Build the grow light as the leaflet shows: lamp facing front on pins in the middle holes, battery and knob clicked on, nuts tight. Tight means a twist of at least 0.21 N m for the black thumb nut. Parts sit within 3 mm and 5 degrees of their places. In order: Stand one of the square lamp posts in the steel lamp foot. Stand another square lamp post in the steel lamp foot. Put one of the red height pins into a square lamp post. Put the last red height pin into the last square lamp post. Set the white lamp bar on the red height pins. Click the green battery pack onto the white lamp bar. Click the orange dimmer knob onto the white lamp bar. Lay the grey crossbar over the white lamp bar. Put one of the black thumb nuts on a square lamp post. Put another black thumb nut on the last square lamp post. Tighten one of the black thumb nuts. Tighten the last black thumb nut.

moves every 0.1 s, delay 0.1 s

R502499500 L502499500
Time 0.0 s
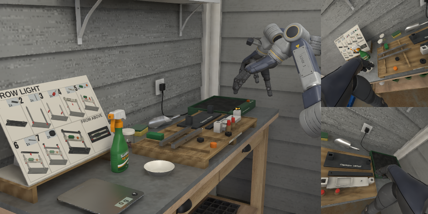C513 R598564661494600495455502589096t515488623i521606624m504606625r487607622l472604602e679528682 L580560565495599509597507478096t515512623i521394624m504394625r487393622l472396602e615568502

R502497500 L502497500
R502492500e499493500 L502492500e500493500
R502486500e499486500 L502485500e501486500
R502479500e500480500 L502479500e500480501
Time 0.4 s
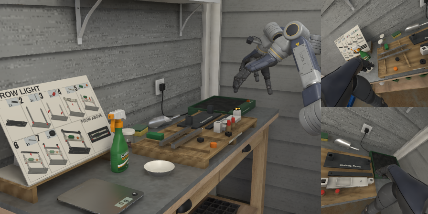C513 R598561661494600495455502589096t515488623i521606624m504606625r487607622l472604602e679524682 L580556565495599509597507478096t515512623i521394624m504394625r487393622l472396602e615564502

R502475500e499477499 L502474500e497476501
R501471500e499475499 L501471500e496473500
R501473500e499476499 L501473500e497474500
R502477500e500478499 L502477500e500478500
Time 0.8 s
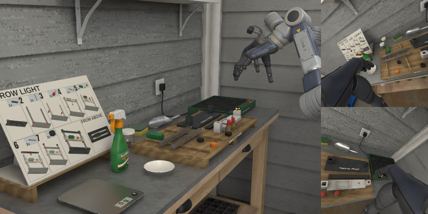C513 R598550661494600495455502589096t515488623i521606624m504606625r487607622l472604602e679516682 L580546565495599509597507478096t515512623i521394624m504394625r487393622l472396602e614556502

R502478499e500478500 L502478500e500479500
R502478500e500479500 L502479500e500480500
R502478500e499480499 L502478500e499480500
R502479500e499480500 L502479500e500480500
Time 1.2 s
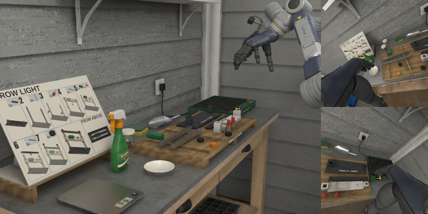C513 R598541661494600495455502589096t515488623i521606624m504606625r487607622l472604602e679507682 L580537565495599509597507478096t515512623i521394624m504394625r487393622l472396602e613546502

R502479500e499480500 L502479500e500480500
R502480500e500480500 L502479500e500480500
R502482500e500481500 L502482500e502483501
R502488500e500485500 L502488500e504489501
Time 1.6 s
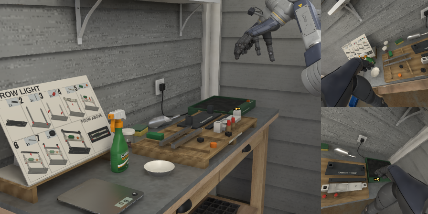C513 R598532661494600495455502589096t515488623i521606624m504606625r487607622l472604602e679498682 L580528565495599509597507478096t515512623i521394624m504394625r487393622l472396602e613537502

R502495500
hold
hold
hold
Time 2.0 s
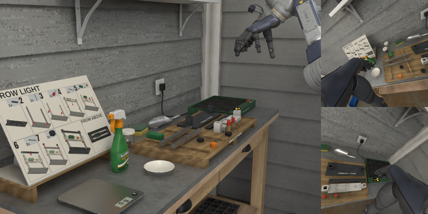C513 R598530661494600495455502589096t515488623i521606624m504606625r487607622l472604602e679494682 L580526565495599509597507478096t515512623i521394624m504394625r487393622l472396602e615534502

hold
L502498499 B501500501
B506500509
B516501523
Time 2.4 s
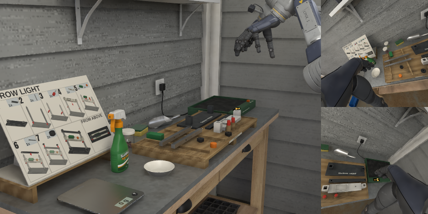C513 R597530661494600495454502589096t515488623i521606624m504606625r487607622l472604602e677494683 L580526564494599509598507479096t515512623i521394624m504394625r487393622l472396602e615534502

B527503539
L497501503 B536505552
B542505562
B547506568
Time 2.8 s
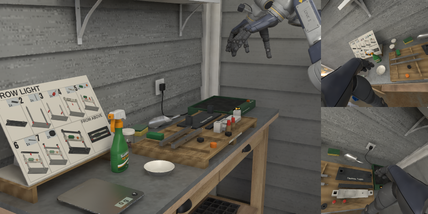C513 R575530653495600494441502581096t515488623i521606624m504606625r487607622l472604602e651494686 L572526555493599508600507494096t515512623i521394624m504394625r487393622l472396602e616534498

B548507570
B547507569
B543505564
B537504556
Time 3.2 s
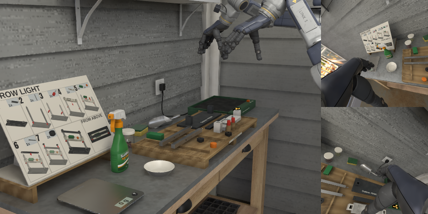C513 R548531639496600493428502569096t515488623i521606624m504606625r487607622l472604602e622494686 L563526542492599507599507512096t515512623i521394624m504394625r487393622l472396602e617534495

B529504544
R504498501 B520502529
B510501513
hold
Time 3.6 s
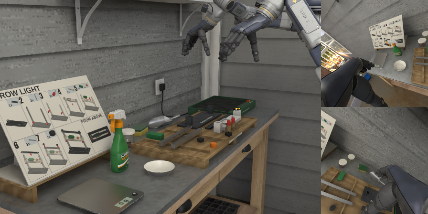C513 R533531627497600493420502560096t515488623i521606624m504606625r487607622l472604602e598494682 L559526533491599506597507523096t515512623i521394624m504394625r487393622l472396602e620534492

hold
hold
hold
hold
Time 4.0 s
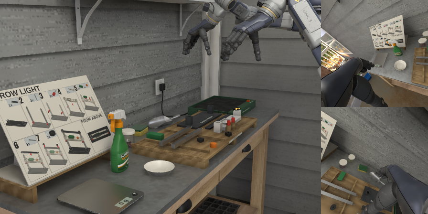C513 R535530627497600492420502560096t515488623i521606624m504606625r487607622l472604602e597494682 L561526533491599506597508524096t515512623i521394624m504394625r487393622l472396602e620534492

hold
hold
hold
hold
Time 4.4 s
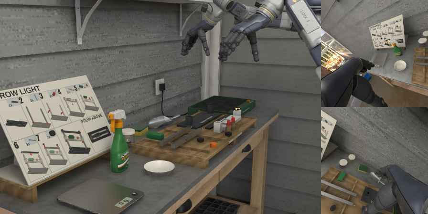C513 R534530628497600492420502560096t515488623i521606624m504606625r487607622l472604602e597494682 L560526533491599506597507523096t515512623i521394624m504394625r487393622l472396602e619534492

hold
hold
Ri501500500m501500500r500484501l500495502
Ri502500500r500456492l502471507
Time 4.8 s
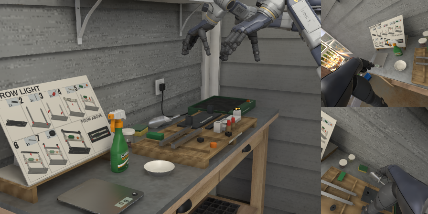C513 R534530628497600492420502560096t515488623i521606624m504606625r487602622l472603603e597494682 L560526533491599506597507523096t515512623i521394624m504394625r487393622l472396602e619534492

Ri502500500m502500500r502439465l506443491
Rr503454448l507443463
Rl504469455
Rl501493469
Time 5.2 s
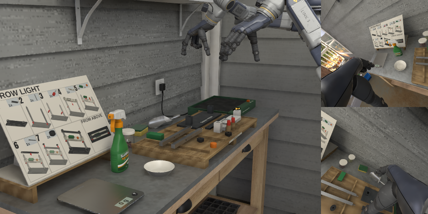C513 R534530628497600492420502560096t515488623i523606624m506606625r490540579l479539581e597494682 L560526533491599506597507523096t515512623i521394624m504394625r487393622l472396602e619534492

Rl500500490
Rr500501496l501500495
Rr500501496
Rl500500498 Li501500500m501500500r500516501l500505502
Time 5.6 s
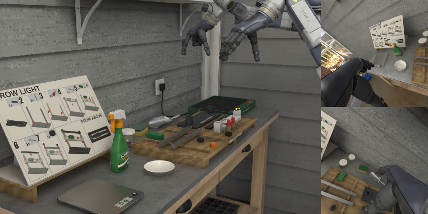C513 R534530628497600492420502560096t515488623i523606624m506606625r490540567l479539560e597494682 L560526533491599506597507523096t515512623i521394624m504394625r487393622l472396602e619534492

Rl500501500 Li502500500r500543492l502529507
Li502500500m502500500r502561465l506557491
Lr503546448l507557463
Ll504531455
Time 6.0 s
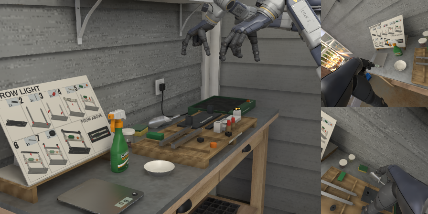C513 R534530628497600492420502560096t515488623i523606624m506606625r490540566l479539560e597494682 L560526533491599506597507523096t515512623i523395624m506394625r488451599l476444602e619534492

Ll500507469
Ll500500490
R502500501 L501500501t500498501i500504501m500502500r500500496l501500495
R508504509501498502500 L499506508499502500500t500489501i500514501m500511500
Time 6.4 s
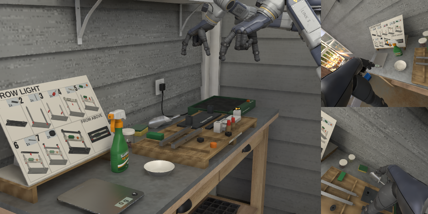C513 R534530628497600492420502560096t515488623i523606624m506606625r490540566l479539560e597494682 L560526533491599506597507523096t515512623i523395624m506394625r490460570l478462562e619534492

R516509519501496504500 L495515517498505501500t500489501i500514501m500512500
R523514531502494506500 L491524527497507502500t500487500i501511500m500512500
R529518540503492508500e527511550 L488531533496509502500t500488500i501511500m500512500
R534521545503491509500e537513556 L486536538495510502500t500487500i500511500m500512500
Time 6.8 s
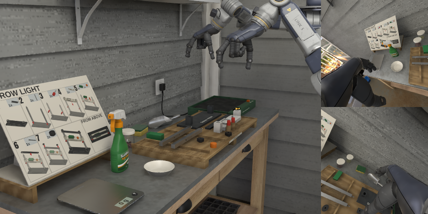C513 R541535637490599495416494554096t515488623i523606624m506606625r490540566l479539560e602497693 L556534541490599503598509515073t515498624i524411626m506408625r490460567l479461559e617538494

R536522546503490509500e545517556 L485538539495511503500t500486500i500511500m500512500
R537523545503490509500e554518552 L485539540495511503500t500488500i500512500m500512500e498513510
R537523545503490509500e565518548 L485540539495511503500t500490500i500505500m500511500e492518516
R537523546504490509500e576518543 L484540539495511503500t500498500i500505500m500505500e489521519
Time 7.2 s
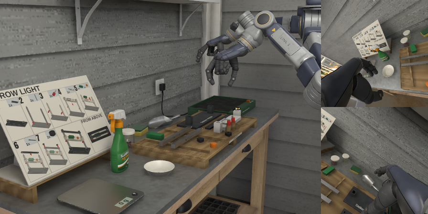C513 R555545657477597497411480541096t515488623i523606624m506606625r490540566l479539560e621504717 L549551557488599497599512498042t515482624i524426626m506424625r490460567l479461559e614546500

R536523547504490509500e588518535 L484540540495511503500t500498500m500503500e488516517
R536523547503490509500e598516523 L484540540495512503500e487510515
R537523547503490509500e605513509 L484541539495512503500t500490498i499506498m500506498r500499498l500499499e485510515
R536523546503490509500e606509493 L483541539495511503500t500499500i500501500m500501500r500500499l500499500e482509517
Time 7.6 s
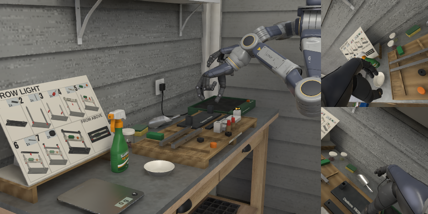C513 R570555677464593498410465525096t515488623i523606624m506606625r490540566l479539560e658511732 L542569575483598492597515480035t515479624i524429626m506429625r490460566l479461559e609553507

R536523546503490509500e599504479 L483541538496511502500t500500501i500499500e481508518
R536523546503490510500e586502469 L483541538496511502500t500503501r500500501l500500501e481507520
R535523546503490510500 L483541537495511503500e480507521
R531521541503491508500 L485534531496509503500e483505519
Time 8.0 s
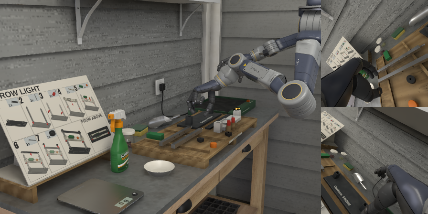C513 R585565697451587496413451509096t515488623i523606624m506606625r490540566l479539560e701514724 L534586592479597488592516463032t515477625i524430625m506430625r490460566l479461559e601557515

R527518533502492506500 L488526524497507502500
R524516529501492506500e516495489 L490521519498506502500
R524516531502493507500e505486499 L492519516498505501500
R526515535503493508500e500489502 L493517515499504501500
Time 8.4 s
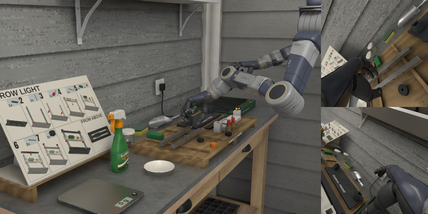C513 R596573712443582492418443497096t515488623i523606624m506606625r490540566l479539560e716515713 L529598603475596486587516452033t515477624i524430625m506429625r490460566l479461560e594558523

R524514531502493506500e499499501 L495511510499503501500
R519512523501494505500e498505501
R511506513501497503500e497503502
L501499498
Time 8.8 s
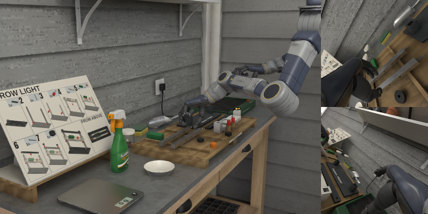C513 R605579725436576490424436489096t515488623i523606624m506606625r490540566l479539560e716514714 L527602607474595485585515449033t515477624i524430625m506429625r490460566l479461560e592559526

R501499498
hold
hold
hold
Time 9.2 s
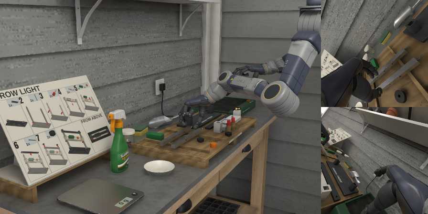C513 R605579725436577490424436488096t515488623i523606624m506606625r490540566l479539560e716514714 L527602606474595485585516449033t515477624i524430625m506429625r490460566l479461560e592559526

hold
hold
R500499498
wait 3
R501499499 L500510498
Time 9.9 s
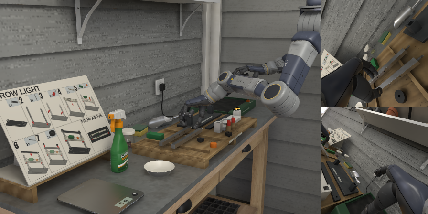C513 R605579725437577490424436488096t515488623i523606624m506606625r490540566l479539560e716514714 L527602606474595485585516449033t515477624i524430625m506429625r490460566l479461560e592559526

L498520498501501500500
L497522498
L497518497
L499515497
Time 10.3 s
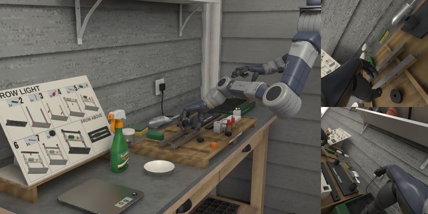C513 R605579725436577490424436488096t515488623i523606624m506606625r490540566l479539560e716514714 L526608606474595486584516449033t515477624i524430625m506429625r490460566l479461560e594560527

L500512498
L500506499
hold
hold
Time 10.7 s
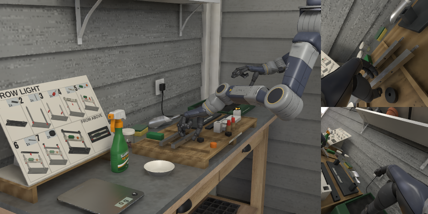C513 R605579725436577490424436488096t515488623i523606624m506606625r490540566l479539560e716514714 L526614606474595486584516449033t515477624i524430625m506429625r490460566l479461560e595562527

Lt500495500i500504500m500504500
Lt500494500m500505500
Li500505500m500505500
Lt500495500i500505500m500505500
Lt500496500i500505500m500505500
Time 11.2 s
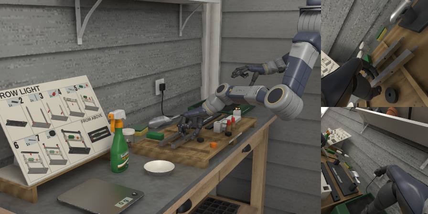C513 R605579725436577490424436488096t515488623i523606624m506606625r490540566l479539560e716514714 L526614606474595486584516449023t515472624i524434625m506434625r490460566l479461560e595562527

Lt500496500i500505500m500505500
Lt500495500i500505500m500505500
Lt500498500i500505500m500501500
Lt500498499i500501499m500502499
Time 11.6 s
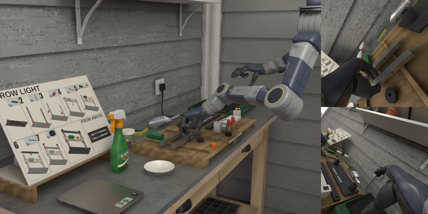C513 R605579725436577490424436488096t515488623i523606624m506606625r490540566l479539560e716514714 L526614606474595486584516449014t515468625i524440626m506439626r490460566l479461560e595562527

Lt500493498i499502499m500504498r500500498l500500499
Lt501488496i499504498m500506497r500500497l500500497
Lt501489497m500505498l501500497
L501498500i499505499m500505498r500500497
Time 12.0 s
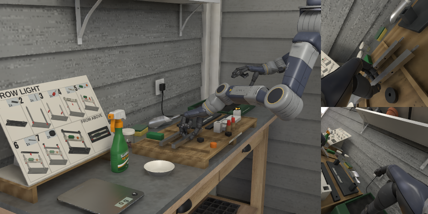C513 R605579725436577490424436488096t515488623i523606624m506606625r490540566l479539560e716514714 L526614606474595486584516449012t515467624i524440625m506440625r490460564l478460558e595562527

L502486502501500500500r500500497l501499498e494495499
L503474507503500499500l500500498e490493499
L507471522509500495500r500500497l500500498e488496505
L513474537515500491500l500500498e488500514
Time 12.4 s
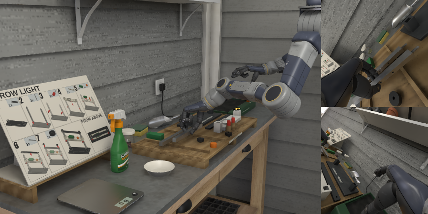C513 R605579725436577490424436488096t515488623i523606624m506606625r490540566l479539560e716514714 L527605611477597492585516450012t515467624i523440626m507440625r490460561l479460555e592560528

L517476547518500489500r500500497l500499498e489502519
L518478551520500488500e490503522
L518479552520500488500r499499498l500499498e491503523
L518480551520500488500e492503523
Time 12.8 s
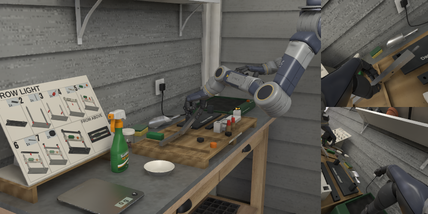C513 R605579725436577490424436488096t515488623i523606624m506606625r490540566l479539560e716514714 L535596634494598520588514454012t515467624i523440626m507440625r490460558l479459552e587561537

L518480551521500488500e494503524
L518480551521500488500r500499499l500499499e495503524
L518480552521500488500e495503525
L517481552521499488500e496502526
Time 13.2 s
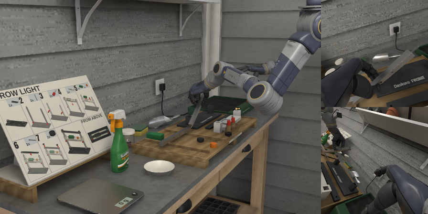C513 R605579725436577490424436488096t515488623i523606624m506606625r490540566l479539560e716514714 L543588655510589545590512458012t515467624i523440626m507440625r490459557l478458551e585562545

L517481552521499489500r500498499e498502527
L518481551521500489500e499501528
L518481551521500488500e500501530
L518481552521500488500e501500532
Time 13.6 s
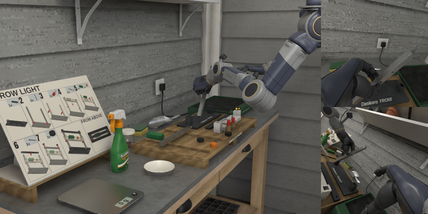C513 R605579725436577490424436488096t515488623i523606624m506606625r490540566l479539560e716514714 L551579679524568569592507461012t515467624i523440626m507440625r490457556l478458551e584562557

L518482552521500489500e503500535
L518483551520499489500e505499537
L517487546518499489500
L514493539516499491500
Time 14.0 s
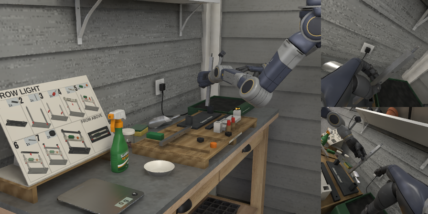C513 R605579725436577490424436488096t515488623i523606624m506606625r490540566l479539560e716514714 L560571706535536586593501462012t515467624i523440626m507440625r490457556l478458551e585562575

L508504524511499495500
L504513509
L500511500
L500504497501500500500
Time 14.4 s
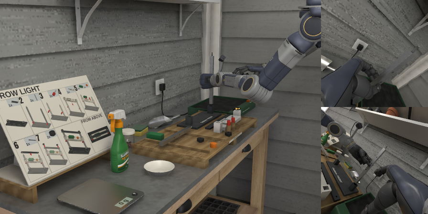C513 R605579725436577490424436488096t515488623i523606624m506606625r490540566l479539560e716514714 L562574713536526590593500463012t515467624i523440626m507440625r490457556l478458551e588562581

hold
hold
L500499499500499499500
L500499499501499497500
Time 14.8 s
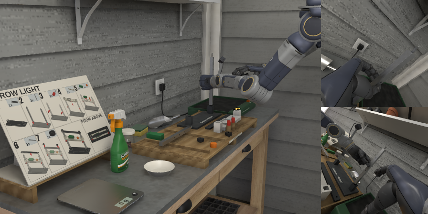C513 R605579725436577490424436488096t515488623i523606624m506606625r490540566l479539560e716514714 L562574713536525590593500463012t515467624i523440626m507440625r490457556l478458551e588562581

L501499498501499496500
L500499497501499496500
L501499497501499496500
L500499497501499496500
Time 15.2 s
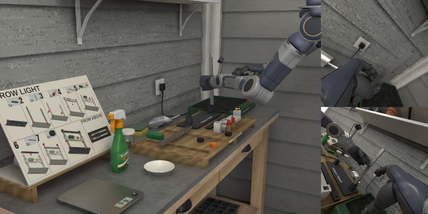C513 R605579725436577490424436488096t515488623i523606624m506606625r490540566l479539560e716514714 L562574712536522591593494465012t515467624i523440626m507440625r490457556l478458551e589562581

L501499498501499496500
L501499498502499496500
L501499498502500496500
L500500498501500497500
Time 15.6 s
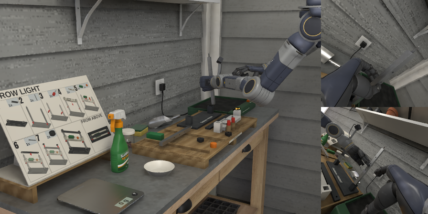C513 R605579725436577490424436488096t515488623i523606624m506606625r490540566l479539560e716514714 L562574712536518592593490465012t515467624i523440626m507440625r490457556l478458551e590563581

hold
L501499498
hold
hold
hold
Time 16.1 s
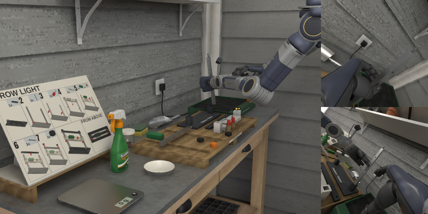C513 R605579725436577490424436488096t515488623i523606624m506606625r490540566l479539560e716514714 L562574712536517592593488465012t515467624i523440626m507440625r490457556l478458551e589562581

hold
hold
L501498498
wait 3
L501499498500500502500
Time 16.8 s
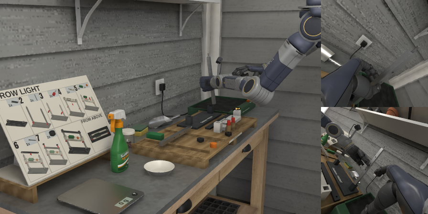C513 R605579725436577490424436488096t515488623i523606624m506606625r490540566l479539560e716514714 L562574712536517592593488465012t515467624i523440626m507440625r490457556l478458551e589563581

L501499498501500504500
L501498499501501505500
L500498499500501505500
L500498498500501505500
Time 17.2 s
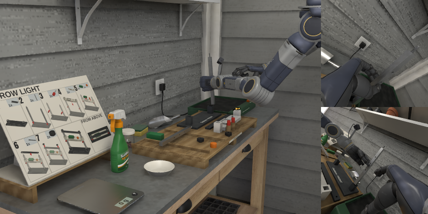C513 R605579725436577490424436488096t515488623i523606624m506606625r490540566l479539560e716514714 L562573712536519591593495465012t515467624i523440626m507440625r490457556l478458551e589562580

L501499498501501504500
hold
hold
hold
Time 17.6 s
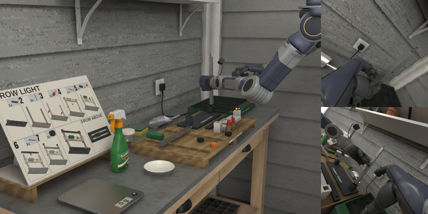C513 R605579725436577490424436488096t515488623i523606624m506606625r490540566l479539560e716514714 L562573712536520591593498464012t515467624i523440626m507440625r490457556l478458551e588562580

L501500499500501502500
L501502499500501503500
L500502499500501503500
L501502499499501502500
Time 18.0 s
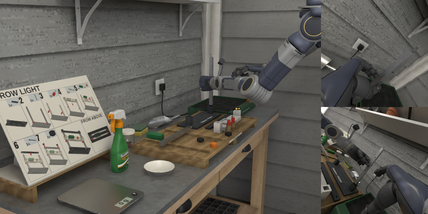C513 R605579725436577490424436488096t515488623i523606624m506606625r490540566l479539560e716514714 L562574712536521591593501463012t515467624i523440626m507440625r490457556l478458551e587561580

L500500498500501501500
hold
hold
hold
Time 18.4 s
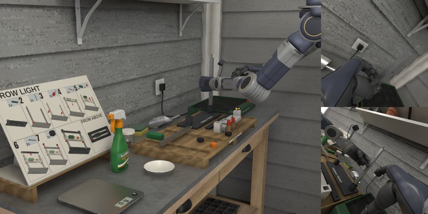C513 R605579725436577490424436488096t515488623i523606624m506606625r490540566l479539560e716514714 L562575712537521590592502462012t515467624i523440626m507440625r490457556l478458551e586560580

L501500499
L501502499
L501504499
L500505499
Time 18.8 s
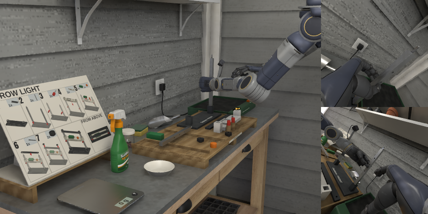C513 R605579725436577490424436488096t515488623i523606624m506606625r490540566l479539560e716514714 L562576712537521590592502462012t515467624i523440626m507440625r490457556l478458551e586560580

hold
hold
hold
L501504498
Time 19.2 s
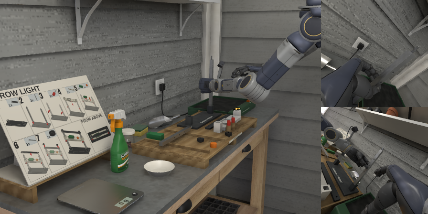C513 R605579725436577490424436488096t515488623i523606624m506606625r490540566l479539560e716514714 L562577712537521590592502462012t515467624i523440626m507440625r490457556l478458551e585560581

L501510498
L501513498500499500500
L501512498
L501511498
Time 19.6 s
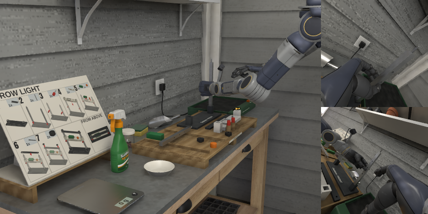C513 R605579725436577490424436488096t515488623i523606624m506606625r490540566l479539560e716514714 L562582712536521591593502462012t515467624i523440626m507440625r490457556l478458551e587561581

L501509498
L501506498
L501504498
L501502498
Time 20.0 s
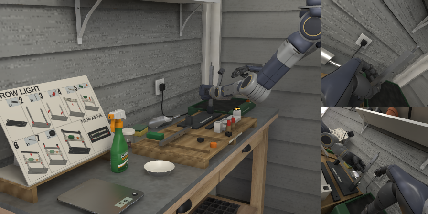C513 R605579725436577490424436488096t515488623i523606624m506606625r490540566l479539560e716514714 L562586712536521591593502462012t515467624i523440626m507440625r490457556l478458551e587560582

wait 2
Lt501495499i500503499m500502500
Lt499500500i500501500m500501500
Lt500501500i500498500m500499500
Lt500503500i500497500m500497500
Lt500503500i500496500m500496500
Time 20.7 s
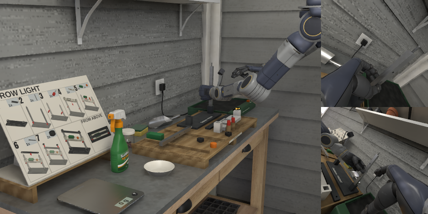C513 R605579725436577490424436488096t515488623i523606624m506606625r490540566l479539560e716514714 L562586712536521591593502462016t515469625i524438626m507438626r490457556l478458551e587560582

Lt500507500i500492500m500492500r500501502l500501501
Lt500507500i500492500m500492500r500504503l501502505
Lr500501505l500501503
Lr500501504l501502505
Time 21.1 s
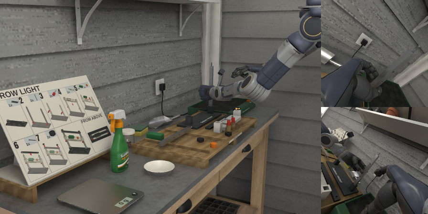C513 R605579725436577490424436488096t515488623i523606624m506606625r490540566l479539560e716514714 L562586712536521591593502462032t515476625i524430626m507430626r490460559l478460554e587560582

Lr500499505l500501504
hold
Lr500500503l500500502
hold
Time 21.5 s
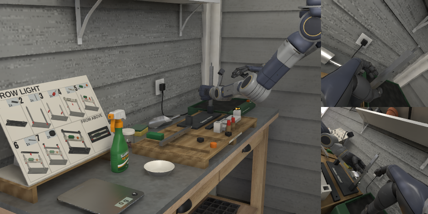C513 R605579725436577490424436488096t515488623i523606624m506606625r490540566l479539560e716514714 L562586712536521591593502462033t515477625i524429626m507429626r490459564l478461559e587560582

Lr500500502l501500501
L498498493r500501501
L494495482
L488493469498500502500
L484494458494500504500
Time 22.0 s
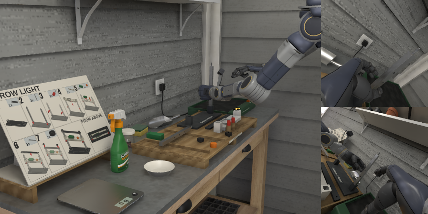C513 R605579725436577490424436488096t515488623i523606624m506606625r490540566l479539560e716514714 L560585709536522591593502462033t515477625i524429626m507429626r490460566l479461559e586561579

L481497454488501506500
L479502454482502509500
L478506454478502510500
L478508454477502511500
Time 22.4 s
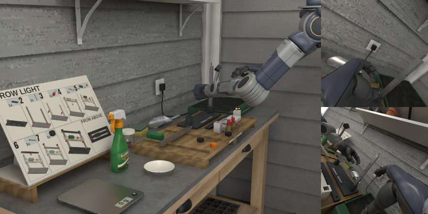C513 R605579725436577490424436488096t515488623i523606624m506606625r490540566l479539560e716514714 L551585688533544584592504461033t515477625i524429626m507429626r490460566l479461559e574554558

L479508454477502511500e469456474
L479508454477502511500
L478508454477502511500
L478508455477502511500
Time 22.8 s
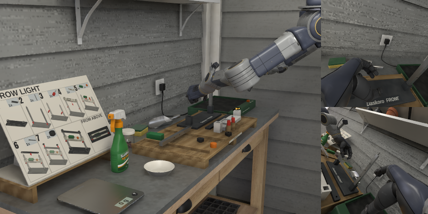C513 R605579725436577490424436488096t515488623i523606624m506606625r490540566l479539560e716514714 L542590670526570566591505458033t515477625i524429626m507429626r490460566l479461559e566541549

L478508455477502511500e484458492
L479508456477502511500
L479508456477502511500
L480509456477502510500e493472499
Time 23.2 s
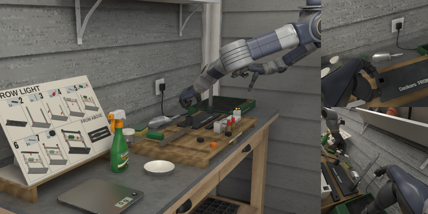C513 R605579725436577490424436488096t515488623i523606624m506606625r490540566l479539560e716514714 L532594650514591538589505454033t515477625i524429626m507429626r490460566l479461559e559525544

L479509456477502511500e494473501
L479509457477502511500e495477504
L481509459479501510500e496483506
L483509463481501509500
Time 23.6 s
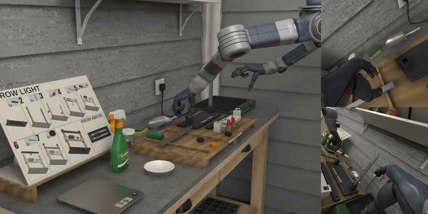C513 R605579725436577490424436488096t515488623i523606624m506606625r490540566l479539560e716514714 L522599630499600504587503450033t515477625i524429626m507429626r490460566l479461559e557514544

L485507469484501508500
L489505476488501506500
L494504485492501504500
L498501493
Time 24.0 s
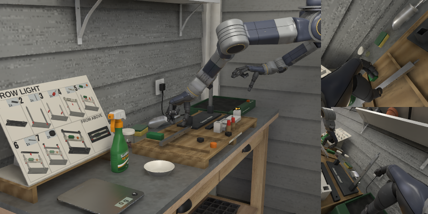C513 R605579725436577490424436488096t515488623i523606624m506606625r490540566l479539560e716514714 L515602616488597481586501448033t515477625i524429626m507429626r490460566l479461559e556511545

hold
hold
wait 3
L501501499
hold
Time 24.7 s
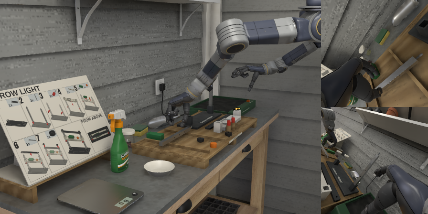C513 R605579725436577490424436488096t515488623i523606624m506606625r490540566l479539560e716514714 L514603614486596478585501448033t515477625i524429626m507429626r490460566l479461559e556511545

hold
L500499499
hold
L500501499
L500509498e500506504
L500518497500499500500e500509507
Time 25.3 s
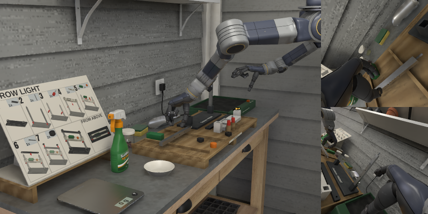C513 R605579725436577490424436488096t515488623i523606624m506606625r490540566l479539560e716514714 L514604614486596478585501448033t515477625i524429626m507429626r490460566l479461559e556512546

L499520497e501513506
L499517498
L500513498
L501510497
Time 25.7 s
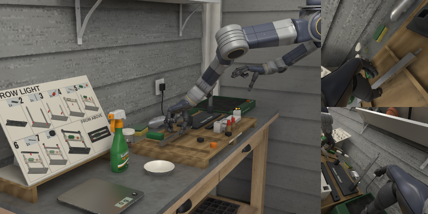C513 R605579725436577490424436488096t515488623i523606624m506606625r490540566l479539560e716514714 L513611613486596477586500449033t515477625i524429626m507429626r490460566l479461559e557516548

L501506498
hold
hold
hold
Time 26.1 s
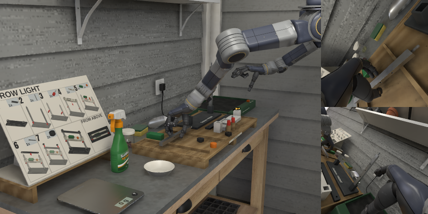C513 R605579725436577490424436488096t515488623i523606624m506606625r490540566l479539560e716514714 L513614613486596478586500449033t515477625i524429626m507429626r490460566l479461559e557518548

Lt500494500i500506500m500506500
hold
Lt500494500i500507500m500506500
Lt500495500i500507500m500506500
Lt500495500i500507500m500506500
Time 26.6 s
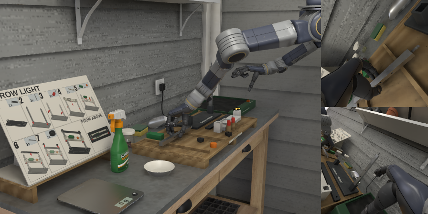C513 R605579725436577490424436488096t515488623i523606624m506606625r490540566l479539560e716514714 L513614613486596478586500449018t515470625i524437626m507436626r490460566l479461559e557518548

Lt500495500i500507500m500506500
Lt500499499i500503499m500506499
Lt500496499i499504499m499502499
Lt500491497i499504498m499503498r500499499l500500499
Lt501486496i499506498m499504498r500500497l500500497
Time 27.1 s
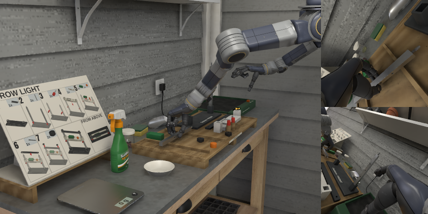C513 R605579725436577490424436488096t515488623i523606624m506606625r490540566l479539560e716514714 L513614613486596478586500449013t515470625i524442626m506441626r490460566l479461559e557518548

L501492499501500500500
L501478501502500499500t501488497m500505498r500500497l501500497
L502470506507500496500t501489497r500500497e498479491
L505470513514500491500r500500497l501499498
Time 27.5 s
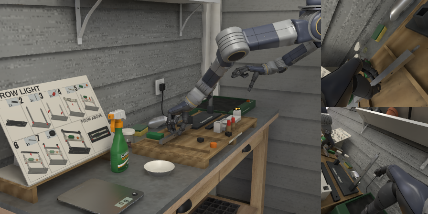C513 R605579725436577490424436488096t515488623i523606624m506606625r490540566l479539560e716514714 L514608614488597480586501449012t515468624i524442626m506441626r490460562l479461556e557513545

L507473519520500488500r500500497l500500498
L508475522522500487500
L508476522523500486500r500499497l500500498e503494487
L508477522523500486500e502494491
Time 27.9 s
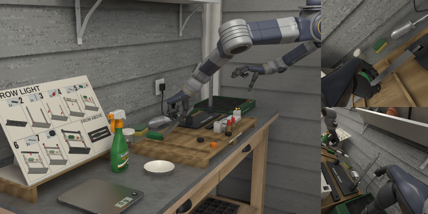C513 R605579725436577490424436488096t515488623i523606624m506606625r490540566l479539560e716514714 L517599622503600505586500449012t515468624i524442626m506441626r491460559l479460554e558511539

L507477523523500487500e503502491
L508478523523500487500r499499499l500499499
L508478523523500486500
L509479523523500486500
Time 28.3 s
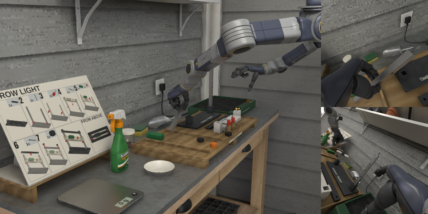C513 R605579725436577490424436488096t515488623i523606624m506606625r490540566l479539560e716514714 L521587636525588541586500449012t515468624i524442626m506441626r490459557l479459552e561516533

L509479523523500486500r500498499l500499499
L509479523523500486500
L510480524523500487500
L510480525523500487500e518542516
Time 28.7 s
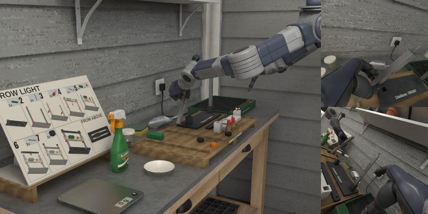C513 R605579725437577490424436488096t515488623i523606624m506606625r490540566l479539560e716514714 L524579646539566565586499449012t515468624i524442626m506441626r490457556l478458551e566533532

L509483523522500487500e516536520
L508488520519500489500
L506498514514500492500
L504510507508500495500
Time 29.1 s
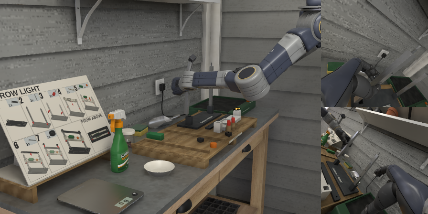C513 R605579725437577490424436488096t515488623i523606624m506606625r490540566l479539560e716514714 L528570657548534580586500449012t515468624i524442626m506441626r490457556l478458551e573549540

L503514502
hold
L501501498
hold
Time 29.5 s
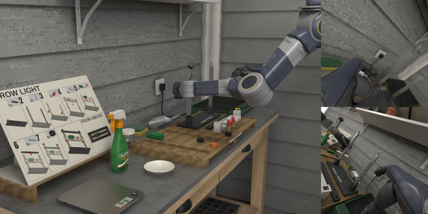C513 R605579725436577490424436488096t515488623i523606624m506606625r490540566l479539560e716514714 L529574659550526583586499448012t515468624i524442626m506441626r490457556l478458551e577555545

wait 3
L500498499
hold
Lt503489497m500505497
hold
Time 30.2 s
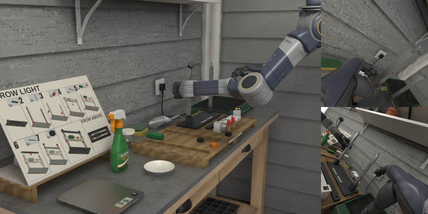C513 R605579725436577490424436488096t515488623i523606624m506606625r490540566l479539560e716514714 L529574659550526583586499448012t515468624i524442626m506441626r490457556l478458551e577555545

hold
L501500498500498500500
L502500498500497499500
L502501498500497499500
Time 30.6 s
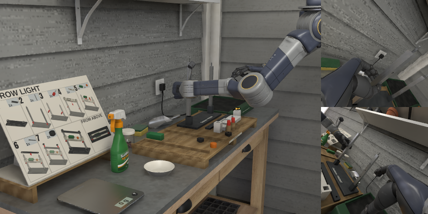C513 R605579725436577490424436488096t515488623i523606624m506606625r490540566l479539560e716514714 L529574659548527583587499450012t516468624i524442626m507441625r490457556l478458551e578555544

L502501498499498500500
hold
hold
L501500499502500499500
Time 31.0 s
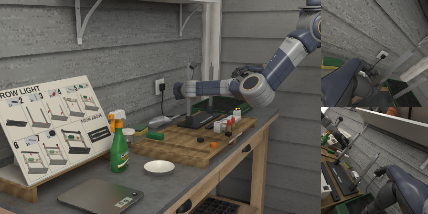C513 R605579725436577490424436488096t515488623i523606624m506606625r490540566l479539560e716514714 L529575659546527584588498452012t516468624i524442626m507441625r490457556l478458551e578555543

L501500499503499499500
L502500499503499500500
L501499498503500500500
L501500498
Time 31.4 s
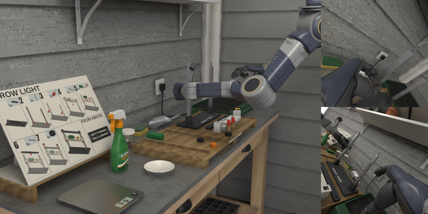C513 R605579725436577490424436488096t515488623i523606624m506606625r490540566l479539560e716514714 L529575659546524586588499453012t516468624i524442626m507441625r490457556l478458551e580557544

L501500499501500500500
L501499499
Lt501489497i498507498m499504499
hold
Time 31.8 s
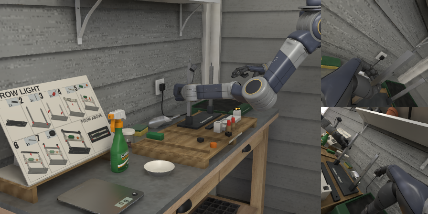C513 R605579725436577490424436488096t515488623i523606624m506606625r490540566l479539560e716514714 L529575659546522586588500453012t516468624i524442626m507441625r490457556l478458551e580558545

hold
L500500498
L500502499
L501503499
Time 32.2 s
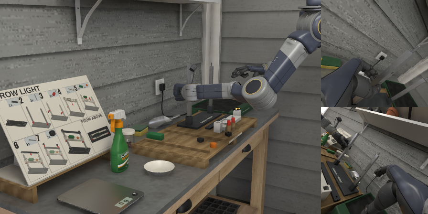C513 R605579725436577490424436488096t515488623i523606624m506606625r490540566l479539560e716514714 L529575659546523586588500453012t515468624i523442626m506441626r490457556l478458551e581558545

L501503499
L501503498
L501502498
hold
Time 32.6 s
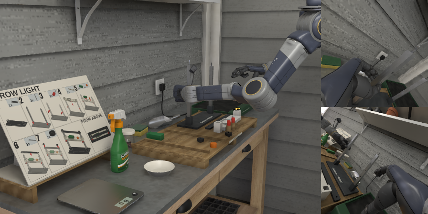C513 R605579725436577490424436488096t515488623i523606624m506606625r490540566l479539560e716514714 L529577659546522586588500453012t515468624i523442626m506441626r490457556l478458551e581559545

hold
hold
L501505499500501501500
L501510499
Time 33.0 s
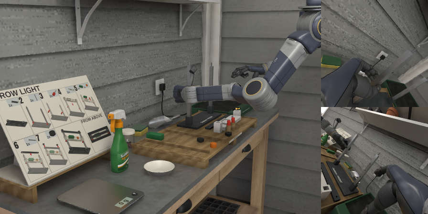C513 R605579725436577490424436488096t515488623i523606624m506606625r490540566l479539560e716514714 L529578659546523586588500452012t515468624i523442626m506441626r490457556l478458551e581559546

L501512499500501500500
L501511499500501500500
L501510499500501501500
L501509499500501501500t500489497m500504498e498499505
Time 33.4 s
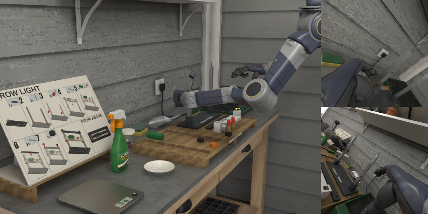C513 R605579725436577490424436488096t515488623i523606624m506606625r490540566l479539560e716514714 L529583659548523585587501451012t515468624i523442626m506441626r490457556l478458551e582560548

L501507499
L501505499
hold
hold
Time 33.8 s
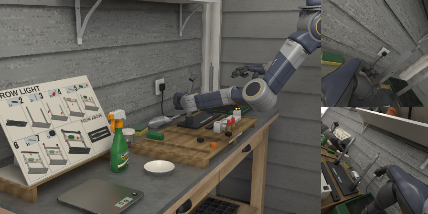C513 R605579725436577490424436488096t515488623i523606624m506606625r490540566l479539560e716514714 L530586659548523585587501450012t515468624i523442626m506441625r490457556l478458551e582560550

Lt501492498i500505498m500503499
Lt500497499i500502499m500501499
Lt500501500i500499500m500499500
Lt500502500i499498500m500498500
Lt500503500i499497500m500497500
Lt500504500i499496500m500496500
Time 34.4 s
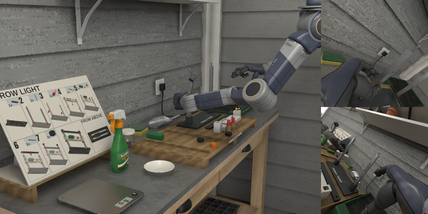C513 R605579725436577490424436488096t515488623i523606624m506606625r490540566l479539560e716514714 L530586659548524584587501450016t515470625i523439626m506439625r490457556l478458551e582560550

Lt500508500i500489500m500490500r500502504l500502504
Lt500506500i501491500m500492500r500501504l500501503
Lr500502507l501502506
Lr500500504
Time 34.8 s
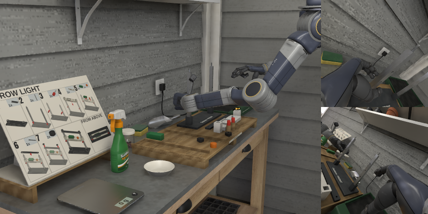C513 R605579725436577490424436488096t515488623i523606624m506606625r490540566l479539560e716514714 L530586659548524584587501450032t515477625i523430626m506430625r490458559l478460554e582560550

Lr500500503l500500503
Lr500500502l500500502
Lr500500502l500500502
hold
L499499496r500501501
L494496487r500501501
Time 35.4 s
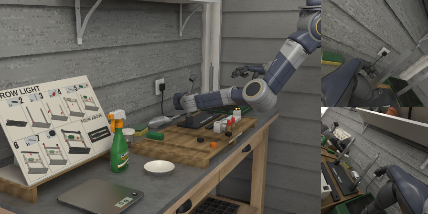C513 R605579725436577490424436488096t515488623i523606624m506606625r490540566l479539560e716514714 L530586659548524585587501450034t515478625i524429626m506429625r490459565l478461559e582560550

L491493477500501501500
L501491470498503504500
L516491468496506508500
L535493472494509512500e514500466
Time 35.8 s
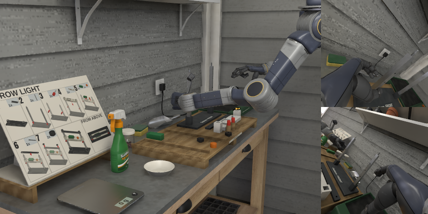C513 R605579725437577490424436488096t515488623i523606624m506606625r490540566l479539560e716514714 L528584651549526583586503449034t515478625i524429626m506429625r490460566l478461559e583560544

L549495480492511515500e516498466
L549496488491513516500e510494473
L540496495490514517500e499489481
L527497501490513516500
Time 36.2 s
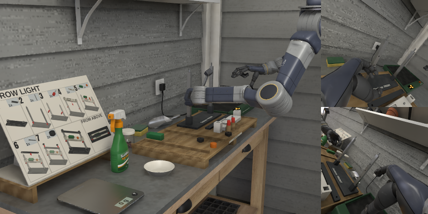C513 R605579725436576490424436488096t515488623i523606624m506606625r490540566l479539560e716514714 L547582641553548570574514434034t515478625i524429626m506429625r490460566l478461559e589558529

L517497505492511514500
L511497505494509511500
L507498504495507508500
L505498502
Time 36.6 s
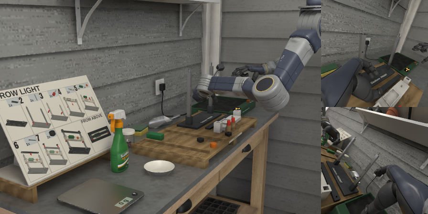C513 R605579725437577490424436488096t515488623i523606624m506606625r490540566l479539560e716514714 L554582643552565556561519423034t515478625i524429626m506429625r490460566l478461559e584553528

L503499500499501502500
hold
L500499498
hold
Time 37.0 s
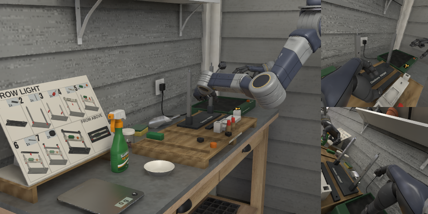C513 R605579725436577490424436488096t515488623i523606624m506606625r490540566l479539560e716514714 L555582643551568553557519420034t515478625i524429626m506429625r490460566l478461559e582552528

hold
Lt500501500i500499500
Lt500508501i499490501m499509494
Lt500520501i496478501m499520479
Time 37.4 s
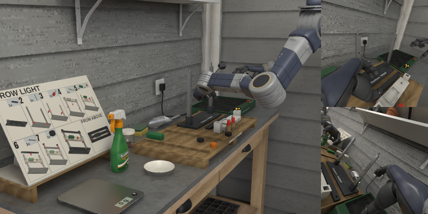C513 R605579725436577490424436488096t515488623i523606624m506606625r490540566l479539560e716514714 L554582643551568553557519420034t515478625i524428626m506430625r490460566l478461559e582552528

Lt500528499i494474499m500525461
Lt500526498i494477497m500517462
Li495487497m501506477
Lm501502491
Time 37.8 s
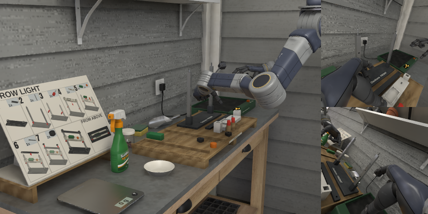C513 R605579725436577490424436488096t515488623i523606624m506606625r490540566l479539560e716514714 L555582643551568553557519420067t515509624i517398625m506457583r490460566l478461559e582552528

Lm500500495
Lm500499495
L503501500499502502500t500488501i500507501
L508503501497504505500t500484501i500512501
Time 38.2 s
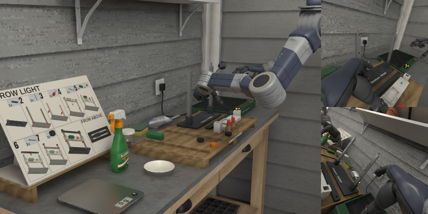C513 R605579725436577490424436488096t515488623i523606624m506606625r490540566l479539560e716514714 L555582643551569552557519420070t515511623i515396624m506457575r490460566l478461559e582552528

L513505502495507509500t500486501i500512501
L517506503493509513500t500488500i500507499e486486502
L520507504492511515500t500487500i500508499e482482503
L522509505491512516500t500487500i500510500
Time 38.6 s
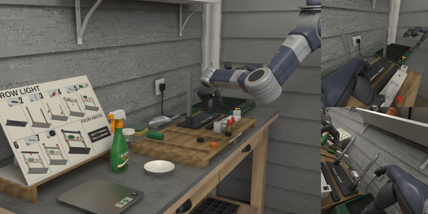C513 R605579725436577490424436488096t515488623i523606624m506606625r490540566l479539560e716514714 L561586644543582538542519411041t515490624i515412626m506456574r490460566l478461559e576546529

L523510505490512517500t500489500i500511500
L523510505490513517500t500491500i500512500
L523509505490513517500t500501500i500504500
L524510505490513517500t500497499i500505499m500500499r500500499l501500499
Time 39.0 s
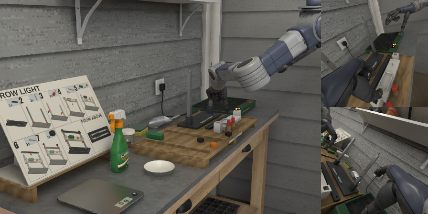C513 R605579725436577490424436488096t515488623i523606624m506606625r490540566l479539560e716514714 L570591646526595518520513403024t515479625i515425626m506456574r490460566l478461559e568538534

L523510504491512516500t500499500i500504500m500500501r500500501l501500500
L520509504492510515500t500498500i500503500m500501500r500500501
L516507502493508512500t500495499i500507499m500500498r500500499l500500499
L513505501495507509500t500499500i500502500m500499500r499500500l500500501
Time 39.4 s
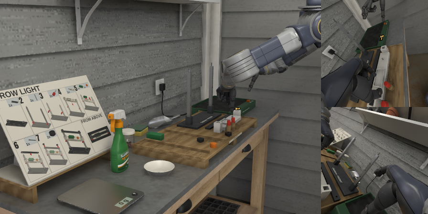C513 R605579725436577490424436488096t515488623i523606624m506606625r490540566l479539560e716514714 L578595648506600503502503400019t515477624i515430625m506457573r490460566l479461559e563534543

L509503500497505506500t500495499i500505499m500500499r500500499l500500499
Lt500500501i499500500m500500502r500500501l500500501
L501500499t500501500i500498500
Li500497501
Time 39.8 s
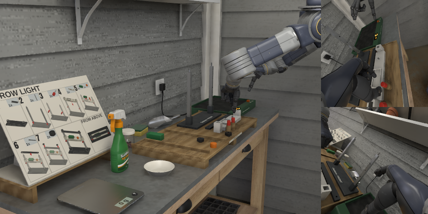C513 R605579725436577490424436488096t515488623i523606624m506606625r490540566l479539560e716514714 L580596648500600500498500400017t515476624i515431625m506457574r490460566l479461559e562533546

Lt500501500
hold
L501501499
L502509498e501502502
L502518498
L502520499
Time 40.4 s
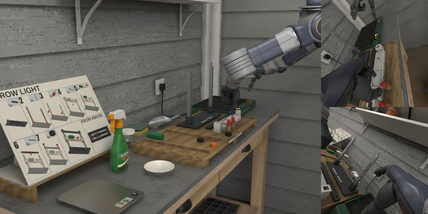C513 R605579725436577490424436488096t515488623i523606624m506606625r490540566l479539560e716514714 L580598648501600500498500400019t515477624i515429626m506457574r490460566l479461560e562534546

L501518499500500501500
L501514499
L501511498
L501506498
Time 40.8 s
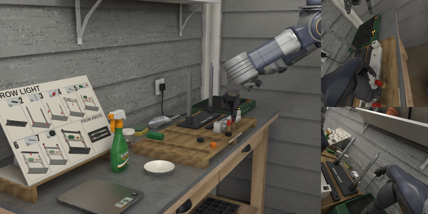C513 R605579725436577490424436488096t515488623i523606624m506606625r490540566l479539560e716514714 L580606648500600500498500400019t515477624i515429626m506457574r490460566l479461560e564538547

hold
hold
hold
Lt500495500i500506500
hold
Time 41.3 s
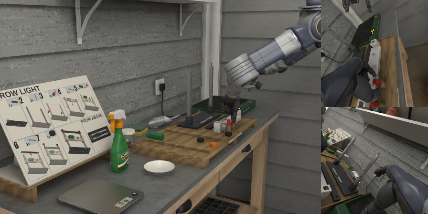C513 R605579725436577490424436488096t515488623i523606624m506606625r490540566l479539560e716514714 L580607648500600500498500400017t515476624i515430626m506457574r490460566l479461560e565539547

Li500506499
Lt500496500i500506499
Li500505500
Lt500496500
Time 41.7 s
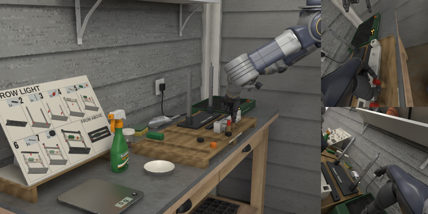C513 R605579725436577490424436488096t515488623i523606624m506606625r490540566l479539560e716514714 L580607648500600500498500400009t515471624i516437625m506457574r490460566l479461560e565539547

Lt500496500i500504500
Lt500496500i501505500
Lt500499499i500503499
Lt500493498i501507497m500500498r500500498l500500499
Lt501488496i502512495m500500497r500500497l500500497
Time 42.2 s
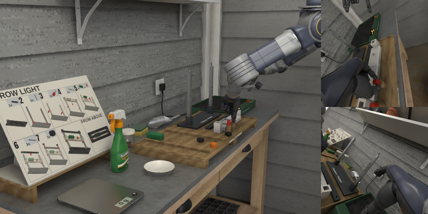C513 R605579725436577490424436488096t515488623i523606624m506606625r490540566l479539560e716514714 L580607648500600500498500400005t515468625i516440626m506456575r490460566l479461560e565539547

Lt501485495i502513495m500500497r500500497l501500497
L501493499i502512496m500500497r500500497
L501481499m500500497r500500497l501499498
L501471502500501503500m500500497r500500497l500500498e492485503
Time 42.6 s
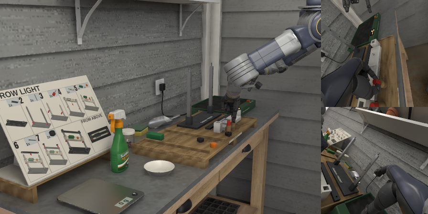C513 R605579725436577490424436488096t515488623i523606624m506606625r490540566l479539560e716514714 L580606648500600500498500400003t515467624i516442625m506456571r490460563l479461557e565538547

L502469507501503507500t501488496i502513495m500500497r500500497l500500498e491485509
L504475515502505513500m500500497r500500497l500500498e493491517
L505485521503507519500
L506492524503508522500m500500497r500499498l500499498
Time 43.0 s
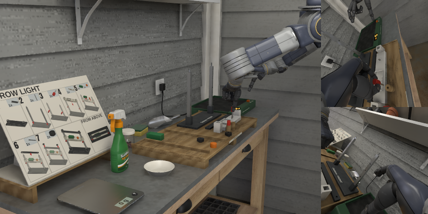C513 R605579725436577490424436488096t515488623i523606624m506606625r490540566l479539560e716514714 L580595652489599502494501400003t515467624i516442625m506456567r490460559l479460554e561533550

L506495525503509523500
L505495525504509523500t502487496m500500497l500499498
L505494525504509523500m500499498r499499499
L505494524504509523500e504502530
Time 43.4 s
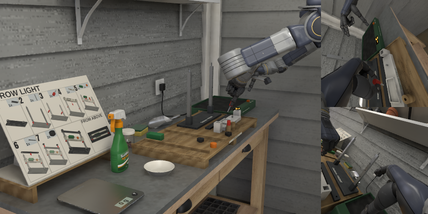C513 R605579725436577490424436488096t515488623i523606624m506606625r490540566l479539560e716514714 L581591664458590510480501402003t515467624i516442625m506456564r490459557l478459552e562535563

L505495524504509523500e505500530
L504496524504509523500i502512496r500499499l500499500e507501529
L504496524504509523500e508501528
L504496524504509523500
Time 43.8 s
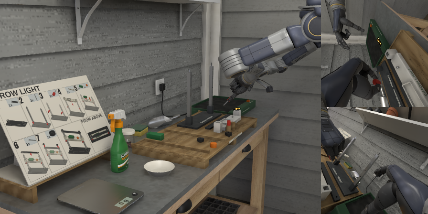C513 R605579725436577490424436488096t515488623i523606624m506606625r490540566l479539560e716514714 L582589675432570522467498406004t515467624i516442625m507455563r490458557l478459551e564536576

L504496524504509523500
L503496524504509523500
L502496524504509523500
L502496524503509522500e511497524
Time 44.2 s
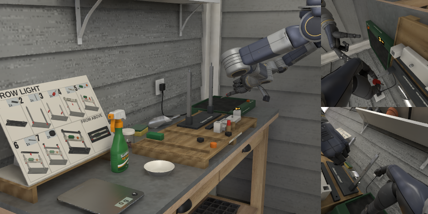C513 R605579725436577490424436488096t515488623i523606624m506606625r490540566l479539560e716514714 L582586687416542535457489410004t515467624i516441625m507455563r490458556l478458551e568537587

L502497524503509522500e511496524
L499496523504508521500e511496522
L494497522503507517500
L489498519502505512500
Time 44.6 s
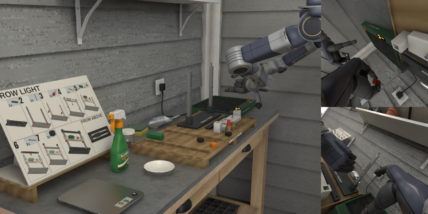C513 R605579725436577490424436488096t515488623i523606624m506606625r490540566l479539560e716514714 L582583700413508548451477416004t515467624i516441625m507455563r490458556l478458551e574535599

L486499513
L488499507
hold
L499499499
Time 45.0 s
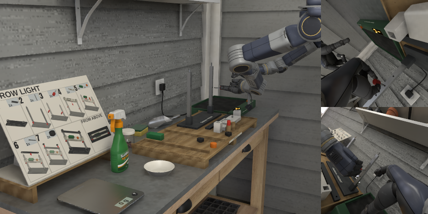C513 R605579725437577490424436488096t515488623i523606624m506606625r490540566l479539560e716514714 L577583706414501551451474417004t515467624i516441625m507455563r490458556l478458551e575534600

hold
hold
L500498499
L498498499
L497498499
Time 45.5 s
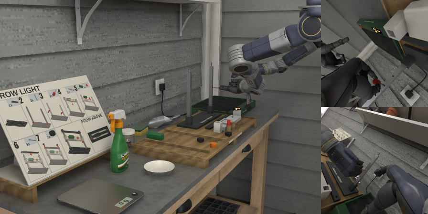C513 R605579725436577490424436488096t515488623i523606624m506606625r490540566l479539560e716514714 L577583706414501551450475417004t515467624i516441625m507455563r490458556l478458551e575534600

L497499500
L496499501
L496499502
hold
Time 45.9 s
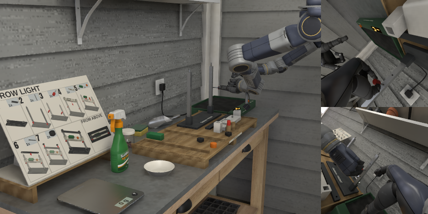C513 R605579725436577490424436488096t515488623i523606624m506606625r490540566l479539560e716514714 L575583707414501551450475417004t515467624i516441625m507455563r490458556l478458551e574534600

hold
hold
hold
L495500501
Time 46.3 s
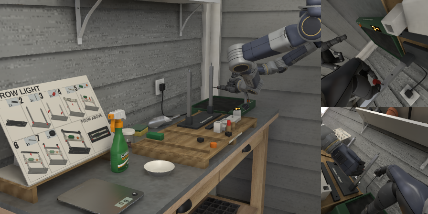C513 R605579725436577490424436488096t515488623i523606624m506606625r490540566l479539560e716514714 L574582707414501551450475417004t515467624i516441625m507455563r490458556l478458551e574534600

L489500505
L488500506
L490500505
L493499503
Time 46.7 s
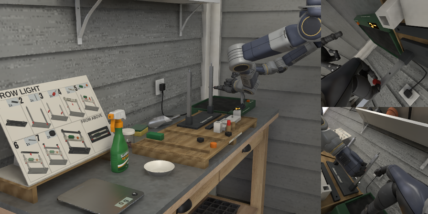C513 R605579725436577490424436488096t515488623i523606624m506606625r490540566l479539560e716514714 L570583710414501551450475417004t515467624i516441625m507455563r490458556l478458551e575533601

L496499502
L498499500
hold
L500499498
hold
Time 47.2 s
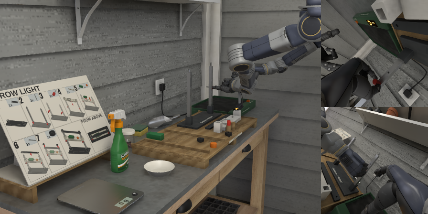C513 R605579725436577490424436488096t515488623i523606624m506606625r490540566l479539560e716514714 L568583711414501551450475417004t515467624i516441625m507455563r490458556l478458551e575533601

Lt501490498i501510497r500499500
Lt500497499i500503499
Lt500501500i500499500r500501500
Lt500502500i500498500r500501500
Lt500503500i500497500
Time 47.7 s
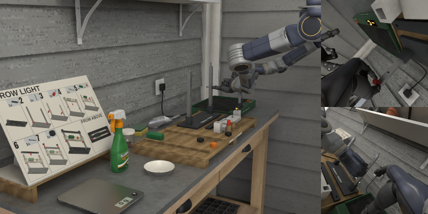C513 R605579725436577490424436488096t515488623i523606624m506606625r490540566l479539560e716514714 L568583711414501551450475417007t515469624i516439625m507455563r490458556l478458551e575533601

Lt500504500i499496500
Lt500507500i499492500m500502503r500500503l501502502
Lm500501503r500501504l500501503
Li500495500m500501507r500501507l500501504
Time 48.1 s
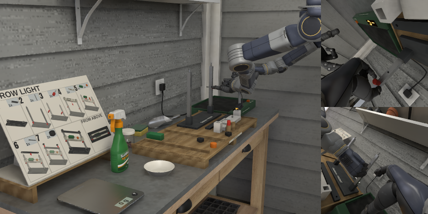C513 R605579725436577490424436488096t515488623i523606624m506606625r490540566l479539560e716514714 L568583711414501551450475417014t515474624i515433625m507456565r490458558l478459552e575533601

Ll500501503
Lm500500503r500500504l501502504
Lm500500502r500500502
Lm500500502r500500502l501501502
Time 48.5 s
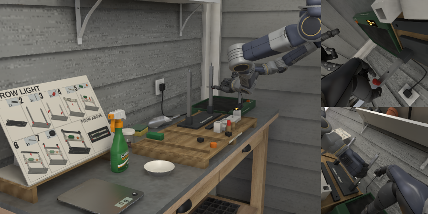C513 R605579725436577490424436488096t515488623i523606624m506606625r490540566l479539560e716514714 L568583711414501551450475417018t515476624i515430625m507457570r490459565l479461558e575533601

Ll500500502
L503499497m500500502
L512499492m500500502e499498500
L521499485500500499500e498500498
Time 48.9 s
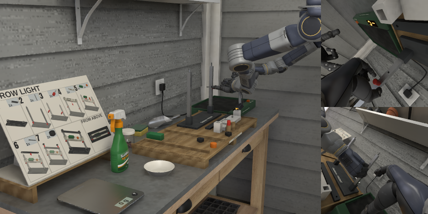C513 R605579725436577490424436488096t515488623i523606624m506606625r490540566l479539560e716514714 L569583710414501551450475417018t515476624i515430625m507457573r490459566l478461559e575533601

L523500475499497494500e494502490
L518502467498494487500e490503482
L509502464497493481500e487503477
L501502464497491478500e486501473
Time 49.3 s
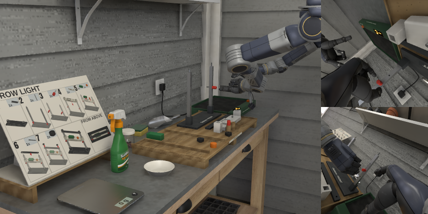C513 R605579725436576490424436488096t515488623i523606624m506606625r490540566l479539560e716514714 L577584697413518545452481415018t515476624i515430625m507457574r490459566l478461560e570534593

L497503465497490477500e487501472
L496503465497490476500e487500471
L497504465496491476500e488499470
L497503465496491477500e489497469
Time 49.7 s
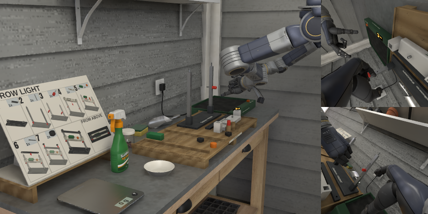C513 R605579725436577490424436488096t515488623i523606624m506606625r490540566l479539560e716514714 L576587682420550532459492409018t515476624i515430625m507457574r490459566l478461560e565534580

L496503464497491477500e490495468
L496504464497491477500
L496504464496491476500
L495504465496491476500
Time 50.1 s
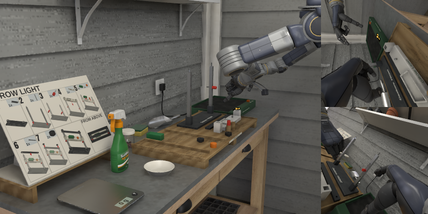C513 R605579725436577490424436488096t515488623i523606624m506606625r490540566l479539560e716514714 L575590668436574521469499405018t515476624i515430625m507457574r490459566l478461560e561533569

L495504465496490477500
L495505465496490477500
L495506464496491476500e496480468
L495506464496491477500e497477470
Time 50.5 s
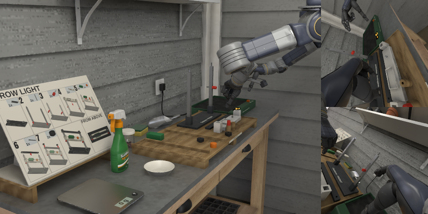C513 R605579725436577490424436488096t515488623i523606624m506606625r490540566l479539560e716514714 L574593651468594507484502401018t515476624i515430625m507457574r490459566l478461560e559526550

L495505467497492479500e498476473
L496505471497493481500
L496503477498494485500
L498502484498495489500
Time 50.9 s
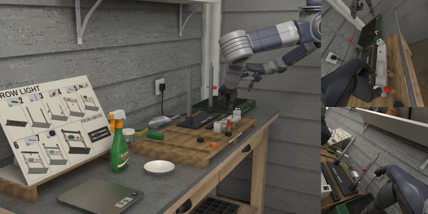C513 R605579725436577490424436488096t515488623i523606624m506606625r490540566l479539560e716514714 L573596638494600501496501400018t515476624i515430625m507457574r490459566l478461560e559518540

L499501491499498494500
L500500496
hold
hold
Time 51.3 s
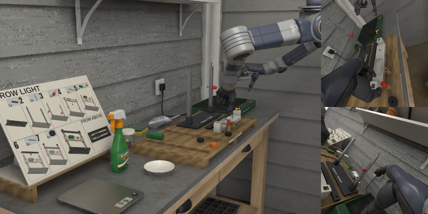C513 R605579725436577490424436488096t515488623i523606624m506606625r490540566l479539560e716514714 L573596636500600500498500400018t515476624i515430625m507457574r490459566l478461560e559516538

hold
hold
L502500499
L502501499
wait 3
L501509498500499499500
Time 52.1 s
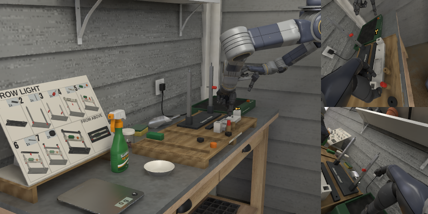C513 R605579725436577490424436488096t515488623i523606624m506606625r490540566l479539560e716514714 L573596636500600500498500400018t515476624i515430625m507457574r490459566l478461560e559516538

L501518499
L501520499
L501517499
L500514499e500505506
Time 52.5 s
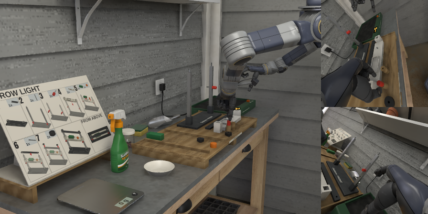C513 R605579725436577490424436488096t515488623i523606624m506606625r490540566l479539560e716514714 L573602636501600500498500400018t515476624i515430625m507457574r490459566l478461560e560521539

L501511499e500504505
hold
L501502498
hold
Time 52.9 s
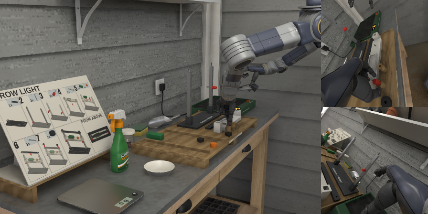C513 R605579725436577490424436488096t515488623i523606624m506606625r490540566l479539560e716514714 L573607636501600500498500400018t515476624i515430625m507457574r490459566l478461560e560523540

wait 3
L500499499
hold
hold
L501499499
hold
hold
Lt500496500i500505500
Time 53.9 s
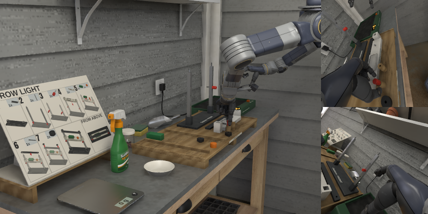C513 R605579725436577490424436488096t515488623i523606624m506606625r490540566l479539560e716514714 L573607636501600500498500400018t515476624i515430625m507457574r490459566l478461560e560523540

hold
Li500505500
Lt500497500i500505500
Lt500497500i500505500
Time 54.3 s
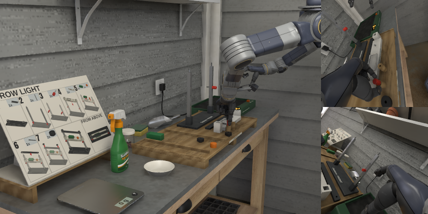C513 R605579725436577490424436488096t515488623i523606624m506606625r490540566l479539560e716514714 L573607636501600500498500400011t515472624i515436626m507457574r490459566l478461560e560523540

Lt500497500i501506500
Lt500497500i501506500
Lt500497500i501506500
Lt500496500i500501499
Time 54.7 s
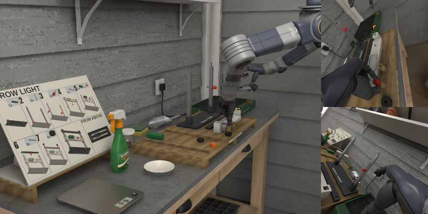C513 R605579725436577490424436488096t515488623i523606624m506606625r490540566l479539560e716514714 L573607636501600500498500400006t515469624i516441626m507457574r490459566l478461560e560523540

Lt500498499i500505498
Lt500493498i501510497m500500498r500500498l501499498
Lt501488496i503515495m500500497r500500497
L500493499t501487496i502515495m500500497r500500497l501500497
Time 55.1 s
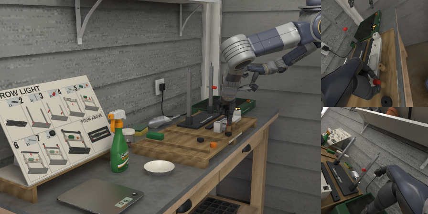C513 R605579725436577490424436488096t515488623i523606624m506606625r490540566l479539560e716514714 L573607636501600500498500400004t515469624i516442626m507457573r490459565l479461558e560523540

L500480499t501486496i502515494m500500497r500500497l500500498
L500471499500501503500m500500497r500500497l500500498
L499469500501503508500m500500497r500500497l500500498
L496475502502505513500m500500497r500500497l501499498
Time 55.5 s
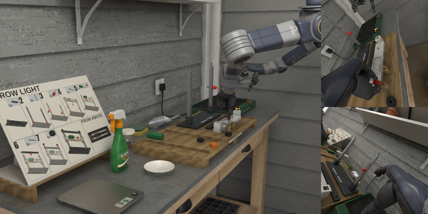C513 R605579725436577490424436488096t515488623i523606624m506606625r490540566l479539560e716514714 L572598636497600500497500400004t515469624i516443625m507456569r490459561l479460556e559519539

L494485503502507519500
L494492504503509522500t502486496m500500497r500499497l500499498
L493494505503509523500
L492495505504509523500
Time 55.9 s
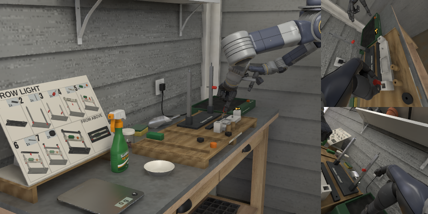C513 R605579725436577490424436488096t515488623i523606624m506606625r490540566l479539560e716514714 L568592639466594507484501401004t515469624i516443625m507456565r490459558l479459553e560522537

L493495504504509523500i502514495m500499498r499499498l500499498
L493495503503509523500e507517497
L492495504503509523500e507516497
L491496504504509523500e509517495
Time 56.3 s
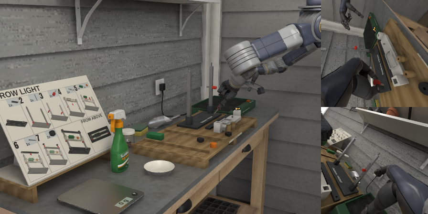C513 R605579725436577490424436488096t515488623i523606624m506606625r490540566l479539560e716514714 L564589641441579517472499404004t515469624i516443625m507455563r490458556l478458551e563528536

L492496504504509523500
L492496503504509523500
L491496503503509523500
L490496503503509523500
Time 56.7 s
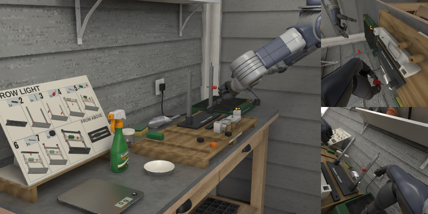C513 R605579725436577490424436488096t515488623i523606624m506606625r490540566l479539560e716514714 L558586644419550531459491409004t515469624i516443625m507455563r490458556l478458551e569537532

L490496504504509523500
L490496504504509523500e520522490
L490496504504509523500e522522491
L488497505504508521500e524523493
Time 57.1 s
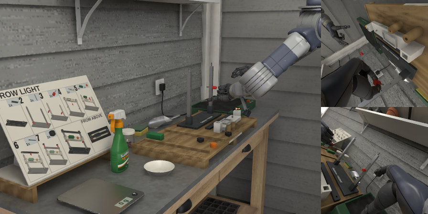C513 R605579725436577490424436488096t515488623i523606624m506606625r490540566l479539560e716514714 L553584647412519545452481414004t515469624i516443625m507455563r490458556l478458551e577546528

L484497507503507518500e523523498
L482498508501505513500e516519503
L483499508e506511508
L488499507e500504508
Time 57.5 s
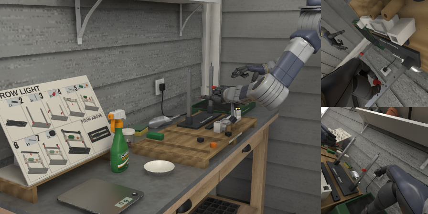C513 R605579725436577490424436488096t515488623i523606624m506606625r490540566l479539560e716514714 L547583651414502551451474417004t515469624i516443625m507455563r490458556l478458551e583553528

Le499501504
L500499500e500501501
Le500500500
Le500500500
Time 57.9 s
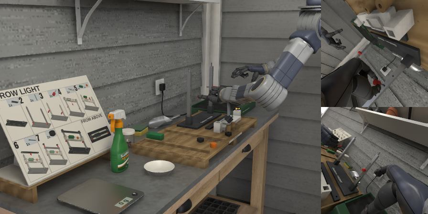C513 R605579725436577490424436488096t515488623i523606624m506606625r490540566l479539560e716514714 L545583652414501551450474417004t515469624i516443625m507455563r490458556l478458551e583554530

Le500500500
Le500500500
Le500500500
hold
L500499499
L499499500
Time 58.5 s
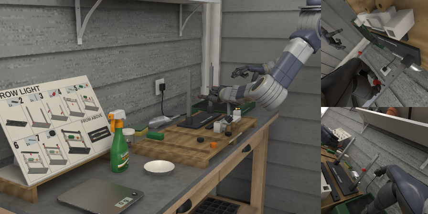C513 R605579725436577490424436488096t515488623i523606624m506606625r490540566l479539560e716514714 L545583652414501551450474417004t515469624i516443625m507455563r490458556l478458551e583554530

L498500501
L497500501501501501500
L496499501
L496499501500500500500
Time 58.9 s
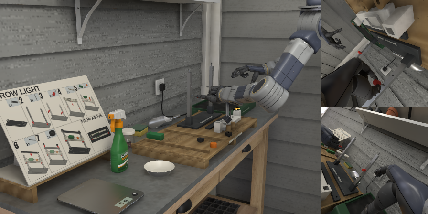C513 R605579725436577490424436488096t515488623i523606624m506606625r490540566l479539560e716514714 L543583653414500552450474417004t515469624i516443625m507455563r490458556l478458551e584556531

hold
hold
L500499499
hold
L500499499
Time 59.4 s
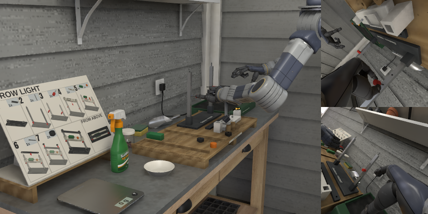C513 R605579725436577490424436488096t515488623i523606624m506606625r490540566l479539560e716514714 L542583654414501552450474417004t515469624i516443625m507455563r490458556l478458551e584556532

L495500502
L490500505
L489500507
L491500506
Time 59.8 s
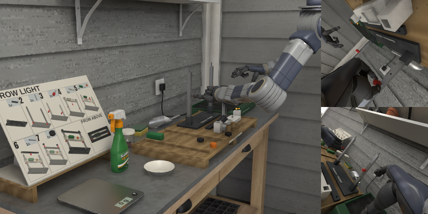C513 R605579725436577490424436488096t515488623i523606624m506606625r490540566l479539560e716514714 L539583656414501552450474417004t515469624i516443625m507455563r490458556l478458551e584556533

L493499504
L496499501
L498499500
hold
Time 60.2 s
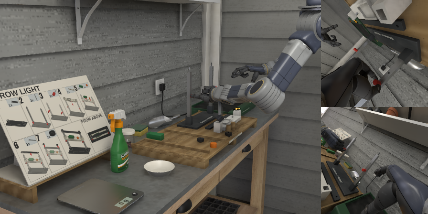C513 R605579725436577490424436488096t515488623i523606624m506606625r490540566l479539560e716514714 L536583658414501552450474417004t515469624i516443625m507455563r490458556l478458551e584558536

hold
hold
R495501488499503497500t500508501i500489501m500492500 L501499498t500493498i501507498
R489502476499507492500t500512501i500485501m500488500e501496500 Lt501500500i500501500
R483504465498511488500t500512501i501487500m500488500e499500501 Lt500502500i500499500
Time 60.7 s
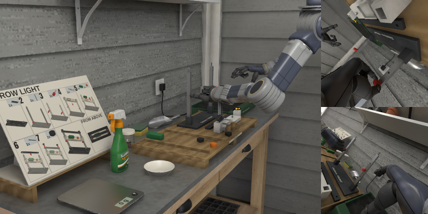C513 R604579724438578490423437490096t515490624i523602625m506604625r490540566l479539560e716514714 L536583658414501552450474417005t515469624i516443626m507455563r490458556l478458551e584558536

R481506460498513487500t500507500i501496500m500489500e498514499 Lt500503500i500498500
R486506469499510490500t500506500i500497500m500495500e499520497 Lt500503500i500496500
R494504481499505494500t500502500m501500500e499516497 Lt500507500i499489499m500500502r500501502l500501501
R498504487499503495500t500509501i499494500m500497500r500500499l500500499 Li499489499m500501505r500501506l501503503
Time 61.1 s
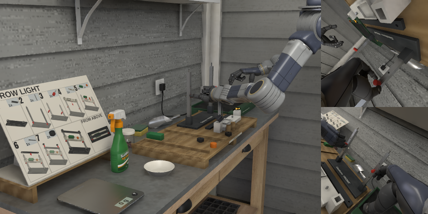C513 R597582710451587497413451505073t515502624i524590625m506590625r490540566l479539560e716518713 L536583658414501552450474417009t515472624i516440626m507455563r490458556l478458551e584558536

R497503489499503496500t500501500i500499500m500499500r499500500e497513498 Lt500503500m500501504r500501505l501502505
R496502491500503497500t500507500i500497500m500496500r500500499e495510500 Li500497500m499501507l500501503
R495502491500504498500t500498500i500502500m500499500r500500501l500499500e494509502 Lm499500506r500500502l500500502
R495502489500504497500t500498500i500502500m500500499e493510502 Lm500500502r500500502l500500502
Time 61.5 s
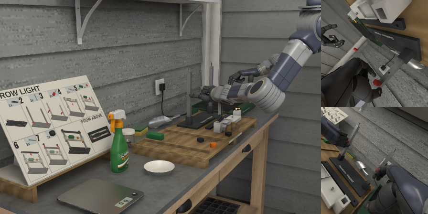C513 R596584705456590498411456509065t515507625i523586625m506588625r490540566l479540559e715523712 L536583658414501552450474417019t515477624i515429625m507457569r490459561l478461555e584558536

R495502489499503497500m500501500e493510502 Lm500500502r500500502
R496502489499503497500e493510501 Lm500500502r500500502l501500502
R496503488500503497500 Lr500500502
R490509477499507493500 L509499494r500500502l500500502
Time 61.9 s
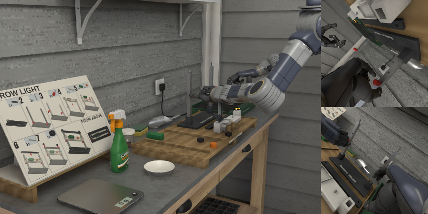C513 R593585700460592499409461515067t515506625i523588625m506588625r490540567l478539559e711529713 L536583658414501552450474417019t515477624i515429625m506457573r490459564l479461558e584558536

R481517463498512487500 L521499487l500500502e498492486
R476522453497515484500 L523496480503499495500r500500501
R476525452497516484500e432565479 L517491476506497487500
R479526456498515485500e439560463 L509487476508496481500
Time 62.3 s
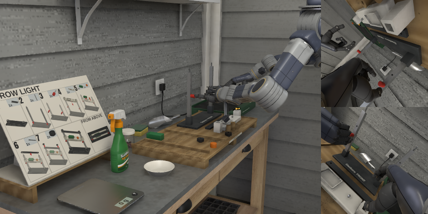C513 R585594685478598501408479533068t515506625i523588625m506588625r490540567l478539559e689554708 L543582652414504551450479416019t515477624i515429625m506457574r490459566l478461560e586555528

R482525462498512486500e450550453 L503485478509496478500
R487521470498510489500 L499484479510495476500
R492517478499507492500 L498484480510495476500
R496510487500504496500 L498484480510495477500
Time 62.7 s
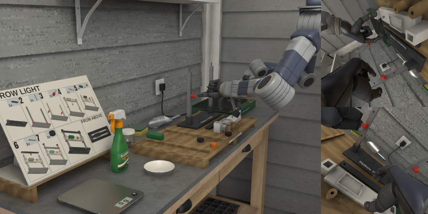C513 R579604670497600500413498549068t515506625i523588625m506588625r490540567l478539559e672571690 L544577642416527547453508412019t515477624i515429625m506457574r490459566l478461560e586549519

L498484481510495477500
R501500500500501500500 L497485481510495477500
L497485480510496477500
L496485479510495477500
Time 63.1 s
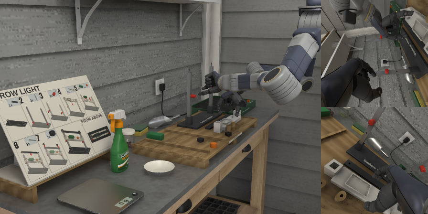C513 R578606667500600500414500551068t515506625i523588625m506588625r490540567l478539559e671572688 L543572634424546547465532412019t515477624i515429625m506457574r490459566l478461560e588544512

L496485479510495476500
L496485479510495476500
L496485479510495477500
L496486480510495477500
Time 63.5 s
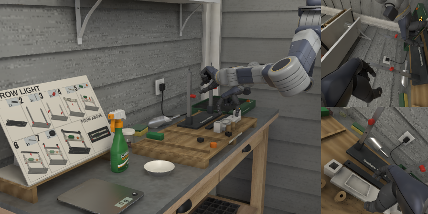C513 R578606667500600500414500552068t515506625i523588625m506588625r490540567l478539559e671572688 L542565624443565551491556418019t515477624i515429625m506457574r490459566l478461560e591534503

L496486480510496477500
L497487481509496478500
L497489482508496480500
L498491485507497484500
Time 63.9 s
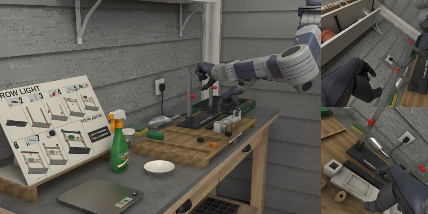C513 R578606667500600500414500552068t515506625i523588625m506588625r490540567l478539559e671572688 L540560616463573557517566427019t515477624i515429625m506457574r490459566l478461560e594525497

L498493489505497488500
L499495494503498493500
hold
hold
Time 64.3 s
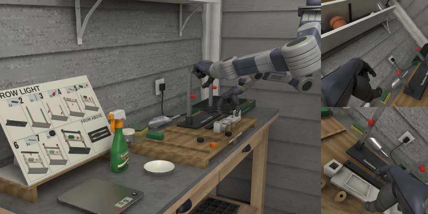C513 R578606667500600500414500552068t515506625i523588625m506588625r490540567l478539559e671572688 L539557612473574561530567432019t515477624i515429625m506457574r490459566l478461560e595522495

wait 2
L502500501
R502500501
L503500501
hold
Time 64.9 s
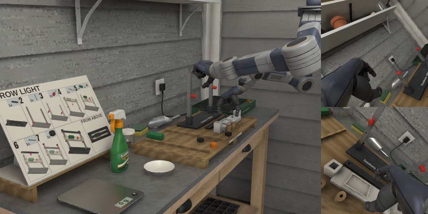C513 R578606668500600500414500552068t515506625i523588625m506588625r490540567l478539559e671572688 L540558612473574561530567432019t515477624i515429625m506457574r490459566l478461560e595522495

hold
R502507500
R502515500
R501516500
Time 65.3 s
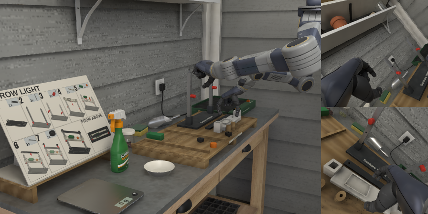C513 R578608668500600500414500552068t515506625i523588625m506588625r490540567l478539559e672571688 L540558612473574561530567432019t515477624i515429625m506457574r490459566l478461560e595522495

R501513500 L501499501
R501511500
R501509500
R501505500
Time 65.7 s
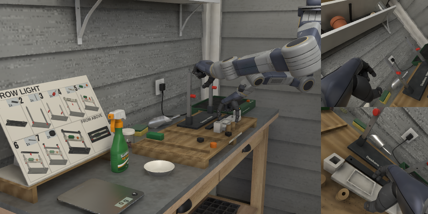C513 R578613668500600500414500552068t515506625i523588625m506588625r490540567l478539559e672571689 L540558612473574561530567432019t515477624i515429625m506457574r490459566l478461560e595522496

hold
hold
hold
Rt500504500i500495500m500495500
hold
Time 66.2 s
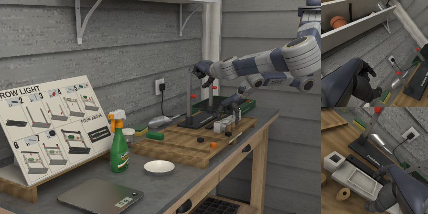C513 R578615668500600500414500552066t515506625i523587625m506587625r490540567l478539559e672571689 L540558612473574561530567432019t515477624i515429625m506457574r490459566l478461560e595522496

Ri500495500m500495500
Rt500503500i500495500m500495500
Rt500503500i500495500m500495500
Rt500503500i501500500m500495500
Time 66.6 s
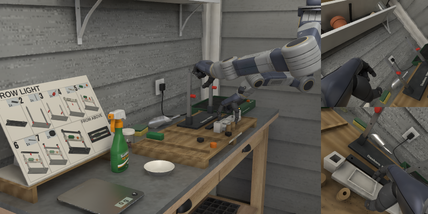C513 R578615668500600500414500552056t515510625i523581625m506581625r490540567l478539559e672571689 L540558612473574561530567432019t515477624i515429625m506457574r490459566l478461560e595522496

Rt500504500i500501500m500495500
Rt500505500i500497500m500498500r500500499
Rt501512499i499493500m500495499r500500497l501501498
Rt501517498i499491499m500492498
R502492500r500500497l501501497
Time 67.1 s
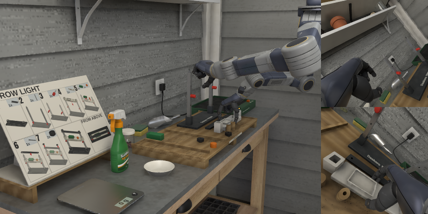C513 R578615668500600500414500552052t515512625i524579626m506579626r490540565l479539558e672571689 L540558612473574561530567432019t515477624i515429625m506457574r490459566l478461560e595522496

R502479500t501518497i500490498m499489497r500500497
R500463501i500490499r500500497l500500498
R499450501r500500497l500500498
R497443503i499491499m500491498r500500497l500500498e474499502
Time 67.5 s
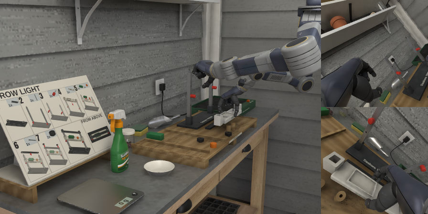C513 R578603668500600500414500552051t515512624i524578625m506578625r490540561l479540555e671572688 L540558612473574561530567432019t515477624i515429625m506457574r490459566l478461560e595522496

R496440505e462491515
R494438506r500501497l500501498e454483524
R493437506e449476525
R491438507500500499500e448471524
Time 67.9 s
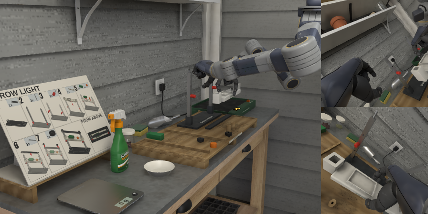C513 R575578670500600500414500551051t515512624i524578625m506578625r490541558l479540553e657568693 L540558612473574561530567432019t515477624i515429625m506457574r490459566l478461560e595522496

R488439509r500501499l500501499e448465520
R483441512500500500500e452461517
R477443515e458459515
R469453519r499501499l500500499e466460512
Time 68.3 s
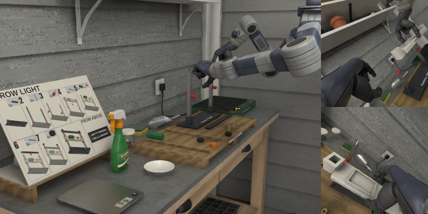C513 R567549675501600500414501551051t515512624i524578625m506578625r490542557l478542552e630549703 L540558612473574561530567432019t515477624i515429625m506457574r490459566l478461560e595522495

R461467525e476467509
R459485527e486479506
R463502524e494491502
R475514517e501502500
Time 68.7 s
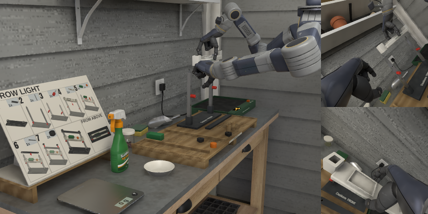C513 R550541685501600499414501551051t515512624i524578625m506578625r490542556l478542551e623539706 L540558612473574561530567432019t515477624i515429625m506457574r490459566l478461560e595522495

R489519508501500502500e507509499
R499516503
R502508501
hold
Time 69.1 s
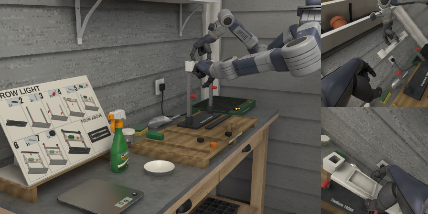C513 R547548687500600500414500551051t515512624i524578625m506578625r490542556l478542551e625542705 L540558612473574561530567432019t515477624i515429625m506457574r490459566l478461560e595522495

hold
hold
R501500501499501502500
R501501501499501503500
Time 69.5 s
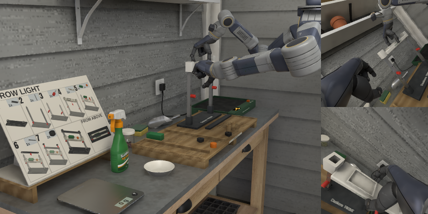C513 R546548687500600500414500551051t515512624i524578625m506578625r490542556l478542551e625542705 L540558612473574561530567432019t515477624i515429625m506457574r490459566l478461560e595522495

hold
R502499501
hold
hold
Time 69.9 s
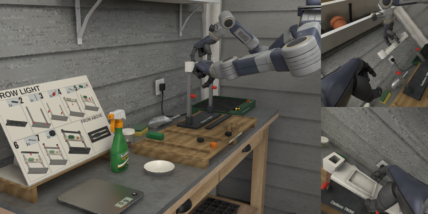C513 R546548688497600500415498552051t515512624i524578625m506578625r490542556l478542551e626544705 L540558612473574561530567432019t515477624i515429625m506457574r490459566l478461560e595522495

hold
R502500499499499500500
hold
hold
hold
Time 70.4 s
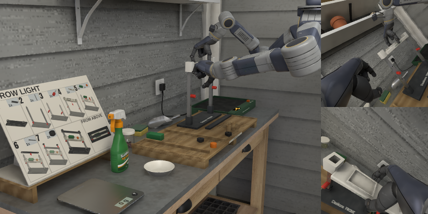C513 R546549687497600499414499551051t515512624i524578625m506578625r490542556l478542551e627544705 L540558612473574561530567432019t515477624i515429625m506457574r490459566l478461560e595522495

hold
R501498501501500501500
R501499501
R502501500
R502503500
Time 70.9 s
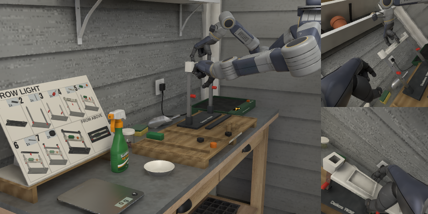C513 R546549688497600499414497551051t515512624i524578625m506578625r490542556l478542551e627544705 L540558612473574561530567432019t515477624i515429625m506457574r490459566l478461560e595522495

R502503500
hold
hold
R501499500
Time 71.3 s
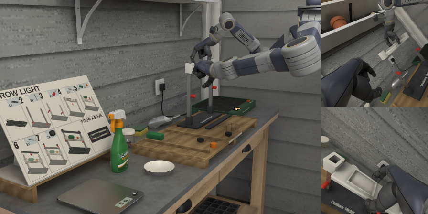C513 R546550688497600499414497551051t515512624i524578625m506578625r490542556l478542551e627545705 L540558612473574561530567432019t515477624i515429625m506457574r490459566l478461560e595522495

hold
R501500500t500519498r500501500
R502508500
R502517500
R502522500500500499500
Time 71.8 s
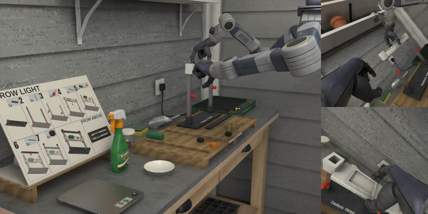C513 R546552688497600499414497551051t515512625i524578625m506578625r490543556l478542551e628546705 L540558612473574561530567432019t515477624i515429625m506457574r490459566l478461560e595522495

R501522500
R501522500
R502522500e509510498
R502522500e509509498
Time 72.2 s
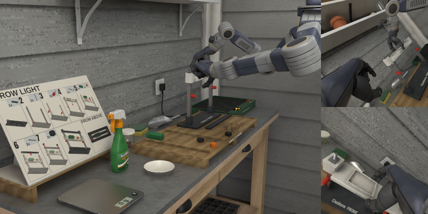C513 R546562687498600499414498551051t515512625i524578625m506578625r490543556l478542551e632551702 L540558612473574561530567432019t515477624i515429625m506457574r490459566l478461560e595522495

R501521500
R501519500
R502515500
R502510500
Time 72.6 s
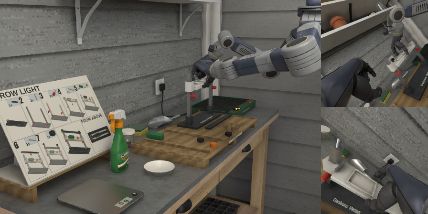C513 R546573687498600499414498551051t515512625i524578625m506578625r490543556l478542551e637556700 L540558612473574561530567432019t515477624i515429625m506457574r490459566l478461560e595522495

R501506500
R501502500500500500500
hold
hold
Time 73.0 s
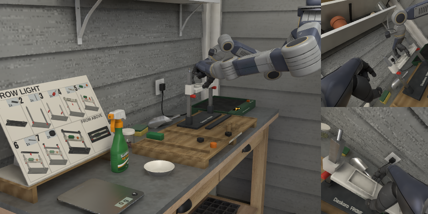C513 R546575687498600499414498551051t515512625i524578625m506578625r490543556l478542551e637557700 L540558612473574561530567432019t515477624i515429625m506457574r490459566l478461560e595522495

hold
R501501500t501509499i500496499m500495499 L494506502496496499500t500510500i500491500
Rt501500500i500500501m500499500 L487513503491492499500t500518500i500483500
Rt500499500i500502500m500502500 L480520505487489499500t500524500i500476500
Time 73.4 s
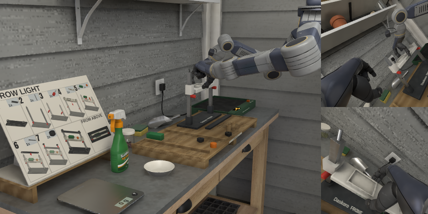C513 R546575687498600499414498551051t515512625i524578625m506578625r490543556l478542551e637557700 L539559612472576559532565431022t515479624i515427625m506457574r490459566l478461560e594521496

R501498501t500498500i500503500m500503500 L474525506485486498500t500518500
R501488501t500497500i500504500m500504500 L471527507483484498500i500491500
R503475501t500493500i500508500m500508500r500499502l500499501 L470528508482483498500e454477540
R513467504501497503500t500495500r500500504l501498505 L470529508481483499500e454476549
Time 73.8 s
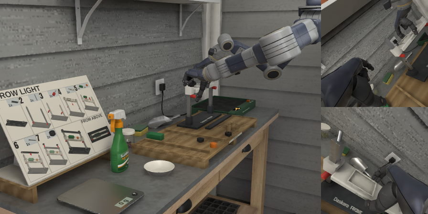C513 R546572687498600499414499551059t515509625i524583626m506582625r490543556l478542551e635555701 L525571614464588531550546427059t515503624i515403625m506457574r490459566l478461560e574512510

R526465509502494507500t500498500r500499504l501499504 L469530507481483499500
R540469515502491511500l501498504e539511509 L469530508481483498500
R549474519502489513500r500497504l500499504e554519503 L469530508481483498500
R553478522503487514500e562524491 L469530508481483499500
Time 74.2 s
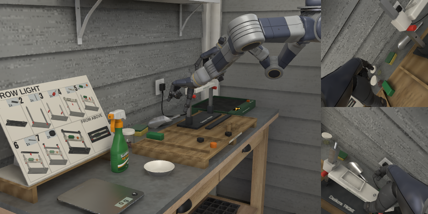C513 R558558692486599502410486542068t515505625i524588626m506588625r490542561l479539556e651560704 L511585616464593496569524432059t515504624i515403626m506457574r490459566l478461560e559506535

R552482524503486515500r500498503l500501503e563526477 L469530508481483499500
R549487529503485516500r500500502l501500502 L471528507483484499500
R545493534504484517500l501500501 L474526505485486498500
R539499538504484517500r500501501 L479521503488489499500
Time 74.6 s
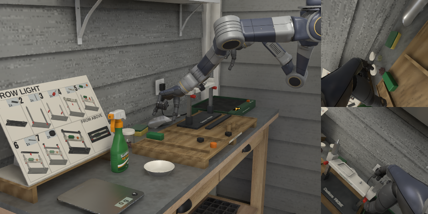C513 R579551704463593501409463521068t515505625i524588626m506588625r490540565l479539559e676571689 L498598618471588463585506447059t515504624i515403626m506457574r490459566l478461560e555512562

R534505541504485517500 L485515502492493499500
R528509540504486516500r500500501e505506480 L493508500496496500500
R522511536503488515500e500502495
R516509528503490512500e501498505
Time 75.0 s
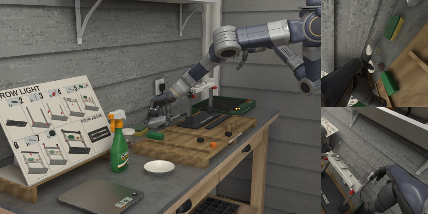C513 R591553721441581496419441500068t515505625i524588626m506588625r490540566l479539560e680574679 L492603619476584452589500455059t515504624i515403626m506457574r490459566l478461560e557517571

R512506520502493508500
R507503510501496504500 L500500499
hold
hold
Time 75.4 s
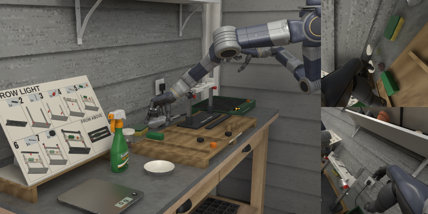C513 R595555729433574492426433491068t515505625i524588626m506588625r490540566l479539560e681573681 L492603619476584452589500455059t515504624i515403626m506457574r490459566l478461560e557517571

hold
hold
hold
R501499498 L501499497
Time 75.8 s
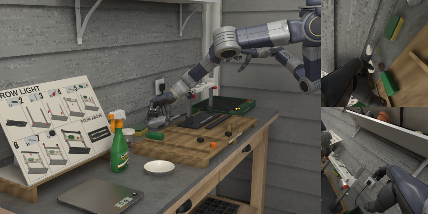C513 R595555729434574492426433491068t515505625i524588626m506588625r490540566l479539560e681573681 L492603619476584452589500455059t515504624i515403626m506457574r490459566l478461560e557517571

hold
R500499498
R500499498 L501499499
hold
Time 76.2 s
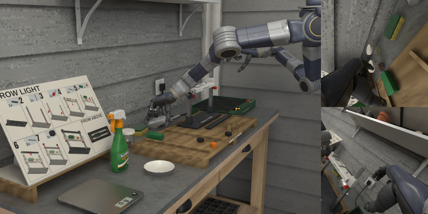C513 R595555728434574492426433491068t515505625i524588626m506588625r490540566l479539560e681573681 L492603618476584452589500455059t515504624i515403626m506457574r490459566l478461560e557517570

L501500499
L500509497499500500500
L500518496
L500520496500501500500
L499517495
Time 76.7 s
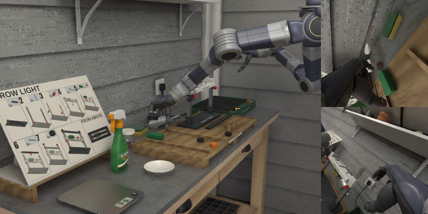C513 R595555728434574492426433491068t515505625i524588626m506588625r490540566l479539560e681573681 L492607618476584451589499455059t515504624i515403626m506457574r490459566l478461560e557520571

L499513496
L500510497
L501506498
hold
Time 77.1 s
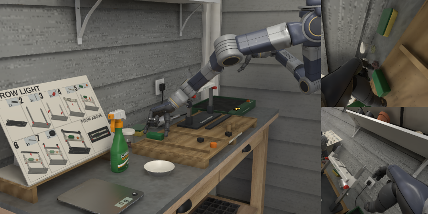C513 R595555728434574492426433491068t515505625i524588626m506588625r490540566l479539560e681573681 L491614616475584451589499454059t515504624i515403626m506457574r490459566l478461560e559524572

hold
Lt500496500i500504500
Lt500495500
Lt500495500i500504500
Lt500496500i500504500
Lt500495500i500504500
Li500504500
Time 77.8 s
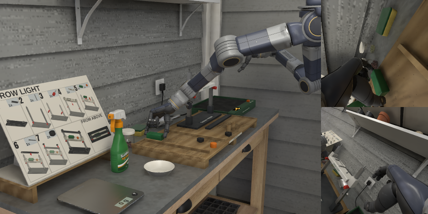C513 R595555728434574492426433491068t515505625i524588626m506588625r490540566l479539560e681573681 L491614616475584451589500454050t515498624i515408626m506457574r490459566l478461560e559525572

Lt500496500i500504500
Lt500496500i500504500
Lt500494500i500505500
Lt500479499i501520499m500500498r500500498l501500498
Lt502465495i503534495m500500497r500500497
Lt503461492i504539492m500500497l501500497
Lt503460491i504540491m500500497r500500497
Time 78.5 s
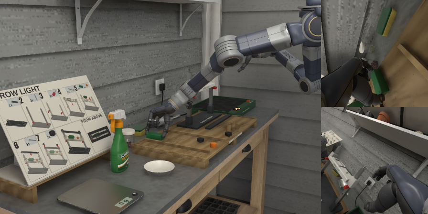C513 R595555728434574492426433491068t515505625i524588626m506588625r490540566l479539560e681573681 L491614616475584451589500454042t515492625i515414626m506457571r490459564l479461558e559525572

Lm500500497r500500497l501500497e501505499
Lm500500497e503513494
Lm500500497r500500497l500500498e505519491
Lm500500497l500500498e506520492
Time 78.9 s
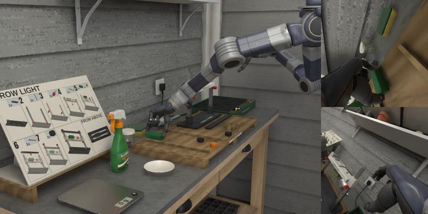C513 R595555728434574492426433491068t515505625i524588626m506588625r490540566l479539560e681573681 L491614616475584451589500454042t515492624i516413626m506457568r490460561l479461555e560529570

Le508521492
Lm500500497r500499498l500499498e508520495
Le509519497
Le510520498
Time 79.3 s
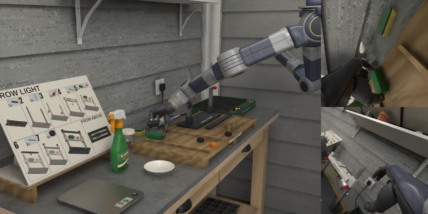C513 R595555728434574492426433491068t515505625i524588626m506588625r490540566l479539560e681573681 L491614616475584451589500454042t515491624i516413626m506457565r490459558l479461553e562535567

Lm500499499r500499498l500499499e511520499
Le511518501
Le511517503
Lt504461492m500499500r499499499l500499500e512517504
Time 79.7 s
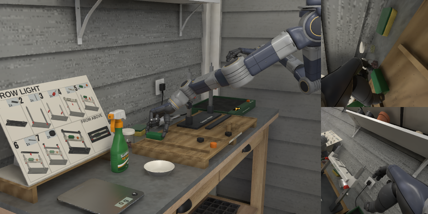C513 R595555728434574492426433491068t515505625i524588626m506588625r490540566l479539560e681573681 L491614616476584451589500454042t515492624i516413626m506456563r490458556l478459551e568546566

Le512516505
Le512515506
Le512514507
Le513513509
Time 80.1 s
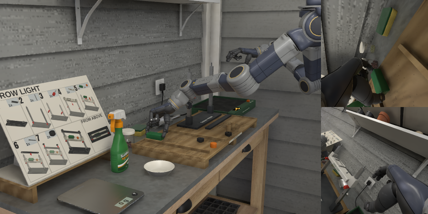C513 R595555728434574492426433491068t515505625i524588626m506588625r490540566l479539560e681573681 L491614616475584451589500454043t516492625i516414626m506455563r489457556l478458551e572551567

Le513512510
Le512511510
Le512510511
Le512508512
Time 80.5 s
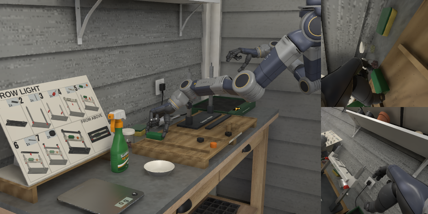C513 R595555728434574492426433491068t515505625i524588626m506588625r490540566l479539560e681573681 L491614616475584451589500454043t516492625i516414626m506455563r489457556l478458551e578556570

Le511507512
L502493499
L503480499500501500500e505504501
L512469501500506500500e510509492
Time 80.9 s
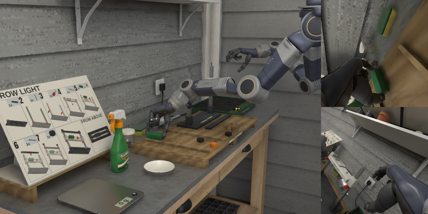C513 R595555728434574492426433491068t515505625i524588626m506588625r490540566l479539560e681573681 L492612616475584451589499454043t516492625i516414626m506455563r489457556l478458551e584560574

L528467505500514500500
L540469506500520500500
L547472507500524500500
L549474509500526500500
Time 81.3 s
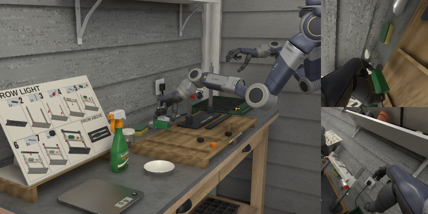C513 R595555728434574492426433491068t515505625i524588626m506588625r490540566l479539560e681573681 L504599619465584459576500435043t516492625i516414626m506455563r489457556l478458551e595569565

L549474509499526500500
L549474509499526500500
L549475510500526499500
L548475513500526499500
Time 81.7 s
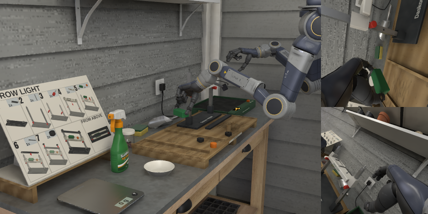C513 R595555728434574492426433491068t515505625i524588626m506588625r490540566l479539560e681573681 L524588624451583475546500411043t516492625i516414626m506455563r489457556l478458551e607575559

L545474517500526499500
L541473524500526499500
L537472531500526499500
L533472539500526499500
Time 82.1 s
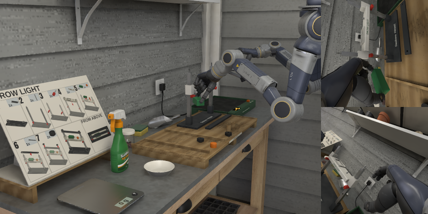C513 R595555728434574492426433491068t515505625i524588626m506588625r490540566l479539560e681573681 L540578631446584492514500401043t516492625i516414626m506455563r489457556l478458551e609575558

L528473545500525499500
L523474548500524499500e455478519
L520473550500523500500
L509477550500521500500
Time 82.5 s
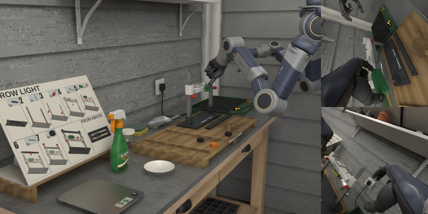C513 R595555728434574492426433491068t515505625i524588626m506588625r490540566l479539560e681573681 L553565653447584514473499404043t516492625i516414626m506455563r489457556l478458551e589566567

L492484551501518499500
L478493545501513499500
L470501536501509500500
R501499498 L474508523501505500500
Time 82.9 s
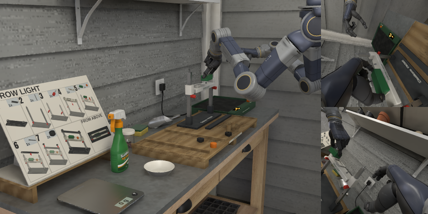C513 R595555728434574492426433491068t515505625i524588626m506588625r490540566l479539560e681573681 L549560674452584525451499413043t516492625i516414626m506455563r489457556l478458551e577553579

L486514511
L496514503
L500507499
hold
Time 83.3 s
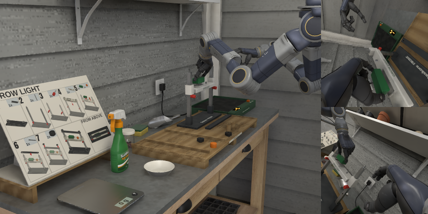C513 R595555728434574492426433491068t515505625i524588626m506588625r490540566l479539560e681573681 L543565680453584527449499414043t516492625i516414626m506455563r489457556l478458551e577553580

hold
hold
hold
L500500498500500501500
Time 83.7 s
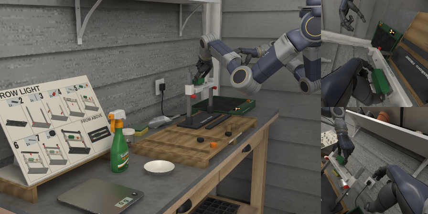C513 R595555728434574492426433491068t515505625i524588626m506588625r490540566l479539560e681573681 L543565680453584527449499414043t516492625i516414626m506455563r489457556l478458551e577553580

L501500498501500502500
L501501498
L501501498501500502500
L500502498
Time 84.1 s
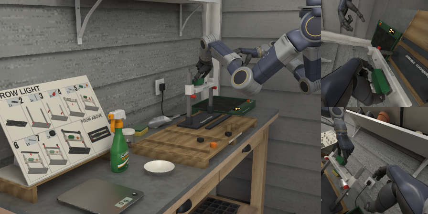C513 R595555728434574492426433491068t515505625i524588626m506588625r490540566l479539560e681573681 L543566679451583528449499414043t516492625i516414626m506455563r489457556l478458551e578553580

L501503498501500501500
L501504498
L501504498
L501505498
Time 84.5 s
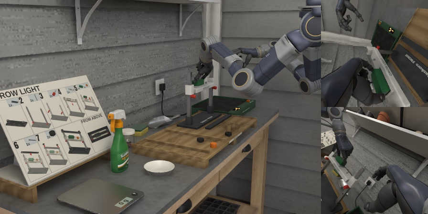C513 R595555728434574492426433491068t515505625i524588626m506588625r490540566l479539560e681573681 L543567679450582529449499414043t516492625i516414626m506455563r489457556l478458551e579555579

L500506499
L500508499
L500509499
L500511498
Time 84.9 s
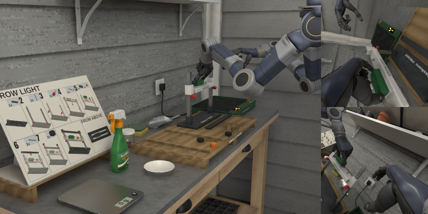C513 R595555728434574492426433491068t515505625i524588626m506588625r490540566l479539560e681573681 L543568679450581529449500414043t514492624i516414626m506455563r489457556l478458551e579555579

L500512499
L500513499
L500515499t507460491
Lt504460491
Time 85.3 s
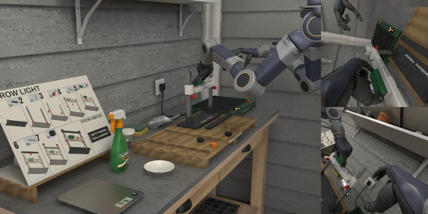C513 R595555728434574492426433491068t515505625i524588626m506588625r490540566l479539560e681573681 L543569679449581530449500414043t513492624i514414625m506455563r489457556l478458551e580556578

hold
L499514499
hold
hold
hold
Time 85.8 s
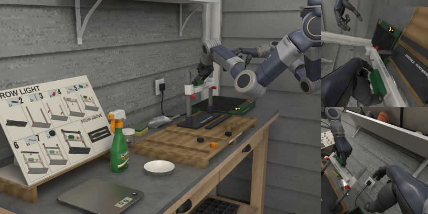C513 R595555728434574492426433491068t515505625i524588626m506588625r490540566l479539560e681573681 L543569679449581530449501414043t512492624i514414625m506455563r489457556l478458551e580556578

L499513499497501499500
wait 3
L499514499
L499515499
L499517499
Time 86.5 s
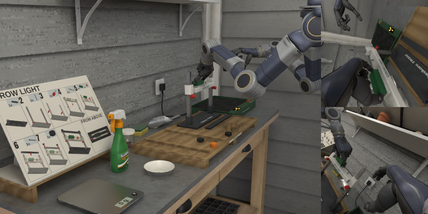C513 R595555728434574492426433491068t515505625i524588626m506588625r490540566l479539560e681573681 L543569679449581530449500414043t512492624i514414625m506455563r489457556l478458551e580556578

hold
hold
hold
L500514498
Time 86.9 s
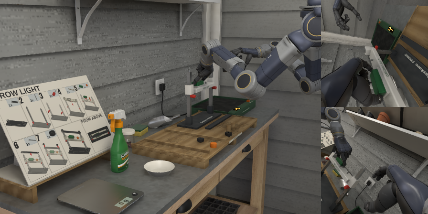C513 R595555728434574492426433491068t515505625i524588626m506588625r490540566l479539560e681573681 L543570680449581530449501414043t511492624i514414625m506455563r489457556l478458551e580556578

hold
hold
hold
hold
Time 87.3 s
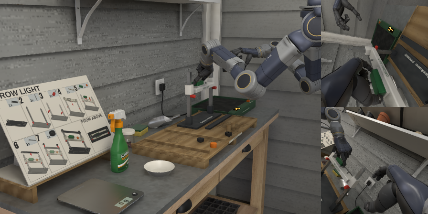C513 R595555728434574492426433491068t515505625i524588626m506588625r490540566l479539560e681573681 L543570679449581530449501414043t511492624i514414625m506455563r489457556l478458551e580556578

hold
hold
hold
hold
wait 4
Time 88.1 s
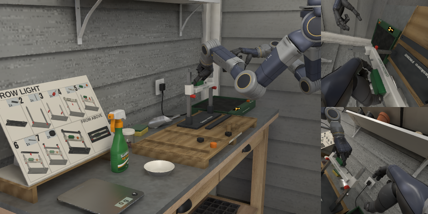C513 R595555728434574492426433491068t515505625i524588626m506588625r490540566l479539560e681573681 L543570679449581530449501414043t511492624i514414625m506455563r489457556l478458551e580556578

hold
hold
hold
hold
hold
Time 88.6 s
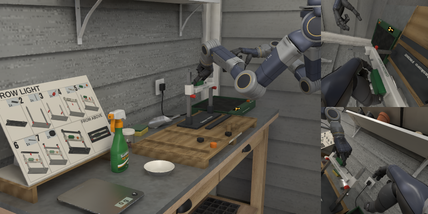C513 R595555728434574492426433491068t515505625i524588626m506588625r490540566l479539560e681573681 L543570679449581530449501414043t511492624i514414625m506455563r489457556l478458551e580556578

hold
hold
hold
hold
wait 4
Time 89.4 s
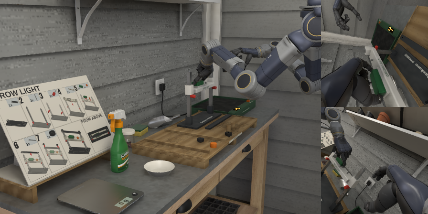C513 R595555728434574492426433491068t515505625i524588626m506588625r490540566l479539560e681573681 L543570679449581530449501414043t511492624i514414625m506455563r489457556l478458551e580556578

L499500500500500500500
hold
L499502500
hold
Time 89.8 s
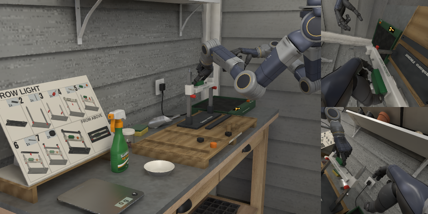C513 R595555728434574492426433491068t515505625i524588626m506588625r490540566l479539560e681573681 L542569680449581531449501414043t513492624i516414625m506455563r489457556l478458551e580557578

hold
hold
hold
hold
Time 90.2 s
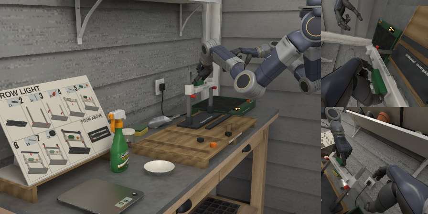C513 R595555728434574492426433491068t515505625i524588626m506588625r490540566l479539560e681573681 L543569680449581531449501414043t513492624i516414625m506455563r489457556l478458551e580556578

L500499499500500500500
hold
hold
hold
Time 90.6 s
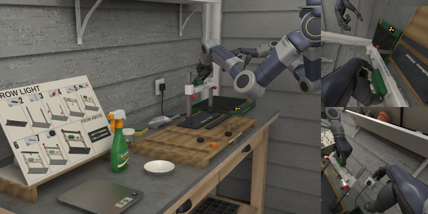C513 R595555728434574492426433491068t515505625i524588626m506588625r490540566l479539560e681573681 L543569680450581531449501414043t514492624i516414626m506455563r489457556l478458551e580556578

hold
L501499498
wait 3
Lt501471496i501528496
Lt500492500i500508500
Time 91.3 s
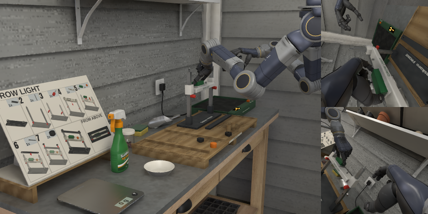C513 R595555728434574492426433491068t515505625i524588626m506588625r490540566l479539560e681573681 L543569680450581531449501414043t514492624i516414626m506455563r489457556l478458551e580556578

Lt500501500i500499500
Lt500502500i500498500
Lt500502500i500497500
Lt500504500i500496500m500500501r500500501
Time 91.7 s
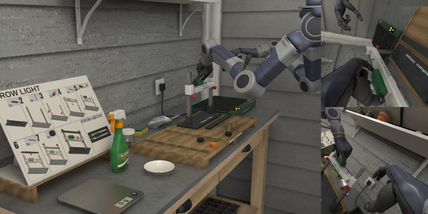C513 R595555728434574492426433491068t515505625i524588626m506588625r490540566l479539560e681573681 L543569680450581531449501414048t514496624i516411626m506455563r489457556l478458551e580556578

Lt501511500i500489500m500501505r501503503l500500503
Lt501509500i500492500m500502507r500502506l501502505
Lt501504500i499497500m500502508r500501504l500501503
Lm500500506r500500506l501502504
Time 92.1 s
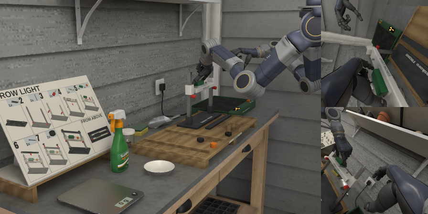C513 R595555728434574492426433491068t515505625i524588626m506588625r490540566l479539560e681573681 L543569680449581531449501414061t515505624i516402626m506457569r490460560l478459555e580556578

Lr500499504
Ll501501503
Lm500500501r500500502
L501497498498501500500l500500502
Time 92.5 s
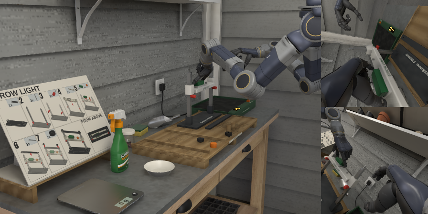C513 R595555728434574492426433491068t515505625i524588626m506588625r490540566l479539560e681573681 L543569680449581531449501414060t515504624i515403626m506456574r490459565l479461558e580556578

L503492497l500500501
L509480493500500500500
L517472489
L526477483
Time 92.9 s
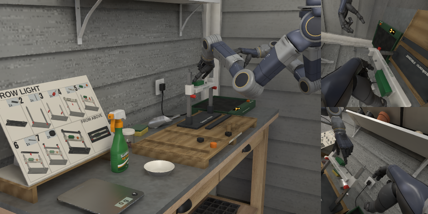C513 R595555728434574492426433491068t515505625i524588626m506588625r490540566l479539560e681573681 L546562677450581530449500414060t515504624i515403626m506456574r490460566l479461559e579555578

L530487481501500500500
L527493483
L520495487
L510498493
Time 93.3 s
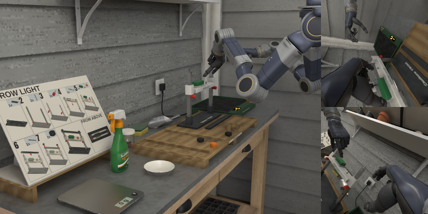C513 R595555728434574492426433491068t515505625i524588626m506588625r490540566l479539560e681573681 L556558671449580531449501414060t515504624i515403626m506456574r490460566l479461559e582559575

hold
hold
hold
L501503492502495498500t500495500i500504500
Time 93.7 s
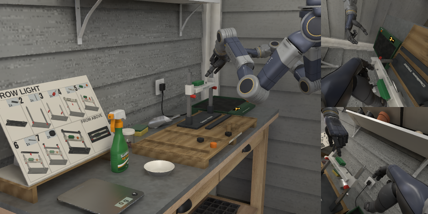C513 R595555728434574492426433491068t515505625i524588626m506588625r490540566l479539560e681573681 L558558671450581531449501414060t515504624i515403626m506456574r490460566l479461559e583560574

L500507484504490494500t500488500i500511500
L498510477506486491500t500489500
L497513472508483490500t500489500i500509500
L498515470509481488500t500489500i500510500
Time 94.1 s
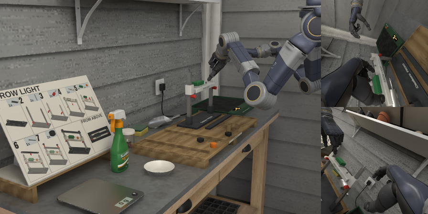C513 R595555728434574492426433491068t515505625i524588626m506588625r490540566l479539560e681573681 L557561664453584528464511407043t515493625i515413626m506456574r490460566l479461559e588565570

L498516469510480487500t500490500i500510500
L498517468510479487500t500497500i500503500
L497517468509479488500t501484497i502515497m500500498r500500498l500500498
L497516468509480488500t500501500i500503500m500500501r500500501l501500500
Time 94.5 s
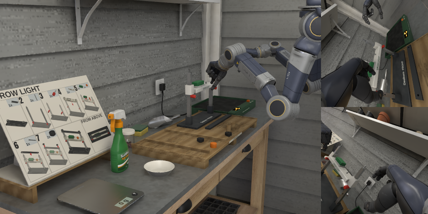C513 R595555728434574492426433491068t515505625i524588626m506588625r490540566l479539560e681573681 L556569650461588528497529404029t515483625i515423626m506456574r490460566l479461559e607575561

L497516468509480487500t501489498i501514497m500500499r500500499l501500499
L497517468509479487500t499505501i499494501m500500501r500500501l500500501
L498517468509479488500
L498517468509480488500i499492501l500500501
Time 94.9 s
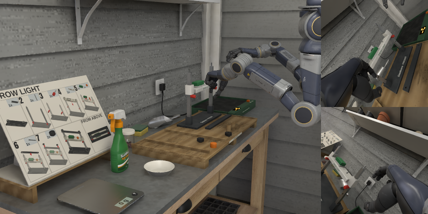C513 R595555728434574492426433491068t515505625i524588626m506588625r490540566l479539560e681573681 L555577635470591530537540416022t515479624i515427625m506456574r490460566l479461559e632578557

L497517468509480487500
L497517468509479487500t500501500
L497517468509479487500
L498517468509480487500
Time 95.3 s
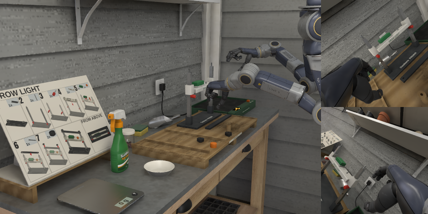C513 R595555728434574492426433491068t515505625i524588626m506588625r490540566l479539560e681573681 L554585622478591535568540438026t515481624i515425625m506456574r490460566l479461560e647576558

L498517468509480487500
L498517467509479488500
L498517467509479488500
L498517468509480487500
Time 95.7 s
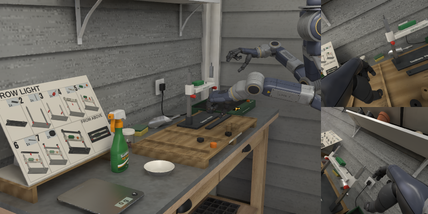C513 R595555728434574492426433491068t515505625i524588626m506588625r490540566l479539560e681573681 L553592608484589542590531468026t515481624i515425625m506456574r490460566l479461560e657573561

L497517467509480487500e511495514
L498518467509479487500
L499518468509479487500
L499516470509481489500
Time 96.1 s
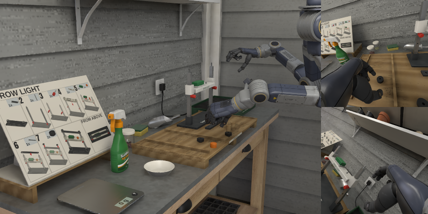C513 R595555728434574492426433491068t515505625i524588626m506588625r490540566l479539560e681573681 L552599596487586549599517497026t515481624i515425625m506456574r490460566l479461560e660571565

L499514473508484490500
L499511478506487492500
L499508484504490494500
L500504492
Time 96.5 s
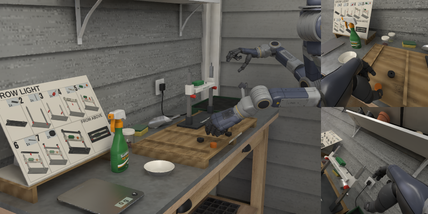C513 R595555728434574492426433491068t515505625i524588626m506588625r490540566l479539560e681573681 L551605586486582555598502521026t515481624i515425625m506456574r490460566l479461560e661571569

L500501497500499499500
hold
L501499499500500500500
L501501500
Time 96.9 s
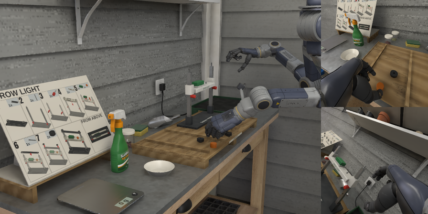C513 R595555728434574492426433491068t515505625i524588626m506588625r490540566l479539560e681573681 L551605585487582556597500524026t515481624i515425625m506456574r490460566l479461560e660571569

L501509502
L500517504
L499519505
L499517505500499500500
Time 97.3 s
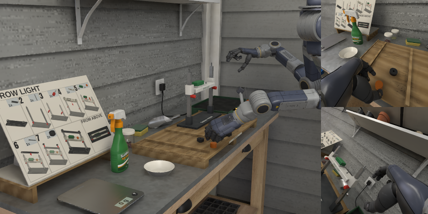C513 R595555728434574492426433491068t515505625i524588626m506588625r490540566l479539560e681573681 L550610587487582556597500523026t515481624i515425625m506456574r490460566l479461560e661571569

L500513503
L501510502
L501506501
hold
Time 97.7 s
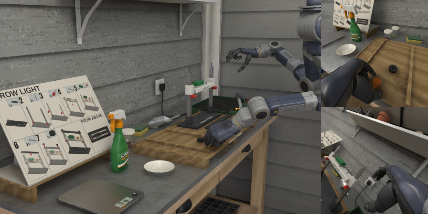C513 R595555728434574492426433491068t515505625i524588626m506588625r490540566l479539560e681573681 L550616589486582556597500524026t515481624i515425625m506456574r490460566l479461560e660571569

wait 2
Lt500495500i500505500
hold
Lt500495500i500505500
Lt500496500i500505500
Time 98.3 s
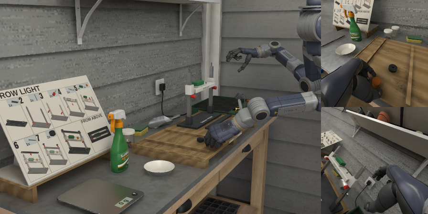C513 R595555728434574492426433491068t515505625i524588626m506588625r490540566l479539560e681573681 L550616589486582556597500524020t515478624i515428625m506456574r490460566l479461560e660571569

Lt500496500i500505500
Lt500496500i500505500
Lt500495500i500505500
Lt500495500i500505500
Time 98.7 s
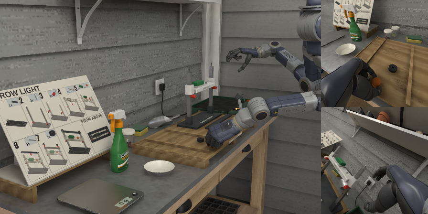C513 R595555728434574492426433491068t515505625i524588626m506588625r490540566l479539560e681573681 L550616589486582556597500524013t515473625i515434626m506456574r490460566l479461560e660571569

Lt501493498i501507498
Lt502479493i503520492m500500497r500500497l500500498
Lt504467486i506532485l501500497
Lt504464483i506534483m500500497r500500497
L500493499t504464483i507534483m500500497r500500497l501499497
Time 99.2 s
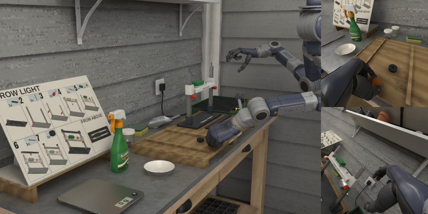C513 R595555728434574492426433491068t515505625i524588626m506588625r490540566l479539560e681573681 L550616589486582556597500524009t515471624i515437625m506456572r490460564l479461558e660571569

L500480501m500500497r500500497
L500469509t504465484i506535483m500500497r500500497l500500498
L499464522m500500497r500500497l500500498
L498463533
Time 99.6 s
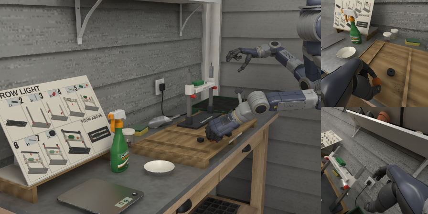C513 R595555728434574492426433491068t515505625i524588626m506588625r490540566l479539560e681573681 L550607592486582555597500524008t515469624i516436625m506456568r490460560l479460554e660571568

L496463541m500500497r500499497l500499498
L496463545500501500500
L497464547
L498466546i506535482m500499498r500499499l500499499
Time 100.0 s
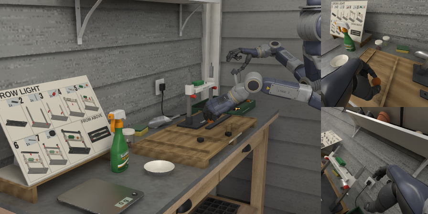C513 R595555728434574492426433491068t515505625i524588626m506588625r490540566l479539560e681573681 L548591610487582555597500524008t514469624i516436625m507456565r490459557l479459552e648576562

L500469545
L502471546
L503473549500500499500r499499499e403489487
L505474552e409479508
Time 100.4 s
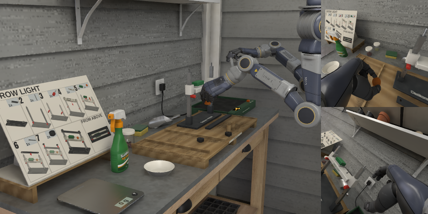C513 R595555728434574492426433491068t515505625i524588626m506588625r490540566l479539560e681573681 L548578631487583555597500524009t514469624i516436625m507455563r490458556l478459551e613576553

L506474553e427475528
L508475554e445473540
L509476555
L509478555
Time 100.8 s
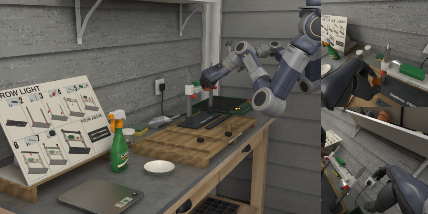C513 R595555728434574492426433491068t515505625i524588626m506588625r490540566l479539560e681573681 L550569652487583554597499524009t514469624i516436625m507455563r490458556l478458551e591568564

L508483555
L506489556e488471548
L504494556e494471546
L503499553e501474542
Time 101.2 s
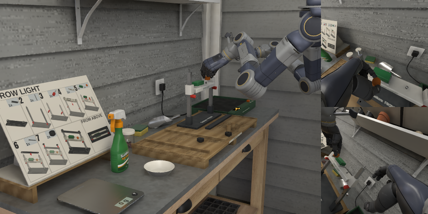C513 R595555728434574492426433491068t515505625i524588626m506588625r490540566l479539560e681573681 L553561680487583554597499524009t514469624i516436625m507455563r490458556l478458551e582552591

L503504546t506465484r500499500
L502509535
L501514518
L500515505
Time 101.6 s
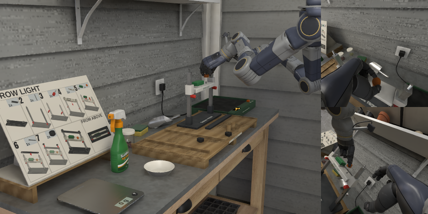C513 R595555728434574492426433491068t515505625i524588626m506588625r490540566l479539560e681573681 L555563699487583554597499524009t515469624i516436625m507455563r490457556l478458551e585545602

hold
hold
L500500498
hold
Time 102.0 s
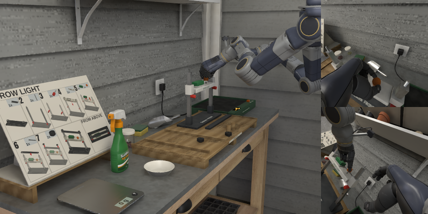C513 R595555728434574492426433491068t515505625i524588626m506588625r490540566l479539560e681573681 L554567699487583555597499524009t515469624i516436625m507455563r490457556l478458551e585546602

hold
L501500498
L501501498500500499500
L501501499
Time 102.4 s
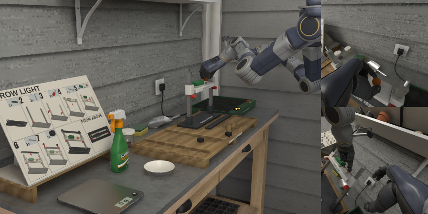C513 R595555728434574492426433491068t515505625i524588626m506588625r490540566l479539560e681573681 L554567699487583555597499524009t515469624i516436625m507455563r490457556l478458551e586547602

L501501499
L501502498
L501504498
L501504498
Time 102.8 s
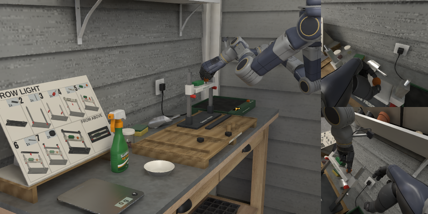C513 R595555728434574492426433491068t515505625i524588626m506588625r490540566l479539560e681573681 L555568699488583555597498524009t515469624i516436625m507455563r490457556l478458551e586547602

L501504498t507465484
hold
L501501499
L501500499
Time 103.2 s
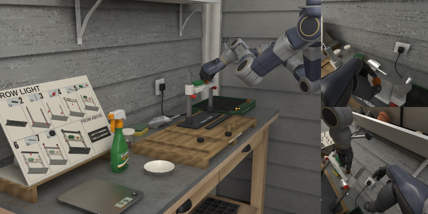C513 R595555728434574492426433491068t515505625i524588626m506588625r490540566l479539560e681573681 L555570699488583555597498524009t516470624i516436625m507455563r490457556l478458551e586547601

hold
hold
L501501499
L501503499
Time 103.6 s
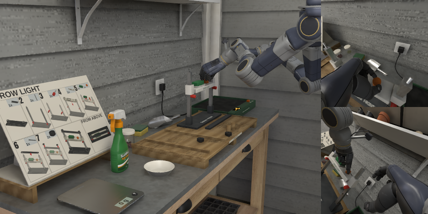C513 R595555728434574492426433491068t515505625i524588626m506588625r490540566l479539560e681573681 L555570699488583555597498524009t517470624i516436625m507455563r490457556l478458551e586548601

L501505498
L501506498
L501508498499500499500t503465484
L501509498
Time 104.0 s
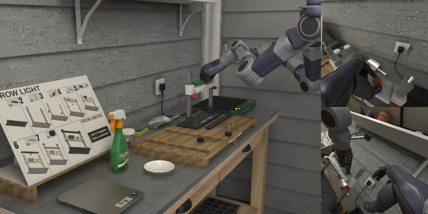C513 R595555728434574492426433491068t515505625i524588626m506588625r490540566l479539560e681573681 L555571699488582555597499523009t518470624i516437625m507455563r490457556l478458551e586548601

L501511499
L501513499
hold
hold
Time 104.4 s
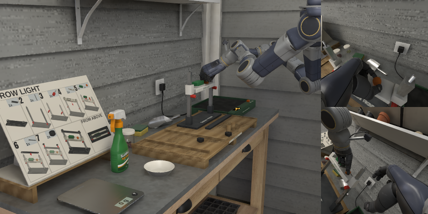C513 R595555728434574492426433491068t515505625i524588626m506588625r490540566l479539560e681573681 L555571699488582556597499523009t519470624i516437625m507455563r490457556l478458551e587548601

L501512499
hold
hold
hold
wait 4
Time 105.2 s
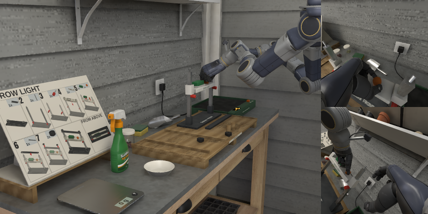C513 R595555728434574492426433491068t515505625i524588626m506588625r490540566l479539560e681573681 L555571699488582556597499523009t519470624i516437625m507455563r490457556l478458551e587548601

hold
hold
hold
hold
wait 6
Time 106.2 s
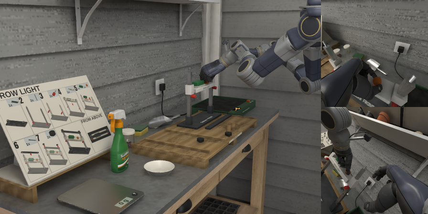C513 R595555728434574492426433491068t515505625i524588626m506588625r490540566l479539560e681573681 L555571699488582556597499523009t519470624i516437625m507455563r490457556l478458551e587548601

hold
hold
L500500500500500500500
hold
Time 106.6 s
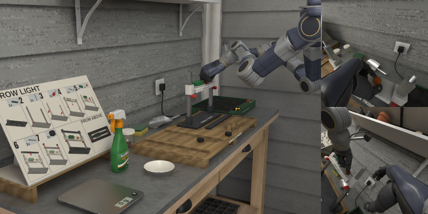C513 R595555728434574492426433491068t515505625i524588626m506588625r490540566l479539560e681573681 L555571699488582556597499523009t519470624i516437625m507455563r490457556l478458551e587548601

hold
hold
hold
L501499498500500500500
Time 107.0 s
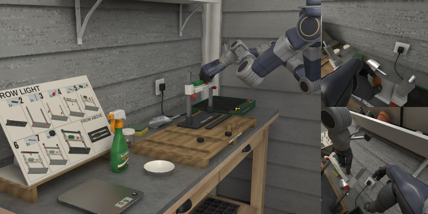C513 R595555728434574492426433491068t515505625i524588626m506588625r490540566l479539560e681573681 L554571700487582556597499524009t519470624i516437625m507455563r490457556l478458551e587548601

hold
hold
hold
R500500496m500499500 Lt502466485i506533484
R499507488501501496500t500509500i500491500m500491500 Lt500483494i502517494
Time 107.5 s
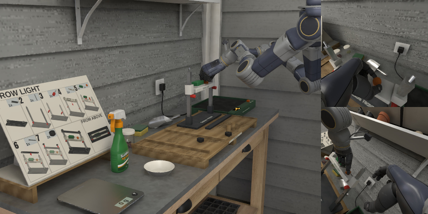C513 R595555728434574492426433491068t515505625i524588626m506588625r490540566l479539560e680573680 L554571700487582556597499524009t518470624i516437625m507455563r490457556l478458551e587548601

R497514478501503491500t500511500i500489500m500488500 Lt500501500i501500500
R494521467500504487500t500511500i500489500m500490500e485510469 Lt500502500i500498500
R493526461500505485500t500503500i500495500m500495500e482510462 L501499498t501502500i501497500
R493529458500506484500t500503500 L501494498499500499500t500503500i500497500
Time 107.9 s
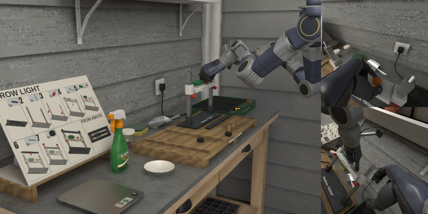C513 R593565716447585495415447496045t515516625i524576626m506576625r490540566l479539560e675577668 L554571700488582556597499524013t518473624i516434625m507455563r490457556l478458551e587548601

R493529458501506483500t500501500i500498500m500498500 L501486496499501500500t499509500i500491500m500501503r500501502l500501501
R492529458501505483500t500507499i500495499m500496499r500501499l500500499 L500477486499504504500t498509500m500501507r500503504l501503503
R491530459500506484500t500501500i500499500m500500499r500501500l501500500 L497472473499509508500t498506500m500502507r500502506l501502505
R489531460500508484500i500501500m500501500l500500501 L494476460498514512500t498502500m500500506r500501505l500501503
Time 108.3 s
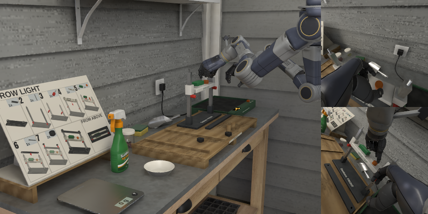C513 R590578698469595499405469504038t515520624i524573625m506573625r490540565l479539559e669578648 L554562694487583555598505517025t517481624i516425625m507457569r490460560l479461554e584549596

R487531462500510485500r500500501l500500501 L492482450497517515500m500500505r500500504l500500502e487521446
R484532467500512486500e501494474 L492487447497518516500r500501503l500500502e492522439
R482532473499514488500i500501500 L492488447497518516500r500500502l501501502e500521437
R480530480499515491500 L493490448496518516500r500500502l501500502e509520436
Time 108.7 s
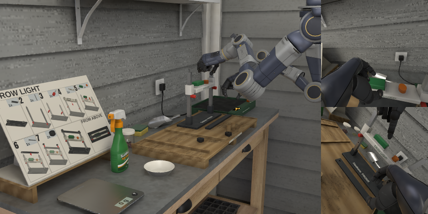C513 R584591685488599501402488518042t515518625i524575625m506575625r490540566l479539560e669576638 L550556675483582555597525494026t515482624i516425625m507457574r490460564l478461557e580556578

R479528485499516493500 L494493449496518516500l501500502e517518436
R479525490499516495500 L494496449496519516500e531520439
R480522493499516497500 L493498448496519516500e547523449
R484516495500513498500e481494482 L492500449497517516500e554521461
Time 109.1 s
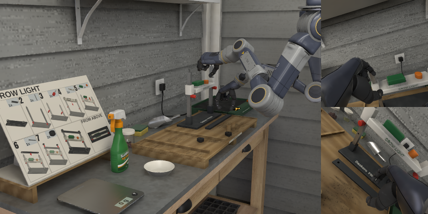C513 R575603679498600501409498541042t515518625i524575625m506575625r490540566l479539560e668576637 L547554653479580556582546466026t515482624i516425625m507457574r490460566l479461559e588565551

R488511497500509499500e482492480 L492502451497516515500e550514469
R494506498500505500500 L492504453496516515500e541506473
L492504454496516515500e525494464
R501500501 L493506456496516514500e512484455
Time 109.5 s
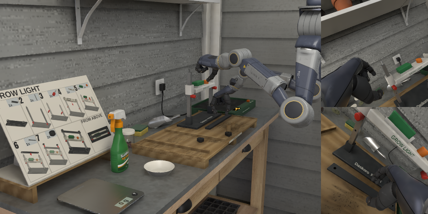C513 R570607678500600500414500551042t515518625i524575625m506575625r490540566l479539560e661573631 L543554632474577559559560447026t515482624i516425625m507457574r490460566l479461559e610572536

L493508457496515513500e506477453
L494508461497513511500e504479462
L495506469497510508500
L498503481498507505500
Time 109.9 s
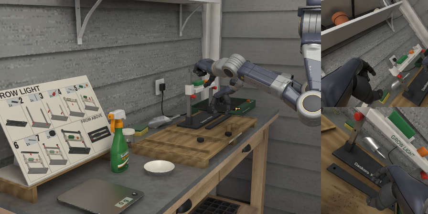C513 R570607678500600501414500551042t515518625i524575625m506575625r490540566l479539560e661573631 L540557615473574561536567435026t515482624i516425625m507457574r490460566l479461559e615564519

L500501493
L501501500499501501500
hold
hold
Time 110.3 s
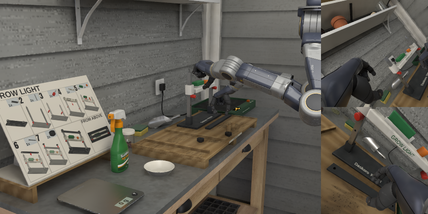C513 R570607678500600500414500551042t515518625i524575625m506575625r490540566l479539560e661573631 L540557612472574561530567432026t515482624i516425625m507457574r490460566l479461559e616563516

hold
hold
R502500501 L502499501
L502499502
hold
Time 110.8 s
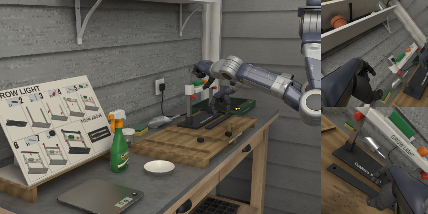C513 R571607678500600500414500551042t515518625i524575625m506575625r490540566l479539560e661573631 L540557612473574561530567432026t515482624i516425625m507457574r490460566l479461559e616563516

L502500501
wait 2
Lt500503500i500495501m499500504
Lt500512501i502487502m499498521
Lt500523500i505476500m498477542
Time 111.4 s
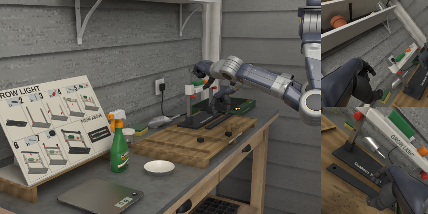C513 R571607678500600500414500551042t515518625i524575625m506575625r490540566l479539560e661573631 L540558612473574561530567432029t515484624i516422626m506457577r490460566l479461559e616563517

Lt500525499i506477499m500445544
Lt500518498i506486498m501447527
Lt500509498i504493498m502462507
Lm501483500
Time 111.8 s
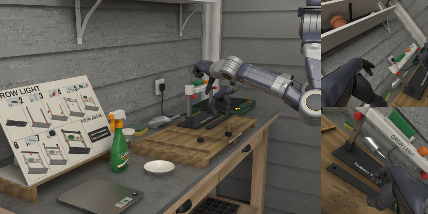C513 R571607678500600500414500551042t515518625i524575625m506575625r490540566l479539560e661573631 L540558612473574561530567432090t515509624i522397625m505410626r490460566l479461559e616563517

hold
R501501501 Li500499500
R501508501
R501516501
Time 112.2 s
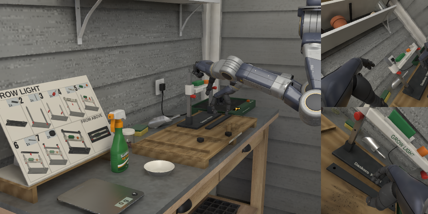C513 R570608679500600501414500551042t515518625i524575625m506575625r490540566l479539560e661573631 L540558612473574561530567432096t515512623i524394624m506394626r490460566l479461559e616563517

R501518500
R501515500
R501512500
R501510501
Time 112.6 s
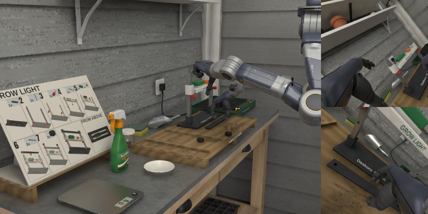C513 R570615678500600500414500551042t515518625i524575625m506575625r490540566l479539560e663574633 L540558612473574561530567432096t515513623i524394624m506394626r490460566l479461559e616563517

R501506501
hold
hold
Rm500501500
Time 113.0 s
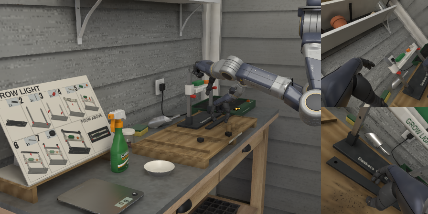C513 R570617679500600500414500551042t515518625i524575625m506575625r490540566l479539560e663574633 L540558612473574561530567432096t515513623i524394624m506394626r490460566l479461559e616563517

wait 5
Rm500501501
Rt500501499
hold
hold
Rt500499500
hold
hold
hold
hold
Rm499501500
hold
hold
hold
hold
Rm500502500
hold
Rm501502500
hold
hold
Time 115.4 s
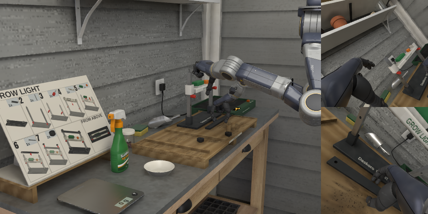C513 R570617679500600501414499551042t515518624i524575625m507575625r490540566l479539560e664574633 L540558612473574561530567432096t515513623i524394624m506394626r490460566l479461559e616563517

R501500500m500501500
hold
hold
hold
hold
hold
hold
hold
hold
Rm500501501
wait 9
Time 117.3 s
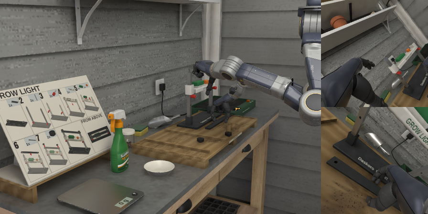C513 R570617679500600501414499551042t515518624i524575625m506576626r490540566l479539560e664574633 L540558612473574561530567432096t515513623i524394624m506394626r490460566l479461559e616563517

hold
Rm500500499
hold
hold
hold
hold
Rm501500501
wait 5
Rm499500500
hold
Rt500503501i500496500m499496500
Rt500504501i500495500m500495500
Rt500504500i500495500m500495500
Rt500506500i500495500m500495500
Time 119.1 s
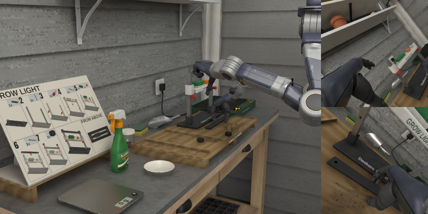C513 R570617678500600500414500551037t515520625i524572625m506571626r490540566l479539560e663574633 L540558612473574561530567432096t515513623i524394624m506394626r490460566l479461559e616563517

Ri500495500m500495500
Rt500505500i500495500m500495500
Rt500506500i500494500m500494500
Rt500506500i500494500m500494500
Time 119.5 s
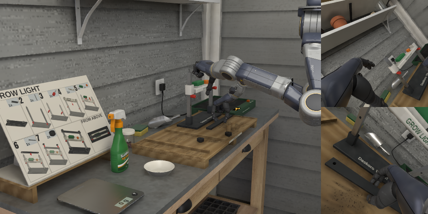C513 R570617678500600500414500551027t515524625i524566626m506566626r490540566l479539560e663574633 L540558612473574561530567432096t515513623i524394624m506394626r490460566l479461559e616563517

Rt500507500i500494500m500494500
Rt500506498i500498499m500498499l500500499
Rt500510497i499497498m500497498r500500498l500500498
Rt501513496i499496498m500496497r500500497l501500497
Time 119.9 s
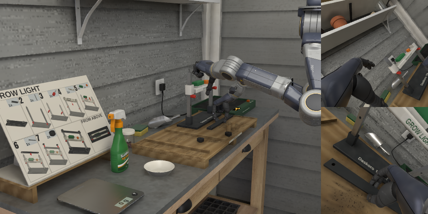C513 R570617678500600500414500551023t515525625i524563626m506563626r490540566l478539560e663574633 L540558612473574561530567432096t515513623i524394624m506394626r490460566l479461559e616563517

Rt501512497r500500497
R501501501i499495499m500495498r500500497l501501497
Rr500500497
hold
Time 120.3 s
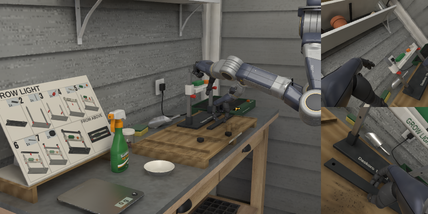C513 R570617678500600500414500551022t515526624i524563625m507563625r490540561l479540555e663574633 L540558612473574561530567432096t515513623i524394624m506394626r490460566l479461559e616563517

Rr500500497l500500498
hold
Rr500501497l500500498
hold
Rr500501498l500501498
R502500500
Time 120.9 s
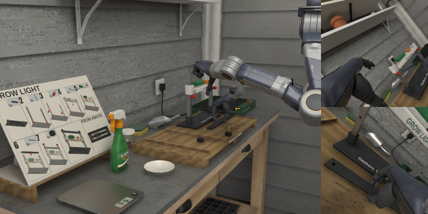C513 R570617678500600500414500551022t515526624i524563625m507563625r490541558l479540553e663574633 L540558612473574561530567432096t515513623i524394624m506394626r490460566l479461559e616563517

R503491499
R505481498r499501499l500501499
R509473494
R513470489499501500500
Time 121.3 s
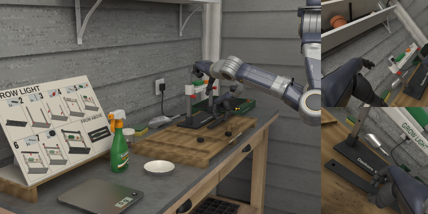C513 R571613678500600500414500551022t515526624i524563626m507563625r490542557l478541551e664574632 L540558612473574561530567432096t515513623i524394624m506394626r490460566l479461559e616563517

R515473487
R514480488
R509489493
hold
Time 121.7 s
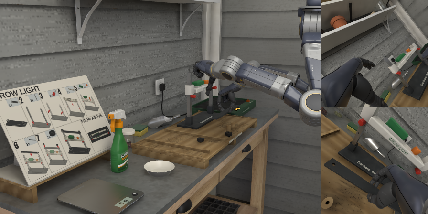C513 R576602673500600500415500552022t515526624i524563626m507563625r490542556l478542551e667573629 L540558612473574561530567432096t515513623i524394624m506394626r490460566l479461559e616563517

hold
hold
hold
hold
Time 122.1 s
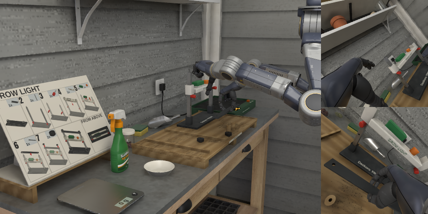C513 R577602672500600500415500552022t515526624i524563626m507563625r490542556l478542551e667572628 L540558612473574561530567432096t515513623i524394624m506394626r490460566l479461559e616563517

R502499500
hold
R503500501e504503509
R504499502e507506516
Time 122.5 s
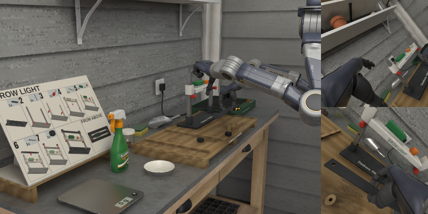C513 R577602672500600500415500552022t515526624i524563626m507563625r490542556l478542551e668573630 L540558612473574561530567432096t515513623i524394624m506394626r490460566l479461559e616563517

R504498503e507507521
R505498503e508508526
R505496503e508508532
R504493503500501500500e506508537
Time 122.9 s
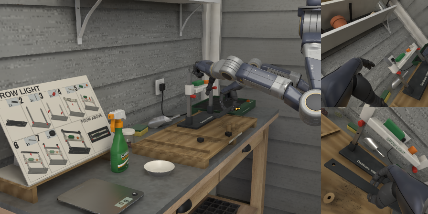C513 R579601673500600500415500552022t515526624i524563626m507563625r490542556l478542551e672576640 L540558612473574561530567432096t515513623i524394624m506394626r490460566l479461559e616563517

R503490504e503506543
R502488503e501504548
R501487502e498501551
R500487501e495498553
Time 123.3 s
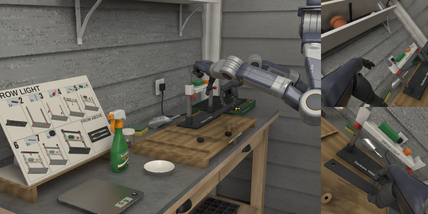C513 R579597674500600500415500553022t515526624i524563626m507563625r490542556l478542551e673578654 L540558612473574561530567432096t515513623i524394624m506394626r490460566l479461559e616563517

R500486501500499500500e491495553
R499483499e486491552
R498480498e482487550
R498479497e478483546
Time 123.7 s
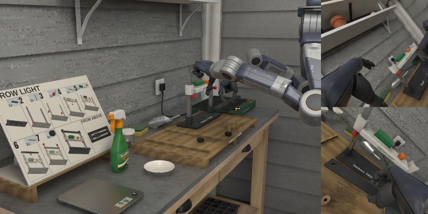C513 R578589674500600500415500552022t515526624i524563626m507563625r490542556l478542551e667574682 L540558612473574561530567432096t515513623i524394624m506394626r490460566l479461559e616563517

R498479496e477481541
R498479495e476480536
R498480494e476479531
R498481494e477479526
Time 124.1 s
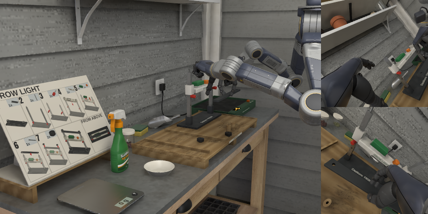C513 R577581673500600500415500552022t515526624i524563626m507563625r490542556l478542551e660568694 L540558612473574561530567432096t515513623i524394624m506394626r490460566l479461559e616563517

R499482495500499500500e479481521
R500484495e482484516
R500488496e485486512
R500491497e489489508
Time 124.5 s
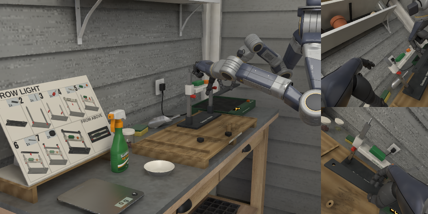C513 R576574670500600500414500551022t515526624i524563626m507563625r490542556l478542551e651560704 L540558612473574561530567432096t515513623i524394624m506394626r490460566l479461559e616563517

R501494498e494493505
hold
hold
R498487502
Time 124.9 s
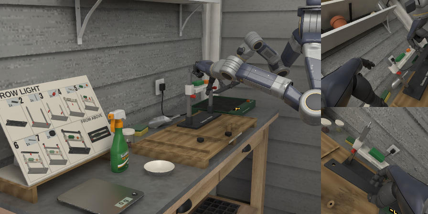C513 R575572670500600500414500551022t515526624i524563626m507563625r490542556l478542551e648557706 L540558612473574561530567432096t515513623i524394624m506394626r490460566l479461559e616563517

R494473505
R490461507
R486454509e467472509
R480450513499500500500e467465511
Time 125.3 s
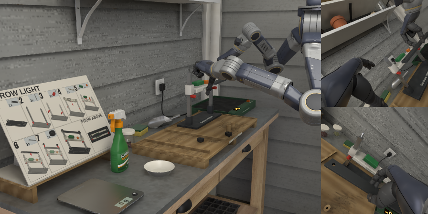C513 R572560672500600500414500551022t515526624i524563626m507563625r490542556l478542551e641552708 L540558612473574561530567432096t515513623i524394624m506394626r490460566l479461559e616563517

R474451516e473454517
R466460520499499500500e482448521
R461471524499499500500e487459514
R462488525e492480505
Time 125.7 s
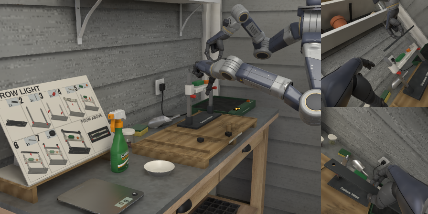C513 R556540681501600498414502551022t515526624i524563626m507563625r490542556l478542551e627529715 L540558612473574561530567432096t515513623i524394624m506394626r490460566l479461559e616563517

R467503521499500501500e495495499
R479513514e500504498
R492517506
R500512502
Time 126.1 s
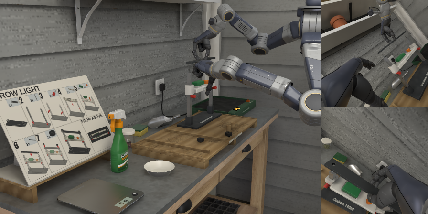C513 R546543687501600497414502550022t515526624i524563626m507563625r490542556l478542551e626528715 L540558612473574561530567432096t515513623i524394624m506394626r490460566l479461559e616563517

hold
hold
R501500500
hold
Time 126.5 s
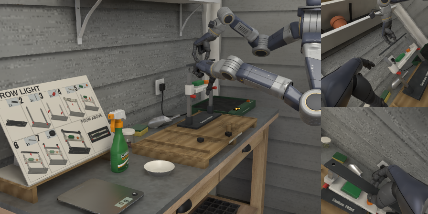C513 R546545688500600497414501550022t515526624i524563626m507563625r490542556l478542551e627530715 L540558612473574561530567432096t515513623i524394624m506394626r490460566l479461559e616563517

hold
R501500500501500501500
R501500500
R501501500
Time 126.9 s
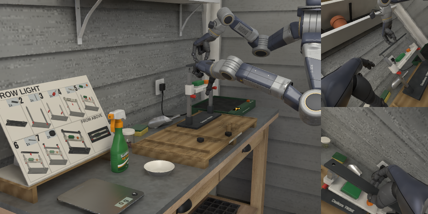C513 R546545688499600498414500551022t515526624i524563626m507563625r490542556l478542551e627530715 L540558612473574561530567432096t515513623i524394624m506394626r490460566l479461559e616563517

R501502499
R501503499
R501503500
R501504500
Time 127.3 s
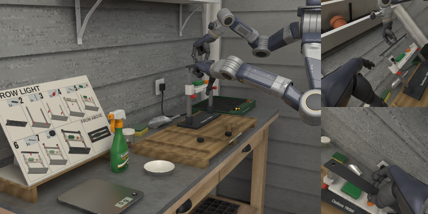C513 R546547688499600498414500551022t515526624i524563626m507563625r490542556l478542551e627531715 L540558612473574561530567432096t515513623i524394624m506394626r490460566l479461559e616563517

R502504500
R502502500
hold
hold
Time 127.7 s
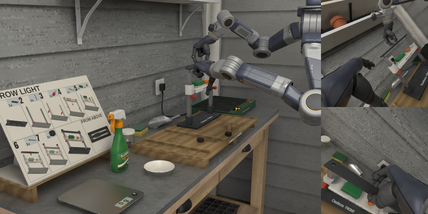C513 R546548688499600498414500551022t515526624i524563626m507563625r490542556l478542551e628532715 L540558612473574561530567432096t515513623i524394624m506394626r490460566l479461559e616563517

hold
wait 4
Rt502510498i500494498m499494498r500501499
hold
hold
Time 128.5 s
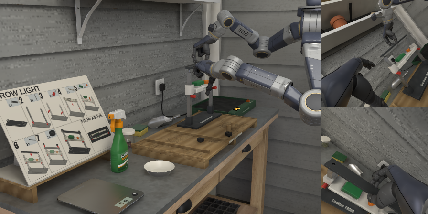C513 R546548688499600498414500551022t515526624i524563626m506563625r490542556l478542551e628532715 L540558612473574561530567432096t515513623i524394624m506394626r490460566l479461559e616563517

hold
hold
hold
hold
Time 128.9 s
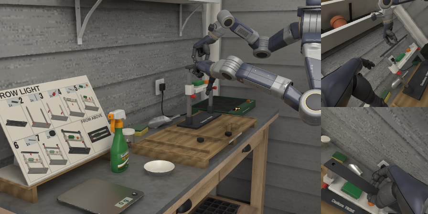C513 R546548688499600498414500551022t516526625i524562625m506562625r490543556l478542551e628532715 L540558612473574561530567432096t515513623i524394624m506394626r490460566l479461559e616563517

hold
hold
hold
hold
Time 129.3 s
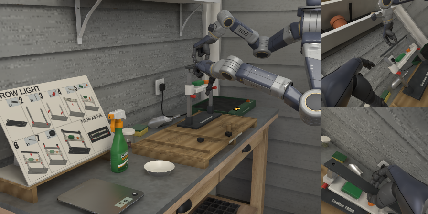C513 R546548688499600498414500550022t516526625i524562625m506562625r490543556l478542551e628532715 L540558612473574561530567432096t515513623i524394624m506394626r490460566l479461559e616563517

hold
hold
hold
hold
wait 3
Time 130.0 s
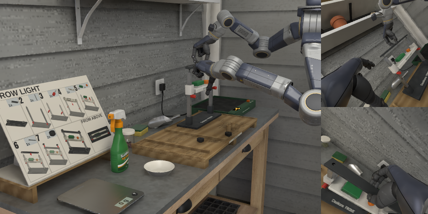C513 R546548688499600498414500551022t516526625i524562625m506562625r490543556l478542551e628532715 L540558612473574561530567432096t515513623i524394624m506394626r490460566l479461559e616563517

hold
hold
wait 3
Rt500511498m500496499
hold
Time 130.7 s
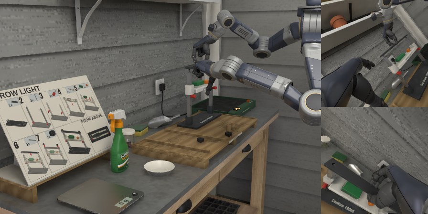C513 R546548688499600498414500551022t516526625i524562625m506562625r490543556l478542551e628532715 L540558612473574561530567432096t515513623i524394624m506394626r490460566l479461559e616563517

hold
hold
R502504499502500502500
R502509499503499503500
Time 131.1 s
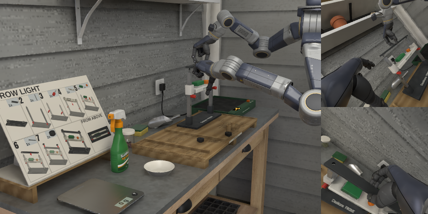C513 R546548688499600498414500551022t515526625i524562625m506563626r490543556l478542551e628532715 L540558612473574561530567432096t515513623i524394624m506394626r490460566l479461559e616563517

R502509499
R502506500
hold
hold
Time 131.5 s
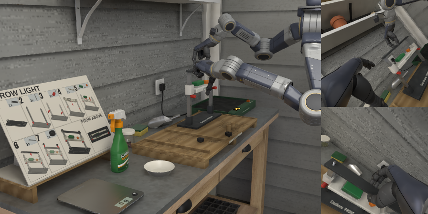C513 R546552687497600501413497550022t515526625i525563625m506563626r490543556l478542551e630534714 L540558612473574561530567432096t515513623i524394624m506394626r490460566l479461559e616563517

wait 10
Rt501511498m500495498
hold
hold
hold
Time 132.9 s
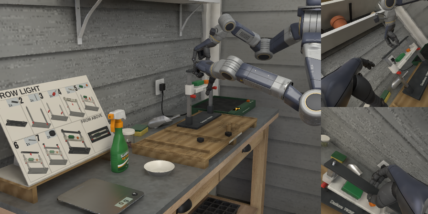C513 R546552688497600501413497550022t515526625i525563625m506562626r490543556l478542551e630534714 L540558612473574561530567432096t515513623i524394624m506394626r490460566l479461559e616563517

hold
hold
hold
hold
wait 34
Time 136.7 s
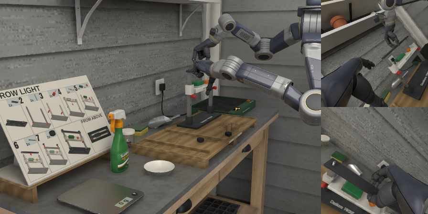C513 R546552688497600501413497550022t515526625i525563625m506562626r490543556l478542551e630534714 L540558612473574561530567432096t515513623i524394624m506394626r490460566l479461559e616563517

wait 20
Rt502512498i498495499
hold
hold
hold
hold
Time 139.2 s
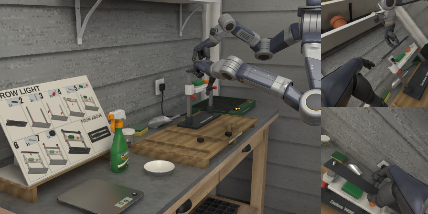C513 R546552688497600501413497550022t516526625i523563626m507563625r490543556l478542551e630534714 L540558612473574561530567432096t515513623i524394624m506394626r490460566l479461559e616563517

hold
hold
hold
hold
hold
hold
hold
hold
Rt501511497m500494497
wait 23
Rt500511497i500495498m499495498
hold
hold
hold
hold
hold
hold
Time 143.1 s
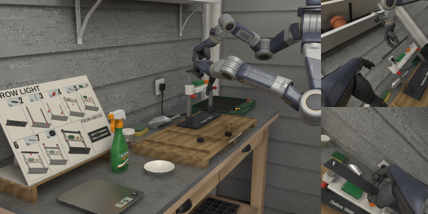C513 R546552688497600501413497550022t515526624i524563625m506563625r490543556l478542551e630534714 L540558612473574561530567432096t515513623i524394624m506394626r490460566l479461559e616563517

hold
hold
hold
hold
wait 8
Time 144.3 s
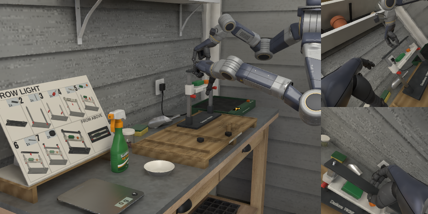C513 R546552688497600501413497550022t515526624i524563625m506563625r490543556l478542551e630534714 L540558612473574561530567432096t515513623i524394624m506394626r490460566l479461559e616563517

hold
hold
hold
hold
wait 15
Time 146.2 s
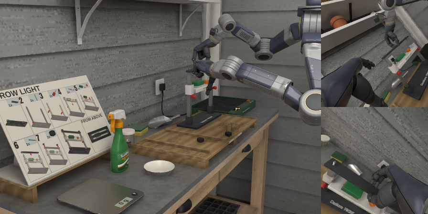C513 R546552688497600501413497550022t515526624i524563625m506563625r490543556l478542551e630534714 L540558612473574561530567432096t515513623i524394624m506394626r490460566l479461559e616563517

hold
hold
hold
hold
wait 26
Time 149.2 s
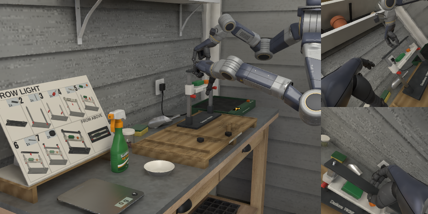C513 R546552688497600501413497550022t515526624i524563625m506563625r490543556l478542551e630534714 L540558612473574561530567432096t515513623i524394624m506394626r490460566l479461559e616563517

hold
hold
hold
hold
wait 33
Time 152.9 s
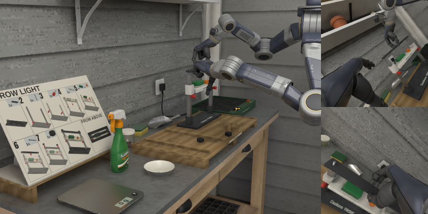C513 R546552688497600501413497550022t515526624i524563625m506563625r490543556l478542551e630534714 L540558612473574561530567432096t515513623i524394624m506394626r490460566l479461559e616563517

hold
hold
hold
hold
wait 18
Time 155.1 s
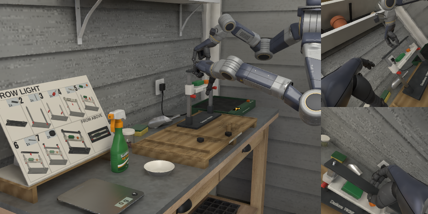C513 R546552688497600501413497550022t515526624i524563625m506563625r490543556l478542551e630534714 L540558612473574561530567432096t515513623i524394624m506394626r490460566l479461559e616563517

hold
hold
hold
hold
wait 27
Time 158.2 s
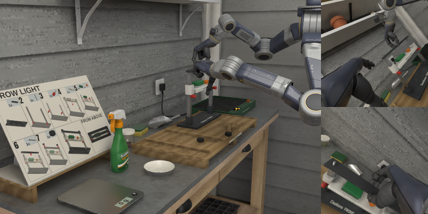C513 R546552688497600501413497550022t515526624i524563625m506563625r490543556l478542551e630534714 L540558612473574561530567432096t515513623i524394624m506394626r490460566l479461559e616563517

hold
hold
hold
hold
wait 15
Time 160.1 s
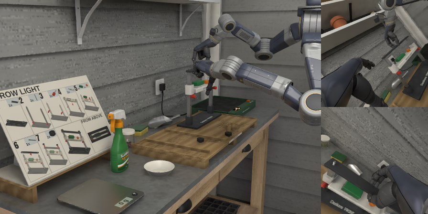C513 R546552688497600501413497550022t515526624i524563625m506563625r490543556l478542551e630534714 L540558612473574561530567432096t515513623i524394624m506394626r490460566l479461559e616563517

hold
hold
hold
hold
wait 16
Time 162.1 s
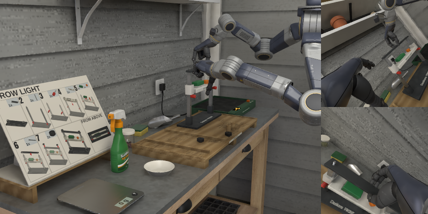C513 R546552688497600501413497550022t515526624i524563625m506563625r490543556l478542551e630534714 L540558612473574561530567432096t515513623i524394624m506394626r490460566l479461559e616563517

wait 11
Ri499494499
hold
hold
hold
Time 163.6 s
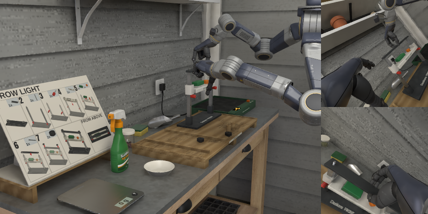C513 R546552688497600501413497550022t515526624i524563626m506563625r490543556l478542551e630534714 L540558612473574561530567432096t515513623i524394624m506394626r490460566l479461559e616563517

hold
hold
hold
hold
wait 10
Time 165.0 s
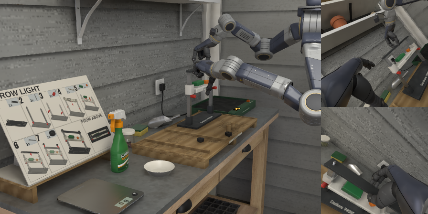C513 R546552688497600501413497550022t515526624i524563626m506563625r490543556l478542551e630534714 L540558612473574561530567432096t515513623i524394624m506394626r490460566l479461559e616563517

hold
hold
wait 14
Rt501510498i499493498
hold
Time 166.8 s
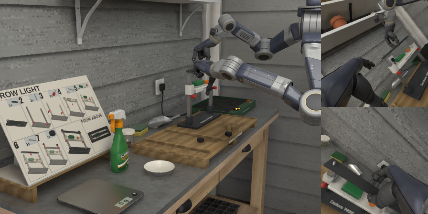C513 R546552688497600501413497550022t515526624i524563626m506563625r490543556l478542551e630534714 L540558612473574561530567432096t515513623i524394624m506394626r490460566l479461559e616563517

hold
hold
hold
hold
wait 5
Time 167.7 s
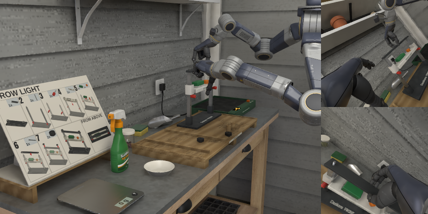C513 R546552688497600501413497550022t515526625i524563626m506563625r490543556l478542551e630534714 L540558612473574561530567432096t515513623i524394624m506394626r490460566l479461559e616563517

hold
hold
hold
hold
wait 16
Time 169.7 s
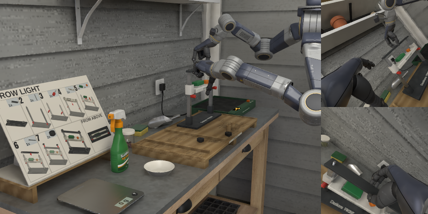C513 R546552688497600501413497550022t515526625i524563626m506563625r490543556l478542551e630534714 L540558612473574561530567432096t515513623i524394624m506394626r490460566l479461559e616563517

hold
hold
hold
hold
hold
hold
hold
hold
hold
hold
hold
hold
hold
Rt500511498m500496499
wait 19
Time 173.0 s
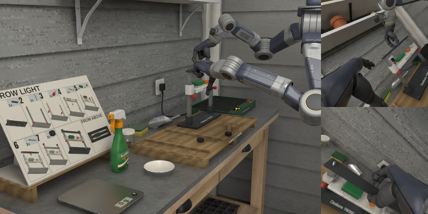C513 R546552688497600501413497550022t515526625i524563626m506563626r490543556l478542551e630534714 L540558612473574561530567432096t515513623i524394624m506394626r490460566l479461559e616563517

hold
hold
hold
hold
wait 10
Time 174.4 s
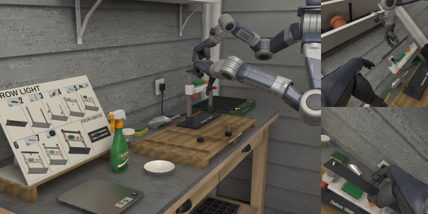C513 R546552688497600501413497550022t515526625i524563626m506563626r490543556l478542551e630534714 L540558612473574561530567432096t515513623i524394624m506394626r490460566l479461559e616563517

hold
hold
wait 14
Rt501511498
hold
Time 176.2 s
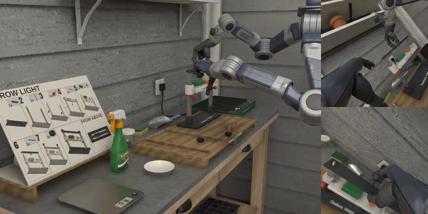C513 R546552688497600501413497550022t515526625i524563626m506563626r490543556l478542551e630534714 L540558612473574561530567432096t515513623i524394624m506394626r490460566l479461559e616563517

hold
hold
hold
hold
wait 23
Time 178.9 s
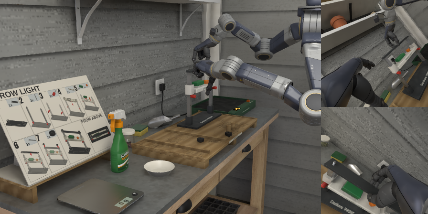C513 R546552688497600501413497550022t515526625i524563626m506563626r490543556l478542551e630534714 L540558612473574561530567432096t515513623i524394624m506394626r490460566l479461559e616563517

hold
hold
hold
hold
hold
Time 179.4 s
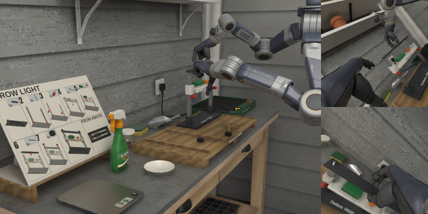C513 R546552688497600501413497550022t515526625i524563626m506563626r490543556l478542551e630534714 L540558612473574561530567432096t515513623i524394624m506394626r490460566l479461559e616563517

hold
hold
hold
hold
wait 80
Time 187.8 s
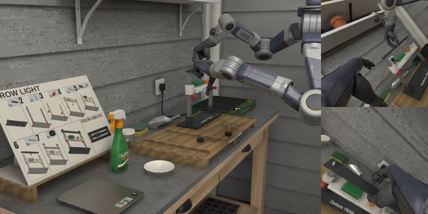C513 R546552688497600501413497550022t515526625i524563626m506563626r490543556l478542551e630534714 L540558612473574561530567432096t515513623i524394624m506394626r490460566l479461559e616563517

hold
hold
Rt502511498
hold
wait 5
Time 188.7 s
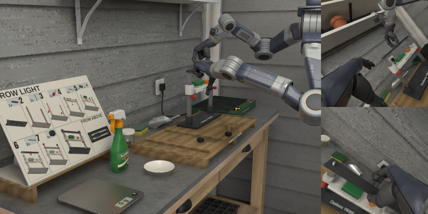C513 R546552688497600501413497550022t516526625i524563626m506563626r490543556l478542551e630534714 L540558612473574561530567432096t515513623i524394624m506394626r490460566l479461559e616563517

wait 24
Rt500511498
hold
hold
hold
hold
hold
hold
hold
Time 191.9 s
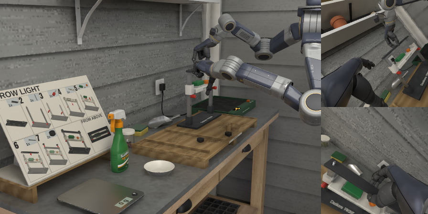C513 R546552688497600501413497550022t515526625i524563626m506563626r490543556l478542551e630534714 L540558612473574561530567432096t515513623i524394624m506394626r490460566l479461559e616563517

hold
hold
hold
hold
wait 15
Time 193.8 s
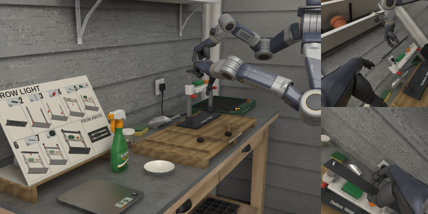C513 R546552688497600501413497550022t515526625i524563626m506563626r490543556l478542551e630534714 L540558612473574561530567432096t515513623i524394624m506394626r490460566l479461559e616563517

hold
hold
hold
hold
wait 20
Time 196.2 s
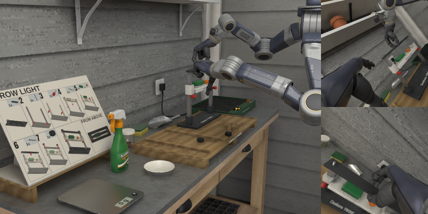C513 R546552688497600501413497550022t515526625i524563626m506563626r490543556l478542551e630534714 L540558612473574561530567432096t515513623i524394624m506394626r490460566l479461559e616563517

hold
hold
hold
hold
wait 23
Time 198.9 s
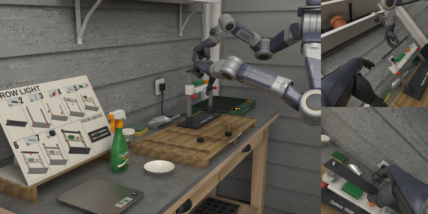C513 R546552688497600501413497550022t515526625i524563626m506563626r490543556l478542551e630534714 L540558612473574561530567432096t515513623i524394624m506394626r490460566l479461559e616563517

Rt501511497m500497499
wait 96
Rt502511498m500496499
hold
hold
hold
hold
hold
hold
hold
hold
hold
hold
hold
hold
hold
hold
hold
hold
hold
hold
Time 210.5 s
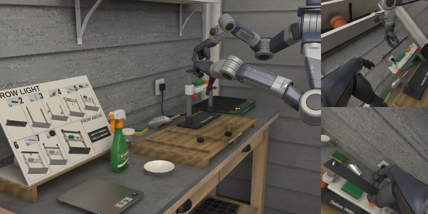C513 R546552688497600501413497550022t516526625i524563626m507563626r490543556l478542551e630534714 L540558612473574561530567432096t515513623i524394624m506394626r490460566l479461559e616563517

hold
hold
Rt500511498m499495498
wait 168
Rt499511497i498494498m500496498
hold
hold
hold
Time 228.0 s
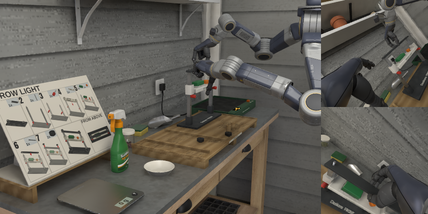C513 R546552688497600501413497550022t514526625i523563625m506563625r490543556l478542551e630534714 L540558612473574561530567432096t515513623i524394624m506394626r490460566l479461559e616563517

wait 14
Rt501511498
hold
hold
hold
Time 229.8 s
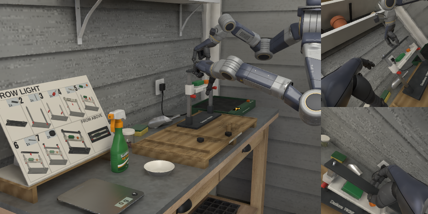C513 R546552688497600501413497550022t515526625i523563625m506563625r490543556l478542551e630534714 L540558612473574561530567432096t515513623i524394624m506394626r490460566l479461559e616563517

hold
hold
hold
hold
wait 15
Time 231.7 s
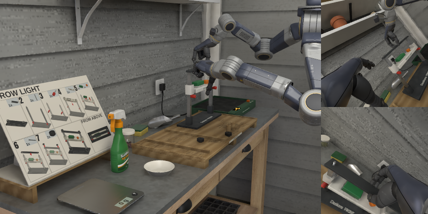C513 R546552688497600501413497550022t515526625i523563625m506563625r490543556l478542551e630534714 L540558612473574561530567432096t515513623i524394624m506394626r490460566l479461559e616563517

hold
hold
hold
hold
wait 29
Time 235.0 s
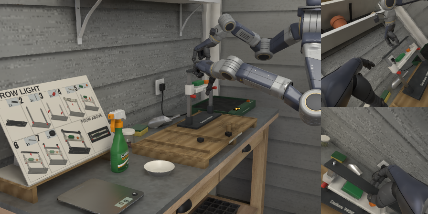C513 R546552688497600501413497550022t515526625i523563625m506563625r490543556l478542551e630534714 L540558612473574561530567432096t515513623i524394624m506394626r490460566l479461559e616563517

hold
hold
hold
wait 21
Rt501507499i500497499m500497499 L507508503497497497500t500493501i500510501m500507499
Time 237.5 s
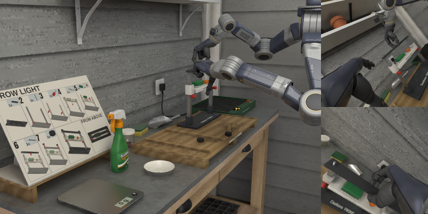C513 R546552688497600501413497550022t515526625i523563625m506563625r490543556l478542551e630534714 L540558612473574561530567432096t515513623i524394624m506394626r490460566l479461559e616563517

Rt500501500i500499500m500499500 L513517506494494494500t500488501i500516501m500512499
Rt500499500i500501500m500501500 L518525508491491493500t500487501i500514501m500512500
R502498500t500498500i500503500m500503500 L522530510489489491500t500487500i500512500m500513500
R502488500t500497500i500504500m500504500 L525534511488487489500t500487500i500512500m500513500
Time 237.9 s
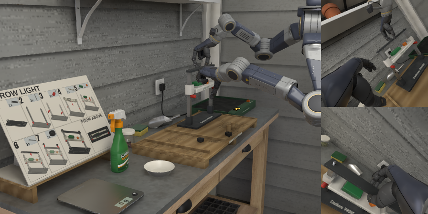C513 R546551687497600501413497550025t515524625i523565626m506564626r490543556l478542551e630534714 L547569615475584548546554429073t515498624i524412626m506408625r490460566l479461559e621566519

R505476503501499502500t500495500i500507500m500507500r500499501l500499501 L526537512487486488500t500487500i500511500m500512500e515515522
R519475514502494507500t500494500i500509500m500510500r500499502e523498515 L526539512486486488500t500488500i500506500m500512500e504509515
R534482526502488512500r500500505l501498505e553515521 L526539511486486489500t500497500i500505500m500505500e496507513
R544491534503485516500r500499504l501499504e577531514 L527538512486486489500t500498500i500504500m500505500e490507516
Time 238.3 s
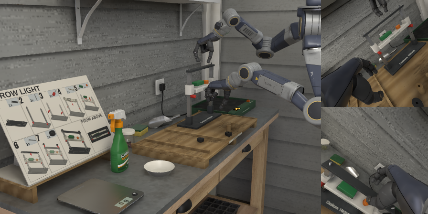C513 R553543693487599503410487542041t515518625i523574626m506574626r490542558l478540553e640535720 L558586619483595526568530433046t515484624i524423626m506423625r490460566l479461559e625570526

R549497537503484518500r500499506l501498504e589541499 L526537512486486489500t500497500e488508521
R549503536503484518500l501498503e592546479 L523534511488487490500e496510526
R547508536504484518500t500500499r500499504l501499503e585544461 L519529508490489491500t500493499i500504499m500503499r500500499
R544513534504485517500r500500502 L514523505492492493500t500498500i500501500m500501500r500499500
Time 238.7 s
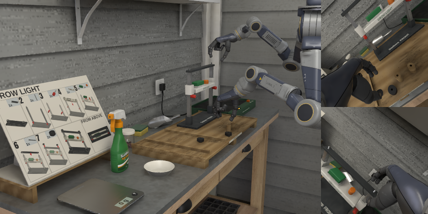C513 R570543707464593502409464521043t515518625i523575626m506576626r490541564l479538557e669549717 L567599624494599508581510443041t515481624i524426626m506425625r490460566l479461559e622573533

R541517532503486516500r500500502 L510517503494495495500t500501500i500499500r500500501
R538520531503487515500l500501501e525530446 L506510502496497497500m500499501r500500501
R536521530504488514500e500530451 L502504500t500501500
R531519525503489512500e487523465
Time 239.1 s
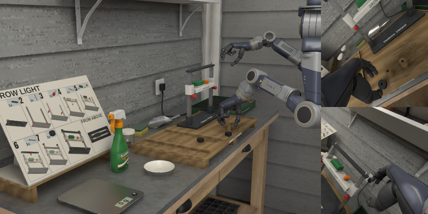C513 R588551723440580496420440499043t515518624i523575626m506576626r490541566l479539559e691567688 L571606625500600500586500448040t515481624i524426625m506426625r490460567l479461559e625576542

R524515518502491509500e486512481
R515509510502494505500e492505493
Re497501500
R503501499
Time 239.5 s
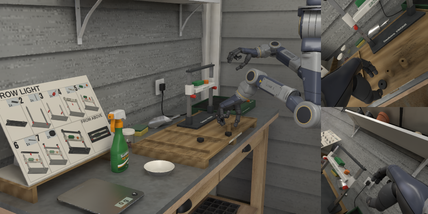C513 R595555729433574493427432491043t515518624i523575626m506576626r490541566l479539559e687571683 L571606625500600500585500448040t515481624i524426625m506425625r490460567l479461559e625576542

hold
L501500499
hold
R500499498500499500500
R500499497
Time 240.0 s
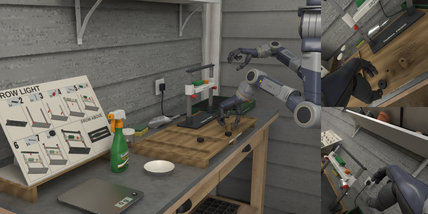C513 R595555729433574492426433491043t515518624i523575626m506576626r490541566l479539559e687571683 L571606625500600500585500448040t515481624i524426625m506425625r490460567l479461559e625576542

R500499498
hold
hold
L500501499
L500508498501499500500
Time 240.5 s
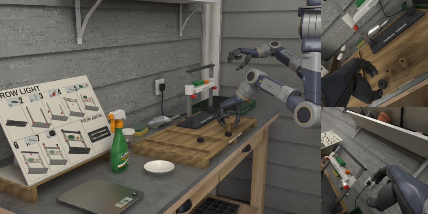C513 R595555728433574492426433491043t515518624i523575626m506576626r490541566l479539559e687571683 L571606625500600500585500448040t515481624i524426625m506425625r490460567l479461559e625576542

L500516498
L499518498
L499515498
L500512498
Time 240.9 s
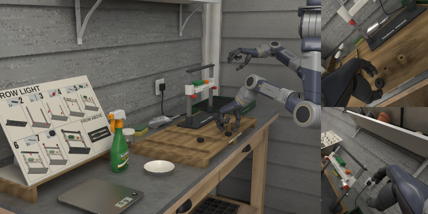C513 R595555728433574492426433491043t515518624i523575626m506576626r490541566l479539559e687571683 L571613624500600500586500449040t515481624i524426625m506425625r490460567l479461559e623575539

L501510499
hold
L501501499
hold
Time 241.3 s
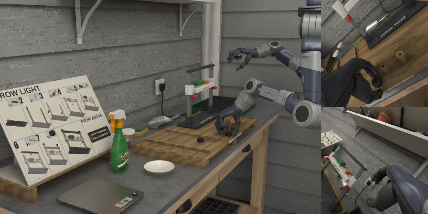C513 R595555728433574492426433491043t515518624i523575626m506576626r490541566l479539559e687571683 L571616624500600501586500449040t515481624i524426625m506425625r490460567l479461559e623575538

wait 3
L500500498
hold
hold
L500499499
hold
Lt500496500i500504500m500505500
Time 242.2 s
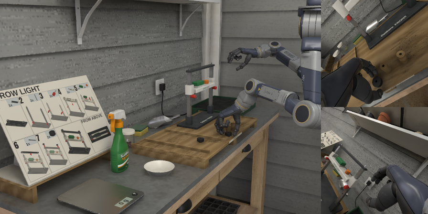C513 R595555728433574492426433491043t515518624i523575626m506576626r490541566l479539559e687571683 L570616624500600501586500449040t515481624i524426625m506425625r490460567l479461559e622575537

Lt500495500i500505500
Li500505500m500505500
Lt500496500i500505500m500505500
Lt500497500i500505500m500505500
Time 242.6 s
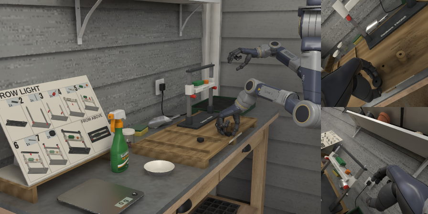C513 R595555728433574492426433491043t515518624i523575626m506576626r490541566l479539559e687571683 L570616624500600501586500449029t515476624i524432625m506432626r490460567l479461559e623575537

Lt500497500i500505500m500506500
Lt500501500i500501500m500506500
Lt500499500i500501500m500501500
Lt500493499i499503499m500501499r500500498l500499499
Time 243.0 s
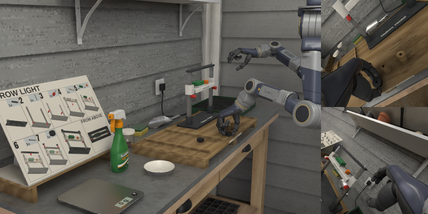C513 R595555728433574492426433491043t515518624i523575626m506576626r490541566l479539559e687571683 L570616624500600501586500449026t515476624i524435626m506437626r490460567l479461559e623575538

Lt500490498i499504499m500502498r500500497l500500498
Lt500493498i500503499r500500497l500500497
Lt501493499i500504499r500500497l501500497e495499498
L501500498r500500497e487496494
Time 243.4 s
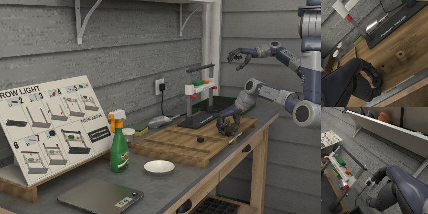C513 R595555728433574492426433491043t515518624i523575626m506576626r490541566l479539559e687571683 L570616624500600501586500449024t515474624i524435625m506436625r490460563l479461557e623575538

Lt501493499r500500497l501499498e481494492
Lr500500497l500500498e478493492
Ll500500498e476492493
Lm500503499r500499497l500499498e474491493
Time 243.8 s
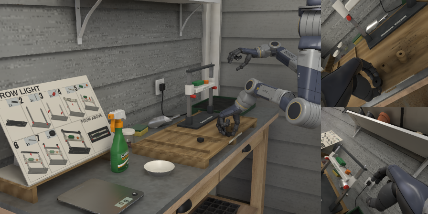C513 R595555728433574492426433491043t515518624i523575626m506576626r490541566l479539559e687571683 L571616624500600500586500449024t515474624i524435625m506436625r490460560l479461554e613571533

L500497500t501492498e474490495
L501486501l500499499e483494499
L500473503500501500500r500499499l500499499
L499462513500503500500i499505499m500504499
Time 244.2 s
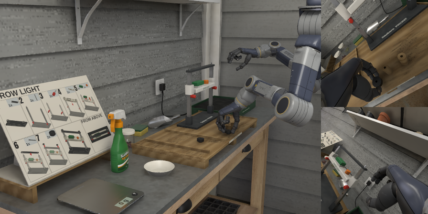C513 R595555728433574492426433491043t515518624i523575626m506576626r490541566l479539559e687571683 L570610625500600501586500448024t515474624i524435625m506436625r490459558l479459552e605569533

L499456523500506500500r499499499l500499499e489506531
L499457529500507500500t501491498r499499499e474499535
L497458533500507500500m500504498e464491537
L496456535500508500500r500499499e458483540
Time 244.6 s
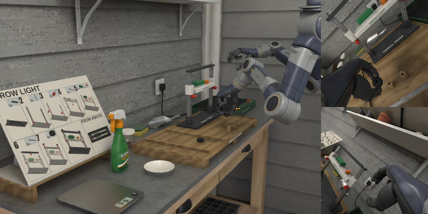C513 R595555728433574492426433491043t515518624i523575626m506576626r490541566l479539559e687571683 L569594635500600500581500442024t515474624i524435626m506436625r490458557l478458551e600570543

L497454537500509500500e454475541
R501499498 L498452539501509501500e456469542
L498451539501509501500
L497453540501509500500
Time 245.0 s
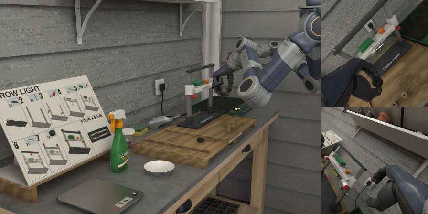C513 R595555728433574492426433491043t515518624i523575626m506576626r490541566l479539559e687571683 L568574652500600500573500432023t515474624i524435626m506436625r490457556l478458551e581560561

L497456542501510500500
L496460546501511500500
L496464548501511500500
L496468550501512500500e494462540
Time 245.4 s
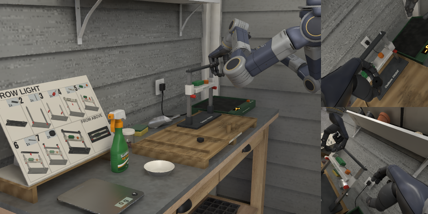C513 R595555728433574492426433491043t515518624i523575626m506576626r490541566l479539559e687571683 L566556672500600500561499421023t515474624i524435626m506436625r490457556l478458551e571544581

L495473553501512500500e500462540
L494477555501512500500e507464541
L494480555501513500500
L494484551501512501500
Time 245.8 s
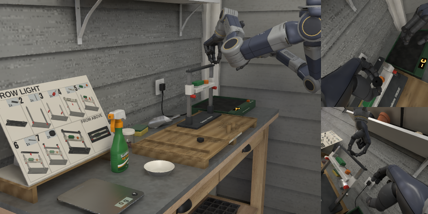C513 R595555728433574492426433491043t515518624i523575626m506576626r490541566l479539559e687571683 L564543699502600499543498410023t515474624i524435626m506436625r490457556l478458551e573523604

L495488545501510501500
L496499531501507501500
L497511514501504501500
L497513503
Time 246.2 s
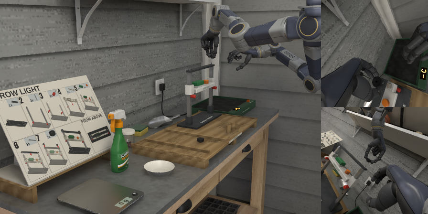C513 R595555729433574492426433491043t515518624i523575626m506576626r490541566l479539559e687571683 L563541714501600499533498406023t515474624i524435626m506436625r490457556l478458551e580514615

L498507498
hold
hold
L501501499
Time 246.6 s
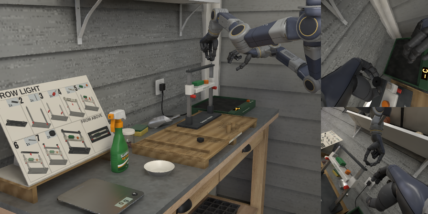C513 R595555728433574492426433491043t515518624i523575626m506576626r490541566l479539559e687571683 L562544714501600500532499405023t515474624i524435626m506436625r490457556l478458551e581515615

L501502499501500500500
L500502498
L499502498
L500503498
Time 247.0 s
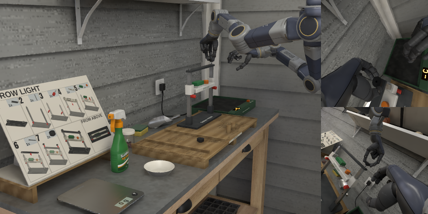C513 R595555728433574492426433491043t515518624i523575626m506576626r490541566l479539559e687571683 L562545714501600500532500405023t515474624i524435626m506436625r490457556l478458551e580516615

L501504498
L501505498
L501506498t502491498i499506498m500503499
L501506498
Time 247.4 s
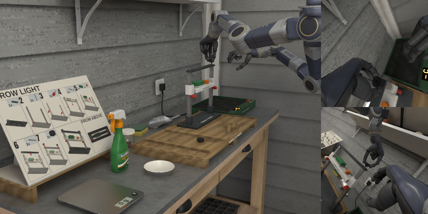C513 R595555728433574492427433491043t515518624i523575626m506576626r490541566l479539559e687571683 L562546714501600501532501405023t515474624i524435625m506436625r490457556l478458551e580517614

hold
hold
hold
hold
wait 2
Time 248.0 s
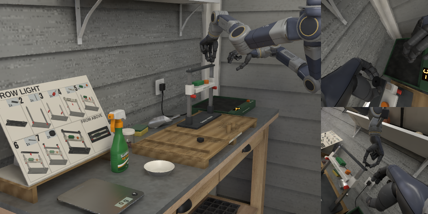C513 R595555728433574492426433491043t515518624i523575626m506576626r490541566l479539559e687571683 L562546714501600501532501405023t515474624i524435625m506436625r490457556l478458551e581517615

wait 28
L501504497499500501500
L501503497499500502500
L501503497500500502500
L502502497500500503500
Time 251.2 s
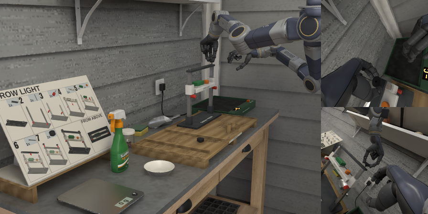C513 R595555728433574492426433491043t515518624i523575626m506576626r490541566l479539559e687571683 L562546714499600501532501405023t515474624i524435625m506436625r490457556l478458551e581517615

L502501496500500503500
L501501496500500503500t502490498i499505499m500502500
L500501497
hold
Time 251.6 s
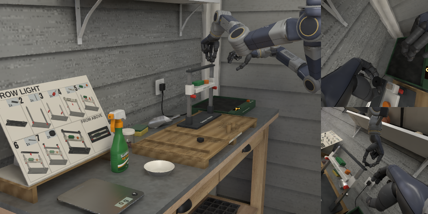C513 R595555728433574492426433491043t515518624i523575626m506576626r490541566l479539559e687571683 L562546714495600501532503405023t516473624i524435625m506435626r490457556l478458551e580518613

L501501498
hold
hold
hold
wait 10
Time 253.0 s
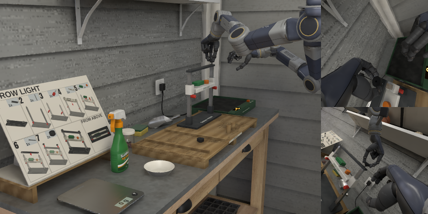C513 R595555728433574492426433491043t515518624i523575626m506576626r490541566l479539559e687571683 L562546714495600501532503405023t516473624i524435625m506435626r490457556l478458551e580518614

hold
hold
Lt501491498m500504499
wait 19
L501500497500499499500
hold
L500500498499500499500
L501499498
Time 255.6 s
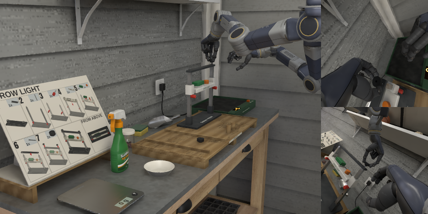C513 R595555728433574492426433491043t515518624i523575626m506576626r490541566l479539559e687571683 L562546714496600501533502405023t516473624i524435625m506435626r490457556l478458551e580518614

hold
L501501498500500499500
L500503498
L500505498500500500500
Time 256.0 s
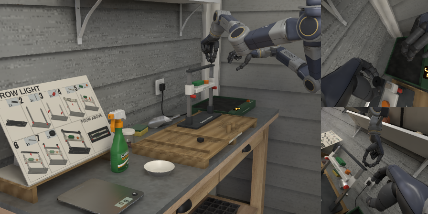C513 R595555728433574492426433491043t515518624i523575626m506576626r490541566l479539559e687571683 L562546714498600500532501405023t516473624i524434625m506435626r490457556l478458551e580518614

L501505498
hold
hold
hold
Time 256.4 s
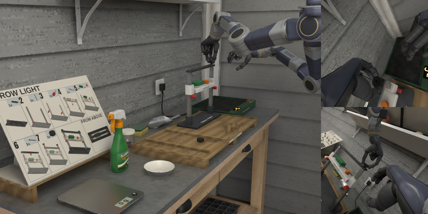C513 R595555728433574492426433491043t515518624i523575626m506576626r490541566l479539559e687571683 L562547714497600500532501405023t516473624i524435625m506435626r490457556l478458551e580519614

Lt500494499i499505499m500503499
Lt500498500i500502500m500501500
Lt500501500i500499500m500499500
Lt500502500i500497500m500498500
Lt500503500i500496500m500496500
Lt500504500i500496500m500495500
Lt500505500i500494500m500492500r500501502l501502502
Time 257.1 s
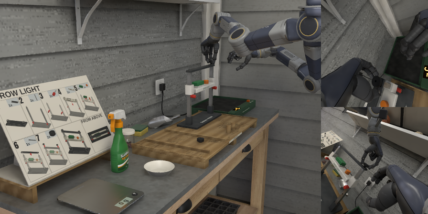C513 R595555728433574492426433491043t515518624i523575626m506576626r490541566l479539559e687571683 L562548714497600500532501405030t515477624i524431626m506432626r490457556l478458551e580519614

Lt500503500r500502506l501503503
Lt500502500r500501504l501502506
Lr500501503l500501505
Lr500500502
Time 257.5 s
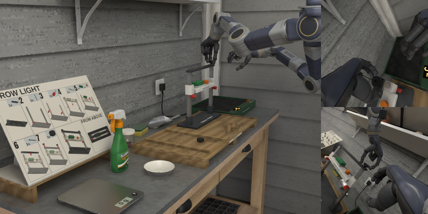C513 R595555728433574492426433491043t515518624i523575626m506576626r490541566l479539559e687571683 L562548714497600500532501405040t515480624i524426626m506425626r490459561l479461556e580519614

Lr500500502l500500502
L500497498r500500502l500500502
L500486496r500500502
L501476491500499500500r500500502
L501481473500496500500r500500502e483501483
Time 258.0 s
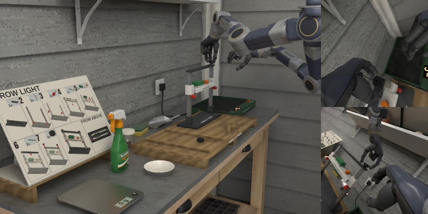C513 R595555728433574492426433491043t515518624i523575626m506576626r490541566l479539559e687571683 L562546713497600500532501405040t515481624i524426626m506425626r490459564l478461559e580518614

L500493454500493500500
L499503441500491499500r500501501
L499507437500490499500
L499510436499489499500
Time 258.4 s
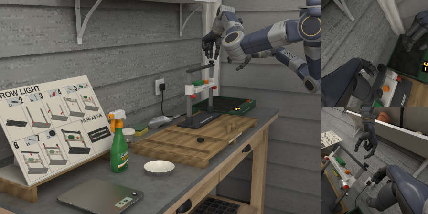C513 R595555728433574492427433491043t515518624i523575626m506576626r490541566l479539559e687571683 L562541697497600500541502409040t515481624i524426626m506425626r490459566l478461559e571524601

L499511438499489499500e490526457
L498514439499490499500e494526455
L496519440499490499500e500529455
L493525442499490499500e506531454
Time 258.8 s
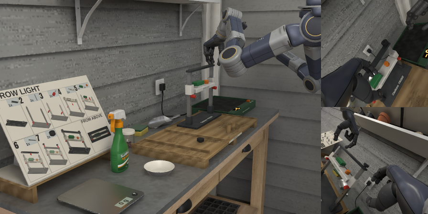C513 R595555728433574492426433491043t515518624i523575626m506576626r490541566l479539559e687571683 L561546670498600500555502416040t515481624i524426626m506425626r490460566l478461559e566536582

L491529444499490499500
L489533447499491499500
L487537451499491499500
L486542456499492499500
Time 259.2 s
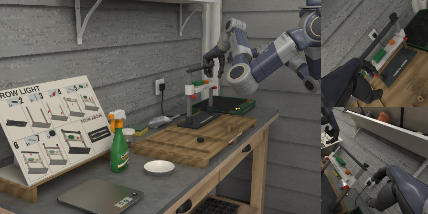C513 R595555728433574492426433491043t515518624i523575626m506576626r490541566l479539559e687571683 L556561644499600500568501427040t515481624i524426626m506425626r490460566l478461559e575555557

L484544459500492500500e537529462
L483545460500492500500e541526467
L483545461500492500500e545524475
L484545462500492500500e547521482
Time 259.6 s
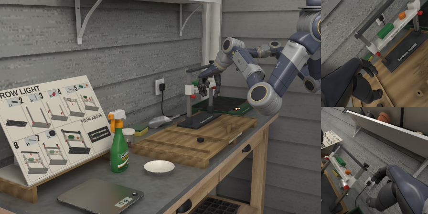C513 R595555728433574492426433491043t515518624i523575626m506576626r490541566l479539559e687571683 L548580626500600500576500436040t515481624i524426626m506425626r490460566l478461559e593567542

L484545462499492500500
L485542465499493500500
L486537469500494500500
L489529475500495500500
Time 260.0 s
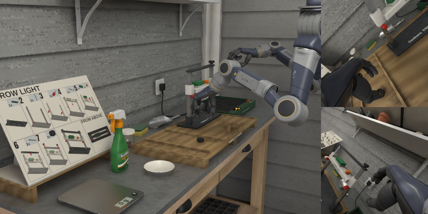C513 R595555728433574492426433491043t515518624i523575626m506576626r490541566l479539559e687571683 L542597613500600500583500444040t515481624i524426626m506425626r490460566l478461559e608572540

L493521482500496500500
L497511490
hold
hold
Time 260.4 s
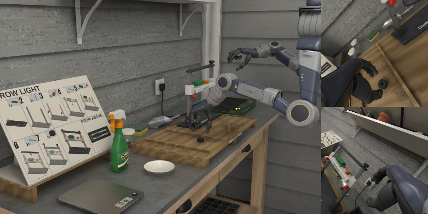C513 R595555728433574492426433491043t515518624i523575626m506576626r490541566l479539559e687571683 L538607605500600500586500448040t515481624i524426626m506425626r490460566l478461559e617575541

L501499499
L501501499
L501508499
L501515499
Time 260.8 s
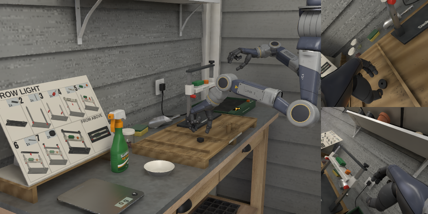C513 R595555728433574492426433491043t515518624i523575626m506576626r490541566l479539559e687571683 L538607605500600500586500448040t515481624i524426626m506425626r490460566l478461559e617575541

L501516499e506501502
L501514500e505501501
L501512500e504501502
L501510499e503501502
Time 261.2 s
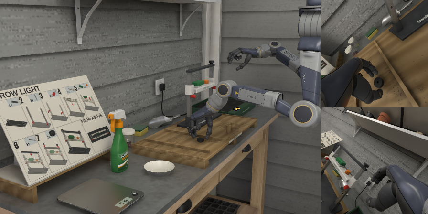C513 R595555728433574492426433491043t515518624i523575626m506576626r490541566l479539559e687571683 L538614605500600500586500448040t515481624i524426626m506425626r490460566l478461559e620575542

L500505499e502500501
Le501500500
hold
hold
Rt501502500i500498499m500498499 Lt500495500i500506500m500506499
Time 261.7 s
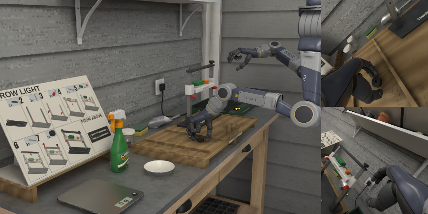C513 R595555728433574492426433491043t515518624i523575626m506576626r490541566l479539559e687571683 L538616605500600500586500448040t515481624i524426626m506425626r490460566l478461559e621576543

Rt501507500i500496500m500496499r500500498l500500499
Rt500502500i500499500m500499500r500499500l500500501 Li500506500m500506500
Rt500499500i501501500l500500501 Lt500496500i500506500m500505500
Rr500500501 Lt500496500i500506500m500505500
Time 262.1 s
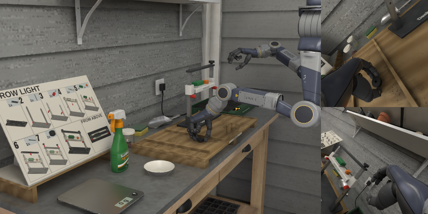C513 R595555728433574492426433491037t515521624i523572625m506573625r490540566l479539559e687571683 L538616605500600500586500448029t515476624i524432626m506432625r490460566l478461559e621576543

Lt500496500i500506500m500505500
Ri500501500 Lt500501500i500501499m500505500
Lt500496499i499503499m500501499
Lt501490497i499505498m500502498r500499498l501499498
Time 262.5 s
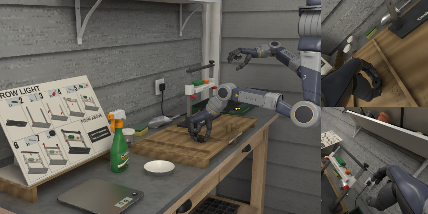C513 R595555728433574492426433491040t515519624i524574625m506574625r490540566l479539560e687571683 L538616605500600500586500448025t515476625i524436626m506436626r490460566l478461559e621576543

Lt501490498i499504499m500501499r500500497
R498498498501498499500 L501493499500499500500m500502499r500500497l501499497
R494495496503494496500e495495516 L501481500t500493499i499505499m500503499r500500497
R488492494505489493500e493489529 L500469505500496500500r500500497l500500498
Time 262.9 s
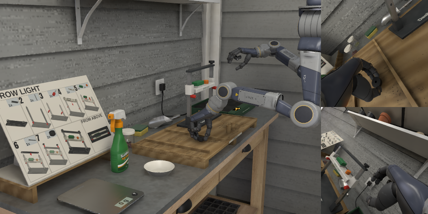C513 R594554727436576491425435486040t515519624i524574625m506574625r490540566l479539560e686570686 L538612605500600500586500449023t515474624i524436626m506435625r490460562l479460556e619575542

R483490493507486491500e495480541 L498461512500491500500t500492499r500500497l500500498
R480489492508483490500e494472548 L497456520500487500500t501492498r500500497l500500498
R479488491508481489500 L497453526500483500500t501490498m500504499l500499498
R478488490509481489500 L496452529500480500500i499506498r500499498l500499498
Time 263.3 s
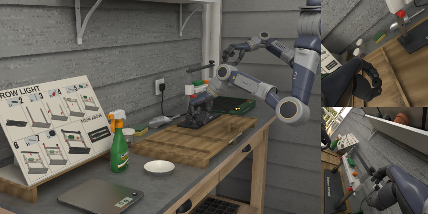C513 R587551725449585486423447464040t515519624i524574625m506574625r490540566l479539560e684562701 L537597612500600500593500462023t515474624i524436626m507435625r490460559l479460554e608573542

R478487489509481489500 L496452530501480500500r500499498l500499498e442475528
R478487489509481489500 L496452531501480500500l500499498e446470537
R478487488509481489500 L497453531500479500500t502489497r500499498e453467546
R478487488509481489500 L497454533500478500500e461464553
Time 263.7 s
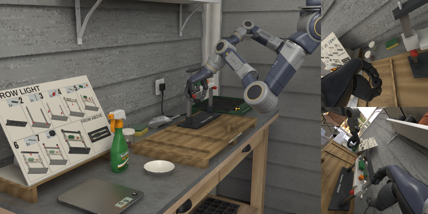C513 R577546721469594486430467437040t515519624i524574625m506574625r490540566l479539560e673546719 L535576625500600500600500492023t515474624i524437625m507436625r490459557l478458551e584563553

R478487488509480489500e457453520 L497455534500477500500
R480489490508483490500e460457513 L497461531500479500500t501490498r499498499
R485491492507487492500 L499471526501484500500e478457532
R490493492505490494500 L500479518500488500500e472446513
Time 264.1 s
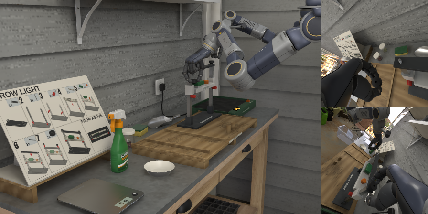C513 R568542717489599493448488416040t515519624i524574625m506574625r490540566l479539560e652524728 L533557641500600500596500526023t515474624i524436625m507435625r490457556l478458551e568542579

R491493492504491495500 L498482513500488500500e475443510
R490497492505491495500 L497479517500485500500e485443520
R490506493505491495500 L496472527500481500500e497440536
R492514495504493496500 L496470531500480500500e508443543
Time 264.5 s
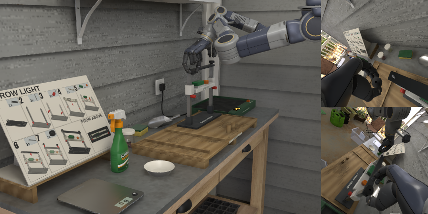C513 R564541714497600498460498409040t515519624i524574625m506574625r490540566l479539560e642517727 L532548650500600500588500548023t515474624i524436625m507435625r490457556l478458551e562517588

R497518498 L497475529501481500500e517458542
R501514499500499499500 L498487520501486500500e518478533
R502506498 L500503509500492500500e513496520
L500509501e507506508
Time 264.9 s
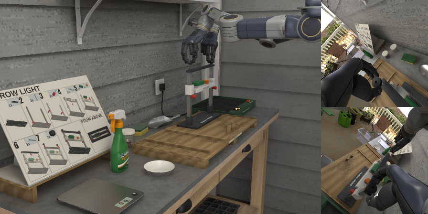C513 R563547715500600499462499407040t515519624i524574625m506574625r490540566l479539560e640519726 L531542660500600500576500565023t515474624i524436625m507435625r490457556l478458551e567505601

L499506497501499501500e502505503
hold
hold
hold
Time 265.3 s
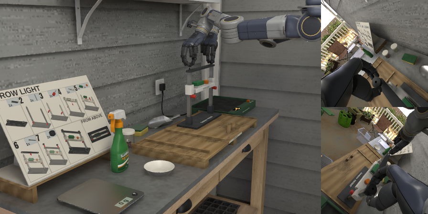C513 R563547714500600500463500407040t515519624i524574625m506574625r490540566l479539560e640519726 L530544660500600501575500566023t515474624i524436625m507435625r490457556l478458551e568507602

hold
hold
R502499498 L502499497
hold
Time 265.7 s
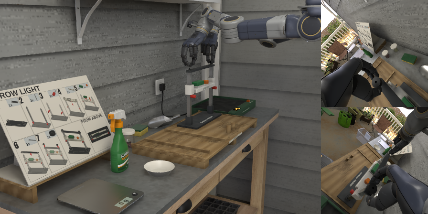C513 R563547714500600499462499407040t515519624i524574625m506574625r490540566l479539560e641519726 L531544660500600500575500566023t515474624i524436625m507435625r490457556l478458551e568507602

R501499499
R501499499
hold
Lt500490498m499505498
L500502498500500499500
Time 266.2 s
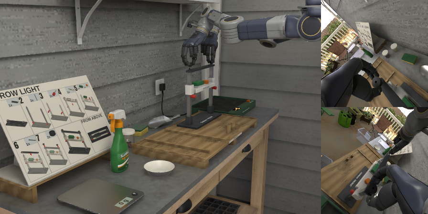C513 R563547714500600499462499407040t515519624i524574625m506574625r490540566l479539560e641519726 L531544660500600500575500566023t515474624i524436625m506436625r490457556l478458551e568507602

L499503497
L500502497500500499500
hold
hold
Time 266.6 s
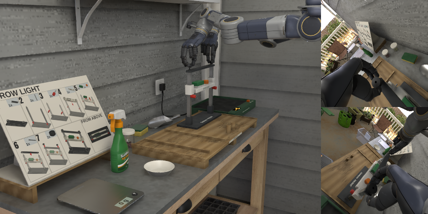C513 R563547714500600499462499407040t515519624i524574625m506574625r490540566l479539560e641519726 L530545660501600500575499566023t515474624i524436625m506436625r490457556l478458551e568507602

hold
L501501498
L501503498
L501504498
L501504498
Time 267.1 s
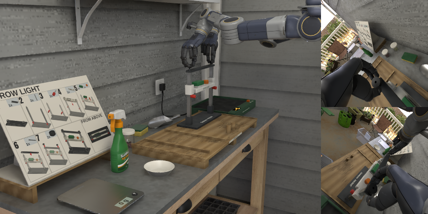C513 R563547714500600499462499407040t515519624i524574625m506574625r490540566l479539560e641519726 L530546660501600500575499566023t515474624i524437625m506436625r490457556l478458551e568507602

L500505498501500500500
L500506498i500505499
hold
hold
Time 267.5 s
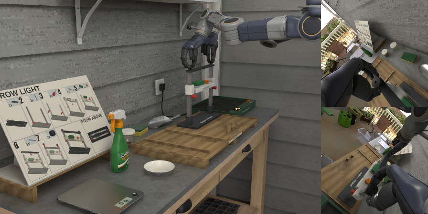C513 R563547714500600499462499407040t515519624i524574625m506574625r490540566l479539560e641519726 L530548660501600501575499566022t514474624i524437625m506436625r490457556l478458551e568509602

hold
hold
Rt500504500i500496500m500496500 Lt501492498i499503499m500503499
Rt500510500i500490500m500495500 L501501498499501501500t500497500i500501500m500501500
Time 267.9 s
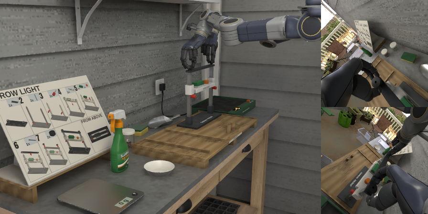C513 R563547714500600499462499407040t515519624i524574625m506574625r490540566l479539560e641519726 L530547660501600501575499566023t515474624i525437625m506436625r490457556l478458551e568509602

R501499498501501500500t500504500i500496500m500495500 Lt500499500
Rt500503500i500495500m500495500 Lt500499500i500501500m500501500
R500499499500503500500t500503500m500495500 L501500498500503500500
R500499498500508500500t500503500 L502500498500508500500
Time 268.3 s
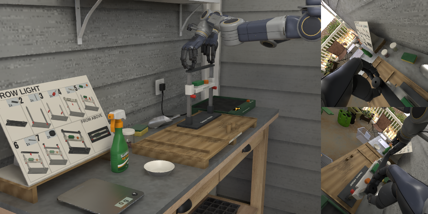C513 R563547714500600500461500408027t515526624i524567625m506568626r490540566l479539560e641519726 L530548660500600500576500565024t515475625i525436626m506436625r490457556l478458551e568509602

R501500498500525500500t500501500m500499499 L501500498500525500500
R501500498500542500500t501507498i499497499m500496498r500500498l500500498 L501500498500542500500e479507461
R501499497500551501500t502513496i499494498m500494497r500500497l501500497 L502500497500550500500t499497499i500502499
R501498496501552501500t502514496i499493498m500493497r500500497e532508504 L502500497500552500500e482507450
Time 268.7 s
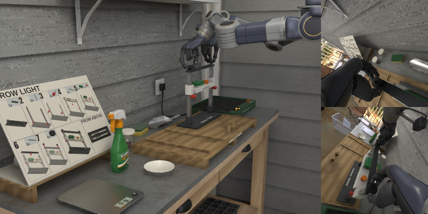C513 R563547714500600500419500442023t515528624i524565625m506566625r490540564l479539558e653525728 L530548660500600500599500516024t515475625i525436626m506436625r490457556l478458551e560512587

R501499497500551500500t502514496i499492498m500492497r500500497l501501497e520505502 L502499498501552500500
R500499497500550500500m500492498r500500497 L501499498501551499500i499502500m501500500r500502505l501502504
R499498498500551501500r500500497l500500498 L500500499500551499500t500493499i498503499m501502499r500503510l501503508e495509462
R500498498500551501500r500500497l500500498 L500500499501552500500t500488497i498506498m500505498r500502506l501502505
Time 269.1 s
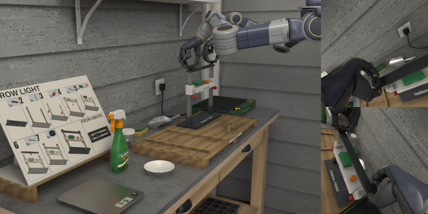C513 R563547714500600501400500504022t515528624i524565625m507566625r490540561l479540555e659527728 L531548660501600499587499451024t515475624i525436626m506436625r490458559l479460553e556514572

R500499498500550500500 L500499498501551500500t501484496i498508498m500507498r500500499l500499499e499505478
R500499498500548500500r500501497l500501498 L499499498501548500500r500500497l501500497
R500498499500547500500 L499499498501546500500r500500497l501499498
R501498499500547499500 L499499498501546499500t500486497r500499497l500499498
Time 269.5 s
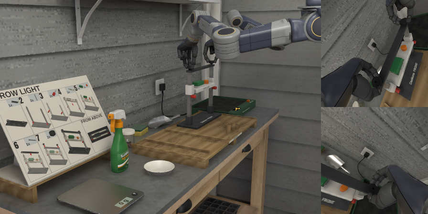C513 R563547713500600500428500570022t515528624i524565625m507566625r490541558l479540553e651523728 L531548660500600499532499405022t516473624i524436626m506436625r490459560l479460555e556517562

R501499498500548499500r500501499l500501498e457481488 L500499499501547499500t499489497i499506498m500505498l500500498
R501499498500546499500e461469489 L500499499501545500500t499491498i499505498m500504498r500499497l500500498
R501499498500542499500e467460490 L500499498500542500500t499493499m500503499r500499498l500499498
R501499499500537499500t503514496r499501499e473454490 L501499498500537500500i500504499l500499499
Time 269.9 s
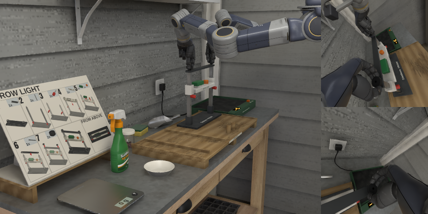C513 R562548713500600500489500599022t515528624i524565625m507565625r490542557l478542551e634516723 L530548660500600500465500406023t516473624i524436625m506436625r490458557l478460552e557517571

R501498500500523500500e484467493 L502499499500523500500t499492498i499506499m500504499
hold
R502498498500501500500 L502499498500502500500t498494498i499504499m500504499
Lt499495499m500503499
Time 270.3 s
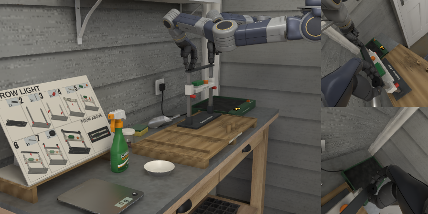C513 R562548714500600500516500599022t516528624i524565625m507565625r490542556l478542551e628503721 L530548660500600500441500419023t516474624i524436626m506436625r490458557l478459551e559511582

Lr500500501l501500501
Lt499493499i500504499m499504499
Lt500492498m499504498
R500498498 Lr500500499
L501499497
hold
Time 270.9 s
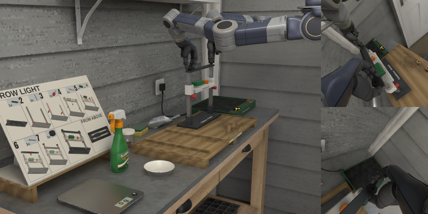C513 R562547713501600500516500599022t516528624i524565625m507565625r490542556l478542551e627503721 L530548660500600500440500420023t515474624i525436626m505436625r490458557l479459552e559511583

Lt500491498i499505499m500505499l500500499
Lt500490497i499506498r500499499
Lt500490498m500505498
R501498498500499500500t501507498i499497499m500497499 L502499498500499500500t500495499i499503499m500503499
R501498498500497500500t500501500i500499500m500499500e502494501 L502499498500497500500t500500501i500499500m500500499r500501501l500500501
R501498498500488500500t500499500i500501500m500501500e509482505 L501499497500487501500t500501500i500498500m500498500
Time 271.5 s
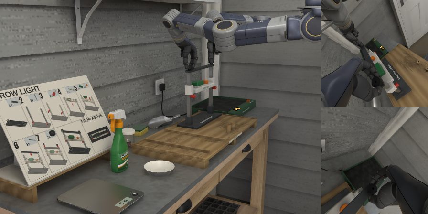C513 R562547713501600500515500599023t516527624i524565625m507565625r490542556l478542551e628502721 L530548660501600500441500419023t515474624i524436625m505436625r490457556l478459551e558511582

R502498498500472500500t500498500i500503500m500503500e522473511 L502500497500472501500t500502500i500497500m500497500
R503498498500461500500t500497500i500503500m500504500 L502500497500461500500t500503499i500496500m500496500
R503499498500457500500 L502499498501457500500t500503500
R502500499500456501500t500499500i500501500 L502499499501455500500t500501500i500498500m500498500e498505471
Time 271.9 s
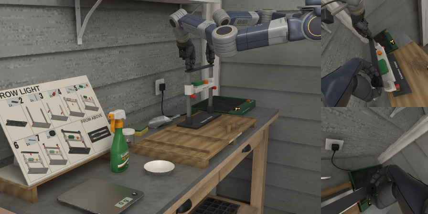C513 R562547713501600500479500598029t516525624i524568625m507568625r490542556l478542551e636495725 L530548659500600499474499404029t515476624i525433625m505432625r490458557l478459552e557516570

R501500500500455501500i500501500m500502500r500500501l500500501 L502500500501454500500i500497500r500500501l501501501
R501500500500454500500i500501500m500501500r500499502l500499502 L502499500500454500500m500499500
R501499500499454500500t499500500i500501500r500497503l501498503e536514507 L502499500500455499500r500500503l500500502
R501499500499456500500i499501500r500499506l500499503 L501499500501456499500r500500503l500500503e499493514
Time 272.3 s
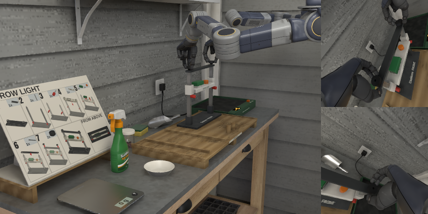C513 R563547713501600501422500563032t516524624i524569625m507571626r490542557l478541552e654499731 L530548659500600499540500408033t515478624i525429625m505430625r490458558l479460553e556517561

R501499500499458501500l501498503 L501499499501457500500i499500500r500500503l500500503
R501500500499458501500t500499500r500499503l501499505e513518501 L501499499500457500500m501499500r499500503
R500499500500458501500r500500502 L501499499499457500500l500500502
R500499500500458501500r500500502 L501500499499457500500r500500502e506489537
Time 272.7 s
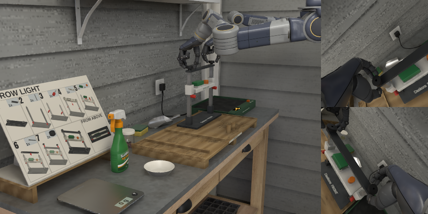C513 R563547713500600500400500495032t515523624i524570625m507571626r490540563l479539557e664507732 L530548659500600500591500458034t515477624i524429625m506429625r490458562l478460556e556513572

R500499499500455500500r500500502 L501499499500455500500r500500502l500500502
R501500499500451500500r500500502l500500501 L501500499500451500500
R501500498500450500500 L501500499500450499500i500501500r500501501
R500499498501450500500e454495490 L501500499499450499500r500501501l501501501e525490551
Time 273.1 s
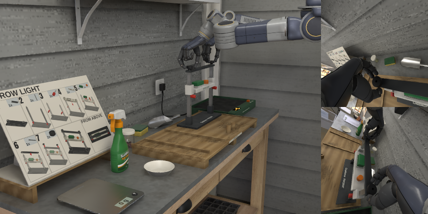C513 R563547714500600500426500433033t515523624i523570625m507571626r490540566l479539559e653513730 L530548660500600501597500526034t515477624i524429625m506429625r490458564l478460559e562510591

R500499498501461500500 L502500498499461500500
R501499498500480500500 L503499497499481500500r500501501
hold
hold
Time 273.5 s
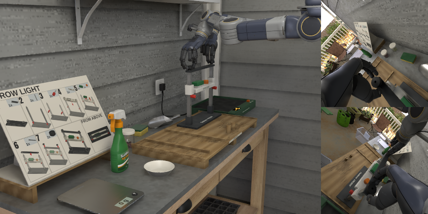C513 R562547714500600499463499407033t515523624i523570625m507571626r490540566l479539560e643511728 L530548660500600500575500566033t515477624i524430625m506429625r490460566l479461559e568507602

hold
hold
L500501499
R500501500 L499501500
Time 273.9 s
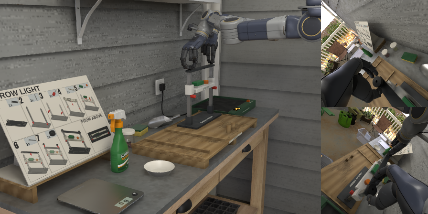C513 R563547714500600500463499407033t515523624i523570625m507571626r490540566l479539560e643511728 L531548660500600500576500565033t515477624i524430625m506429625r490460566l479461559e568507602

hold
hold
R501499498
hold
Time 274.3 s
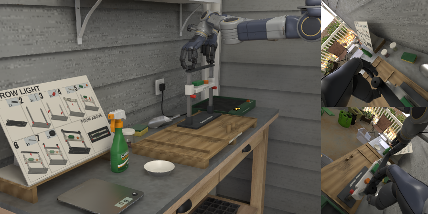C513 R562548714500600500463500407033t515523624i523570625m507571626r490540566l479539560e643512728 L530548660500600499576500565033t515477624i524430625m506429625r490460566l479461559e568507602

Rt500502500i500497500m500496500 Lt500497500i500504500m500503500
Rt500504500i500495500m500494500 L501499498501500500500t500495500i500505500m500505500
R501499498501501500500i500495500 L501499498501501500500t500495500i500505500
R501499498501503500500t500504501 L501500498501503500500t500499500i500501500m499500500
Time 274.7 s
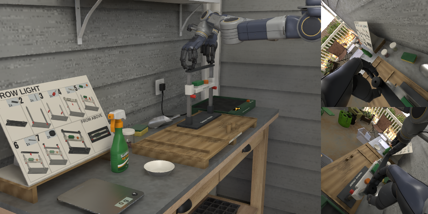C513 R562548714500600500463500407028t515524624i523568625m507567626r490540566l479539560e643512728 L530548660500600500576500565028t515475624i524433625m506431625r490460566l479461559e568508602

R501499498500507500500t500502500m500498499 L501500498500507500500t501495498i500503499m500501499r500500499l500500499
R501499498500523500500t501508498i500496499m499495498r500500498l500500498e520502506 L501499498500523500500t501488497i499505498m500504498r500500497l500500497
R501499499500541500500t501514496i499494498m499493497r500500497l501500497 L501499498500541500500t501485496i499507498m500506498
R502499498500549500500i499494498r500500497 L501498497500548500500i499507498r500500497l501499497e479506453
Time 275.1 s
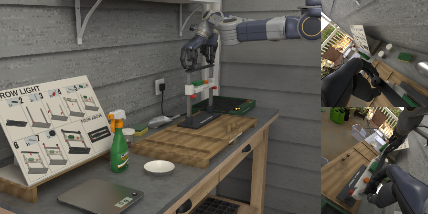C513 R562548714500600500448500415024t515526624i524566626m506565625r490540565l479539559e647512729 L530548660500600500586500552024t516473624i524434625m506434624r490460565l479461558e565509597

R502498497500549501500i499493498m500493498r500500497l501501497 L502498497501548500500i499508498m500506499r500500497
R502498497501547501500t503514496i499491498m500492497r500500497e525485504 L501498497501546500500i499509498m500506498l501499498
R501498497500544501500r500500497l500500498 L500497498501544500500t499487497r500500497l500500498
R500498498500543501500t503515496r500501497l500500498 L500498499501543500500l500500498
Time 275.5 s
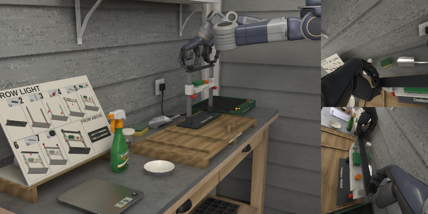C513 R563548714501600501402501478022t514527624i524565625m506564625r490540561l479540555e664507732 L530548660500600500597500475022t516472624i524435625m506435625r490460561l479460555e557513573

R500498498499543500500 L501498499501543500500t499486496r500499497l500500498e497509469
R501498497499544500500t503514497i498493498m500493498r500501497l500501498 L501498498501543500500e498504473
R501498498500544500500 L500497498501544500500r500499498l500499498
R500498498501545500500t503512497r500501498l500501498 L499497498501545499500e500504493
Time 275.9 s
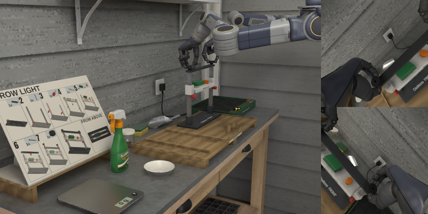C513 R563548714501600500406501533022t514527624i524565625m506564625r490541558l479540553e662501732 L531548660500600499569499427022t516472624i524435625m506435624r490459558l479460553e556515564

R500499498500546500500t503511497i499494498m500494498 L499498499501545499500
R500499498500547500500t503509498i499495499m500496499r500501499l500501499 L499498499501546500500r500499499
R500498498500548500500t503507498i499496499r499502499 L501498499501547500500
R501498498500546499500e454498482 L501498499501545500500
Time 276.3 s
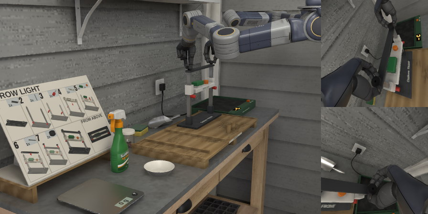C513 R562548714500600499447500585023t515527624i524565625m506564625r490542556l478541551e646497729 L530548660500600499508499400022t516472624i524435625m506435624r490459557l478459551e556517564

R502499498500542499500m500496499r500501500e460487480 L501498499500542500500r499498499
R502499498500538499500t502510498m500496498r500500501e466479479 L502498499500538500500
R502498498500525499500t502512497i499494498m500495498 L503497499501525500500
R502498498500510499500t502513497i499493498e489494492
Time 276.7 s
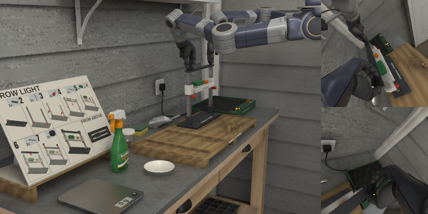C513 R562548714500600500513500599023t515526624i523565625m507564625r490543556l478542551e629491721 L530548660501600499444500417022t516472624i524435625m506435624r490457556l478459551e558511582

Rt502513497m499494498r500500499 L502498498
Rt502514497
hold
Rt502513497m500494498
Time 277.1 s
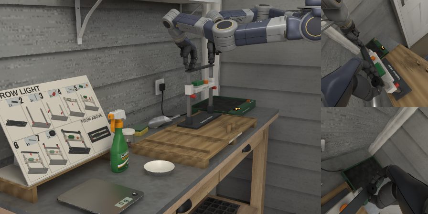C513 R562548713501600500517500599023t515527624i523565625m506564625r490543556l478542551e628490720 L530548660501600500441500419022t515472624i524435625m506435625r490457556l478459551e559511582

R501498498t502511497i499494498m500495498
R501497498t502509498
Ri499495499m500496499
Rt502508498
hold
Rt502507498
R501497498500499501500t501504499i500497499m500498499 Lt499492498i499504499m500503499
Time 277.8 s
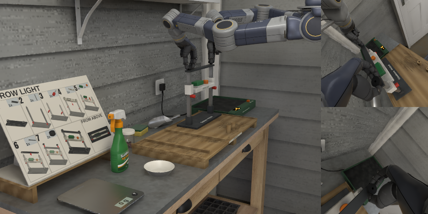C513 R562547713501600500516500599023t515527624i523565626m506564626r490543556l478542551e628490720 L530548660501600500441500419022t515472624i524435625m506435625r490457556l478459551e559511582

R501497498500497500500t500501500i500499500m500499500e500495499 L502498498500498500500t500499500i500501500m500501500
R502498498500489500500t500499500i500502500m500502500e506487501 L502498498500489500500t500501500i500499500m500499500
R502498498500474500500t500498500i500503500m500503500e519484507 L502499497500474501500t500502500i500497500m500497500
R502499498500462500500t500497500i500504500m500504500 L502499497500462501500t500503500i500496500m500496500
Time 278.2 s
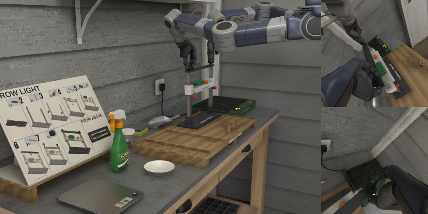C513 R562547713500600500504500600026t516525624i524567626m506566626r490543556l478542551e630487720 L530548660500600499452500412026t515474624i524434626m506433625r490457556l478459551e558512580

R503499498500457500500t500496500i500504500m500504500e536511519 L503499497500457500500e496510464
R502499499500456500500t500498500m500504500r500499502l500499501 L502499499500455499500i500498500r500500501
R501500501500455501500i500501500r500497503l501497503 L502500500500454499500r500501502l500500502
R501500501500454501500t500501500m500501499r500498506l501498505e541513512 L502500501501454500500r500502503
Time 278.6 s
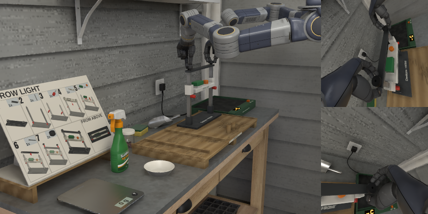C513 R563547713501600500443500582034t515522624i524571626m506571626r490542557l478541551e645488728 L530548659501600499514499401032t515477624i524430626m506430625r490457556l478459551e556516564

R502500500499455500500r500499504e538508508 L501499500501455500500r500502503l500501503e499495501
R501499499499457500500l500500502e529508505 L501499499500456500500r500502503l500500503
R501499499499458501500r500500502l500500502 L501499499500458500500r501502503l501502504
R501500500500459501500r500500502 L501499499500459500500r501502503l501500503
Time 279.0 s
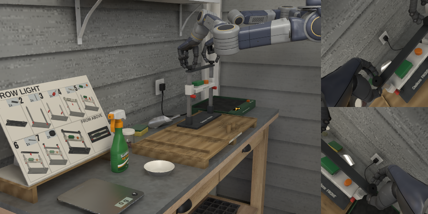C513 R563547713501600500402501521033t515523624i524571626m506571625r490540562l478539556e664494732 L530548660500600500577500436032t515477624i524430626m506430625r490460561l478460556e555513565

R500500500500460500500r500500502 L501500499500459500500m500499500r500500502
R500500500500460500500r500500502l501500502 L501499500500459500500r500500502l500500502e505490536
R500499499500456500500r500500502e480540497 L501499499500456500500r500500502
R501499499500451500500r500500502 L501499499499451500500r500500502
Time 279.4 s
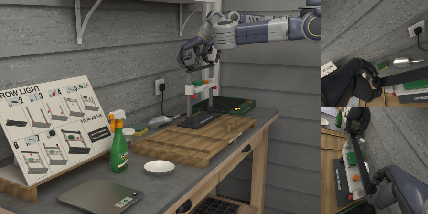C513 R563547714500600501405501469033t515523624i524571626m506571625r490540564l479539558e664503732 L530548660500600501599500485033t515477624i524430626m506429625r490461563l478460558e557510575

R501501498500448500500l500500501 L501500499499449499500
R500500498500449500500 L501501499500449499500r500499501l501501501
R500499497500457500500 L502500498500457500500r500499501
R501498497501477500500 L503500497499477500500
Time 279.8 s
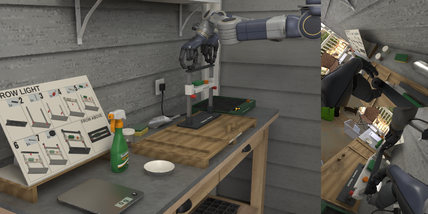C513 R563547714500600499451499413033t515523624i524571626m506571625r490540566l479539559e649512729 L530548661500600501583499556033t515477624i524430626m506429625r490460565l479461559e564508596

R501498498501493500500
R502498498
L502498497500500500500
hold
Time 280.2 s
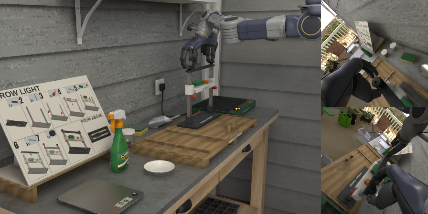C513 R563547713500600500463500407033t515523624i524571626m506571625r490540566l479539559e643512728 L531547660500600500575500566033t515477624i524430626m506429625r490460566l479461560e568507602

L500500499
R500501500
R500501500
hold
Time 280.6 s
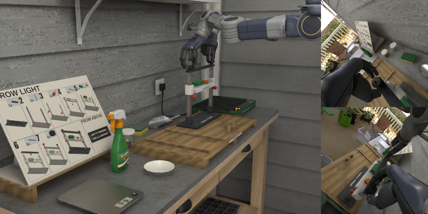C513 R562547714500600500462500407033t515523624i524571626m506571625r490540566l479539559e643512728 L530548660500600500575500566033t515477624i524430626m506429625r490460566l479461560e568507602

hold
Rt500502500i500496499m501498500 Lt500497500i500503500m500502500
R501499498500501500500t500505500i500493499m501495500 L501499498500501500500t500495500i500506500m500504500
R501499498500503500500i500494500 L501499499500503500500t500495500m500504500
R501499498500508500500t499502500i500499500m500498500e507498503 L501500498500508500500t500499500m500504500
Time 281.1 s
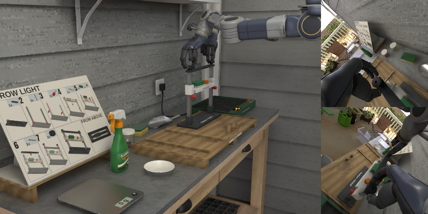C513 R562548714500600500462500408029t516525624i524568625m507569625r490540566l479539559e643512728 L530548660500600500576500565028t515475624i524433626m506431625r490460566l479461560e568507602

R501499498501525500500t500505498i499499499m499499499r500500499 L501500498500525500500t500495499i499503499m500501500e485501474
R502499498501543500500t501511497i499496498m499497498r500500497l501500498 L501499498501543500500t500490497i499505498m500502499r500500498l500500498
R502498497500549501500t502514496i499493498m500494498 L501499497501549500500t501485496i499507498m500504498r500500497
R502498496500548501500m500494498r500500497l501500497e533493505 L502499496500548500500t500485496m500506498l501500497e483506454
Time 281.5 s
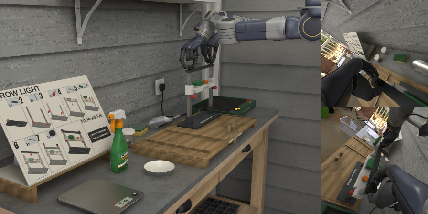C513 R563548714501600501432501427024t514528624i524567625m506567625r490540565l479539559e653512731 L530548661500600500594500534024t516473624i524435625m506433625r490460565l479461559e562508591

R501498497500546501500t503513497i499492498m500494498r500500497e524483504 L501499497500546500500i499508498m500507497r500500497e488505457
R501498498500544501500i499492498l501500497 L500499498500545500500r500500497l501500497
R501498497499543501500m500494498r500500497 L500499498501543499500
R500498497499543500500i499491498l500500498e493484500 L500499498501543499500t499486496m500507498r499500497l500500498e497509469
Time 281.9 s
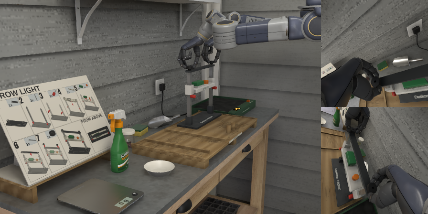C513 R563548714501600501401501487023t514529624i524567625m506566624r490540561l479539556e664506732 L530548660500600499594500466022t516472624i524435625m506433625r491460561l480461556e556511573

R500498498500544500500r500501497l500500498 L500499498501544500500l500500498e498503474
R500498498500545500500 L500498498501544500500
R500498498500545500500 L500499498501545500500r500499498l500499498
R500498498500546500500t504514496i498492498r499501498l500501499 L500499499501546500500
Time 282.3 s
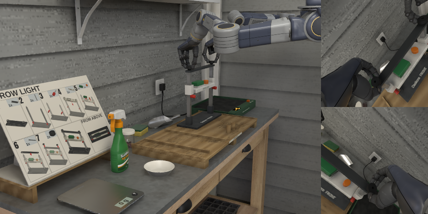C513 R563548713501600500413501550023t514528624i524566625m506566624r490541558l479539553e659499732 L531548660500600499555499416022t516472624i524436625m506433625r490460559l479461553e555513562

R500499498501546500500e454491487 L499499499501546500500e502505514
R500498498501546499500 L500499499501546499500
R501498498500544499500r500501499l500501499e455498482 L501499499501544500500r500498499l500499499
R502499498500542499500e462489481 L501499499500541500500
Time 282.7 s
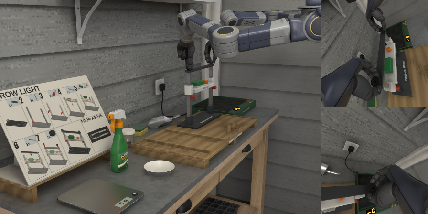C513 R562548713500600500464500593023t515528624i524567625m506566624r490542557l479540552e641496727 L530548660501600499490499401022t516472624i524436625m506433625r490459557l479460552e556516567

R502499498500538499500e466480479 L501499499500538501500
R502498499500525499500t503511498m500496499r500501499l500501500e477484484 L502499499500525501500
Rt503508498i499493498m500497499
R502498498500502500500r500501500 L502499498500501500500t499491498i499505499m500504499r499499499l500499500
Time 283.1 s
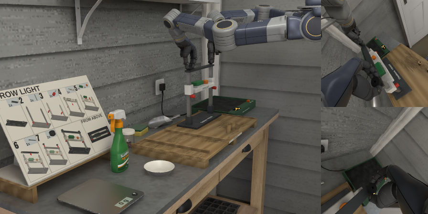C513 R562548713500600500515500599023t515528624i524567625m506566625r490542556l478541551e629490720 L530548660500600500442500419022t516472624i524436625m506433625r490458556l478459551e558510582

hold
hold
L501499498
Lt499491498i499504499
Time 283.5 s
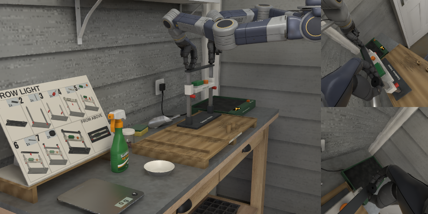C513 R563548713500600500517500599024t516528624i524566625m506566625r490543556l478542551e628490720 L530548660501600500441500419023t515472624i524436625m506433625r490457556l478458551e559510582

L502498498t499492498
R501497498 L503498497
hold
hold
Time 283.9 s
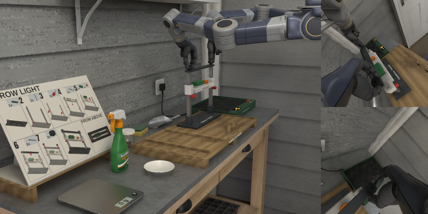C513 R563548713500600500516500599024t516528624i524566625m506566625r490543556l478542551e628490720 L530548660500600499441500419023t515472624i524435625m506433625r489457556l478458551e558510582

hold
R502497498500498500500t501505499i499496499m500498500e500496499 L502498498500499500500t499496499i500502499m500502499
R502497498500493500500t500501500i500499500m500499500e502490499 L502498498500494500500t500499500i500501500m500501500
R501498499500480500500t500499500i500501500m500501500e514486505 L501499498500480501500t500501500i500499500m500499500
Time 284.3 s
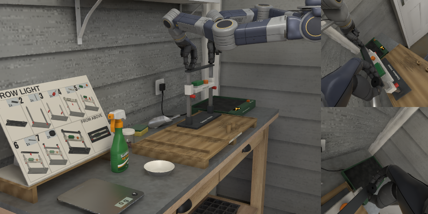C513 R562547713501600500514500599024t516527624i524567625m506566625r490543556l478542551e629488720 L530548660501600499443500418024t515473624i524435625m506433625r489457556l478458551e558511581

R502499498500466500500t500497500i500503500m500503500 L502499497500466501500t500502500i500497500m500497500
R503498497500459500500e534506518 L502499497500458500500t500503500i500496500m500496500
R502499498500456501500m500503500 L502499498501455500500t500503500i500496500e497506467
R501500500500455500500e541525519 L502499499501455500500i500497500r500500501
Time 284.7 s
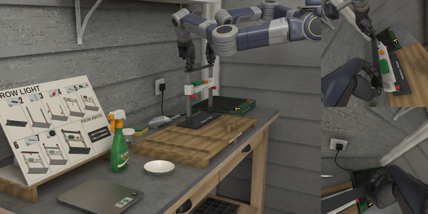C513 R563547713501600500464500593030t516524624i524570625m506569625r490543556l478542551e644487727 L530548659500600499490499400030t515476624i524432625m506429625r489457556l478458551e556516565

R501500500500454500500t500499500r500499502l500499501 L502499500500455499500i500498500m500501500r500501502l500501501e499497487
R501500500499454500500r500500503l500500503 L501500500500454499500m500501500
R501499500499455501500r500500503 L501499500500455500500r501503504l501502503
R501500500500457501500r500500503l500500503 L501499500500456500500r500502506l501501502
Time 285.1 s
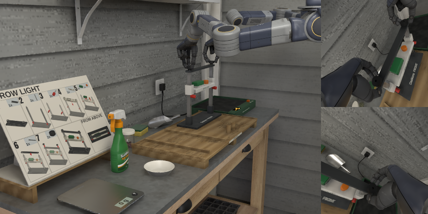C513 R563547713501600500417501556031t516524624i524570625m506570625r490543558l478541552e657495731 L530548659501600499548499412033t515477624i524429626m506429625r490458557l478459552e555514561

R501500500500458500500m500501500r500497504l501498503e516518502 L501499499500457500500l501501505e501495514
R501500499500458500500l501498503 L501499499500457500500r500500504e502487529
R501499499500458500500t499499500i500501500r500498503l500499502 L501500499499457500500l500501504
R500499499500456500500r500500502l500500502 L501499500499456500500r500500502
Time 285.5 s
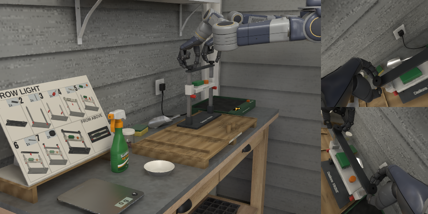C513 R563547713501600501401501488032t516524624i524570625m506571625r490540563l478540557e664506732 L530547660500600501594500466033t515477624i524429626m506429625r490460564l478460557e556509574

R500500499500453500500r500500502 L501500500500453500500r500500502
R500500499500451500500r500500502 L501500499500451500500l501500501e517494550
R501499499500450500500r500500502l501500501 L501500498499450499500
R501499498500453500500 L502499497499453499500
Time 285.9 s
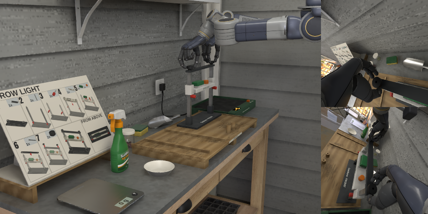C513 R563547714500600500425500433033t515523624i524571625m506571625r490540565l478540558e655511731 L530547660500600501597500526033t515477624i524429626m506429625r490460566l478461559e560507588

R501499497500470500500 L503500497499470500500
Rl500499501
R502499498501498500500
hold
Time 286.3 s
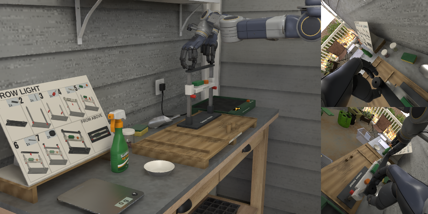C513 R563547714500600499462499407033t515523624i524571625m506571625r490540566l479539559e643511728 L530548660500600500575500566033t515477624i524429626m506429625r490460566l479461559e568506601

R501499498
hold
hold
R500500499 L500500499
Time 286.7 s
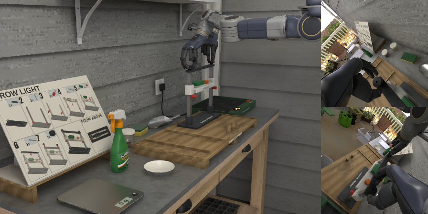C513 R563547713500600500463500407033t515523624i524571625m506571625r490540566l479539560e643511728 L531547660500600500576500565033t515477624i524429626m506429625r490460566l479461559e568506602

R500500499 L500500499
hold
hold
R501500498500501500500t500504500i500496500m500496500 L501500498501500500500t500495500i500505500m500505500
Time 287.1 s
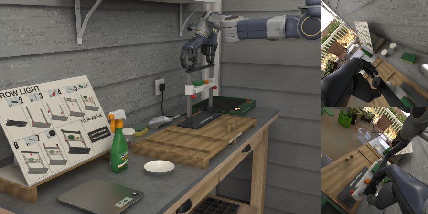C513 R562547714500600500463500407033t515523624i524571625m506571625r490540566l479539560e643511728 L530548660500600500576500565033t515477624i524429626m506429625r490460566l479461559e568506602

Rt500505500i500495500 L501500498501501500500
R501499499500503500500i500495500m500495500 L501500498501503500500t500495500i500505500m500505500
R501499499500508500500t500501500i500499500m500499500 L501499498500508500500t501496499i499501499m500501499r500500499
R502499498501525500500t501506499i499497499m500498499r500500499l500501499e523502507 L501499498500525500500t501490498i499503499m500504498r500500497l500500498e487500477
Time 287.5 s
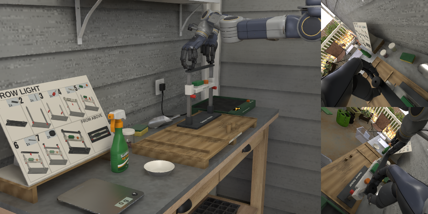C513 R562548714500600500459500409026t515526624i524567626m506567625r490540566l479539560e644511728 L530548660500600501578500563025t515474625i524434626m506433626r490460566l479461559e567506601

R502499498501542500500t502512497i499494498m500495498r500500497l501500497 L501500498500542500500t501485496i499505498m500506497
R502499498500549501500t502515496i499493498m500493498l501500497e539500508 L502499496500548500500i499506498r500500497l501500497
R502499497500549501500r500500497l501501497 L502499497500548500500t499485496i499508498m500508497r500500497e483503453
R501499498500546501500t502514496i499492498m499493498r500500497l501500497 L500499498501547500500t499486496r500500497l501499497
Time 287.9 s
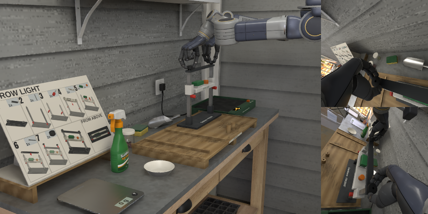C513 R563548714501600501410501456023t514528624i524566625m507566625r490540563l479539557e661511732 L531548660500600500600500499023t516472624i523434625m506434625r490460562l479461556e558508581

R500499498500544501500r500500497l500500498e514479502 L499499498501544500500r500500497
R500499498500543500500r500500497l500500498e503479501 L500499498500543500500r500500497l500500498e495503478
R501499498499543500500r500500497l500500498 L500499498500543500500r500499497l500500498
R501499498499544500500 L500499498501544499500e499511473
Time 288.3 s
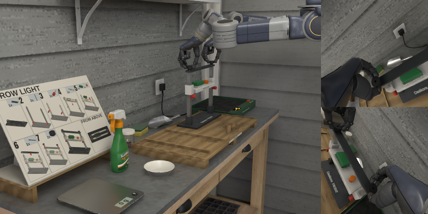C513 R563548714501600500401501511022t514528624i524566625m506566625r490540560l479540554e665504732 L531548660501600498583499445023t516472624i523434625m507434625r490460559l479460554e556509569

R501499498500544500500r500501498l500501498 L500499498501544499500e500509481
R500499498501545500500 L499499498501544500500t499485496r499499499l500499499
R499499498500546500500 L499499499501545500500
R500499498500546500500r499501499l500501499e453492487 L499499499501546500500
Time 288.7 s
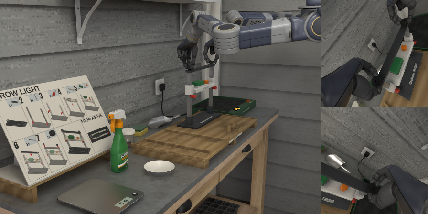C513 R563548713500600500428500570022t514528624i524566625m506566625r491541558l479540552e655498731 L530548660500600499532499405023t516472624i523434625m507434625r490459557l479460552e555513561

R501499499500546500500 L500499499501546499500r500499499l500499499
R501499499500544499500e455498482 L501499499501544500500
R501499498500542499500i498492498r500502499e460488480 L501499499500541500500
R501499498500538499500e466479479 L501499499500538500500
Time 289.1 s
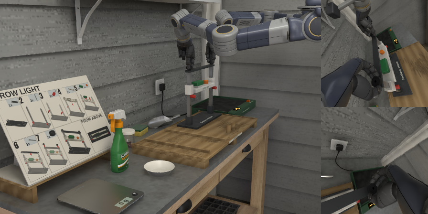C513 R562548713500600500487500599022t514528624i524566625m506566625r490541557l478541551e637496726 L530548660500600499467499406023t515472624i523435625m507434625r490458556l478458551e556515570

R501499498500525499500e477484484 L502499499500525500500
hold
L502499498500501501500
R502499498500500500500
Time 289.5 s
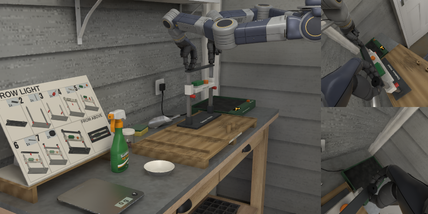C513 R562548713501600500516500599022t514528624i524566625m506566625r490543556l478541551e628490720 L530548660501600499441500419023t515472624i523435625m507434625r490458556l478458551e559510583

hold
hold
hold
L502499498
R502498499 L502498497t499486496i500506499m499508498r500499499
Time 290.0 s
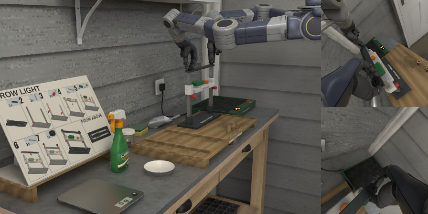C513 R563548713501600500516500599022t514528624i524566625m506566625r490543556l478541551e628490720 L530548660500600499441499419023t515472624i523435625m507434625r490458556l478458551e559510583

hold
hold
hold
R501498498500498500500t501508498i499495499m500496499 L502499498500498500500t499493498i499503499m500504498
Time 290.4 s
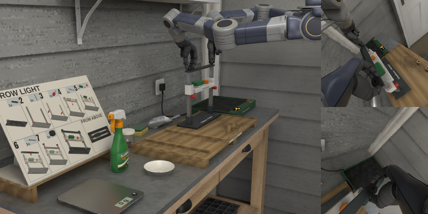C513 R563548713501600500516500599022t515528624i524566625m506566625r490543556l478541551e628490720 L530548660500600499441499419023t514472624i524435625m506434625r490457556l478458551e558510582

R501498498500494500500t500501500i500499500m500499500e503491500 L502499498500494500500t500499500i500501500m500501500
R501498498500480501500t500499500i500501500m500501500e514483504 L502499498500480500500t500501500i500498500m500499500
R502499498500466500500t500498500i500503500m500503500 L502499498500466500500t501502500i500497500m500497500
R503499498500458500500t499497500i500503500m500504500e535507519 L503499497500459500500t501503500i500496500m500496500e495511460
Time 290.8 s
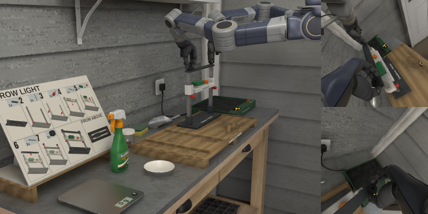C513 R562548713500600500502500600025t515527624i524567626m506566625r490543556l478541551e632486721 L530548660500600499453499412025t514473625i524434625m506433626r490457556l478458551e557512577

R503499499500456500500 L503498498501456501500t501503500i500496500
R502500499499455500500e542524519 L503499500501454500500
R501499500499454500500 L502500501500454499500t500502500i500499500r500501504l500501503
R501500501500454501500 L501500500500454499500t500501500r500501503
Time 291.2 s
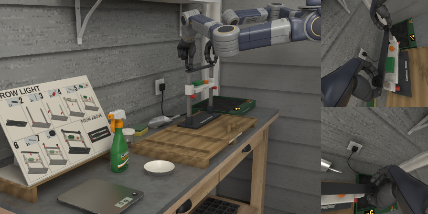C513 R563548713501600500441501581031t514524624i524570626m506570625r490543556l478541551e648491729 L531548659500600499516499401032t515476624i524429625m506429626r490457556l478458551e556515562

R501500500500456501500 L501499500501455500500r500502506l501502506
R501499499500457501500r500499502l500499501 L502499500501456500500r500501504
R501499499500458500500t500499500r500500503l501498503e516518502 L502499499500457500500l500500503e501495513
R501500499499458500500r500500503 L501499499499458500500r500500502l500500502
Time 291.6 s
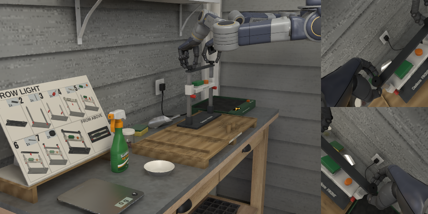C513 R563548713501600501402500519031t514524624i524570626m506570625r490542557l478541552e665501732 L531548660501600501579500439033t514477624i524429625m506429626r490459562l479461557e555510566

R501499499499458500500r500500503l501498502 L500499500499457500500r500500502l500500502e505489537
R500499500500456500500l500500502 L501500500499456500500r500500502
R500500500500453500500r500500502l500500502 L501500499500453500500r500500502
R501500499500450500500t501500500i500501500r500500502l500500502 L501500499500451499500e517495549
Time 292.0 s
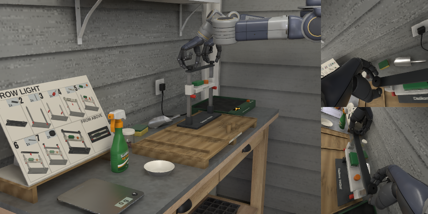C513 R563547714501600500410501456032t514523624i524570626m506570625r490542561l479539555e660510732 L531548660500600501600500499033t514477624i524429625m506429626r490459565l478461559e558506583

R501499498500449501500r500500502l500500502 L501500498500450499500
R500499497500453501500m501501500r500500502 L502499498499453500500
R500499497500471500500r500500502l500500502 L503499498499470500500
R501499498501489500500
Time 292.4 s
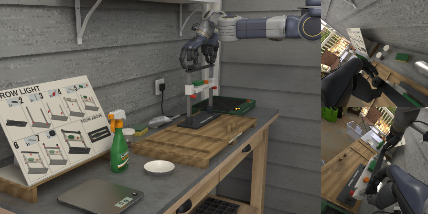C513 R563548714500600499454499411033t515523624i524571626m506570625r490542563l478539557e647512729 L530548660500600501581499559033t514477624i524429625m506429626r490459565l478461559e566505599

Rr500499501l501500502
Rr500499501
L501500497
Rr500499501
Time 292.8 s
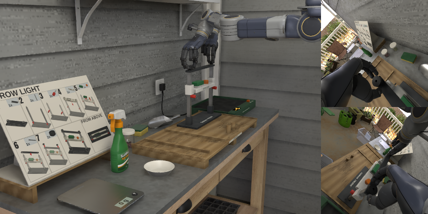C513 R563548714500600500463500407033t515523624i524571626m507571625r490541565l479539559e644511728 L531548660500600501575500566033t514477624i524429625m506429626r490459565l478461559e567505601

hold
R500500499r500499501
hold
hold
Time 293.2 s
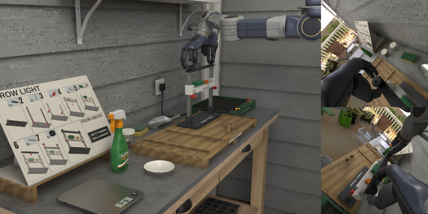C513 R563548714500600500463500407033t515523624i524571626m507571625r490540566l479539560e644511728 L531548660500600500575500566033t514477624i524429625m506429626r490459565l478461559e567505601

hold
R501499498500501500500t500504500i500494500m500495500 Lt501495500i499505500m501506500
L500499499500501500500
R501499499500503500500t500504500i500495500m500495500 L500499499500503500500t500495500i500505500
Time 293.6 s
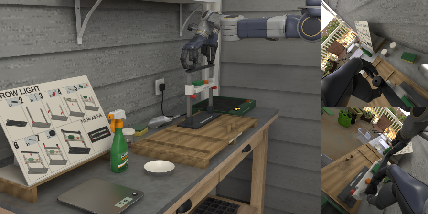C513 R563548714500600500462500408028t515525624i524568626m507569625r490540566l479539560e644511728 L531548660500600500576500566028t515475624i524432626m506432626r490459565l478461559e567505601

R501499499500508500500m500499499 L501499498500508500500t500496499i500502499m500502499
R501499498500525500500t501508498i499497498m500497498r500500498l500500499e522502506 L501499498500525500500t501490498i499504499m499504498r500500498l501500498e486500476
R501499498501542500500t501513497i499494498m499494498r500500497l500500497 L501499498500542500500t501485496i499507498m499506497r500500497
R502499497500549500500t502514496i499493498m499493498r500500497l501500497e540497508 L501499497500549500500l501500497
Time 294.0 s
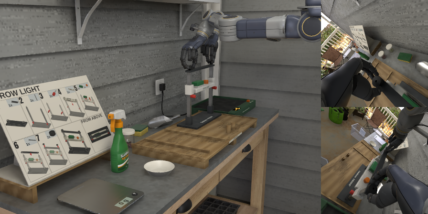C513 R563548714500600500446500416024t515527624i524565625m507567625r490540566l479539559e649512730 L530548661500600500586500551024t516473624i524433625m506435625r490459565l479461559e564505596

R502498497500549501500t502514496i499492498m499492498r500500497 L501499497500548500500t500485496i499509498m500507498r500500497
R501498498500547501500i499492498r500500497l501501497 L500499497501546500500r500500497l500500498e487503455
R500499498500544501500r500500497 L500499498501544500500l500500498
R500499498500542500500r500500497l500500498 L500499498501543500500t499487496m500506498r500500497l500500498
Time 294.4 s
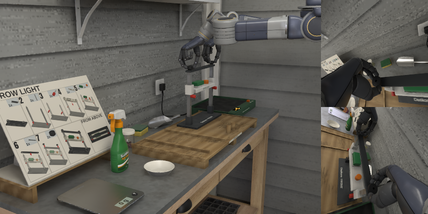C513 R563548714500600500402500480022t514528624i524565625m506566625r490540561l480540555e665506732 L531548660500600500597500474022t516472624i524434625m506435625r490460561l479460555e556507572

R501498498500542500500t503514496r500500497l500500498e492486500 L500499499500542499500t499488497i499507498m500505498l500499498
R501498498500542500500e483486499 L500499499500542499500t499489497r500499497l500499498e499507475
R500499498500543501500 L500499499501542500500t499490497i499506498m500504498l500499498e500506480
R500499498500544500500r499501499l500501499 L500499498501542500500t499491498l500499498
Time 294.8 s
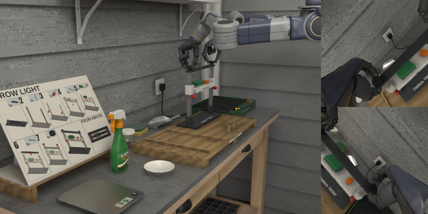C513 R563548714501600500406501534022t515528624i524564625m506566625r491540558l479540553e662501732 L530548660500600499568499427022t516472624i524434625m506435625r490459558l479460553e555510563

R501498498500544500500e461487492 L500499498501543499500r499499499
R501498498500545500500 L500499499501544499500t499487496i499507498m500505498l500499499
R500499498500546500500r500501499l500501499 L500499499501545500500t499486496i499508498m500506498r500499499
R500499498500544500500e455498483 L501499499500545500500t499485496r500499499
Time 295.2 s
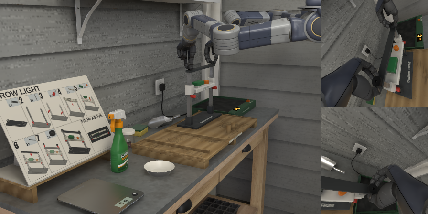C513 R563548713500600500446500584022t515528624i524565625m506566625r490541557l479541552e647496729 L530548660500600499511499401023t515472624i523434625m506435625r490458556l478458551e555514563

R501499498500542499500e460490481 L501499499500542500500
R502499498500540499500r500502499e465480479 L501499499500540501500
R502498498500528500500e475484483 L502499498501528501500t500486496
R501498499500512500500 L502499498501512500500
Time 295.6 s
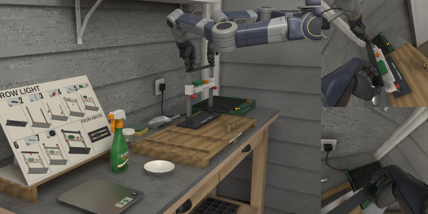C513 R563548713500600500506500600022t515528624i524565625m506566625r490542556l478541551e631491722 L530548660500600499450500414022t515471624i524434625m506435625r490457556l478458551e557511578

hold
R502498498
Rt502513497 Lt500488497i499507498m500505498
R501498498500498500500t501506499i499497499m500497499e500496499 L502499498500498500500t500495499i500503500m500502500
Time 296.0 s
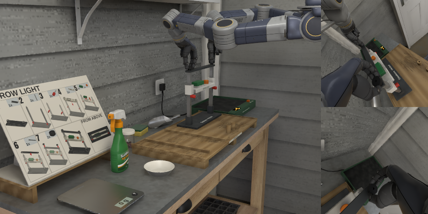C513 R563548713500600500517500599022t515528624i524565625m506566625r490543556l478542551e628490720 L530548660501600500441500419022t515472624i524434625m506435625r490457556l478458551e558510582

R501498499500496500500t500499500i500501500m500501500e501492499 L502499498500496500500t500501500i500499500m500499500
R501498499500485500500t500499500i500502500m500502500e510492504 L501499498499485501500t500502500i500498500m500498500
R502499498500469500500t500498500i500503500m500503500 L501499498499469501500t500503500i500497500m500497500
R502499498500460500500t500497500i500503500m500503500 L502499497500460500500t500503500i500497500m500497500e494511460
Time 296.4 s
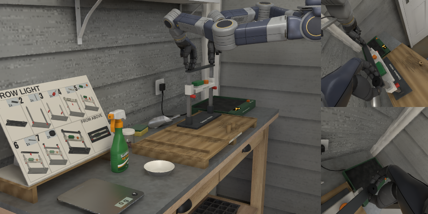C513 R563548713500600500506500600026t515526624i524566625m506567625r490543556l478542551e631487721 L530548660500600499450499414026t514474624i524432625m506433625r490457556l478458551e557511578

R502499498500456500500e538511519 L503499498501456500500
R502499499499455500500i500502500r500499501l500500501e540524519 L503499499501455500500t500502500m500498500r500501502l500501501
R502500500499455501500r500498502 L503500500501455500500r500502503l501502502
R501500501500456501500r500498503l500499501e540515511 L502500501501455500500r500502506l500501502e499494495
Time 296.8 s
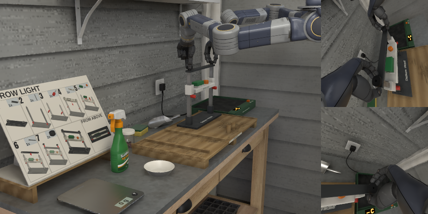C513 R563548713501600500439501579031t515524624i524570625m506570625r490542557l478542551e652493730 L530548659500600499519499402032t514476624i524429625m506430626r490458557l478459551e555512561

R501500500500456500500r500498503l500500502 L501499500501456499500r500501504l501501505
R501499499499457500500r500498503l501498505 L501499499500457499500
R501499499499458501500r500500505l500499504e521519503 L501499499500457500500t501500500r500500502l500501502
R500499500500458501500t500499500m501501500r500500504l500500503 L501499500500457500500r500500502l500500502
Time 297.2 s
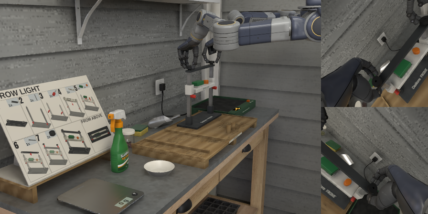C513 R563548713501600500403501525032t515524624i524570625m506570625r490540561l478540555e664499732 L530548660501600500575499433033t514477624i524429625m506429626r490460562l479460556e555508565

R500500500500458500500r500501503l500500502 L501499499500457500500r500500502e504490536
R501500499499457500500r500500502 L501500499499457500500r500500502
R500499499500454500500r500500502 L500500499499454500500r500500502l500500502e511492545
R500499499500451500500l501500501 L501500499500451500500r500500502
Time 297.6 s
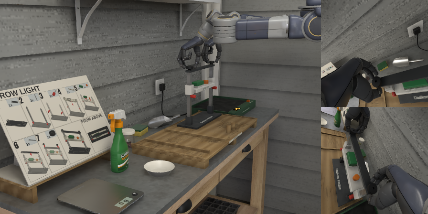C513 R563548714501600500407501463033t515523624i524570625m507571625r490540565l478540558e661509732 L530548660500600500600500491033t515477624i524429625m506429626r490460564l478460558e558505581

R500500498500450500500 L501499499500450500500
R501500498500450501500 L502500498499450499500l501501501
R501499497500463501500l500499501 L503500497499463499500e522495539
R501499497500483500500 L503500497500483500500
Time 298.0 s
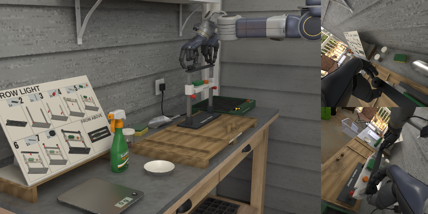C513 R563548714500600499455499411033t515523624i524570625m507571625r490540566l479540559e645511729 L530548661500600500580500560033t515477624i524429625m506429626r490460566l479461560e567504601

L502499497500496500500
L502499497
R501498498501500500500
hold
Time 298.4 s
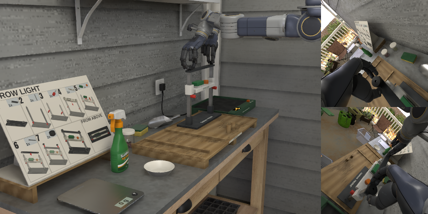C513 R563548713500600499462499407033t515523624i524570625m507571625r490540566l479539559e644511728 L531548660500600500575500566033t515477624i524429625m506429626r490460566l479461560e567503602

R500500500
hold
L500500499
L500500498
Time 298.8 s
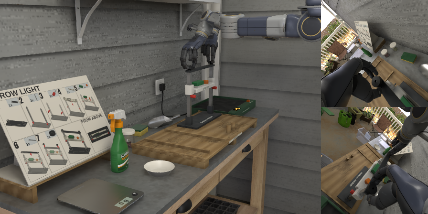C513 R563548714500600500462500407033t515523624i524570625m507571625r490540566l479539559e643511728 L530548661500600500575500566033t515477624i524429625m506429626r490460566l479461560e568503602

hold
hold
R501499498i500499500m500499500 Lt500499500i500501500m500501500
Rt500505500i500495500m500495500 Lt500495500i500505500m500506500
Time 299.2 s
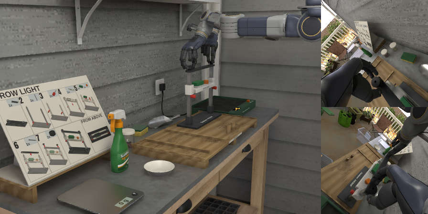C513 R563548714500600500462500407033t515523624i524570625m507571625r490540566l479539559e644511728 L530548661500600500575500566032t515477624i524429625m506430626r490460566l479461560e568503602

R501499498501501500500m500495500 L501499498500501501500
R501499498501503500500i500496500m500495500 L501499498500503501500t500496500i500505500
R501499498500508500500i499499500m500499500 L501499498500508500500t500496499i500501500m500502499l500500499
R501500499500524500500t501508498i499497499m500497498r500500498l500501499e522501506 L501499498500524500500t500490498i499503499m500504498r500500497l500500498
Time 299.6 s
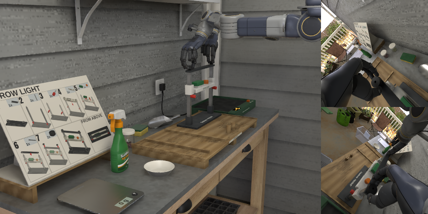C513 R563548714500600500457500410026t515526625i524566626m507567626r490540566l479539559e645511729 L530548661499600500579501561025t516474625i524434626m506434626r490460566l479461560e567503600

R501500499500541500500t502514496i499494498m499494497r500500497l501500497 L501500498501541500500t500487496i499504498m500505497l501500497
R502499498500548500500t502515496i499493498m499493497l501500497 L502499496501548500500t500491498i499503499r500500497
R502499497500548501500i499492498m499492497r500500497l501501497e532494505 L502499496500548500500t499490497i499504499r500500497l501499497e482503453
R501499497500546501500r500500497l501500497 L501499497500546500500t499489497i499505499m500506498r500500497e487501455
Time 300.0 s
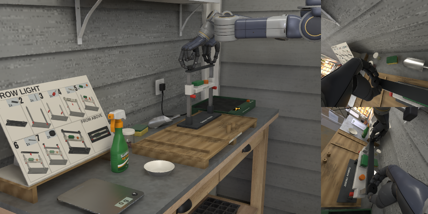C513 R563548714501600500411501455023t514528624i524565625m506567625r490540562l479539556e661510732 L531548660500600500600500500023t516472624i523434625m506434625r490460562l479461556e558505581

R501499498500544500500r500500497l500500498 L500499498500544499500t499488496i499506498m500507497r500500497l500500498
R501499499500543500500m500492498r500500497l500500498 L500498498500543500500r500500497l500500498
R500499499500542500500 L500499498501542500500m500507498l500500498e497510467
R500499498500542501500r500501498l500501498e485482499 L499499498501542500500i500505499r500499498l500499498e498504473
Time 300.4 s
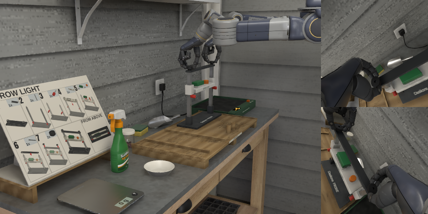C513 R563548714501600500401501517022t514528624i524565625m506566625r491540559l479540553e664501732 L531548660500600500580500440023t516472624i523434625m506434625r490460559l479460553e555508565

R501499498500543501500 L499498498501542500500
R501499498500544500500 L500498498501543500500
R500499498500544500500r499501499l500501499e460487492 L499499498501544499500t498488497r499499499l500499499
R500499498500545500500 L499499499500544499500
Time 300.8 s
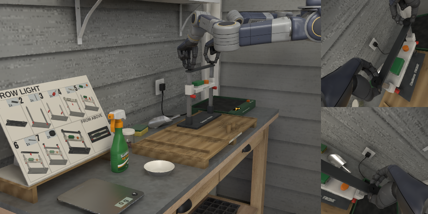C513 R563548713500600500426500567022t514528624i524565625m506566625r491541558l479541552e656498731 L531548660500600500536500407023t517471624i524434625m506434625r490459558l479460552e555511560

R500499499500545500500e455494486 L500498499500545500500
R500499499500544500500t503514496r500501499l500501499 L500498499501544500500r500499499l500499499
R501499498500541499500e459493481 L500499499501541500500
R502499498500539499500e464482479 L501499499500539500500
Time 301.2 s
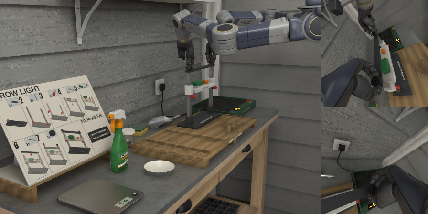C513 R563548714499600500482500598022t514528624i524565625m506566625r490542557l478542551e639495726 L530548660501600500471500404023t516472624i524434625m506434625r490458556l478458551e556514568

R502499498500530500500e474481482 L502498499500530500500
R501499498500514500500 L503498499500515500500
Lt498490498i499504499m500506498r500499499
Lt498493498i499503499m500505498
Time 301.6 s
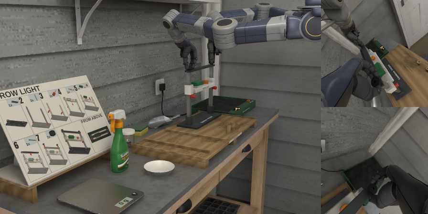C513 R563548713500600500516500599022t515528624i524565625m506566625r490542556l478542551e629488720 L530548660501600500440500420023t516472624i524435625m506434625r490458556l478458551e558509582

hold
L501499498t498492498i500502499
hold
R501498498
Lt499490498i499504500m500506498
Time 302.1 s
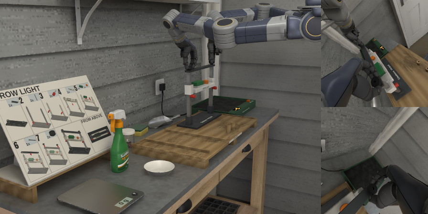C513 R563548713500600500516500599022t515528624i524565625m506566625r490542556l478542551e629489720 L530548660501600499441500420023t515472624i524434625m506433625r490457555l478458551e558509582

hold
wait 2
R502498498500499500500t501511498i499494499m500495498r500501500e500496499 L502499498501498500500t499493498i500503499m500505499
R502498498500494500500t500504499i500498499m500498499e503492500 L502499498500493500500t500498500i500501500m500502500
R501498499500480500500t500499500i500501500m500501500r500499500 L501499498500480500500t500501500i500499500m500499500
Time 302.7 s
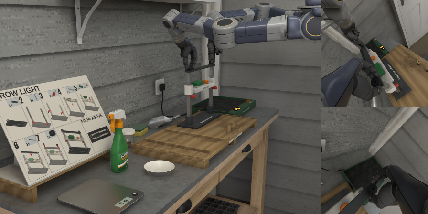C513 R563548713500600500514500599023t515528624i524565625m506566625r490542556l478542551e629487720 L530548660501600500443500418023t515472624i524435625m506433626r490457555l478458551e558510580

R502499499500466500500t500498500i500502500m500502500r500499500 L501499498500466501500t500502500i500497500m500498500e493511462
R503499498500459500500t500497500i500503500m500503500e535505518 L502499498500459501500t501503500i500496500m500497500
R503499498500457500500i500503500m500503500e538520520 L502499498501457500500m500497500
R501499499500456500500 L501499500501456499500t500502500i500498500r500500501
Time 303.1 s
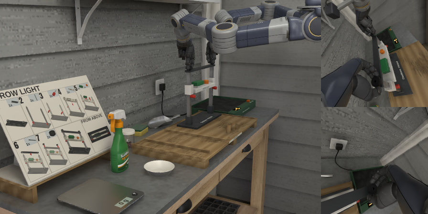C513 R563548713501600500472500596028t515525624i524568625m506568625r490542556l478542551e639486725 L530548660500600499481499402028t515475624i524432625m506431626r490457555l478458551e556513568

R501500501500456501500 L501500501500456499500r500501502l500501501
R501500501499456501500m500501500e540513510 L502500500500456500500t500501500i500499500r500502506l501502505
R501500500499457500500 L502499499501456500500r500501504l500502504e499489505
R501499499500458500500r500500501l500500501 L501498499501457500500r500501506l501502505
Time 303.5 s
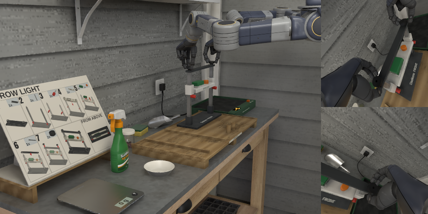C513 R563548713501600500419501558031t515524624i524570625m506570625r490542556l478542551e657494731 L530548660500600499545499411032t515477624i524430625m506429626r490458558l478459553e555509560

R501499499500459501500r500499502l500499501 L501499499500459500500r500501505l500501504
R501499499500460501500i500501500r500500503l501498502 L500499499500459500500l501500504
R501500500500460500500r500500502l501499502e499522500 L501500500500459500500l500500502e503489535
R501500500500458500500r500500502 L501500500500458500500r500500501
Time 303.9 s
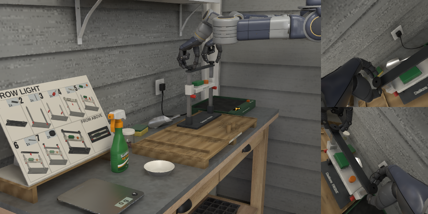C513 R563548713500600500400500493032t515524624i524570625m506571625r490541559l478541552e665504733 L530548660500600501592500461033t515477625i524430625m506429626r490460565l479461559e556504572

R500499499500455500500r500498503l500499504 L501499499499455500500
R500499498500452500500t500499500r500498503 L501500499499452499500e515497551
R500500498500450500500r500499503l500499504 L501500499500450499500
R500500498500450500500r500500502 L501500498500450500500
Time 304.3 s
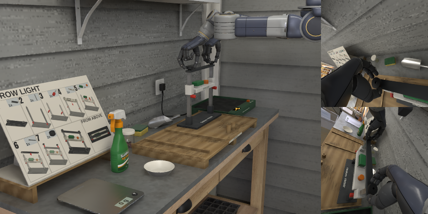C513 R563548714501600500421500439032t515523624i524571625m506571625r490540562l478540556e658510732 L530548661500600501598500518033t515477625i524430625m506429626r490460566l478461559e560503586

R501499497500462500500r500500502 L502501497499463500500
R501498498501482500500r500500502l500500502 L503500497499483500500
R502499498501496500500
Rr500501501
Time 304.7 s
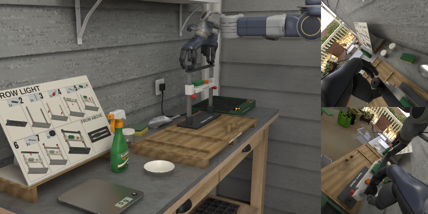C513 R563548714500600500463500407033t515523624i524571625m506571625r490539564l478539559e644511728 L530548661499600500576501565033t515477625i524430625m506429626r490460566l478461559e567503602

Rr500501501
R500499499l501500500
Rt500504500i500495500m501495500 L500500499500500499500t500494500i500505500m500506500
R500500499501501500500
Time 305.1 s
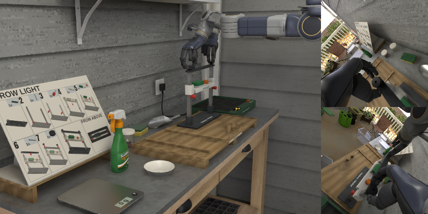C513 R563548713500600500463500407033t515523624i524571625m506571625r490540566l479539560e644511728 L530548661499600500576501565033t515477625i524430625m506429626r490460566l478461559e568503602

Rt500504500i500495500m500495500 L501500499501501499500t500498500i500502500m500502500
R502499498500503500500t500499500i499499500m500499500 L501499498501504499500t500496499i499501500m500502499
R502499498500510500500t500506499i499497499m500497499r500500499l500500499 L501500497500510500500t501490498i499503499m500505498r500500497l501499498
R501499499501527500500t501512497i499495498m500494497r500500497l500500497e524501507 L500500498500527500500t501486496i499506498m500507497e484498474
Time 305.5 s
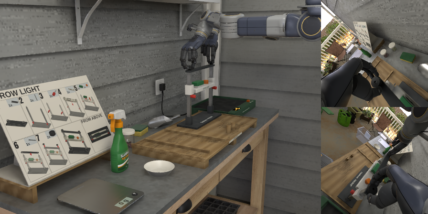C513 R563548714500600500460500408026t515525624i524566626m506567626r490540566l479539560e644511728 L530548661501600500577499563026t515474625i524433625m506432626r490460566l478461559e567503601

R500499500501543500500t501515496i499493498m499492497 L501500498500543500500t500490497i500504498m500506497r500500497l501500497
R501499499500549501500t502514496r500500497l501500497 L501500497500548500500t499489497i500505499m500507498r500500497l500500498e479500453
R501499498500549501500m499491497r500500497 L501499497501548500500t499487497i499506499m500508498r500500497l500500498
R501499499500547501500i499493498m500491497l500500498e522483503 L500499497500546500500t499485496i499507499r500500497l500500498
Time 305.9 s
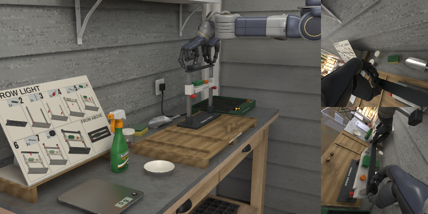C513 R563548714501600501419501442022t515528624i523564625m506566625r491540563l479539557e658511732 L530548661501600500599499515023t516472624i524435625m506434625r490460562l479460556e559503586

R500499499500544501500r500500497l500500498 L500500497500544500500m500508497r500500497l500499498
R500500499500542500500l500500498 L499500498501543500500l500499498
R501499499500542500500r499500497l500501498 L499500498501542500500t499486496i499505498m500507497r500499498l500499498e496510469
R501499499500543500500 L499500497500542500500t498487497l500499498e498505476
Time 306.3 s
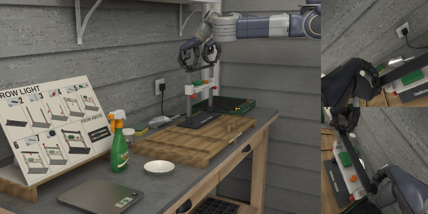C513 R563548714501600500400501505022t515528624i523564625m506566625r491540559l479540554e665503732 L530548661501600499587499450022t516472624i524435625m506434625r490460559l479459553e555505569

R500499499500543500500 L499500497500543500500i499504499m500506498r500499499l500499498
R499500499500543500500r500501499l500501498 L498500498501543500500t498486496i499506499m500507498r499499499
R500499499500544500500 L499500498501543500500t498486496e501513501
R501499499500545500500 L499500498501544500500r499499499
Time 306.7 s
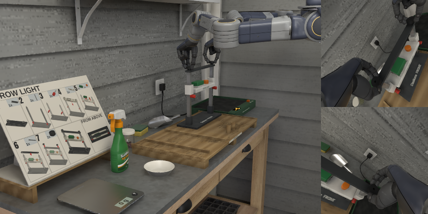C513 R563548714501600499428501569022t516528624i523564625m506566625r490541557l478541552e651495730 L530548661500600499533499406022t516471624i523435625m506433625r490459557l478458551e555510561

R501499499501546500500r500502499e454496485 L499500498500546500500t498488496r500499499
R500499499501544500500 L500500498500544499500t498489497i500505498r500498499
R500499499500540499500e462495482 L500500499500541499500t498490497m500507497
R501500498500538499500e467485480 L500500499500538500500t498489497
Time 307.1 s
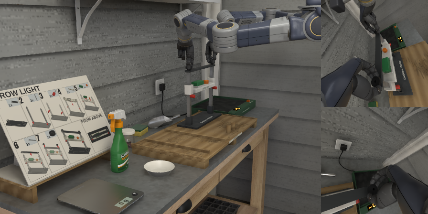C513 R563548714500600500478500598022t515527624i523564625m506566625r490542556l478541551e637494726 L530548660500600499476499403022t516472624i524435625m506433626r490457556l478458551e556512569

R502499498500526500500e478486485 L501500499501527500500t498487497i499505499m500508498
R501499499500511500500 L502499499501512500500t499485496i499506499m500508498
R501499499
Lt498486496
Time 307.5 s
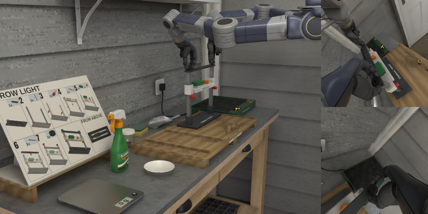C513 R563548714500600499517501599022t515527624i523564625m506566625r490543556l478541551e628490720 L529548660500600500441500419022t516472624i524435625m507433626r490457556l478458551e558509582

Rt501513497i499495499m500493498 L501500499t498490497i499504499m499506498
R501499499500498500500t500506499i500498500m500497499 L501500499500499500500t499496499i500502500m500503499
R501499499500496500500t500499500i500501500m500501500e501493499 L501500499500496500500t501500500i500499500m500499500
R501499499500485501500t500498500i500501500m500502500e510484502 L501500499499485500500t500501500i500498500m500498500
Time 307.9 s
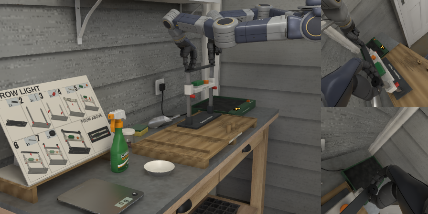C513 R563548714501600499515501599023t515527624i524564625m506566625r490543556l478541551e629489720 L530548660500600500442500419024t516473624i524435625m506433626r490457556l478458551e558509581

R501499499500470500500t500497500i500503500m500503500 L501500498499470500500t500502500i500497500m500497500
R502499499500462500500e532502517 L502500498500461500500t500504500i500496500m500496500
R502499498500459500500 L502499498501458500500t500503500
R502500499500457500500e539518518 L503499499501457500500r500501502l500501501e497495472
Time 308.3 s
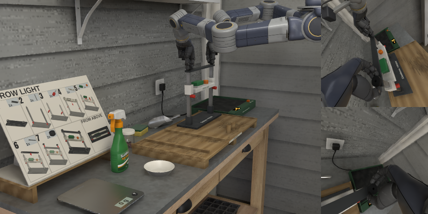C513 R562548714501600500471501596029t515524624i524567625m506569626r490543556l478541551e642487726 L529549660500600499484499401031t516476624i524431625m507429626r490457556l478458551e556513566

R502500500500456500500i500502500m500501500r500499502l500499501e540527517 L502499500501456500500r500502504l500502504
R502499500499456501500 L502499500500456500500i499500500r500504505l501503504e499490492
R501499500499456501500l500500501 L502499500500456500500m500501500r500501505l501501505
R501500500500457501500r500500502l501499502 L502499500501457500500t499501500r500500504
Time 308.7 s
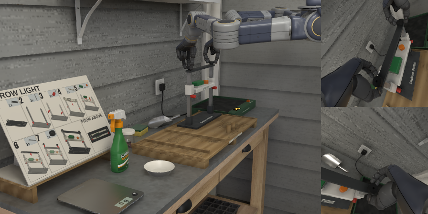C513 R563548714501600500418501557031t515524624i524569625m506570626r490542558l478540552e659496732 L530549660500600499547499412033t516477624i524430625m507428626r490460560l478461555e555508561

R501499500500458500500i500501500l501499505e520515503 L501499500501457500500r500499503l500500503e500484520
R501499499500458500500t500499500r500499506 L500499499500457499500r500500502
R500499499500458501500 L500499499500457499500r500500502l500500502
R500500500500458501500r500499505l500500502 L501500499500457500500
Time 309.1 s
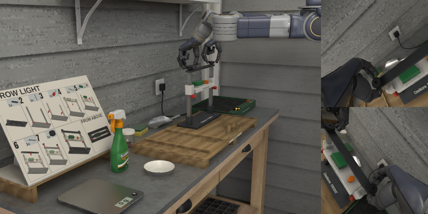C513 R563548714501600500400501505032t515523624i524570625m506570626r490541561l479539556e665501732 L530548661501600500587500450033t515478624i523430625m507429626r490459564l478461558e555503568

R500500500500455500500l500500502 L501500499499455500500
R501500499500451500500e484513497 L501500499499452500500e515494550
R501499498500450500500l500500502e461510493 L501500499500451499500r500501500
R500498498501451499500 L501499498500451499500
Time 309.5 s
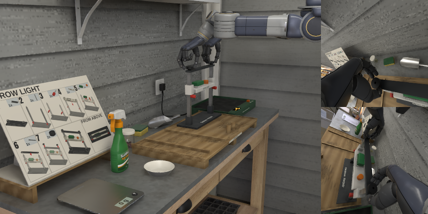C513 R563548715500600500424500435033t515523624i524570625m506570626r490540566l478539559e654511731 L530549661500600500597500524033t515478624i523430625m507429626r490459565l478461559e561501591

R500500497500459499500 L502500498499459499500
R500499497500478500500 L503501497499478500500r500500501
hold
R503499498501499500500
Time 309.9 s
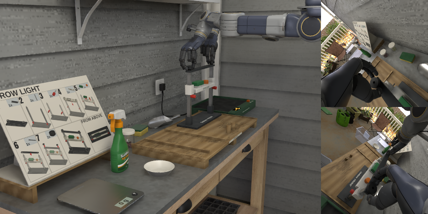C513 R562548714500600500462500408033t515523624i524570625m506570626r490540566l478539560e643512728 L530549661501600500575499566033t515478624i523430625m507429626r490460566l478461559e568501602

R502499498
L501499498500500500500
R500500499t500504500i500495500m500494500 L500500499t500495500i500505500m500506499
R500500499500501500500 L500500499500501500500
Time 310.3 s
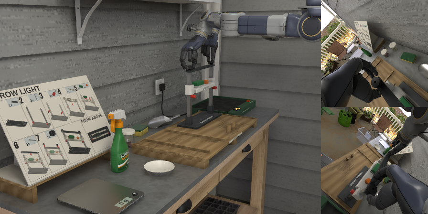C513 R563548714500600500462500407033t515523624i524570625m506570626r490540566l478539560e643512728 L530548661500600500575500566033t515478624i523430625m507429626r490460566l478461559e568501602

R501500499500502500500t500504500i500495500 L501500499500502500500t500495500i500505500m500505500
R502499498500504500500t500499500i499500500m500499499 L501499498500504500500i500500499m500501500
R502499498500512500500t500505499i500498499m500497498l501500499e510497504 L501499498500512500500t501492498i500502499m500503498r500500498l501500498
R501499498501529500500t501511498i499495499m500494498r500500497l501500497 L501499498500529500500t501486496i499504499m499506497r500500497
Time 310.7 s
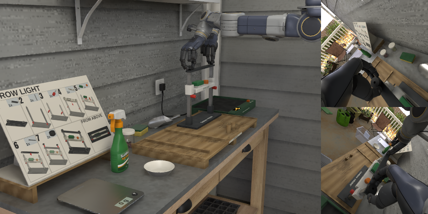C513 R563548714500600500459500409026t515525624i524566625m507566626r490540566l478539560e644512728 L530548661501600500577500563025t515474625i523435625m507433626r490460566l478461559e567501601

R502499498501543500500t502516496i499493498m499492497 L501499497500543500500t500486496i499505499m499507497r500500497l501500497e477499457
R502499497500548500500t502514496r500500497l501500497 L501499496501548500500t499486496i499506499m500510497r500500497
R502499497500548500500t502514496i499492498m499491497r500500497l500500498 L501499496501548500500r500500497l501500498e482500452
R501499498500546501500l500500498 L501499496501546500500m500509497r500500497l500500498e488502456
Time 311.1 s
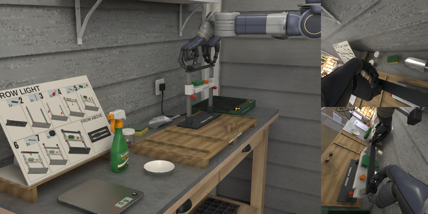C513 R563548714501600501418501443023t515528624i523566625m506565625r490540563l479539557e658510731 L530549661500600500599500513022t517472624i523436625m506434625r490460563l479461556e559501585

R501499499500544501500r500500497l500500498 L500498497500544500500t498486496r500500497l500500498e491505461
R501499499500543500500r500500497l500501498e502483501 L499498498500542500500
R500499499500542500500 L499499498501542500500t498487496m500508497r500499497l500499498e497510468
R500499498500542500500r500501498l500501498e482485498 L499499497501542500500e499506473
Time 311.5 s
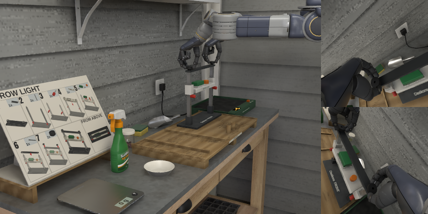C513 R563548714501600500401501514022t515528624i524565625m506564625r491540559l479540554e664501732 L530549661500600499582499443022t517472624i523437625m506434625r490460559l479461554e555505565

R501499498501543500500 L499499497501542500500t497488497i500504499l500499498
R501499498501544500500 L499499498501543500500r500499499
R500499499500544500500r499501499l500501499e461489492 L499499498501544500500l500499499
R500499499500544500500 L499499498500544500500r500499499l500499499
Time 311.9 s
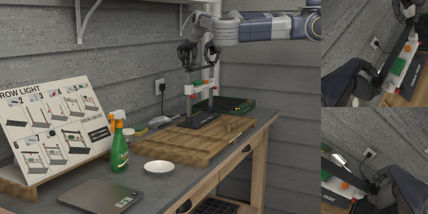C513 R563548713501600500429501571022t515528624i524565625m506564625r491541557l478541552e651496730 L530549660500600499531500405022t516472624i524437625m506434625r490459557l478459552e555510561

R500499499500544500500e457494486 L499499499500544500500t497489497i499503499m500507498r499499499
R500499498500542500500r500501499l500500499 L499499499501542499500t497490497r499499499
R501499498500540500500e462493482 L499499499501540499500i499502499r500499499
R501499498500538499500e467481480 L499499500500538500500t497490497i500502499
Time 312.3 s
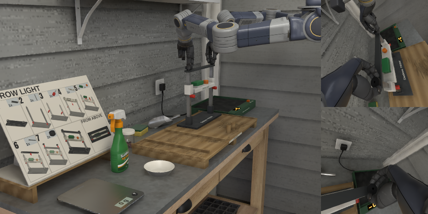C513 R563548714500600499478501598022t515527624i524565625m506564625r490542556l478542551e638495726 L530549660500600499476499403022t516472624i523437625m507434625r490458556l478458551e556512569

R500499499500526499500e477482484 L500499500500527500500i500503499r500499500
R500499499500511500500 Lt497488497i499504499
L501498500500503500500t497486496i499505499m499508497
Lm499509497
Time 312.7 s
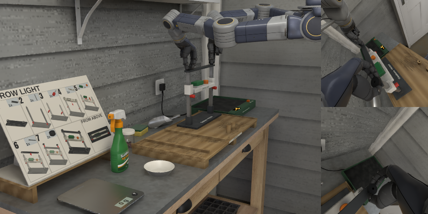C513 R563548713500600499517501599022t515527624i524565625m506564625r490542556l478542551e629490720 L530549660500600500441500419022t516472624i524436625m507434625r490457556l478458551e558508582

hold
hold
Lt496488497i499504499m500508497
hold
R500499500
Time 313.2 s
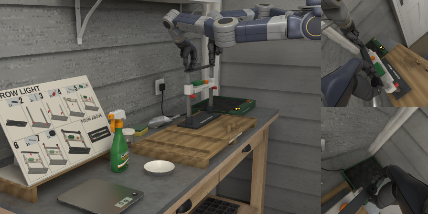C513 R563548713500600499516501599022t515527624i524565625m506564625r490542556l478542551e629490720 L530549660500600499440500420022t516472624i524437625m506434625r490457556l478458551e559508583

Lt496489497i500503499m500507497
Rt500514497i499492498m500493498r500501500 Lt496490497
hold
Lm500507498
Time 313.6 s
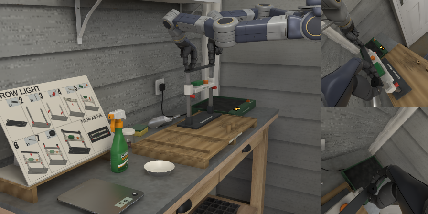C513 R563548714500600499516501599022t515527624i524565625m506564625r490543556l478542551e629490720 L530549660500600499440500420022t515472624i524437625m507434625r490457556l478458551e559508583

L501500499500500500500
hold
L501499499
hold
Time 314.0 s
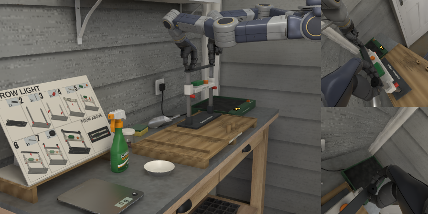C513 R563548714500600499516501599022t515527624i524565625m506564626r490543556l478542551e629490720 L530549660500600499440499420022t514472624i524437625m507433626r490457556l478458551e558508583

Rt500511497i499495498m500495498 Lt498492498i499502499m499506498
R501499499500498500500t500504499i500498499m500498499 L500499499500497500500t499497500i500501500m500502500
R501499499500494500500t500499500i500501500m500501500e503492500 L499499500501492500500t500501500i500499500m500499500
R501499499500481500500t500498500i500502500m500502500 L499499500500479500500t500502500i500498500m500498500
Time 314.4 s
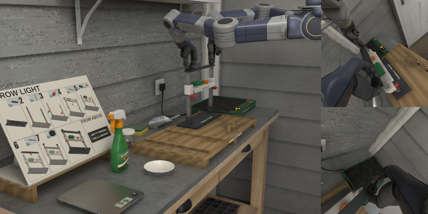C513 R563548714500600499512501599024t515526624i524566625m506565626r490543556l478542551e629488720 L530549660500600500444500417024t515473625i524436625m507432626r490457556l478458551e558509581

R501499498500467500500t500497500i500503500m500503500 L500499499500466500500t500503500i500497500m500497500
R501499498500460500500t500496500i500504500m500504500 L501499498500460500500t500503500i500497500m500497500e494507461
R502499499500458501500 L502499498501458500500
R502499499500457501500t500499500m500503500r500498503l501499504e540521518 L502499499501457500500
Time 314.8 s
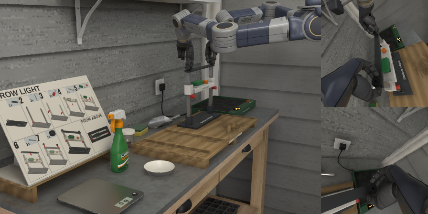C513 R563548714501600499458501591032t515522624i524570625m506569626r490543556l478542551e643487727 L529548660500600499496499400031t515477625i524432625m507429626r490457556l478458551e555512565

R502500500500457500500r500498506l500499503 L502499500501456500500
R501500501500457500500r500498506l501498505 L502499501500457500500r500501502l500501501
R501499500500457501500r500500502l500499503 L502499500500458500500i499499501r500503503l500501504
R501500499499458501500r500500502 L501499499500458500500r500502506l500501503
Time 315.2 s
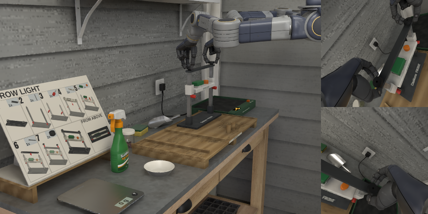C513 R563548714501600500412501547034t515522624i524571625m506571626r490541562l479539556e659496732 L530548660500600499557499418032t515477625i524431625m507429626r490458558l478459552e555506561

R501499500499458500500r500500502l500500502e518517503 L501499499501457500500i500499500r500501505e500492511
R500499500500458500500 L501500500501457500500l501500502
R500500500500458500500r500500502e501513501 L501499500500457500500r500500502e505490537
R501500499500457500500r500500502l500500502e491523499 L501499500499457499500
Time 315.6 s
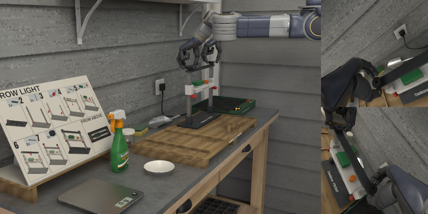C513 R563548714501600500401501486034t515522624i524571625m506571626r490541564l478539558e665503733 L530548661500600500594500467033t515477625i524430625m507429626r490459563l478460555e556502572

R501499499500454500500e476533496 L500500499499454499500l500500501
R500500499500452500500l501500501 L501500499500451500500
R500500499500451500500 L501500499500450500500l500501501
R500500498500451500500e455498490 L501501498499451499500
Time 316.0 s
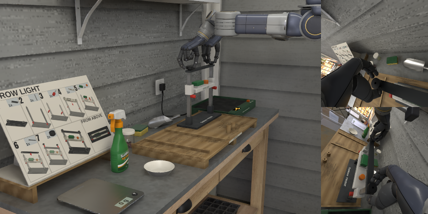C513 R563548715501600500433501426034t515522624i524571625m506571626r490541566l479539559e652513730 L529548661500600501593500537033t515477625i524430625m507429626r490460564l478460556e562501592

R500499497500462500500 L502500497499463499500r500500501l500500501
R501498497500482500500 L503499497500482500500i500499500l500500502
Lr500500502
R502498498501500500500
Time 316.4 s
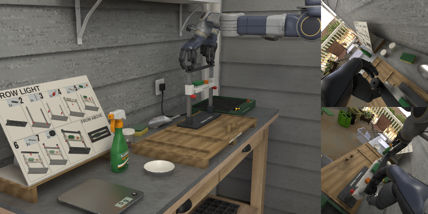C513 R563548714500600499462500407034t515522624i524571625m506571626r490541566l479539559e643511728 L529548661500600500575500566033t515477625i524429625m507429626r490460565l478460558e568502602

hold
hold
Ll501501501
R500501499
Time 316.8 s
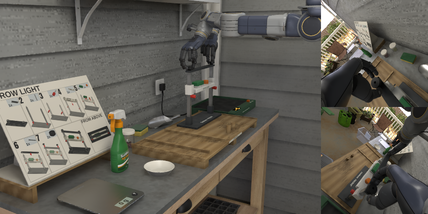C513 R563548714500600500462500407034t515522624i524571625m506571626r490541566l479539559e643511728 L530548661500600500575500566033t515477625i524429625m507429626r490460566l478460559e568502602

hold
hold
hold
Rt500505500i500495500m501494500 Lt500494500i499504500m499506499
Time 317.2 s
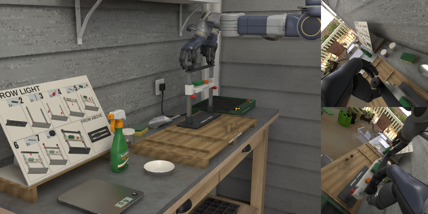C513 R563549714500600500462500408034t515522624i524571625m506571626r490541566l479539559e643511728 L530548661500600500576500566033t515477625i524429625m507429626r490460566l479461560e568502602

R501499499500501501500 L501500498500501500500
R501499499500503501500t500505500i500495500 L501500498500503500500i500505500
R502499498500508500500i500499500m500498499 L501499498500508500500t500497499i500501500m500501500
R502499498500524499500t501508498i499497499m499496498r500500498l500500499e521501506 L501499498500524500500t501491497i500502499m500504498r500500498l500499498e486497477
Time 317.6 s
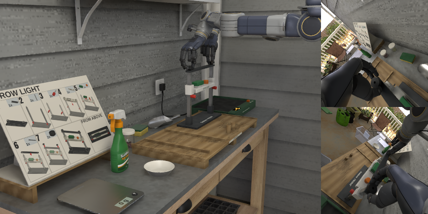C513 R563548714500600500459500409026t515526625i524566626m507567626r490541566l479539559e644512728 L530548661500600500578500563026t515474625i524434625m506433625r490460566l479461560e568502602

R502499498500540500500t502513496i499494498m499493497r500500497l500500497 L501499497500540500500t501485496i499504499m500507498r500500497l501500497
R503498497501547500500t502514496m499493497e539498508 L501499496500547500500t500486496i499505499m500508497r500500497l501500497e478499452
R503498496501548500500t502514496i499491498m500491497r500500497l501500497 L501499496500548500500t498486496m500508497r500500497l501500497e482501451
R502497497500547501500r500500497 L501499496500547500500i500505498m500509497r500500497e486504453
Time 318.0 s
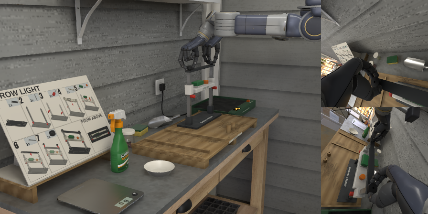C513 R563549714501600501416501446022t515529624i524566625m506566625r490541563l479539556e657512731 L530548661500600499600500510022t517471624i523435625m506433625r490460563l479461557e560501587

R501497498500545501500l501501498 L500499497501544500500r500500497l500500498e490507458
R501498498500543501500r500500497l500500498e505482502 L500499497501542500500t497486496i499504499r500500497l500500498
R501498498500542501500 L500499497500542499500e496508468
R500498499500542500500t502513497i498493498r500501497l500500498 L499499498500542500500i499504499m500508497r500499497l500499498e498504474
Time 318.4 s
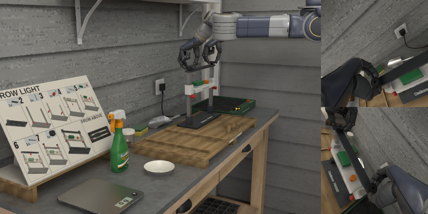C513 R564549713500600500400500509022t515528624i524566625m506565625r491540559l479540554e665504733 L530549660500600499585500447022t517471624i523435624m506434625r490460559l479461554e555503569

R500498499500543500500e474483497 L498499498501542500500
R500498498501544500500t502512497m500493498 L499499497501543500500
R500498498501544500500t501512497i499494498m500494498r499501499l500501499 L499499497501544500500t496487496r499499499l500499499
R500498498500544500500t501511497r499501499e456493489 L499499498501544499500
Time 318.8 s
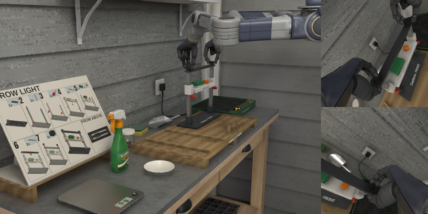C513 R563548713500600500432500573023t515528624i524565625m507565625r490542557l479540552e652496731 L530549660500600499528499404022t517471624i523435625m506433625r490459557l479460552e555509560

R501498498500544500500t501510498i499495499m499495498 L499499499501544499500
R501498499500543500500r500501499l500501499e457497484 L499499499501543500500r500498499l500499499
R501499499500541500500e461492482 L500499499500541500500
R501499498500539499500t503509498e464482479 L499499499500540500500
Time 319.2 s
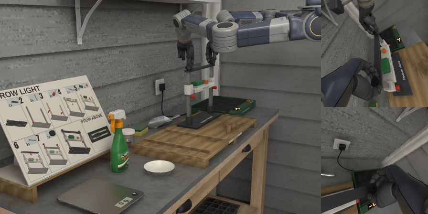C513 R563548713500600499489500599023t514528624i524566625m506566626r490543556l478542551e635494725 L530549660500600499466499406022t517471624i523435625m506434625r490457556l478458551e556511571

R501498498500530499500t503508498i499496499m500495498e473482482 L500499500501531500500
R501498499500515500500t504506499 L501499500501515500500t493487496
Rl500500501
Rr500500501 L502498499500501500500
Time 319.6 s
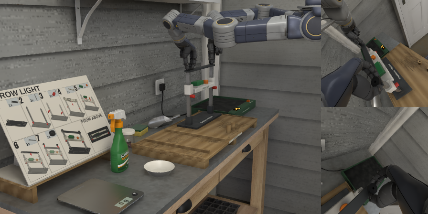C513 R563548713500600500516500599023t514528624i524566626m506566626r490543556l478542551e629489720 L529549660500600500442500419021t518471624i523435625m506434625r490457556l478458551e558508581

Rm500495499
L501499500t491487496
hold
Rt504505499i499496499m500496498l501499501
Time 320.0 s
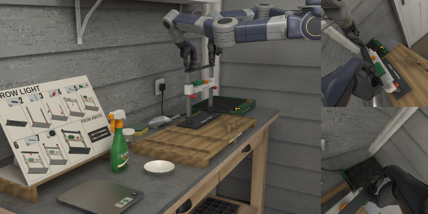C513 R563548713500600500516500599023t514528624i524566626m506566626r490543557l478542552e629489720 L530549660500600500441500419022t518471624i523435624m506434625r490457556l478458551e558508581

Rt504504499i499497499r500500501
R501499498m500497499l501499501
Rm500496499r500499502
Rt503507498i499495498m500494498r500500501
Rt503509497i499493498m500493497r500500499l500501499
Rt503510497
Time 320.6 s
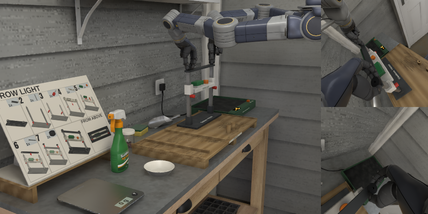C513 R563548713500600500516500599023t515528624i524566625m507566626r490542559l479541553e629489720 L530549660500600500441500419022t517471624i523435624m506434625r490457556l478458551e558508581

Rt503512497i498492498m499492497r499501498
Rt503513497i498491498m499491497l500500499
hold
Rr500500499
Rm500492497
Rt502512497i498492498
Rt502510498i498493498m500493498
hold
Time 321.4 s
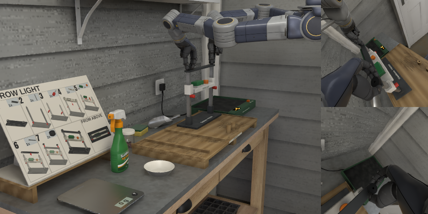C513 R563548713500600500516500599023t515529624i524566626m506566625r490543556l478541551e629489720 L530549660500600500441500419022t517471624i523435624m506434625r490457556l478458551e558508581

Rt503509498i499494498m500494498
Rt503508498
Rt502507498i499495498m500495498
hold
hold
Rt502510497i498493498m500493497
Rt503513497i498491498m500491497
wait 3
Rt502511497i499493498m499492497
Rt502510497m499494497
Rt502509498i499494499
Rt502508498i499494498m500494498
Rt502509498i499493498m500493498
hold
Ri498493498
hold
hold
L502499498
hold
L501499499
Li500503500
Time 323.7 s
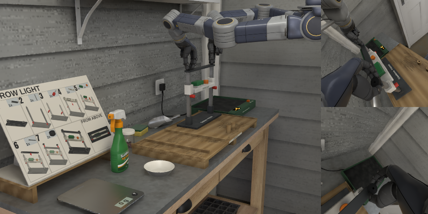C513 R563548713500600499516500599023t515528624i524566625m506566626r490543556l478541551e629489720 L530549660500600500441500419022t516471624i523436624m506434625r490457556l478458551e558508581

Rt502508498i499494499m500495498 Lt494488497m501507498
R501499498500499500500t501503499i500498499m500498499 L501499500500498500500t497495499i500501500m500503499
R501499498500496500500t500499500i500501500m500501500e501493499 L500499500500496500500t500501500i500500499m500499500
R501498499500486500500t500498500i500502500m500502500e509485502 L500499500500484500500t500502500i500498500m499498500
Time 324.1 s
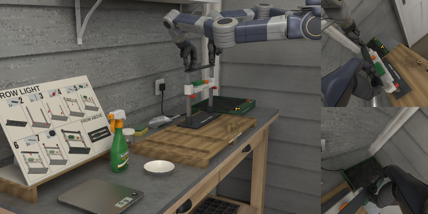C513 R563548713500600499515501599024t515528624i524567625m506567626r490543556l478541551e629489720 L530548660500600500443500418023t517472624i524435625m506433625r490457556l478458551e558509581

R502498498500474500500t500496500i499502500m500502500 L501499499500469500500t499503500i500497500m500497500
R502499498500467500500t500496500i500503500m500503500 L502499498500460500500i499497500
R502499498500465500500e529509516 L502499498500457500500e496503464
R502499499500464501500 L502499499501457500500
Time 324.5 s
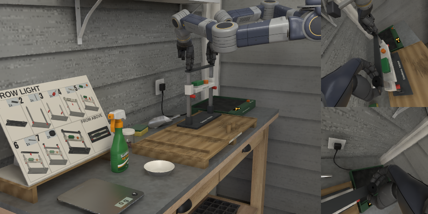C513 R563548713501600500476501597031t515524624i524571626m506570626r490543556l478541551e637485724 L529548660500600499486499401029t516475624i523432625m506430625r490457556l478458551e556512568

R501500499500464501500i500499500r500499502l500499501e533520515 L502499500501457500500e498486482
R501499500500465500500r500498502l500499502 L502499500500457500500e499488493
R501499500500464500500r500499502 L502499500500457500500t500501500r500501502l500501501
R501499500500463500500r500500502 L502500500500456499500
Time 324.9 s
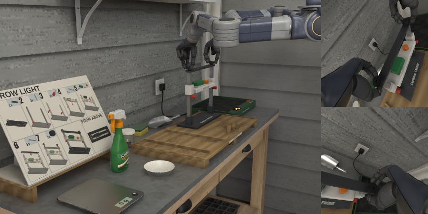C513 R563548713501600500429501571032t515523624i524570626m506571626r490541558l478540552e651491730 L530548660500600499548500412030t516475624i523431625m506430625r490457556l478458551e555508560

R502500499500462500500m500500499r500500502l501498503 L501499500500454500500l500501501e500485524
R502500500500461500500i500501500 L501499499500452500500t500501500r500500502l501500501
R501499500499459501500r500500502l501498503 L501499500500450500500l501500501
R500499500499458501500r500500502l501500502 L501500500500449500500r500500502l500500502
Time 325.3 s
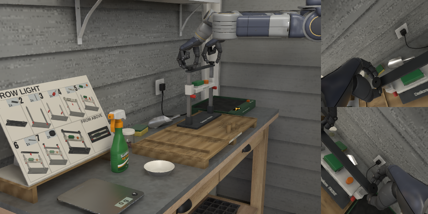C513 R563548713501600500402501521032t515523624i524570626m506571625r490541560l478538555e663498732 L530548660500600500593500463031t516476624i523431625m506430625r490458558l478459552e555502569

R501500500500458500500r500500502e500517500 L501499499500449500500r500502503l500501504e515492551
R501500499501457500500r500500502l500500502e485522498 L501499499499448500500t499500500i501499501m500499500r500502503
R500499498501457501500r500500502 L501499498499448500500r500502503l501501504
R501500497500470500500r500500502 L502501497499464499500r500500502
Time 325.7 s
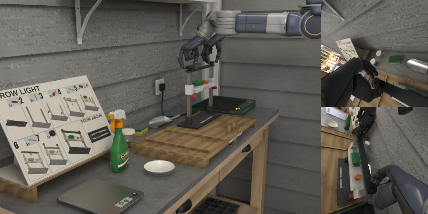C513 R563548714500600500413500452033t515523624i524571626m506571625r490541563l479538558e661510732 L530548661499600500588500547032t515477624i524430626m506429625r490460562l478460557e564500595

R501499498500488500500r500500502l500501501 L503501497i500499500r500500502l501501502
Lr500500502
Rr500499501l501501501 L502499497500500500500r500500502l500500501
Rr500499501 Ll500500501
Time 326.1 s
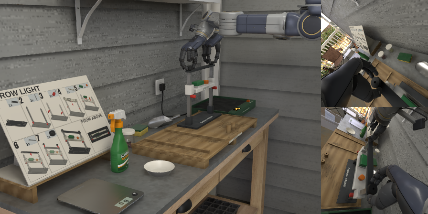C513 R563548713500600500418500442033t515523624i524571626m506571625r490541565l478539559e659511732 L530548661500600500582500557033t515477624i524429626m506429625r490460565l479461559e566500599

Lr500500501
L501500499
hold
L501500498500502500500
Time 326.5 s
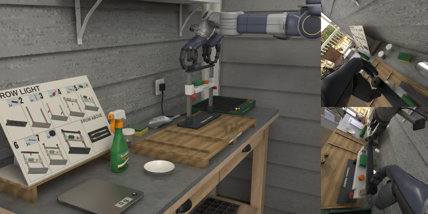C513 R563548714500600500418500443033t515523624i524571626m506571625r490540566l479539559e659511732 L530548661500600500582500557033t515477624i524429626m506429625r490460566l479461559e566500599

L501499497501507500500
R500499498 L501499497501518500500
R500499499 L501499497501534500500e483498465
R500500499e496498500 L501500498500546500500
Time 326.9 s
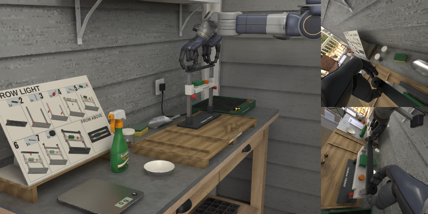C513 R563548714500600500418500443033t515523624i524571626m506571625r490540566l479539559e659511732 L530548661500600500592500540033t515477624i524429626m506429625r490460566l479461559e563501595

R499499499e496498500 L502500497500550500500
Re497499500 L502499497501543500500
L502499498501524500500
hold
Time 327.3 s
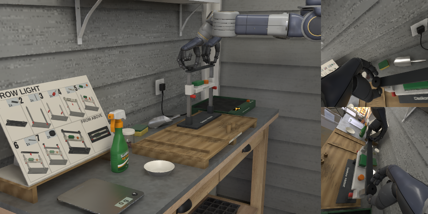C513 R563548714500600500418500443033t515523624i524571626m506571625r490540566l479539559e658510732 L530549660500600500597500475033t515477624i524429626m506429625r490460566l479461559e556501574

R502500500
hold
hold
L500499497
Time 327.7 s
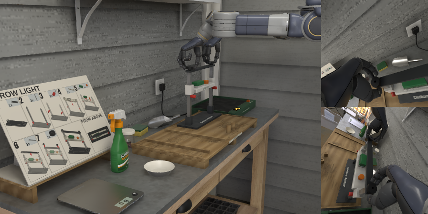C513 R563548715500600500418500443033t515523624i524571626m506571625r490540566l479539559e659510732 L531549661500600500597500474033t515477624i524429626m506429625r490460566l479461559e556501574

R500498496 L500499496
R501498496
L501499498
hold
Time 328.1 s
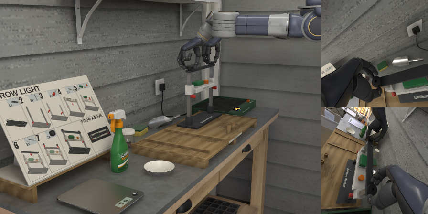C513 R563548714500600500418500443033t515523624i524571626m506571625r490540566l479539559e659510732 L530549660500600500597500474033t515477624i524429626m506429625r490460566l479461559e556501573

hold
Ri500498500 Lt500499500i500502500m500501500
Rt500504500i500494500m500495500 Lt500495500i500506500m500505500
Lt500495500
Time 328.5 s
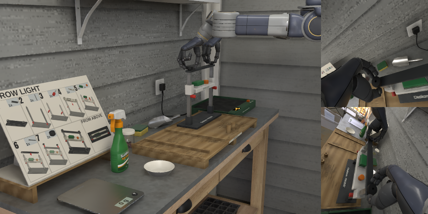C513 R563548714500600500418500443030t515524624i524569626m506570625r490540566l479539559e659510732 L531548660500600500597500474029t515475624i524432626m506431625r490460566l479461559e556501573

R501499498500501500500t500504500i500494500m500495500 Lt500499500i500501500m500501500
R501499498500502500500t500499500i500494500m500495500 Lt501492498i499504499m500503499r500500499l500500499
R501499498500504500500t500505499i499497499m500498499 Lt501484495i499508497m500507497r500500497l501500497
R501499499500507500500t502518495i498492497m500493497r500500498l500500498 Lt502479493i499511496m500509496
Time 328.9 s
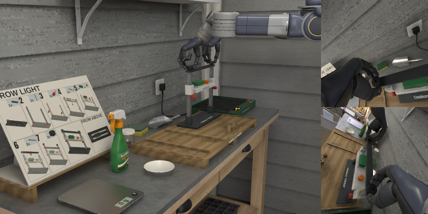C513 R563548714500600500416500445025t515525624i524563626m506565625r490540566l479539559e659510732 L531549660500600500597500474023t515472624i524434625m506434625r490460564l479461558e556501573

R501499499500516500500t503530490i498488495m500489495r500500497 Lr500500497l501499497
R501499498500526500500t504532488i498485495m500486494r500500497l501500497e512488502 Lt502479494i498512497m499510497r500500497l501500497
R501499498500530500500i498484494m499485493r500500497 Lt502478493m499510496l500500498
R501499498500530501500m499484493r500500497l501500498 Lt502484496i498510498m500508498r500500497l500500498
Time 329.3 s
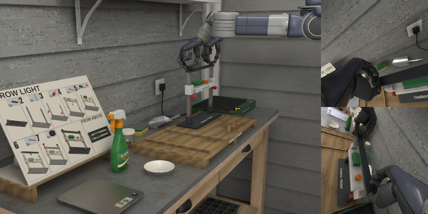C513 R563548714500600500403500476021t513529624i525563625m506565625r490540562l479539556e664506732 L531549660500600500597500474021t515471624i524434625m506434625r490460561l479461555e556501573

R501499498500530501500t506530488r500500497l500500498e502480500 Lt502486496i498509498m500507498l500500498
R501499498500530500500r500500497l500500498 Lt501488497i499508498m500506498r500499497l500499498
R501499499500530500500 Lt501489497i499506498m500504498l500499498
R501499499500531500500t507530488r500501497l500501498 Lt501491498
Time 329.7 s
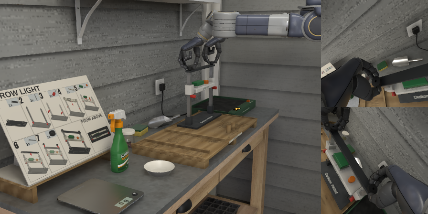C513 R563548714500600500401500514020t513529624i525563625m506565625r490540559l479539554e665500732 L531548660500600500597500474022t515472624i524434626m506434625r490460558l479460553e556501573

R500499498500531500500e481483497 Lt501492498i499505499m500503499r499499499l500499499
R500499498500531500500
R501499499500531500500t507530488r500501499l500501499 L501499498r500498499l500499499
R501499499500530500500
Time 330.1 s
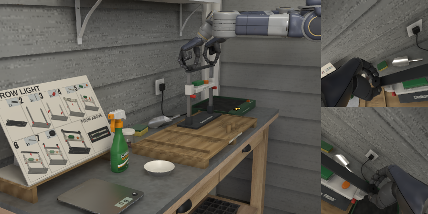C513 R563548714500600500418500557020t513529624i525563625m506565625r490541557l479540552e659493731 L531548660500600500597500474023t515472624i524434626m506434625r490459557l478459551e556501573

R501499499500530500500e469492492
R501499499500531500500t508530488r499501499l500501499
R501499499500531500500
R501499498500529500500e468498488
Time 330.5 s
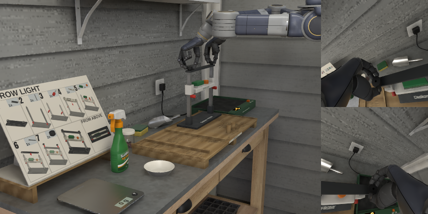C513 R563548714499600500456500590020t512529624i525562625m506565625r490542556l478542551e644490728 L530548660500600500597500474023t515472624i524434626m506434625r490457556l478458551e556501573

R501499498501518499500t510531488i496485495r500501500
hold
R502499499500501500500t513531488
hold
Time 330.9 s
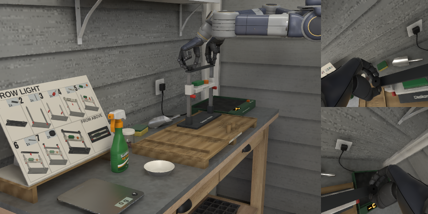C513 R563548713500600500470500595020t511529624i525562625m506566625r490543556l478542551e640489726 L530548660500600500597500474023t515472624i524434626m506434625r490457556l478458551e556501573

Lt501491498i499506498r499499500
R501499499t514531487i496485494
hold
Lt501489497m500504498
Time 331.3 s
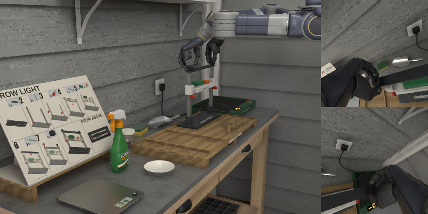C513 R563548713500600500470500595020t512528624i524562625m506565625r490543556l478542551e640489726 L530548660500600500597500474023t515472624i524434625m506434625r490457556l478458551e556501573

Lt501488497i499507498m500505498
hold
R501499500 L502499499t501486496i498508498m500506498
hold
R502499500t514532487i497484494
hold
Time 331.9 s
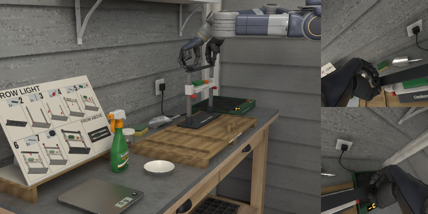C513 R563548714500600500469500595020t513528624i524562625m506565625r490543556l478542551e640489726 L531549660500600500597500474022t515471624i524434625m506434625r490457556l478458551e556501573

hold
hold
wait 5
Rt514532486
hold
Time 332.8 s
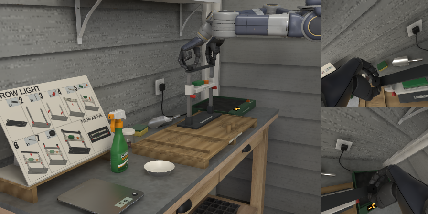C513 R563548714500600500469500595020t514528624i525562625m506565625r490543556l478542551e640489726 L531549660500600500597500474022t515471624i524434625m506434625r490457556l478458551e556501573

hold
Rt510525491i497487495m499489495 Lt502484495i499510497m500507497
Rt503509498i499496499m500496499 L501499499500501500500t503475491i498515496m499512496l500500501
Rt499499500i500501500m500501500 Lt503474490i498515495m499512495
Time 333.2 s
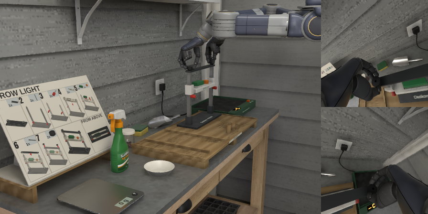C513 R563548714500600500469500595021t516528624i525563625m506565625r490543556l478542551e640489726 L531549660500600500597500474022t515471624i524434625m506434625r490457556l478458551e556501573

Rt499500500 L502498499500502500500t503473490i498516495m500513495
R501499499 L502498499500504500500
Ri500499500m500499500 L501499499500507500500l501500500
Rt501506499i498497499r500497510l501497508 L501499500500514500500t502479493i497512496m499510497e498501489
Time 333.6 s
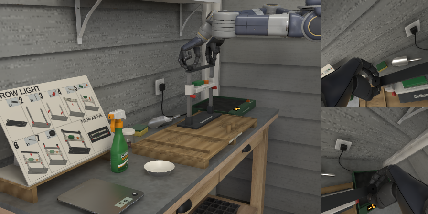C513 R563548714500600500470500595025t514526624i525564625m506566625r490543556l478542551e640489726 L531548660500600500596500471021t515471624i525435625m506435625r490457556l478458551e556501572

Rt502512498i498495499m500496499r500498507l501497507 L502498500500522500500
Rt502517496i498492498m500493498r500500502l501499502 L502499499500525500500t502478493
Rm500493497r500500497 L501499499501525500500
Rt502513497r500500497 L501499499501525500500e499507484
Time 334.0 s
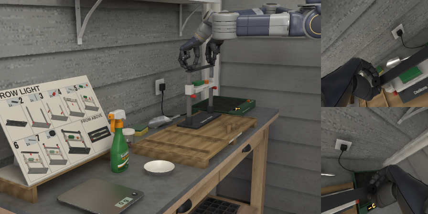C513 R563548714500600500470500595022t514528624i524564626m506566625r490541562l479540556e640489726 L531548660500600499581500441021t516471624i523435625m505435625r490457556l478458551e555504564

Rt502511497i498494498m500495498r500501497l500501498 L502499500501525500500
Rt502509498i499495499m500496499r500501497l500501498 L502498500500525500500
Rt502508498m500497499l500501498 L501499500500525500500
Ri499496499r500501498l500501498 L501499500500526500500t500475491i498514496m501510496e501509497
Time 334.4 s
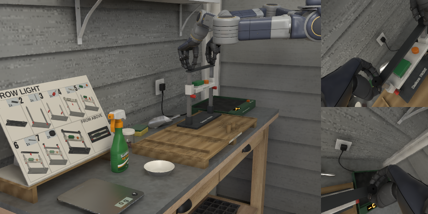C513 R563548714500600500470500595023t514528624i524564626m506566625r490542558l479541553e640489726 L531548660500600500554500416021t517471624i523435625m505436625r490457556l478458551e555507560

Rt501507499 L502499500501524500500t500471489i498515495m501511495
Rt501506499m500497499r500501500l501500500 L502499500501515500500t500469487i498517494m500512494
Rr500500501
Rl500499501 Lt499469487m500512495
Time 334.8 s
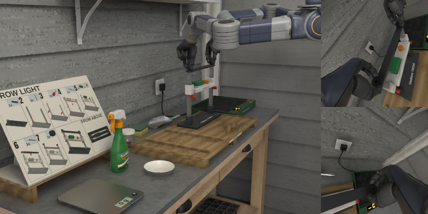C513 R563548714500600500470500595023t514527625i524564626m506566625r490542557l478541552e640489726 L530548660500600500530500405021t517471624i523435625m506436625r490457556l478458551e555509560

Rt502506499i500496499r500499501l500499501
Rr500500501l500500501
Rt502505499i499497499r500500501l500500501
Rm500498499l500500501
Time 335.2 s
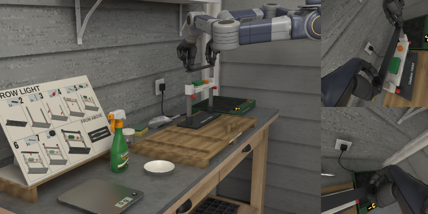C513 R563548714500600500470500595023t514527625i524565626m506566625r490542559l478541554e640489726 L530548660500600501529500404021t517471624i523435625m506436625r490457556l478458551e555510560

Rt501505499r500500501 Lt498469487
Ri499496499m500497499
Rt501507499i499495499m500496499
Rt502509498i499494499m499495499r499500498l500500499
Rr499501498l500501498
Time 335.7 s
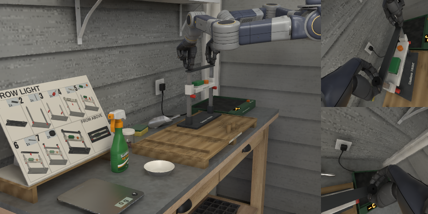C513 R563548714500600500470500595023t514527625i524565626m506566625r490542559l478541554e640489726 L530548660501600501529500404021t517471624i523435625m506436625r490457556l478458551e555510560

Rt502507498i500495499m500496499 Lt497469487
Rt502506499i500496499m500497499
Rt501504499i499497499m500498499r500499501l501499501
Rm500498499r500499502l501499502
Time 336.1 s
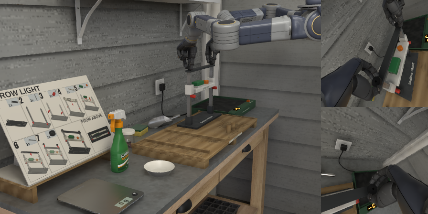C513 R563548714500600500470500595023t514527624i525564626m506566625r490542558l478541552e640489726 L530548660501600501529500404021t515471624i523435625m506436625r490457556l478458551e555510560

Rt501503499i499498499 Lt499471489i498515495m500512495
Rt501502500i500499500m500499500 Lt499485496i499508498m500506498
Rt501500500i501500500m500500501r500501499l500500499 Lt500501500i500499500m500500501
Rt500499500i500501500m500502500 Lt500501500i500498500m500498500
Rt500497500i500503500m500503500 Lt500502500i500497500m500497500
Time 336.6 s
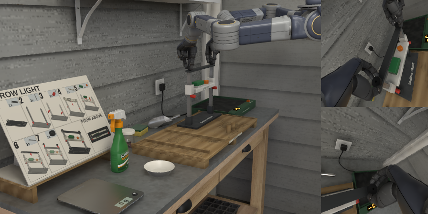C513 R563548714500600500470500595025t514526625i525565626m506567626r490542559l478540553e640489726 L530548660500600501529501404024t516474625i523434625m506435626r490457556l478458551e555510560

Rt500496500i500504500m500504500r500500499l500501499 Lt499502499i500496500m500496499
Ri500504500m500503500 Lt499504500m500495500r500502502l500501501
Ri500504500r500500502l500500502 Li500498500m500497500r500501503l501503503
Rt501500500i499502500r500498503l500499502 Lt500501500m501498500r500502506l500502505
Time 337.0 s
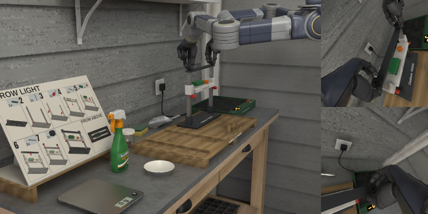C513 R563548714500600500470500595032t514523625i525569626m506571626r490542558l478541552e640489726 L531548661500600501529500404031t515476624i523430625m506431625r490457557l478459551e555510560

Rr500499503l501498503 Lr500501505l500501503
Rr500500502l501499502 Lr500500504l500500502
Rr500500502 Lr500500502l501500502
Rr500500502l500500502 Lr500500502
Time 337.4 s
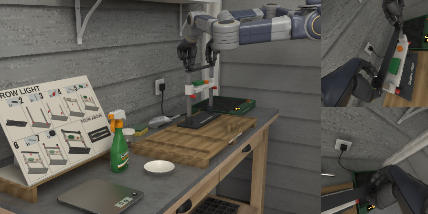C513 R563548714500600500470500595034t515523624i524571626m506571626r490541562l479539556e640489726 L531548660500600500529500404033t515477624i523430625m507429625r490459563l478461556e555510560

Rr500500502 Ll501500502
Rr500500502l500500502 Lr500500502
Rr500500502 Lr500501501l500500502
R501499499500497500500l501500502 L501499498500497500500r500501501
R501499499500491500500r500499501 L501499498500491500500
R501499499500479500500r500499501 L502500499500479500500e500501502
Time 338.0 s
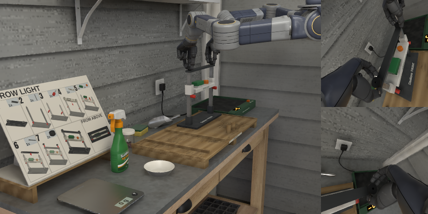C513 R563548714500600500469500595034t515523624i524571626m506571626r490541565l478539559e640489726 L531548660500600500531500405033t515477624i523430625m507429625r490460566l478461559e555509560

R502500499500466500500 L502499499499466501500e501510511
R503499500500458500500 L503499500499458501500e503518522
R502499501500455501500e541509510 L502499501500455500500
R501499501499455501500e535507506 L501499501500455500500
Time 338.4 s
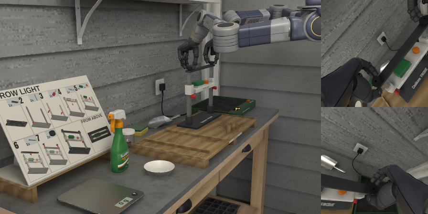C513 R563548714501600500424500565034t515523624i524571626m506571626r490540566l479539560e657491731 L531548660500600500575500434033t515477624i523430625m507429625r490460566l478461560e556513567

R501499500500467501500 L500499500500467501500
R500498499500485501500 L500499499500485501500
L500500497
hold
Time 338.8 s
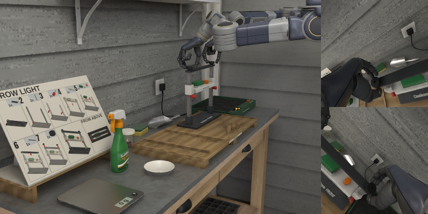C513 R563548715500600500405500532034t515523624i524571626m506571626r490540566l479539560e663493732 L531548661500600500594501467033t515477624i523430625m507429625r490460566l478461560e556512573

hold
hold
L502499500
R502500500 L502499500
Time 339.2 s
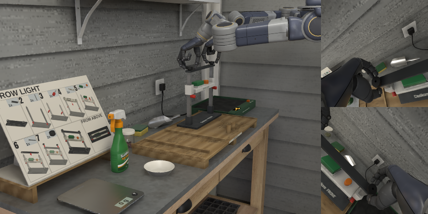C513 R563548714500600500405500532034t515523624i524571626m506571626r490540566l479539560e663493732 L531548660500600500594500467033t515477624i523430625m507429625r490460566l478461560e556512573

hold
R501500498 L501500498
hold
hold
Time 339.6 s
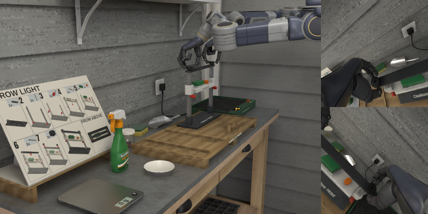C513 R563548714500600500405500532034t515523624i524571626m506571626r490540566l479539560e663494732 L531548661500600500594500467033t515477624i523430625m507429625r490460566l478461560e556512573

Rt500505500i500493500m501494500 Lt500495500i500505500m500505500
L501499499
R501499499500501500500t500505500i500493500m500494500 Li500505500m500505500
R501499498500502500500t500500499i500498500m500494500 Li500501500m500501500
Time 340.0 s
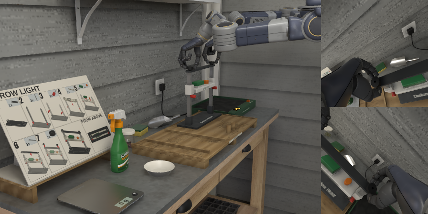C513 R563548714500600500405500532026t515526625i524567626m507566626r490540566l479539560e663493732 L531548661500600500594500467026t515474624i523434626m507432625r490460566l478461560e556512573

R501499498500504500500i500498499m500494499 Lt501487496i499506498m499506497r500500498l501500498
R501499498501507500500t501508498i499493498m500497498 Lt502476492i499511496m499510495r500500497
R501499498501513500500t502521495i498488497m499493496r500500498l500500498e489491498 Lt502475491i499511496m499511495r500500497l501500497
R500498498500518500500t503526492i498486496m499490495r500500497 Lt502479493i499510497m500510496r500500497
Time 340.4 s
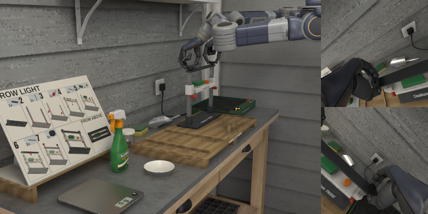C513 R563549714500600500408500538024t515525624i524565626m507564626r490540566l479539560e662493732 L531549661500600500594500467022t515472624i523436625m506434624r490460564l479461558e556512573

R500498497500520500500t504524493r500500497l501500497 Lt501484495i499507498m500509497r500500497l501499497
R500498497500521500500t506525492i497486495m500489495r500500497e479502497 Lr500500497
R500498497500521500500t509528490i497485494m499487494r500500497l501501498e477508497 Lt501485496m500508498r500500497l500500498
R500498498500520500500t512531488i497484494m499485493r500500497l500500498 Lt501486497i499506499r500499497l500500498
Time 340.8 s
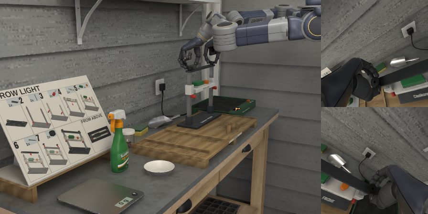C513 R563548714500600500422500563021t509528624i525563626m506564625r490540563l479539557e656491731 L531549661500600500594500467021t515471624i524436625m506433625r490460561l479460555e556512573

R501498498500513500500t514532487i497484494m499484493r500500497l500500498 Lt501487497l500500498
Rt515532488l500500498 Lt501488497i499505499m500507498r500499498l500499498
Rt516532488r500501497l500501498 Lt501490497m500506498r500499498
Lt500491498i499504499m500505498l500499499
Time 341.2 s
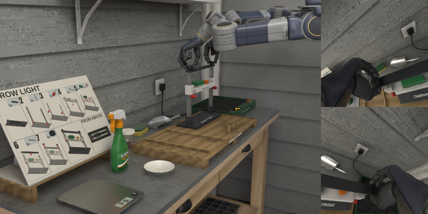C513 R563549714500600500435500576020t507528623i525562625m506564625r490540559l479540554e651492730 L531548661500600500594500467022t515472624i524436625m506433625r490459558l479460552e556511573

Rt517533487l500501498 Lt500493498i499503499r500499499l500499499
Lr499499499
Rt517533486i496484494r500501499l500501499 Lm500504499r499499499
hold
Rt517533486m499483492r499501499 Lt501490498i499504499m500505499r500499500
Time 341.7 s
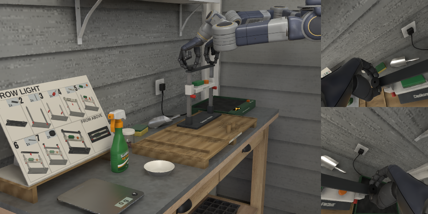C513 R563548714500600500435500576020t510528624i525562625m506564625r490542557l478542551e651492730 L531548661500600500594500467023t515472624i523436625m506433625r490458556l478459551e556511573

Li499505499m500506498
R500497498 L501499497
Rt517533486r500501499
R500497498
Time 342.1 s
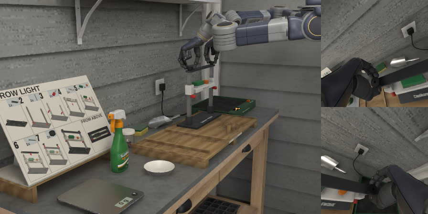C513 R563548714500600500435500576020t511528624i525562625m506564625r490542556l478542551e651492730 L531548661500600500594500467022t515472624i523436625m506433625r490457556l478459551e556511573

Lt500492498i500504499m500505498
Lt500493498
L501499498
Lt500494499i499503499m500504499
L501499498
Lt500492498m500505498
Li499504499
Lt500493498
hold
Lt500492498
Lt500491497i499505498
Rt511526491i497487496m499487495 Lt501488497i499506498m500507498
Rt504509498i499495499m500495499 Lt501481494i499510497m499511496
Rt500499500i500501500m500501500 L501499498500500499500t501480494
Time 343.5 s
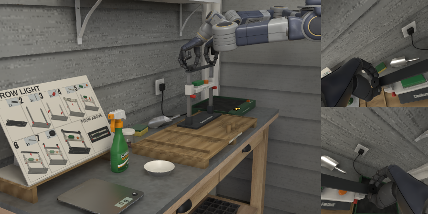C513 R563548714500600500435500576021t514528624i525562626m506564625r490543556l478542551e651492730 L531548661500600500594500467022t515472624i523436625m507433625r490457556l478459551e556512573

Rt500499500 L501499498500501499500t501479493i499511497m499512496
L501499497500502500500
L500499497500503500500
L500499497500507500500t502477492m500512495
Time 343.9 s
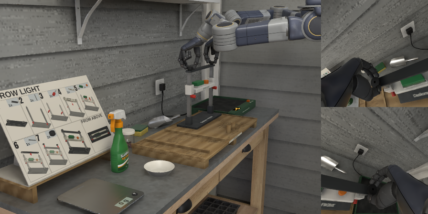C513 R563548714500600500435500576025t513525625i525564626m506566626r490543556l478542551e651492730 L531548661500600500594500465021t516471624i524437625m506434625r490457556l478459551e556512573

L500499497500517500500t502474491i498512496m500513495
Rt502502499 L499499497500526500500t501471489i497513495m500515494
L499499496500530500500t499470488i497514495
L499499496501529500500i498515495
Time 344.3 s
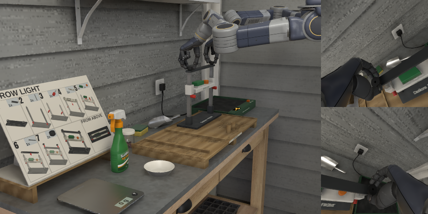C513 R563548714500600500436500576025t513525624i525564626m506566626r490543556l478542551e651492730 L531548660500600499583499445020t520471624i524437625m506435625r490457556l478459551e556513568

Rt502506499i499497499m500497499r500498510l501497508 L500499497501519500500t494471488
Rt502512498i498493498m500494498r500498508l501498506 L500499498
Rt502519495i498490497m500491496r500499503l501499502 Lt491472488i497516494
Rt502521495i498489497m500490496r500500497
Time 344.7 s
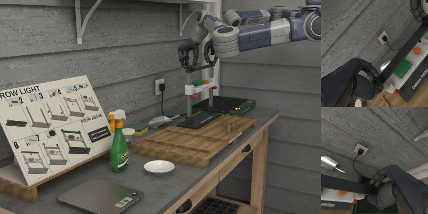C513 R562548714500600500436500576023t514527624i524563625m506565625r490541563l479539557e651492730 L530549660500600500565499424019t523470624i524436625m506436625r490457556l478459551e556516564

Rt502518495i498490497
Rt502516496i498491497m499492497r500501497l500501498 Lt490472488
Rt502513497i498493498m499494498l500501498
Rt501510497i499494498m500495498r500501497l500501498 Lt488472488
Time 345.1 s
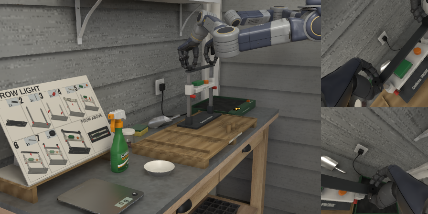C513 R563548714500600500435500576022t514527624i524563625m506565625r490541559l479540554e651492730 L530549660500600500565500424019t522470624i523436625m506436625r490457556l478459551e556516564

Rt501508498i499495499m500496499l500501498
Rt501507499i499496499r500501498
Ri499495499l500501499
Rt501508498r500501499 Lt488472488i498515495
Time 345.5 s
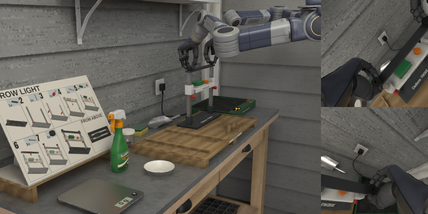C513 R562548714500600500436500576023t514526624i524564626m506565625r490542557l478541552e651492730 L531548660501600500565500424019t521470624i523436625m506435625r490457556l478459551e556516564

Rt501507498
Rt501506499i499497499m500497499
Rt500505499r500500501l501499501
Rt500506499i499496499 Lt488472488
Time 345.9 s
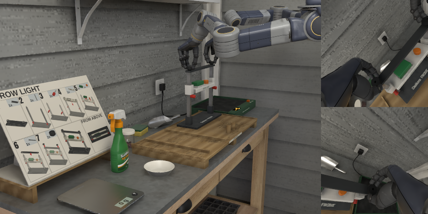C513 R562548714500600500436500576023t514526624i524564626m506565626r490543556l478542551e650492730 L531548660501600500565500424020t519470624i523436625m506435625r490457556l478459551e556516564

L501499498500500500500
hold
hold
hold
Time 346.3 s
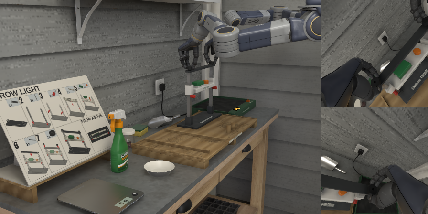C513 R562548714500600500436500576023t514526624i524564626m506565626r490543557l479541552e650492730 L531548661501600500566499425020t517470624i523437625m506434625r490457556l478459551e556516564

hold
Rt500504499i500498499m500498499 Lt495484495i499508498m500508497
Rt500501500i500499500m500499500 Lt499498500i500501500m500501500
Rt500499500i500501500m500501500 Lt500501500i500499500m500499500
Rt500497500i500503500m500503500 Lt499502500i500498500m500497500
Rt500496500i500504500m500504500 Lt498503500i500497500m500496500
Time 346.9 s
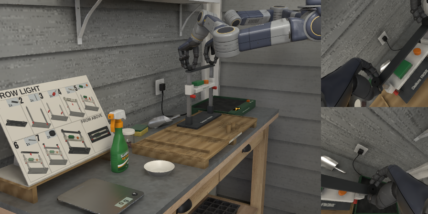C513 R563548714500600500436500576026t514525624i525565626m506566626r490543557l479541552e651492730 L531548660501600500565499424024t519473625i523435626m506433625r490457556l478459551e556516564

Ri500504500m500504500 Lt498505500i500496500m500495500r500501502l500501501
Rt500499500i500505500r500499501l500500501 Lt498504500i500495500m500497500r500503503l500501504
Rt501500500i499503500r500500503l500499502 Li500497500m501500500r500503504l500501503
Rt501501500r500500504l501497503 Lm500501500r500501506l501501505
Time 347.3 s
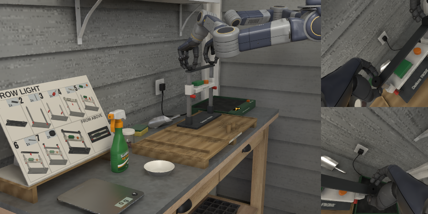C513 R562548713500600500436500576034t513522624i524570626m506571626r490542558l479541553e651492730 L530548660501600500565499424033t516477625i523429626m506428625r490459559l478460553e556516564

Rr500499503l501497503 Lt499500500m500501500l501500503
Rr500499502l501498503 Lr500501503l500499503
Rt501500500r500500502l500500502 Lr500500502l500500502
Rr500500502 Lr500500502
Rr500500502l500501501
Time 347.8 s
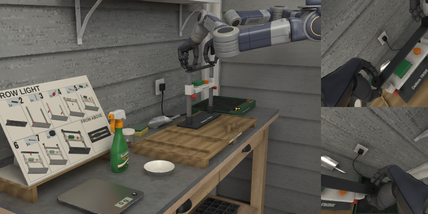C513 R563548713500600500436500576033t515523624i524571626m506571626r490541563l479538557e651492730 L531548660501600500565499424033t515477625i523429626m506429625r490460565l478460558e556516564

Rr499500502l500500501 Ll501501501
Rl500500501
Rr500499501l500500501
Rr500499501l500501501
R501500499 L500500499500501501500
hold
L501500499500500500500
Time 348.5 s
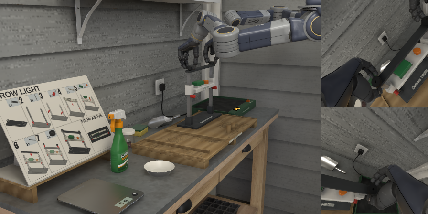C513 R563548714500600500436500576033t515523624i524571626m506571626r490540566l478539559e651492730 L530548660500600500565500424033t515477625i523429626m506429625r490460566l479461559e556516564

hold
hold
R501499498501495500500 L500499498
R501499498501488500500 L500498497
R501499499500475500500e521506505
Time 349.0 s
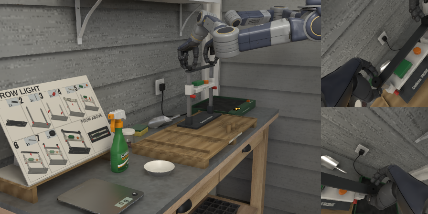C513 R562548713500600501429500571033t515523624i524571626m506571626r490540566l478539559e653492730 L530549660500600500565500424033t515477625i523429626m506429625r490460566l479461559e556516564

R502499499499462499500e529503505 L501499499
R502499500500463500500
R501498500500480501500
R500499499500494501500
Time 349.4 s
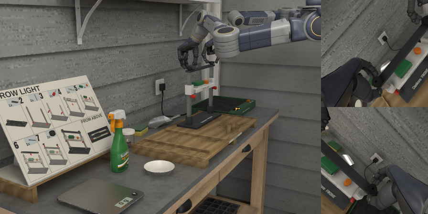C513 R563548714500600500406500534033t515523624i524571626m506571626r490540566l478539559e661494732 L530548660500600500565500424033t515477625i523429626m506429625r490460566l479461559e556516564

hold
L500500497
hold
hold
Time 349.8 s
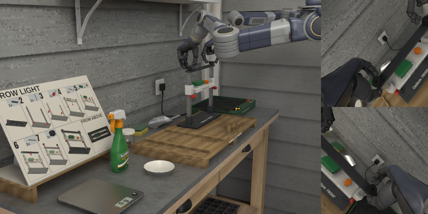C513 R562548714500600500405500532033t515523624i524571626m506571626r490540566l478539559e662495732 L530549660500600500565500424033t515477625i523429626m506429625r490460566l479461559e556516564

hold
hold
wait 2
Rt500505500i500493499m500494499 Lt500495500i500506500m500505500
R501499498499501500500 L501499498
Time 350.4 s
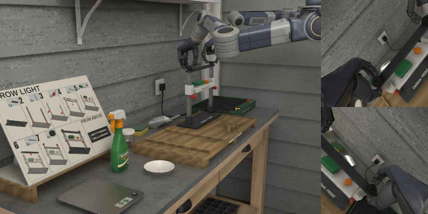C513 R562548714500600500405500533031t515524624i524569626m506570626r490540566l478539559e662495732 L530549660500600500565500424031t515476625i523430626m506430625r490460566l479461559e556516564

Rt500505500i500494500m500494500 Lt500495500i500505500m500505500
R501499499500502500500t500499500i500496500m500495500 Lt500492498i500504499m500503499
R501499499500504500500t501507498i500498499m500498499 Lt501482495i499509497m500507497r500500497l500500498
R501500498500507500500t502520494i499493497m500493496r500500498l501500498e494494499 Lt502477492i498512496m500509496
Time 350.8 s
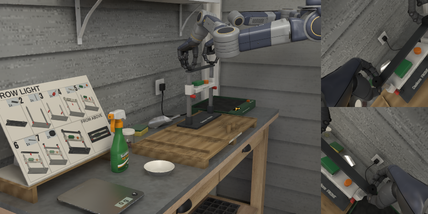C513 R562548714500600499407500536025t515525625i524564625m506565626r490540566l478539559e662495732 L530549660500600500565500424023t515472624i524434626m506435625r490460565l479461559e556516563

R502500498500513500500t503531489i498488496m500488494r500500497 Lt502481494i498510497m500508497r500500497l501500497
R501499498501518500500t504532488i498486495m499485493l501501497 Lt502481494i499511497m500509497r500500497
R501499499501520500500i497485495m499484493r500500497 Lt502482495l501499498
R502500499500521500500t506530488r500500497l501500498 Lt502483495m499508497r500500497l500500498
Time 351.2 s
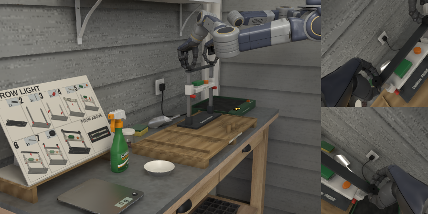C513 R562548713500600500418500557021t511528624i524562624m506566625r490540562l479540556e657492731 L530549660500600500565500424022t515471624i524434625m507435625r490460561l479461556e556516563

R502500500500521500500t508530488i497488496l500500498e480492495 Lt502485496i498510498l500500498
R502500501500520499500t511531488i498488496m499483493r500500497l500500498 Lt501486496i498508498m500506498r500499497l500500498
R502500501500513499500 Lt501487497m500505498l500499498
Rt513530488r500501497l500501498 Lt501489497i499507498r500499498l500499498
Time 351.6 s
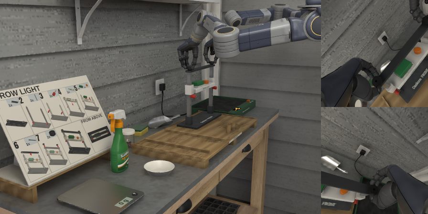C513 R562548713500600499434500575020t508529623i524561624m507567625r490540559l479540554e652489730 L530549660500600500565500424022t515472624i524434626m506435625r490460558l479460553e556516563

Lt501490497m500504498r500499498
Rt515531488m499482492r500501498l500501498 Lt501490498m500504499l500499499
Lr499499499l500499499
Lt501489497r499498499
Rt515531488r500501499l500501499
Lt501490497i498506498
Lt501491498
Lt501490497
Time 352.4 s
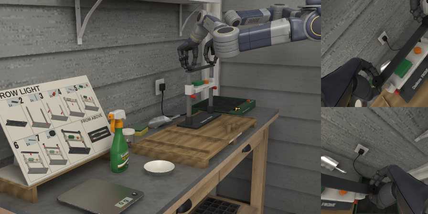C513 R562548713500600499435500576021t512528624i524562624m507566625r490542556l478542551e651489729 L530549660500600500565500424023t515472624i524434625m506435625r490457556l478458551e556516563

Rt515531487r499501500 Lt502487497i499508498m500505498
Lt502486497i499509498m500506498
Lt502485496
hold
Lt501487497
Lt501488497i499508498m499505498
Lt501489497i499507498
Lt501490497m500504498
Rt511524492i497491497m498486494 Lt501493498i499505499m500503499
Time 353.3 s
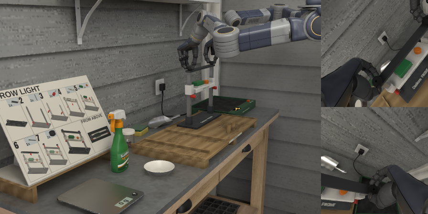C513 R562548713500600499435500576021t514528624i524562625m506566625r489543556l478542551e651489729 L530549660500600500565500424023t515472624i524433626m506435625r490457556l478458551e556516563

Rt504508498i499497499m499495498 Lt500497500i500502500m500501500
Rt500499500i500501500m500501500 Lt500501500i500499500m500499500
Rt500498500i500502500m501502500 Lt500502500i500498500m500498500
R502500500500501500500t501497500i500503500m501503500 Lt500503500i500497500m500497500
R502499499t501497500i500504500m501504500 Lt500503500i500496500m500496500
Rt502496500i500506500m500503500r500498503l501498503 Li500497500r500501502l500501501
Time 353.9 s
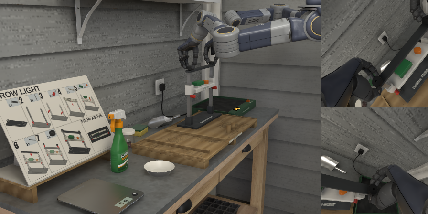C513 R563548714500600499436500576026t513525624i525565625m507569625r489543556l478542551e651489729 L530548660500600500565500424028t515475624i524431626m506433625r490457556l478458551e556516563

Rt501498500i499505500m499501500r500498506l500499503 Li500499500r501503503l501503503
Rr501498506l501498506 Lr500502506l501502505
Rr500500502l500499504 Lr500501504l501501503
Rr500500502l500500502 Lr500500503l500500502
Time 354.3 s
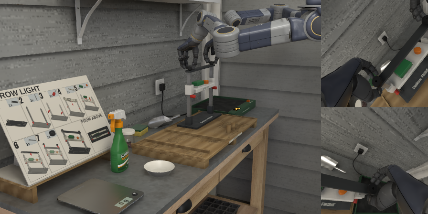C513 R563548714500600499436500577034t514522624i524571625m507571625r490541561l478540554e651489729 L530548660500600500565500424033t515477624i524429626m506429625r490460559l479461554e556516563

Rr500500502l500500502 Lr500500502l500499503
Lr500500502
Rr500500502 L501500498500499500500r500500502
Rr500500502l501500501 L501499499500494500500r500500502l500500501
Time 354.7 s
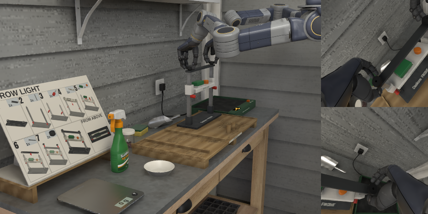C513 R563548714500600499436500577034t514522624i524571625m506571625r490540564l478540558e651489729 L530548660500600500565500424033t515477624i524429626m506429625r490460563l478460558e556516563

L502499499501486500500r500500502
Rl501500501 L502499499500470500500r500500502
L502500500500457500500l501501501e502491530
L502499501500467501500
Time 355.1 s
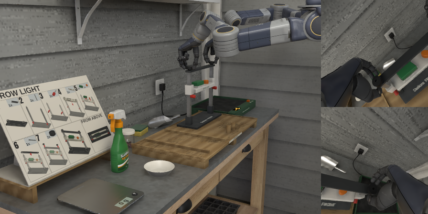C513 R563548713500600499436500577034t514522624i524571625m506571625r490540566l479540559e651489729 L530549660501600500586499449033t515477624i524429626m506429625r490460566l478460559e556514570

hold
hold
L500499497500500500500
hold
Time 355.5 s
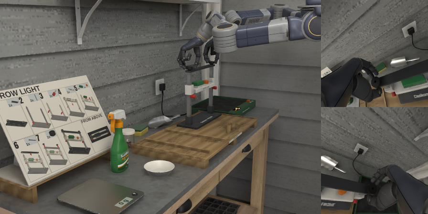C513 R563548714500600499436500577034t514522624i524571625m506571625r490541566l479540559e651489729 L530549660500600500594500467033t515477624i524429626m506429625r490460566l479461560e557513573

hold
R501500499t501504500i500497500m500495500 Lt500495500i499507500m500505500
hold
Rm500495500 L501500499500501500500t500495500i500507499m500505500
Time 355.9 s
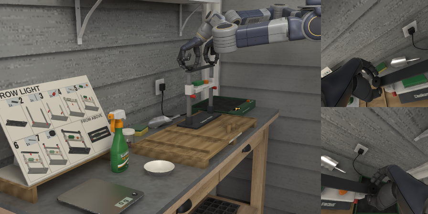C513 R563548714500600499436500577030t515524624i524569625m506569625r490541566l479540559e651490729 L530548660500600500594500467027t515475624i524432626m506432625r490460566l479461560e557513573

Rt500503501i500497501m500497500 L501500498500502500500t500500499i500502499m500505500
Rt500498501m499500500 L501500498500504500500t501493499i500505499m500502499
Rt500501500i500501500m500499500 L501499498500508500500t502480494i498510497m500507496r500500497l500499498
Rt501512497i499497499m500494498r500500499l500500499 L501499498500517500500t503469489i498516495m500512494l500500497
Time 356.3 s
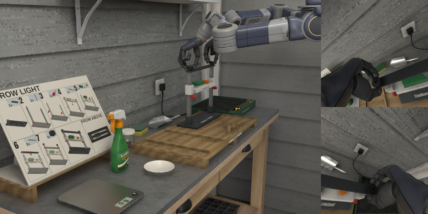C513 R563548714500600499436500577027t515525625i524566626m506567626r490541566l479540559e651490729 L530548660500600500593500463024t515474624i524435626m506435625r490460566l479461560e556513572

Rt502522493i499492497m500489496r500500497l500500497 L501499499501526500500t503468487i497517494m499514494r500500497l501500497e498504481
Rt502524492i499489497m499487495 L501499499501530500500i497518494r500500497l501500498
Rt502520493r500500497l501500497 L502499499500529500500t499470488r500500497l501499498
Rt502514496i499494498m500489496r500500497 L502498499500519500500t496470488i498519493m501511495r500500497l500500498
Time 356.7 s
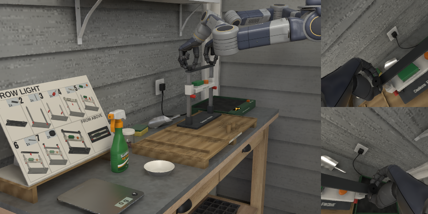C513 R563549714500600499436500577022t515529624i524565625m506566625r490540563l479540557e651490729 L530549660500600500576500435020t520471624i523435626m505437624r490460562l479461556e556515566

Rt502516495i499494498m500489496l501501498 Lt493470488r500500497l500500498
Rt502518495i499493498m500489496r500500497l500500498
Rt503519494l500500498 Lt492470487r500499497l500499498
Rt502513497i499496499m500492497r500501497l500500498
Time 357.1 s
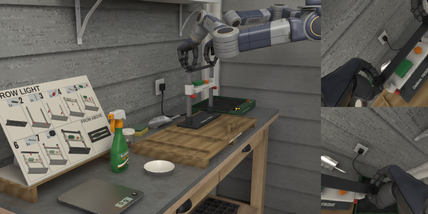C513 R563549714500600499436500577022t515528624i524565624m506565625r490540560l479540554e651490729 L530549660500600500565500424020t522471624i523435626m505438624r490460559l479460554e556516563

Rt502514496m500491497l500501498 Lt490470488l500499498
Rt502516496i499495499m500490497
Rt502517495i499494498m500489496r500501499l500501499 Lt490470487r499499499l500499499
Rl500501499 L502499500
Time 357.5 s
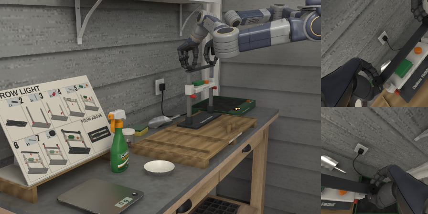C513 R563548714500600499436500577023t515528624i523565625m506565625r490541557l479541552e651490729 L530549660500600500565500424020t521471624i523435626m505438624r490459557l479459551e556516563

Rt502516495m500490496r499501499
Rt502513497i500496499m500491497r499501499 Lt490470487r500498499
Rt502511497m499492497
Rt502513496m499491496
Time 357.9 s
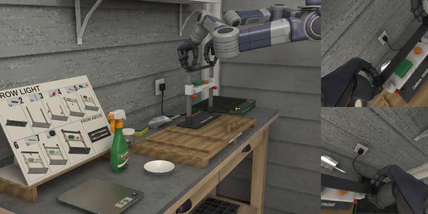C513 R563548714500600499436500577023t515528624i523565625m507565626r490542556l478542551e651490729 L530549660500600500565500424020t519471624i523435626m505437624r490458556l478458551e556516563

Rt502515496i499495499m499490496
Rt501511497i499497499m500492497 Lt490470487i499518494
Rt502514497i499495499m500491497
Rt502515496 Lt493471488i498517494m500511495
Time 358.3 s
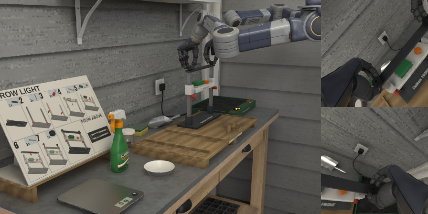C513 R563548714500600499436500576023t515528624i524565625m506565625r490543556l478542551e651490729 L530549660500600500565500424020t518471624i524435626m505437624r490457556l478458551e556516564

Rt501507498i500497499m500495498 Lt495486496i498508498m500506498
Rt500499500i500500499m499500500 Lt501500500i499499500m500501500
Rt500498500i500502500m500501500 Lt501502500i499498500m500499500
Rt500497500i500503500m500503500 Lt500502500i499497500m500497500
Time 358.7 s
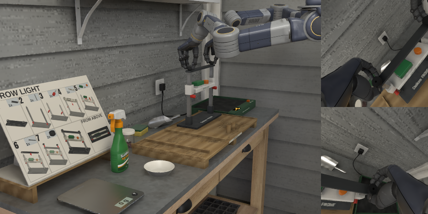C513 R563548713500600499436500576026t515526624i524566624m505567626r490543556l478542551e651490729 L530548660500600500565500424024t519474624i524434626m505436625r490457556l478458551e556516564

Ri500503501m500503500 Lt499503500i500496500m500496500
Ri500501500 Lt498504500i500496500m501495500r500502502l500501502
Ri500501500m500502500r500499502l500499501 Lt498503500m501495500r500501504l500501503
Rt500499500i500501500r500499504l500498504 Lt498501500m501498500r500503505l501503504
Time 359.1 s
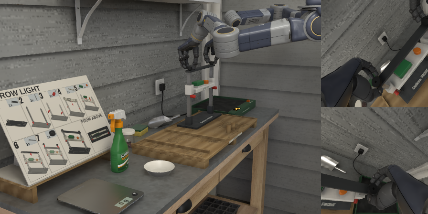C513 R563548713500600499436500577030t515524624i524568625m505569626r490542556l478542551e651490729 L530548660500600500565500424032t517477624i524430626m506431625r490458557l478459552e556516564

R501499499l500499503 Lr500501506l501501505
Ri500502500r500499506l501499505 Lt499500500r500500504
Lr500500504l500500503
Rr500499505l500500503 Lt499500500r500500502
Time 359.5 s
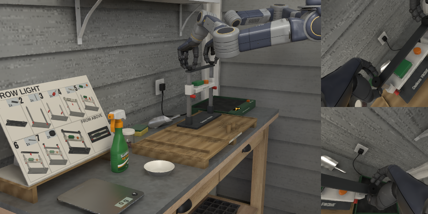C513 R563548714500600499436500577032t515523624i524571625m506570626r490541563l479540557e651490729 L530548660500600500565500424033t516477624i523429626m506430625r490459564l479461558e556516564

Rt500498500i500501500m501501499r500500502l500500502 Lt499501500i500499500m500499501r500500502l500500502
R501492499t501490500i500509500m501510499r500500502 L501492498t500509500i500491500m500490501
R502480498t501486501i500513501m501514500e499502500 L502481498t500513500i500487500m500486500r500500501
R510474501503497503500t500489500l501500501e514504504 L506475489504502502500
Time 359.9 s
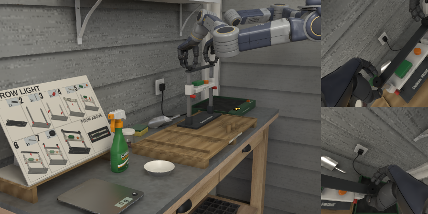C513 R563546714500600499436500577044t515518624i524576625m506576625r490540566l478540559e651489729 L530546660500600500565500424044t515482624i524424626m506424626r490459566l478461560e556516564

R523475506506493508500m500505500 L512475475509505505500
R534480510509490512500 L518482461513507508500e507517445
R541487511511488514500 L523490453516508510500e517530434
R544493511512486514500 L524495450517509511500e530542430
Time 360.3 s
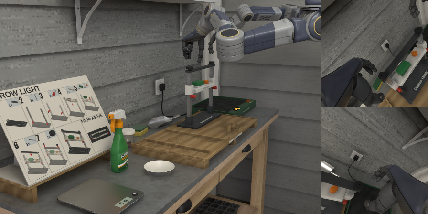C513 R572537718486599509428484568059t515510624i524584626m507584625r490540566l479540559e666490731 L535538649491599515558517420060t515490624i524416626m506415625r490460566l478461560e557517550

R543494512512486514500 L524497450518510511500e543546435
R539495513511487514500 L521498455517509510500e551543443
R535496512509489513500 L519499460515508508500
R526496508507492509500 L513498471510506506500
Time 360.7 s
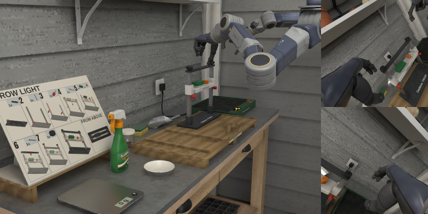C513 R589534723463591521423458548060t515509624i524584626m507584625r490540566l479540559e701499725 L545536630480589541542546422060t515490624i524416626m506415625r490460566l478461560e574536522

R514498504504496505500 L507499485505504503500
R506499503502498502500 L503501493503502501500
R503499503501499502500e508512493 L501501495502501501500
R503496502502499503500e502550491 L502500494502501501500
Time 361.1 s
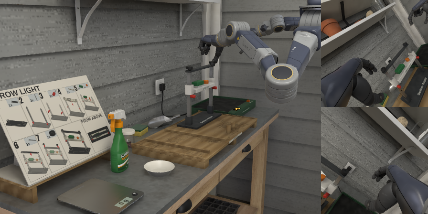C513 R595533726455586523424449540060t515509624i524584626m507584625r490540566l479540559e717506714 L547535623477584550535555424060t515490624i524416626m506415625r490460566l478461560e588544512

R505496502502499502500e492586486 L504499494502501501500
R509500500501498501500e481593477 L505499493502501501500
R507503499500498500500e483562481
R503502499e491524492 L501500498
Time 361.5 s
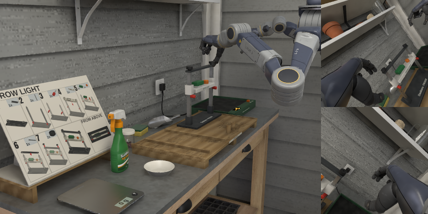C513 R597532726452585524424447537060t515509624i524584626m507584625r490540566l479540559e712539706 L548535621477582552534557425060t515490624i524416626m506415625r490460566l478461560e592546511

hold
hold
hold
L502499499
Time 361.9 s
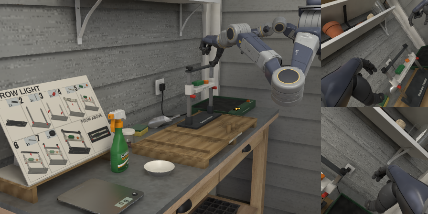C513 R597533727453585524424447537060t515509624i524584626m507584625r490540566l479540559e711540706 L548535621477582552534557425060t515490624i524416626m506415625r490460566l478461560e592546511

hold
L502499499
L501499500
hold
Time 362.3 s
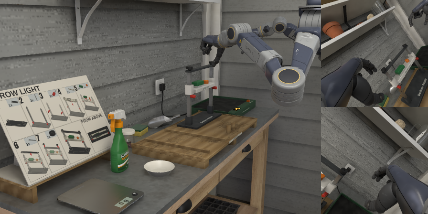C513 R597533727452585524424447537060t515509624i524584626m507584625r490540566l479540559e711540706 L549535621477582552534557425060t515490624i524416626m506415625r490460566l478461560e592546511

hold
hold
hold
hold
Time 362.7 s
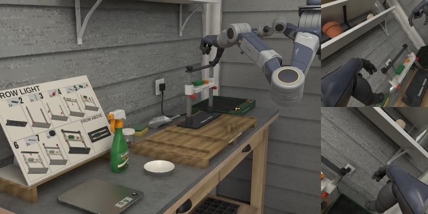C513 R597533727452585524424447537060t515509624i524584626m507584625r490540566l479540559e711540706 L548535622477582552534557425060t515490624i524416626m506415625r490460566l478461560e591546511

hold
hold
hold
hold
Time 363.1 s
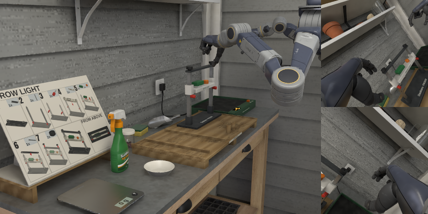C513 R597533727452585524424447537060t515509624i524584626m507584625r490540566l479540559e711540706 L548535622477582552534557425060t515490624i524416626m506415625r490460566l478461560e591546511

done
